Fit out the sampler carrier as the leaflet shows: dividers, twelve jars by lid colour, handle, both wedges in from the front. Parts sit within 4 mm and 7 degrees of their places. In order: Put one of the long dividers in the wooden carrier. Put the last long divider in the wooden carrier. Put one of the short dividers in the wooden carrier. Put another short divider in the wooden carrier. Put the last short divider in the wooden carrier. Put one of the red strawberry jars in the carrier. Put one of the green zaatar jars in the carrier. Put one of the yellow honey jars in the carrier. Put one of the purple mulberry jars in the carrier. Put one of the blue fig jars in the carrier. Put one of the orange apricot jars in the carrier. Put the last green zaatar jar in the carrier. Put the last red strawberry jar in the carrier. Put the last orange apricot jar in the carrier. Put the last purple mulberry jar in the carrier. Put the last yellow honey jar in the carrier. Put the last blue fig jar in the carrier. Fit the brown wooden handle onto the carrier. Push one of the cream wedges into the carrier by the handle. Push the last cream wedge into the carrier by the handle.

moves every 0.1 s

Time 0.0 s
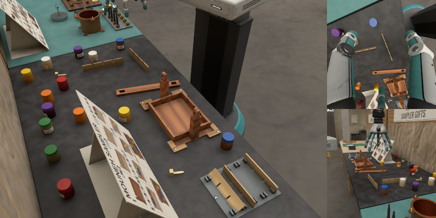C543 R460633565500600500571500429158t500410647i585472647m553573647r447573647l415472647e535505585

R500499501t500501500i498501500m499499500r501499500l502501500
Rt500503500i495502501m497496501r503496501l505502501
Rt500524507i485505505m491487505r509487505l515505505
Rt500524506i485505504m491487504r509487504l515505504
Rt500524505i485505504m491487504r509487504l515505504
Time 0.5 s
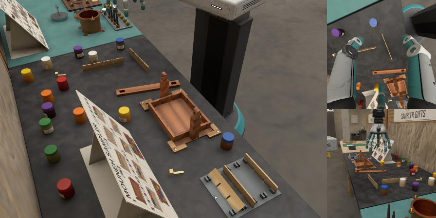C543 R460633565500600500571500429135t500429652i573476650m546563650r454563650l427476650e535505585

Rt500525502i485505502m491487502r509487502l515505502
Rt500525501i485505502m491487502r509487502l515505502
Rt500522499i485505501m491487501r509487501l515505501
Rt500514497i485505500m491487500r509487500l515505500
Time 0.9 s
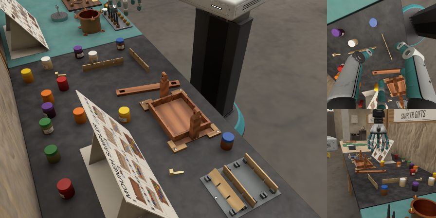C543 R460633565500600500571500429090t500459654i556482653m535547653r465547653l444482653e535505585

Rt500510496i485505499m490488499r510488499l515505499
Rt500509495i485505498m491488498r509488498l515505498
Rt500509495i485505497m491488497r509488497l515505497
Ri486505497m491488497r509488497l514505497
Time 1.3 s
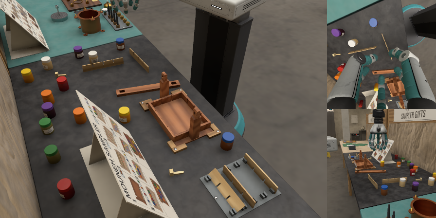C543 R460633565500600500571500429056t500473648i537488651m523532651r477532651l463488651e535505585

Ri487504496m491488496r509488496l513504496
Ri490503497l510503497
Rm496495498r504495498
R501499501
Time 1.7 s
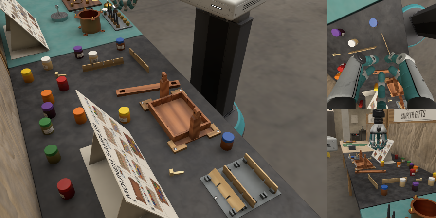C543 R460633565500600500571500429035t500476646i524492647m515521647r485521647l476492647e535505585

Ri499500499l501500499
hold
hold
R500501501
R500506501e500506500
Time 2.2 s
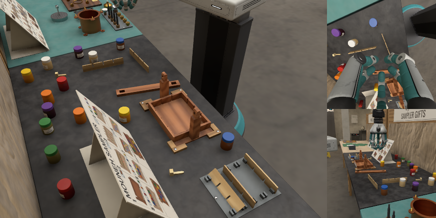C543 R460633565500600500571500429034t500476647i523492646m514520647r486520647l477492646e535505585

R501513501e501514500
R501518501e501519500
R500517500e501519500
R500512500e501514500
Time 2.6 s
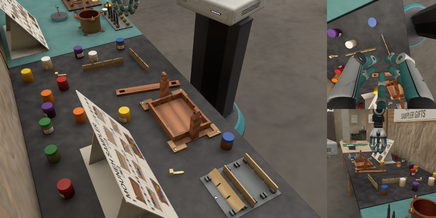C543 R460640565500600500571500429033t500476647i523492646m514520647r486520647l477492646e535512585

hold
hold
hold
hold
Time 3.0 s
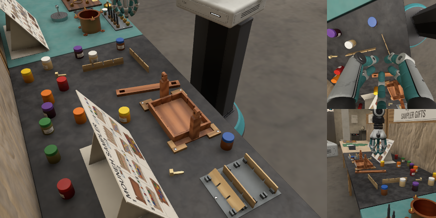C543 R460641565500600500571500429033t500476647i523492646m514520647r486520647l477492646e536513585

hold
R493499497500502500500m499498499r501498499
R484501493500504500500t500504498i495502498m496494497r504494497l505502498
R476515488500507500500t500501500i499500500m499499500r501499500l501500500
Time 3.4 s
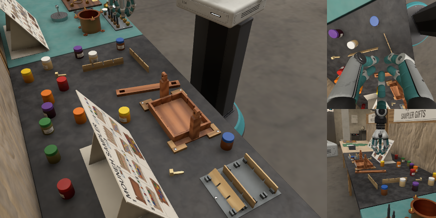C543 R456642563500600500567500426027t500478646i521493646m512517645r488517645l479493646e532514584

R471531485501509501500t500502499i498501499m499498499r501498499l502501499
R467540483501511501500t500504498i494502497m497495497r503495497l506502497
R467543482501513501500t500500501i501500501m501501501r499501501l499500501
R467544483500514501500r498503502
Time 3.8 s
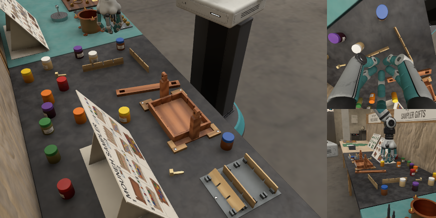C543 R441660555500600502553502415025t500479646i519494645m512516645r488516645l481494645e512523576

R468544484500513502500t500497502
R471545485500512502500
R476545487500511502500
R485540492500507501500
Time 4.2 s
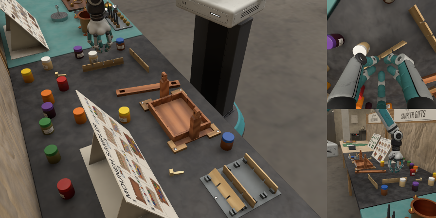C543 R429680549500600503538503408030t500477647i521493647m513518647r487518647l479493647e494538569

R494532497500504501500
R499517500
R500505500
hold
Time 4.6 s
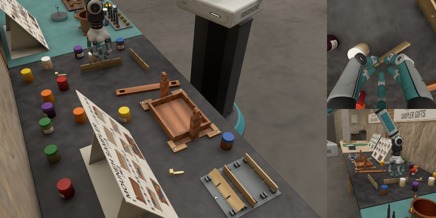C543 R429687548499600503536503407030t500477647i521493647m513518647r487518647l479493647e489544567

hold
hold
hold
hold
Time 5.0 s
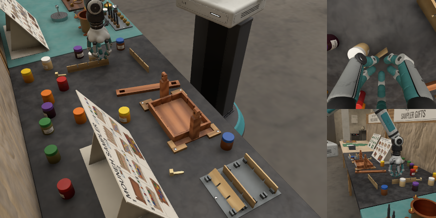C543 R428687548499600503536503407030t500477647i521493647m513518647r487518647l479493647e489544567

hold
R494488500
R485479500
R472477499
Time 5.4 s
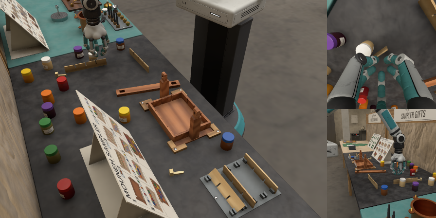C543 R424681548499600503536503407030t500477647i521493647m513518647r487518647l479493647e490543568

R464483498
R473502499
R487520500
R497518500500499501500
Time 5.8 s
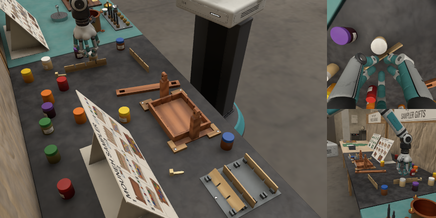C543 R414684547499600503536503407030t500477647i521493647m513518647r487518647l479493647e485550568

hold
hold
hold
R497484500
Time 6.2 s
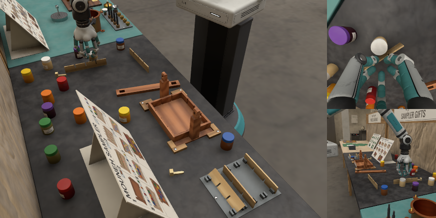C543 R414684547499600503537503407030t500477647i521493647m513518647r487518647l479493647e484551568

R493475499
R487494498
R484520498
R489521499
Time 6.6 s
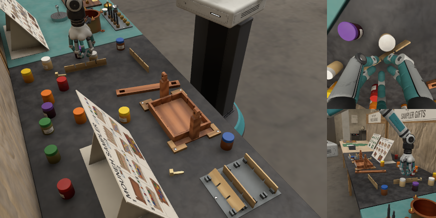C543 R408685546499600503537503407030t500477647i521493647m513518647r487518647l479493647e483553567

hold
R501499500
hold
R500500500
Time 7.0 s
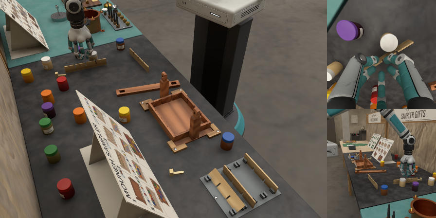C543 R407685546498600503537503407030t500477647i521493647m513518647r487518647l479493647e482555567

R493501498
R487503495
R486509494
R489516496
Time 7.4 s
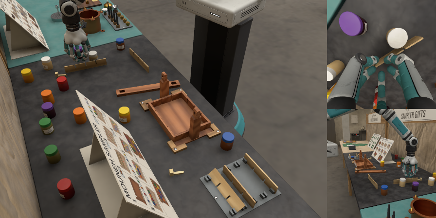C543 R402688544499600503537503407030t500477647i521493647m513518647r487518647l479493647e479560566

R494519498
R498518500
R500513500
R501508500
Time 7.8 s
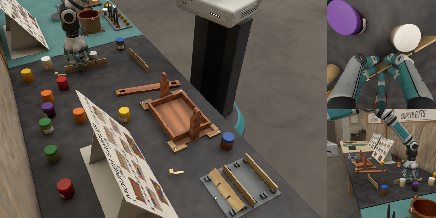C543 R401696544499600503537503407030t500477647i521493647m513518647r487518647l479493647e476567565

R501504500
hold
hold
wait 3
R501498500
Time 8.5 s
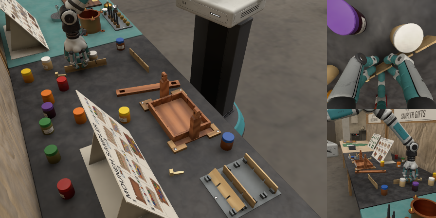C543 R401696544499600503537503407030t500477647i521493647m513518647r487518647l479493647e476567565

hold
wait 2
Rt500504500i497501500m498497500r502497500l503501500
Rt500506500i495501500m497496500r503496500l505501500
Rt500506500m497496500r503496500
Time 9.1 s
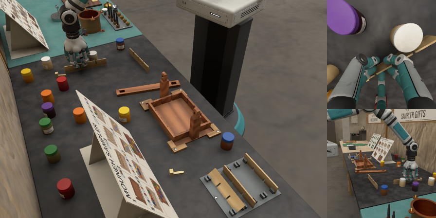C543 R401696543499600503537503407024t500480647i519494647m512516647r488517647l481494647e476567565

Rt500506500i495502500m496495500r503495500l505502500
Rt500506500i495502500m496495500r503495500l505502500
Rt500506500i495502500m496495500r504495500l505502500
Rt500506499i494502499m500499499r501499499l506502499
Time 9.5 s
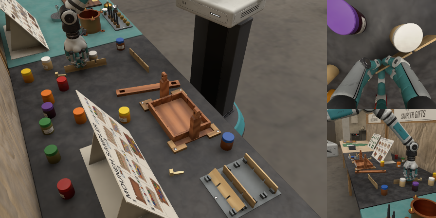C543 R401696543499600503537503407013t500488647i515495647m508512648r491512648l486495647e476567565

Rt500506500i494503499l506503499
Rt500506500i494503499l506503499
Rt500506499i493503499m500499499l507503499
Ri491503501l509503501
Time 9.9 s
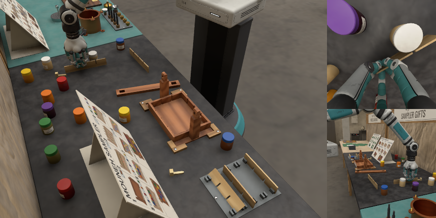C543 R401696543499600503537503407012t500492648i512497649m509514647r491514647l488497649e476567565

Rt500505497i491503499m498496498r501496498l509502499
Rt500507496i492502493m497493497r503494497l508502493
hold
Rt500506497m497494497
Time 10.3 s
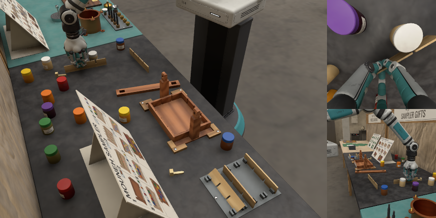C543 R401696543499600503537503407009t500494647i511497649m508513647r492514647l489497649e476567565

Rt500505497i493502495l507502495
Rl507502496
Ri493502496
R501491500t500504498l506502496
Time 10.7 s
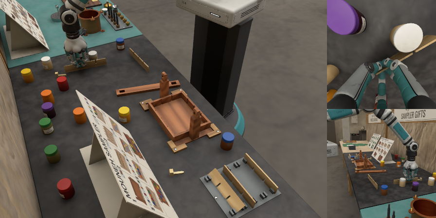C543 R401696543499600503537503407009t500494647i511497648m508513647r492514647l489497648e476567565

R501478500500499500500i494502496
R502461500500496500500
R503447498500493499500
R503438495500490499500
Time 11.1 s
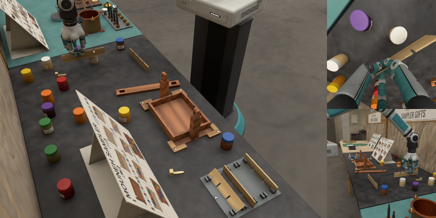C543 R401678543499600503544503410009t500494647i512497648m508513647r492514647l488497648e480557566

R504435492500488500500
R507436486500487500500i494503496l506502496
R510439480500486499500i495503496
R514445471500485499500t500503497l505503496
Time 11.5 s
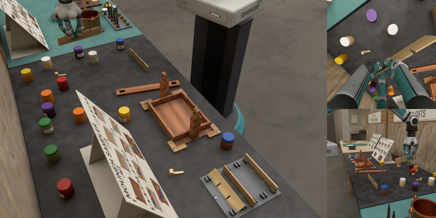C543 R405651535498600502561503421009t500494647i512498648m508513647r492514647l488497648e490544566

R518453461499484499500l505503497
R522467453499484499500
R525483446500484499500i495503497
R527498443500483499500
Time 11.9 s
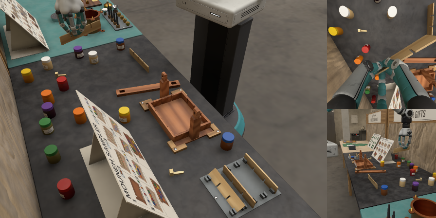C543 R414639514499600502579502438009t500494646i512497647m508513647r492514647l488498647e498539560

R527509443499483500500
R528515445499483500500
R531516447499482500500
R534517449499482500500i496503497l504503497
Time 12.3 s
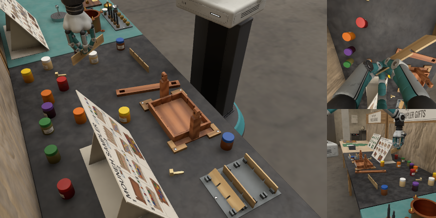C543 R427646489498600501592502462009t500494646i512497647m508513647r492514647l488498647e501542549

R538517452499482500500
R542518456499482500500
R546518461498482500500
R550518466498482500500
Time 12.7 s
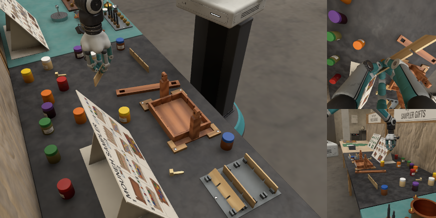C543 R446654470498600499599502488009t500494646i512497647m508513647r492514647l488498647e507545539

R553518470499483500500
R556517474499484500500
R558517479499484500500
R559516483499484500500
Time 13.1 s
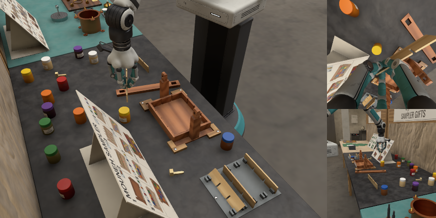C543 R471662459498600498599502513009t500494646i512497647m508513647r492514647l488498647e517544533

R560516485499484500500
R560517485499485500500l503503497
R560517485500487500500
R559519485500488500500i497503497
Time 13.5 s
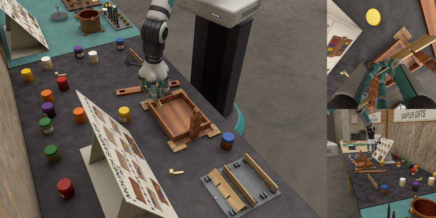C543 R497670451498600497594503534009t500494645i512497647m508513647r492514647l488497647e528543527

R557523486499488500500i497503498
R546527490499490500500
R527529494499494500500
R511524498499497499500
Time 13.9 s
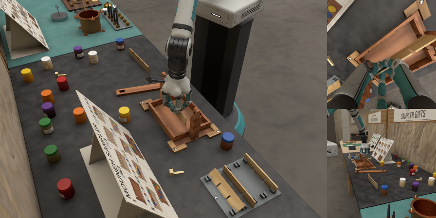C543 R514683447498600497589504546009t500494645i512497647m508513647r492514647l488498647e535548521

R503511500t500502498
Rl503503498
R500499502500500500500
hold
R500499501t500503499
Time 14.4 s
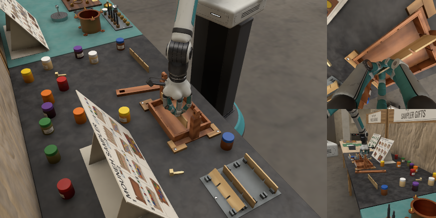C543 R515684447498600496589503546009t500494645i512497647m508513647r492514647l488497647e535550519

hold
hold
R499498502
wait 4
Ri497504498
hold
hold
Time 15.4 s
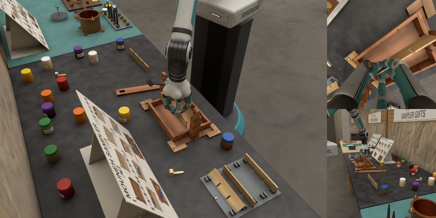C543 R514684447498600496589503546009t500494645i512498647m508514647r492514647l488497647e535550519

R500503502503499499500
R500506503506499498500
R500506502505499499500
R500503501
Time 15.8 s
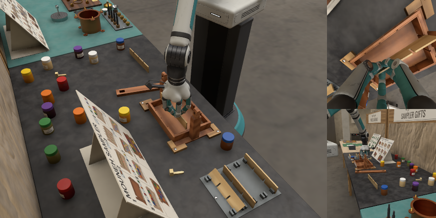C543 R514687448500600503588499548009t500494645i512498647m508514647r492514647l488497647e534553517

R501501502500501500500
R500500502499501499500
R500501502
R499501502500500500500
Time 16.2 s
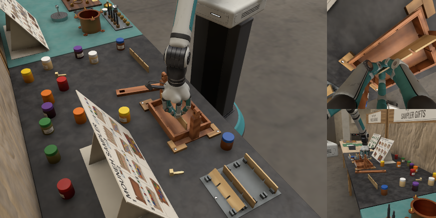C543 R514688448501600502588498547009t500494645i512498647m508514647r492514647l488498647e534553517

R500501501
R500500501501500501500
R501501501l503504498
R501501501501500501500i498504498
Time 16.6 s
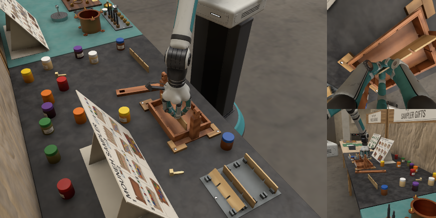C543 R514688448500600503588499547009t500494645i512498647m508514647r492514647l488498647e534554517

hold
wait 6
Rt500502498
hold
hold
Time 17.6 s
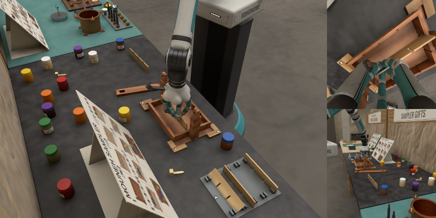C543 R514689448499600504588499547009t500494645i512498647m508514647r492514647l488498647e534555516

Rt500502499
Ri497504498
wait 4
R499497501501500500500l502503498
R499495502i497503498
R499495502501500500500
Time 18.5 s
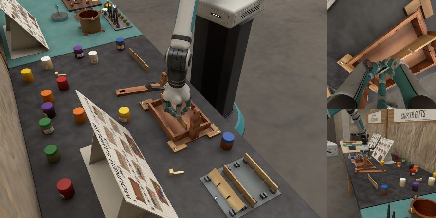C543 R514688448499600505588498547009t500494645i512498647m507514647r492514647l488498647e534554516

hold
hold
hold
R500499501
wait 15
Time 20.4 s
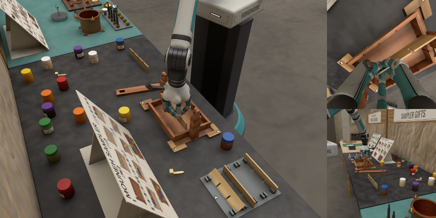C543 R514687448499600505588498547009t500494645i512497647m507514647r492514647l488498646e534554516

R500499501501500501500
R500500501
R501501501501500501500
R501501501501500501500l503503499
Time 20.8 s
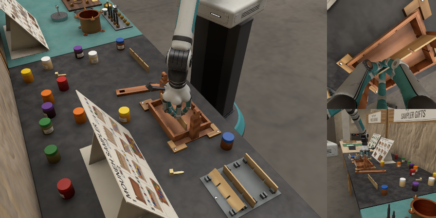C543 R514688448498600507588499547009t500494645i512497647m507514647r492514647l488498646e535555516

R500501501502500501500l503503498
R500501501
hold
hold
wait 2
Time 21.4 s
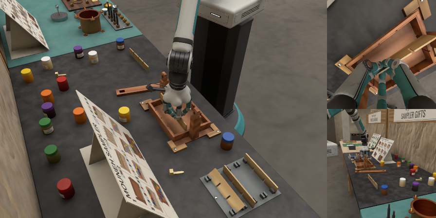C543 R514689448497600509588499547009t500494645i512497647m507514647r492514647l488498647e535557515

hold
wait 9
R501497500502500501500
R501496500503500501500
hold
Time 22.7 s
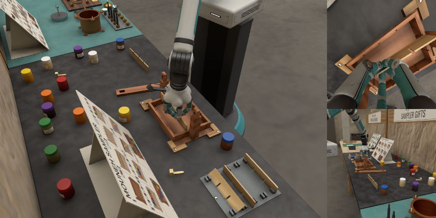C543 R515688447496599511588498547009t500494645i512497647m507514647r492514647l488497647e536557514

hold
hold
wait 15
R499499501499499499500
hold
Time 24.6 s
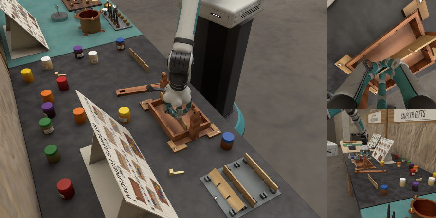C543 R514688447497599511588498547009t500494645i512497647m507514647r492514647l488498647e535557514

R499499501498499499500
R501500501498500499500
R501500502499501500500
R501500502499502500500i496503498l503503498
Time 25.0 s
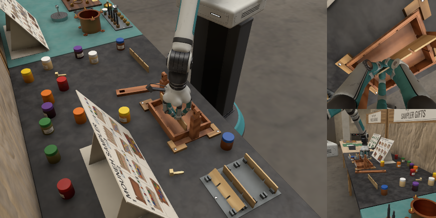C543 R514688447497600509588498547009t500494645i512497647m507514647r492514647l488498647e535557515

R501499502
R501499502
R501499502500501500500
R500500502499500499500
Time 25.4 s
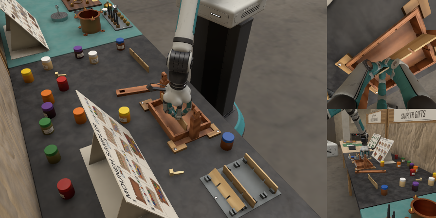C543 R515689448498600508589498545009t500494645i512497647m507514647r492514647l488498647e535556515

R499500502
R498499501499499500500
hold
Ri497504497
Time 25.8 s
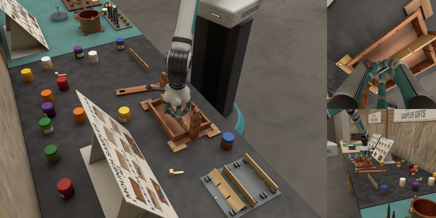C543 R514689448498600507588498547009t500494645i512497647m507514647r492514647l488498647e535556515

hold
hold
Ri497503498
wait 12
R500502501500500499500
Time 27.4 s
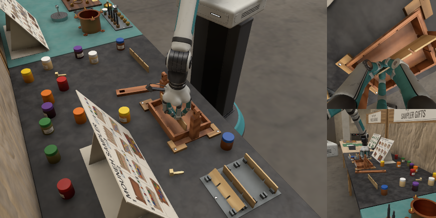C543 R514689448498600507588498547009t500494645i512497647m507514647r492514647l488498647e535556515

R500506501501500498500
R500508501501500498500
R500508501
R500508502
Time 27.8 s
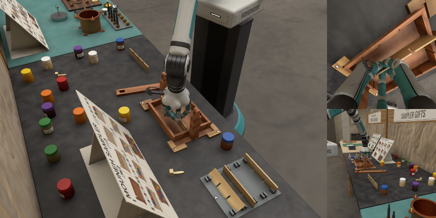C543 R514692448501600508588495547009t500494645i512497647m507514647r492514647l488498647e534559514

R500507502
R500505501
R500502501
R500500501
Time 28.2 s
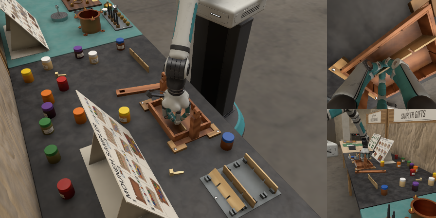C543 R514695448501600508588495547009t500494645i512497647m507514647r492514647l488497647e533561513

hold
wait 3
Rt500496500i507501501m503504500r497504500l493501501
Rt500491499i509500501l491500501
Ri508499501m503504500r497504500l492499501
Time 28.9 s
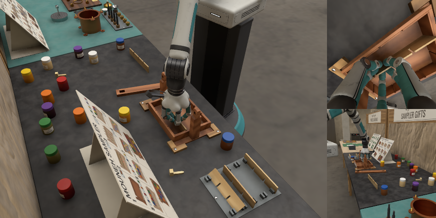C543 R514695448501600508588496547018t500488644i518497647m510517647r490517647l482497647e533561513

Rt500489501i507497501m504504500r496504500l493497501
Rt500488502i506496500m504505500r497504500l494496500
Rt500491502r497504500l496497499
Ri502499499m503502500r497502500
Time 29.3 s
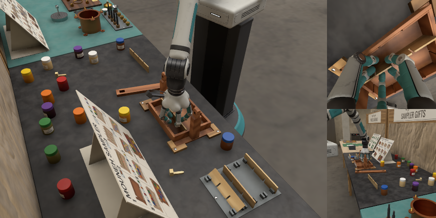C543 R514695448501600508588496547034t500475646i524493648m513521647r487521647l476494647e533561513

Ri500499499l500499500
hold
Rr499500500
Rt500501501
hold
R500497501t500501500i498500500m499498500r501499500l502500500
R499485502500501500500t500502499i497500499m499497499r501498499l504501499
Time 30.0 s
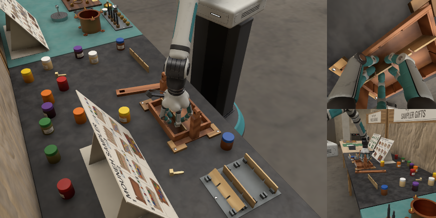C543 R514694448501600508588495546034t500476647i523493647m515521647r485521647l477493647e533561513

R496472505500505500500t500506497i493502497m496493497r504494497l508502496
R482469516499514501500t500501500i499500500m499498500r501498500l501500500
R466475529499524502500t500501499i498501499m498498499r501498499l502500499
R457484536500531502500t500498502i503499502m501502502r499501502l497499502
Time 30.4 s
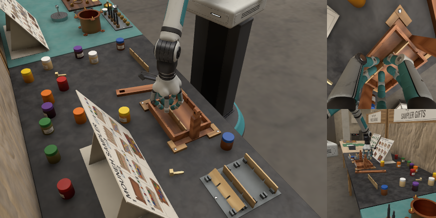C543 R504683456501600507598498522027t500479645i519494645m512517646r487518645l481494646e530551520

R454491538500535502500t500498501m501501501
R454496539500538502500
R455496540500540502500i501500500
R457496541500541502500
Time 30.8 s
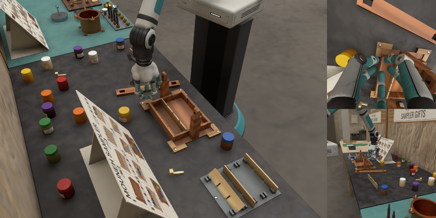C543 R484681473502600506593500464030t500477647i522493647m513518647r486519647l479493647e520545529

R460496543500542503500
R466496547501543503500
R471496550501544502500
R478496553500544502500
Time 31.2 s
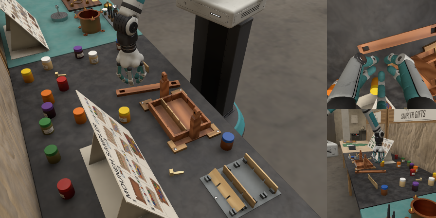C543 R470680493502600505551503414030t500477647i522493646m513518647r486519647l479493647e513540539

R484496555500544502500
R491496557501544502500
R496496558501543502500
R502496559501542501500
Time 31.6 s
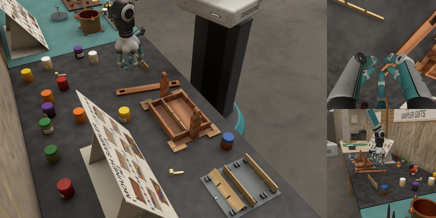C543 R466678518502600503487504401030t500477647i522493646m513518647r486519647l479493647e510533552

R507496559500542501500
R510497560500540501500
R511498560501538501500
R511501559501535500500
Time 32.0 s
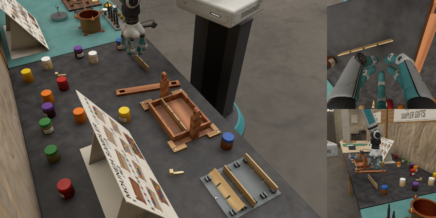C543 R470678544503600502433503425030t500477647i522493646m513518647r486519647l479493647e512526565

R510507556501530500500
R507518540501522500500
R504525521501513500500
R502518508501506500500
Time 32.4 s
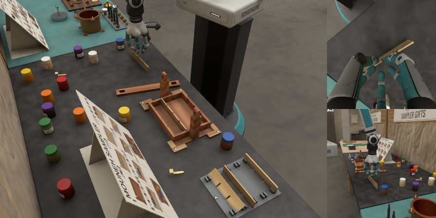C543 R473686558504600502415504448030t500477647i522493646m513518647r486519647l479493647e507528571

hold
hold
hold
hold
hold
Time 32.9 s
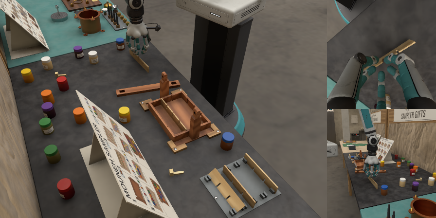C543 R473686558503600502415504448030t500477647i522493646m513518647r486519647l479493647e505529571

R500500500
hold
R501500500
hold
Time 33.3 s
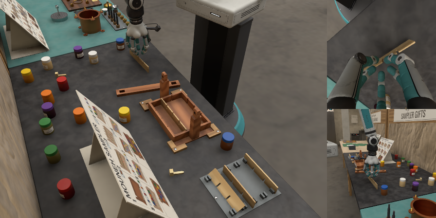C543 R473686558503600502415504448030t500477647i522493646m513518647r486519647l479493647e505529570

hold
hold
R501509501
R501518500
R500520500
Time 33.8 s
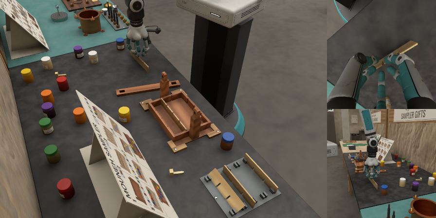C543 R473690558503600502415504448030t500477647i522493646m513518647r486519647l479493647e502532569

R500517500
R500513501
R501509501
R501504501
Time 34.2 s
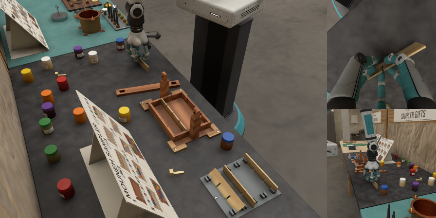C543 R473697558503600502415504448030t500477647i522493646m513518647r486519647l479493647e497536567

hold
hold
Rt500502500i499500500m499499500r502498500l502501500
Rt500505500i496501500m497496500r504495500l505502500
Rt500505500l506502500
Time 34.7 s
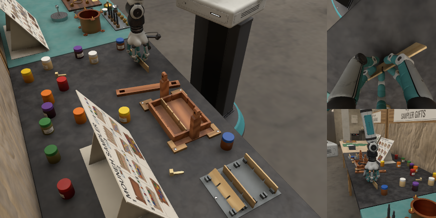C543 R473697558503600502415504448026t500479647i521493647m513517647r488517647l480494647e497536567

Rt500505500i495501500m497496500r504495500l506502500
Rt500505500i495502500m497496500r504495500l506502500
Rt500505500i495502500m497496500r504495499l506502499
Rt500505500i495502500m496495500r500499499l507502499
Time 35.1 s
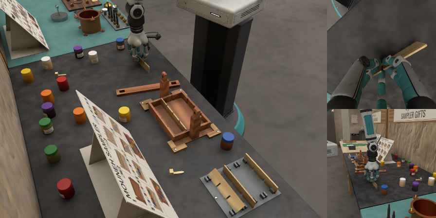C543 R473697558503600502415504448015t500485647i516495647m509513647r492513648l487495648e497536567

Rt500505500i494502500m499499499l507503499
Rt500505500i494503500l507503500
Rt500506499i493503499l508504501
Rt500507499i491503501
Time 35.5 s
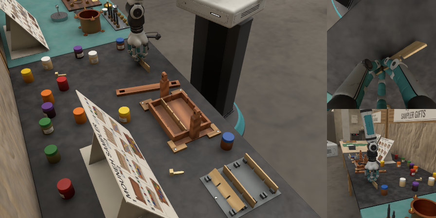C543 R473697558503600502415504448013t500489648i512496649m508514647r491514647l490497651e497536567

Rt500504498i491503499m499496498r502496498l508503497
Rt500505497i492503494m497494497r503494497l510503493
Rt500505496i493502492
Rm497494497
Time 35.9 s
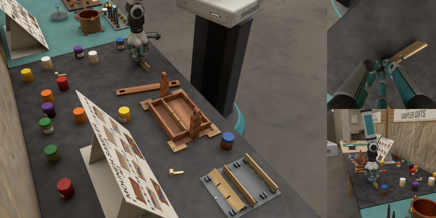C543 R473697558503600502415504448012t500490648i510497649m508513647r492514647l492498650e497536567

Ri494502495l508502494
Ri494502496r502494497
R501497501t500504497l508503495
R502487500
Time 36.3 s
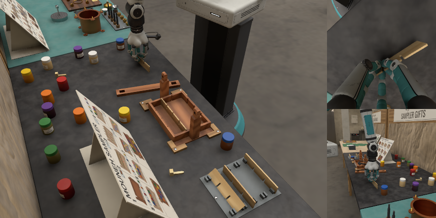C543 R473697558503600502415504448011t500490647i510497648m508513647r492514647l492498649e497536567

R506476497t500503498i494502497l507503496
R521473489i495503497
R537476479
R546484470500501501500t500503498l507504496
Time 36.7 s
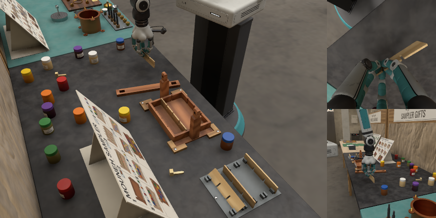C543 R482686553503600502415504448012t500490646i510497648m508513647r492514647l492498649e509527567

R549491465l506504496
R549494463500501499500
R548494461500501499500
R548495460
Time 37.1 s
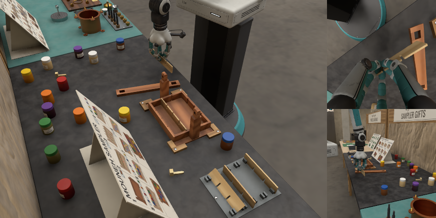C543 R503683537502600503414503449012t500490646i510497648m508513647r492514647l492498649e523524557

R547495460t500503498
R545494458499501499500
R541493454499502499500
R530494449500502499500i496503496l505505496
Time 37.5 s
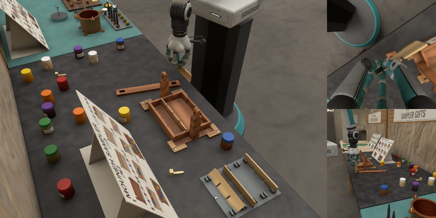C543 R522681518502600503413503451012t500490646i510497648m508513647r492514647l492498649e536523549

R519494443t500503498
R508494440500501499500t500502498i496503497
R501494439l505505497
R497495438499501500500
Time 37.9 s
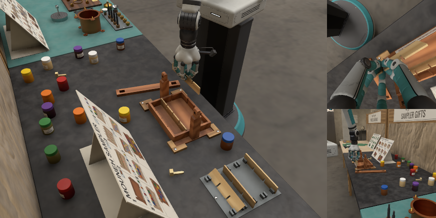C543 R527678492502600504412504452012t500489645i510497647m508513647r492514647l491498648e540528540

R496495439499501500500
R495499441
R496505446i496504498
R497516463499501500500
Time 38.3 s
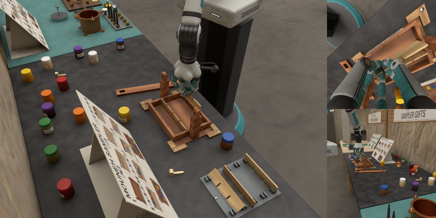C543 R525679466502600504412504453012t500489645i510497647m508513647r492514647l491498649e540538528

R498522481
R499515494
R500504500
hold
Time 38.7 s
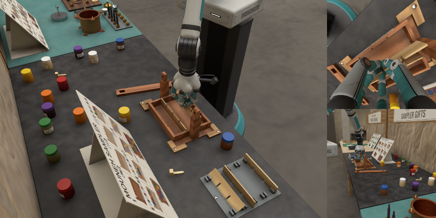C543 R525685461502600504411504454012t500489645i510497647m508513647r492514647l491498649e539544522

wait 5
R500499502
hold
hold
hold
Rl504506497
hold
Rt500502498
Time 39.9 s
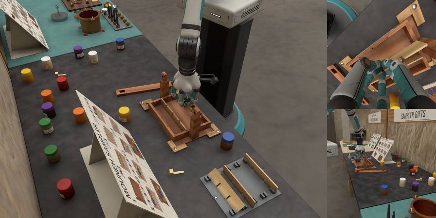C543 R525685461502600504411503454012t500489645i510497647m508513647r492514647l491498649e539544523

Ri497504497
Rt500502499
R499500502t500502499
R499502502501502499500
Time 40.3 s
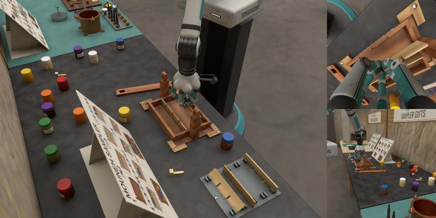C543 R525686461502600504411504454012t500489645i510497647m508513647r492514647l491498649e539544523

R499504503501503498500
R499504502
R500503502
R500502501
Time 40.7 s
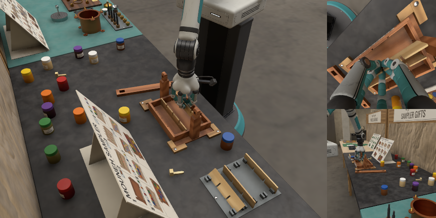C543 R525688461504600505410505456012t500489645i510497647m508513647r492514647l491498649e538546522

R500501500
R500501500
hold
R500500501
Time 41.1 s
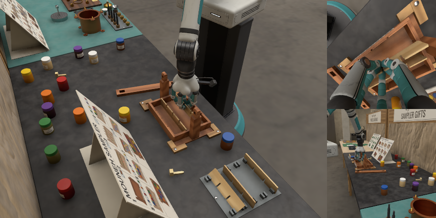C543 R525688461504600504410505456012t500489645i510497647m508513647r492514647l491498649e538546521

R500500502499500500500
R499501502498500499500
hold
hold
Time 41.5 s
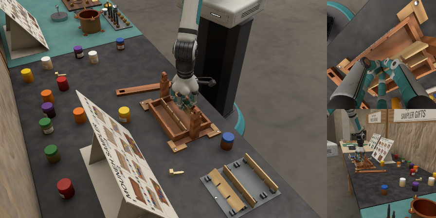C543 R524689461505600503410505456012t500489645i510497647m508513647r492514647l491498649e537546521

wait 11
R500500501
R501504501500500501500
R501507502500500502500
R500509502
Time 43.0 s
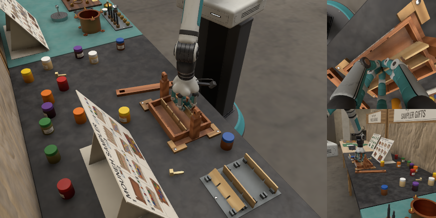C543 R525691461503600503410504456012t500489645i510497647m508513647r492514647l491498649e538547520

R500509502
R500508501
R500506501
R500505501
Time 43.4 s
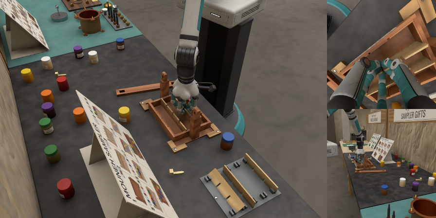C543 R525695461503600503410504456012t500489645i510497647m508513647r492514647l491498649e537550519

R500503502
hold
hold
hold
hold
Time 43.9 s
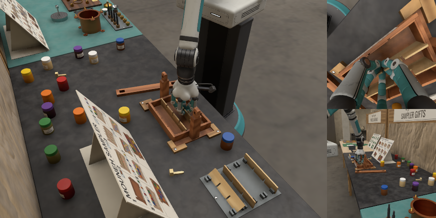C543 R525696461503600503410504456012t500489645i510497647m508513647r492514647l492498649e537551518

Rt500493500i508500501m503504500r497504500l491501502
Rt500488500i507500501l492501502
Rt500487501i507499500m503504500r497504500l493500501
Ri506498500m504504500r496504500l494498501
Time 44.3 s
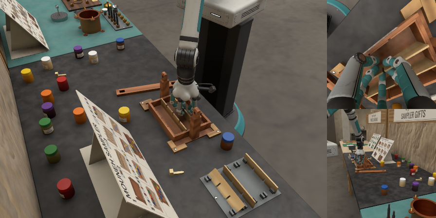C543 R525696461503600503410504456027t500477645i517496647m510517647r490518646l485498650e537551518

Rt500496501i506497500m504504500r496504500l495495501
Ri506497500m503504500r497504500l495496500
Rm502503500r498502500l494497500
Rm502501500r498501500l494499500
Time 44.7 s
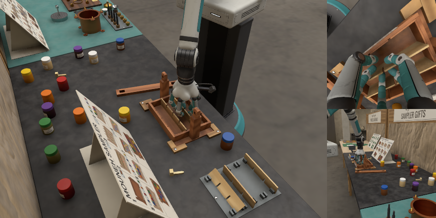C543 R525696461503600503410504456035t500474646i523493647m514521646r486522646l478494650e537551518

Rt500501500l494498500
Ri500499500
Rl498498499
hold
R500498501t500500501l501500498
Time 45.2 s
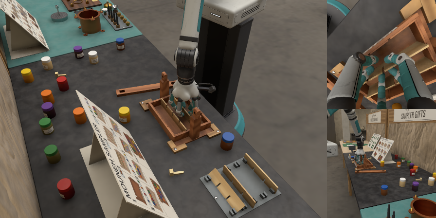C543 R525696461503600503410504456036t500475646i523492647m515521647r485522646l474491649e537551518

R500494501l502501498
R500488501l502501498
R500481501
R500475501
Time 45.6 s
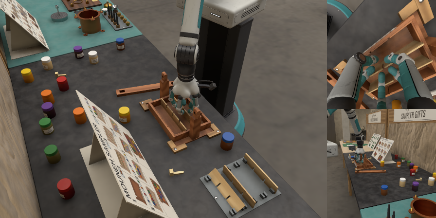C543 R525691461503600503410504456036t500475647i523492647m515521647r485522646l477492647e538548520

R500466501
R500458501
R500454501501500500500
R500454501
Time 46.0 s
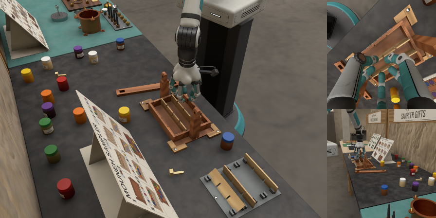C543 R525675461503600503410504456036t500475647i523492647m515521647r485522646l477492647e540538528

R500458501
R500462501
R500469501
R500477501
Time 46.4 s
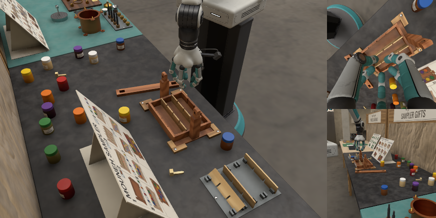C543 R525658461503600503410504456036t500475647i523492647m515521647r485522646l477492647e542531536

R500488502
hold
hold
R500499501
Rm499498500r501498500
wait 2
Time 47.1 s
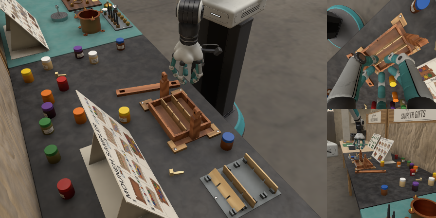C543 R525655461503600504410504456034t500475647i523492647m514520647r486520646l477492647e542530537

Rr500499500
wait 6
B501503500
B502510500
B505521500
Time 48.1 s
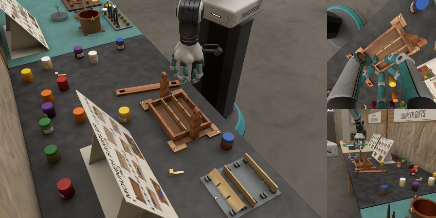C543 R525655460503600504410504456033t500475647i523492647m514519646r486520646l477492647e543530536

B508532500
B511542500
B512550500
B514556500
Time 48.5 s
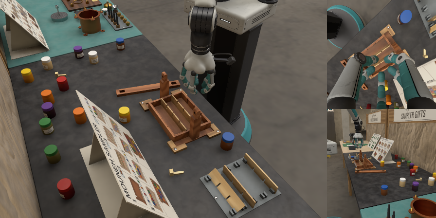C543 R535655445503600504410504456033t500475647i523492647m514519646r486520646l477492647e552530520

B515561500
B515564501
B515564501
B515562500
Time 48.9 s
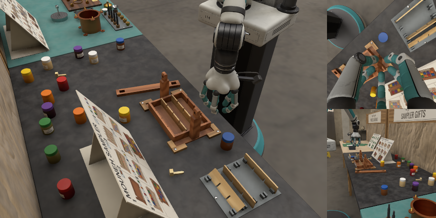C543 R550656420503600504410504456033t500475647i523492647m514519646r486520646l477492647e567530496

B515558500
B513553500
B511546500
B509537500
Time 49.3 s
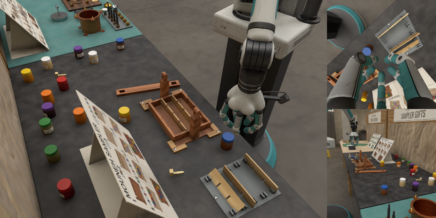C543 R562656399503600504410504456033t500475647i523492647m514519646r486520646l477492647e579529476

B507527500
B504516500
hold
hold
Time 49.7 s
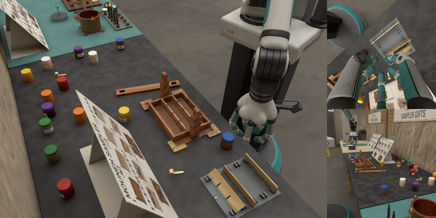C543 R566655392503600504410504456033t500475647i523492647m514519646r486520646l477492647e583529469

hold
hold
hold
hold
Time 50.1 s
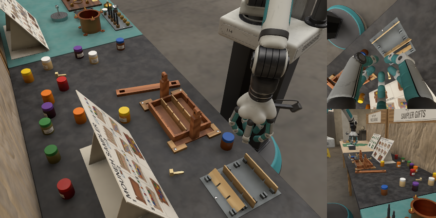C543 R566655393503600504410504456033t500475647i523492647m514519646r486520646l477492647e583530469

hold
hold
R508504499t500501500l501500500
R517512496t500504498i495502498m497496498r503496498l506502498
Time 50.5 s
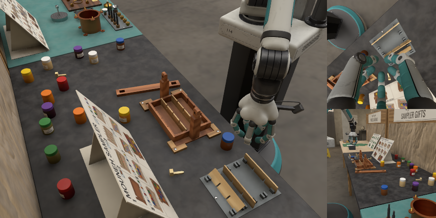C543 R568657392503600504410504456032t500476647i523492647m514519646r486520646l477493647e584530468

R525524493499500500500t500501500i499500500m499499500r501499500l501500500
R529535492
R530542493m501501501
R528543493498500499500
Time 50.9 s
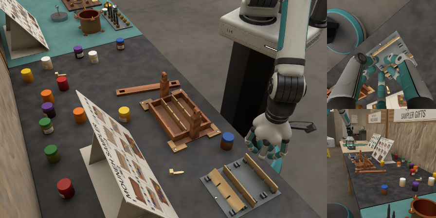C543 R581673388503600503410504456030t500476647i522493646m513518646r487519646l478493647e587537459

R519538496
R509530499
R503516501
R501504501
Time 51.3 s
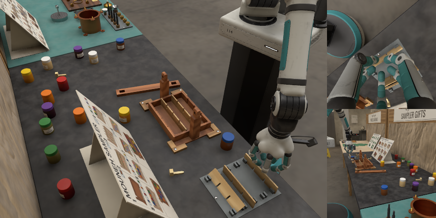C543 R585684387503600502410504456030t500476647i522493646m513518647r487519646l478493647e589544453

hold
hold
R500507503500499500500
R499515504500497500500
R499518503
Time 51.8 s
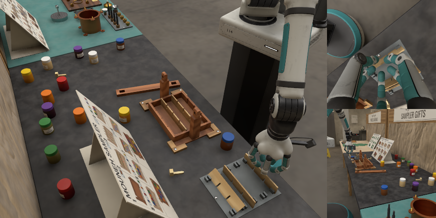C543 R585688388503600502411504454030t500476647i522493646m513518647r487519646l478493647e589546451

R500515502
R500511502
R500508502
hold
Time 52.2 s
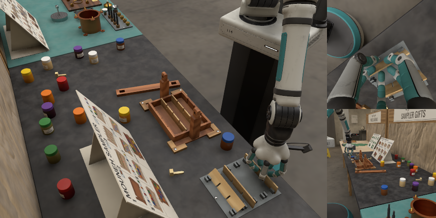C543 R585693388503600502412504453030t500476647i522493646m513518647r487519646l478493647e589550449

R500500501
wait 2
Rt500504500i497501500m498497500r502498500l504501500
Rt500506500i496502500m497496500r502496500l505502500
Rt500506500i495502500m497496500r503496500l505502500
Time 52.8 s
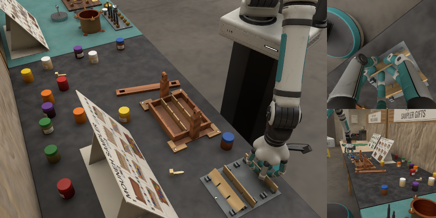C543 R585694388503600502412504453025t500480647i520493647m512516647r488517646l480493647e589550449

Rt500506500i495502500m497496500r503496500l506502500
Rt500506500i495502500m497496500r503496500l506502500
Rt500506500i495502500m497496500r503496500l506502500
Rt500506500i495502500m500499500r503496500l506502500
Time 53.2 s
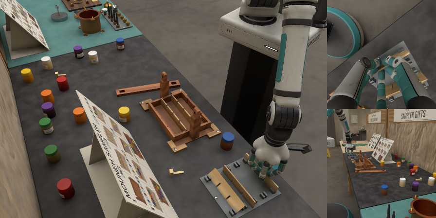C543 R585694388503600502412504453014t500487647i515495647m509513647r491513647l486495648e589550449

Rt500506499i494502499m500500499r500500499l507503499
Rt500507499i493502499r499500499l508503500
Ri493503499r499500499l509503500
Ri492503501
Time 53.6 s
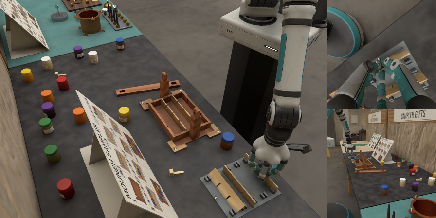C543 R585694388503600502412504453013t500491648i512497649m509515647r491515647l489497651e589550449

Rt500505497i491502499m499496498r502496498l509502496
Rt500506496i492502494m497494497r503494497l511503493
hold
Rl510502494
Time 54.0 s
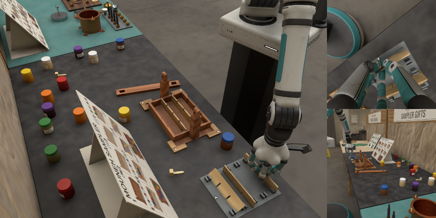C543 R585694388503600502412504453011t500492648i510498649m509514647r492514647l491498650e589550448

Ri494502495l509503495
hold
R500491502
R500477503500498500500l508503495
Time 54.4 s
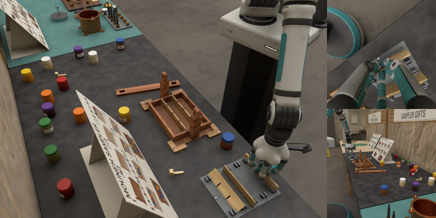C543 R585693388503600502412504453011t500492647i511498648m508514647r492514647l490498650e589549449

R499468514499494500500t500504497
R497465534499488501500i494502496
R495469551500482501500
R494476560500478501500l507503496
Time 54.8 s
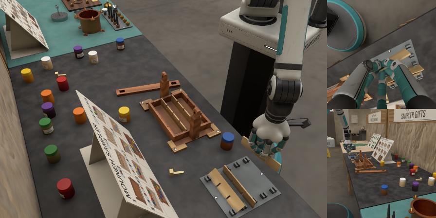C543 R583679401502600501421503439011t500492647i511498647m508514647r492514646l490498649e589535461

R491482562500476501500i495502497l507504496
R489483562500475501500
R482483559501473501500
R473482555501472501500
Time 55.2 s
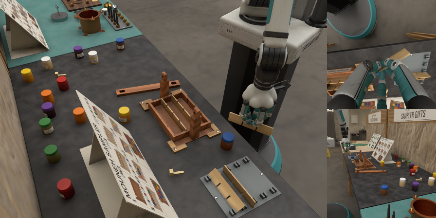C543 R578671427501600501449501414011t500492647i511498647m508514647r492514646l490498649e588522479

R462481546501472501500t500503498i495503497
R452481535501471501500t500503497l506504496
R445482524501471501500
R440484515501472502500
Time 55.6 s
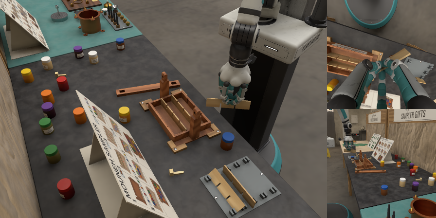C543 R559663443500600501490501400011t500492646i511498647m508514647r492514646l490498649e583516494

R437490509501473502500
R436500506502474502500i496503497
R443517505502476502500
R455537503501479502500
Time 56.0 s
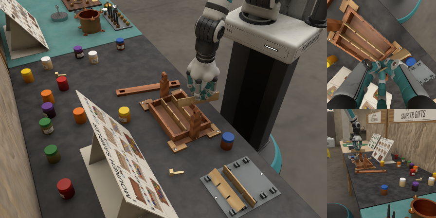C543 R533664446498600502529502404011t500492646i511498647m508514647r492514646l490498649e572520492

R470546502501483502500t500503498l505505497
R486543501500488501500
R496530501500493501500
R499514501
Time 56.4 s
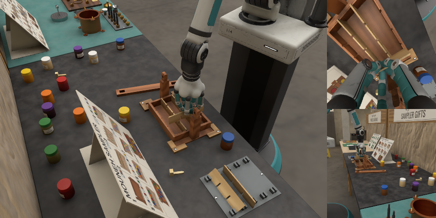C543 R525682446497600502547503412011t500491645i511498647m508514647r492514646l490498649e560529481

hold
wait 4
Ri497503498
hold
R500500502
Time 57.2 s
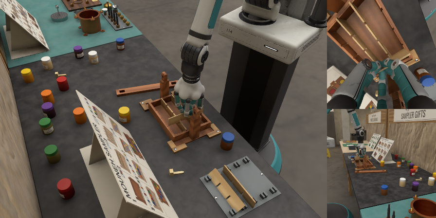C543 R525682446496600502547504412011t500491645i511498647m508514647r492514646l490498649e559530481

R498503505l504505497
R496507507501500501500
R496506506t500502498
R498504503
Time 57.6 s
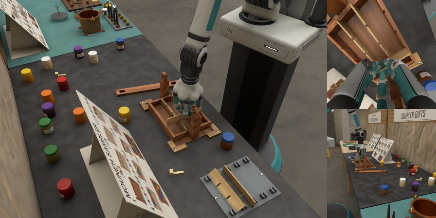C543 R523685448495600503547505412012t500491645i511497647m508514647r492514646l490498649e558531480

R500502501i497504498
R501502501499501501500
R501501501
R501501501500500500500
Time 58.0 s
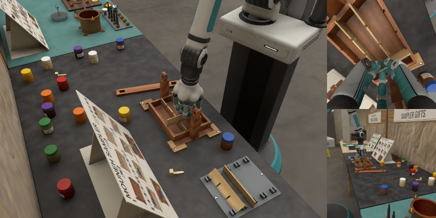C543 R524686448494600502546505411012t500491645i511498647m508514647r492514646l490498649e557532479

R500501501501499499500l504506497
hold
R499501501501500498500
hold
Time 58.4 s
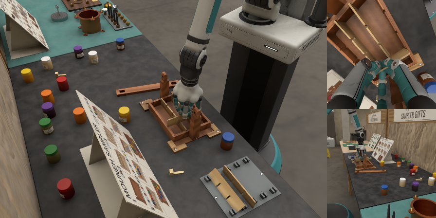C543 R524687448496600504547505412012t500491645i511498647m508514647r492514646l490498649e557533479

hold
hold
hold
hold
R501500501
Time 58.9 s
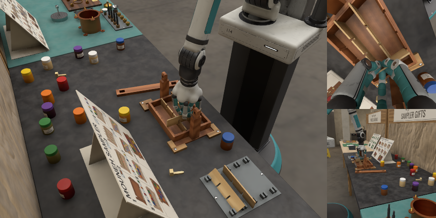C543 R523687448497600504547505412012t500491645i511498647m508514647r492514646l490499649e556533479

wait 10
Ri496503497
hold
hold
R501498502
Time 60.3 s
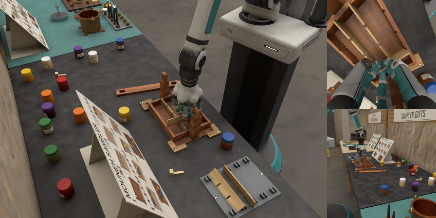C543 R524687448497600504547505412012t500491645i511498647m508514647r492514646l490499649e556533478

R502497503500501500500
R502497503
hold
hold
hold
Ri497503498
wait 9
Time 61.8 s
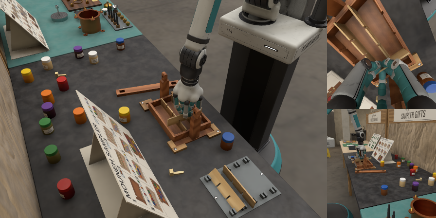C543 R524686448497600504546505411012t500491645i511498647m508514647r492514647l490499649e557532479

R499500501501500499500
R499500500502500497500
R499500500502500497500
R499501500502500498500i497504498
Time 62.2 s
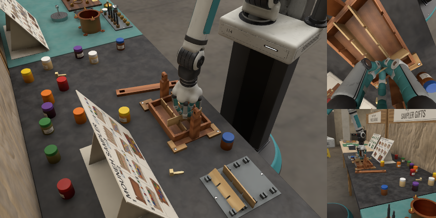C543 R524687448500600506546506411012t500491645i511498647m508514647r492514646l490499649e556533478

R499501500501500498500
R500501501501500498500
R499500501
hold
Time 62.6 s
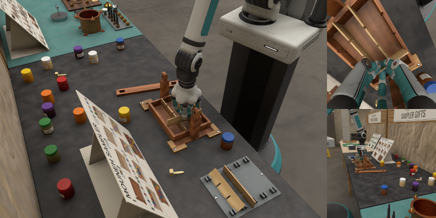C543 R524687448502600508546506412012t500491645i511498647m508514647r492514646l490499649e555534478

hold
hold
Ri496503498
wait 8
Rt500502498
hold
R501498502
R502496502501501500500
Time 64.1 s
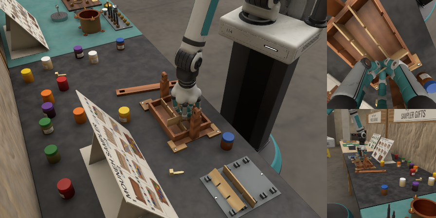C543 R524687448502600508546507412012t500491644i511498647m508514647r492514646l490499649e555534478

Rt500502499
R500498501501500500500
hold
hold
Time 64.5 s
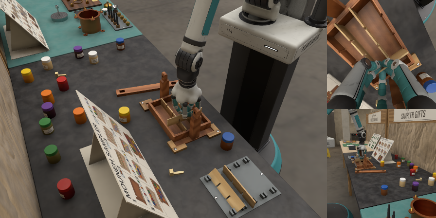C543 R524686448502600510546508411012t500491644i511498647m508514647r492514646l490499649e556534478

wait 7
Ri496503497l504505497
hold
hold
hold
R500500502500501500500
R500500502501501499500
R500500501501501498500
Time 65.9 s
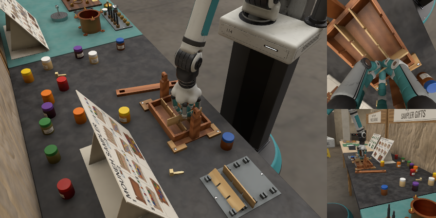C543 R524686448503599510545508411012t500491644i511498647m508514647r492514646l490499649e555534477

R500501501501500498500
R500501501501499498500
R500501500501498498500
hold
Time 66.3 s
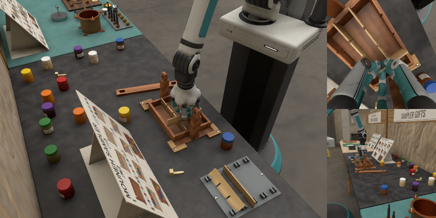C543 R524687448505599512547508412012t500491644i511498647m508514647r492514646l490499648e554536477

R501500500500498499500
R501500500500498499500
R500500500
R499500501501500499500
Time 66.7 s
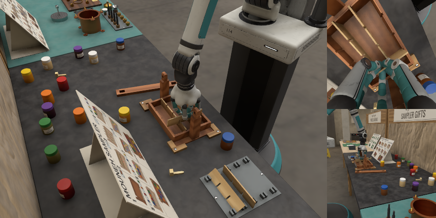C543 R524687447506599512548508413012t500491644i511498647m508514647r492514646l490498648e554536476

R498500502501501499500
hold
R500500501500501500500
hold
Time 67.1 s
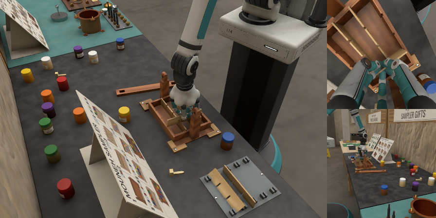C543 R524688448507599513547509412012t500491644i511498647m508514647r493514646l490499648e553537476

Ri495503498
R500499501
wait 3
R500497502500500499500
R501495502
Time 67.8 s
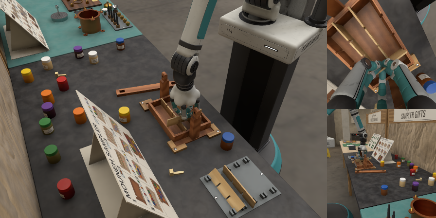C543 R524687448507599513547508412012t500491644i511498647m508514647r493514646l490499648e554536476

R501496502500501499500
hold
hold
hold
hold
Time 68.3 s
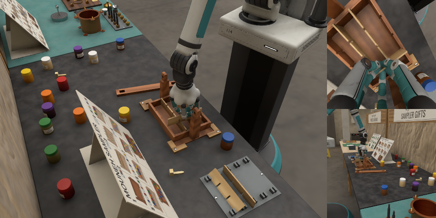C543 R524686448508599513546508412012t500491644i511498647m508514647r492514646l490499649e554536477

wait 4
Rl505505497
hold
hold
R500499501502499497500
R499500501503499495500i496503497
R499501501502499495500
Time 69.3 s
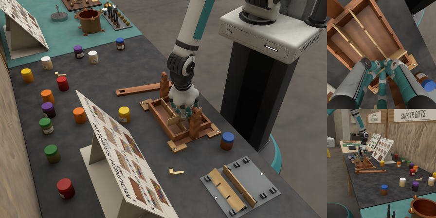C543 R524687448512598516547508412012t500491644i511498647m508514647r492514646l490499649e553537476

R500501501
R500500501501500498500
R500501501501500498500
hold
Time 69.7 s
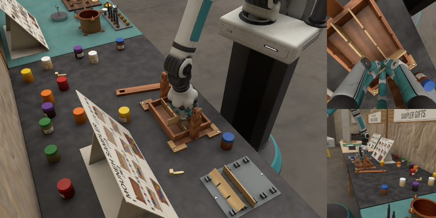C543 R524687448515597517548508413012t500491644i511498647m508514647r493514646l490499648e551539475

R500500501
hold
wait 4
R501498502500500499500
R502496503500500498500
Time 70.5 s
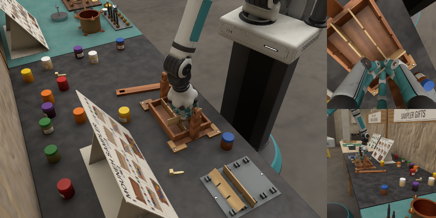C543 R524687448516597517548508413012t500491644i511498647m508514647r493514646l490499649e551539475

hold
hold
R501499502
hold
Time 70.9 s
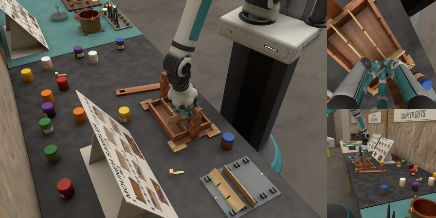C543 R524686448517597517548507413012t500491644i511498647m507514647r492514646l490499649e551538476

hold
hold
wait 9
R501500501501500498500
R501500501503499496500
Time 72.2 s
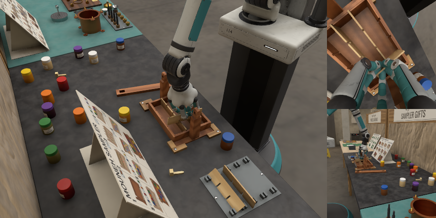C543 R524686448519597518548507413012t500491644i511498647m507514647r492514646l490499649e551539476

R500500501504499495500
R500500500503499496500i497503498
R500500501502499497500
R501501501502500497500
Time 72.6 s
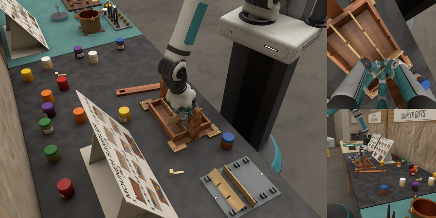C543 R524686448523595523550508414012t500491644i511498647m507514647r492514646l490499649e549541474

R500501502501501498500
R500501502501502499500
R500501503501502499500
R500500503500502499500
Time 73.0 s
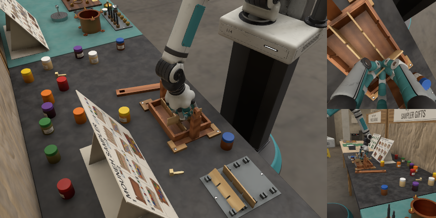C543 R524687448526594523548509413012t500491644i511498647m507514646r492514646l490499649e548543473

R500500503500502499500t500501499
hold
R500501501501499499500
R500501500501498499500
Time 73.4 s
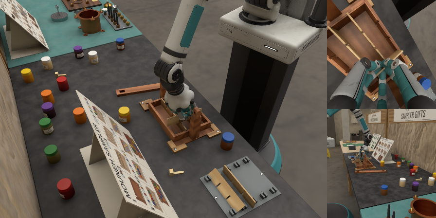C543 R524687448527593524548509413012t500491644i511498647m507514646r492515646l490499649e547543473

R501501500
hold
Rt500502499
hold
hold
Rl505504497
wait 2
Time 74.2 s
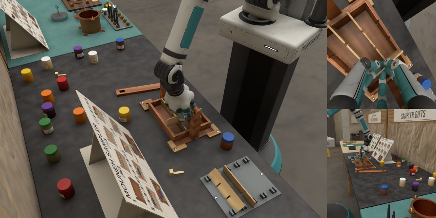C543 R524687448527593524548509413012t500491644i511498647m507514646r492514646l490499649e547544473

R502497501503500500500
R502495501505500501500
R502497501
hold
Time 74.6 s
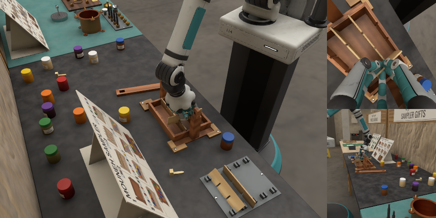C543 R524686448526592528548513413012t500491644i511498647m507514646r492514646l490499649e548544472

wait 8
Rt500501499
hold
hold
hold
R500499501502500498500
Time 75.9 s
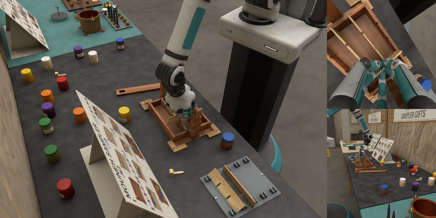C543 R524686448526592528548513413012t500490644i511498647m507514646r492514646l490499649e548544472

R500499501503501496500
R500500501503501495500
R500500502503501495500
R500501502502500496500
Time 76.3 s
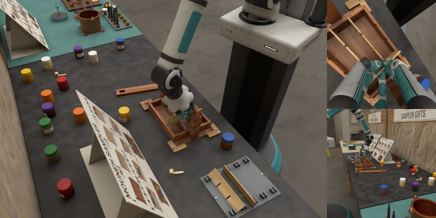C543 R524686448532589532548514413012t500490644i511498647m507514646r492514646l490499649e546547470

R500501502501499498500
R501501501501499499500l506504497
R501501500501498499500
R501501500
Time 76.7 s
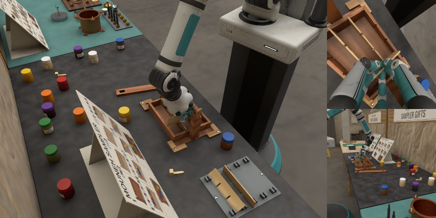C543 R524687448534587534550514414012t500490644i511498647m507513646r492514646l491498649e545549469

R501501500500498499500
R501500500500498499500
R501500500500498499500
R500501501500500499500
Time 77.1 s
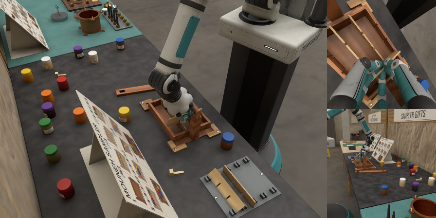C543 R524687448534587536552514416012t500490644i511498647m507514646r492514646l491498649e545550469

R499501502501502499500
hold
hold
hold
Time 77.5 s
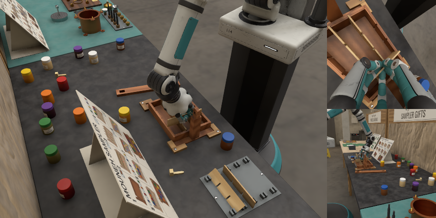C543 R524687448536586536551514415012t500490644i511498647m507513646r492514646l491498649e544551469

hold
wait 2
R502497502501501499500
R503495502503501499500
R502496502
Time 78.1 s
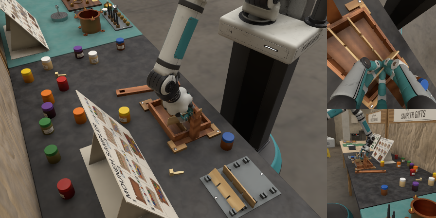C543 R524686448537585537550516415011t500490644i511498647m507513646r492514646l491498649e544551468

hold
hold
Ri496502498
hold
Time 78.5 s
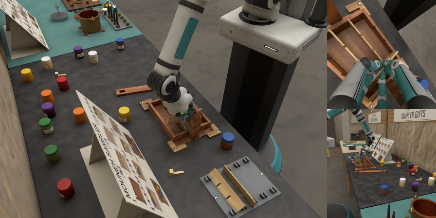C543 R525686448537585538550516415011t500490644i511498647m507513646r492514646l491498649e544551468

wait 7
Ri496502498
hold
R500499501501500499500
R500499501503501497500
R500500501505502496500
R499500501506502495500i495501498
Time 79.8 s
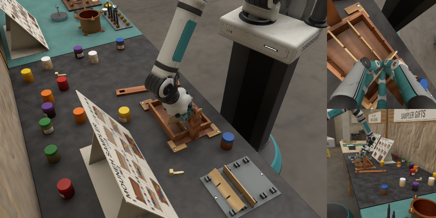C543 R525686448540582541549518415011t500490644i510498647m507513646r492514646l491498649e543554467

R499500501505502495500
R500501501503501496500
R500501501501499497500
R500501501501498498500
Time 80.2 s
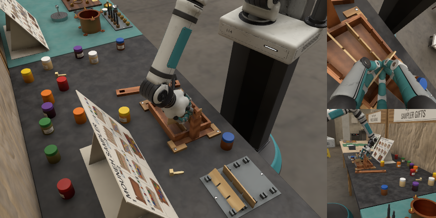C543 R524686448546577544550519415011t500490644i510498647m507512646r492514646l491498649e541558466

R501501500
R501500500500498500500
R501500500500498499500
R501500500500498499500
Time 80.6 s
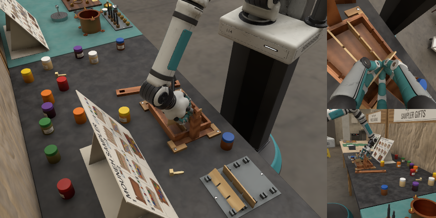C543 R524687447545576546552519417011t500490644i510498647m507512646r492514646l491498649e541560465

hold
R499501502501501499500
R499501502501502499500i496501497l506504496
hold
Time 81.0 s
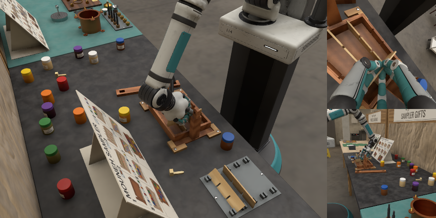C543 R524687447547575547552520417011t500490644i510498647m507512646r492514646l491498649e540561464

hold
hold
hold
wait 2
R501496502502501498500
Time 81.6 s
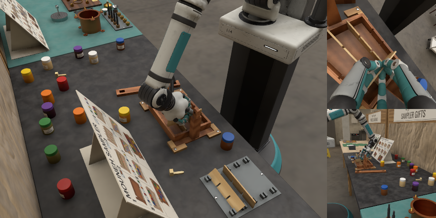C543 R524687447547575547552520417011t500490644i510498646m507512646r492514646l491498649e540561465

R501494503503503497500
hold
R500498502t500502499
hold
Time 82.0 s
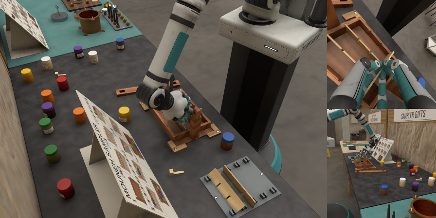C543 R524685448550573547550521416010t500490644i510498646m507511646r493514646l491498649e539562465

hold
hold
hold
Rl506505497
hold
hold
hold
hold
hold
hold
hold
Rt500501499
hold
hold
hold
hold
hold
hold
hold
hold
hold
Rl506504496
hold
hold
hold
hold
hold
hold
hold
hold
hold
hold
hold
hold
hold
hold
hold
hold
hold
hold
hold
hold
hold
hold
hold
hold
hold
Rt500502499
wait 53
Rt500491501i507498501m503503501r497504500l492500502
Rt500488501i506498500l492500501
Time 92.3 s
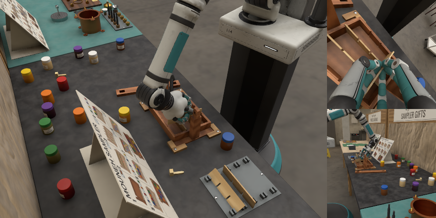C543 R524685448550573547550521416016t500486644i512497646m508513646r491516646l488498649e539562465

Rt500490502i506498501m503503501r497504500l493499501
Rt500496501i503498500r498503500
Rt500500501r499500500l500499499
Ri500499500l499498499
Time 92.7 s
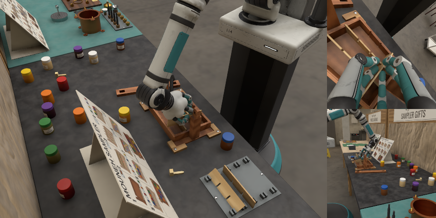C543 R524685448550573547550521416024t500479646i516495646m510515647r489518646l484497649e539562465

Rt500501500r499498500
Rt500501500l499499499
Rl501499498
Ri499500500
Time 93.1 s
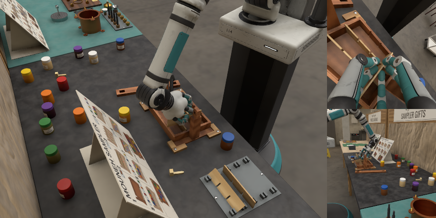C543 R524685448550573547550521416023t500480646i516495647m511515647r488517646l484495647e539562465

Rt500501501
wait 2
R500496501t500501500
R500492502
R500488503497500504500
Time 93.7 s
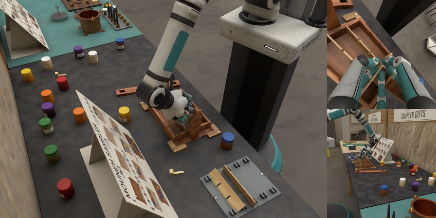C543 R524684448550573547550521416022t500482647i516495647m511515647r488517646l484495647e540561465

R500486502493499508500
R501486502491499510500
R501487502489499512500
R500488502488499513500
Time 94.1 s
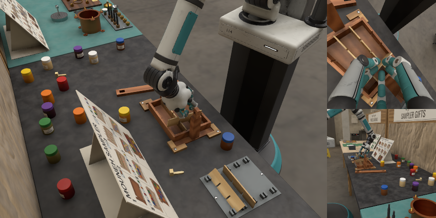C543 R524679448538585538548517414022t500482647i515495647m511515647r488517646l484495647e546547471

R500489502488499513500
R500492502488499513500
R501493502488499513500
R501494502488499513500
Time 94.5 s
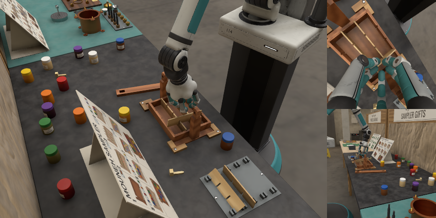C543 R524676448519596522547510412022t500482647i515495647m511515647r488517646l484495647e554534479

R500495502488499513500
R500497502489499513500
R501498501490499512500
R501498501493500507500
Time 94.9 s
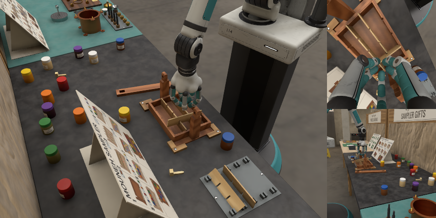C543 R523675448500600506547505412022t500482647i515495647m511515647r488517646l484495647e561527485

hold
hold
hold
Rt500494500i505498500m503504500r498503501l495498500
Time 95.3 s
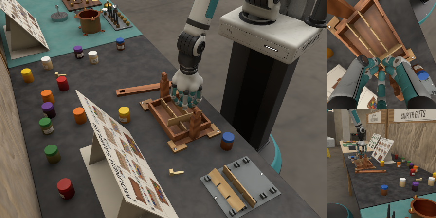C543 R523675448499600503546503412022t500482647i515495647m511515647r488517646l484495647e562526486

hold
Ri505498500m503504500r498503500l495498500
Ri505499500l495499500
Rl497499500
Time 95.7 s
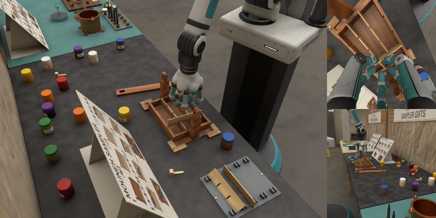C543 R523675448499600503546503412032t500476647i521493646m514519647r486520646l479493647e562526486

hold
hold
hold
hold
R501505501499499503500
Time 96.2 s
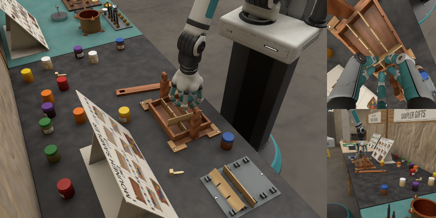C543 R523675448498600503547504412033t500476647i523493646m514520647r486520646l477492647e562526486

R501511501497499506500
R501513502496500507500
R501513502496500506500
R501517501
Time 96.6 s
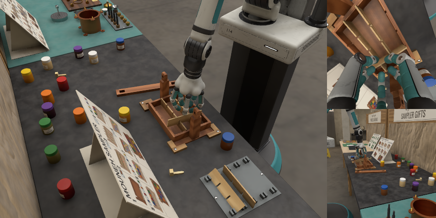C543 R524681448489599498547503412033t500476647i523493646m514520647r486520646l477492647e561527484

R500521501
R500517501
R500509501
R500503502
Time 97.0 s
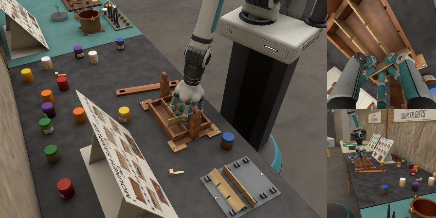C543 R524688448489599498547503412033t500476647i523493646m514520647r486520646l477492647e558532479

R500501502
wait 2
Rt500502500i499500500m499498500r500499500l502501500
Rt500505500i496501500m497496500r502496500l505502500
Rt500505500m497496500
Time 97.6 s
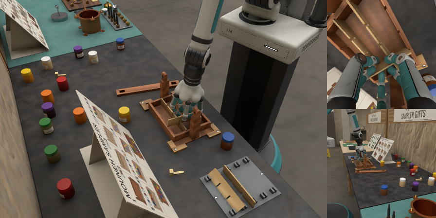C543 R524688448489599498547503412029t500478647i522493646m513518647r486519646l479493647e557532479

Rt500505500i495501500m497495500r503496500l505502500
Rt500505500i495501500m497495500r503496500l505502500
Rt500505500i495501500m497495500r503496500l505502500
Rt500505500i495502500m499499500r503496500l506502500
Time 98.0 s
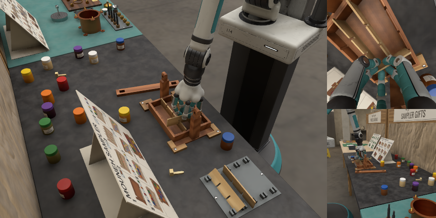C543 R524688448489599498547503412018t500485647i517494647m510514648r489514647l484495647e557532479

Rt500505500i495502500m500500499r503496500l506502500
Rt500505500i495502500r500500499l506502499
Rt500505500i494502500r500500499l507503499
Rt500506499i494502499l508503501
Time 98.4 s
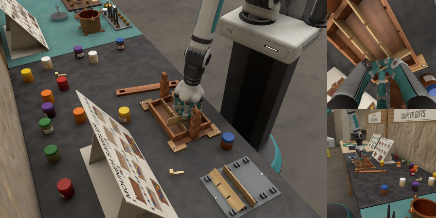C543 R524688448489599498547503412014t500490648i512496648m510514647r491514647l489496648e557532479

Rt500506499i492503500l508503501
Rt500504498i491503500m499498499r500498499l509502498
Rt500505496i492502495m497494497r503494497l510502492
hold
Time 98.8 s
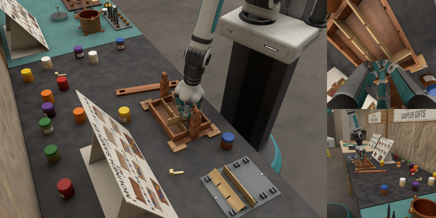C543 R524688448489599498547503412014t500491648i509498650m510515647r491515647l491498651e557532479

R501497501
R501495501501500499500t500505498i494501495r502495498l509502495
R500494501502500497500l508502496
R499494501502500496500t500504498i494502496l508503496
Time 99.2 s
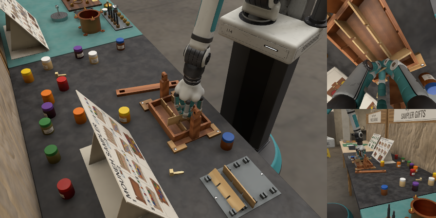C543 R524686448491600500547504412012t500491647i510497648m509514646r491514647l491498649e558531480

R500494501502500496500
R501495501502501496500i494502497
Ri495502497
R500499502l507503496
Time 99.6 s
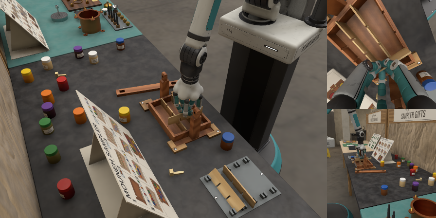C543 R524685448496600502546504412012t500491647i510498647m509514646r491514647l491498649e558531480

hold
hold
R500499500503500500500
R500499500505501501500t500503498
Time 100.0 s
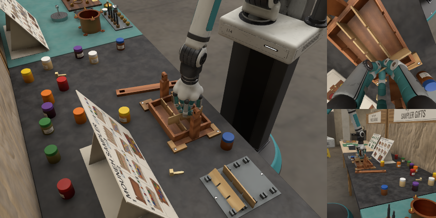C543 R524685448496600505546506412012t500491647i510498647m509514646r491514647l491498649e558531480

R500501501504501501500l506503496
R500502501i496503497l506504496
R500502501t500503498
R501501501499501501500
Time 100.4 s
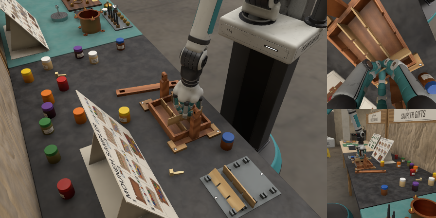C543 R524686448495600508545509411012t500491646i510498647m509514646r491514647l491498649e558533478

R501501501499501502500
R502500502499500502500
Rt500502498
R502500503l506504496
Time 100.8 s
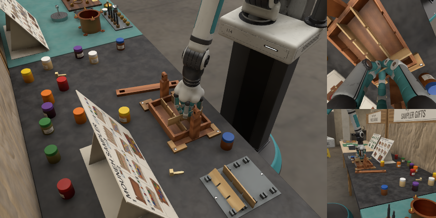C543 R524686448493600506545509411012t500491646i510498647m508514646r491514647l490498649e558532478

hold
Rl506504496
Ri497503497
hold
R501499502i497503498
Ri497503498
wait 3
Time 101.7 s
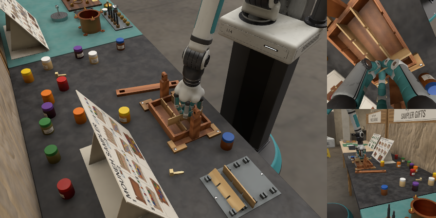C543 R524686448493600506545509411012t500491646i510498647m508514646r491514647l490498649e558532478

R500500502497499499500
R500499502495499499500t500502498i497504498
R500499502
R500500502499500501500i498504498
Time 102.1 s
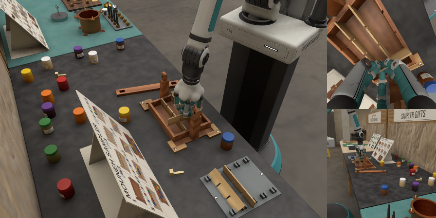C543 R524686448494600502546505411012t500490645i510498647m508514646r491514647l490498648e558531480

R501500501l505504497
R501500501
R501501501499500501500
R501501502
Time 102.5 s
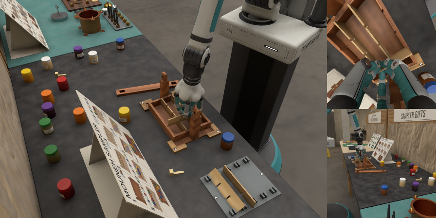C543 R524686448492600501545505411012t500490645i510498646m508514646r491514647l490498648e558531479

hold
hold
Rt500502499
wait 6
R500498502498500499500
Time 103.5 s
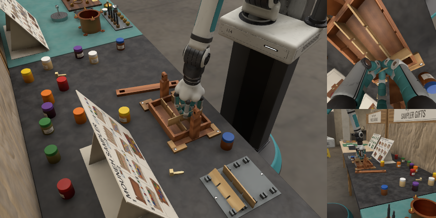C543 R524686448492600501545504411012t500490645i510498646m507514646r491514647l490498648e558531479

R499496502497500498500
R499496502
Rm499495498
R500499500499500500500
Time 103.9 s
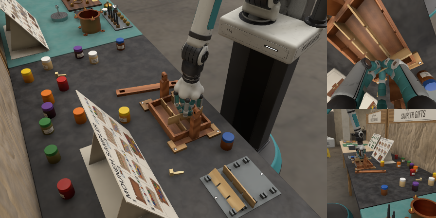C543 R524685448494600498545501411013t500490645i511498646m508514646r492514647l490498648e558531481

hold
hold
hold
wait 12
R500499501501500500500
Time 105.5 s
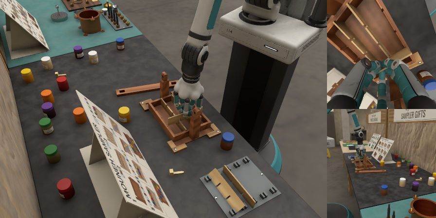C543 R524685448494600498545501411013t500490645i511498646m508514646r492514647l490498648e558531481

R500500501502500501500
hold
R501501501500500501500
R501502502499500502500
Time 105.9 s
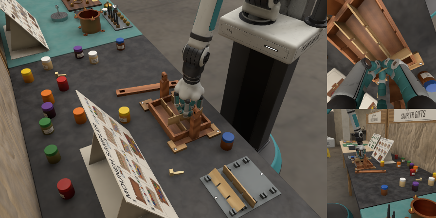C543 R524686448492600499546503411013t500490645i511498646m508514646r492514647l490498648e558531480

R501502502498500503500
hold
hold
Ri497503498
R500499501
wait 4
Rl505505497
hold
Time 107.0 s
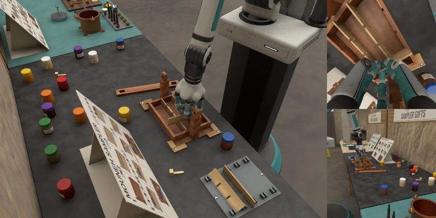C543 R524687448490599498545503411013t500490645i511498646m508514646r492514647l490498648e558531480

hold
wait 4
R500499501501500499500
R500500501
R500501501501500498500
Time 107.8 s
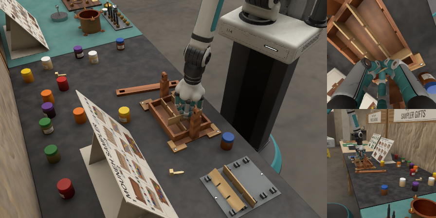C543 R524687448491600499545503411013t500490645i511498646m508514646r492514647l490498648e558531480

R499501501501500497500
R499501501501500497500
R499501501501500498500
Rt500501499
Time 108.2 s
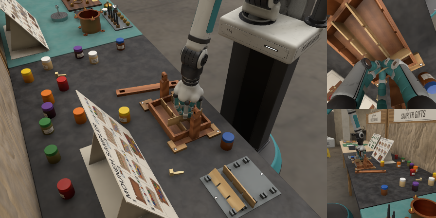C543 R524687448495600501546503411013t500490645i511498646m508514646r492514647l491498648e557532479

hold
hold
Rt500502499
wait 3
R500502501501500499500i496503498
R499504500502500499500
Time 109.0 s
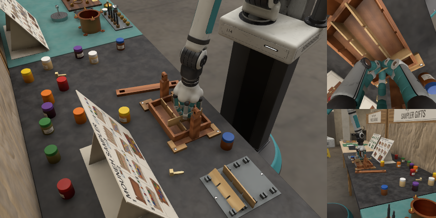C543 R524688448496600502546504411013t500490645i511498646m508514646r492514647l490498648e556533479

R499505501
R500504501
R500504501
R500505500
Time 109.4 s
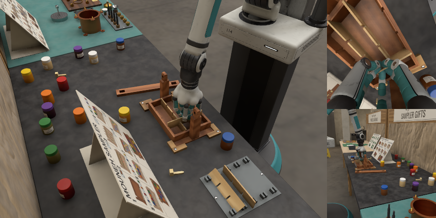C543 R524690448496600503546504411013t500490645i511498647m508514646r492514647l491498648e555535477

R500506501
R500505501
R500503502
R500501501
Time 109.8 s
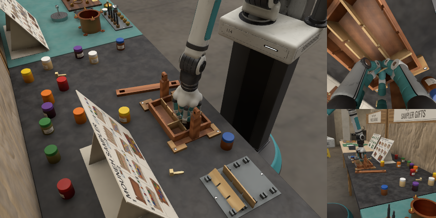C543 R524693448496600503546504411013t500490645i510498646m508514646r492514647l491498648e554536476

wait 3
Rl505504497
hold
Rt500492501i504499501m503504500r497504500l492499502
Rt500491501i505498500l493497501
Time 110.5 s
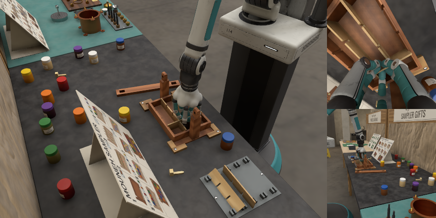C543 R524693448496600503546504411018t500486645i511497646m509516646r491516647l488498649e554536476

Rt500493501i506496501m503504500r497504500l494496501
Rt500498501i506495502m503504500r497504500l494495501
Rm503505499r497504500l495495500
Rt500501500i503497502m503504500r498502500l496496500
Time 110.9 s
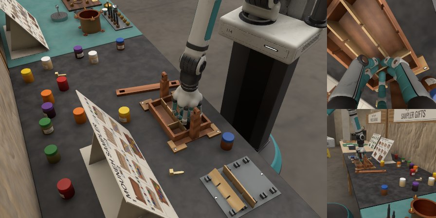C543 R524693448496600503546504411028t500482646i512495645m512521645r487521647l485493648e554536476

Rt500501500i500500502l500499499
Ri497503500m502502501l503502498
Ri496505499m503503502l507506497
Rt500501500i498505499m505503502l505504498
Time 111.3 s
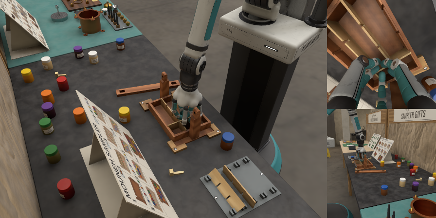C543 R524693448496600503546504411029t500483646i509497646m512522646r487521647l489496646e554536476

Ri501501501m506503503l502502500
Ri504499501m507503503l499499501
Ri505498502m508503503
R501498502i504498501m506502501
R502487502i499500500m501501500l500501500
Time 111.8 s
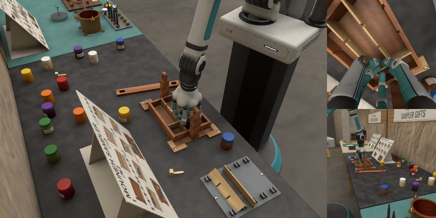C543 R523692448496600503546504411029t500484646i513496647m514523647r487521647l489496646e554536476

R502472502500502499500i497501499m499500499
R503456499500509499500t500497500i499501499m499500499r499501500l498500500
R506446496499515500500t500494500i507498500m503503500r496504500l491497500
R514444490499520500500t500494500i511496500m503502500r497503500l490496500
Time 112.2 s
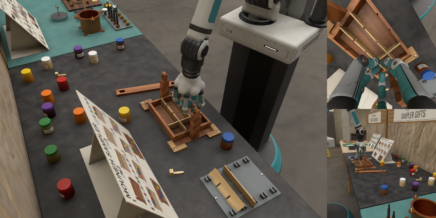C543 R525675447496600502534503406033t500481646i512497646m515524646r486522647l487496646e563526485

R523450483499523499500m502501500r498501500
R534466473499525499500m500499500r500499500l495498501
R542484466500526499500m500498500r501498500
R545500462500527498500m499497500r501498500
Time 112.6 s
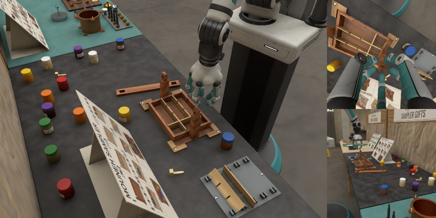C543 R539660436497600503498503400038t500477646i521493646m517524646r484523647l479493646e576519490

R544509459499529498500r501497500
R539513456499529499500m498497500r501497500
R533514452499529499500r502497500
R527514448499528498500m498497500
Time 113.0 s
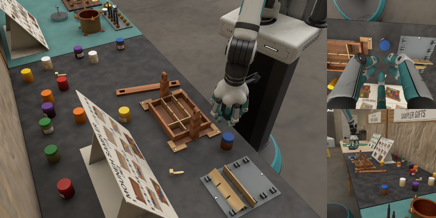C543 R556665417499600503456502410033t500477646i522493647m515521646r486520647l478493647e580525477

R521514444499528498500
R514514442499527499500
R510514441499525499500
R507518443499523499500
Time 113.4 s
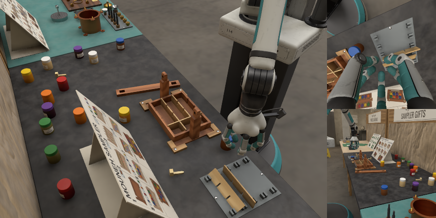C543 R563671391502600503425503434030t500477646i522493647m514519646r487518647l478493647e580537461

R506523448499520499500
R504529465499514500500
R502530483499508500500
R501519495
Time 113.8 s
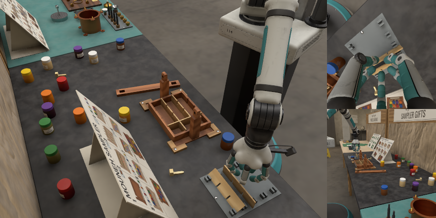C543 R565683375503600503412504453030t500477646i522493647m514519646r487518647l478493647e580552449

R500506500
R500500501499500500500
hold
hold
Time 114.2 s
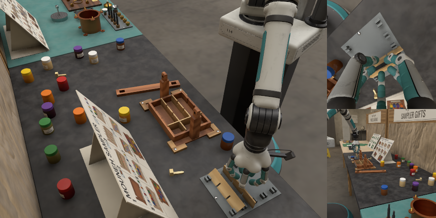C543 R565684375503600502412504453030t500477646i522493647m514519646r487518647l478493647e580553448

R499503503
R498507505
R497508506
R498508505
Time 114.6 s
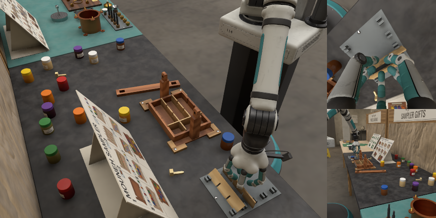C543 R564688376503600502412504453030t500477646i522493647m514519646r487518647l478493647e579554447

R499511504
R500513502
R500511501
R500508501
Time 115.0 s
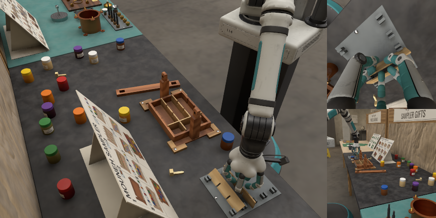C543 R564693377503600502412504453030t500477646i522493647m514519646r487518647l478493647e578557446

hold
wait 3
R500499501
hold
Rt500503500i497501500m498498500r502497500l503501500
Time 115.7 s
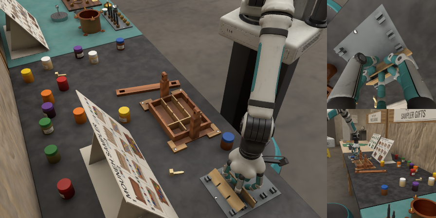C543 R564694377503600502412504453030t500477646i522493647m514519646r487518647l478493647e578558445

Rt500505500i495501500m497496500r503496500l505502500
Ri495501500r503496500
Rt500505500i495502500m497496500r503496500l505502500
Rt500505500i495502500m497496500r503496500l505501500
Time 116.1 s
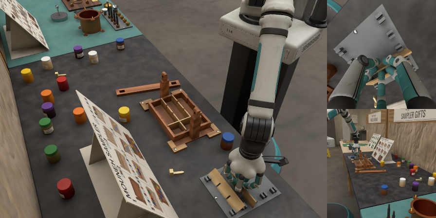C543 R564694377503600502412504453019t500483647i516495647m510515647r490514647l484495647e578558445

Rt500505500i495502500m497496500r503496500l505502500
Rt500505500i495502500m497496500r500499500l506502500
Rt500505500i494502499m500499499r500500499l506502499
Rt500505500i494503499m501500499l507503499
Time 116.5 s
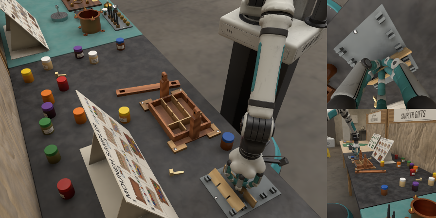C543 R564694377503600502412503453013t500489647i512496648m509513647r491514647l488496648e578558445

Rt500505499i493503499m501500499l508503500
Rt500506500i492503501l509503501
Rt500503498i492502499m499497498r501496498l509502498
Rt500505496i493502494m497494497r503494497l508502493
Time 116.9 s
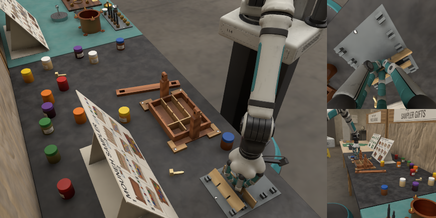C543 R564694377503600502412504453013t500490648i510497651m509514646r491514647l491498651e578558445

Rt500505496i493502493
hold
Rt500504498
Ri494502496l507502496
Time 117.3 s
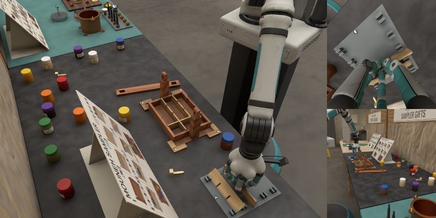C543 R564694377503600502412504453011t500491647i510497648m508513646r492513646l490497648e578558445

R500492501
R499479502500501500500t500503498l506503496
R489471507500505500500i494502496
R472471516500511500500m498496498
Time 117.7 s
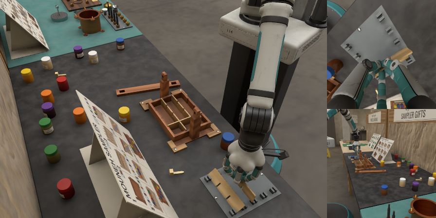C543 R561685378503600502409503458011t500491647i510497647m508513646r492513646l490497648e578553448

R457478523500516500500t500503498i495503497
R449486526500518500500i495503497
R447492528500520500500
R447495529501522500500l505503496
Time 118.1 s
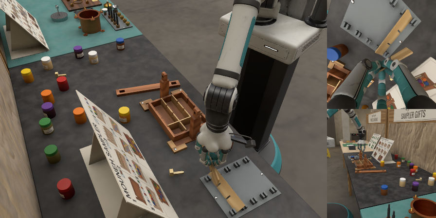C543 R539680389504600500401504486012t500490646i510497647m508513646r492514646l490497648e568547456

R449495532501524500500
R452495536500525500500
R457494541500525501500
R463494547501525501500i496503497
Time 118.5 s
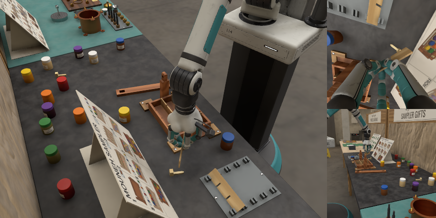C543 R518678406504600500403504523011t500491646i510497647m508514646r492514646l490497647e558544464

R471494552501526500500t500502498
R480495556501526500500l505504497
R488495558501525500500
R495495560501524500500
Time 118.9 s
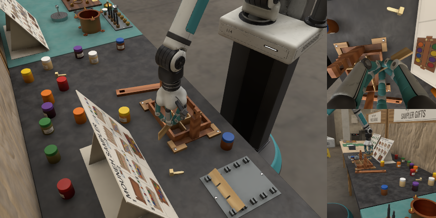C543 R510676430504600499419504558012t500490646i510497647m508514646r492514646l490498647e554536476

R500495561501523500500
R504495561501522500500
R505498560501521499500l504504497
R505503560501519499500
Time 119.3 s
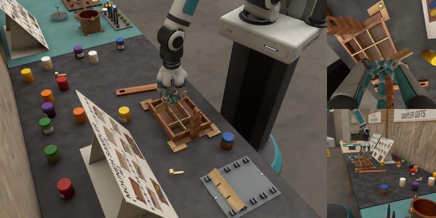C543 R512675456504600498442504582012t500490645i510497647m508514646r492514646l490498647e555528489

R504511549501515500500
R502521529501509500500
R501521513501505500500i497504497
R501511504
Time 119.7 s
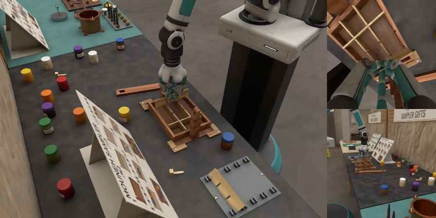C543 R513683467504600498454504589012t500490645i510497647m508514646r492514646l490498647e550529493

hold
hold
Rt500502499
R500499501
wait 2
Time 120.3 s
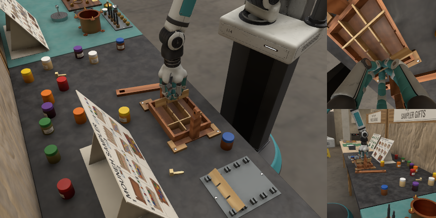C543 R513683467504600499453503588012t500490645i511498647m508514646r492514646l490498647e550530493

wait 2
Rl503504498
R500500501t500501499i497504498
R501504501
R501507501501500500500l503505497
R501506500
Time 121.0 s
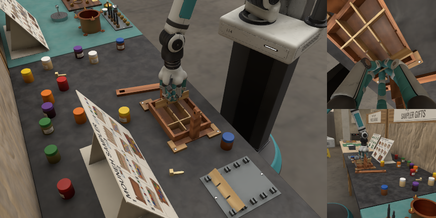C543 R513685467504600500453502588012t500490645i511497647m508514646r492514646l490498647e549531492

R500504500t500502499
R500502501500500499500
R500501501501500499500
R500501501501500498500
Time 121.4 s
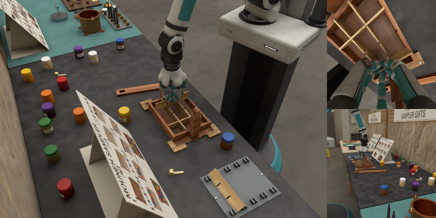C543 R513686467506600501453502588012t500490645i511497647m508514646r492514646l490498647e548532491

R500501500501500498500
R499500500
hold
hold
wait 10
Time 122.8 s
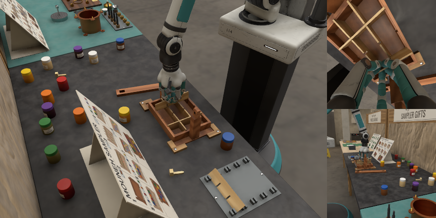C543 R513686467507600501453502588012t500490645i511497647m508514646r492514646l490498647e547533491

R501500501500500501500
R501500501500500502500
R501501501499500503500
hold
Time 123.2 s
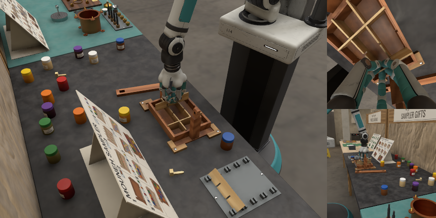C543 R513687467504600501453501589012t500490645i511497647m508514646r492514646l490498647e547532491

R501501501498500502500
R501501501498500503500
hold
hold
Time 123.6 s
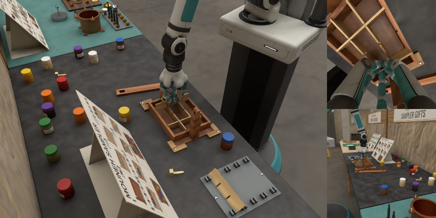C543 R513688467501600499453502588012t500490645i511497647m508514646r492514646l490498647e548532491

hold
hold
hold
hold
hold
Rl503505498
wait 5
R501502501
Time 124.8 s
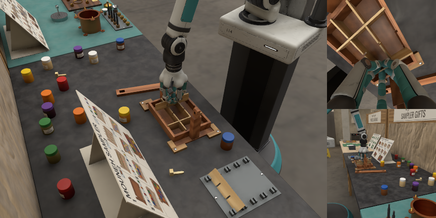C543 R513688467501600499453502588012t500490645i511497647m508514646r492514646l490498647e548532491

R501505501
R500505501
R500504501
R500506502
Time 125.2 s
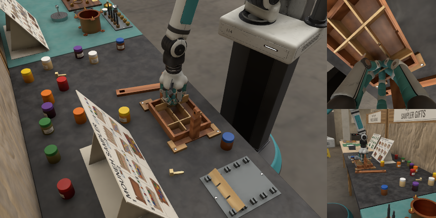C543 R513690467501600499453502588012t500490645i511497647m508514646r492514646l490498647e546534490

R501508502
R501507501
R500504501
R500503501t500501499
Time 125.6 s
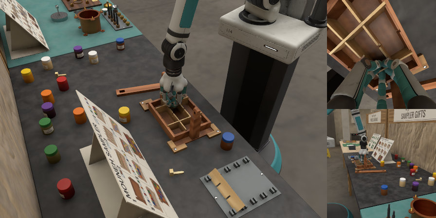C543 R513693467502600499453502588012t500490645i511498647m508514646r492514646l490498647e544536489

hold
R501501501
hold
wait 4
Rt500491501i505500501m503504500r497504500l492500501
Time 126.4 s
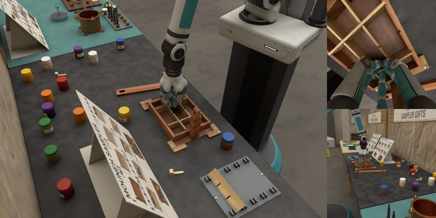C543 R513693467501600499453502588012t500490645i510498647m508514646r492514646l490498647e544536488

Rt500492501i505498500l492498501
Ri506497501m503504500r497504500l493497501
Rt500499501i506496502m503504500r497504500l492495502
Ri507496504m503505500r497505500l492495504
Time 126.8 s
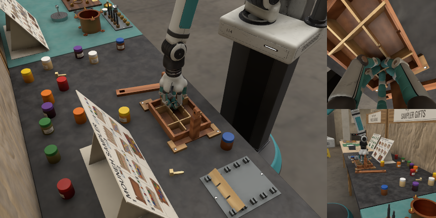C543 R513693467501600499453502588025t500482646i511496645m511518646r489518646l490496645e544536488

Ri504497503m503504500r497504500l493496504
Rt500501500i502499502r497504500l497498502
Ri501500502r495504501l499500502
Ri501502501r494505502l501502501
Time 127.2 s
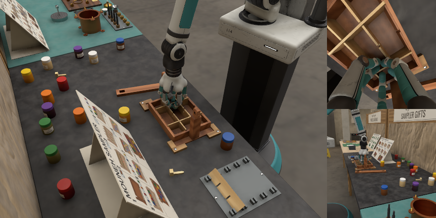C543 R513693467501600499453502588029t500483646i510495646m513522646r487522645l490495646e544536489

Ri501503501m502501501r493505503l502503500
R501501501i502503501m503501501r493504503l501503500
Ri503502502m504501502r493502503l499501501
R501499501i503501501m504500501r495501502
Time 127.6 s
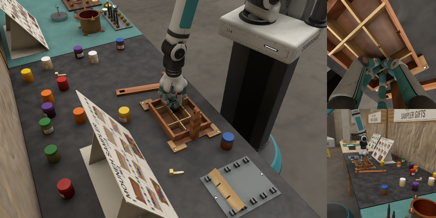C543 R513693467501600499453501588031t500483646i511497647m513523646r487523646l490497647e544536488

R501488501i501500500m501500500r498500500l500499500
R500476498500498500500i500499499m500500499r500500499l500500499
R497471481500493500500t500498500i500499499m499501499r501501499l499499499
R494474462500487500500t500494500i508497500m503503500r497504500l491497500
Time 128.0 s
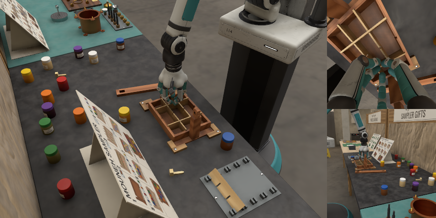C543 R512684461501600499447501585032t500482646i511497646m514523646r486523646l489497646e549531490

R492483449500483500500i511496500r496502500l489496500
R491491443499480500500m503501501l490497501
R491496442499478500500m501499501r499499501
R493497442499477501500m500498500r500498500
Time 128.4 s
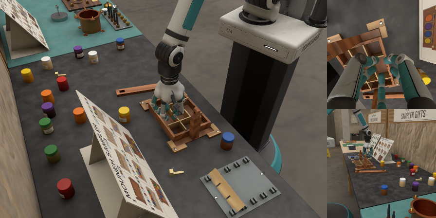C543 R508680436501600500423501564040t500477646i521493646m517524647r482525647l479493646e552535481

R498496442499476501500m499498500r501498500
R504496443500475500500m499498500r502497500
R512496445500475500500m498497500
R520497447499474500500r502497500
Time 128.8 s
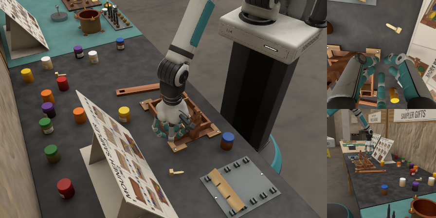C543 R511679411501600501405501531035t500477646i522493646m516522647r484522647l478493647e554542469

R529496451499474500500m498497500
R536496456499475500500r502498500
R543496461499475500500m499498500r502498500
R548497467499476500500
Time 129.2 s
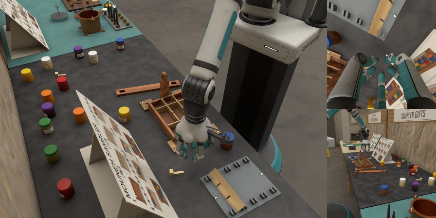C543 R528678392500600500400500493031t500477646i522493646m514519647r486519647l478493647e562546460

R550497470499477500500
R551497470499479500500
R550502471500481500500
R546509475500483500500
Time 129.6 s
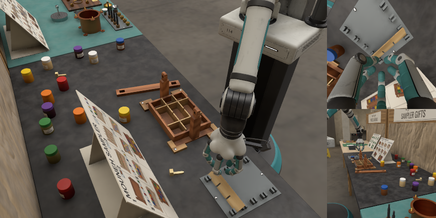C543 R550678379500600501407500463030t500477646i522493646m514519647r487519646l478493647e573548453

R532519484500488500500
R515523492499493500500
R504516498499497499500
hold
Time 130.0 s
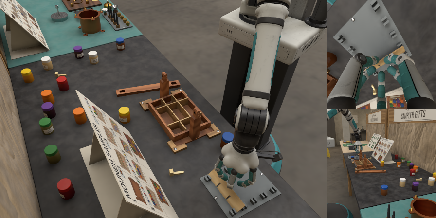C543 R557686375500600500411500454030t500477646i522493646m514519647r487519646l478493647e576554448

R500499502
hold
Rt500508500i495502500m503504499r497504499l505501500
hold
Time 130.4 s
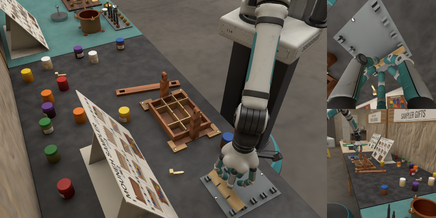C543 R557686375500600500411500454030t500481647i520494647m515520646r486520646l480494647e576554448

Rt500507500i495502500m503504499r496504499l505501500
Ri495501500m504506501r495506501l505502500
Ri496501500m505507501r495507501
Rm504506501r496506501
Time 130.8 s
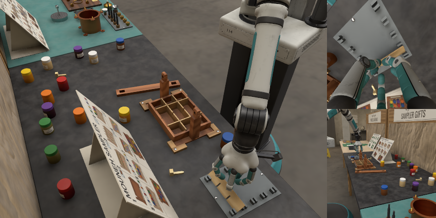C543 R557686375500600500411500454038t500486647i515495647m520527646r480527646l485495647e576554448

hold
hold
Rl501500500
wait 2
R502509503
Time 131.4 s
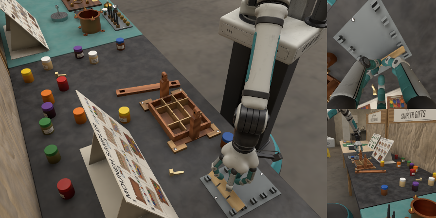C543 R557686375500600500411500454042t500486647i514496646m521529647r479529647l487496647e576554448

R503518504500499500500
R502522504
R500519502
R500514502
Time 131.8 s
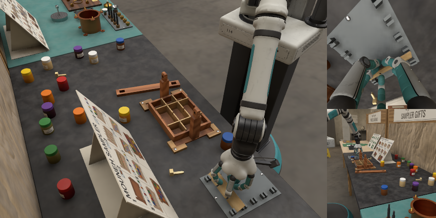C543 R557696376500600500412500453042t500486647i514496646m521529647r479529647l487496647e576559445

R500509501
R499504500
R498500500
R496497499
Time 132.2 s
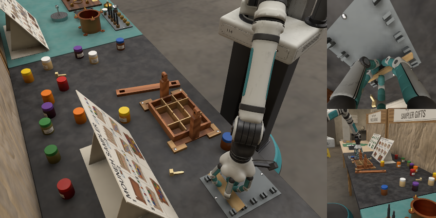C543 R557697376500600500412500453043t500486647i514496646m521530647r478530646l487496647e575561444

R494494498r501500500
R493492498
R493493498
R492494497
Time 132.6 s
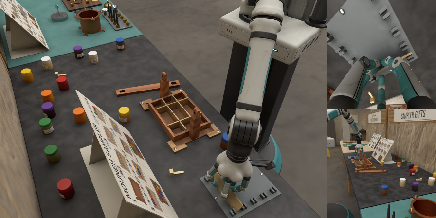C543 R554695374500600500412500453042t500486647i514496646m521530647r479530646l487496647e574561445

R492496497
R492497497
R493498497
hold
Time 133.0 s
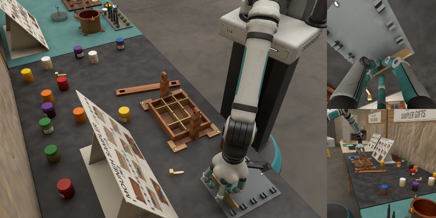C543 R550694372500600500412500453042t500486647i514496646m521530647r479530646l487496647e572562445

R499499501
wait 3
Rm497496501r503495501
hold
Rm497496501
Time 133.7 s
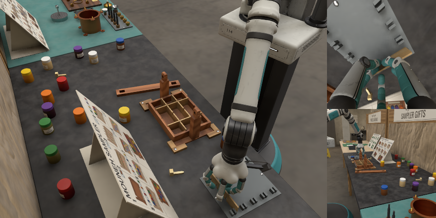C543 R550694372500600500412500453038t500486647i514496646m520527648r481527647l487496647e572562444

Rm496495500r504495500
Rm496494500r504495500
Rm495494499r504494499
Rm497495499r503495499
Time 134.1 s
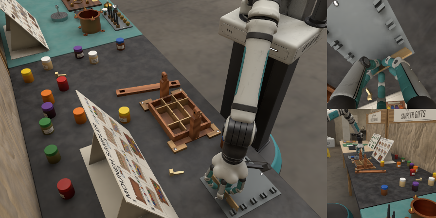C543 R550694372500600500412500453028t500486647i514496646m515521648r485521647l487496647e572562444

Rm498497499
hold
hold
Rt500503500i497501500m498497500r502497500l504501500
Rt500505500i495501500m497495500r503496500l505502500
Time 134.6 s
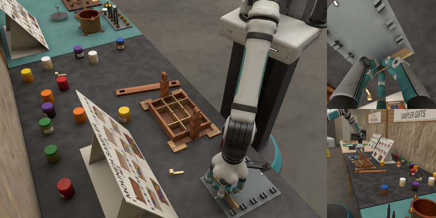C543 R550694372500600500412500453023t500487647i513496647m513518647r487518647l487496647e572562444

Rt500505500i495502500m497495500r503496500l506502500
Rt500506500i495502500m496495500r503496500l507502501
Rt500506499i493502501m499499499r501500500l508502501
Rt500504498i492502501m498497498r501498499l508502499
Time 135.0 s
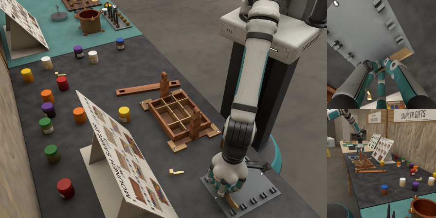C543 R550694372500600500412500453015t500490649i511497649m510515648r489515648l490497651e572562445

Rt500506496i493502495m496494496r503495497l510503493
Rt500506496
Rr503495497
Rl508502495
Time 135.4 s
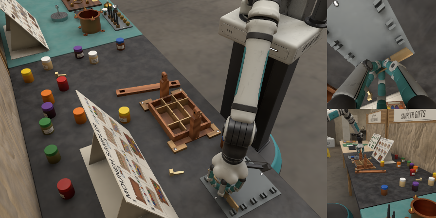C543 R550694372500600500412500453013t500491647i509498648m509514647r491515647l492498649e572562444

Rt500504497
Rl507502496
hold
R499498501i495502497l507503496
hold
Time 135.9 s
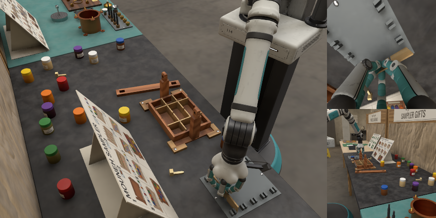C543 R550694372500600500412500453013t500490647i509498647m509514646r491514646l492498649e572562445

Rt500504498
Rl506503496
hold
R500496501l506504496
R499485501500501500500i496502497
R496474503500503500500t500503497
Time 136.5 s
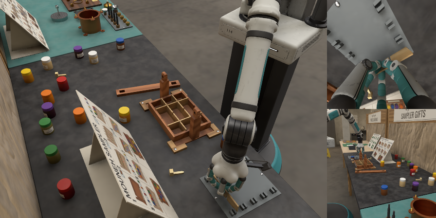C543 R550692372500600500411500454013t500490647i509498647m509514646r491514646l491498648e572561445

R482470513500509500500l506504496
R465473523500515500500
R454481529499519499500
R450490532500522499500l505504497
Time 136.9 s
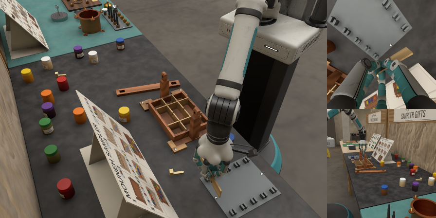C543 R537681380501600499404501472013t500490646i509498647m508514646r491515646l492498648e567552453

R450494534500525499500
R452494536500527500500
R457493540500528500500i496503497
R464494547501528499500
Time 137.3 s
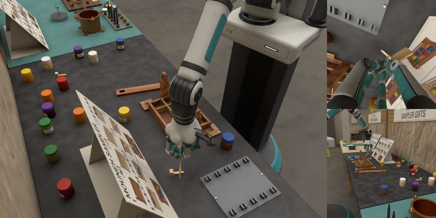C543 R516679396502600499401502512013t500490646i509498647m508514646r491515646l491498648e557548461

R474493553501528499500t500503498
R484493557501528499500
R496494559501528499500i497503498
R506494559501527499500
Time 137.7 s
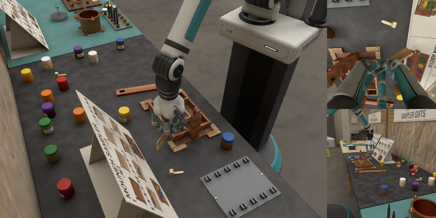C543 R509676420503600499415503553014t500490645i510498647m508514646r491515646l491498648e553539473

R513494559501526499500
R517496559501525499500l504505497
R518500558501523499500t500502499
R516505554501520499500
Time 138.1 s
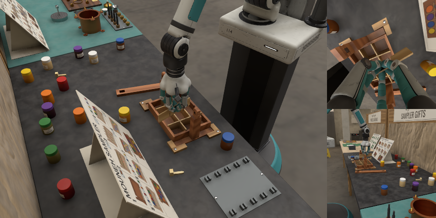C543 R515675445504600498441504580014t500490645i510498647m508514646r491515646l491499648e556529486

R512516538501514499500
R507523520501508500500
R503517508501503500500
hold
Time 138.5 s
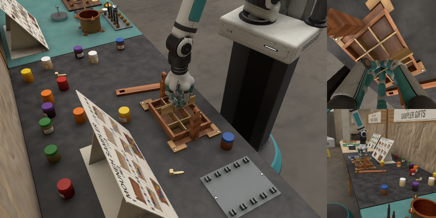C543 R519683456504600498453504588014t500490646i510498647m508514646r491515646l491499648e553530487

hold
hold
R500499501t500502498
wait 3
R500500501
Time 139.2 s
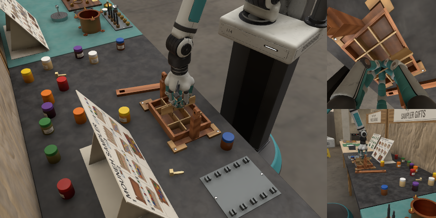C543 R519683456504600498453503588014t500489645i510498647m508514646r491515646l492499648e553530487

R500505501502501501500
R500509500504502501500
R500507500
R501504501501501500500
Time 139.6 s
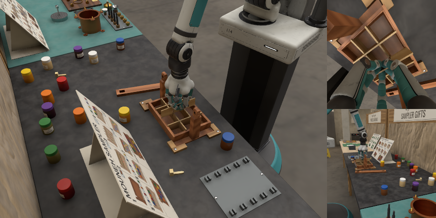C543 R518686456504600502454500589014t500489645i510498647m508514646r491515646l492499648e552532484

R500502502
R500501501500500499500
R499501501501500498500
R499501501501500498500t500503499
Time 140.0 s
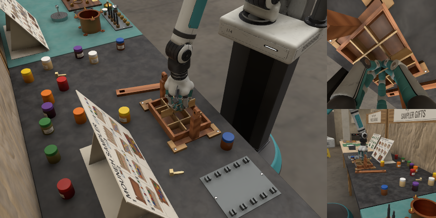C543 R518687456505600503455500589014t500489645i510498647m508514646r491515646l492499648e551533484

hold
R501499501500500499500
hold
hold
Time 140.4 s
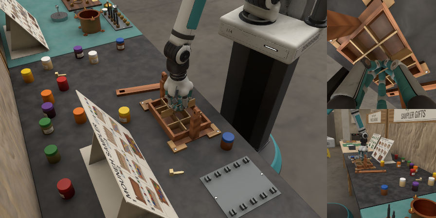C543 R518687456506600503455500589014t500489645i510498647m508514646r491515646l491499648e550534484

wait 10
R500500501500500501500
hold
R501501501499500502500
R501501501498500502500
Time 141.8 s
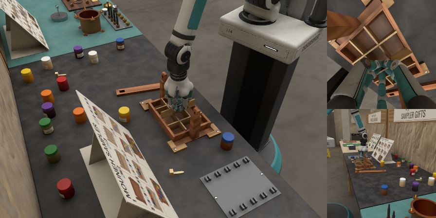C543 R518687456505600503455499589014t500489645i510498647m508514646r491515646l491499648e551534484

R501501501498500502500
R501501502499500503500
hold
hold
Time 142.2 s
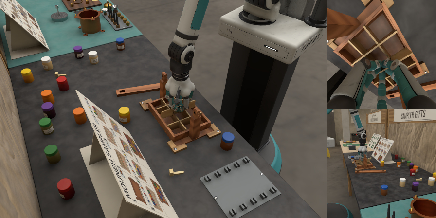C543 R519688456501600501455499589014t500489645i510498647m508514646r491515646l491499648e551533484

hold
hold
R500499501t500502499
hold
hold
Rt500502498
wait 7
R500502501
R500504501499500500500
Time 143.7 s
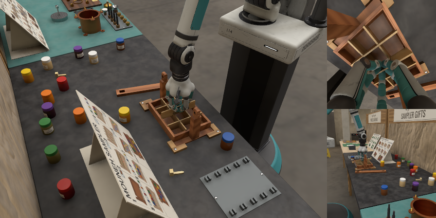C543 R519689456501600501455499589014t500489645i510498647m508514646r491515646l492499648e551534483

R500505501
R500504501
R500504501
R501505502
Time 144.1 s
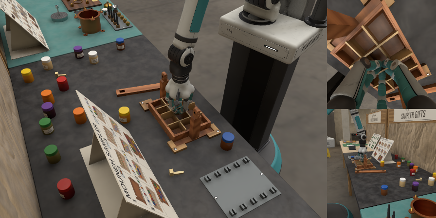C543 R519691456501600501455500589014t500489645i510498647m508514646r491515646l492499648e550535482

R501505502
R500504501
R500503500
R500502501
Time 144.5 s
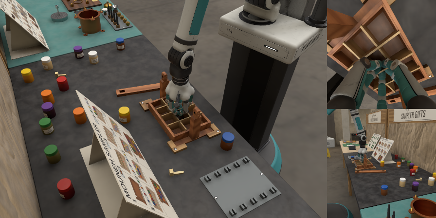C543 R519693456502600501455500589014t500489645i510498647m508514646r491515646l492499648e548536481

hold
hold
hold
Rt500503499
hold
R500500501
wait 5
Rt500499500i503501500m501500499r499501500l499502499
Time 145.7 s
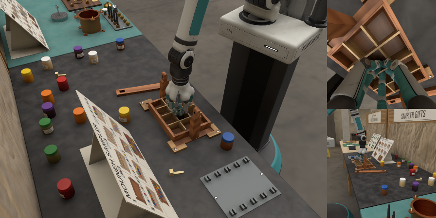C543 R519693456501600501455500589014t500489645i509498647m508514646r491515646l491499648e548537481

Rt500492501i506500501m503504500r497504500l493498502
Rt500493501i507499501m503504500r497504500l494496501
Ri507499501m503504500r496504500l495495501
Rt500499500i507499502m503504499r496505500l495494500
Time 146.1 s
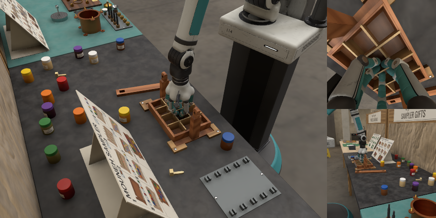C543 R519693456501600501455500589026t500482646i511497645m511519646r488519646l489496647e548537481

Ri508499504m504505500r498503500
Rt500501500i505500503l495497500
Ri502501502m501502501r499502501l495500501
Ri501502502m501501501r498502502l495503502
Ri500502502l497506502
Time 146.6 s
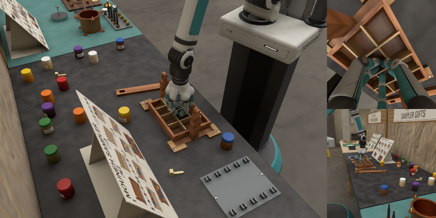C543 R519693456501600501455500589030t500483646i510498646m513523646r486522647l488494646e548537481

Ri502502501m503501501r498501501l501508500
Ri503501501m504501501r498500500l503509499
Ri505501501m505501502r499499500l503505500
R500500501
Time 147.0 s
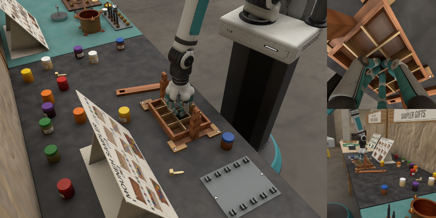C543 R519693456501600501455500589030t500483646i511498647m514523647r487522647l489499647e548537481

R500498501
R500495501
R499491502i499499500m499499499r499500500l497495501
R499489502i497498499m498499498l497492501
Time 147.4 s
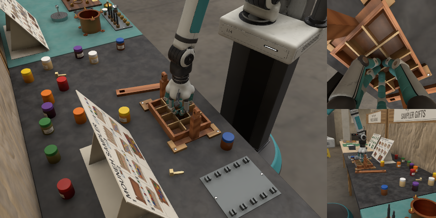C543 R519690456501600501455500589031t500483646i513498647m515523647r486521647l489497648e550535482

R500490502i495498498r501500499l498490500
R502493499i498499499m500499499r500500499l499497499
R504496492498499500500i501500500m501500501r499500500l501503499
R506499489496498500500m501500501
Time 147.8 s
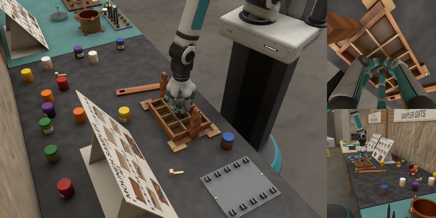C543 R520688454501600499454502589030t500483646i511496646m515522646r486521646l488494647e551533483

R504501493l501503500
R502503499m501499500r499500500l501502499
R500504501
R500504501
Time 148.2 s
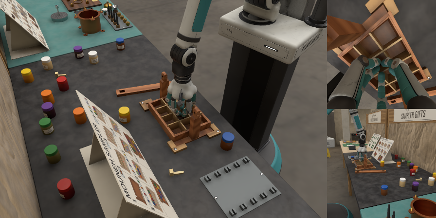C543 R520690452501600497453503588031t500483646i511496647m516522647r485521646l489496646e551534482

R500503501
R500502501
Rr500501501
R501502501m500501501r499502501
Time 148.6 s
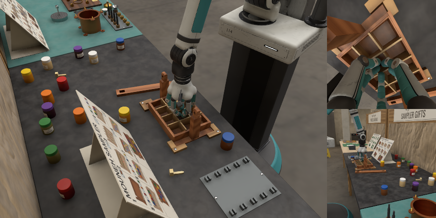C543 R520690452501600497453503588030t500483646i512496647m515521646r485521646l489496646e551535482

Rm500502502r499503502
hold
R501500501m500501501r500502501
R501496501m501500500r501500500
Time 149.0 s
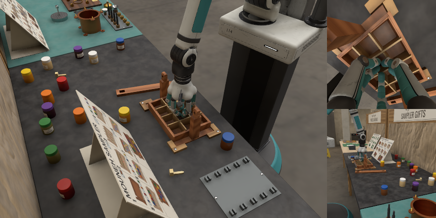C543 R520690452501600498453503588031t500483646i512496647m515522647r484522647l489496646e551535482

R501489502m501500499r500500499
R500481502t500496500i504499500m502502499r498501499l495499500
R500474501t500492500i511496500m504505500r496505500l488496500
R501464501t500491500i514495500m505506500r495507500l486495500
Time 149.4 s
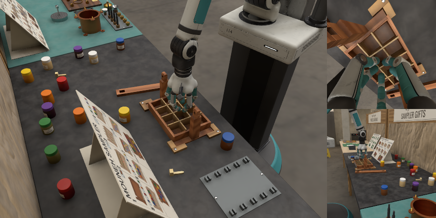C543 R520681452501600497453503588039t500478646i517494646m518524646r482524646l482494646e555530485

R501458501m503504500r497505500
R500458501r499502500
R500463501m499500500r501499500
R500472501m499498500
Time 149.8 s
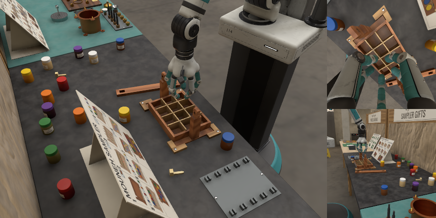C543 R521664452501600497453503588046t500473646i526491646m519527646r481527646l475491646e565521495

R500480501m498498500r502498500
R500490501m498498500r502498500
R500497501m498498500r502497500
Rm498497500
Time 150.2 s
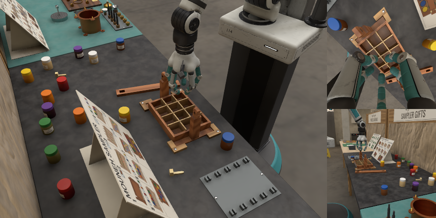C543 R521660452501600497453503588042t500473646i526491647m517524646r483524646l474491646e568519497

Rr502497500
Rt500507501i501500500m504506500r495506500l499500500
Rt500510500m504505500r496506500
Rt500516493m504506500r496506500
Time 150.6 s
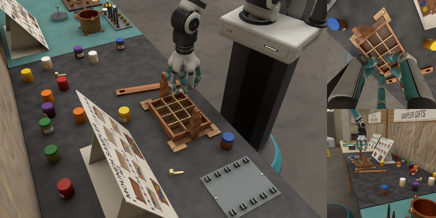C543 R521660452501600497453503588042t500481646i527491647m520527646r480528646l474491646e568519497

Rt500522486m504505500r497504500
Rt500520485
Rt500516488
Rt500513489
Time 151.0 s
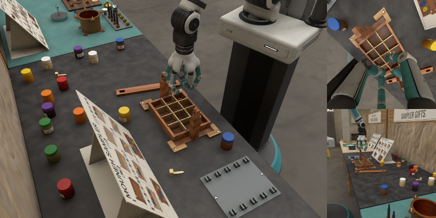C543 R521660452501600497453503588040t500506629i527491647m523532646r478531646l474491646e568519497

Rt500512490
Rt500512485
Rt500512485
Rt500511485
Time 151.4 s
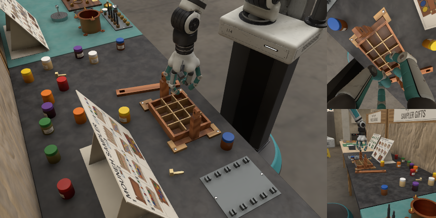C543 R521660452501600497453503588051t500522612i527491647m523532646r478531646l474491646e568519497

Rt500507488
hold
Rt500502495 B501501500
Rt500501495 B506504500
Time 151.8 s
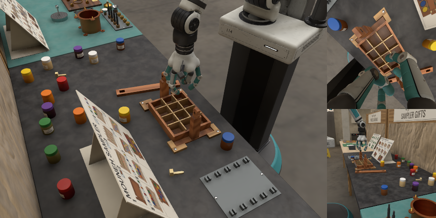C543 R521660452501600497453503588054t500527601i527491647m523532646r478531646l474491646e568519497

B515510500
Rt500500498 B525516500
B534521500
Rt500500501 B541526500
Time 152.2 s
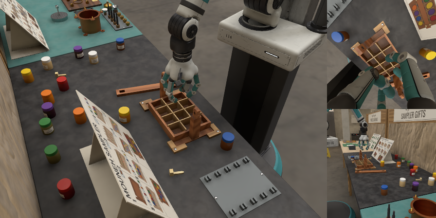C543 R517660439501600497453503588054t500528598i527491647m523532646r478531646l473491646e566519485

Rt500500502 B545529500
B548531501
B550532501
B550532500
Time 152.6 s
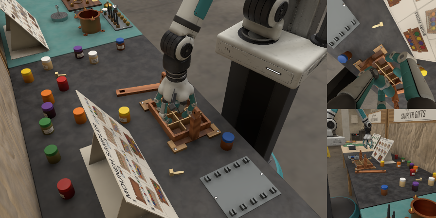C543 R512660413501600497453503588055t500528600i527491647m523532646r478531646l473491646e561519461

B548531500
B543528500
B536523500
B529518500
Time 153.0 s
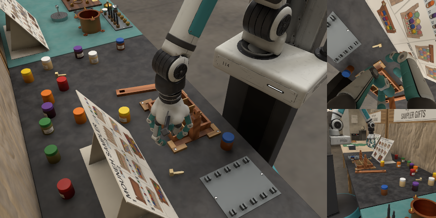C543 R508661392501600497453503588054t500528600i527491647m523532646r478531646l473491646e556519439

B521513500
B511507500
hold
hold
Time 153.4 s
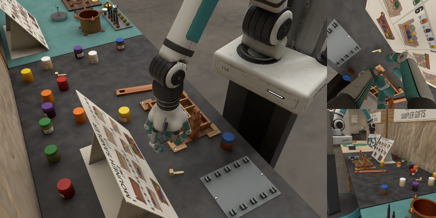C543 R507660388501600497453503588055t500528600i527491647m523532646r478531646l473491646e554519433

hold
hold
hold
hold
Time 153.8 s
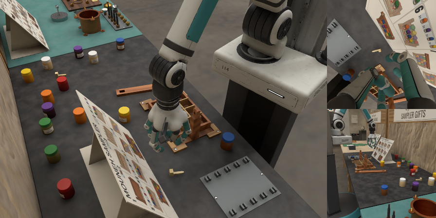C543 R507661388501600497453503588054t500528600i527491647m523532646r478531646l473491646e554519433

hold
R499486501
R495472500
R487461498500501500500
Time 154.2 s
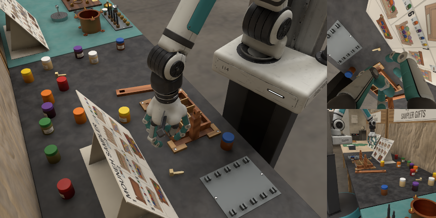C543 R505653387501600497453503588055t500528600i527491647m523532646r478531646l473491646e557517435

R477455496
R464457493501502500500
R454463491
R448471489501502500500
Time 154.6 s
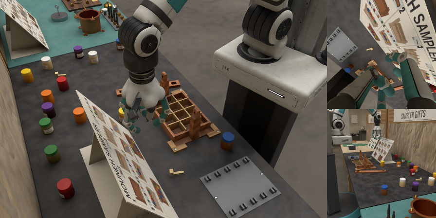C543 R488635384501600498456502590054t500528600i527491647m523532646r478531646l473491646e557517438

R445477488
R443483488500502500500
R442487488500502501500
R441493488500502501500
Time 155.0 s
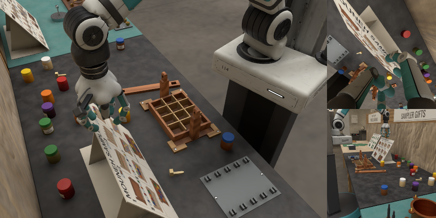C543 R463628378501600499458502591055t500528600i527491647m523532646r478531646l473491646e543524431

R442500488500502501500
R444512489500502501500
R449525489500502501500
R458538491500502501500
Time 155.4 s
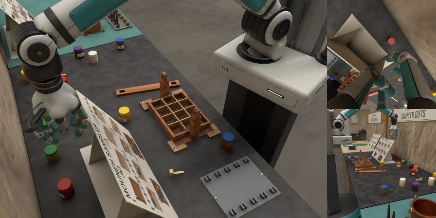C543 R439636372502600499461501592055t500528600i527491647m523532646r478531646l473491646e525541423

R467548493
R476555495500501502500
R484558497500502502500
R491559499
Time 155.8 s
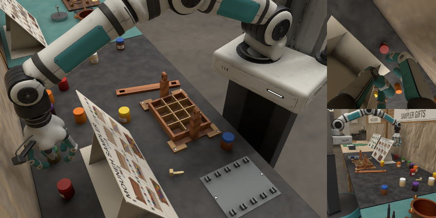C543 R429660370501600500463500593054t500528600i527491647m523532646r478531646l473491646e513560418

R495557499500501501500
R498548500500501501500
R500536500
R501518501
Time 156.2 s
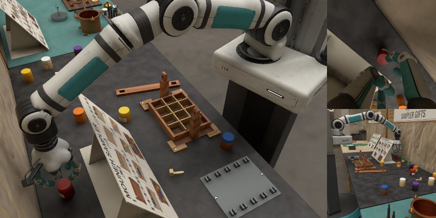C543 R428680370501600500464500593055t500528600i527491647m523532646r478531646l473491646e509572416

R501505501
hold
hold
hold
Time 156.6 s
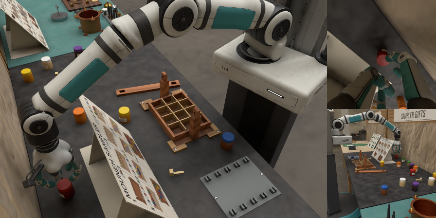C543 R428680370500600500464500593054t500528600i527491647m523532646r478531646l473491646e508573416

hold
R500508499
R499517499
R499520499
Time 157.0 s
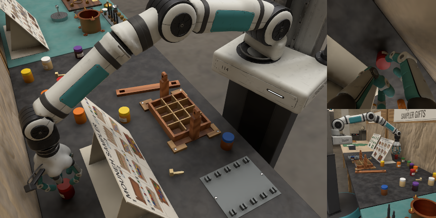C543 R428685370500600500464500593055t500528600i527491647m523532646r478531646l473491646e508576415

R500517500
R501513501
R501508501
R501503501
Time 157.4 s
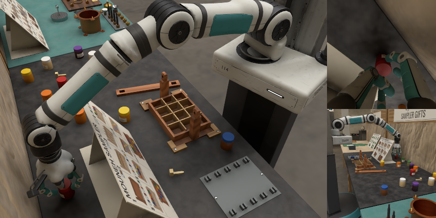C543 R428690370500600500464500593054t500528600i527491647m523532646r478531646l473491646e507580414

hold
hold
hold
Ri495501501m496495501r503495501l505502501
hold
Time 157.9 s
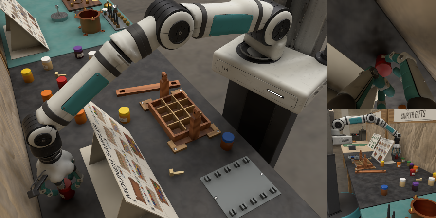C543 R428690370500600500464500593051t500528600i525492647m522530647r479529647l475492647e507580414

Ri495502500m497495500r503496500
Ri495502499r502497499l504501499
Ri495502499m498497499r503496499l507502499
Ri493503498m497496498r504496498l507502498
Ri492504497m496495498r505495498l507503498
Ri491504496m495495497r505494497l509504496
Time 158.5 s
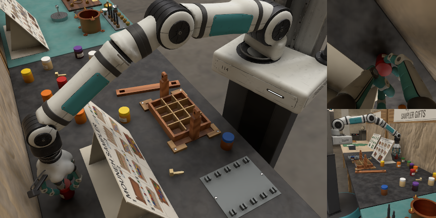C543 R428690370500600500464500593047t500528600i522493648m520527647r480527647l478492648e507580414

Ri490505495m494494497l510505495
Rr505494497
hold
hold
R501486501
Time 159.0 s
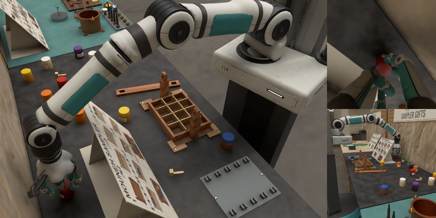C543 R428690370500600500464500593047t500528600i522493648m520527647r481526647l479493648e507580414

R501471502
R503455506
R506446512
R508440517500501500500
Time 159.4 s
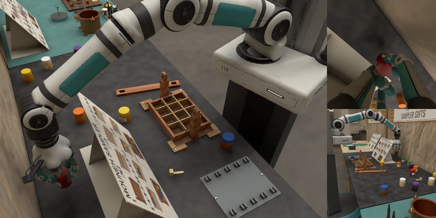C543 R429674372500600500464500593047t500528600i522493648m520527647r481526647l479493648e510567417

R510439519500502500500
R511439520500504500500
R511440521500507499500
R511441522501510499500
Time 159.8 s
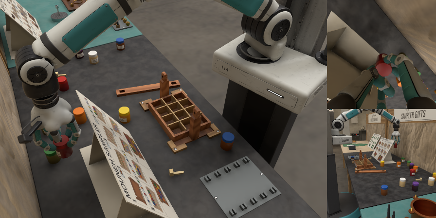C543 R433648381499600499470500596047t500528600i522493648m520527647r481526647l479493648e518547425

R512442523501511499500
R515444526500512499500
R519449531500512500500
R526461539500512500500
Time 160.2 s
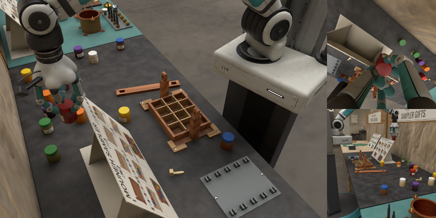C543 R440624392499600500487500599047t500528600i522493648m520527647r481526647l479493648e529532433

R532475544501513499500
R535495547501513499500
R536512546500513499500
R535525544500512499500
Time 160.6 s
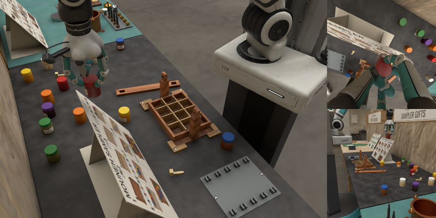C543 R454621411500600499507501600047t500528600i522493648m520527647r481526647l479493648e544521444

R534531542501511500500
R534534541501510500500
R534534540500509500500
R533534541
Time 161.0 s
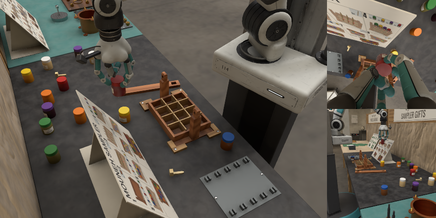C543 R469636429499600500522501597047t500528600i522493648m520527647r481526647l479493648e552517450

R533534541501502500500
R533534541
R533535541
R532535541
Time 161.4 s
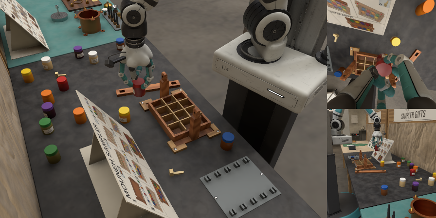C543 R483651447499600500524500597047t500528600i522493648m520527647r481526647l479493648e554516454

R531536540
R529539538
R526541533
R517538522
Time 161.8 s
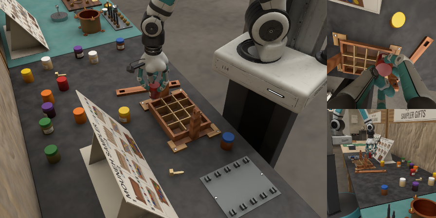C543 R496669463500600500524500597047t500528600i522493648m520527647r481526647l479493648e547518460

R508532511
R503518504
R501505501
hold
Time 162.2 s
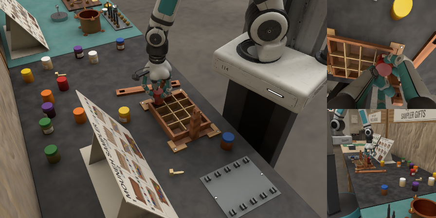C543 R497678466500600500524500597047t500528600i522493648m520527647r481526647l479493648e539522462

hold
hold
hold
hold
R501499499
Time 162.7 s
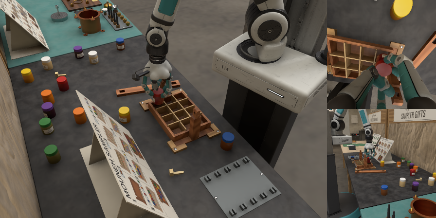C543 R498678466500600500524500597047t500528600i522493648m520527647r481526647l479493648e539522462

hold
hold
hold
R500502500499500500500
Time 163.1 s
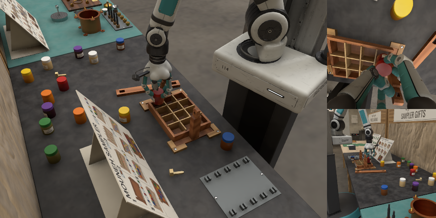C543 R498678466499600500524500597047t500528600i522493648m520527647r481526647l479493648e539522462

R501505501498500500500
R501505501
R500504500499500501500
R500506500
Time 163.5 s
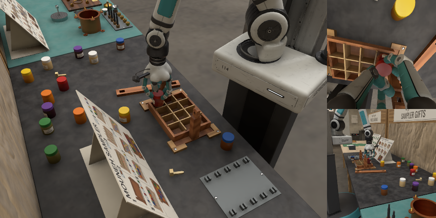C543 R498680466499600498524502597047t500528600i522493648m520527647r481526647l479493648e537523463

R501508500
R501510500
R500511500
R500511501
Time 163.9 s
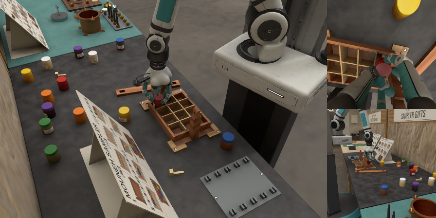C543 R498685466499600498524502597047t500528600i522493648m520527647r481526647l479493648e533526463

R501510501
R501507500
R501505500
hold
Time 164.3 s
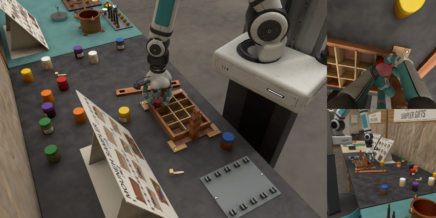C543 R498689466499600498524502597047t500528600i522493648m520527647r481526646l479493648e529529464

hold
hold
Ri505498500m503504500r496505500l495498500
Rm504505500r497504499
Rr497504499
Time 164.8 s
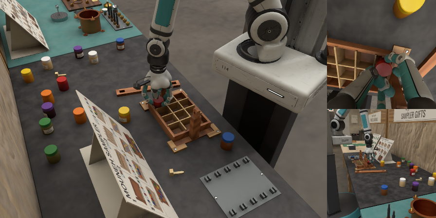C543 R498689466499600498524502597052t500528600i525491648m522530647r478529646l475491648e529529464

Ri504499500m502503500r497504500l496499500
Ri501500499m500501500r499502501l498500499
hold
R500500500
Rr501499500
hold
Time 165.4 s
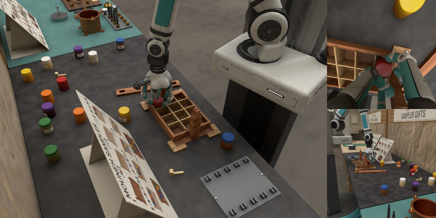C543 R498689466499600498524502597055t500528600i527491647m523532647r477532647l473491647e529529464

hold
R501494500
R501488500
R501482500
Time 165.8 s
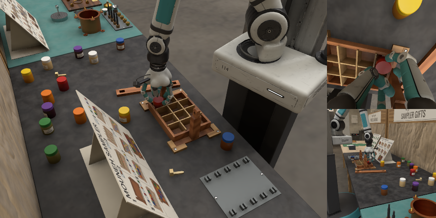C543 R498685466499600498524502597055t500528600i527491647m523532647r477531646l473491647e531527463

R501477500
R500468500
R500461500
R501459500
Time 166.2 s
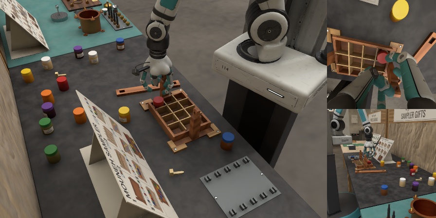C543 R498671466498600498524502597055t500528600i527491647m523532647r477531646l473491647e544520462

R501463500
R500471500
R500479501
R500489501
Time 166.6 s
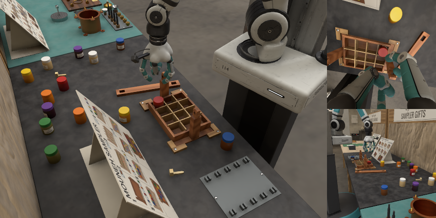C543 R498659466498600498524502597055t500528600i527491647m523532647r477531646l473491647e557515460

hold
hold
hold
R500499500
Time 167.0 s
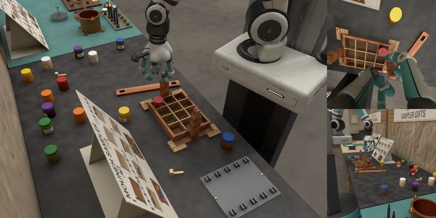C543 R498659466499600498524502597055t500528600i527491647m523532647r477531646l473491647e558514460

B499496500
B498489500
B497480500
B495472500
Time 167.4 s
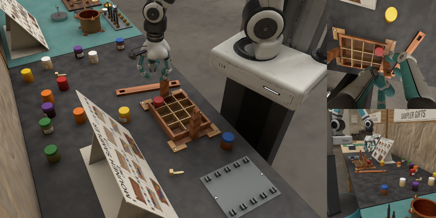C543 R494659471499600498524502597055t500528600i527491647m523532647r477531646l473491647e555514464

B494465500
B493459500
B492454500
B491449500
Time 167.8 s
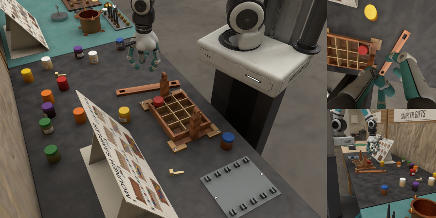C543 R483659486499600498524502597055t500528600i527491647m523532647r477531646l473491647e545514478

B490444500
B490441501
B490440501
B489439500
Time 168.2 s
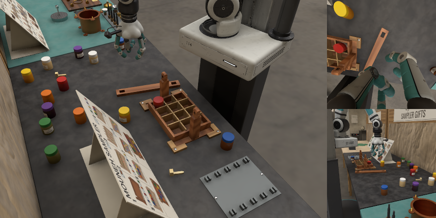C543 R468659508499600498524502597055t500528600i527491647m523532647r477531646l473491647e531514499

B489439500
B490440500
B490443500
B491447500
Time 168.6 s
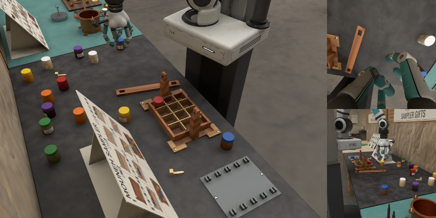C543 R453659529499600498524502597055t500528600i527491647m523532647r477531646l473491647e515514521

B491451500
B492456500
B494462500
B495469500
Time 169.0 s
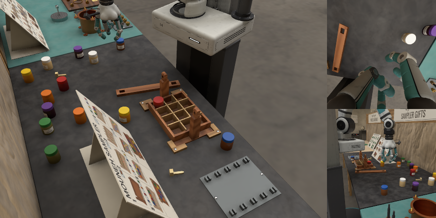C543 R442659545499600498524502597055t500528600i527491647m523532647r477531646l473491647e504514537

B496477501
B497485501
B499493500
hold
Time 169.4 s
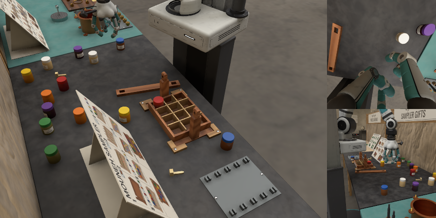C543 R439659549499600498524502597055t500528600i527491647m523532647r477531646l473491647e500514543

hold
hold
hold
R496491492500499500500
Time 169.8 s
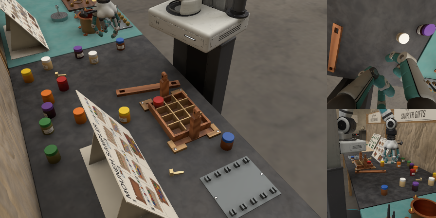C543 R439659548499600498524502597055t500528600i527491647m523532647r477531646l473491647e500514543

R492484480500497500500
R485488463500495500500
R480498449500493500500
R475505442500492500500
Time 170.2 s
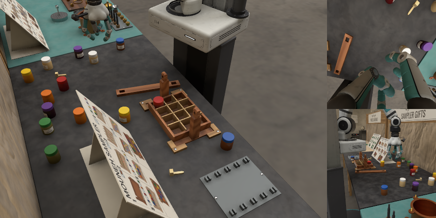C543 R432655531499600499515501599055t500528600i527491647m523532647r477531646l473491647e499514539

R475508440500491500500
R475509440500490500500
R475510440499490500500
R475510440499490500500
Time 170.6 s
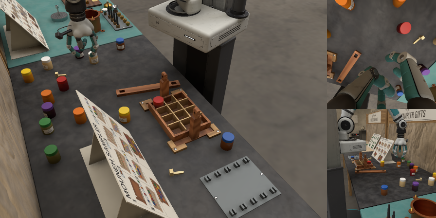C543 R421659504500600500501500600055t500528600i527491647m523532647r477531646l473491647e487520528

R475509440499489500500
R475509440499489501500
R476509440499489501500
R475509440499489500500
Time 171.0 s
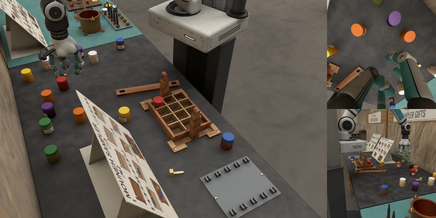C543 R410664478500600500484500599055t500528600i527491647m523532647r477531646l473491647e476529515

R475509441499490500500
R475510441499490500500
R476510441500491500500
R476514443500492500500
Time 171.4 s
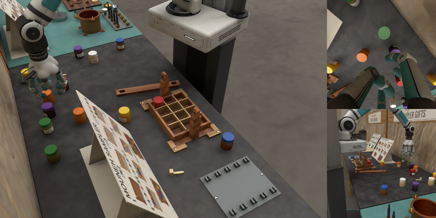C543 R399668451500600501470499595055t500528600i527491647m523532647r477531646l473491647e467544501

R478519448499493501500
R485525465499495501500
R492528483499497501500
R497519495
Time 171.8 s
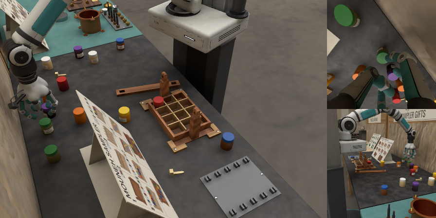C543 R393679438500600501464499593055t500528600i527491647m523532647r477531646l473491647e461560491

hold
hold
hold
hold
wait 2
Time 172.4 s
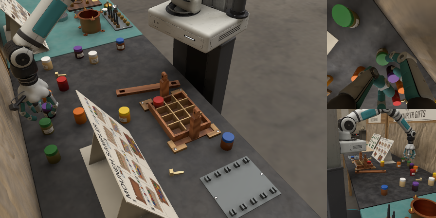C543 R393680438500600500464500593055t500528600i527491647m523532647r477531646l473491647e461561491

hold
hold
R500508499
R500517497
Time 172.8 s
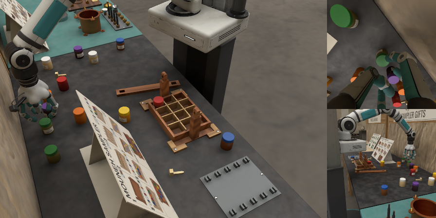C543 R393682437500600500464500593055t500528600i527491647m523532647r477531646l473491647e460562490

R501521497
R500517499
R501513502
R500508502
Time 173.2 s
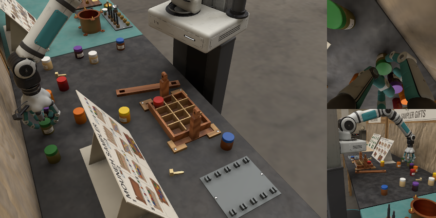C543 R393690437500600500464500593055t500528600i527491647m523532647r477531646l473491647e459567489

R500504501
hold
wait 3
Ri495502501m496495500r504495500l505502501
hold
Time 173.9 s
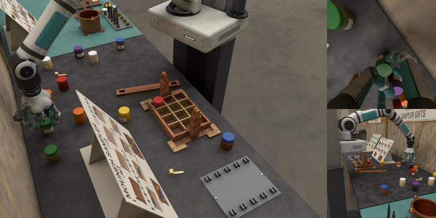C543 R393690437499600500464500593053t500528600i526491647m522531647r478530647l473491647e458568489

Ri495502500r503496500l505502500
Ri495502499m499498500r502497500l505502499
Ri493502498m498497500r502497500l505502499
Ri491503497m498496500r503496500l508502498
Ri490503495m497494499r504495499l509502497
Ri490504495m496494498r504495497l510503495
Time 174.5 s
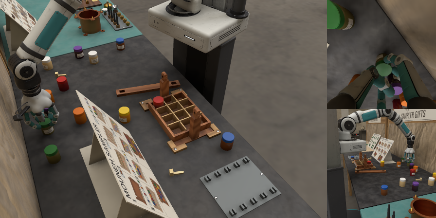C543 R393690437499600500464500593047t500528600i522492648m520527647r480527648l478493648e458568489

Rm496494497
Ri490505495r503497497l510504495
hold
hold
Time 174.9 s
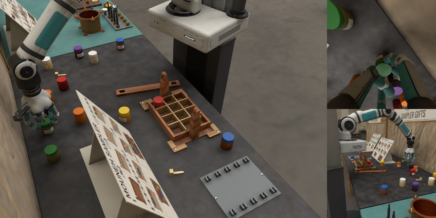C543 R393690437499600500464500593047t500528600i522492648m520526647r480527646l478492648e458568489

R501485501
R504471503500499500500
R515460509500497500500
R528459517500496499500
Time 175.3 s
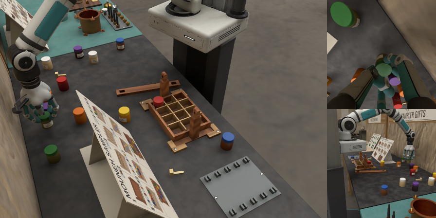C543 R396680438499600500462500593047t500528600i522492648m520526647r480527646l478493648e462559491

R542469523500495500500
R552484529500494500500
R556493531500493499500
R557496531501493499500
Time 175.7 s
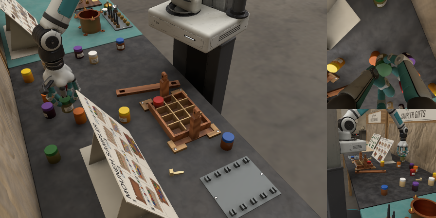C543 R416672450499600499454500589047t500528600i522492648m520526647r480527646l478493648e474539498

R558497529501493499500
R559497526500492500500
R560497520500492500500
R562497514501492499500
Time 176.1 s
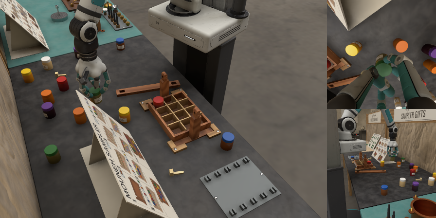C543 R442671460499600499444500583047t500528600i522492648m520526647r480527646l478493648e487527504

R563497506501492499500
R563497499500492499500
R562497491500492499500
R561497483500492499500
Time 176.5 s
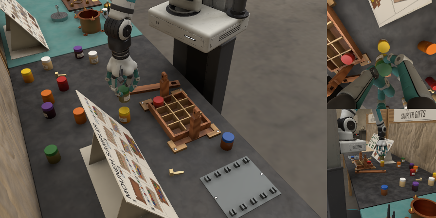C543 R470670460499600500434499575047t500528600i522492648m520526647r480527646l478493648e501521506

R559498476500493499500
R557498472500493499500
R556497470499493499500
R556497469499493499500
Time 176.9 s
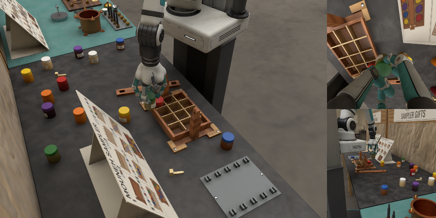C543 R495669448499600500426499568047t500528600i522492648m520526647r480527646l478493648e512521501

R554502468500494499500
R550508470500495499500
R536517479499497499500
R519523489499498499500
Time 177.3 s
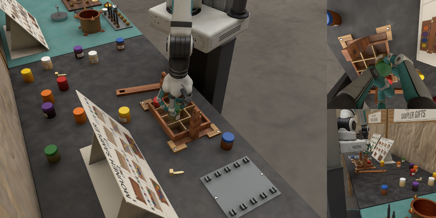C543 R516673437499600500421499562047t500528600i522492648m520526647r480527646l478493648e520525492

R506517496
hold
R500499500
hold
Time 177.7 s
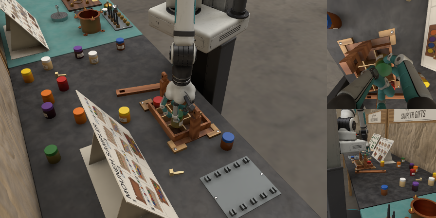C543 R517678436499600500421500561047t500528600i522492648m520526647r480527646l478493648e520528488

hold
R500501498499500499500
R499503495498501498500
R499504496
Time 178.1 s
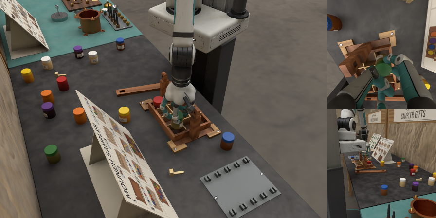C543 R517679434501600498421502562047t500528600i522492648m520526647r480527646l478493648e520528487

R500504500
R501506501
R500508502
R500510502
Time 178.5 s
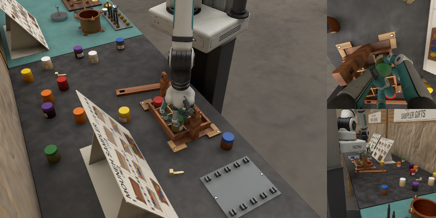C543 R517682434501600498421502562047t500528600i522492648m520526647r480527646l478493648e520530485

R500511501
R500511501
R500509501
R500506501
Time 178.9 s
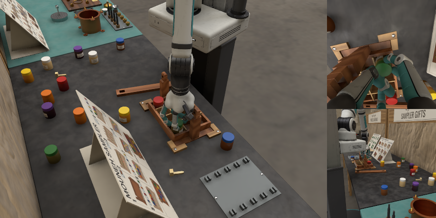C543 R517687434501600498421502562047t500528600i522492648m520526647r480527646l478493648e519533481

R500504501
hold
hold
hold
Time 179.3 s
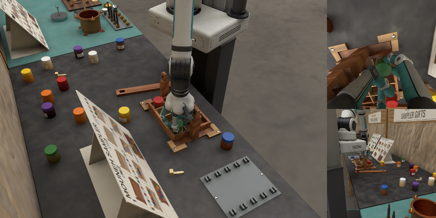C543 R517689434501600498421502562047t500528600i522492648m520526647r480527646l478493648e519534480

Ri505498500m504505500r496505500l495498500
hold
Rm503505499r497505499
R500500502i503499500m501502500r499502500l497499500
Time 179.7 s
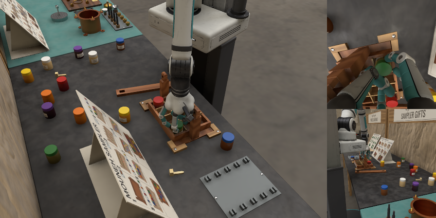C543 R517688434501600498421502562054t500528600i526491648m523531646r477531646l474491648e519534480

Ri501500499
R500499501l500500499
hold
hold
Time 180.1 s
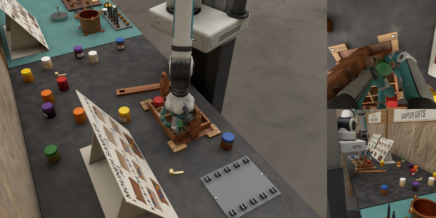C543 R517689434501600498421502562055t500528600i526491647m523531647r477532646l474491647e519534480

hold
R498485502r500500501l499500500
R493472505
R476471513500501500500
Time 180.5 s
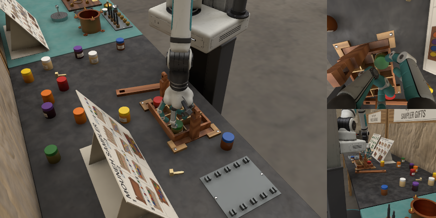C543 R515681435501600498421502562055t500528600i526491647m523531647r477532647l473491647e519530485

R457478523501502500500
R445486527501503500500
R442493530500503500500
R441497531500503501500
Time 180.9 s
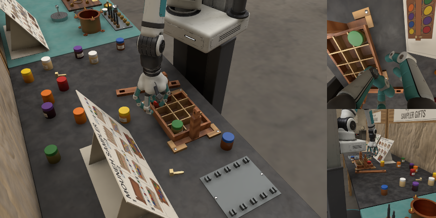C543 R491676446502600498424503565055t500528600i526491647m523531647r477532647l473491647e509525495

R440497530501503501500
R440497530501503501500
R440497530500503501500
R441497531500503501500
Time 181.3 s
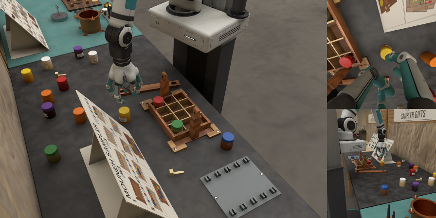C543 R465675459502600498427503569055t500528600i526491647m523531647r477532647l473491647e497524501

R441498531501504501500
R440498530501504501500
R440497530501504501500
R440497531501504501500
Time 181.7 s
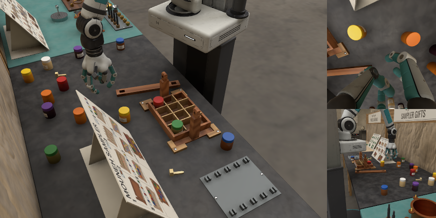C543 R439674472501600498432502573055t500528600i526491647m523531647r477532647l473491647e485526508

R440497531501504501500
R440497530501503501500
R440497530501503501500
R440498530501504501500
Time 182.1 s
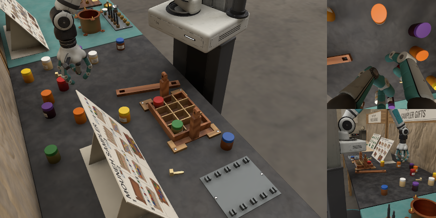C543 R413673485501600499436501576055t500528600i526491647m523531647r477532647l473491647e473531514

R440497530500504501500
R441497530500504501500
R441497530501503501500
R441497529501503501500
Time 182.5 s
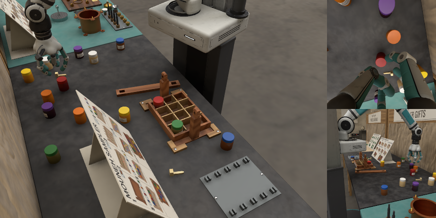C543 R387672498501600499440501580055t500528600i526491647m523531647r477532647l473491647e461540520

R442497529500503501500
R442497530500503501500
R442497530501503501500
R446501527501503501500
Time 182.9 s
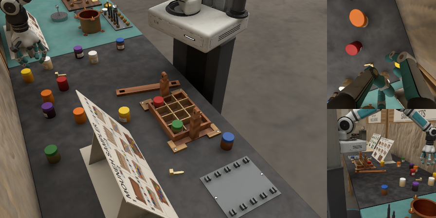C543 R361671511501600500444501583055t500528600i526491647m523531647r477532647l473491647e449554526

R451505525
R463514519500501501500
R479524511500501501500
R492521504
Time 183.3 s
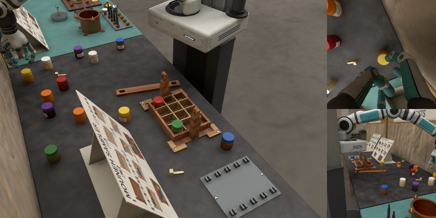C543 R347679518501600500445501584055t500528600i526491647m523531647r477532647l473491647e439573529

R498508500
hold
hold
hold
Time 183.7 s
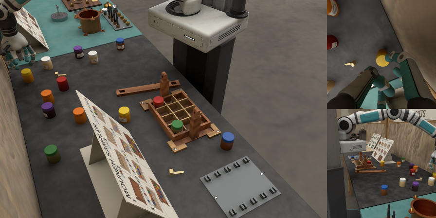C543 R347680518500600500445500584055t500528600i526491647m523531647r477532647l473491647e439575529

hold
hold
R502498499
hold
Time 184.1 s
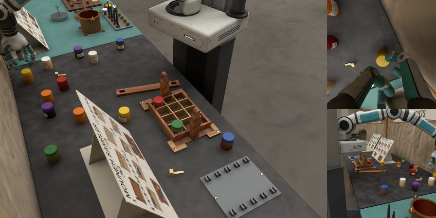C543 R347680517500600500445500584055t500528600i526491647m523531647r477532647l473491647e439575529

R502499499
hold
hold
R502508500
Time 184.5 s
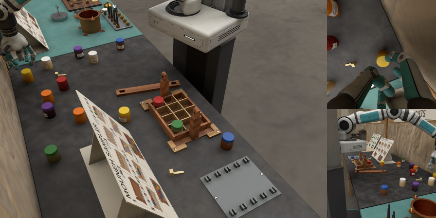C543 R347680517500600500445500584055t500528600i526491647m523531647r477532647l473491647e439575529

R502517500
R502519500
R501516500
R501512500
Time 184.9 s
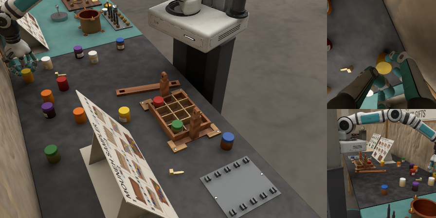C543 R347689517501600500445500584055t500528600i526491647m523531647r477532647l473491647e438580529

R501508500
hold
R501500500
hold
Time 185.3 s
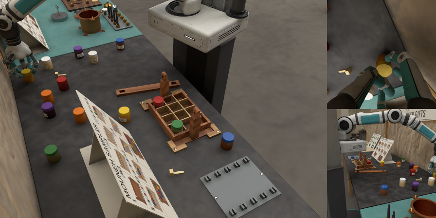C543 R347690517500600500445500584055t500528600i526491647m523531647r477532647l473491647e437582529

hold
Ri496502501m496495500r504495500l505502501
hold
Ri495502500l505502500
Ri495502499r503496499l505502499
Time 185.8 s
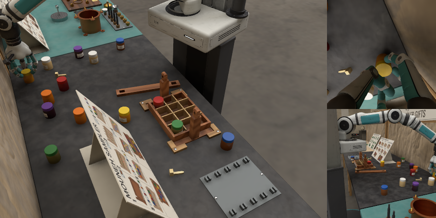C543 R347690517500600500445500584049t500528600i523492648m520528647r480528647l477492648e437582529

Rm497497500r504495499l505502499
Ri493503498m496496499r505493498l508503497
Ri491503497m495495499l509503497
Ri490504496m495495498r505493497l510504496
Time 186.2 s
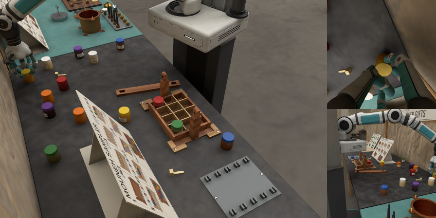C543 R347690517500600500445500584047t500528600i522492648m520527647r480526647l478492648e437582529

Rm495495497l510505495
Ri490505495m495496497r505494497l509506495
hold
hold
R502485500
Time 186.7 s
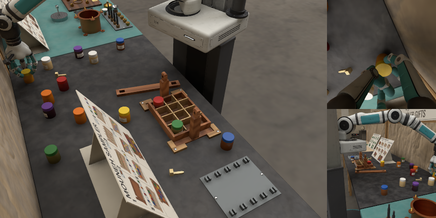C543 R347690517501600500445500584047t500528600i522493648m519527647r480527647l478493648e437582529

R505470499500498501500
R517460494500494501500
R532459487500491500500
R544469481500489500500
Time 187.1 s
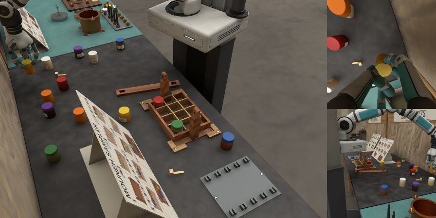C543 R356674513499600500437500578047t500528600i522493648m519527647r480527647l478493648e443564528

R553483478500487499500
R558493476500486499500
R559496475500485499500
R560497475500484499500
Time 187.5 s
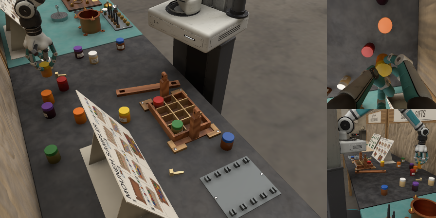C543 R381672503500600500422500562047t500528600i522493648m519527647r480527647l478493648e456545523

R560497475500483500500
R560497476500483500500
R559497476500482499500
R559498476500482499500
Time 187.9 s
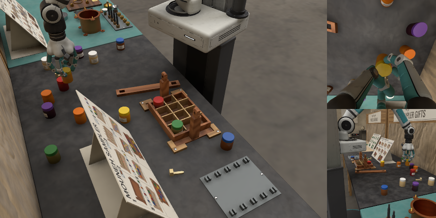C543 R407671492499600500408499539047t500528600i522493648m519527647r480527647l478493648e469533519

R559498475500481499500
R559498475500481499500
R558497476500481499500
R558497476500481499500
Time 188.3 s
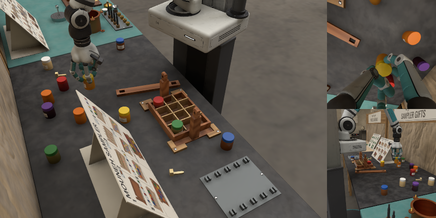C543 R433670481500600500401499511047t500528600i522493648m519527647r480527647l478493648e482526514

R558498476500482500500
R559498476500482499500
R559498476499482499500
R558498476499482499500
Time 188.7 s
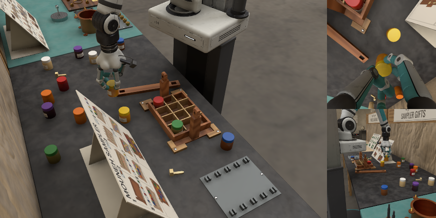C543 R459670470499600500401499483047t500528600i522493648m519527647r480527647l478493648e494521510

R558497476500482499500
R558497475500483499500
R559498475499484499500
R559498475499485499500
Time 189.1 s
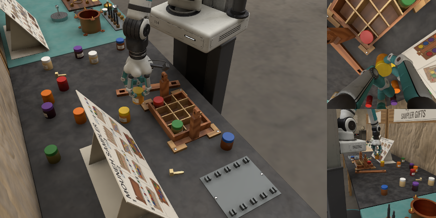C543 R484669459499600501409499459047t500528600i522493648m519527647r480527647l478493648e506519507

R559498476500486499500
R557501476500487499500
R554507476499488499500
R540517483499491499500
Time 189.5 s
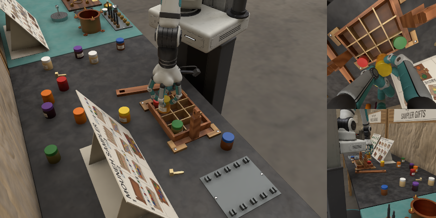C543 R508672449499600500419499442047t500528600i522493648m519527647r480527647l478493648e516520501

R522524490499495498500
R508518496
hold
R500499500500500500500
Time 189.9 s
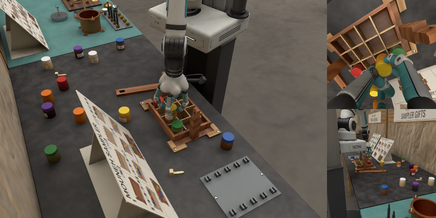C543 R512678447500600500420500440047t500528600i522493648m519527647r480527647l478493648e518524493

R500498501
hold
R499499501499500500500
hold
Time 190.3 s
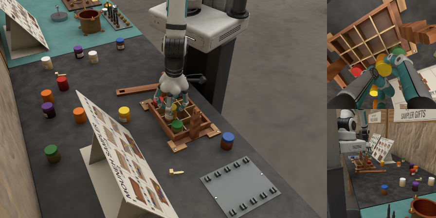C543 R512678447500600500420500440047t500528600i522493648m519527647r480527647l478493648e518524493

R500500501
R500502501501500499500
R499504501
R499505501
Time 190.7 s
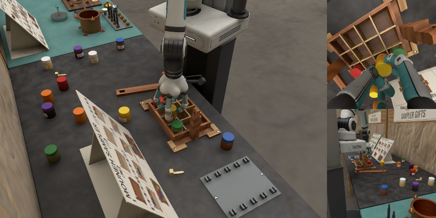C543 R512679447501600501420501440047t500528600i522493648m519527647r480527647l478493648e517525492

R500505501
R500506501
R500508502
R500511502
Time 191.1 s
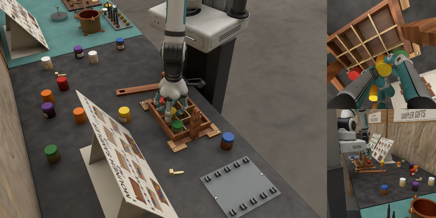C543 R512683447501600501420501440047t500528600i522493648m519527647r480527647l478493648e517527489

R500511501
R500511501
R500508501
R500506501
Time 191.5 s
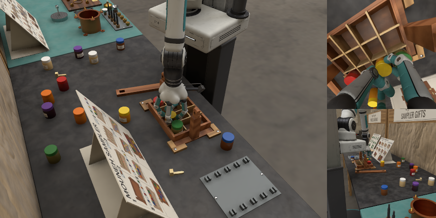C543 R512688447501600501420501440047t500528600i522493648m519527647r480527647l478493648e516531485

R499503501
hold
hold
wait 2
R500499502
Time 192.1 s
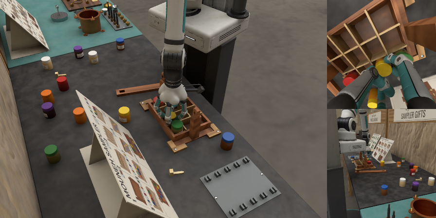C543 R511689447501600501420501440047t500528600i522493648m519527647r480527647l478493648e516531484

R499499503
hold
hold
hold
Ri505498500m504505500r496505500l495498500
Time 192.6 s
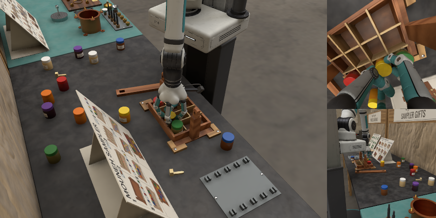C543 R511689447501600501420501440047t500528600i522493648m519527647r480527647l478493648e516531484

hold
Rm503505499r497505499
R500500501i504499500m502502500r498503500l496499500
Ri502500499m501500500r500501500l498500499
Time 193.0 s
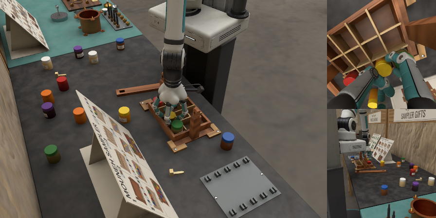C543 R511689447501600501420501440055t500528600i527491648m523532646r476532647l473491648e516531484

Ri500500499m500499500r501500500l499500499
Rr501499500
hold
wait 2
R499485502500502500500
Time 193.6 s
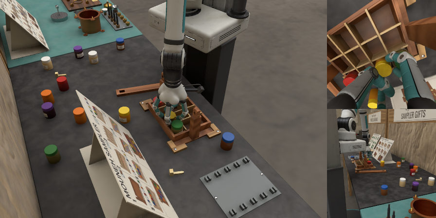C543 R511688447501600501420501440054t500528600i527491647m523531646r477531647l473491647e516531484

R494472504500504500500
R475470511500509500500
R456477518500515500500
R445485522500520500500
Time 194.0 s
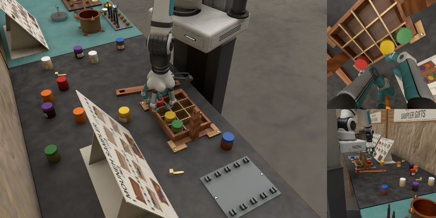C543 R498677452501600501411501454054t500528600i527491647m523531646r477531647l473491647e512524495

R442492524500522500500
R440496524500524501500
R440496522501526501500
R439496520501527501500
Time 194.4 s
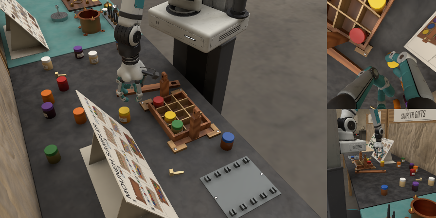C543 R472675462502600500401502490054t500528600i527491647m523531646r477531647l473491647e500523502

R439496517500528501500
R438496513500528502500
R437496509501528502500
R437496505501529501500
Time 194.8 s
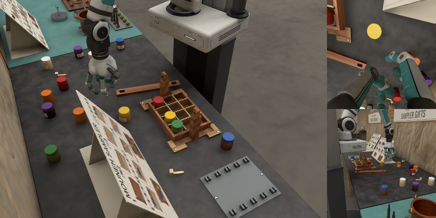C543 R445673466501600500405501532054t500528600i527491647m523531646r477531647l473491647e488526506

R436496501500529501500
R436496497500527501500
R437496494500526501500
R438496491500525501500
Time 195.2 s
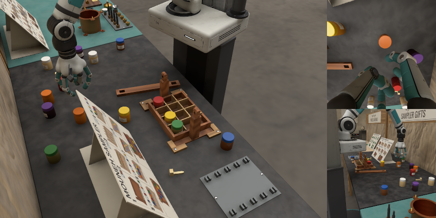C543 R417672464501600500426501567054t500528600i527491647m523531646r477531647l473491647e475534505

R438496490500524501500
R439500490500522501500
R443506490499519501500
R460518493499513501500
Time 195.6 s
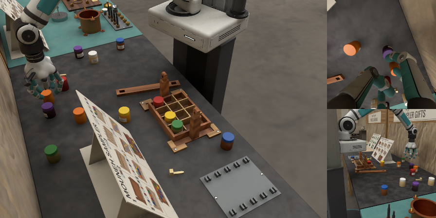C543 R391674460501600500450501587054t500528600i527491647m523531646r477531647l473491647e462547503

R480525497500507501500
R494517499500503501500
R499505500
hold
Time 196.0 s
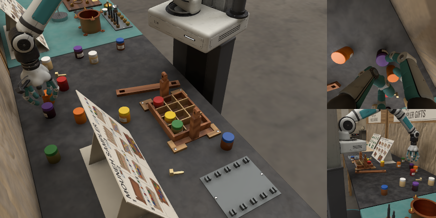C543 R388680459500600500454500589054t500528600i527491647m523531646r477531647l473491647e458555501

hold
hold
hold
R501499500
hold
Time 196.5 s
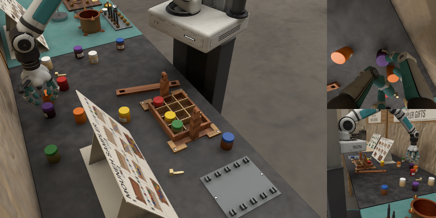C543 R388680459500600500454500589054t500528600i527491647m523531646r477531647l473491647e458555501

R501499500
hold
hold
R501499501
R501504501
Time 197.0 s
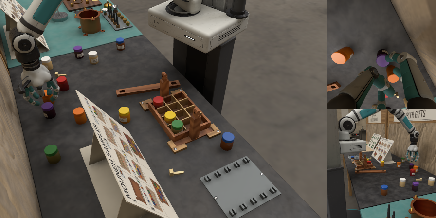C543 R388680459500600500454500589054t500528600i527491647m523531646r477531647l473491647e458555501

R501513500
R501519500
R501518501
R500515501
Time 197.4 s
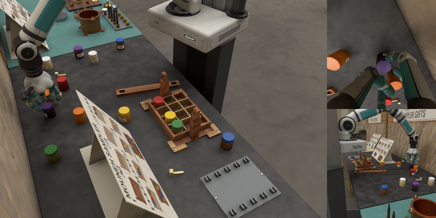C543 R389688459500600500454500589054t500528600i527491647m523531646r477531647l473491647e456559499

R500510501
R501506501
hold
hold
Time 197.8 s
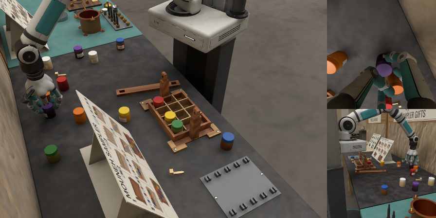C543 R389690459500600500454500589054t500528600i527491647m523531646r477531647l473491647e455561499

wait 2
Ri495502501m496495501r503495500l505502501
hold
Ri494502500m497496500r503496500l505502500
Ri495502499m498497499l505502499
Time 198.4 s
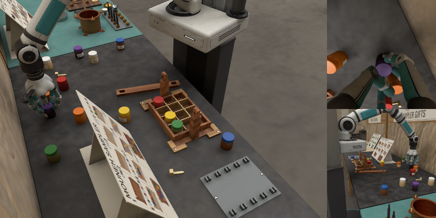C543 R389690459500600500454500589049t500528600i523492648m520527647r479527647l477492648e455561499

Ri494502498m497497499r503498500l505502499
Ri491503496m496496498r505497499l508503497
Ri490504496m495496498r506496499l509503497
Rr506495498l510504496
Ri490504495m494495497r506494497l510504495
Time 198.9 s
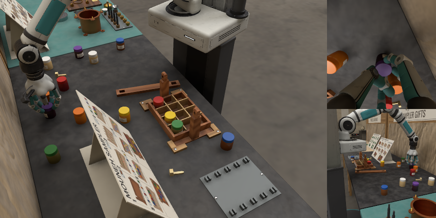C543 R389690459500600500454500589047t500528600i522493648m520527647r480527647l478493648e455561499

Rr506495497
hold
hold
R502485501
R507471503
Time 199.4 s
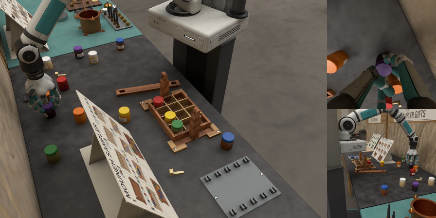C543 R389689459500600500454500589047t500528600i522493648m520527647r481527647l478493648e456559499

R527468508
R548475513
R560482516500499500500
R564489517
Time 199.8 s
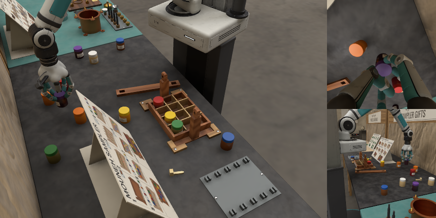C543 R406677464499600499454500589047t500528600i522493648m520527646r481527647l478493648e467542503

R566493517500499499500
R566494515500499499500
R567493511501499499500
R567493506501498499500
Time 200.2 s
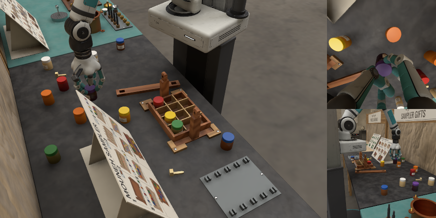C543 R435675470499600500452500588047t500528600i521493648m520527646r481527647l478493648e482529507

R567493500
R567493496500499499500
R566493491
R566493487500499499500
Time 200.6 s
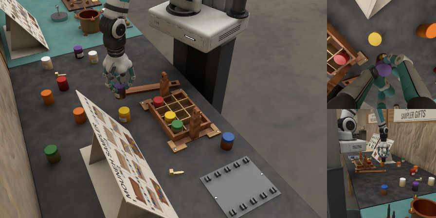C543 R465672468499600500451500587047t500528600i521493648m520527646r481527647l478493648e497521508

R565493483
R564494481499498499500
R563497480
R559503480
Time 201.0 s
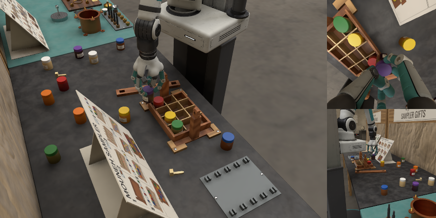C543 R493670460499600500449500586047t500528600i521493648m520527646r481527647l478493648e511519506

R542514486
R523523492
R509517496
hold
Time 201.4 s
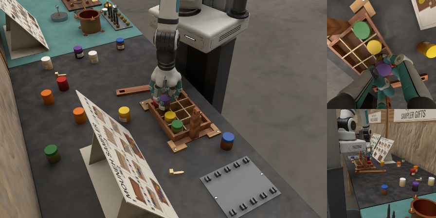C543 R505678455500600500449500586047t500528600i521493648m520526646r481527647l478493648e514522498

R500499501
hold
hold
hold
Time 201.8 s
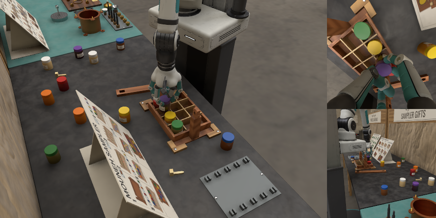C543 R506678455500600500449500586047t500528600i521493648m520526646r481527647l478493648e514522498

R499499500
hold
R499499501
hold
hold
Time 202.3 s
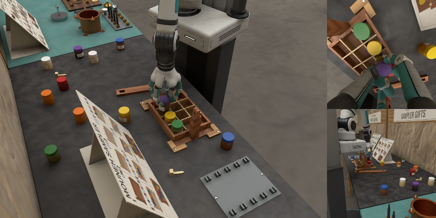C543 R505678455500600500449500586047t500528600i521493648m520526646r481527647l478493648e514522497

R499502502
R498504502500500499500
R498505501
R499505501
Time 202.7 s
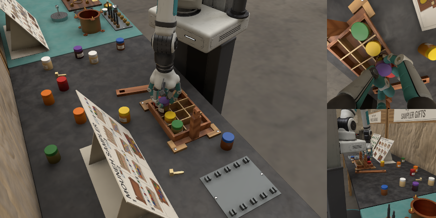C543 R505680455501600500449501586047t500528600i521493648m520526646r481527647l478493648e513524496

R500506502
R500507502
R500509501
R500511501
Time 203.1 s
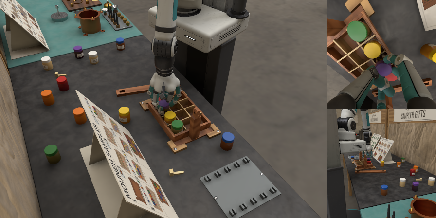C543 R505684455501600500449501586047t500528600i521493648m520526646r481527647l478493648e512526492

R500511501
R500510501
R500507501499500500500
R500504502
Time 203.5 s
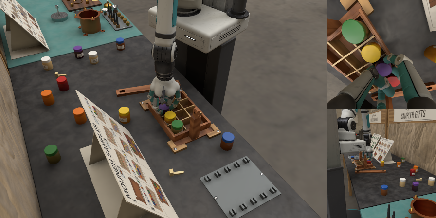C543 R505688455501600499449501586047t500528600i521493648m520526646r481527647l478493648e511529488

R500501501
hold
R500499501
hold
hold
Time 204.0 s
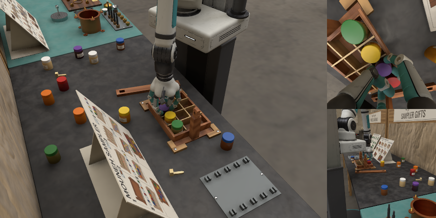C543 R505689455501600499449501586047t500528600i521493648m520526646r481527647l478493648e511529487

hold
R500499502
hold
R500499502
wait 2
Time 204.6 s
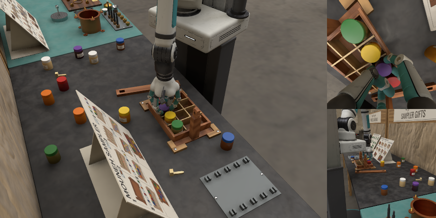C543 R505689455501600499449501586047t500528600i521492648m520526646r481527647l478493648e511529488

hold
Ri505498500m504505500r496505500l495498500
hold
Rm503505499r497505499
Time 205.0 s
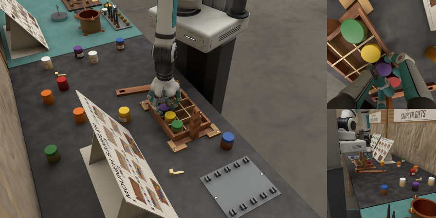C543 R505689456501600499449501586053t500528600i525491648m522530646r478531647l475491648e511529488

Ri504499500m502502500r498502500l497499500
Ri502500499m500501500r500501500
Ri501500499m500500501r500499500l499500499
hold
hold
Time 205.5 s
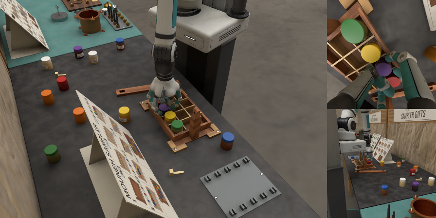C543 R505689456501600499449501586055t500528600i527491647m523532647r477531647l473491647e511529488

hold
hold
R501486501500498500500
R506473501500495500500
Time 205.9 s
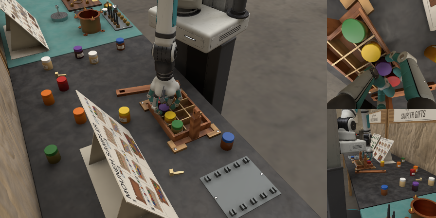C543 R505687455501600499448501585055t500528600i527491647m523532647r477531646l473491647e512528490

R523469501500488500500
R540472500500480501500
R551479498500473501500
R556485496500469500500
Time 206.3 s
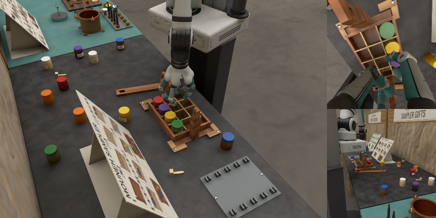C543 R520675455500600499426500568055t500528600i527491647m523531647r477531646l473491647e522521500

R556488491500467499500
R554488484500465499500
R550488475500464500500
R545489467500464500500
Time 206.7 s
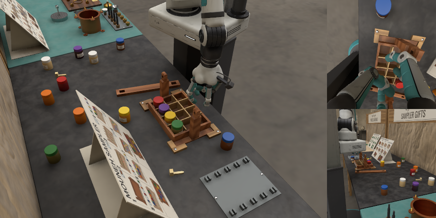C543 R543670448499600499402499522055t500528600i527491647m523531647r477531646l473491647e532520501

R539490459501465499500
R534494454501467499500
R529506455500470499500
R525520461500474499500
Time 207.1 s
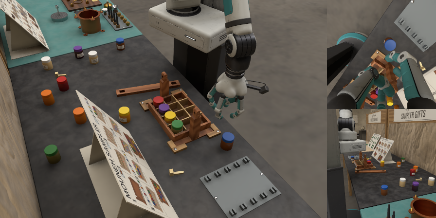C543 R559668429500600500404500472055t500528600i527491647m523531647r477531646l473491647e539527491

R515529476499482500500
R506530491499489500500
R501519499
hold
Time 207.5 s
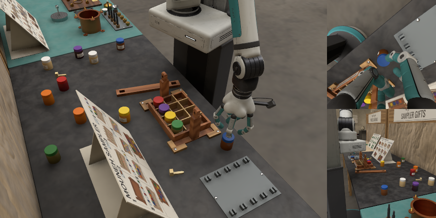C543 R563680422499600501411500454055t500528600i527491647m523531647r477531646l473491647e543536481

hold
R499499502
hold
hold
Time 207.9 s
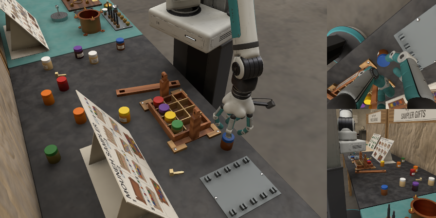C543 R563680422500600500411500455055t500528600i527491647m523531647r477531646l473491647e543536481

R499508501
R499517500
R499520500
R499517500
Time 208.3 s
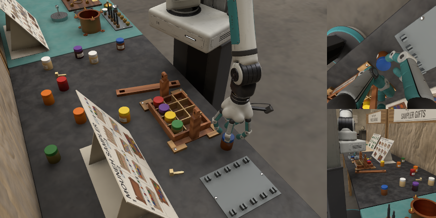C543 R563686422500600500411500455055t500528600i527491647m523531647r477531646l473491647e544540478

R499513501
R500508501
R500504502
hold
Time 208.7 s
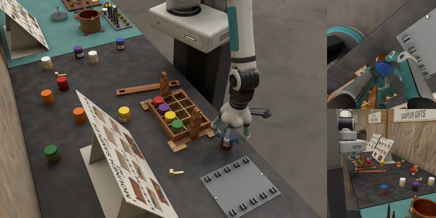C543 R563690422500600500411500455055t500528600i527491647m523531647r477531646l473491647e545543476

R500499501
hold
hold
hold
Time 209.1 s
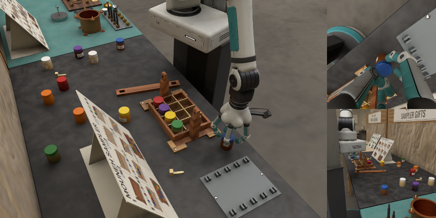C543 R563690422500600500411500455055t500528600i527491647m523531647r477531646l473491647e545543476

Ri495502501m496495500r504495500l505502501
hold
Ri495502500l505502500
Ri495502499m498497500l505502499
Ri494502498m497497499r502498500l505502498
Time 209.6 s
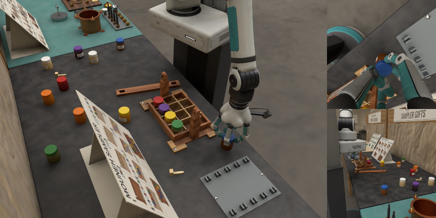C543 R563690422500600500411500455048t500528600i523492648m520528647r480527647l477493648e545543476

Ri492503498m496496499r503497500l508503498
Ri492503497m496495497r504496499l508503497
Ri491504496m495494497l509503497
Ri490505495r505496498l510504495
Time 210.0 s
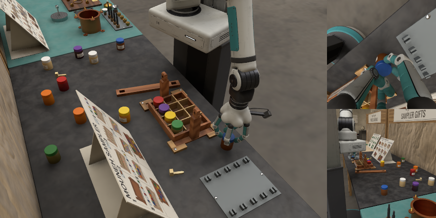C543 R563690422500600500411500455047t500528600i522492648m519527647r480527647l478493648e545543476

Rr505496497
hold
hold
R499486502500498500500
R498472505500495500500
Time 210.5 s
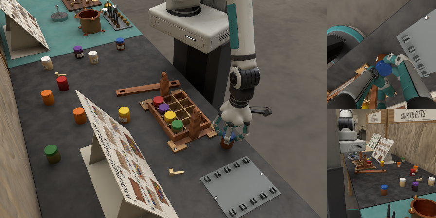C543 R563687422500600500412500453047t500528600i522493648m520527647r481527646l478493648e545541477

R494463516499488500500
R489460529500480500500
R484461538500473500500
R481465542500469500500
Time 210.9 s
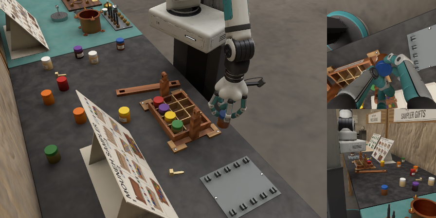C543 R557670435500600499432499427047t500528600i522493648m519527647r481527646l478493648e539527491

R474467538501466500500
R467466529501464501500
R459467516500464501500
R455471505500464501500
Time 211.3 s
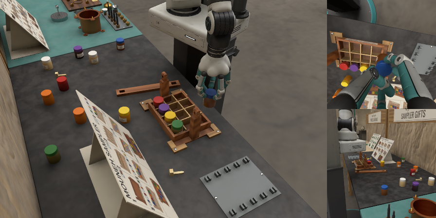C543 R542656445500600499479499402047t500528600i522493648m519527647r481527646l478493648e530517509

R454490497501465501500
R457513493501466501500
R469536494500469501500
R483548497500473501500
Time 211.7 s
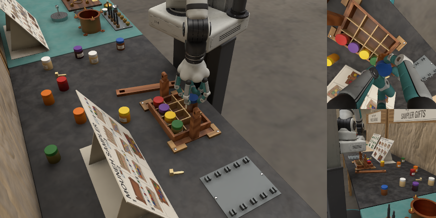C543 R527665443501600500527499404047t500528600i522493648m519527647r481527646l478493648e525518505

R493546499500480501500
R497536500500488501500
R499519501
R500505502499499500500
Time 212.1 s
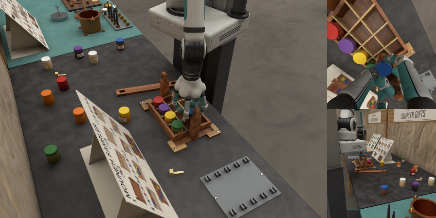C543 R526678442500600500542500409047t500528600i522493648m519527647r481527646l478493648e525525491

R500499502
hold
hold
hold
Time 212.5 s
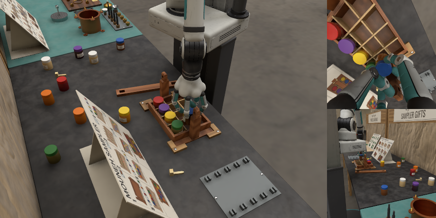C543 R526678443500600500542500409047t500528600i522493648m519527647r481527646l478493648e525525491

R500499500
hold
hold
hold
R500501501501500501500
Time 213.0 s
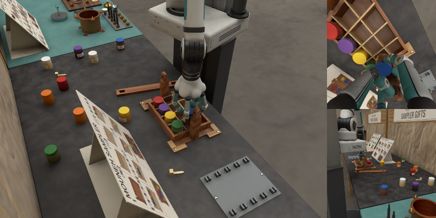C543 R526678442500600500542500409047t500528600i522493648m519527647r481527646l478493648e525526491

R500503501
R500504501
R500505501
R500506501
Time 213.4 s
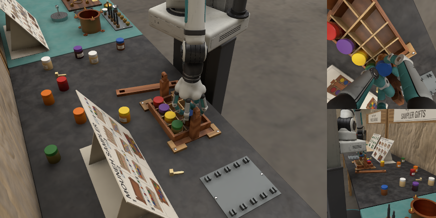C543 R526680442499600501542501409047t500528600i522493648m519527647r481527646l478493648e525527489

R500507501
R500510501
R500512502
R500511501
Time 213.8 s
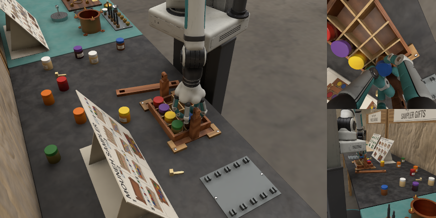C543 R526685442499600501542501409047t500528600i522493648m519527647r481527646l478493648e525530485

R500509501
R500506501
R500504501
R499502501
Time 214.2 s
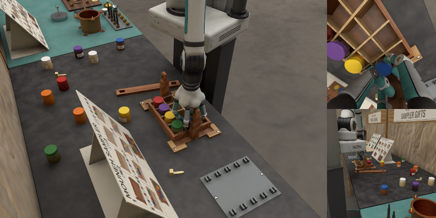C543 R526688442499600501542501409047t500528600i522493648m519527647r481527646l478493648e525532483

hold
R500499502
hold
Ri505498500m503504500r497504500l495498500
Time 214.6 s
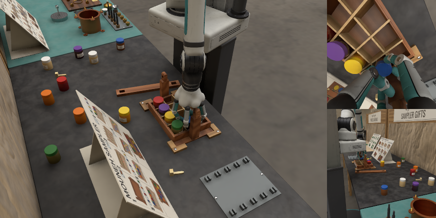C543 R526689442499600501542501409047t500528600i522493648m519527647r481527646l478493648e525532482

Rm504505500r496505500
hold
Ri503499500l497499500
Ri501500500m499500500r501500500l499500500
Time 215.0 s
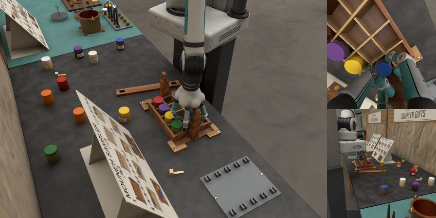C543 R526689442499600501542501409055t500528600i527491648m523532647r477531646l474491647e525532482

Ri499500500m499499500r501499500l500501500
Rl501501501
Rl502502501
hold
Rl502502500
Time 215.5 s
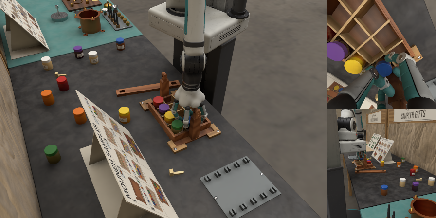C543 R526689442499600501542501409053t500528600i526491648m522531647r478530646l476492648e525532482

Rl500502500
Rl499501499
Rl496499499
R500497501l495498499
R499486502l495497500
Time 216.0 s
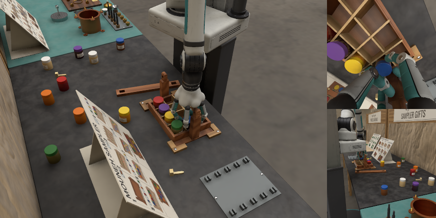C543 R526688442499600501542501409053t500528600i526491648m522531647r478530646l473492647e525532483

R496474506500501500500l498498500
R483472522500505500500i501500500l501500500
R470477538500508500500i501500499r499500500
R460486544500510500500m501501500r499501500
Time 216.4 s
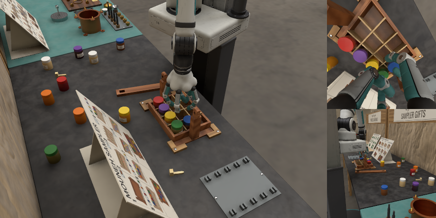C543 R517677453500600500534500406053t500528600i526491647m522531647r478530646l473491647e521523495

R453493542500511500500
R446497535501513500500i501500500
R442497529501514501500
R442497530500513501500
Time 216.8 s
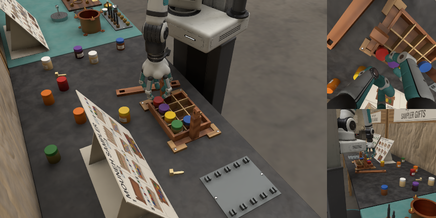C543 R493676468500600500515500401055t500528600i527491647m523532647r477531646l473491647e510520504

R444497535500513501500
R447498540501513501500
R450498543501512501500
R450497544500512501500
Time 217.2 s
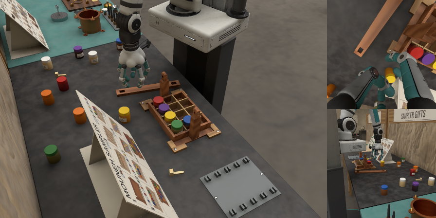C543 R471675485501600500496500400055t500528600i527491647m523532647r477531646l473491647e500519513

R450497544500512501500
R452497545501515501500
R452496543501517501500
R447496526501518501500
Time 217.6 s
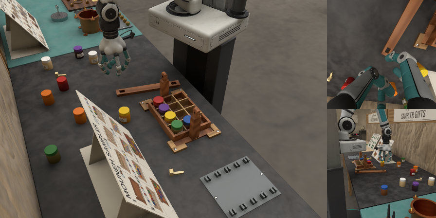C543 R450673503501600499474500404055t500528600i527491647m523532647r477531646l473491647e491519523

R441496507501519501500
R438497491501517501500
R438497481501515501500
R439497477500514501500
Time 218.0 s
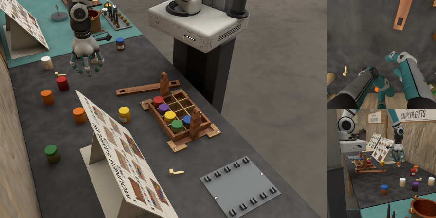C543 R423672498500600500451500413055t500528600i527491647m523532647r477531646l473491647e479525521

R440497477500513500500
R440497478500512500500
R440497478499511501500
R441501478499510501500
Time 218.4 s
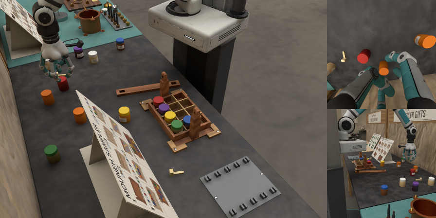C543 R396671487501600500436500423055t500528600i527491647m523532647r477531646l473491647e466536516

R446507480500509501500
R463518486500507501500
R481525493499504501500
R494517498
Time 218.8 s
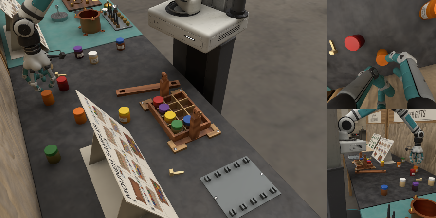C543 R382680482501600500429501429055t500528600i527491647m523532647r477531646l473491647e455551512

R499505500
hold
hold
hold
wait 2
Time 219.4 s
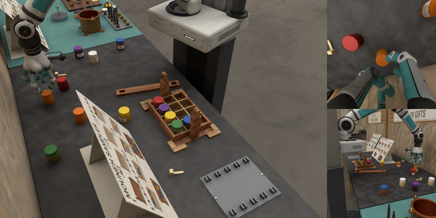C543 R382680482500600500429500429055t500528600i527491647m523532647r477531646l473491647e454552512

R502499501
hold
hold
hold
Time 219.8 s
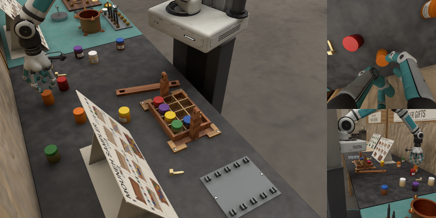C543 R382680482500600500429500429055t500528600i527491647m523532647r477531646l473491647e455551512

R501508501
R501517502
R501521502
R500518501
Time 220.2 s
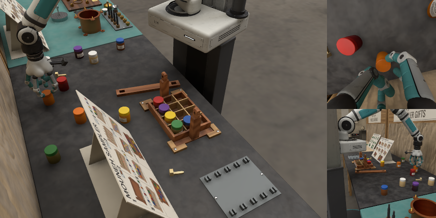C543 R382687482500600500429500429055t500528600i527491647m523532647r477531646l473491647e453555511

R501513500
R501508500
hold
hold
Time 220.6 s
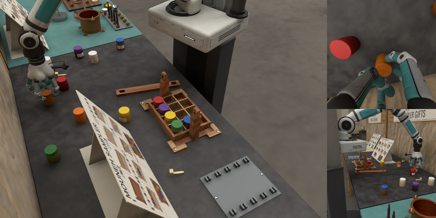C543 R382690482500600500429500429055t500528600i527491647m523532647r477531646l473491647e451558511

R500499501
hold
Ri495502500m496495500r504495500l505502500
hold
Ri495502500l506502500
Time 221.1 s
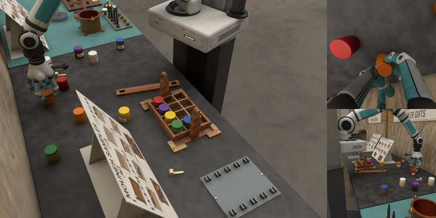C543 R382691482500600500429500429049t500528600i524492647m521528647r480528647l476492647e451558511

Ri495501500l505502499
Ri494502499m498497499r502498500l506502499
Ri493502499m497495499r503496500l508503498
Ri492503497m496494498l509503497
Ri490504496m496494498r504495499l510503496
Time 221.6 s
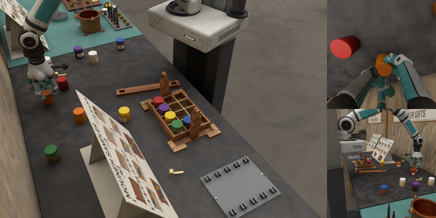C543 R382690482500600500429500429047t500528600i522492648m520527647r480527648l478493648e451558511

Rm495493497r504495497
hold
hold
R503486500
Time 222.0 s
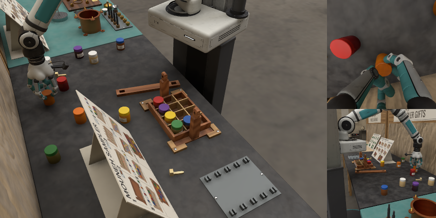C543 R382690482500600500429500429047t500528600i522492648m520526647r480526647l478492648e451558511

R507472500500498500500
R524467497500495500500
R544470495500492500500
R557476493500489500500
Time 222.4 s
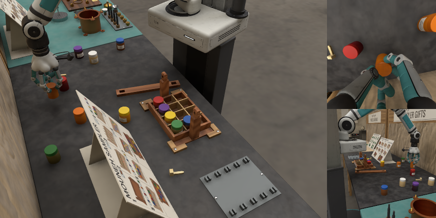C543 R392679481500600500435500424046t500528600i522492649m520526647r481526647l478492648e460545512

R562483492500487500500
R563487492500486500500
R563487492500486499500
R563488492500485499500
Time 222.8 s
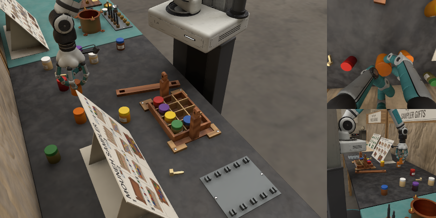C543 R420672477499600500451499413046t500528600i522492649m520526647r481526647l478492648e476531511

R563488492500484499500
R563487493500484499500
R562487493500484499500
R563488493500484499500
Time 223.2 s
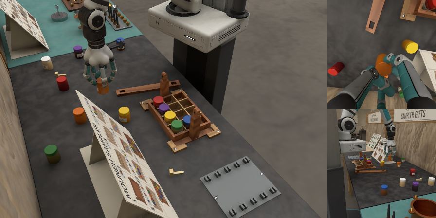C543 R447667474499600500474500403046t500528600i522492649m520526647r481526647l478492648e492521513

R563488492500483499500
R562488492500483499500
R562488492500484499500
R563488492499484499500
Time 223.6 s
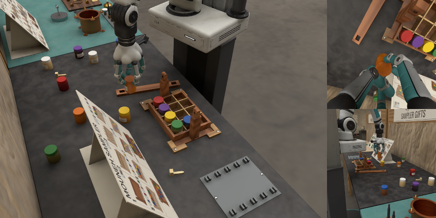C543 R475662470499600500499500400046t500528600i522492649m520526647r481526647l478492648e508515517

R563489492499485499500
R562494490500486499500
R561503488500487498500
R554520490500488498500
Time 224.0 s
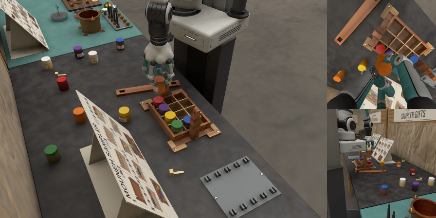C543 R502661466499600500520500402046t500528600i522492649m520526647r481526647l478492648e518513521

R543534494500489499500
R525539499500492499500
R510535503499496498500
R502520503499498498500
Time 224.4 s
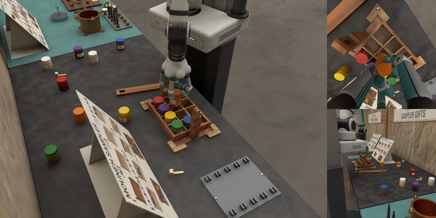C543 R515676465500600500532500405046t500528600i522492649m520526647r481526647l478492648e519519503

hold
R500499500
hold
hold
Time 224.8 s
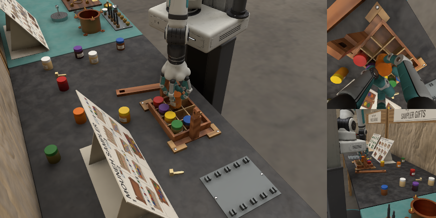C543 R515678465501600500533500406046t500528600i522492649m520526647r481526647l478492648e519520502

hold
hold
R499500501
hold
hold
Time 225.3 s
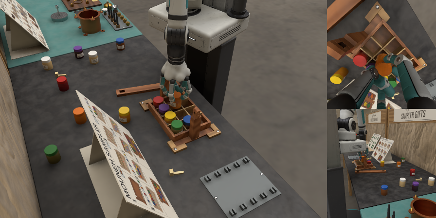C543 R514678465501600500533500406046t500528600i522492649m520526647r481526647l478492648e518520501

hold
R499501500502500501500
R499504499503500501500
R500505499502500501500
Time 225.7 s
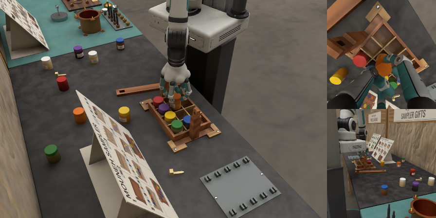C543 R514679465500600503533503406046t500528600i522492649m520526647r481526647l478492648e519521499

R500504500
R500505501
R500508502
R499510501
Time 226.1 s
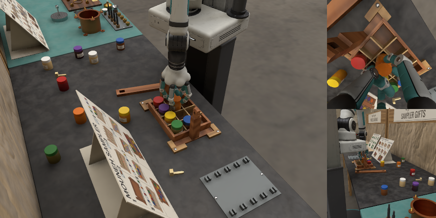C543 R514683464499600503533503406046t500528600i522492649m520526647r481526647l478492648e518523496

R499511501
R500511502
R500510501
R500507501
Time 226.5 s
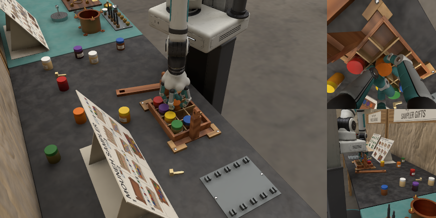C543 R514688464499600503533503406046t500528600i522492649m520526647r481526647l478492648e518526490

R500504501
R500501501
R500500501
hold
hold
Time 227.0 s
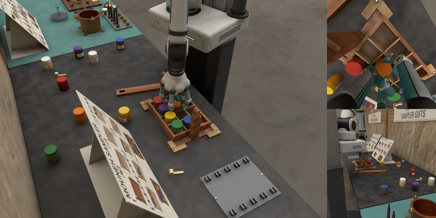C543 R514689464499600503533503406046t500528600i522492648m520526647r481526647l478492648e518527489

Ri503499500m503504500r496505500l495498500
Ri505499500m504505500r497504499
Ri505498500r497504499
Rm502503500r498504500l497499500
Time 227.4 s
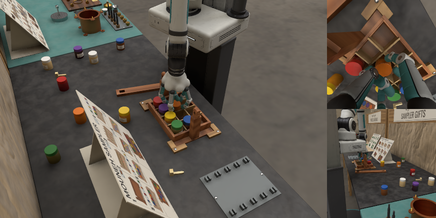C543 R514689464499600503533503406053t500528600i526491648m523531647r477530646l474490648e518527489

Ri501500499m500501500r499502501l499500499
hold
Rl500501499
Rr501500501
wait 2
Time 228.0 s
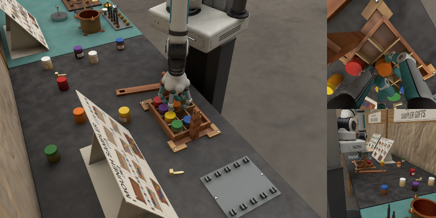C543 R514689464499600503533503406054t500528600i526491647m523531647r477531647l474491647e518527489

Rr501500500
Rr500500499
R499497501
R498486501500501500500
R494474502500503500500i501500499
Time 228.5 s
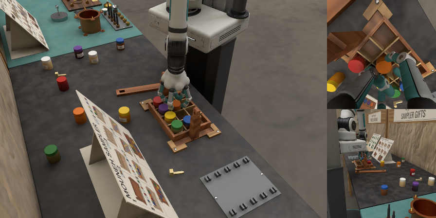C543 R514685464499600503531503405054t500528600i526491647m523531647r478531646l474491647e518526491

R477469506500509500500
R458471511500514500500
R446478514500517500500
R441484515500519501500
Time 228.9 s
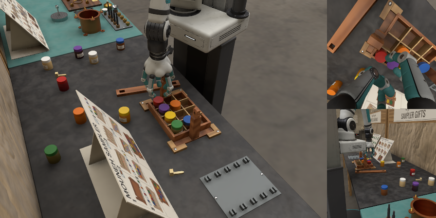C543 R495674469500600502511502401054t500528600i527491646m523531647r478531646l474491647e512519506

R439487515500521501500
R438488515500523501500
R439488514500524502500
R439487512500525502500
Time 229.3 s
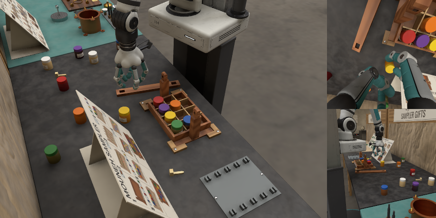C543 R469668474500600502476502403054t500528600i527491646m523531647r478531646l474491647e502518513

R439487507501526501500
R439486500501526501500
R441485489500526502500
R444485479500527502500
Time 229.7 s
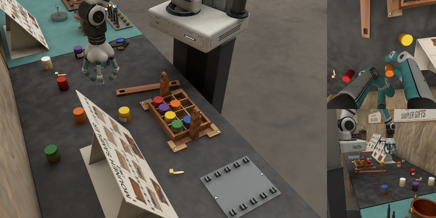C543 R443662472500600502440501420054t500528600i527491646m523531647r478531646l474491647e493520514

R451485468500527501500
R458485459499527501500
R467485452499526501500
R473486448499526501500
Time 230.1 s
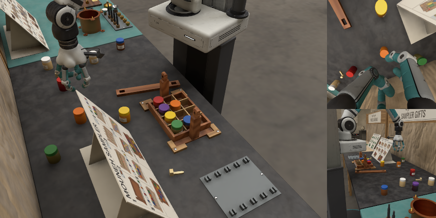C543 R425656453500600501413501450054t500528600i527491646m523531647r478531646l474491647e485527506

R478488445499526501500
R480490443499525500500
R481495442499524500500
R481501443499524501500
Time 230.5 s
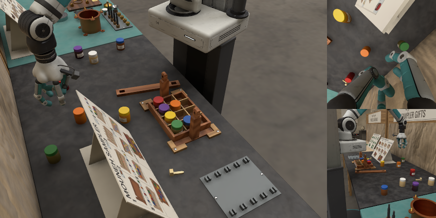C543 R416653427500600501401501486054t500528600i527491646m523531647r478531646l474491647e479539494

R482513445499522501500
R484525449499521500500
R487540461499519500500
R491549474498517501500
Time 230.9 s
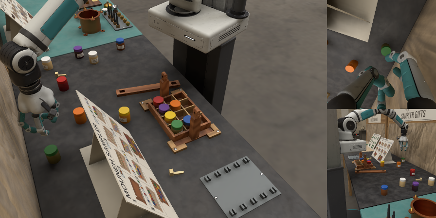C543 R410667407501600502401501516054t500528600i527491646m523531647r478531646l474491647e471561479

R495547488498512501500
R498537497498507501500
R499520501
R500506502
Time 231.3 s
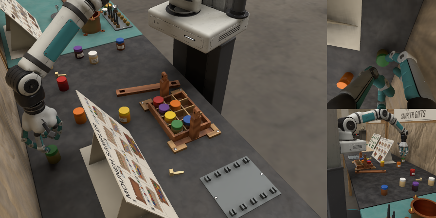C543 R409680405500600500403500526054t500528600i527491646m523531647r478531646l474491647e469573475

R500500502500500500500
hold
hold
hold
hold
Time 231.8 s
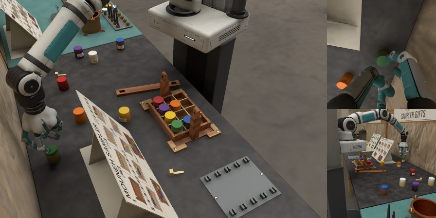C543 R409680405500600500403500526054t500528600i527491646m523531647r478531646l474491647e469573475

R501498502
R501498503
R500498502
hold
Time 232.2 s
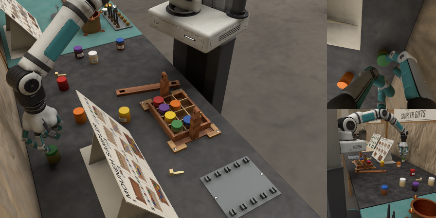C543 R409680405500600500403500526054t500528600i527491646m523531647r478531646l474491647e469573476

hold
hold
R500508501
R500517501
R501520501
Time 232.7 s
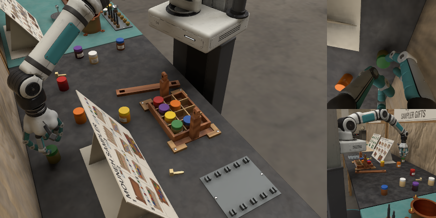C543 R409684405500600500403500526054t500528600i527491646m523531647r478531646l474491647e468575475

R500517501
R500513501
R500509502
hold
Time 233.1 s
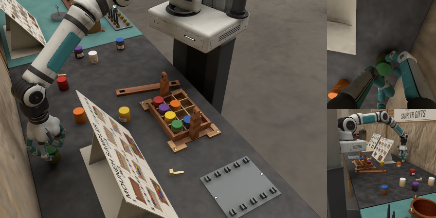C543 R409690405500600500403500526054t500528600i527491646m523531647r478531646l474491647e468580474

R500500501
hold
hold
Ri495502500m496495500r503495500l505502500
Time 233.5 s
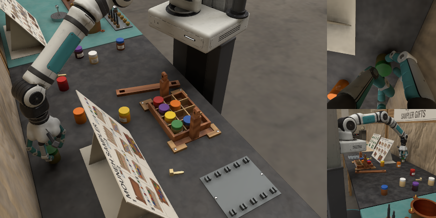C543 R409690405500600500403500526054t500528600i527491646m523531647r478531646l474491647e468580474

hold
Rl505502500
Ri495502500r502497500l505502499
Ri495502500m498497499r503496500l507502498
Rm497496499r504495500l507503498
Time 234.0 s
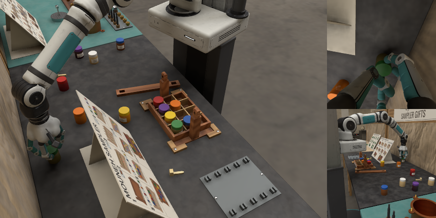C543 R409690405500600500403500526048t500528600i522493648m520527647r480528647l478492648e468580474

Ri495502499m496496498r505494499l508503497
Ri493503498m495495497r505494497l509504496
Ri492503497m494495497r504495497l510505495
Ri490504496m494495497r503496498l509506495
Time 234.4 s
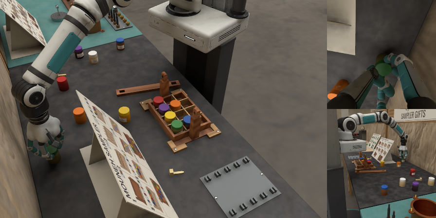C543 R409690405500600500403500526047t500528600i522492648m520527647r481526647l479492648e468580474

hold
hold
R501487502
R501473503
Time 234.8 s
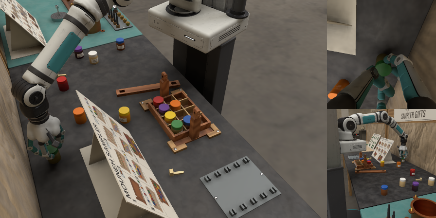C543 R409689405500600500403500526047t500528600i521493648m519527647r480527647l478493648e468578474

R503458505
R506449508
R507443509
R508442510
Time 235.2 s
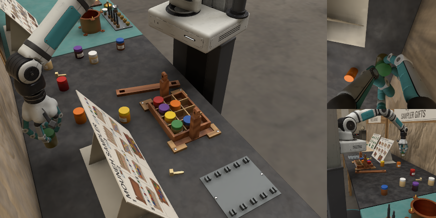C543 R411668407500600500403500526047t500528600i521493648m519527647r480527647l478493648e471562479

R508441511
R508441511
R508441512
R508441512
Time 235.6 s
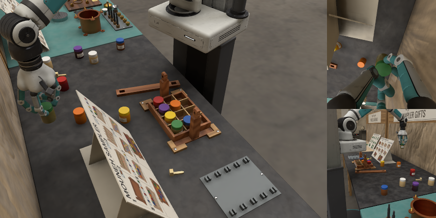C543 R415643412500600500403500526047t500528600i521493648m519527647r480527647l478493648e478547486

R508442511
R508445510
R507454509
R505466507
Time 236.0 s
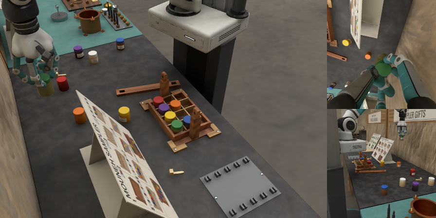C543 R418620416500600500403500526047t500528600i521493648m519527647r480527647l478493648e483537492

R502481505
hold
hold
hold
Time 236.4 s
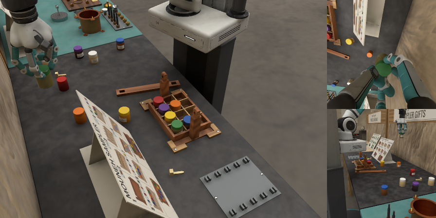C543 R419616417500600500403500526047t500528600i521493648m519527647r480527647l478493648e484535493

B499500500
B492503500
B479507500
B465511500
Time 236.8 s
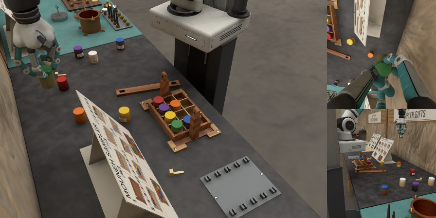C543 R422617418501600500403500526047t500528600i521493648m519527647r480527647l478493648e488535496

B454514500
B447516500
B446517500
R499500500 B451515500
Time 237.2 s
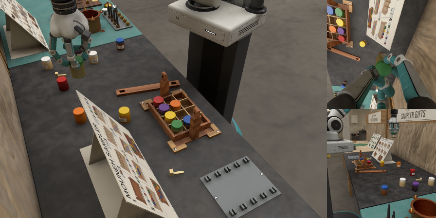C543 R443615430500600500403500526047t500528600i521493648m519527647r480527647l478493648e508535506

B460512500
B473509500
B487505500
hold
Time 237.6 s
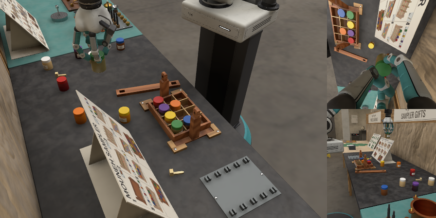C543 R455615436500600500403500526047t500528600i521493648m519527647r480527647l478493648e519536512

hold
hold
hold
hold
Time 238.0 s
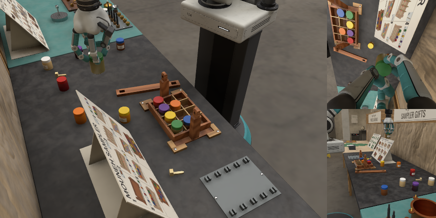C543 R454616435500600500403500526047t500528600i521493648m519527647r480527647l478493648e519535512

hold
hold
hold
hold
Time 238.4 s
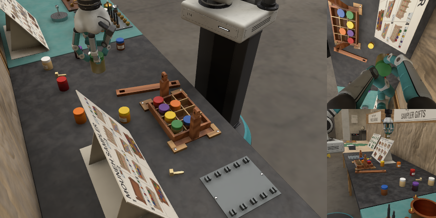C543 R455616435500600500403500526047t500528600i521493648m519527647r480527647l478493648e520535512

R509496508500502500500
R519496514500505500500
R530509521500508500500
R537526526500511500500
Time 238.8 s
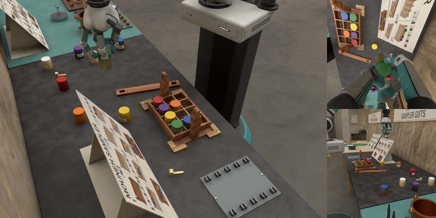C543 R462617440500600500405500532047t500528600i521493648m519527647r480527647l478493648e525529517

R541535529500514500500
R541538530500516500500
R541539529500516500500
R541539529500517499500
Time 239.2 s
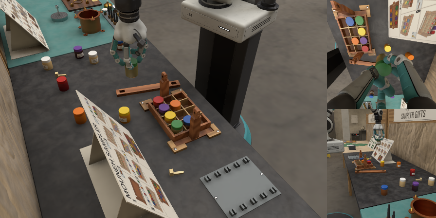C543 R480634452500600500415499553047t500528600i521493648m519527647r480527647l478493648e533522524

R541538529500517499500
R541538529500517500500
R541539529500517500500
R540541528500516500500
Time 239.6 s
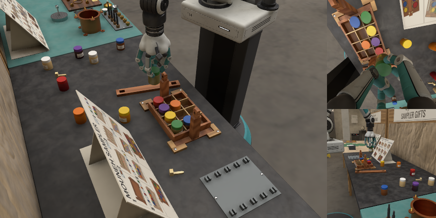C543 R498652464500600500432500573047t500528600i521493648m519527647r480527647l478493648e539519527

R534546524500514500500
R527549519500512499500
R516544513500509499500
R507535507500505500500
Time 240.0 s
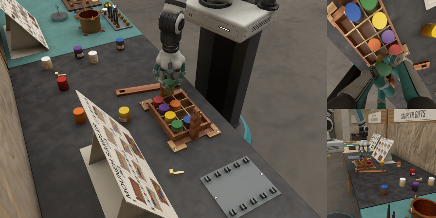C543 R510672472500600501447499584047t500528600i521493648m519527647r480527647l478493648e537523519

R502520503499502500500
R501505501499501500500
R500498501
hold
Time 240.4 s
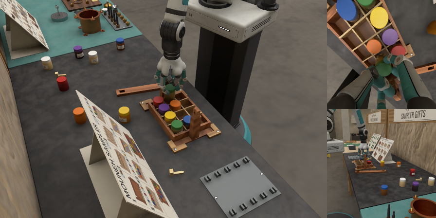C543 R511678473500600500449500586047t500528600i521493648m519527647r480527647l478493648e535526516

R499499501
R498501501
R498503501499501499500
R499504501
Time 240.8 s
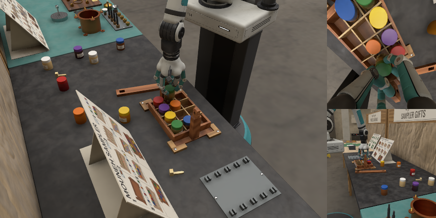C543 R510679473501600500449501586047t500528600i521493648m519527647r480527647l478493648e534526515

R500504501
R500505501
R500507501
R500510501
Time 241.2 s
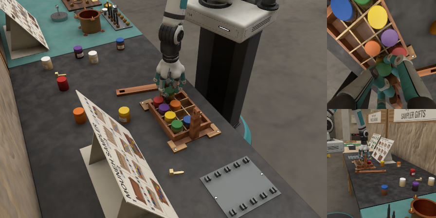C543 R510682473501600499449501586047t500528600i521493648m519527647r480527647l478493648e533528513

R500512501
R500511501
R501509502
R500506502
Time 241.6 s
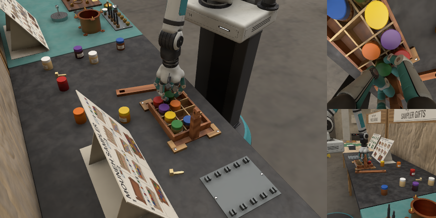C543 R510687473501600500449501586047t500528600i521493648m519527647r480527647l478493648e531531510

R500504501
R500502501
hold
hold
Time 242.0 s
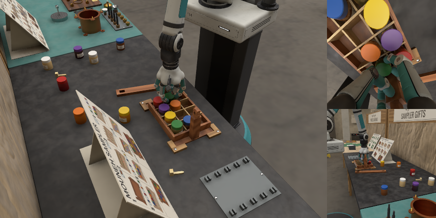C543 R510688473501600499449501586047t500528600i521493648m519527647r480527647l478493648e530532509

hold
Ri505498500m503504500r497505500l495498500
Rm504505500r496505500
hold
Ri505499500l497499500
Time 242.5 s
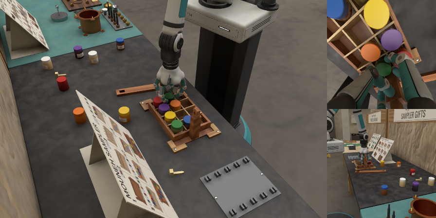C543 R510688473501600499449501586054t500528600i525491648m522531647r477531647l474491648e530532509

Rm499500500r501500500l499500500
Ri503501501m499499500r501499500l501500500
Ri501502502
Ri497503501
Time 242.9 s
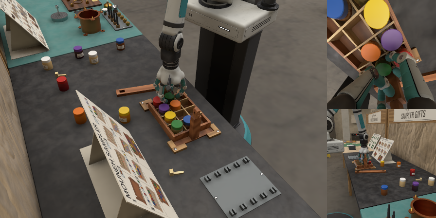C543 R510688473501600499449501586054t500528600i528491649m522531647r477531647l474491648e530532509

Ri495503500
Ri493502499
Ri497500499
Ri502498499
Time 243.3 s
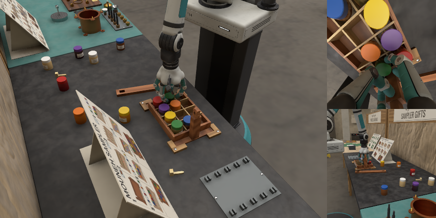C543 R510688473501600499449501586053t500528600i522493649m522531647r477531647l474491648e530532509

Ri504497500
R500497501i504498500
R500486501i503499499m501500500l499500499
R499471502499501500500
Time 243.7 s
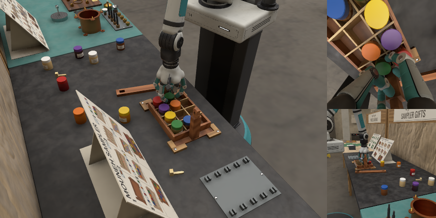C543 R510686472501600499449501586053t500528600i526491648m522531647r477531647l474491648e531531510

R498455503500503500500m501501500r500500499
R496444504500505500500
R490439507500506500500
R483440511501507500500r500501500
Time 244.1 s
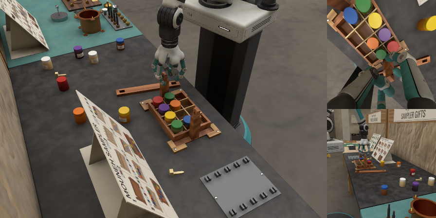C543 R508663474501600498455502589054t500528600i527491647m523531647r477531646l473491647e539519527

R472447517501507500500
R462457523501508499500
R453474528501509499500
R446491531501509500500
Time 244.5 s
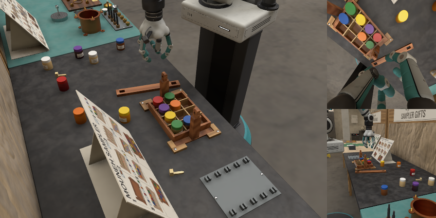C543 R492645483501600499466502594054t500528600i527491647m523531647r478531646l473491647e542515540

R444506532501509501500
R443513531501509501500
R442516528501509500500
R441517525500510500500
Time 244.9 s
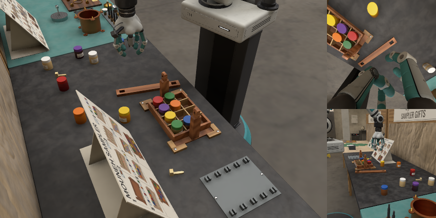C543 R468649495501600499479501598054t500528600i527491647m523531647r478531647l473491647e530518539

R440517521500510501500
R439517518501510501500
R439517513501509501500
R438517509500509502500
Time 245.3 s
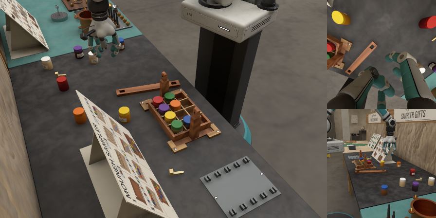C543 R442657502502600500493500600054t500528600i527491647m523531647r478531647l473491647e511528536

R437517506500509502500
R437517503500509501500
R437517501500508501500
R438518500500507501500
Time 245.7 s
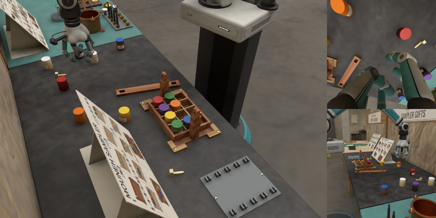C543 R414664504501600500506500600054t500528600i527491647m523531647r478531647l473491647e494545534

R443520500500506501500
R449523499500506501500
R463528499500505501500
R480532500
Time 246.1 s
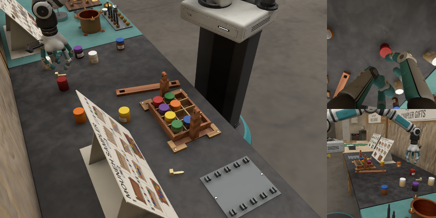C543 R393673503501600500515500599054t500528600i527491647m523531647r478531647l473491647e480568533

R492524500500501502500
R498510500
hold
hold
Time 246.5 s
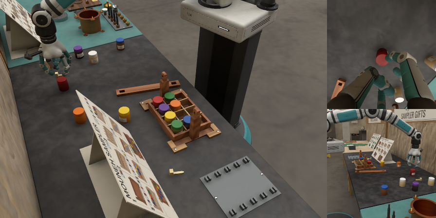C543 R390680503500600500516500599054t500528600i527491647m523531647r478531647l473491647e478574532

R501500500500500500500
hold
R501502500
R500510499
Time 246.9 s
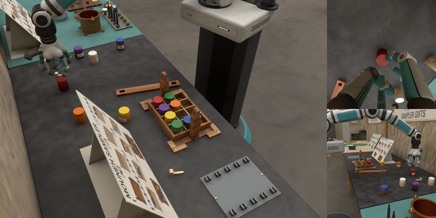C543 R390680503500600500516500599054t500528600i527491647m523531647r478531647l473491647e478574532

R499517498
R500520498
R501517500
R501512501
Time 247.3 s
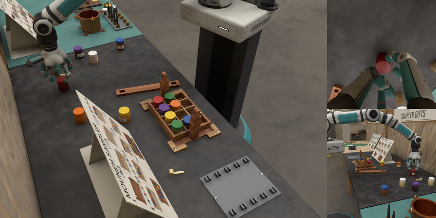C543 R390688502500600500516500599054t500528600i527491647m523531647r478531647l473491647e477581531

R501507501
hold
hold
hold
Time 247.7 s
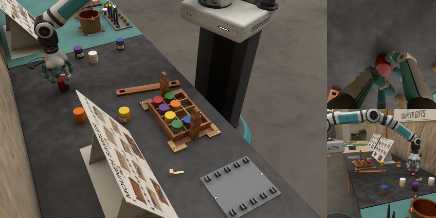C543 R390691502500600500516500599054t500528600i527491647m523531647r478531647l473491647e477582531

hold
R501499500
hold
R502499499
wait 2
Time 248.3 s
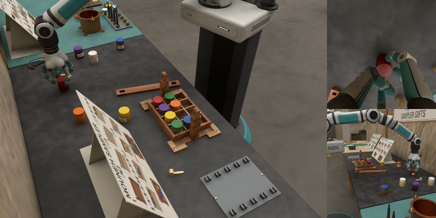C543 R390691502500600500516500599054t500528600i527491647m523531647r478531647l473491647e477582531

hold
Ri495502501m496495500r503495500l505502501
Ri495502500
Ri494502500l505502500
Ri495502499m498497500l505501499
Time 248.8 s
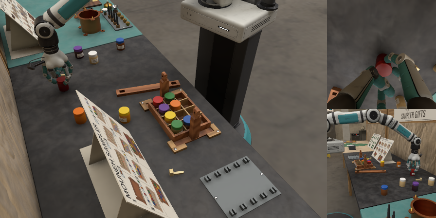C543 R390691502500600500516500599048t500528600i523492648m520528647r480527647l477492648e477582531

Ri494502499m498497500r502498500l507502498
Ri492503497m497496499r503497500l509503497
Ri490504496m496495499r504496500l510503496
Ri490505495m495494497r505496498l510504495
Rr505495497
Rm496495497r504496497
hold
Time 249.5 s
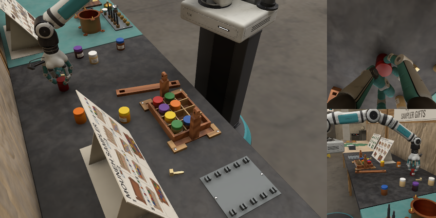C543 R390691502500600500516500599047t500528600i522493648m520527647r481527647l478493648e477582531

hold
R502485500
R506472498500499500500
R522469492500497500500
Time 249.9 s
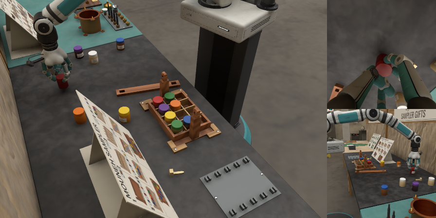C543 R391685502500600500515500599047t500528600i522493648m520527647r480527647l478493648e478577531

R540476485500495500500
R552482480500493500500
R558489478500492500500
R560493477500491499500
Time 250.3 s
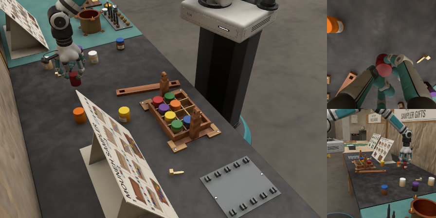C543 R411678494499600500506500600047t500528600i522493648m520527647r480527647l478493648e488556528

R561494477500490499500
R561494477500490499500
R560493477500490499500
R560493477500489500500
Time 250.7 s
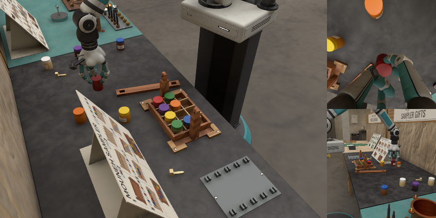C543 R438675483500600500490500600047t500528600i522493648m520527647r480527647l478493648e501543523

R560494477500489500500
R560494477500489499500
R560494477500489499500
R559494477500489499500
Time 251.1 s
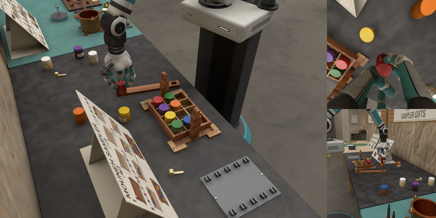C543 R464673473499600500474500596047t500528600i522493648m520527647r480527647l478493648e515534519

R560494478500489499500
R560494478500490499500
R559494477500490499500
R559494477500490499500
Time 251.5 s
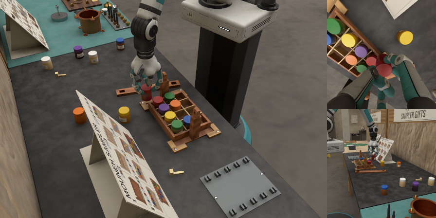C543 R490671463499600501459499591047t500528600i522493648m520527647r480527647l478493648e528529515

R559495477499491499500
R559498478499492499500
R557503479500492499500
R542512484500494499500
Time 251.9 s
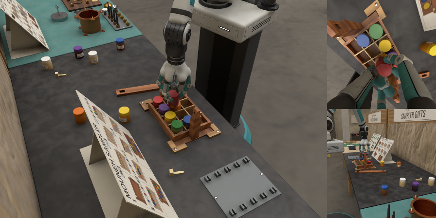C543 R516671453500600500447499585047t500528600i522493648m520527647r480527647l478493648e540528511

R523522491499497499500
R509518497499499499500
R502507500
hold
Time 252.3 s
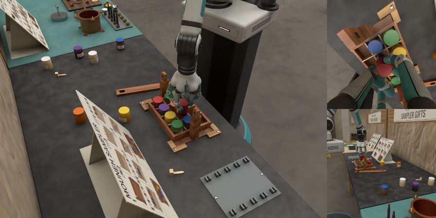C543 R523678450500600500444500583047t500528600i522493648m520527647r480527647l478493648e541531505

hold
hold
hold
hold
R499499502
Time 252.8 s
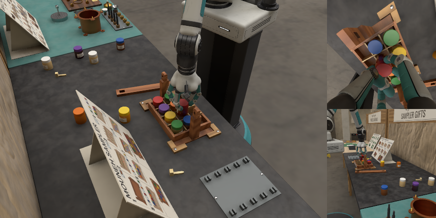C543 R523678450500600500444500583047t500528600i522493648m520527647r480527647l478493648e541531505

hold
R499499501
hold
hold
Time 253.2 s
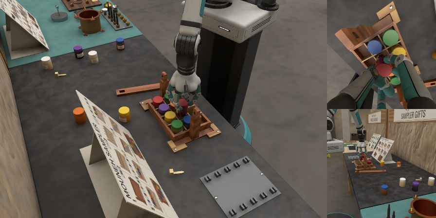C543 R522678450500600500444500583047t500528600i522493648m520527647r480527647l478493648e541531505

R499502502
R499504502499500500500
R499505502
R500504502
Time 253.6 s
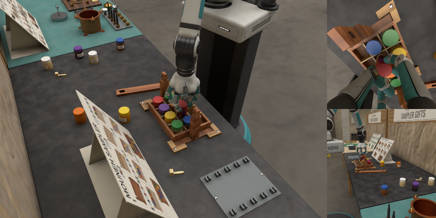C543 R522680450501600499445501583047t500528600i522493648m520527647r480527647l478493648e540532504

R500505501
R500507501
R500510501
R500512501
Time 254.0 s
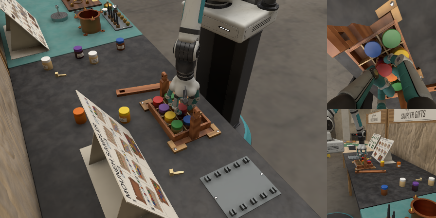C543 R522684450501600499444501583047t500528600i522493648m520527647r480527647l478493648e539534502

R500511501
R500509502
R500506501
R500504501
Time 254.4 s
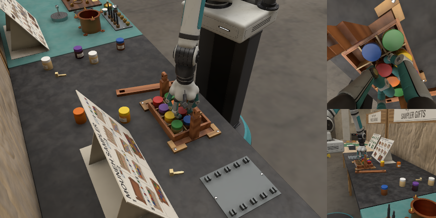C543 R522688450501600499444501583047t500528600i522493648m520527647r480527647l478493648e538537499

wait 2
R500499501
hold
Ri505498500m503504500r497504500l495498500
Rm504505500r496505500
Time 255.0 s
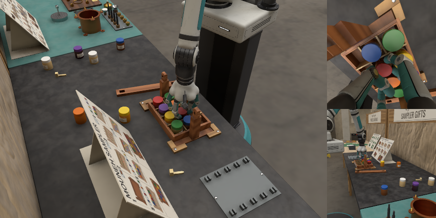C543 R522689450500600499444501583048t500528600i522493648m520528647r480528647l478493648e538538499

hold
Ri504499500m502503500r498503500l496499500
Ri501500499m500501500r500501500l498500499
Rm499500500l499500499
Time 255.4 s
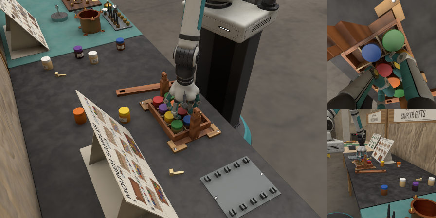C543 R522689450500600499444501583055t500528600i527491647m523532647r477532647l473491647e538538499

Rr500499500
Rr500499500
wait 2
R500486501
R497472503499499499500
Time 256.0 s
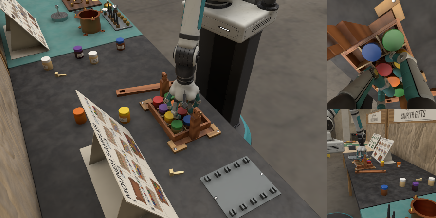C543 R522687450500600499444501583055t500528600i527491647m522532647r477531647l473491647e539536500

R484463508499498499500
R469462513500497500500
R454471518501496500500
R445483521501496500500
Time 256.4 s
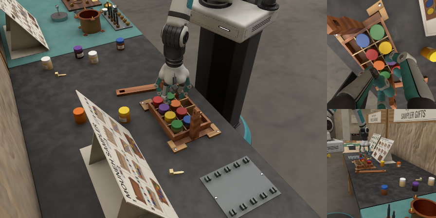C543 R510672455501600499441502581055t500528600i527491647m522532647r477531647l473491647e536528511

R441491522501496501500
R441493521501495501500
R439494516500494501500
R438494511500494501500
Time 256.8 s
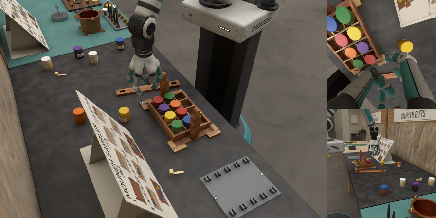C543 R483669463501600499435502576054t500528600i527491647m522532647r477531647l473491647e525530516

R437494505501495501500
R437494499501495501500
R438494493500495501500
R439494488500495501500
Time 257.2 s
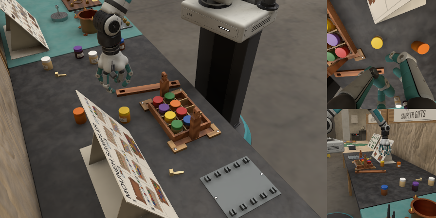C543 R456667462501600500429501570055t500528600i527491647m522532647r477531647l473491647e512538516

R439496485500495501500
R441500483500495501500
R446511483500496501500
R454524485500496501500
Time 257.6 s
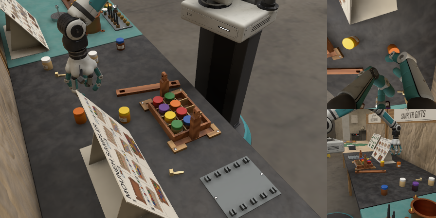C543 R430668455501600500424500565055t500528600i527491647m522532647r477531647l473491647e499555511

R472532492
R489532497499499501500
R499519499
hold
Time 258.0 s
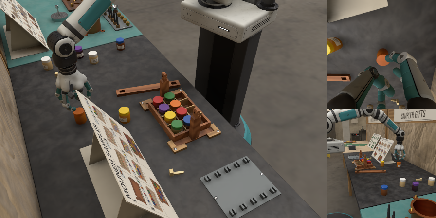C543 R422680452501600500423500563055t500528600i527491647m522532647r477531647l473491647e493569508

hold
hold
hold
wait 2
R501499501
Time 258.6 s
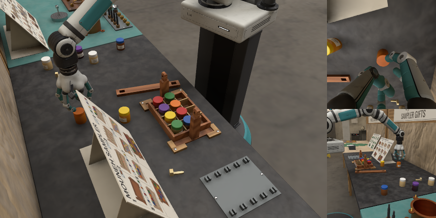C543 R422680452500600500423500563055t500528600i527491647m522532647r477531647l473491647e493569508

hold
hold
hold
R500508500
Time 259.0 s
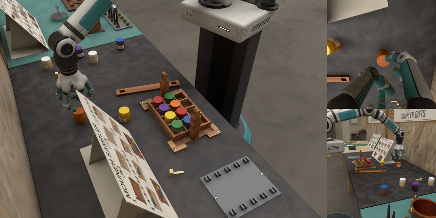C543 R422680452500600500423500563055t500528600i527491647m522532647r477531647l473491647e493569508

R500517499
R501520500
R501517501
R501513501
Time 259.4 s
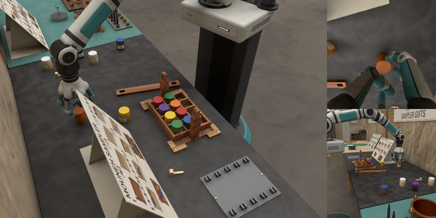C543 R423688452500600500423500563055t500528600i527491647m522532647r477531647l473491647e492574506

R500508501
hold
hold
hold
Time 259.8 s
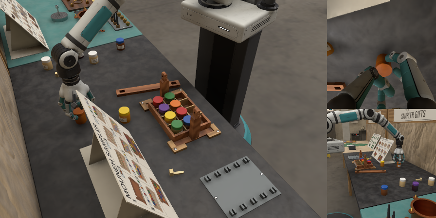C543 R422690452500600500423500563055t500528600i527491647m522532647r477531647l473491647e492576506

Ri495502501m497495500r504495500l505502501
hold
Ri494502500l505502500
Rl505502499
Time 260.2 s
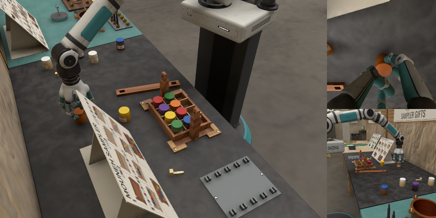C543 R422690452500600500423500563049t500528600i522493648m520528647r480528647l477493648e492576506

Ri493502498m498497500r503497500l506502499
Ri491503496m497495499r504496499l508502498
Ri490504495m496494499r505495499l509502497
Ri490504495m495493498r505495498l510503495
Rm494493497r505494497
Ri490505495m494494497r505495497l510504495
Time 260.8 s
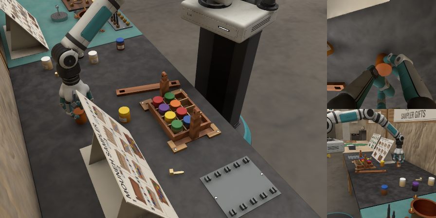C543 R422690452500600500423500563046t500528600i521492648m520526647r481526647l478492648e492576506

hold
hold
R501487501500497500500
R505474503500493500500
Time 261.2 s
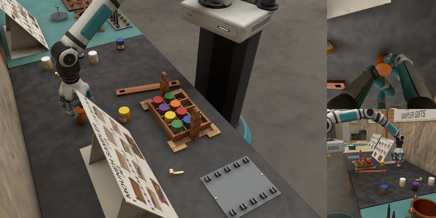C543 R423687452500600500421500561046t500528600i521492648m519526647r480526647l478492648e492574506

R518468510500482500500
R532471518500470500500
R541477523500463500500
R544484524500460500500
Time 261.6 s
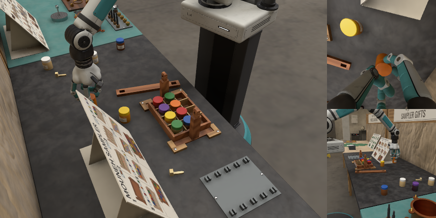C543 R437676460499600500402500519046t500528600i521492648m519526647r480526647l478492648e499555511

R542489524500458500500
R540490522501458499500
R539491521501458499500
R538491519500458500500
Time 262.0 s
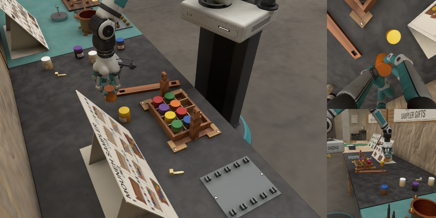C543 R455673469500600500410500457046t500528600i521492648m519526647r480526647l478492648e509540516

R538491517500458500500
R537491514501458499500
R537491510501458499500
R537491507500459500500
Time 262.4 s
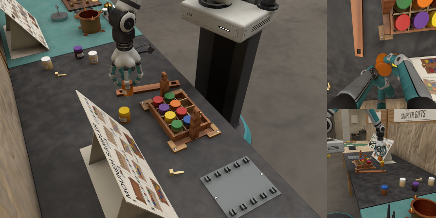C543 R471669474500600500453500412046t500528600i521492648m519526647r480526647l478492648e518531520

R538491505500459500500
R538491502501458500500
R537491498501458500500
R536492495500458499500
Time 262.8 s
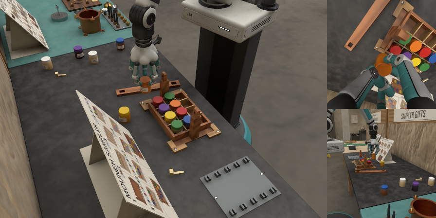C543 R487666473499600500515500401046t500528600i521492648m519526647r480526647l478492648e528525523

R536492492500458499500
R536491489500458499500
R535491486500459500500
R534491483500459500500
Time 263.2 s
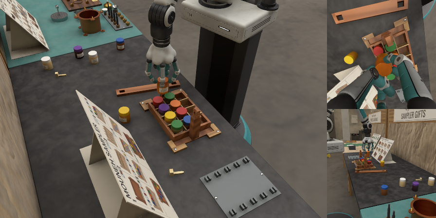C543 R503662468499600500571501429046t500528600i521492648m519526647r480526647l478492648e536521523

R534491481500458499500
R534492479500458499500
R534494477499459499500
R536496476499459500500
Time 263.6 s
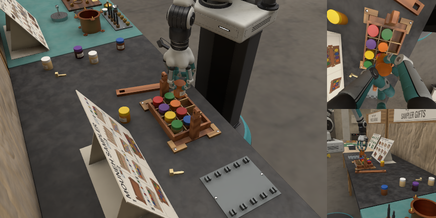C543 R518660458500600500599500485046t500528600i521492648m519526647r480526647l478492648e543521521

R538501475500458500500
R538508475500458499500
R533522478500460499500
R526534483499464500500
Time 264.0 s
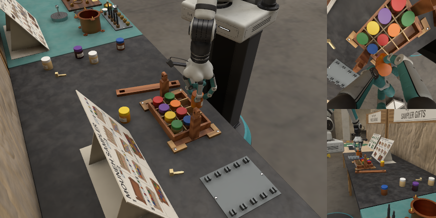C543 R534667447500600501589500545046t500528600i521492648m519526647r480526647l478492648e548525513

R516537491499473499500
R506531497499483499500
R500518501499492500500
hold
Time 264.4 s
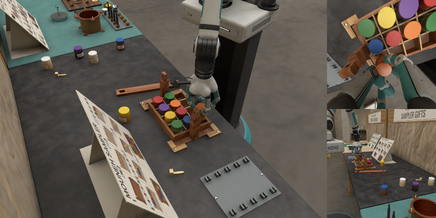C543 R536678445500600500577500564046t500528600i521492648m519526647r480526647l478492648e548532503

hold
hold
hold
hold
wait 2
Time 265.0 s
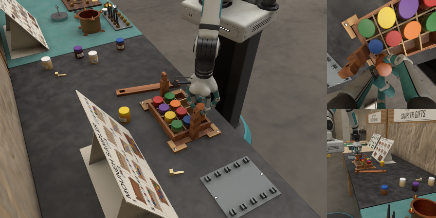C543 R536678445500600500577500564046t500528600i521492648m519526647r480526647l478492648e548532503

hold
hold
R500501503
R500503504499500500500
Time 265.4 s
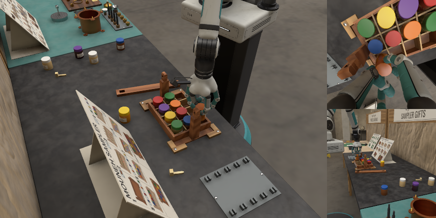C543 R536679445500600500577500564046t500528600i521492648m519526647r480526647l478492648e548532503

R500504503
R501504502
R500506501
R500507501
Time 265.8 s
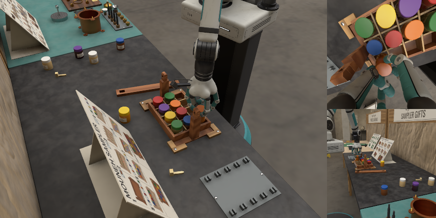C543 R536682446500600499577501564046t500528600i521492648m519526647r480526647l478492648e547533501

R500509501
R500511502
R500511501
R500510501
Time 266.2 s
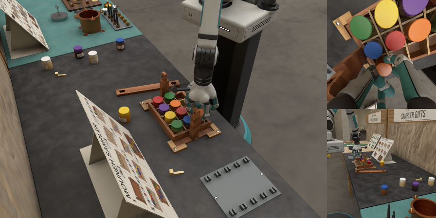C543 R536687446500600499577501564046t500528600i521492648m519526647r480526647l478492648e547536498

R500507501
R500504501
hold
hold
Ri505498500m503504500r497504500l495498500
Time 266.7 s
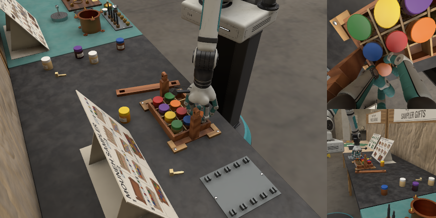C543 R536689446500600499577501564046t500528600i521492648m519526647r480526647l478492648e546538497

Rm504505500r496505500
hold
Ri504499500m502503500r498503500l496499500
Ri502500500m500501500r500501500l499500500
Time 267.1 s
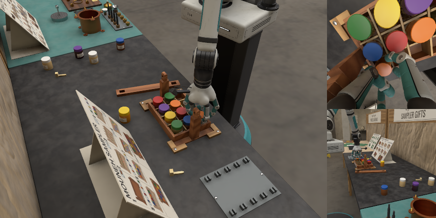C543 R536689446500600499577501564054t500528600i526490648m523531647r477531647l473490648e546538497

Ri501501499l500501499
Rl500501499
hold
hold
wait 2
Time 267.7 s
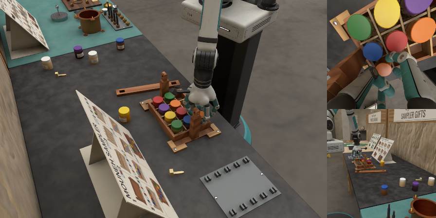C543 R536689446500600499577501564055t500528600i527491647m523531647r477531647l473491647e546538497

R500486502
R499471503499502500500
R494457507499505500500
R487450512500509500500
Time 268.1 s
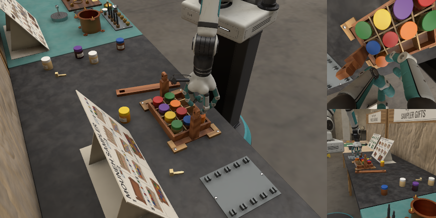C543 R535675447500600498580502560055t500528600i527491647m523531647r477531647l473491647e547530504

R477452521501512499500
R468460530501513499500
R460472536501514500500
R456482540501515500500
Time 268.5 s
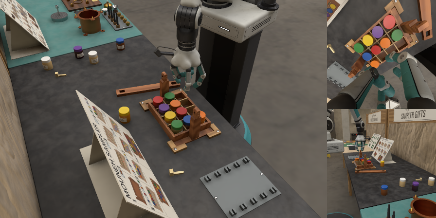C543 R520660460500600499591500542054t500528600i527491647m523531647r477531647l473491647e545520522

R454492542501516500500
R453498543500516500500
R453501543500517501500
R454503543501518501500
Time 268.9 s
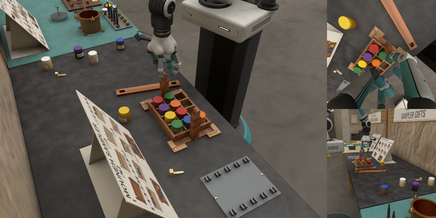C543 R500659478500600498598500518054t500528600i527491647m523531647r477531647l473491647e539518531

R454505542501518500500
R453506542501518500500
R453505542501519501500
R453505543501520501500
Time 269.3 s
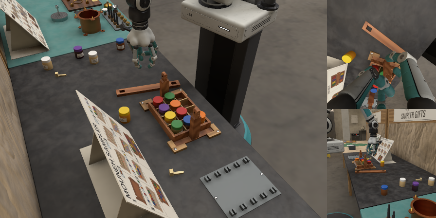C543 R479661496501600499599499490054t500528600i527491647m523531647r477531647l473491647e531519536

R453505543501519501500
R453505542501519500500
R453505542501520500500
R454505542501519501500
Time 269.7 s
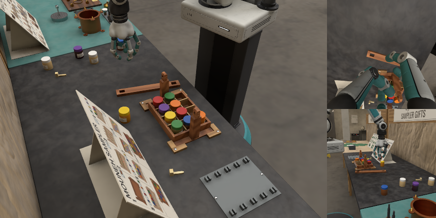C543 R459663514501600499592499461054t500528600i527491647m523531647r477531647l473491647e520522541

R454505542501519501500
R453505542501519501500
R453506542501519501500
R454505542500518501500
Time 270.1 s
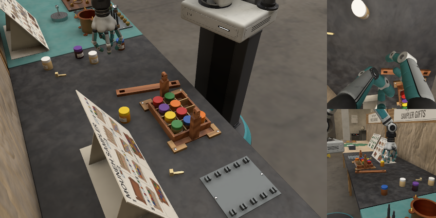C543 R439665532500600499577499437054t500528600i527491647m523531647r477531647l473491647e509528547

R455505542500517500500
R454504542501517500500
R454505542501517501500
R454505542501516501500
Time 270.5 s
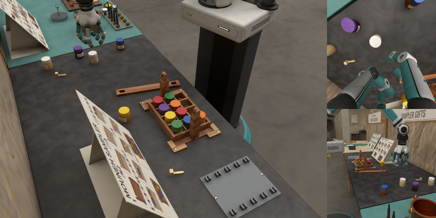C543 R418668550501600499559499419055t500528600i527491647m523531647r477531647l473491647e497537554

R455504542501514501500
R455505541501514501500
R456510540500513501500
R460515536500511501500
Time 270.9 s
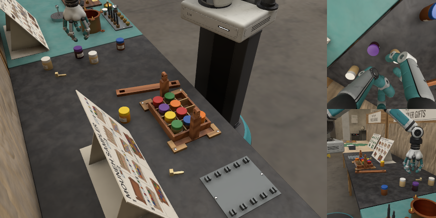C543 R398671568501600499541499409054t500528600i527491647m523531647r477531647l473491647e485551562

R474523524500508501500
R488526512501505501500
R497517504
hold
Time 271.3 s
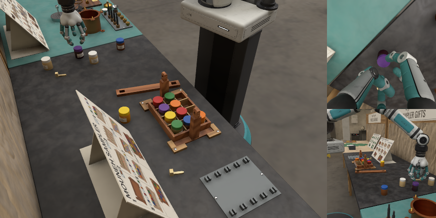C543 R393680573500600500535500407054t500528600i527491647m523531647r477531647l473491647e479563566

hold
hold
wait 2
R502499499
R503499498
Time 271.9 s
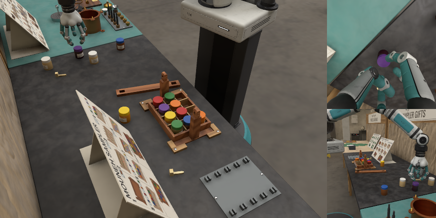C543 R393680573500600500536500407054t500528600i527491647m523531647r477531647l473491647e479563566

hold
hold
hold
R501507500
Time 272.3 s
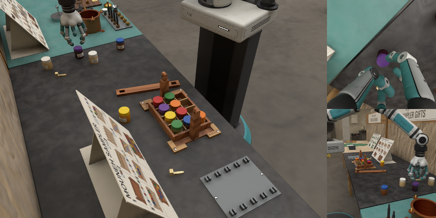C543 R393680573500600500536500407054t500528600i527491647m523531647r477531647l473491647e479562565

R501516500
R501520500
R501517500
R501512500
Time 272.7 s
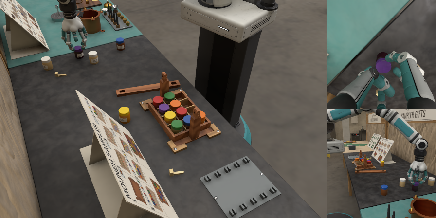C543 R393688573500600500536500407054t500528600i527491647m523531647r477531647l473491647e477567565

R501508500
R501503500
hold
hold
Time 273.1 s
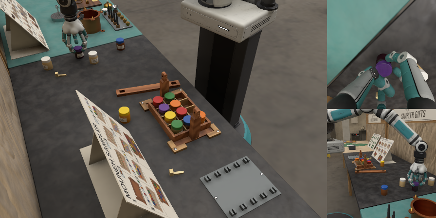C543 R393690573500600500536500407054t500528600i527491647m523531647r477531647l473491647e476569566

Ri495501501m497495500r504495500l505502501
hold
Ri495502500l505502500
Ri495502499l505501499
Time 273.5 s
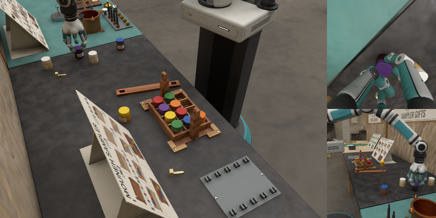C543 R393690573500600500536500407048t500528600i523492648m521528647r480528647l477493648e476569566

Ri494502498m497498499r502497499l507502498
Ri492503497m496497498r503496499l509503497
Ri491503496m495496497r504495498l510503496
Ri491504496m495495497r504495498l510503495
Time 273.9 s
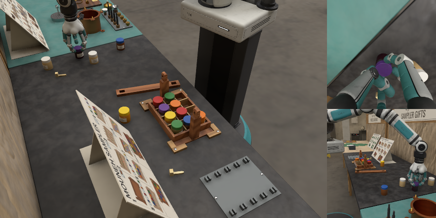C543 R393690573500600500536500407047t500528600i522493648m520527647r480527647l478492648e476569566

Ri490504495m495494497r505494497l510504495
Rm495493497
hold
hold
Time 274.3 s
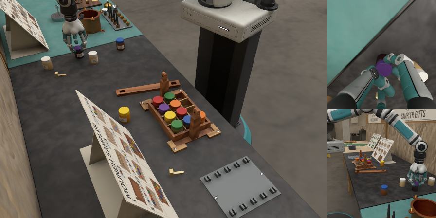C543 R393690573500600500536500407047t500528600i522493648m520527646r481526646l479492648e476569566

R502485498
R504472493500498500500
R509469474500495500500
R516476454500492500500
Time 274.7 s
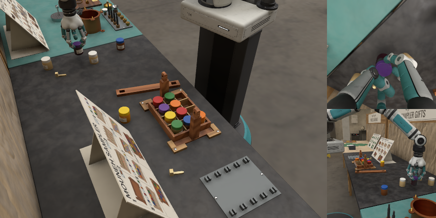C543 R395681565500600500540500408046t500528600i522492648m520527646r481526646l479492648e479562563

R520484442500490500500
R521491439500488499500
R522495438499487499500
R522495438499487500500
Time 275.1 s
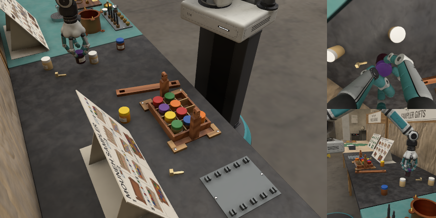C543 R404677538500600500556500417046t500528600i522492648m520527646r481526646l479492648e484553550

R522495438500486500500
R522495438500486500500
R522495439499485500500
R522495439499485500500
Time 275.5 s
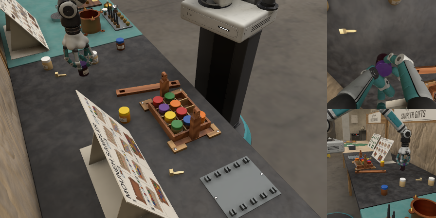C543 R413676511500600500573501432046t500528600i522492648m520527646r481526646l479492648e489550537

R525496440499484500500
R529496442500484500500
R535495446500484500500
R541494450499484499500
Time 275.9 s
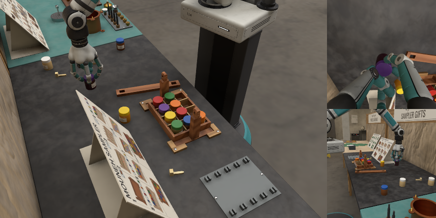C543 R427674486499600501587501452046t500528600i522492648m520527646r481526646l479492648e496548525

R548494457499483499500
R552495463499483500500
R557495470500484500500
R560495477500484499500
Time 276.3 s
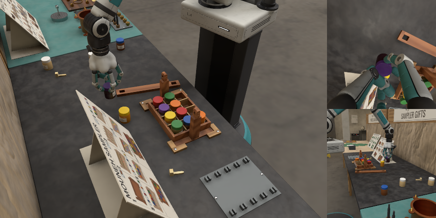C543 R451673470499600501597501475046t500528600i522492648m520527646r481526646l479492648e507541518

R562495483499484499500
R564496488499484500500
R565496491500485500500
R565495492500485499500
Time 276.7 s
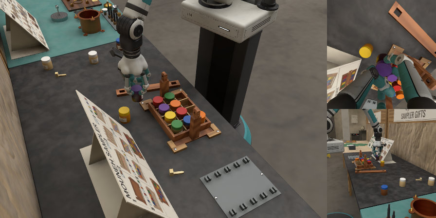C543 R479671464499600500600501498046t500528600i522492648m520527646r481526646l479492648e521532516

R564495491500486499500
R564496491500487499500
R564496492500487499500
R564496492500488499500
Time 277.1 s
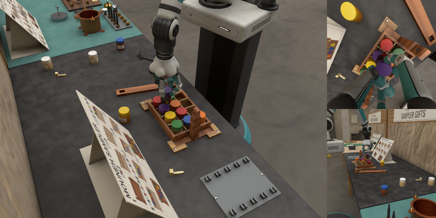C543 R507670460499600500598501519046t500528600i522492648m520527646r481526646l479492648e535526515

R564500491500489499500
R560505492500490499500
R542516495500492499500
R522524497499495499500
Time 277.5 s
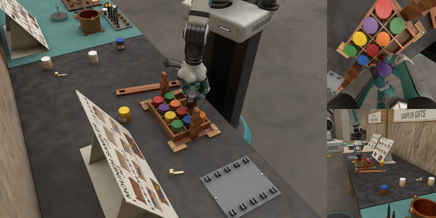C543 R529675457499600501595501532046t500528600i522492648m520527646r481526646l479492648e545526512

R508517500
R502505501
hold
hold
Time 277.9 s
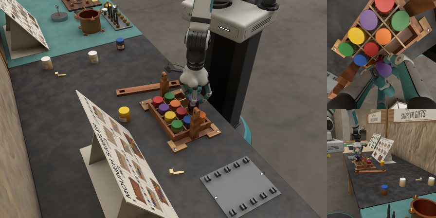C543 R530678457500600500594500533046t500528600i522492648m520527646r481526646l479492648e545528508

hold
hold
hold
R499499502
hold
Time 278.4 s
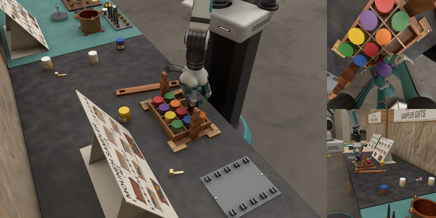C543 R530678457500600500594500533046t500528600i522492648m520527646r481526646l479492648e545528508

hold
hold
R500501502
R501504502499500501500
R501505502
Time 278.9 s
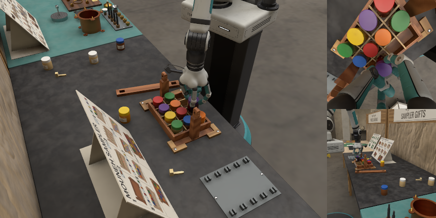C543 R530680457499600499595501533046t500528600i522492648m520527646r481526646l479492648e545529508

R501504501
R500505501
R500507501
R500510502
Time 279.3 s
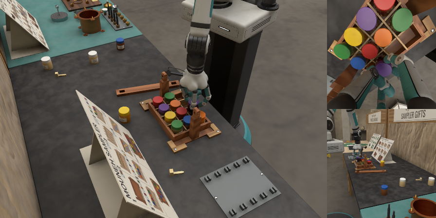C543 R530683457499600499594501533046t500528600i522492648m520527646r481526646l479492648e544530506

R500511502
R499511501
R500510501
R500507501
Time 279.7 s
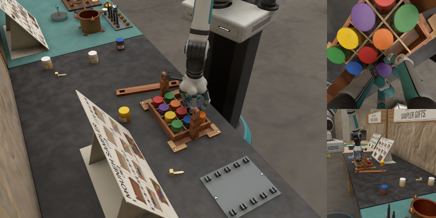C543 R530688457499600499594501533046t500528600i522492648m520527646r481526646l479492648e543533502

R500504501
hold
hold
Ri505498500m503504500r496505500l495498500
Rm504505500r497504499
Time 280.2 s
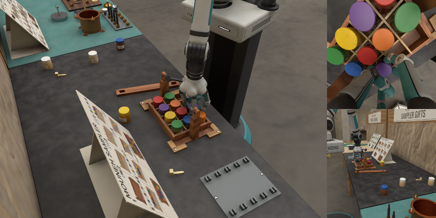C543 R530689457499600499594501533048t500528600i523492647m520527646r480527646l478492648e543534501

Rr497504499
Ri503499500m502503500r497504500l496499500
Rr499502501l498500500
R500500501500500501500i500500499m499500500l499501499
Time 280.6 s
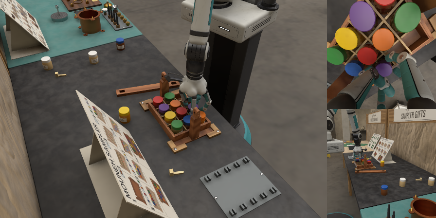C543 R530689457499600499594501533055t500528600i527490647m523532646r476532646l473490648e543534501

hold
hold
hold
hold
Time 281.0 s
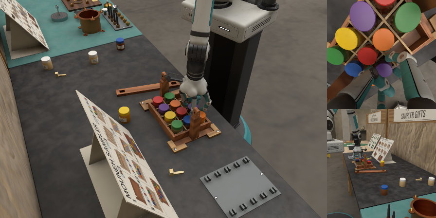C543 R530689457498600499594502533055t500528600i526491646m522531646r477532647l473491647e543534501

R499486502500501500500
R494473501500503500500
R477469501499507499500
R458474501500511499500
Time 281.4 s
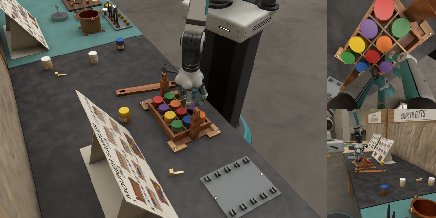C543 R523679457499600499597502525055t500528600i526491646m522531646r477532647l473491647e542529507

R445482499500515499500
R440488499500518500500
R439492499501519500500
R439493500501520500500
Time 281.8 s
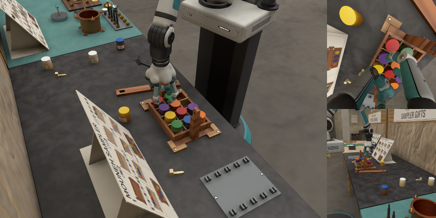C543 R497674456500600500600500499055t500528600i526491646m522531646r477532647l473491647e531530511

R439493500500520500500
R439493500500519500500
R440497499500517500500
R444504499500515500500
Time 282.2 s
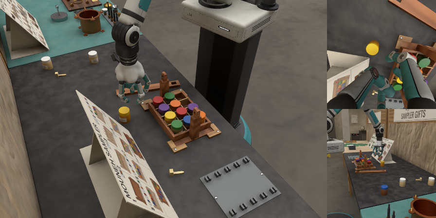C543 R471673455501600500596499471055t500528600i526491646m522531646r477532647l473491647e519537511

R462516500500510501500
R481523501500506501500
R494516501
R499505501
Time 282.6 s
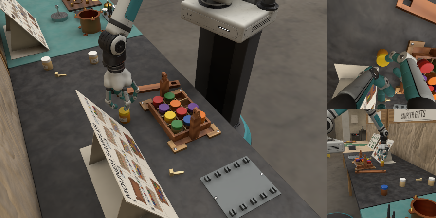C543 R463680455501600500593500464054t500528600i526491646m522531646r477532647l473491647e511545508

hold
hold
hold
hold
R500508501
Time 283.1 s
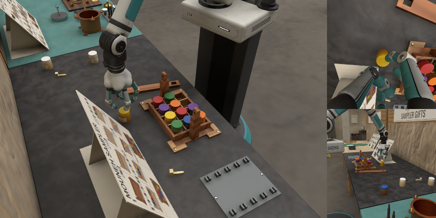C543 R463680455500600500593500464055t500528600i526491646m522531646r477532647l473491647e512545508

R499517501
R499520501
R499517501
R500513502
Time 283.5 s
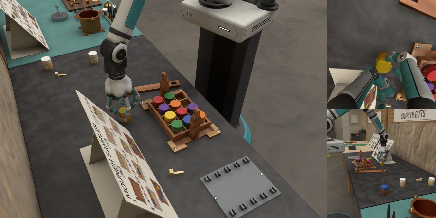C543 R462688455500600500593500464055t500528600i526491646m522531646r477532647l473491647e509549505

R501508501
R501504501
hold
hold
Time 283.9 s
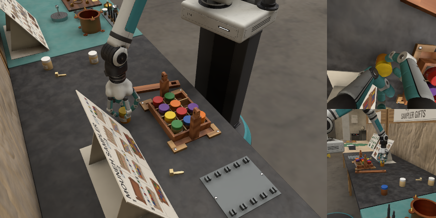C543 R463691455500600500593500464055t500528600i526491646m522531646r477532647l473491647e508551505

hold
Ri496502501m497495501r504495500l505501501
hold
Ri495502500m497496500l505502500
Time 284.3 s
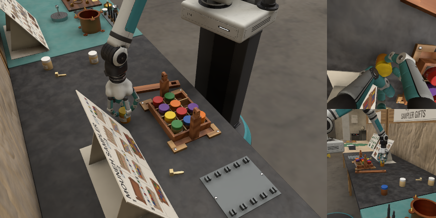C543 R463691455500600500593500464050t500528600i524492647m521528647r479528647l476492648e508551505

Ri495502499l505502499
Ri495502499m498497499r502497500l506502498
Ri493503498m497496498r503496499l508503497
Ri493503498m496495498r504495499l508503497
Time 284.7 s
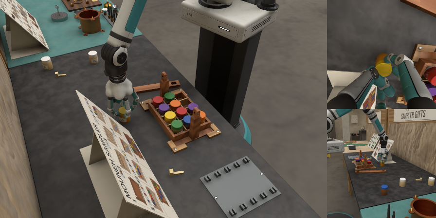C543 R463690455500600500593500464047t500528600i522493648m520527647r480527647l478493648e508551505

Ri492504497m495494498l508504497
Ri491504496m495494497r505495498l509504496
Ri490505495m494494497r505495497l510504495
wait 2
R501486501
R504473501500498500500
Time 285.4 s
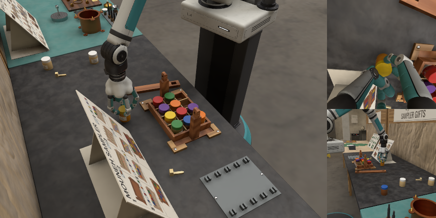C543 R463687455500600500593500464047t500528600i521493648m519527647r480527647l478493648e509550505

R519465499500495500500
R536465497500492500500
R548469496500488500500
R554475497500486500500
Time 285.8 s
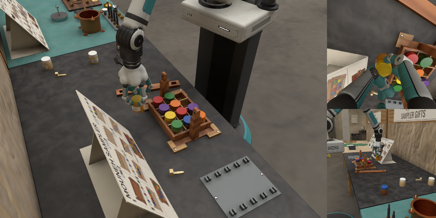C543 R479673454499600500598501478047t500528600i521493648m519527647r480526647l478493648e520537509

R555477504500486499500
R554477512500485499500
R550477523500484499500
R545478533500484499500
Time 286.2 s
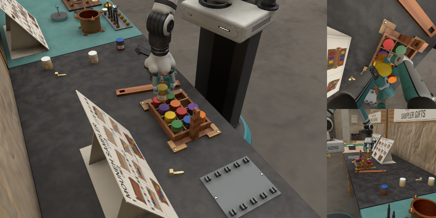C543 R502664460499600500600501501047t500528600i521493648m519527647r480526647l478493648e534525517

R540484542500485499500
R535493545500486499500
R528515539501487499500
R519535528501489500500
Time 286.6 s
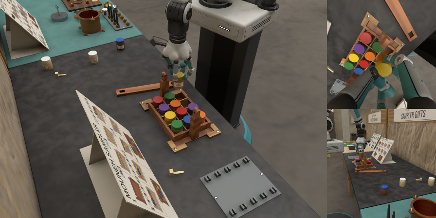C543 R516666477500600500598500522047t500528600i521493648m519527647r480526647l478493648e543518528

R510541515501492500500
R503534506500495499500
R500518502
R500504502
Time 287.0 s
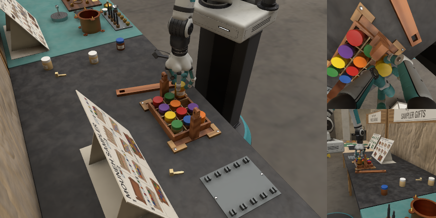C543 R518678479500600500596499528047t500528600i521493648m519527647r480526647l478493648e538523519

hold
hold
R501502501499500501500
R501504501
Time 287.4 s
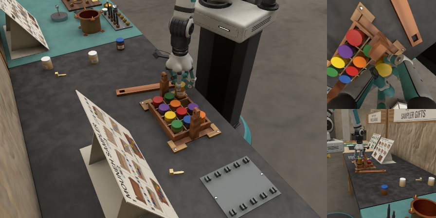C543 R518679480500600500596500528047t500528600i521493648m519527647r480526647l478493648e538523518

R501505502499501501500
R500504501
R500505501
R500507501
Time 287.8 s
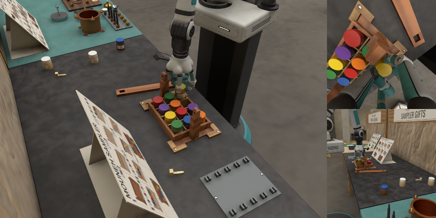C543 R518682480499600499596501527047t500528600i521493648m519527647r480526647l478493648e537525516

R500510501
R500512501
R500511502
R500510502
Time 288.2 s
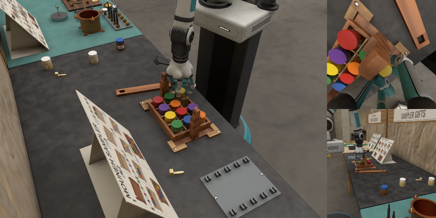C543 R518687480499600499596501527047t500528600i521493648m519527647r480526647l478493648e535528512

R500507502
R500504501
hold
hold
hold
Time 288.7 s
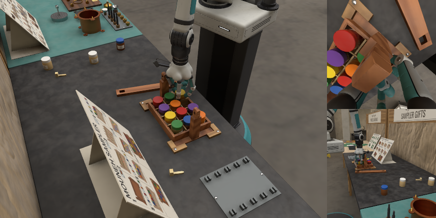C543 R518689480499600499596501527047t500528600i521493648m519527647r480526647l478492648e534530510

hold
hold
Ri505498500m504505500r496505500l495498500
hold
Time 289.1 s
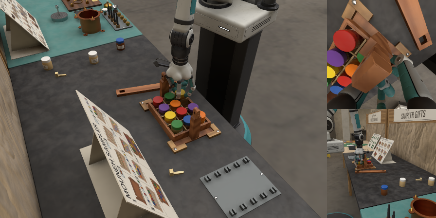C543 R518689480499600499596501527048t500528600i522492648m520527647r480527647l477492648e534530510

Rm503505499r497505499
R500500501i504499500m502502500r499502500l496499500
Ri502500499l499500499
Ri501500499m500500501
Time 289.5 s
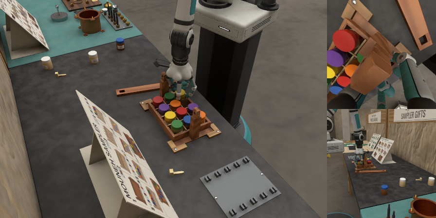C543 R518689480499600499596501527055t500528600i527491647m523532646r477532646l473491647e534530510

hold
hold
hold
R500485502500501500500
R500469503500503500500
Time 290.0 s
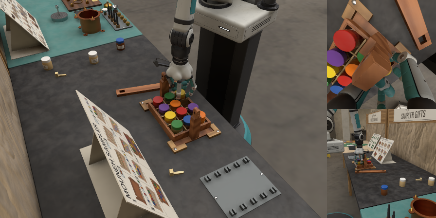C543 R518687480499600499596501526055t500528600i527491647m523532647r477531646l473491647e535528512

R498455508500509500500
R495448515500516500500
R488450527500520500500
R480458538500523499500
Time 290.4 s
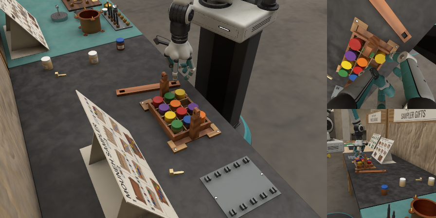C543 R516666486498600499600502506055t500528600i527491647m523532647r477531647l473491647e544516533

R470473544500526499500
R462486546501528499500
R460497548501529500500
R463503551501528500500
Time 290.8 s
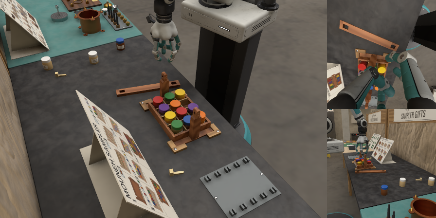C543 R501659505499600499594500466055t500528600i527491647m523532647r477531647l473491647e545513546

R467506555501527500500
R470507558501526500500
R472507558501526500500
R474506558501527501500
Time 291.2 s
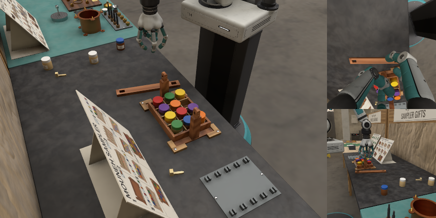C543 R488661529500600498573499432055t500528600i527491647m523532647r477531647l473491647e540513551

R477506560501528501500
R480507561501529500500
R483508560501531500500
R482508559502532500500
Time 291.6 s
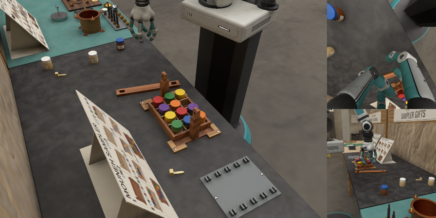C543 R479664555500600498538498407055t500528600i527491647m523532647r477531647l473491647e533515558

R473508554502531500500
R463508549501529500500
R456508546501527500500
R454508545501525500500
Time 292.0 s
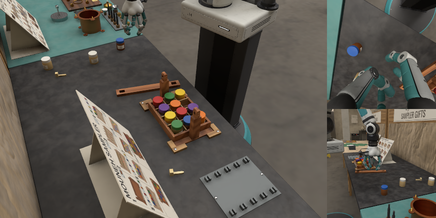C543 R464667576500600499495499400055t500528600i527491647m523532647r477531647l473491647e520520566

R455512543501522500500
R459518539501519500500
R472525526501514500500
R486528513501508501500
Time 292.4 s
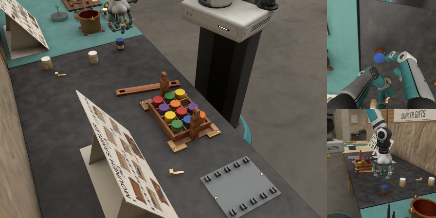C543 R448675592501600499467499406055t500528600i527491647m523532647r477531647l473491647e506531575

R496519505501504501500
hold
hold
hold
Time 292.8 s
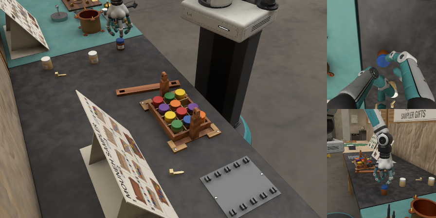C543 R446680593500600500463500407055t500528600i527491647m523532647r477531647l473491647e502534576

hold
hold
R501499499
hold
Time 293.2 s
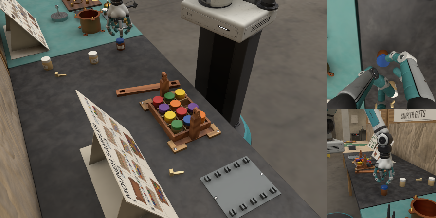C543 R446680593500600500464500407055t500528600i527491647m523532647r477531647l473491647e502534576

R501499499
hold
hold
hold
R500509500
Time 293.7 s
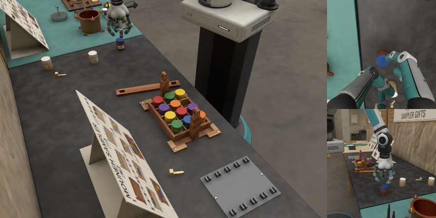C543 R446680593500600500464500407055t500528600i527491647m523532647r477531647l473491647e502534576

R500518500
R500520500
R501517499
R502513499
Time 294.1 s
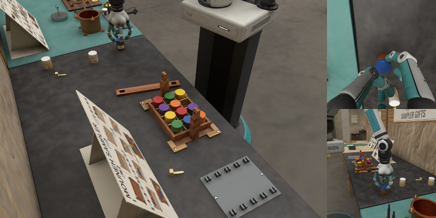C543 R446689593500600500464500407055t500528600i527491647m523532647r477531647l473491647e497539577

R501508500
R501504500
hold
hold
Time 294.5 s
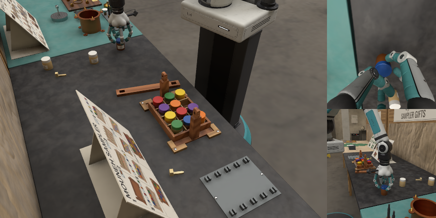C543 R446691593500600500464500407055t500528600i527491647m523532647r477531647l473491647e496540578

hold
Ri495502501m496495500r504495500l505502501
hold
Ri495502500l505502500
Ri495502499r502497500l505502499
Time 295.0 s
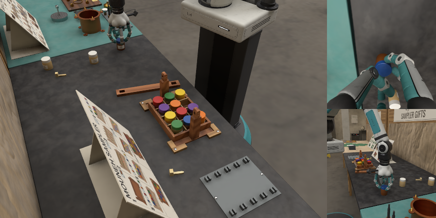C543 R446691593500600500464500407048t500528600i523493648m520528647r480528647l477492648e496540578

Ri495502499m499497499r503496500l507503498
Ri492502497m498496498r504495499l508503497
R501499500i491503497m497495498r505494499l509504497
Ri490503496m496495498r505494498l510505496
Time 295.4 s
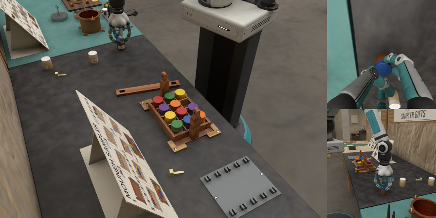C543 R446691593500600500464500407047t500528600i522492648m520527647r481527648l478492648e496540578

Ri490504495m495495497r504494497l510505495
Rm494495497r503496497
hold
hold
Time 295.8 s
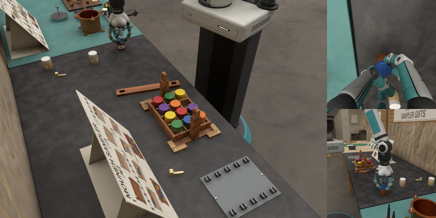C543 R446691593500600500464500407047t500528600i522492648m519527646r480527647l478493648e496540578

R501486499
R504473496500499500500
R517467485500497500500
R530469472500495500500
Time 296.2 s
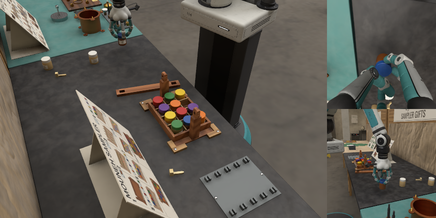C543 R451680588500600500466500406047t500528600i521493648m519527646r480527647l478493648e502533575

R539475464500494500500
R543481460500493500500
R545485458500493500500
R544486457499492499500
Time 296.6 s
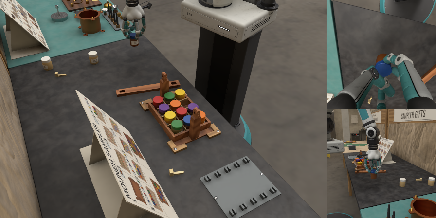C543 R469672571499600501476501403047t500528600i521493648m519527646r480527647l478493648e517522565

R537485454499491499500
R529484449499490500500
R521484445499490500500
R517485442499490499500
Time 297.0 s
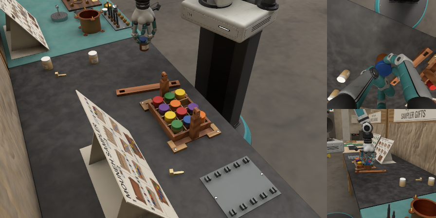C543 R481665548499600501491501400047t500528600i521493648m519527646r480527647l478493648e531515556

R517486442499491499500
R521487443499491499500
R525487444499491499500
R528487445499492499500
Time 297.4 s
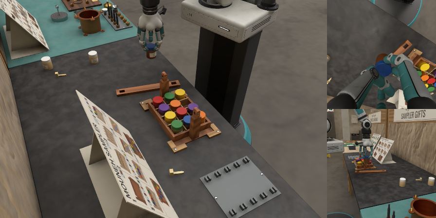C543 R491660524500600501504501400047t500528600i521493648m519527646r480527647l478493648e541513550

R530488446499492500500
R531488447498492500500
R534487450498492499500
R538487452499492499500
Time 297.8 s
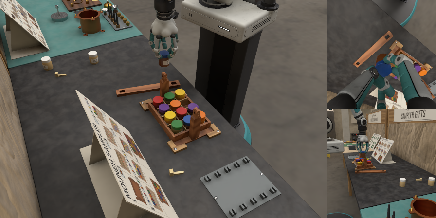C543 R506655501499600501516501401047t500528600i521493648m519527646r480527647l478493648e548512548

R542490454499491499500
R542496455499490499500
R534508454499491498500
R524521452499493498500
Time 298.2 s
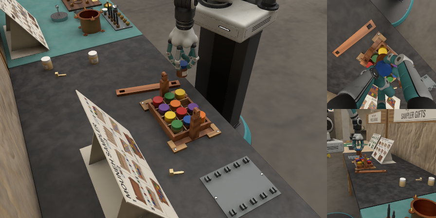C543 R522656481499600501529501404047t500528600i521493648m519527646r480527647l478493648e550513541

R515537460499493499500
R509547472498494499500
R504545486498496499500
R501536495499497500500
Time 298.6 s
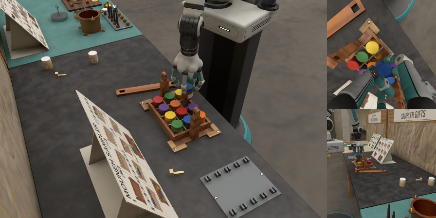C543 R526675471500600501537501407047t500528600i521493648m519527646r480527647l478493648e544522519

R500520500
R500506501
hold
hold
hold
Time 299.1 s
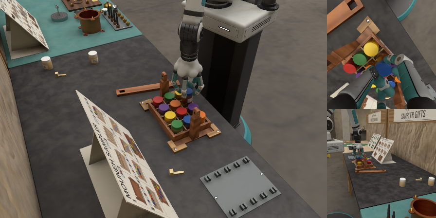C543 R526678471500600500537500407047t500528600i521493648m519527646r480527647l478493648e542525514

hold
hold
R499499502
hold
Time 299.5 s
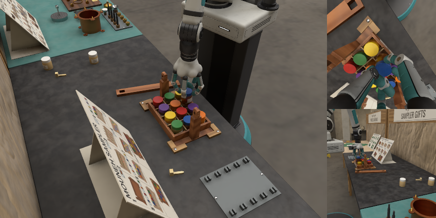C543 R525678471500600500537500407047t500528600i521493648m519527646r480527647l478493648e542525514

hold
hold
R500501501500500501500
R500503500501500501500
R500504500501500501500
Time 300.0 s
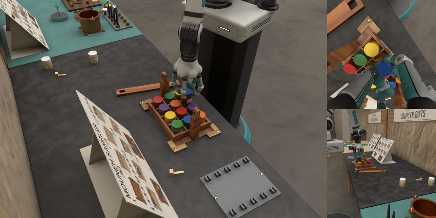C543 R525679471499600501537501407047t500528600i521493648m519527646r480527647l478493648e542525513

R500505501
R500506502
R500507501
R500509501
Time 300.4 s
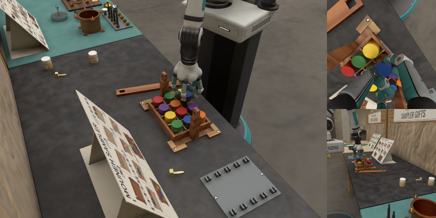C543 R525682471498600501537502407047t500528600i521493648m519527646r480527647l478493648e541527511

R500511501
R500512502
R500510501
R500507501
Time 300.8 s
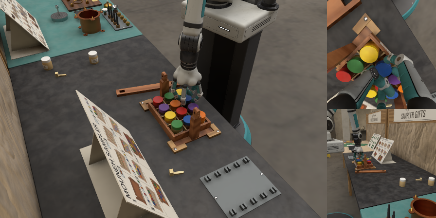C543 R525688471498600502537502407047t500528600i521493648m519527646r480527647l478493648e540531506

R500504501
R500501501
hold
hold
hold
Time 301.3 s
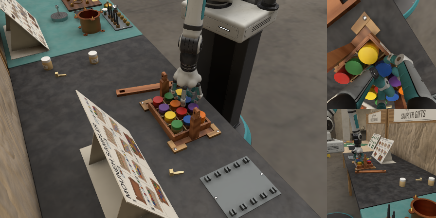C543 R525689471498600501537502407047t500528600i521493648m519527646r480527647l478493648e539531505

Ri505498500m504505500r497504500l495498500
Rm503504499r496505500
Rm503504499
Ri503499500m503504500l496499500
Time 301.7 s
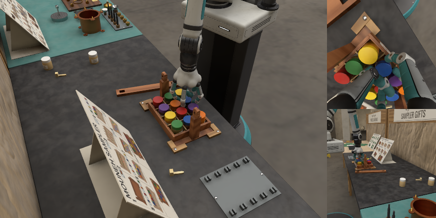C543 R525689471498600501537502407053t500528600i526491647m522530645r477531647l474491648e539531505

Rm501502501r500501500l499500499
Ri501500499m500500501r501500500
hold
hold
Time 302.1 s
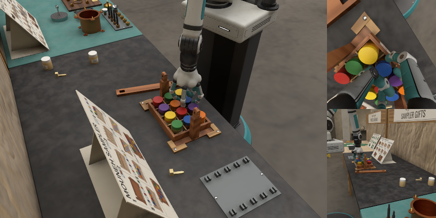C543 R525689471498600501537502407055t500528600i527491647m523532646r477532647l473491647e539531505

hold
hold
R500486501
R499470502
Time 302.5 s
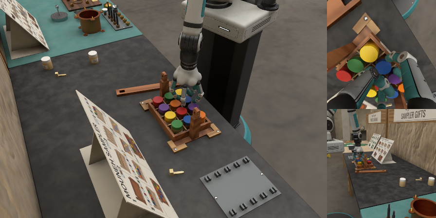C543 R525685471498600501537502407054t500528600i527491646m523531646r477532647l473491647e540530507

R496454505499501500500
R491446510500502500500
R481446518500503500500
R472452526500503499500
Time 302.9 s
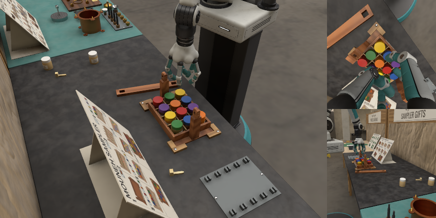C543 R519663476498600500534501406054t500528600i527491646m523531646r478532647l473491647e545518527

R462465534500503499500
R455480540501503500500
R452496543501503500500
R453509543501503500500
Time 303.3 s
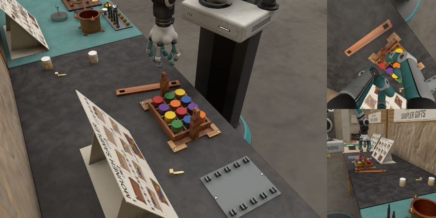C543 R500656493500600500530500405054t500528600i527491646m523531646r478532647l473491647e544514540

R458525539500503500500
R464540532500503500500
R474552523501503501500
R484557515501502501500
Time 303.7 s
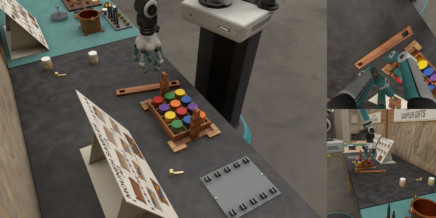C543 R487674504501600500526500403054t500528600i527491646m523531646r478532647l473491647e528520535

R493551508500501501500
R498540504500501501500
R500522502
R501507502
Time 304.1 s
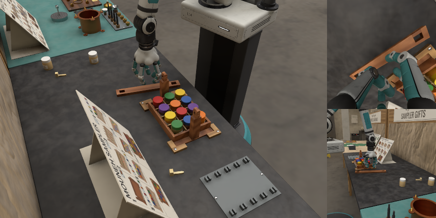C543 R486689506500600500525500403054t500528600i527491646m523531646r478532647l473491647e514530527

hold
hold
Ri505499499m505507500r495506500l495499499
Ri510497502l491497502
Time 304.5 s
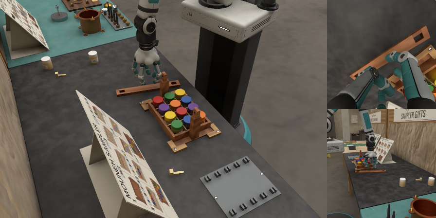C543 R486689506500600500525500403059t500528600i529490646m525534647r475534647l471491646e514530527

Ri510497503m505507500r495506500l491497502
Ri511497503m504505500r496506500l490497502
Ri509497501l492497501
Ri508498500l492497500
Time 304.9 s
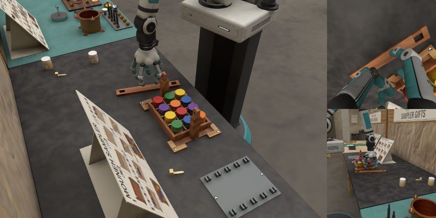C543 R486689506500600500525500403069t500528600i542486649m529540646r471541647l460487649e514530526

Ri507498500l492497500
Ri508497500l492498500
Ri508497500l492498500
Ri507497499l492498500
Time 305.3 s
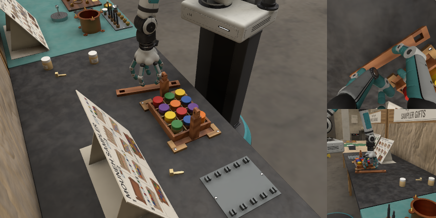C543 R486689506500600500525500403070t500528600i551483649m530541646r470541647l450484649e514530526

Ri507498499l492497499
Ri507498499l493497499
Ri508498499l493497499
Ri508498499l492498499
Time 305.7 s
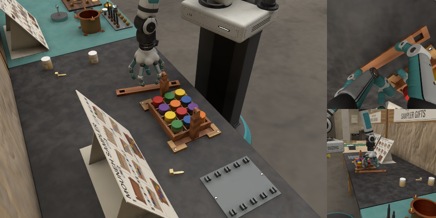C543 R486689506500600500525500403070t500528600i559481648m530541646r470541647l442481648e514530526

Ri506498499l493498499
hold
hold
R501510501t500500499
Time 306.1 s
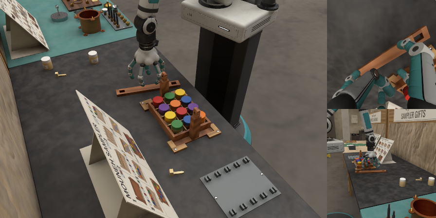C543 R486689506500600500525500403070t500528600i564479647m530541646r470541647l436479647e514530526

R501521501t500500498
R500524500t500500499
R500521500t500500501
R501516501
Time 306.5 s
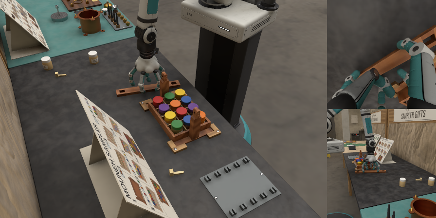C543 R486699506500600500525500403070t500528600i564479647m530541646r470541647l436479647e508537522

R501510501
Rt500500498
R500500501
Rt500500499
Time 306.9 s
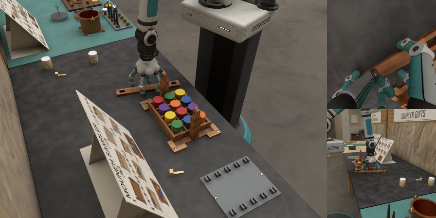C543 R486701506500600500525500403070t500528598i564479647m530541646r470541647l436479647e506539521

hold
Rt500500501i489503500m494492500r506492500l511504500
Rt500500502i486504500l514505500
Rt500500501i486505500m494492500r506492500l514505500
Rt500500499i488504500l512504500
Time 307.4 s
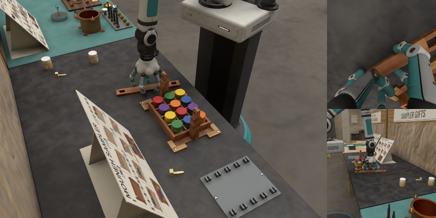C543 R486701506500600500525500403058t500528600i552483647m524534647r476534647l448483647e506539521

Ri488504499m498497500r502497500l512504499
Ri487505498m497495500r502495500l513504498
Ri487507497m496494499r503493499l513506497
Ri489508497m496492498r503492498l511507497
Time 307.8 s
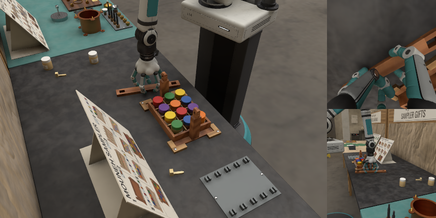C543 R486701506500600500525500403057t500528598i540485646m523533647r477533647l461485646e506539521

Rt500500501i493509498m496491497r503490497l506508498
Ri500509499m496489496l499509500
hold
hold
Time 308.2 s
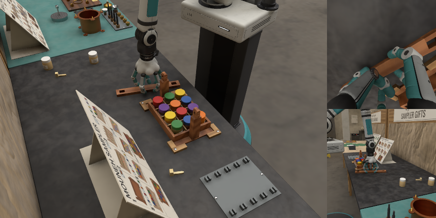C543 R486701506500600500525500403056t500528599i537486645m523533647r477533647l464486646e506539521

R500485501500497500500
R501468500500492500500
R502453498500484500500
R504444496500475500500
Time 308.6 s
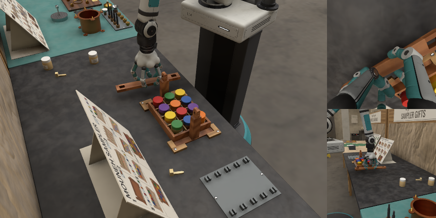C543 R486689505500600500537500407056t500528599i536486645m523533647r477533647l463486646e514530526

R506440491500467500500
R510442485500463500500
R515447476500461500500
R520454468500460500500
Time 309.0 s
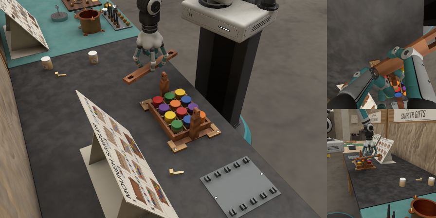C543 R491664498499600499579501439056t500528600i536486645m523533647r477533647l463486646e534517537

R525466460500459500500
R528478454500458500500
R530488449500459500500
R531495448500461499500
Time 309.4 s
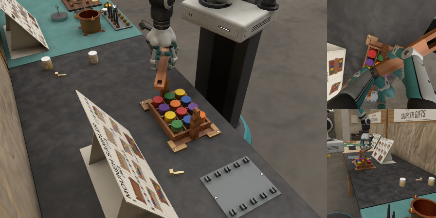C543 R502653479498600499600502497056t500528599i536486645m523533647r477533647l463486646e543516536

R532501448500465499500
R530506450500469500500
R522517464499477500500
R512524481499486499500
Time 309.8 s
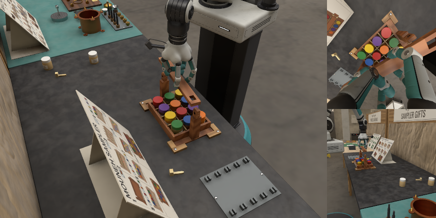C543 R515657458498600500591502541056t500528599i536486645m523533647r477533647l463486646e544520523

R505518494499493499500
hold
hold
hold
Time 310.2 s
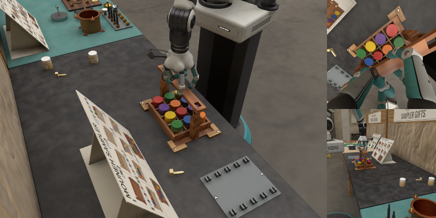C543 R516661457499600499588501547056t500528599i536486645m523533647r477533647l463486646e543522519

R499503501
R498506501
R498505502
R499502502
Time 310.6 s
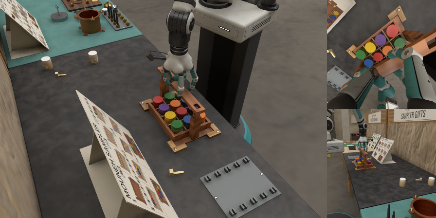C543 R515663457499600499588501547056t500528599i536486645m523533647r477533647l463486646e542523518

R501500501
R501500500
hold
R501499500
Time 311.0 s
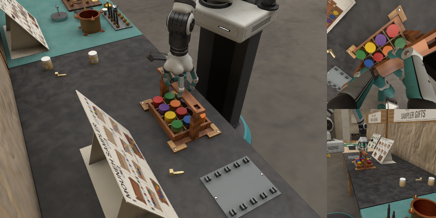C543 R516664456499600499588501547056t500528600i536486645m523533647r477533647l463486646e542523518

R500500501
R499500502
R500501502
R500501502
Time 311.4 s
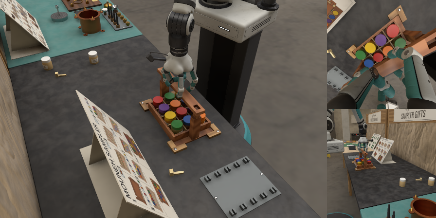C543 R515664456499600499588501547057t500528599i537486645m523533647r477533647l464486646e541523517

hold
R500499501
hold
R500499501
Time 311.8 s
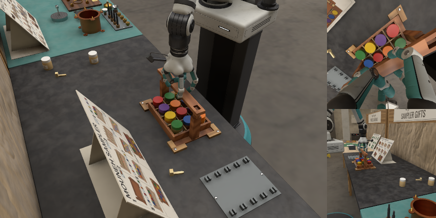C543 R516665456499600499588501547057t500528599i537486645m523533647r477533647l464486646e541523517

hold
R500501501
R500504501500500499500
R500507501
R500508501
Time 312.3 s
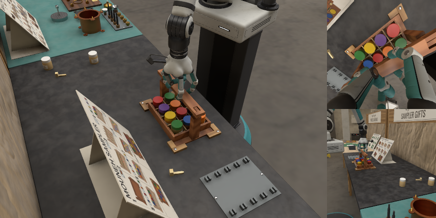C543 R516667456500600499588500547057t500528599i537486645m523533647r477533647l464486646e541524515

R500509501
R500509501
R500507501
R500504501
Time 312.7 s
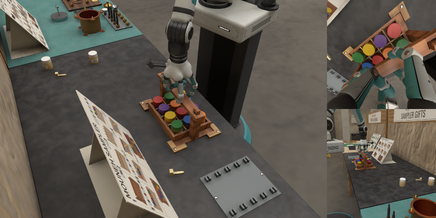C543 R516671456500600499588500547057t500528599i537486645m523533647r477533647l464486646e539526513

R500503501
R500502501
R500501501
hold
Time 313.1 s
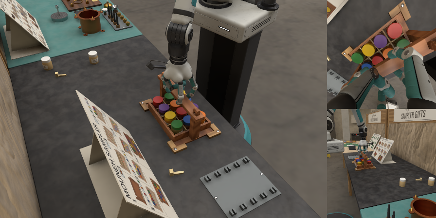C543 R516672456500600499588500547057t500528600i537486645m523533647r477533647l464486646e539527512

hold
Ri509497500m506508500r494508500l491497500
Rt500500501i514495502l486495502
Ri514496502m506509500r493508500l486496502
Ri514496501m505507500r495507500l486496501
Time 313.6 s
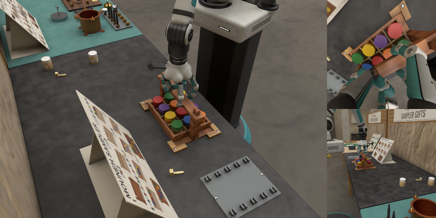C543 R516672456500600499588500547068t500528600i548482647m528540647r472540647l452482647e539527512

Ri514497500m502502500r498503500l487497500
Ri513497499r500500499l488498499
Rm500498500l491499499
Ri504500500
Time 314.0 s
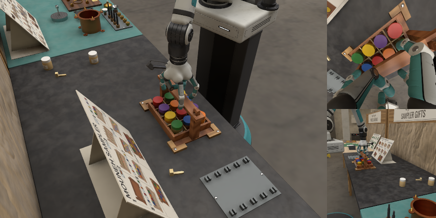C543 R516672456500600499588500547072t500528601i563479647m530542647r470542646l438479647e539527512

Rr500499500
Rt500500498l499500500
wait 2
R499486501500503500500
R497474498500509500500t500500501
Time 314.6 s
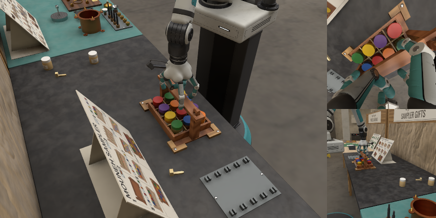C543 R515670456500600499589500545071t500528599i564479647m530541647r470541646l436479647e540526513

R490476486500522500500
R482487474500535500500t500500501
R479497469500541499500t500500499
R480503471500543499500
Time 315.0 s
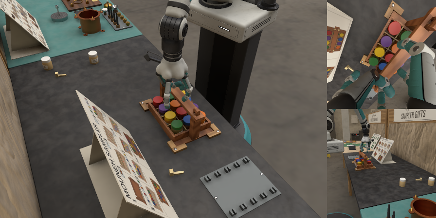C543 R509664446500600499600500501071t500528599i564479647m530541647r470541646l436479647e538528511

R482506473500544500500
R483507474500544500500
R486507475499544500500t500500501
R489507475499544500500t500500502
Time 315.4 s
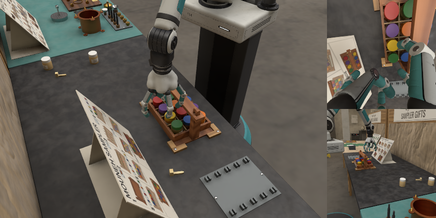C543 R502667434500600500579500439071t500528599i564479647m530541647r470541646l436479647e533536503

R492507474500544500500
R494507473500544500500t500500499
R497507473499544500500
R500507474499544500500
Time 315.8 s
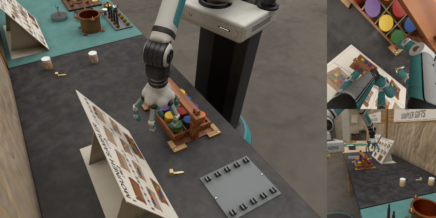C543 R499671422500600500524500403071t500528599i564479647m530541647r470541646l436479647e531544495

R502507473500544500500
R505507473500544500500t500500501
R507507473499544500500
R509507472499544500500t500500501
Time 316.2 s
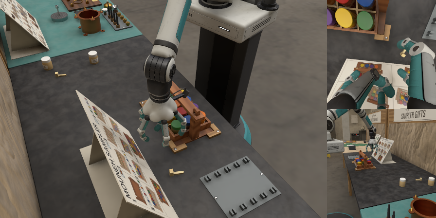C543 R501674410500600500459500409071t500528600i564479647m530541647r470541646l436479647e531554488

R512507471499544500500t500500499
R512509471499544500500
R513514470499544500500
R512519471500541500500
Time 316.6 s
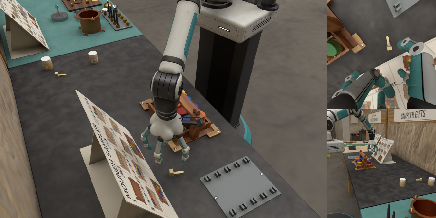C543 R506679396500600500411500454071t500528598i564479647m530541647r470541646l436479647e534566481

R509525480500531500500t500500501
R504526490499521500500t500500502
R501516498498511500500
R500504501t500500499
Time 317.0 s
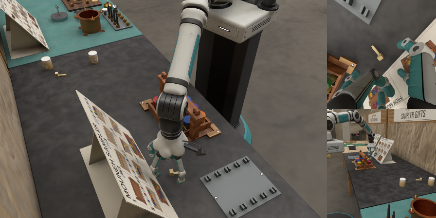C543 R509689390500600500401500487071t500528600i564479647m530541647r470541646l436479647e534578476

hold
hold
R500499501
Rt500500501
Ri486504500m495494501r504495502l514504500
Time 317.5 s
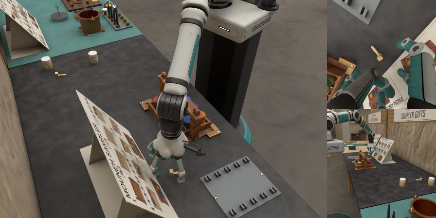C543 R509689390500600500401500487071t500528599i564479647m530541647r470541646l436479647e534578476

Rt500500501i490503501m496495502l510503501
Rt500500499i491503502m496495502r504495502l509503502
Ri492503502m496495502r504495502l508503502
Ri491503501m496495502r504495502l509503501
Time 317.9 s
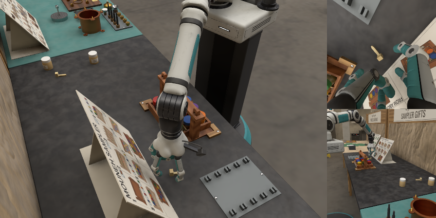C543 R509689390500600500401500487061t500528599i553483649m526536649r474536649l448483649e534578476

Ri490503500m496495501r504495501l510503500
Rt500500501i490503500m497495501r503495501l510503500
Ri490503500m497495501r503495501l510503500
Rt500500501i490503500m496495501r504495501l510503500
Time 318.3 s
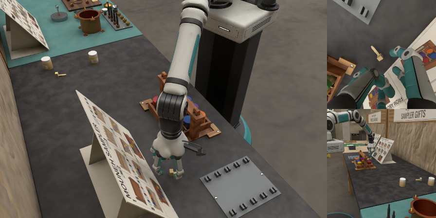C543 R509689390500600500401500487052t500528599i540487649m522530651r478530651l460487649e534578476

Ri490503499m496494500r504494500l510503499
Ri490503499m495493500r505493500l510503499
Ri490503498m494492498r506492498l510503498
Ri492503498m494492498r506492498l508503498
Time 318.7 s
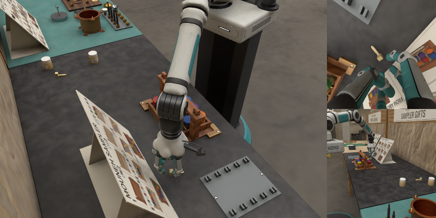C543 R509689390500600500401500487040t500528600i529491648m516522651r484522651l471491648e534578476

Rm494491497r506491497
Rm494492497r506492497
R501498502m495493497r505493497
Ri499500500l501500500
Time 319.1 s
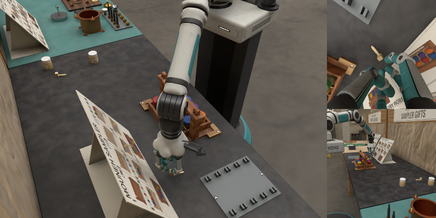C543 R509689390500600500401500487024t500528600i524492647m509513647r491513647l476492646e534577476

Rm498497499r502497499
hold
hold
R500508502t500500498
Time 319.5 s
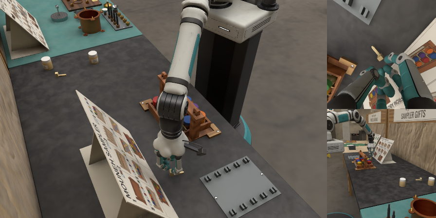C543 R509689390500600500401500487020t500528600i523492647m508510647r492510647l477492647e534577476

R500517502
R500521502
R500518501500499500500
R500513501t500500501
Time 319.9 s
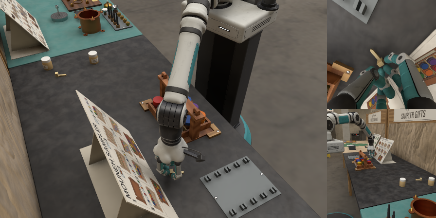C543 R509698390500600500401500487019t500528598i523492647m508510647r492510647l477492647e534583475

R500508501
R500503501t500500502
hold
hold
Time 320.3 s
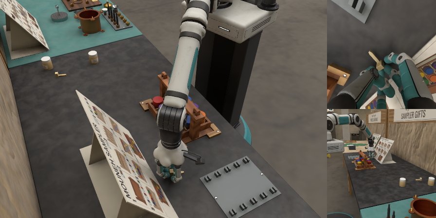C543 R509700390500600500401500486019t500528600i523492647m508510647r492510647l477492647e534586475

hold
Rt500500498i497501500l503501500
Rt500499499
Rt500499499i497501500l503501500
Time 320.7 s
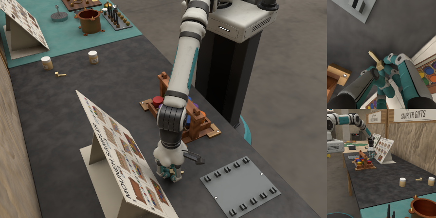C543 R509700390500600500401500486019t500528599i521493647m508510647r492510647l479493647e534585475

Ri497501500l503501500
Ri497501500l503501500
Rt500501500i497501500l503501500
Rt500501501i497501500l503501500
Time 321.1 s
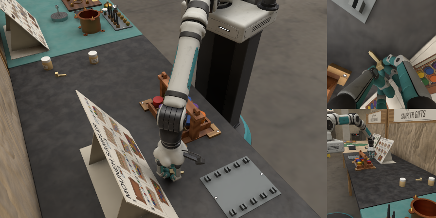C543 R509700390500600500401500486019t500528599i518494647m508510647r492510647l482494647e534585475

Ri497501500l503501500
Rt500500501i497501500l503501500
Ri497501500l503501500
Rt500500498i497501500l503501500
Rt500500499i497501500l503501500
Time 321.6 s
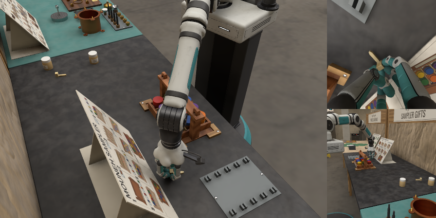C543 R509700390500600500401500486019t500528599i515495647m508510647r492510647l485495647e534585475

R500496502t500500499i497501500l503501500
R500485502500496500500i497501500
R500471504500489500500i495501499l504501499
R501457512500477500500t500500501i493501497l506501498
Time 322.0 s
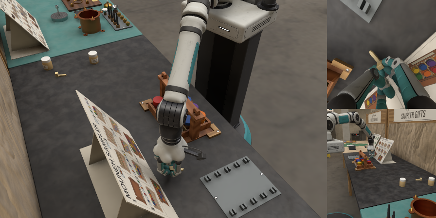C543 R509694391500600500402500479020t500528598i515496649m508510647r492510647l485496648e534580476

R502451521500466500500i493501496l508501496
R503454531500460500500
R503462540500457500500
R503470545501456500500t500500501i496501498l503501498
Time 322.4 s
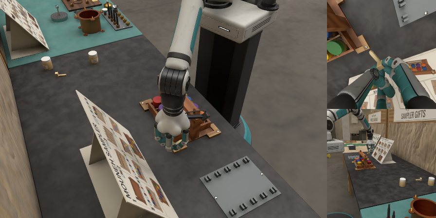C543 R510675403500600499430499429020t500528599i514496648m508510647r492510647l486496648e536556485

R504477546501455500500t500500499i494501497l504501498
R504484546501455500500i493501497l506501497
R504488546501455500500i492501496l508501496
R504490545501455500500
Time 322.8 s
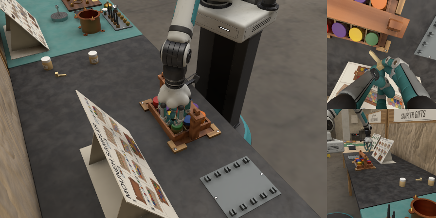C543 R512668422500600499490499401020t500528598i514496648m507510647r492510647l486496648e537540497

R504491545501456500500l508500496
R504492545501456500500
R504492545500455500500
R503492546500455500500
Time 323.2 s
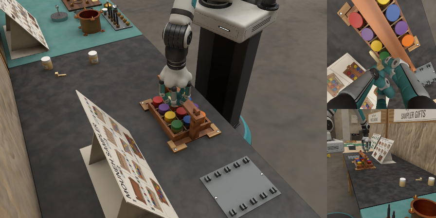C543 R513665442500600499554499416020t500528599i514496648m507510647r492510647l486496648e539529509

R504493546501455501500
R504493547501455501500
R504492548500456500500
R504491551500456500500
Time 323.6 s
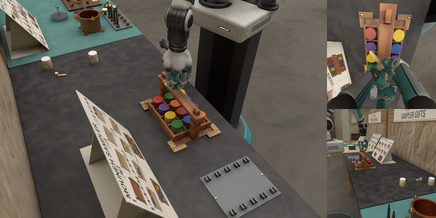C543 R515662462500600499595500468020t500528598i514496648m507510647r492510647l486496648e542521522

R505492554501455500500
R505496556501457500500
R505501555501461500500
R503512541500471501500
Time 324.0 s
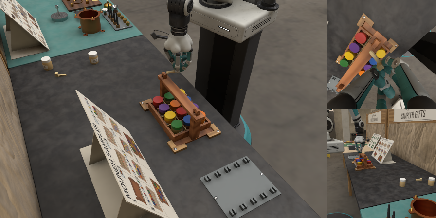C543 R517660485500600500595500531020t500528598i514496648m507510647r492510647l486496648e546515537

R502522523500481501500
R501517509501491500500
hold
R499499501500500500500
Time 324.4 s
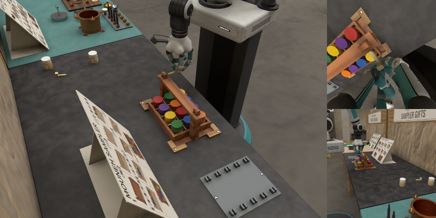C543 R518667491500600500588500547019t500528599i514496648m507510647r492510647l486496648e544516535

hold
hold
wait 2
R500500501
R499500501
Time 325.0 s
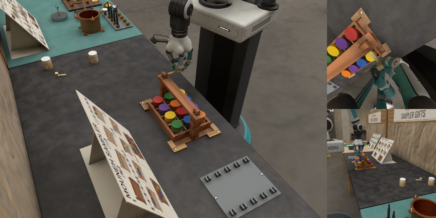C543 R518667491500600500588500547020t500528598i514496648m507510647r492510647l486496648e544516535

hold
hold
hold
hold
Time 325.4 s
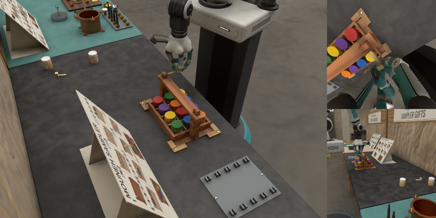C543 R517667491500600500588500547019t500528599i514496648m507510647r492510647l486496648e544516535

R498501499501499499500
R497502498502498498500
R496501498502499499500
R495500499
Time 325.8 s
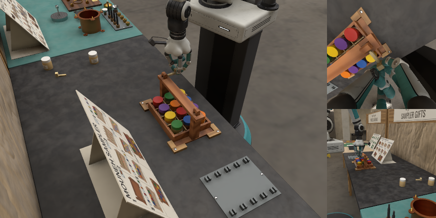C543 R516667490502600502588498548020t500528598i514496648m507510647r492510647l486496648e543517532

R496500499499500501500
R497500500
R498499500499500501500
R499499501
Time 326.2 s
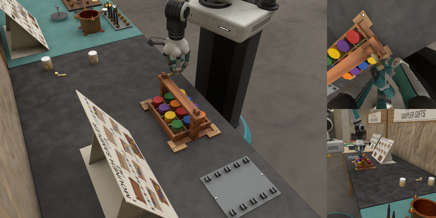C543 R515667489500600501588499548020t500528599i514496648m507510647r492510647l486495648e542517532

hold
hold
R498500501499500503500
R496501500497500505500
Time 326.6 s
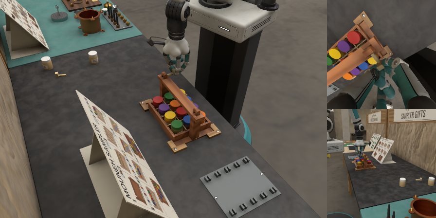C543 R514668489498600501588501548020t500528598i514496648m507510647r492510647l486495648e542517532

R496500499497500504500
R495500499
R494500498
R492499497
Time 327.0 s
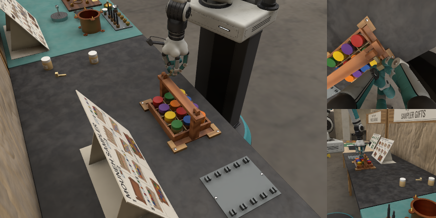C543 R512668488495600498588505548020t500528598i514496648m507510647r492510647l486495648e542517532

R491498497501500498500
R491498497502500496500
R492498497
R494499498
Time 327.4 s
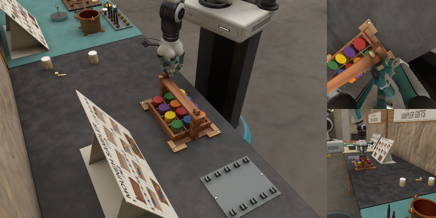C543 R509668486499600500588501548019t500528599i514496648m507510647r492510647l486495648e540518530

R496499499
hold
hold
R499499501i503499500l497499500
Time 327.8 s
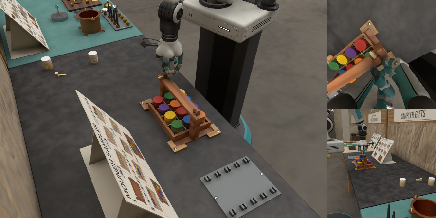C543 R508667486499600500588501548020t500528598i514496648m507510647r492510647l486496648e539518530

Rt500500501m499499500r501499500
Ri503499500r502499500l497499500
Rt500500501i503498500l497498500
Rt500500501i503498500m498498499r502498499l497497500
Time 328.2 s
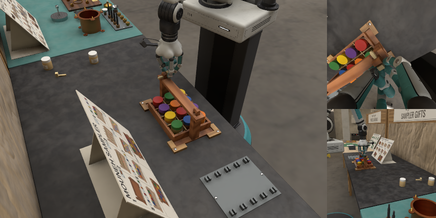C543 R508667486498600500588501548020t500528600i518495648m507510647r493510647l482495647e539518530

Ri504499500m498497498r502497498l497498500
hold
hold
hold
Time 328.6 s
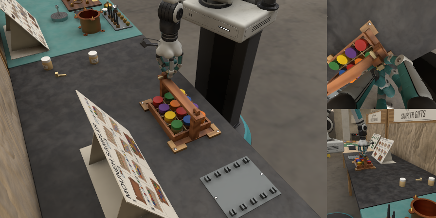C543 R508667486498600500588501548019t500528600i521494648m507510647r493510647l480493648e539518530

R499495501
R499490501
R499485501
R499482501
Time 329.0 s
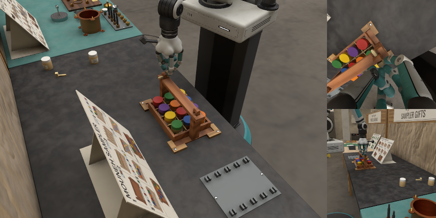C543 R508663486498600500588502548018t500528600i521494648m507509646r493509646l480493648e541517533

R500481501i501499500m500501500r500501500l498500500
R500483502
R500490502t500499498i502499499r500501500l498499499
Rt500499499
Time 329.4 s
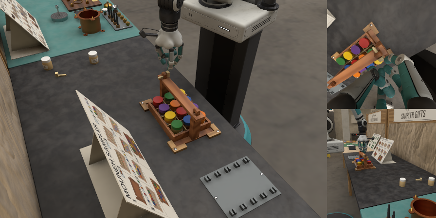C543 R508657486498600500588502548019t500528599i522493647m508510647r493510647l478493647e544515538

Rt500500499
Rt500500499i501499500l499500500
R500499501t500500499l499500500 B501500500
Rt500500501 B508497500
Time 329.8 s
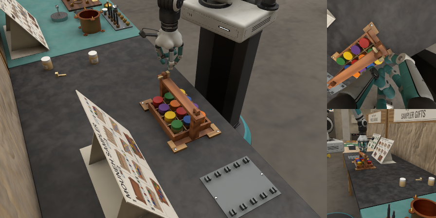C543 R507657486498600500588501548019t500527598i523493647m508510647r493510647l477493647e544515538

B520493500
B529489500
Rt500500501 B532488500
B526490500
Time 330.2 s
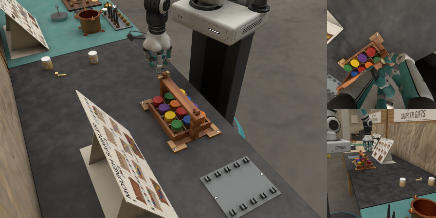C543 R495658480499600500588501548019t500528600i523493647m508510647r493510647l477493647e534515533

Rt500500498 B514495500
R503498502500499500500t500500498
hold
R501499501500500500500
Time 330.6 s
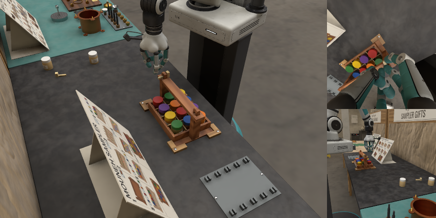C543 R494657479499600500587501549019t500528598i523493647m508510647r493510647l477493647e531515531

hold
Rt500500501
Rt500500502
hold
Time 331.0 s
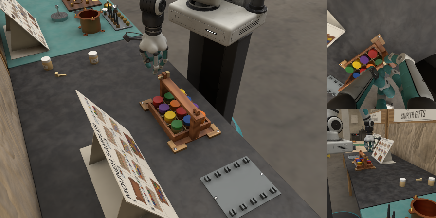C543 R494657479499600500587501549019t500528599i523493647m508510647r493510647l477493647e530515531

hold
R492491505500506500500
R483485509500513500500t500500498
R468490514499522500500
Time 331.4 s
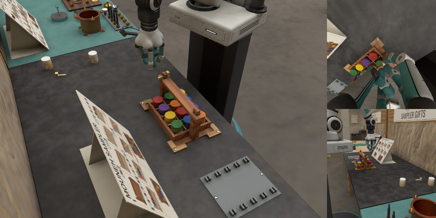C543 R489654481499600500593501536019t500528599i523493647m508510647r493510647l477493647e531514533

R456500519499529500500
R450507522500534500500
R450511522500538500500
R451512522500540500500t500500501
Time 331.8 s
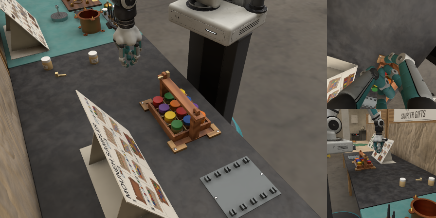C543 R467657490500600500599500484019t500528598i523492647m508510647r493510647l477493647e521517532

R451511522500541501500t500500502
R453511521500542501500
R455511520500542501500
R456511519500542501500
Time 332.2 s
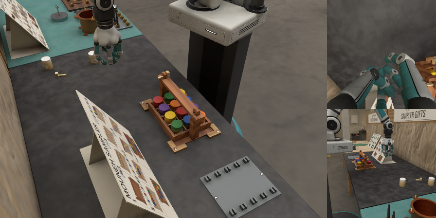C543 R447662499500600500570500429019t500528600i523492647m508510647r493510647l477493647e508522531

R457510519500542500500t500500498
R458510519500542500500
R458510519500542501500
R458509519500542501500
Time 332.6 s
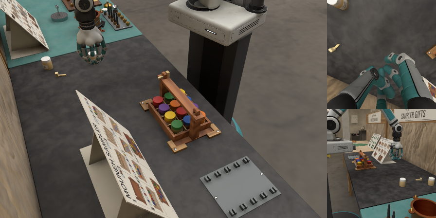C543 R428667507500600500513500401019t500528598i523492647m508510647r493510647l477493647e495529532

R457509519500542501500
R456510519500542501500t500500501
R456511519500541500500t500500502
R455510520499541500500
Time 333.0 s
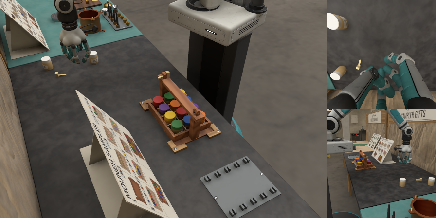C543 R408672515500600500452500412019t500528599i523492647m508510647r493510647l477493647e483539534

R453510521500542501500
R452511521500541501500
R452513521500538501500t500500498
R453517521500535500500
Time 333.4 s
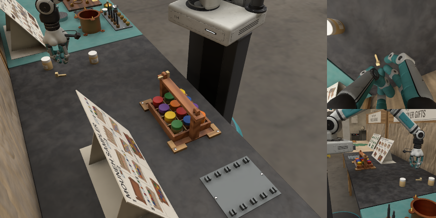C543 R387677524500600500411500455019t500528599i523492647m508510647r493510647l477493647e471554538

R457522519500532500500
R471527513500523501500
R487528506500513502500
R497517501500506501500t500500501
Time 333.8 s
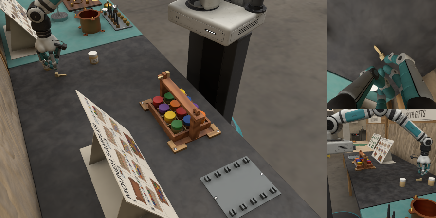C543 R376689529501600500401501483019t500528598i523492647m508510647r493510647l477493647e462572541

R500504500t500500502
hold
hold
hold
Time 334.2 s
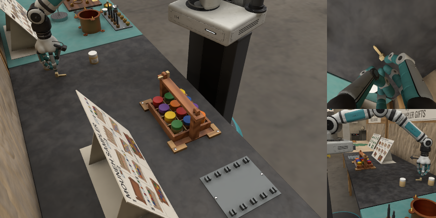C543 R375689529500600500401500484019t500528600i523492647m508510647r493510647l477493647e461573541

Rt500500498
R502498499
R503498499
hold
hold
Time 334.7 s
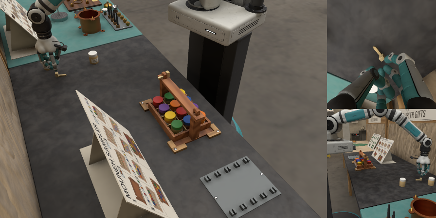C543 R376689528500600500401500484019t500528598i523492647m508510647r493510647l477493647e462572541

R501499500t500500501
Rt500500502
R500504499
R499513498500499501500
R499519498500498501500
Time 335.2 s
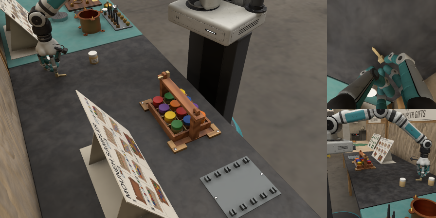C543 R375693528500600500402500483019t500528600i523492647m508510647r493510647l477493647e461575540

R499519499t500500498
R500516499
R501511500
R501505500
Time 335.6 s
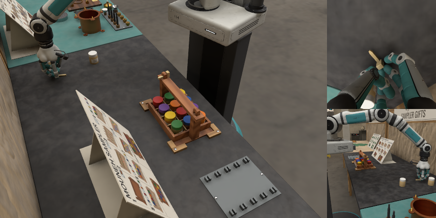C543 R375700528500600500402500482019t500528598i523492647m508510647r493510647l477493647e459580540

hold
R501500500t500500501
Rt500500502
hold
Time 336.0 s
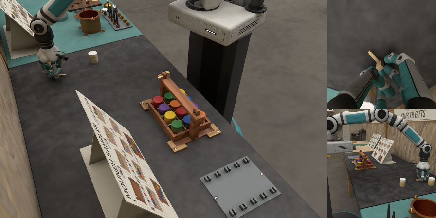C543 R375700528499600500402499482019t500528599i523492647m508510647r493510647l477493647e459581540

Ri497501500l503501500
hold
Rt500500498i497501500l503501500
Ri497501500l503501500
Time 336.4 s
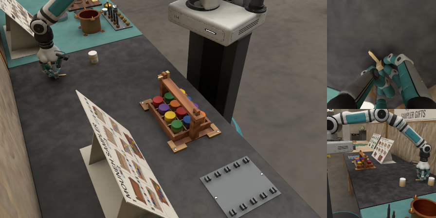C543 R375700528499600500402499482019t500528599i521493647m508510647r493510647l480493647e459581540

Ri497501500l503501500
Ri497501500l503501500
Rt500500501i497501500l503501500
Ri497501500l503501500
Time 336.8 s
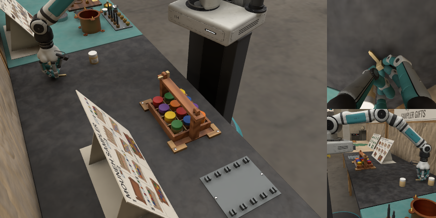C543 R375700528499600500402499482019t500528598i517495647m508510647r493510647l483495647e459581540

Rt500500502i497501500l503501500
Ri497501500l503501500
Ri497501500l503501500
Ri497501500l503501500
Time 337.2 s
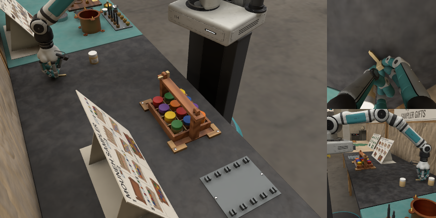C543 R375700528499600500402499482019t500528600i515495648m508510647r493510647l485495647e459581540

Rt500500498i497501500l503501500
R503492499500499500500i496500499l504500500
R507480497500496500500i494500498l505500499
R518472491500490500500i493501497l507501497
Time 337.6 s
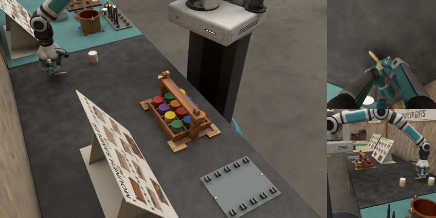C543 R377695527499600500403499477019t500528598i514495648m508510647r493510647l486496649e460577540

R536472482500483500500i492501496
R549477474500478500500
R555483472500475500500
R556487471500473500500
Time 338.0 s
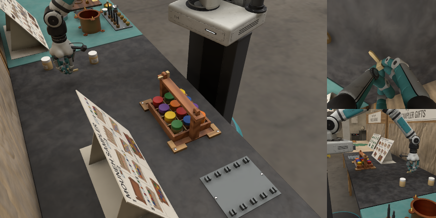C543 R398687516499600500416499446019t500528598i514496648m508510647r493510647l486496649e470556535

R556488471501471499500
R555488471501469499500
R555489472500468499500
R555489472500467499500
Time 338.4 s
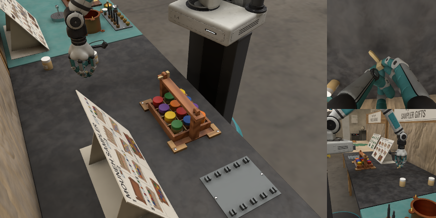C543 R422682503499600500450500414019t500528598i514496648m508510647r493510647l486496649e482542528

R554489472500467500500
R554488472500466500500
R554488473500465499500
R554489473500465499500
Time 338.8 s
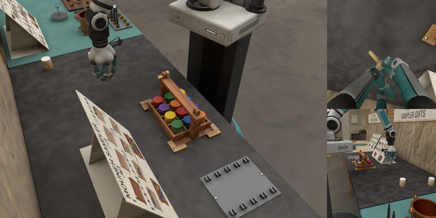C543 R446677491499600500500500400019t500528598i514496648m508510647r493510647l486496649e495533523

R553490473500465499500
R553489473500464499500
R553489473500464499500
R554489473500464499500
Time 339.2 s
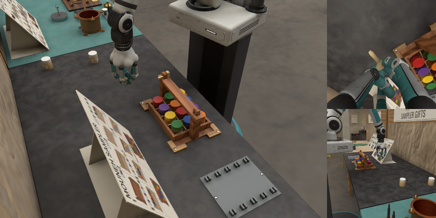C543 R469673478499600500552501415019t500528598i514496648m508510647r493510647l486496649e509526519

R554489472500464499500
R553489472500465499500
R553489473500466499500
R553488473499466499500
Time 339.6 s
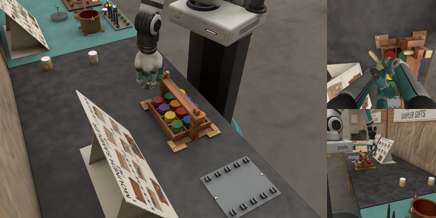C543 R492668466499600501588501453019t500528598i514496648m508510647r493510647l486496649e522522516

R554488472499467499500
R554489472500468499500
R554489471500469499500
R554488472500470499500
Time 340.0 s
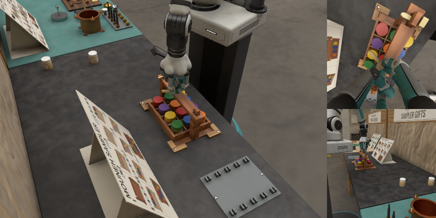C543 R516663454499600500600501500019t500528598i514496648m508510647r493510647l486496649e533520514

R555488471500472499500
R555490471499474499500
R555494471499476499500
R546504476500480499500
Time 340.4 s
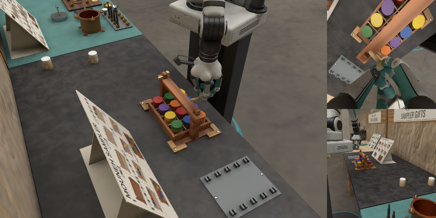C543 R540660441499600500592501538019t500528598i514496648m508510647r493510647l486496649e542521510

R529518485500487499500
R513520493500493499500
R504510497
hold
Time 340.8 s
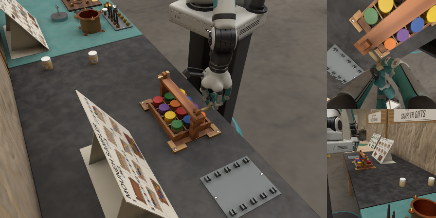C543 R546667438499600501588500547019t500528598i514496648m508510647r493510647l486496649e546526503

R500499501499500499500
hold
hold
R497500501498502499500
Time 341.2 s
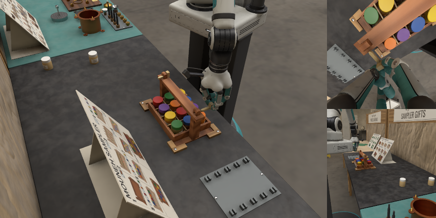C543 R546667438500600500588500547019t500528598i514496648m508510647r493510647l486496649e545526503

R494501501497503498500
R494500500
R495500499499500499500
R496500499499500500500
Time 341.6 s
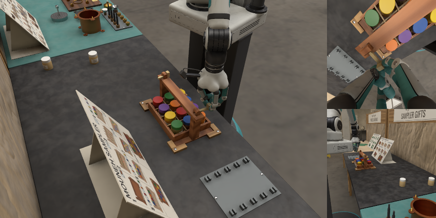C543 R544668437502600497589499545020t500528598i514497648m507511647r493510647l486497649e544525504

R497499499499500501500
Rt500500501i496499498m499499500l503498498
R498499500499500501500i495499497m499498499r501498499l504496498
Rt500500502i494498497m499496499r501497499l505496498
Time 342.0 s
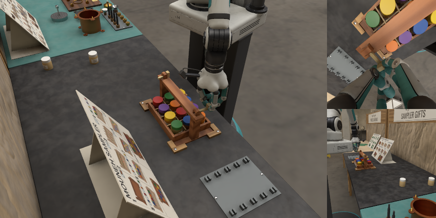C543 R543668437501600496589501545021t500528599i513497647m507511647r493511647l485495648e544525504

Ri492498497m499495498r501495499l508497497
Rm499494497l509499496
R501499501t500500498i492498497m498493497r501494498l508499496
R503498502
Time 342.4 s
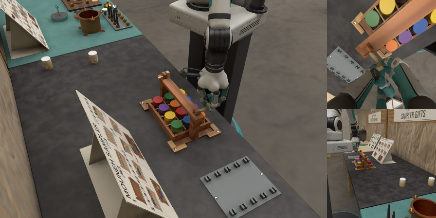C543 R544668437501600496589501545018t500528599i513494648m507509647r492509647l485493648e544525504

R504498503
R505499503
R503499503m501505501r501505501
Rt500500501m499505500r502506500
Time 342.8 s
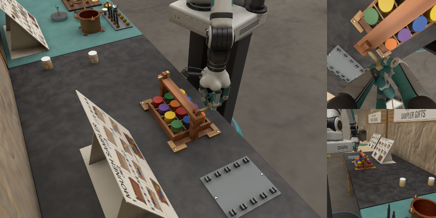C543 R545667438501600496589501545019t500528598i513493648m507509646r493509647l485492648e545525504

R500499502m499505500r502506500
Rt500500502m500501500r501501500
Rm500499500r500498499
Rm500498500
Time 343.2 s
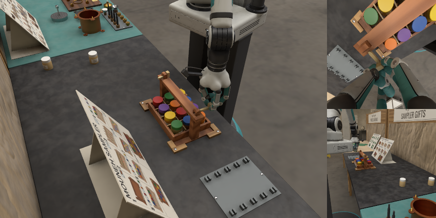C543 R545667438501600496589501545021t500528600i513493648m508511647r493511647l485492648e545525505

R500499502
R499499503
hold
hold
hold
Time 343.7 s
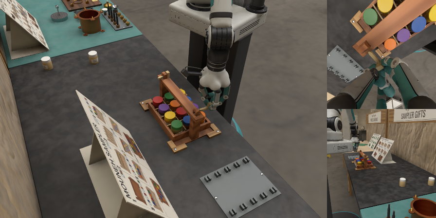C543 R545667439501600496589501545020t500528600i513493648m508510647r493511646l485492648e545525505

R498500500502500498500
R496500500503500497500
R495500499502500497500
R495499498
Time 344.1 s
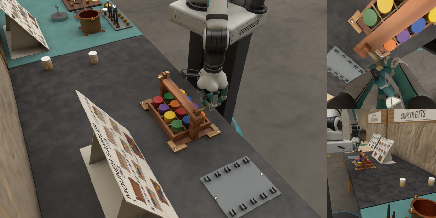C543 R543668438504600499589496545020t500528600i513494648m508510647r493511646l485492648e543526503

R496499499500500501500
R497499499499500502500
Rt500500498i493500497r500499500
R498499500i494500497m499497499r501497500
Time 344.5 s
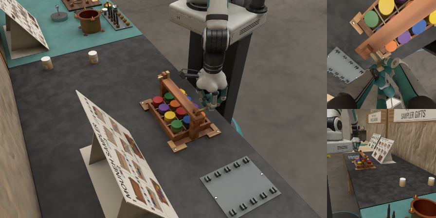C543 R543668437503600499589498545021t500528599i513495648m508512647r492511647l485494648e543526503

Rt500500499m498495498
Ri495500498m498494498r500495500
Rt500500501i496500498m498494497r500494498
R500499502m498493496r501494497
R503498503
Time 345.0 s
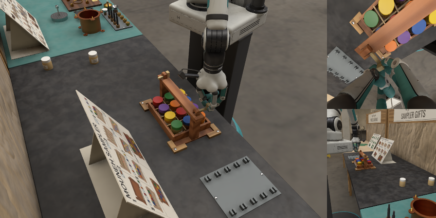C543 R543668438503600499589498545019t500528599i513494648m508510647r493510647l485493648e543526503

R504498503
R505499504
Rt500499499m500505502r500504501l506502497
Ri496501498m499507503l505503497
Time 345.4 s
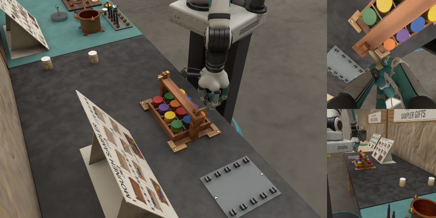C543 R545667439503600499589498545017t500528599i514494648m507507645r493507646l486491648e544525504

Rm499507503
Ri497500498m500501500r501500500l504502498
Rt500501501m500498499
R499498500501497501500t500501502m500497499l503501499
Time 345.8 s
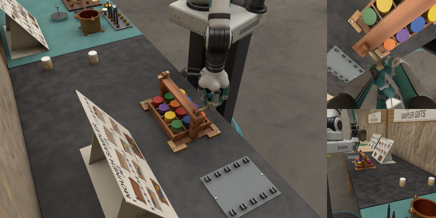C543 R545667439503600499589498545020t500527599i515494648m507512647r492510647l486493647e544525504

R497498499502495501500
R496499499
R496499499501499500500
R497499499500499501500
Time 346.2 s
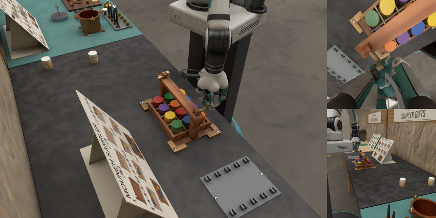C543 R543667438502600501587498549020t500528600i515494648m507511647r493510647l486494648e544526503

R497500499499500502500
R498500500499500501500
hold
hold
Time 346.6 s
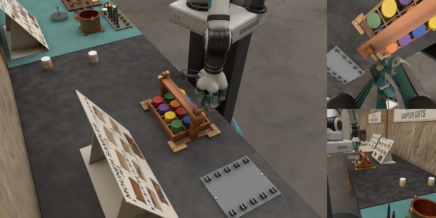C543 R542667437500600500587500550020t500528600i515494648m507511647r493510647l486494648e544526502

hold
R498499500497502502500
R496500499495504504500
R496500499495503504500
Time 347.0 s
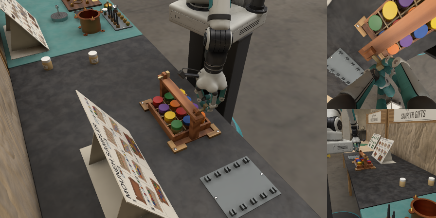C543 R541668436497600496588505546020t500528600i515494648m507511647r493510647l486494648e544526503

R495500499497501503500
R494499498
R492499498500500500500
R491498497502500498500
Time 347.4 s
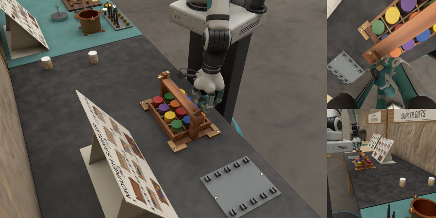C543 R538668435495600495588507546020t500528600i514494648m507511647r493510647l485494648e544526503

R491498497502500496500
R492498497501500497500
R494498498l504501499
R496499500i498501499r501499499l504501498
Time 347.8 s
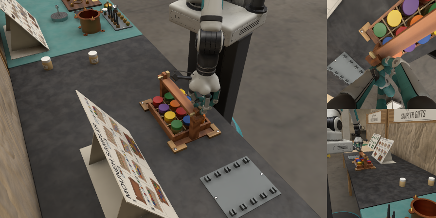C543 R536667433499600497589502546020t500528601i514495647m507511647r493511647l485496648e541527502

R497499500t500499499r500499499
Ri499500500l503500499
Rt500500499m500498499
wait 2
Ri503499500r501497499l497499500
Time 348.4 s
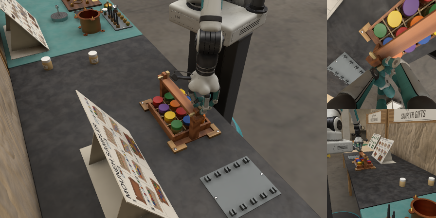C543 R535668433499600497589503546021t500528599i514496648m507511647r492511647l485497648e541527501

Rt500500501r502496498
Ri503499500m499497498r502495498
Ri503499500r503495498l497498500
Ri503499500m499496498r503495497l497497500
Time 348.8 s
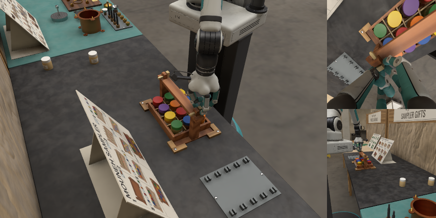C543 R535668433499600497589503546020t500528600i518495648m507510647r492510647l482496648e541527501

Rt500500498i503499500r503495497l496498500
R499498501500500500500
hold
hold
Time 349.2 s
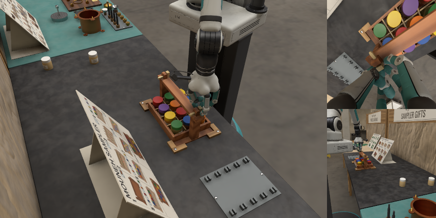C543 R535667433499600497589502546019t500528598i520494648m507510646r493510647l478494648e541527501

hold
R499486500i501499500m499500500r500500499l501501500
R501471501i501500500m499500500r500500499l501500500
R512461507m500500499r499500500l499500500
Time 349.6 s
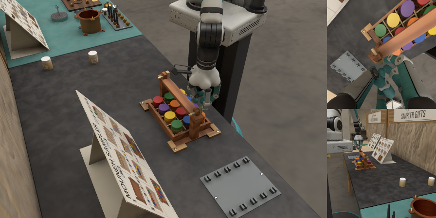C543 R536660434499600497589502546019t500528598i521494648m507510647r492510646l478495648e541524505

R523458514t500488520i501500500m502502500r498503501l498499500
R526462515t500477532i504498499m504505500r497505500l496498499
R521471512t500465536i507497499m505508500r495507500l494497499
R512485507t500467525i509497499m506509500r494509500l492496499
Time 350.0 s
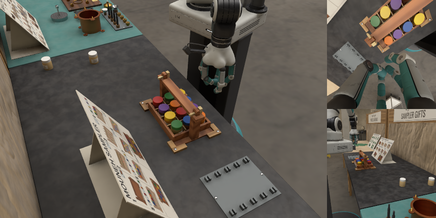C543 R546645439498600496589503546010t500499634i526492646m511515646r489515646l474492647e545518519

R504495503t500474514i510496500m507510500r493510500l490496499
R500499501t500479507i511496500m507510500r493510500l490496499
Rt500479505i511496500m507510500r493510500l489496500
Rt500483502i509497500m506508500r494508500l491497500
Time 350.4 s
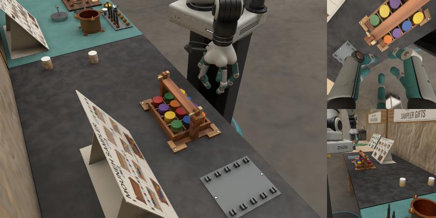C543 R546645439499600497589503546049t500470646i538488646m519527646r481527646l462488646e546517520

Rt500489501l495498500
Ri501500500
Rl501500500
Ri498501500l502501500
Ri497501500l503501500
Ri497501500l503501500
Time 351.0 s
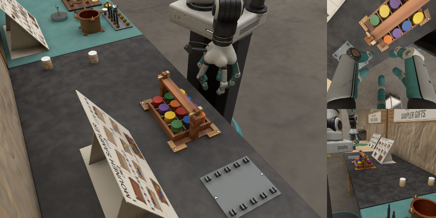C543 R546645439499600497589502546059t500462646i540487646m522530646r478530646l460487646e546517520

Ri497501500l503501500
Ri497501500l503501500
hold
Ri499500500
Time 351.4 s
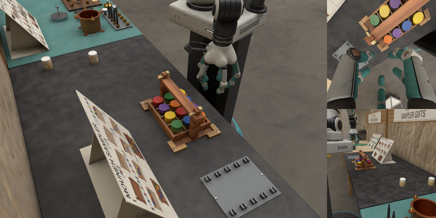C543 R546645439499600497589502546060t500462646i536488646m522530646r478530646l464488646e546517520

hold
hold
hold
hold
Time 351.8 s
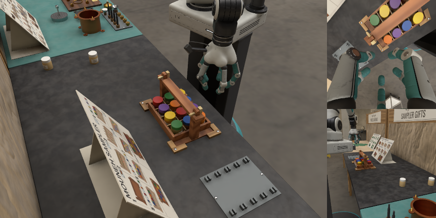C543 R546645439499600497589503546060t500462646i536488646m522530646r478530646l464488646e546517520

done
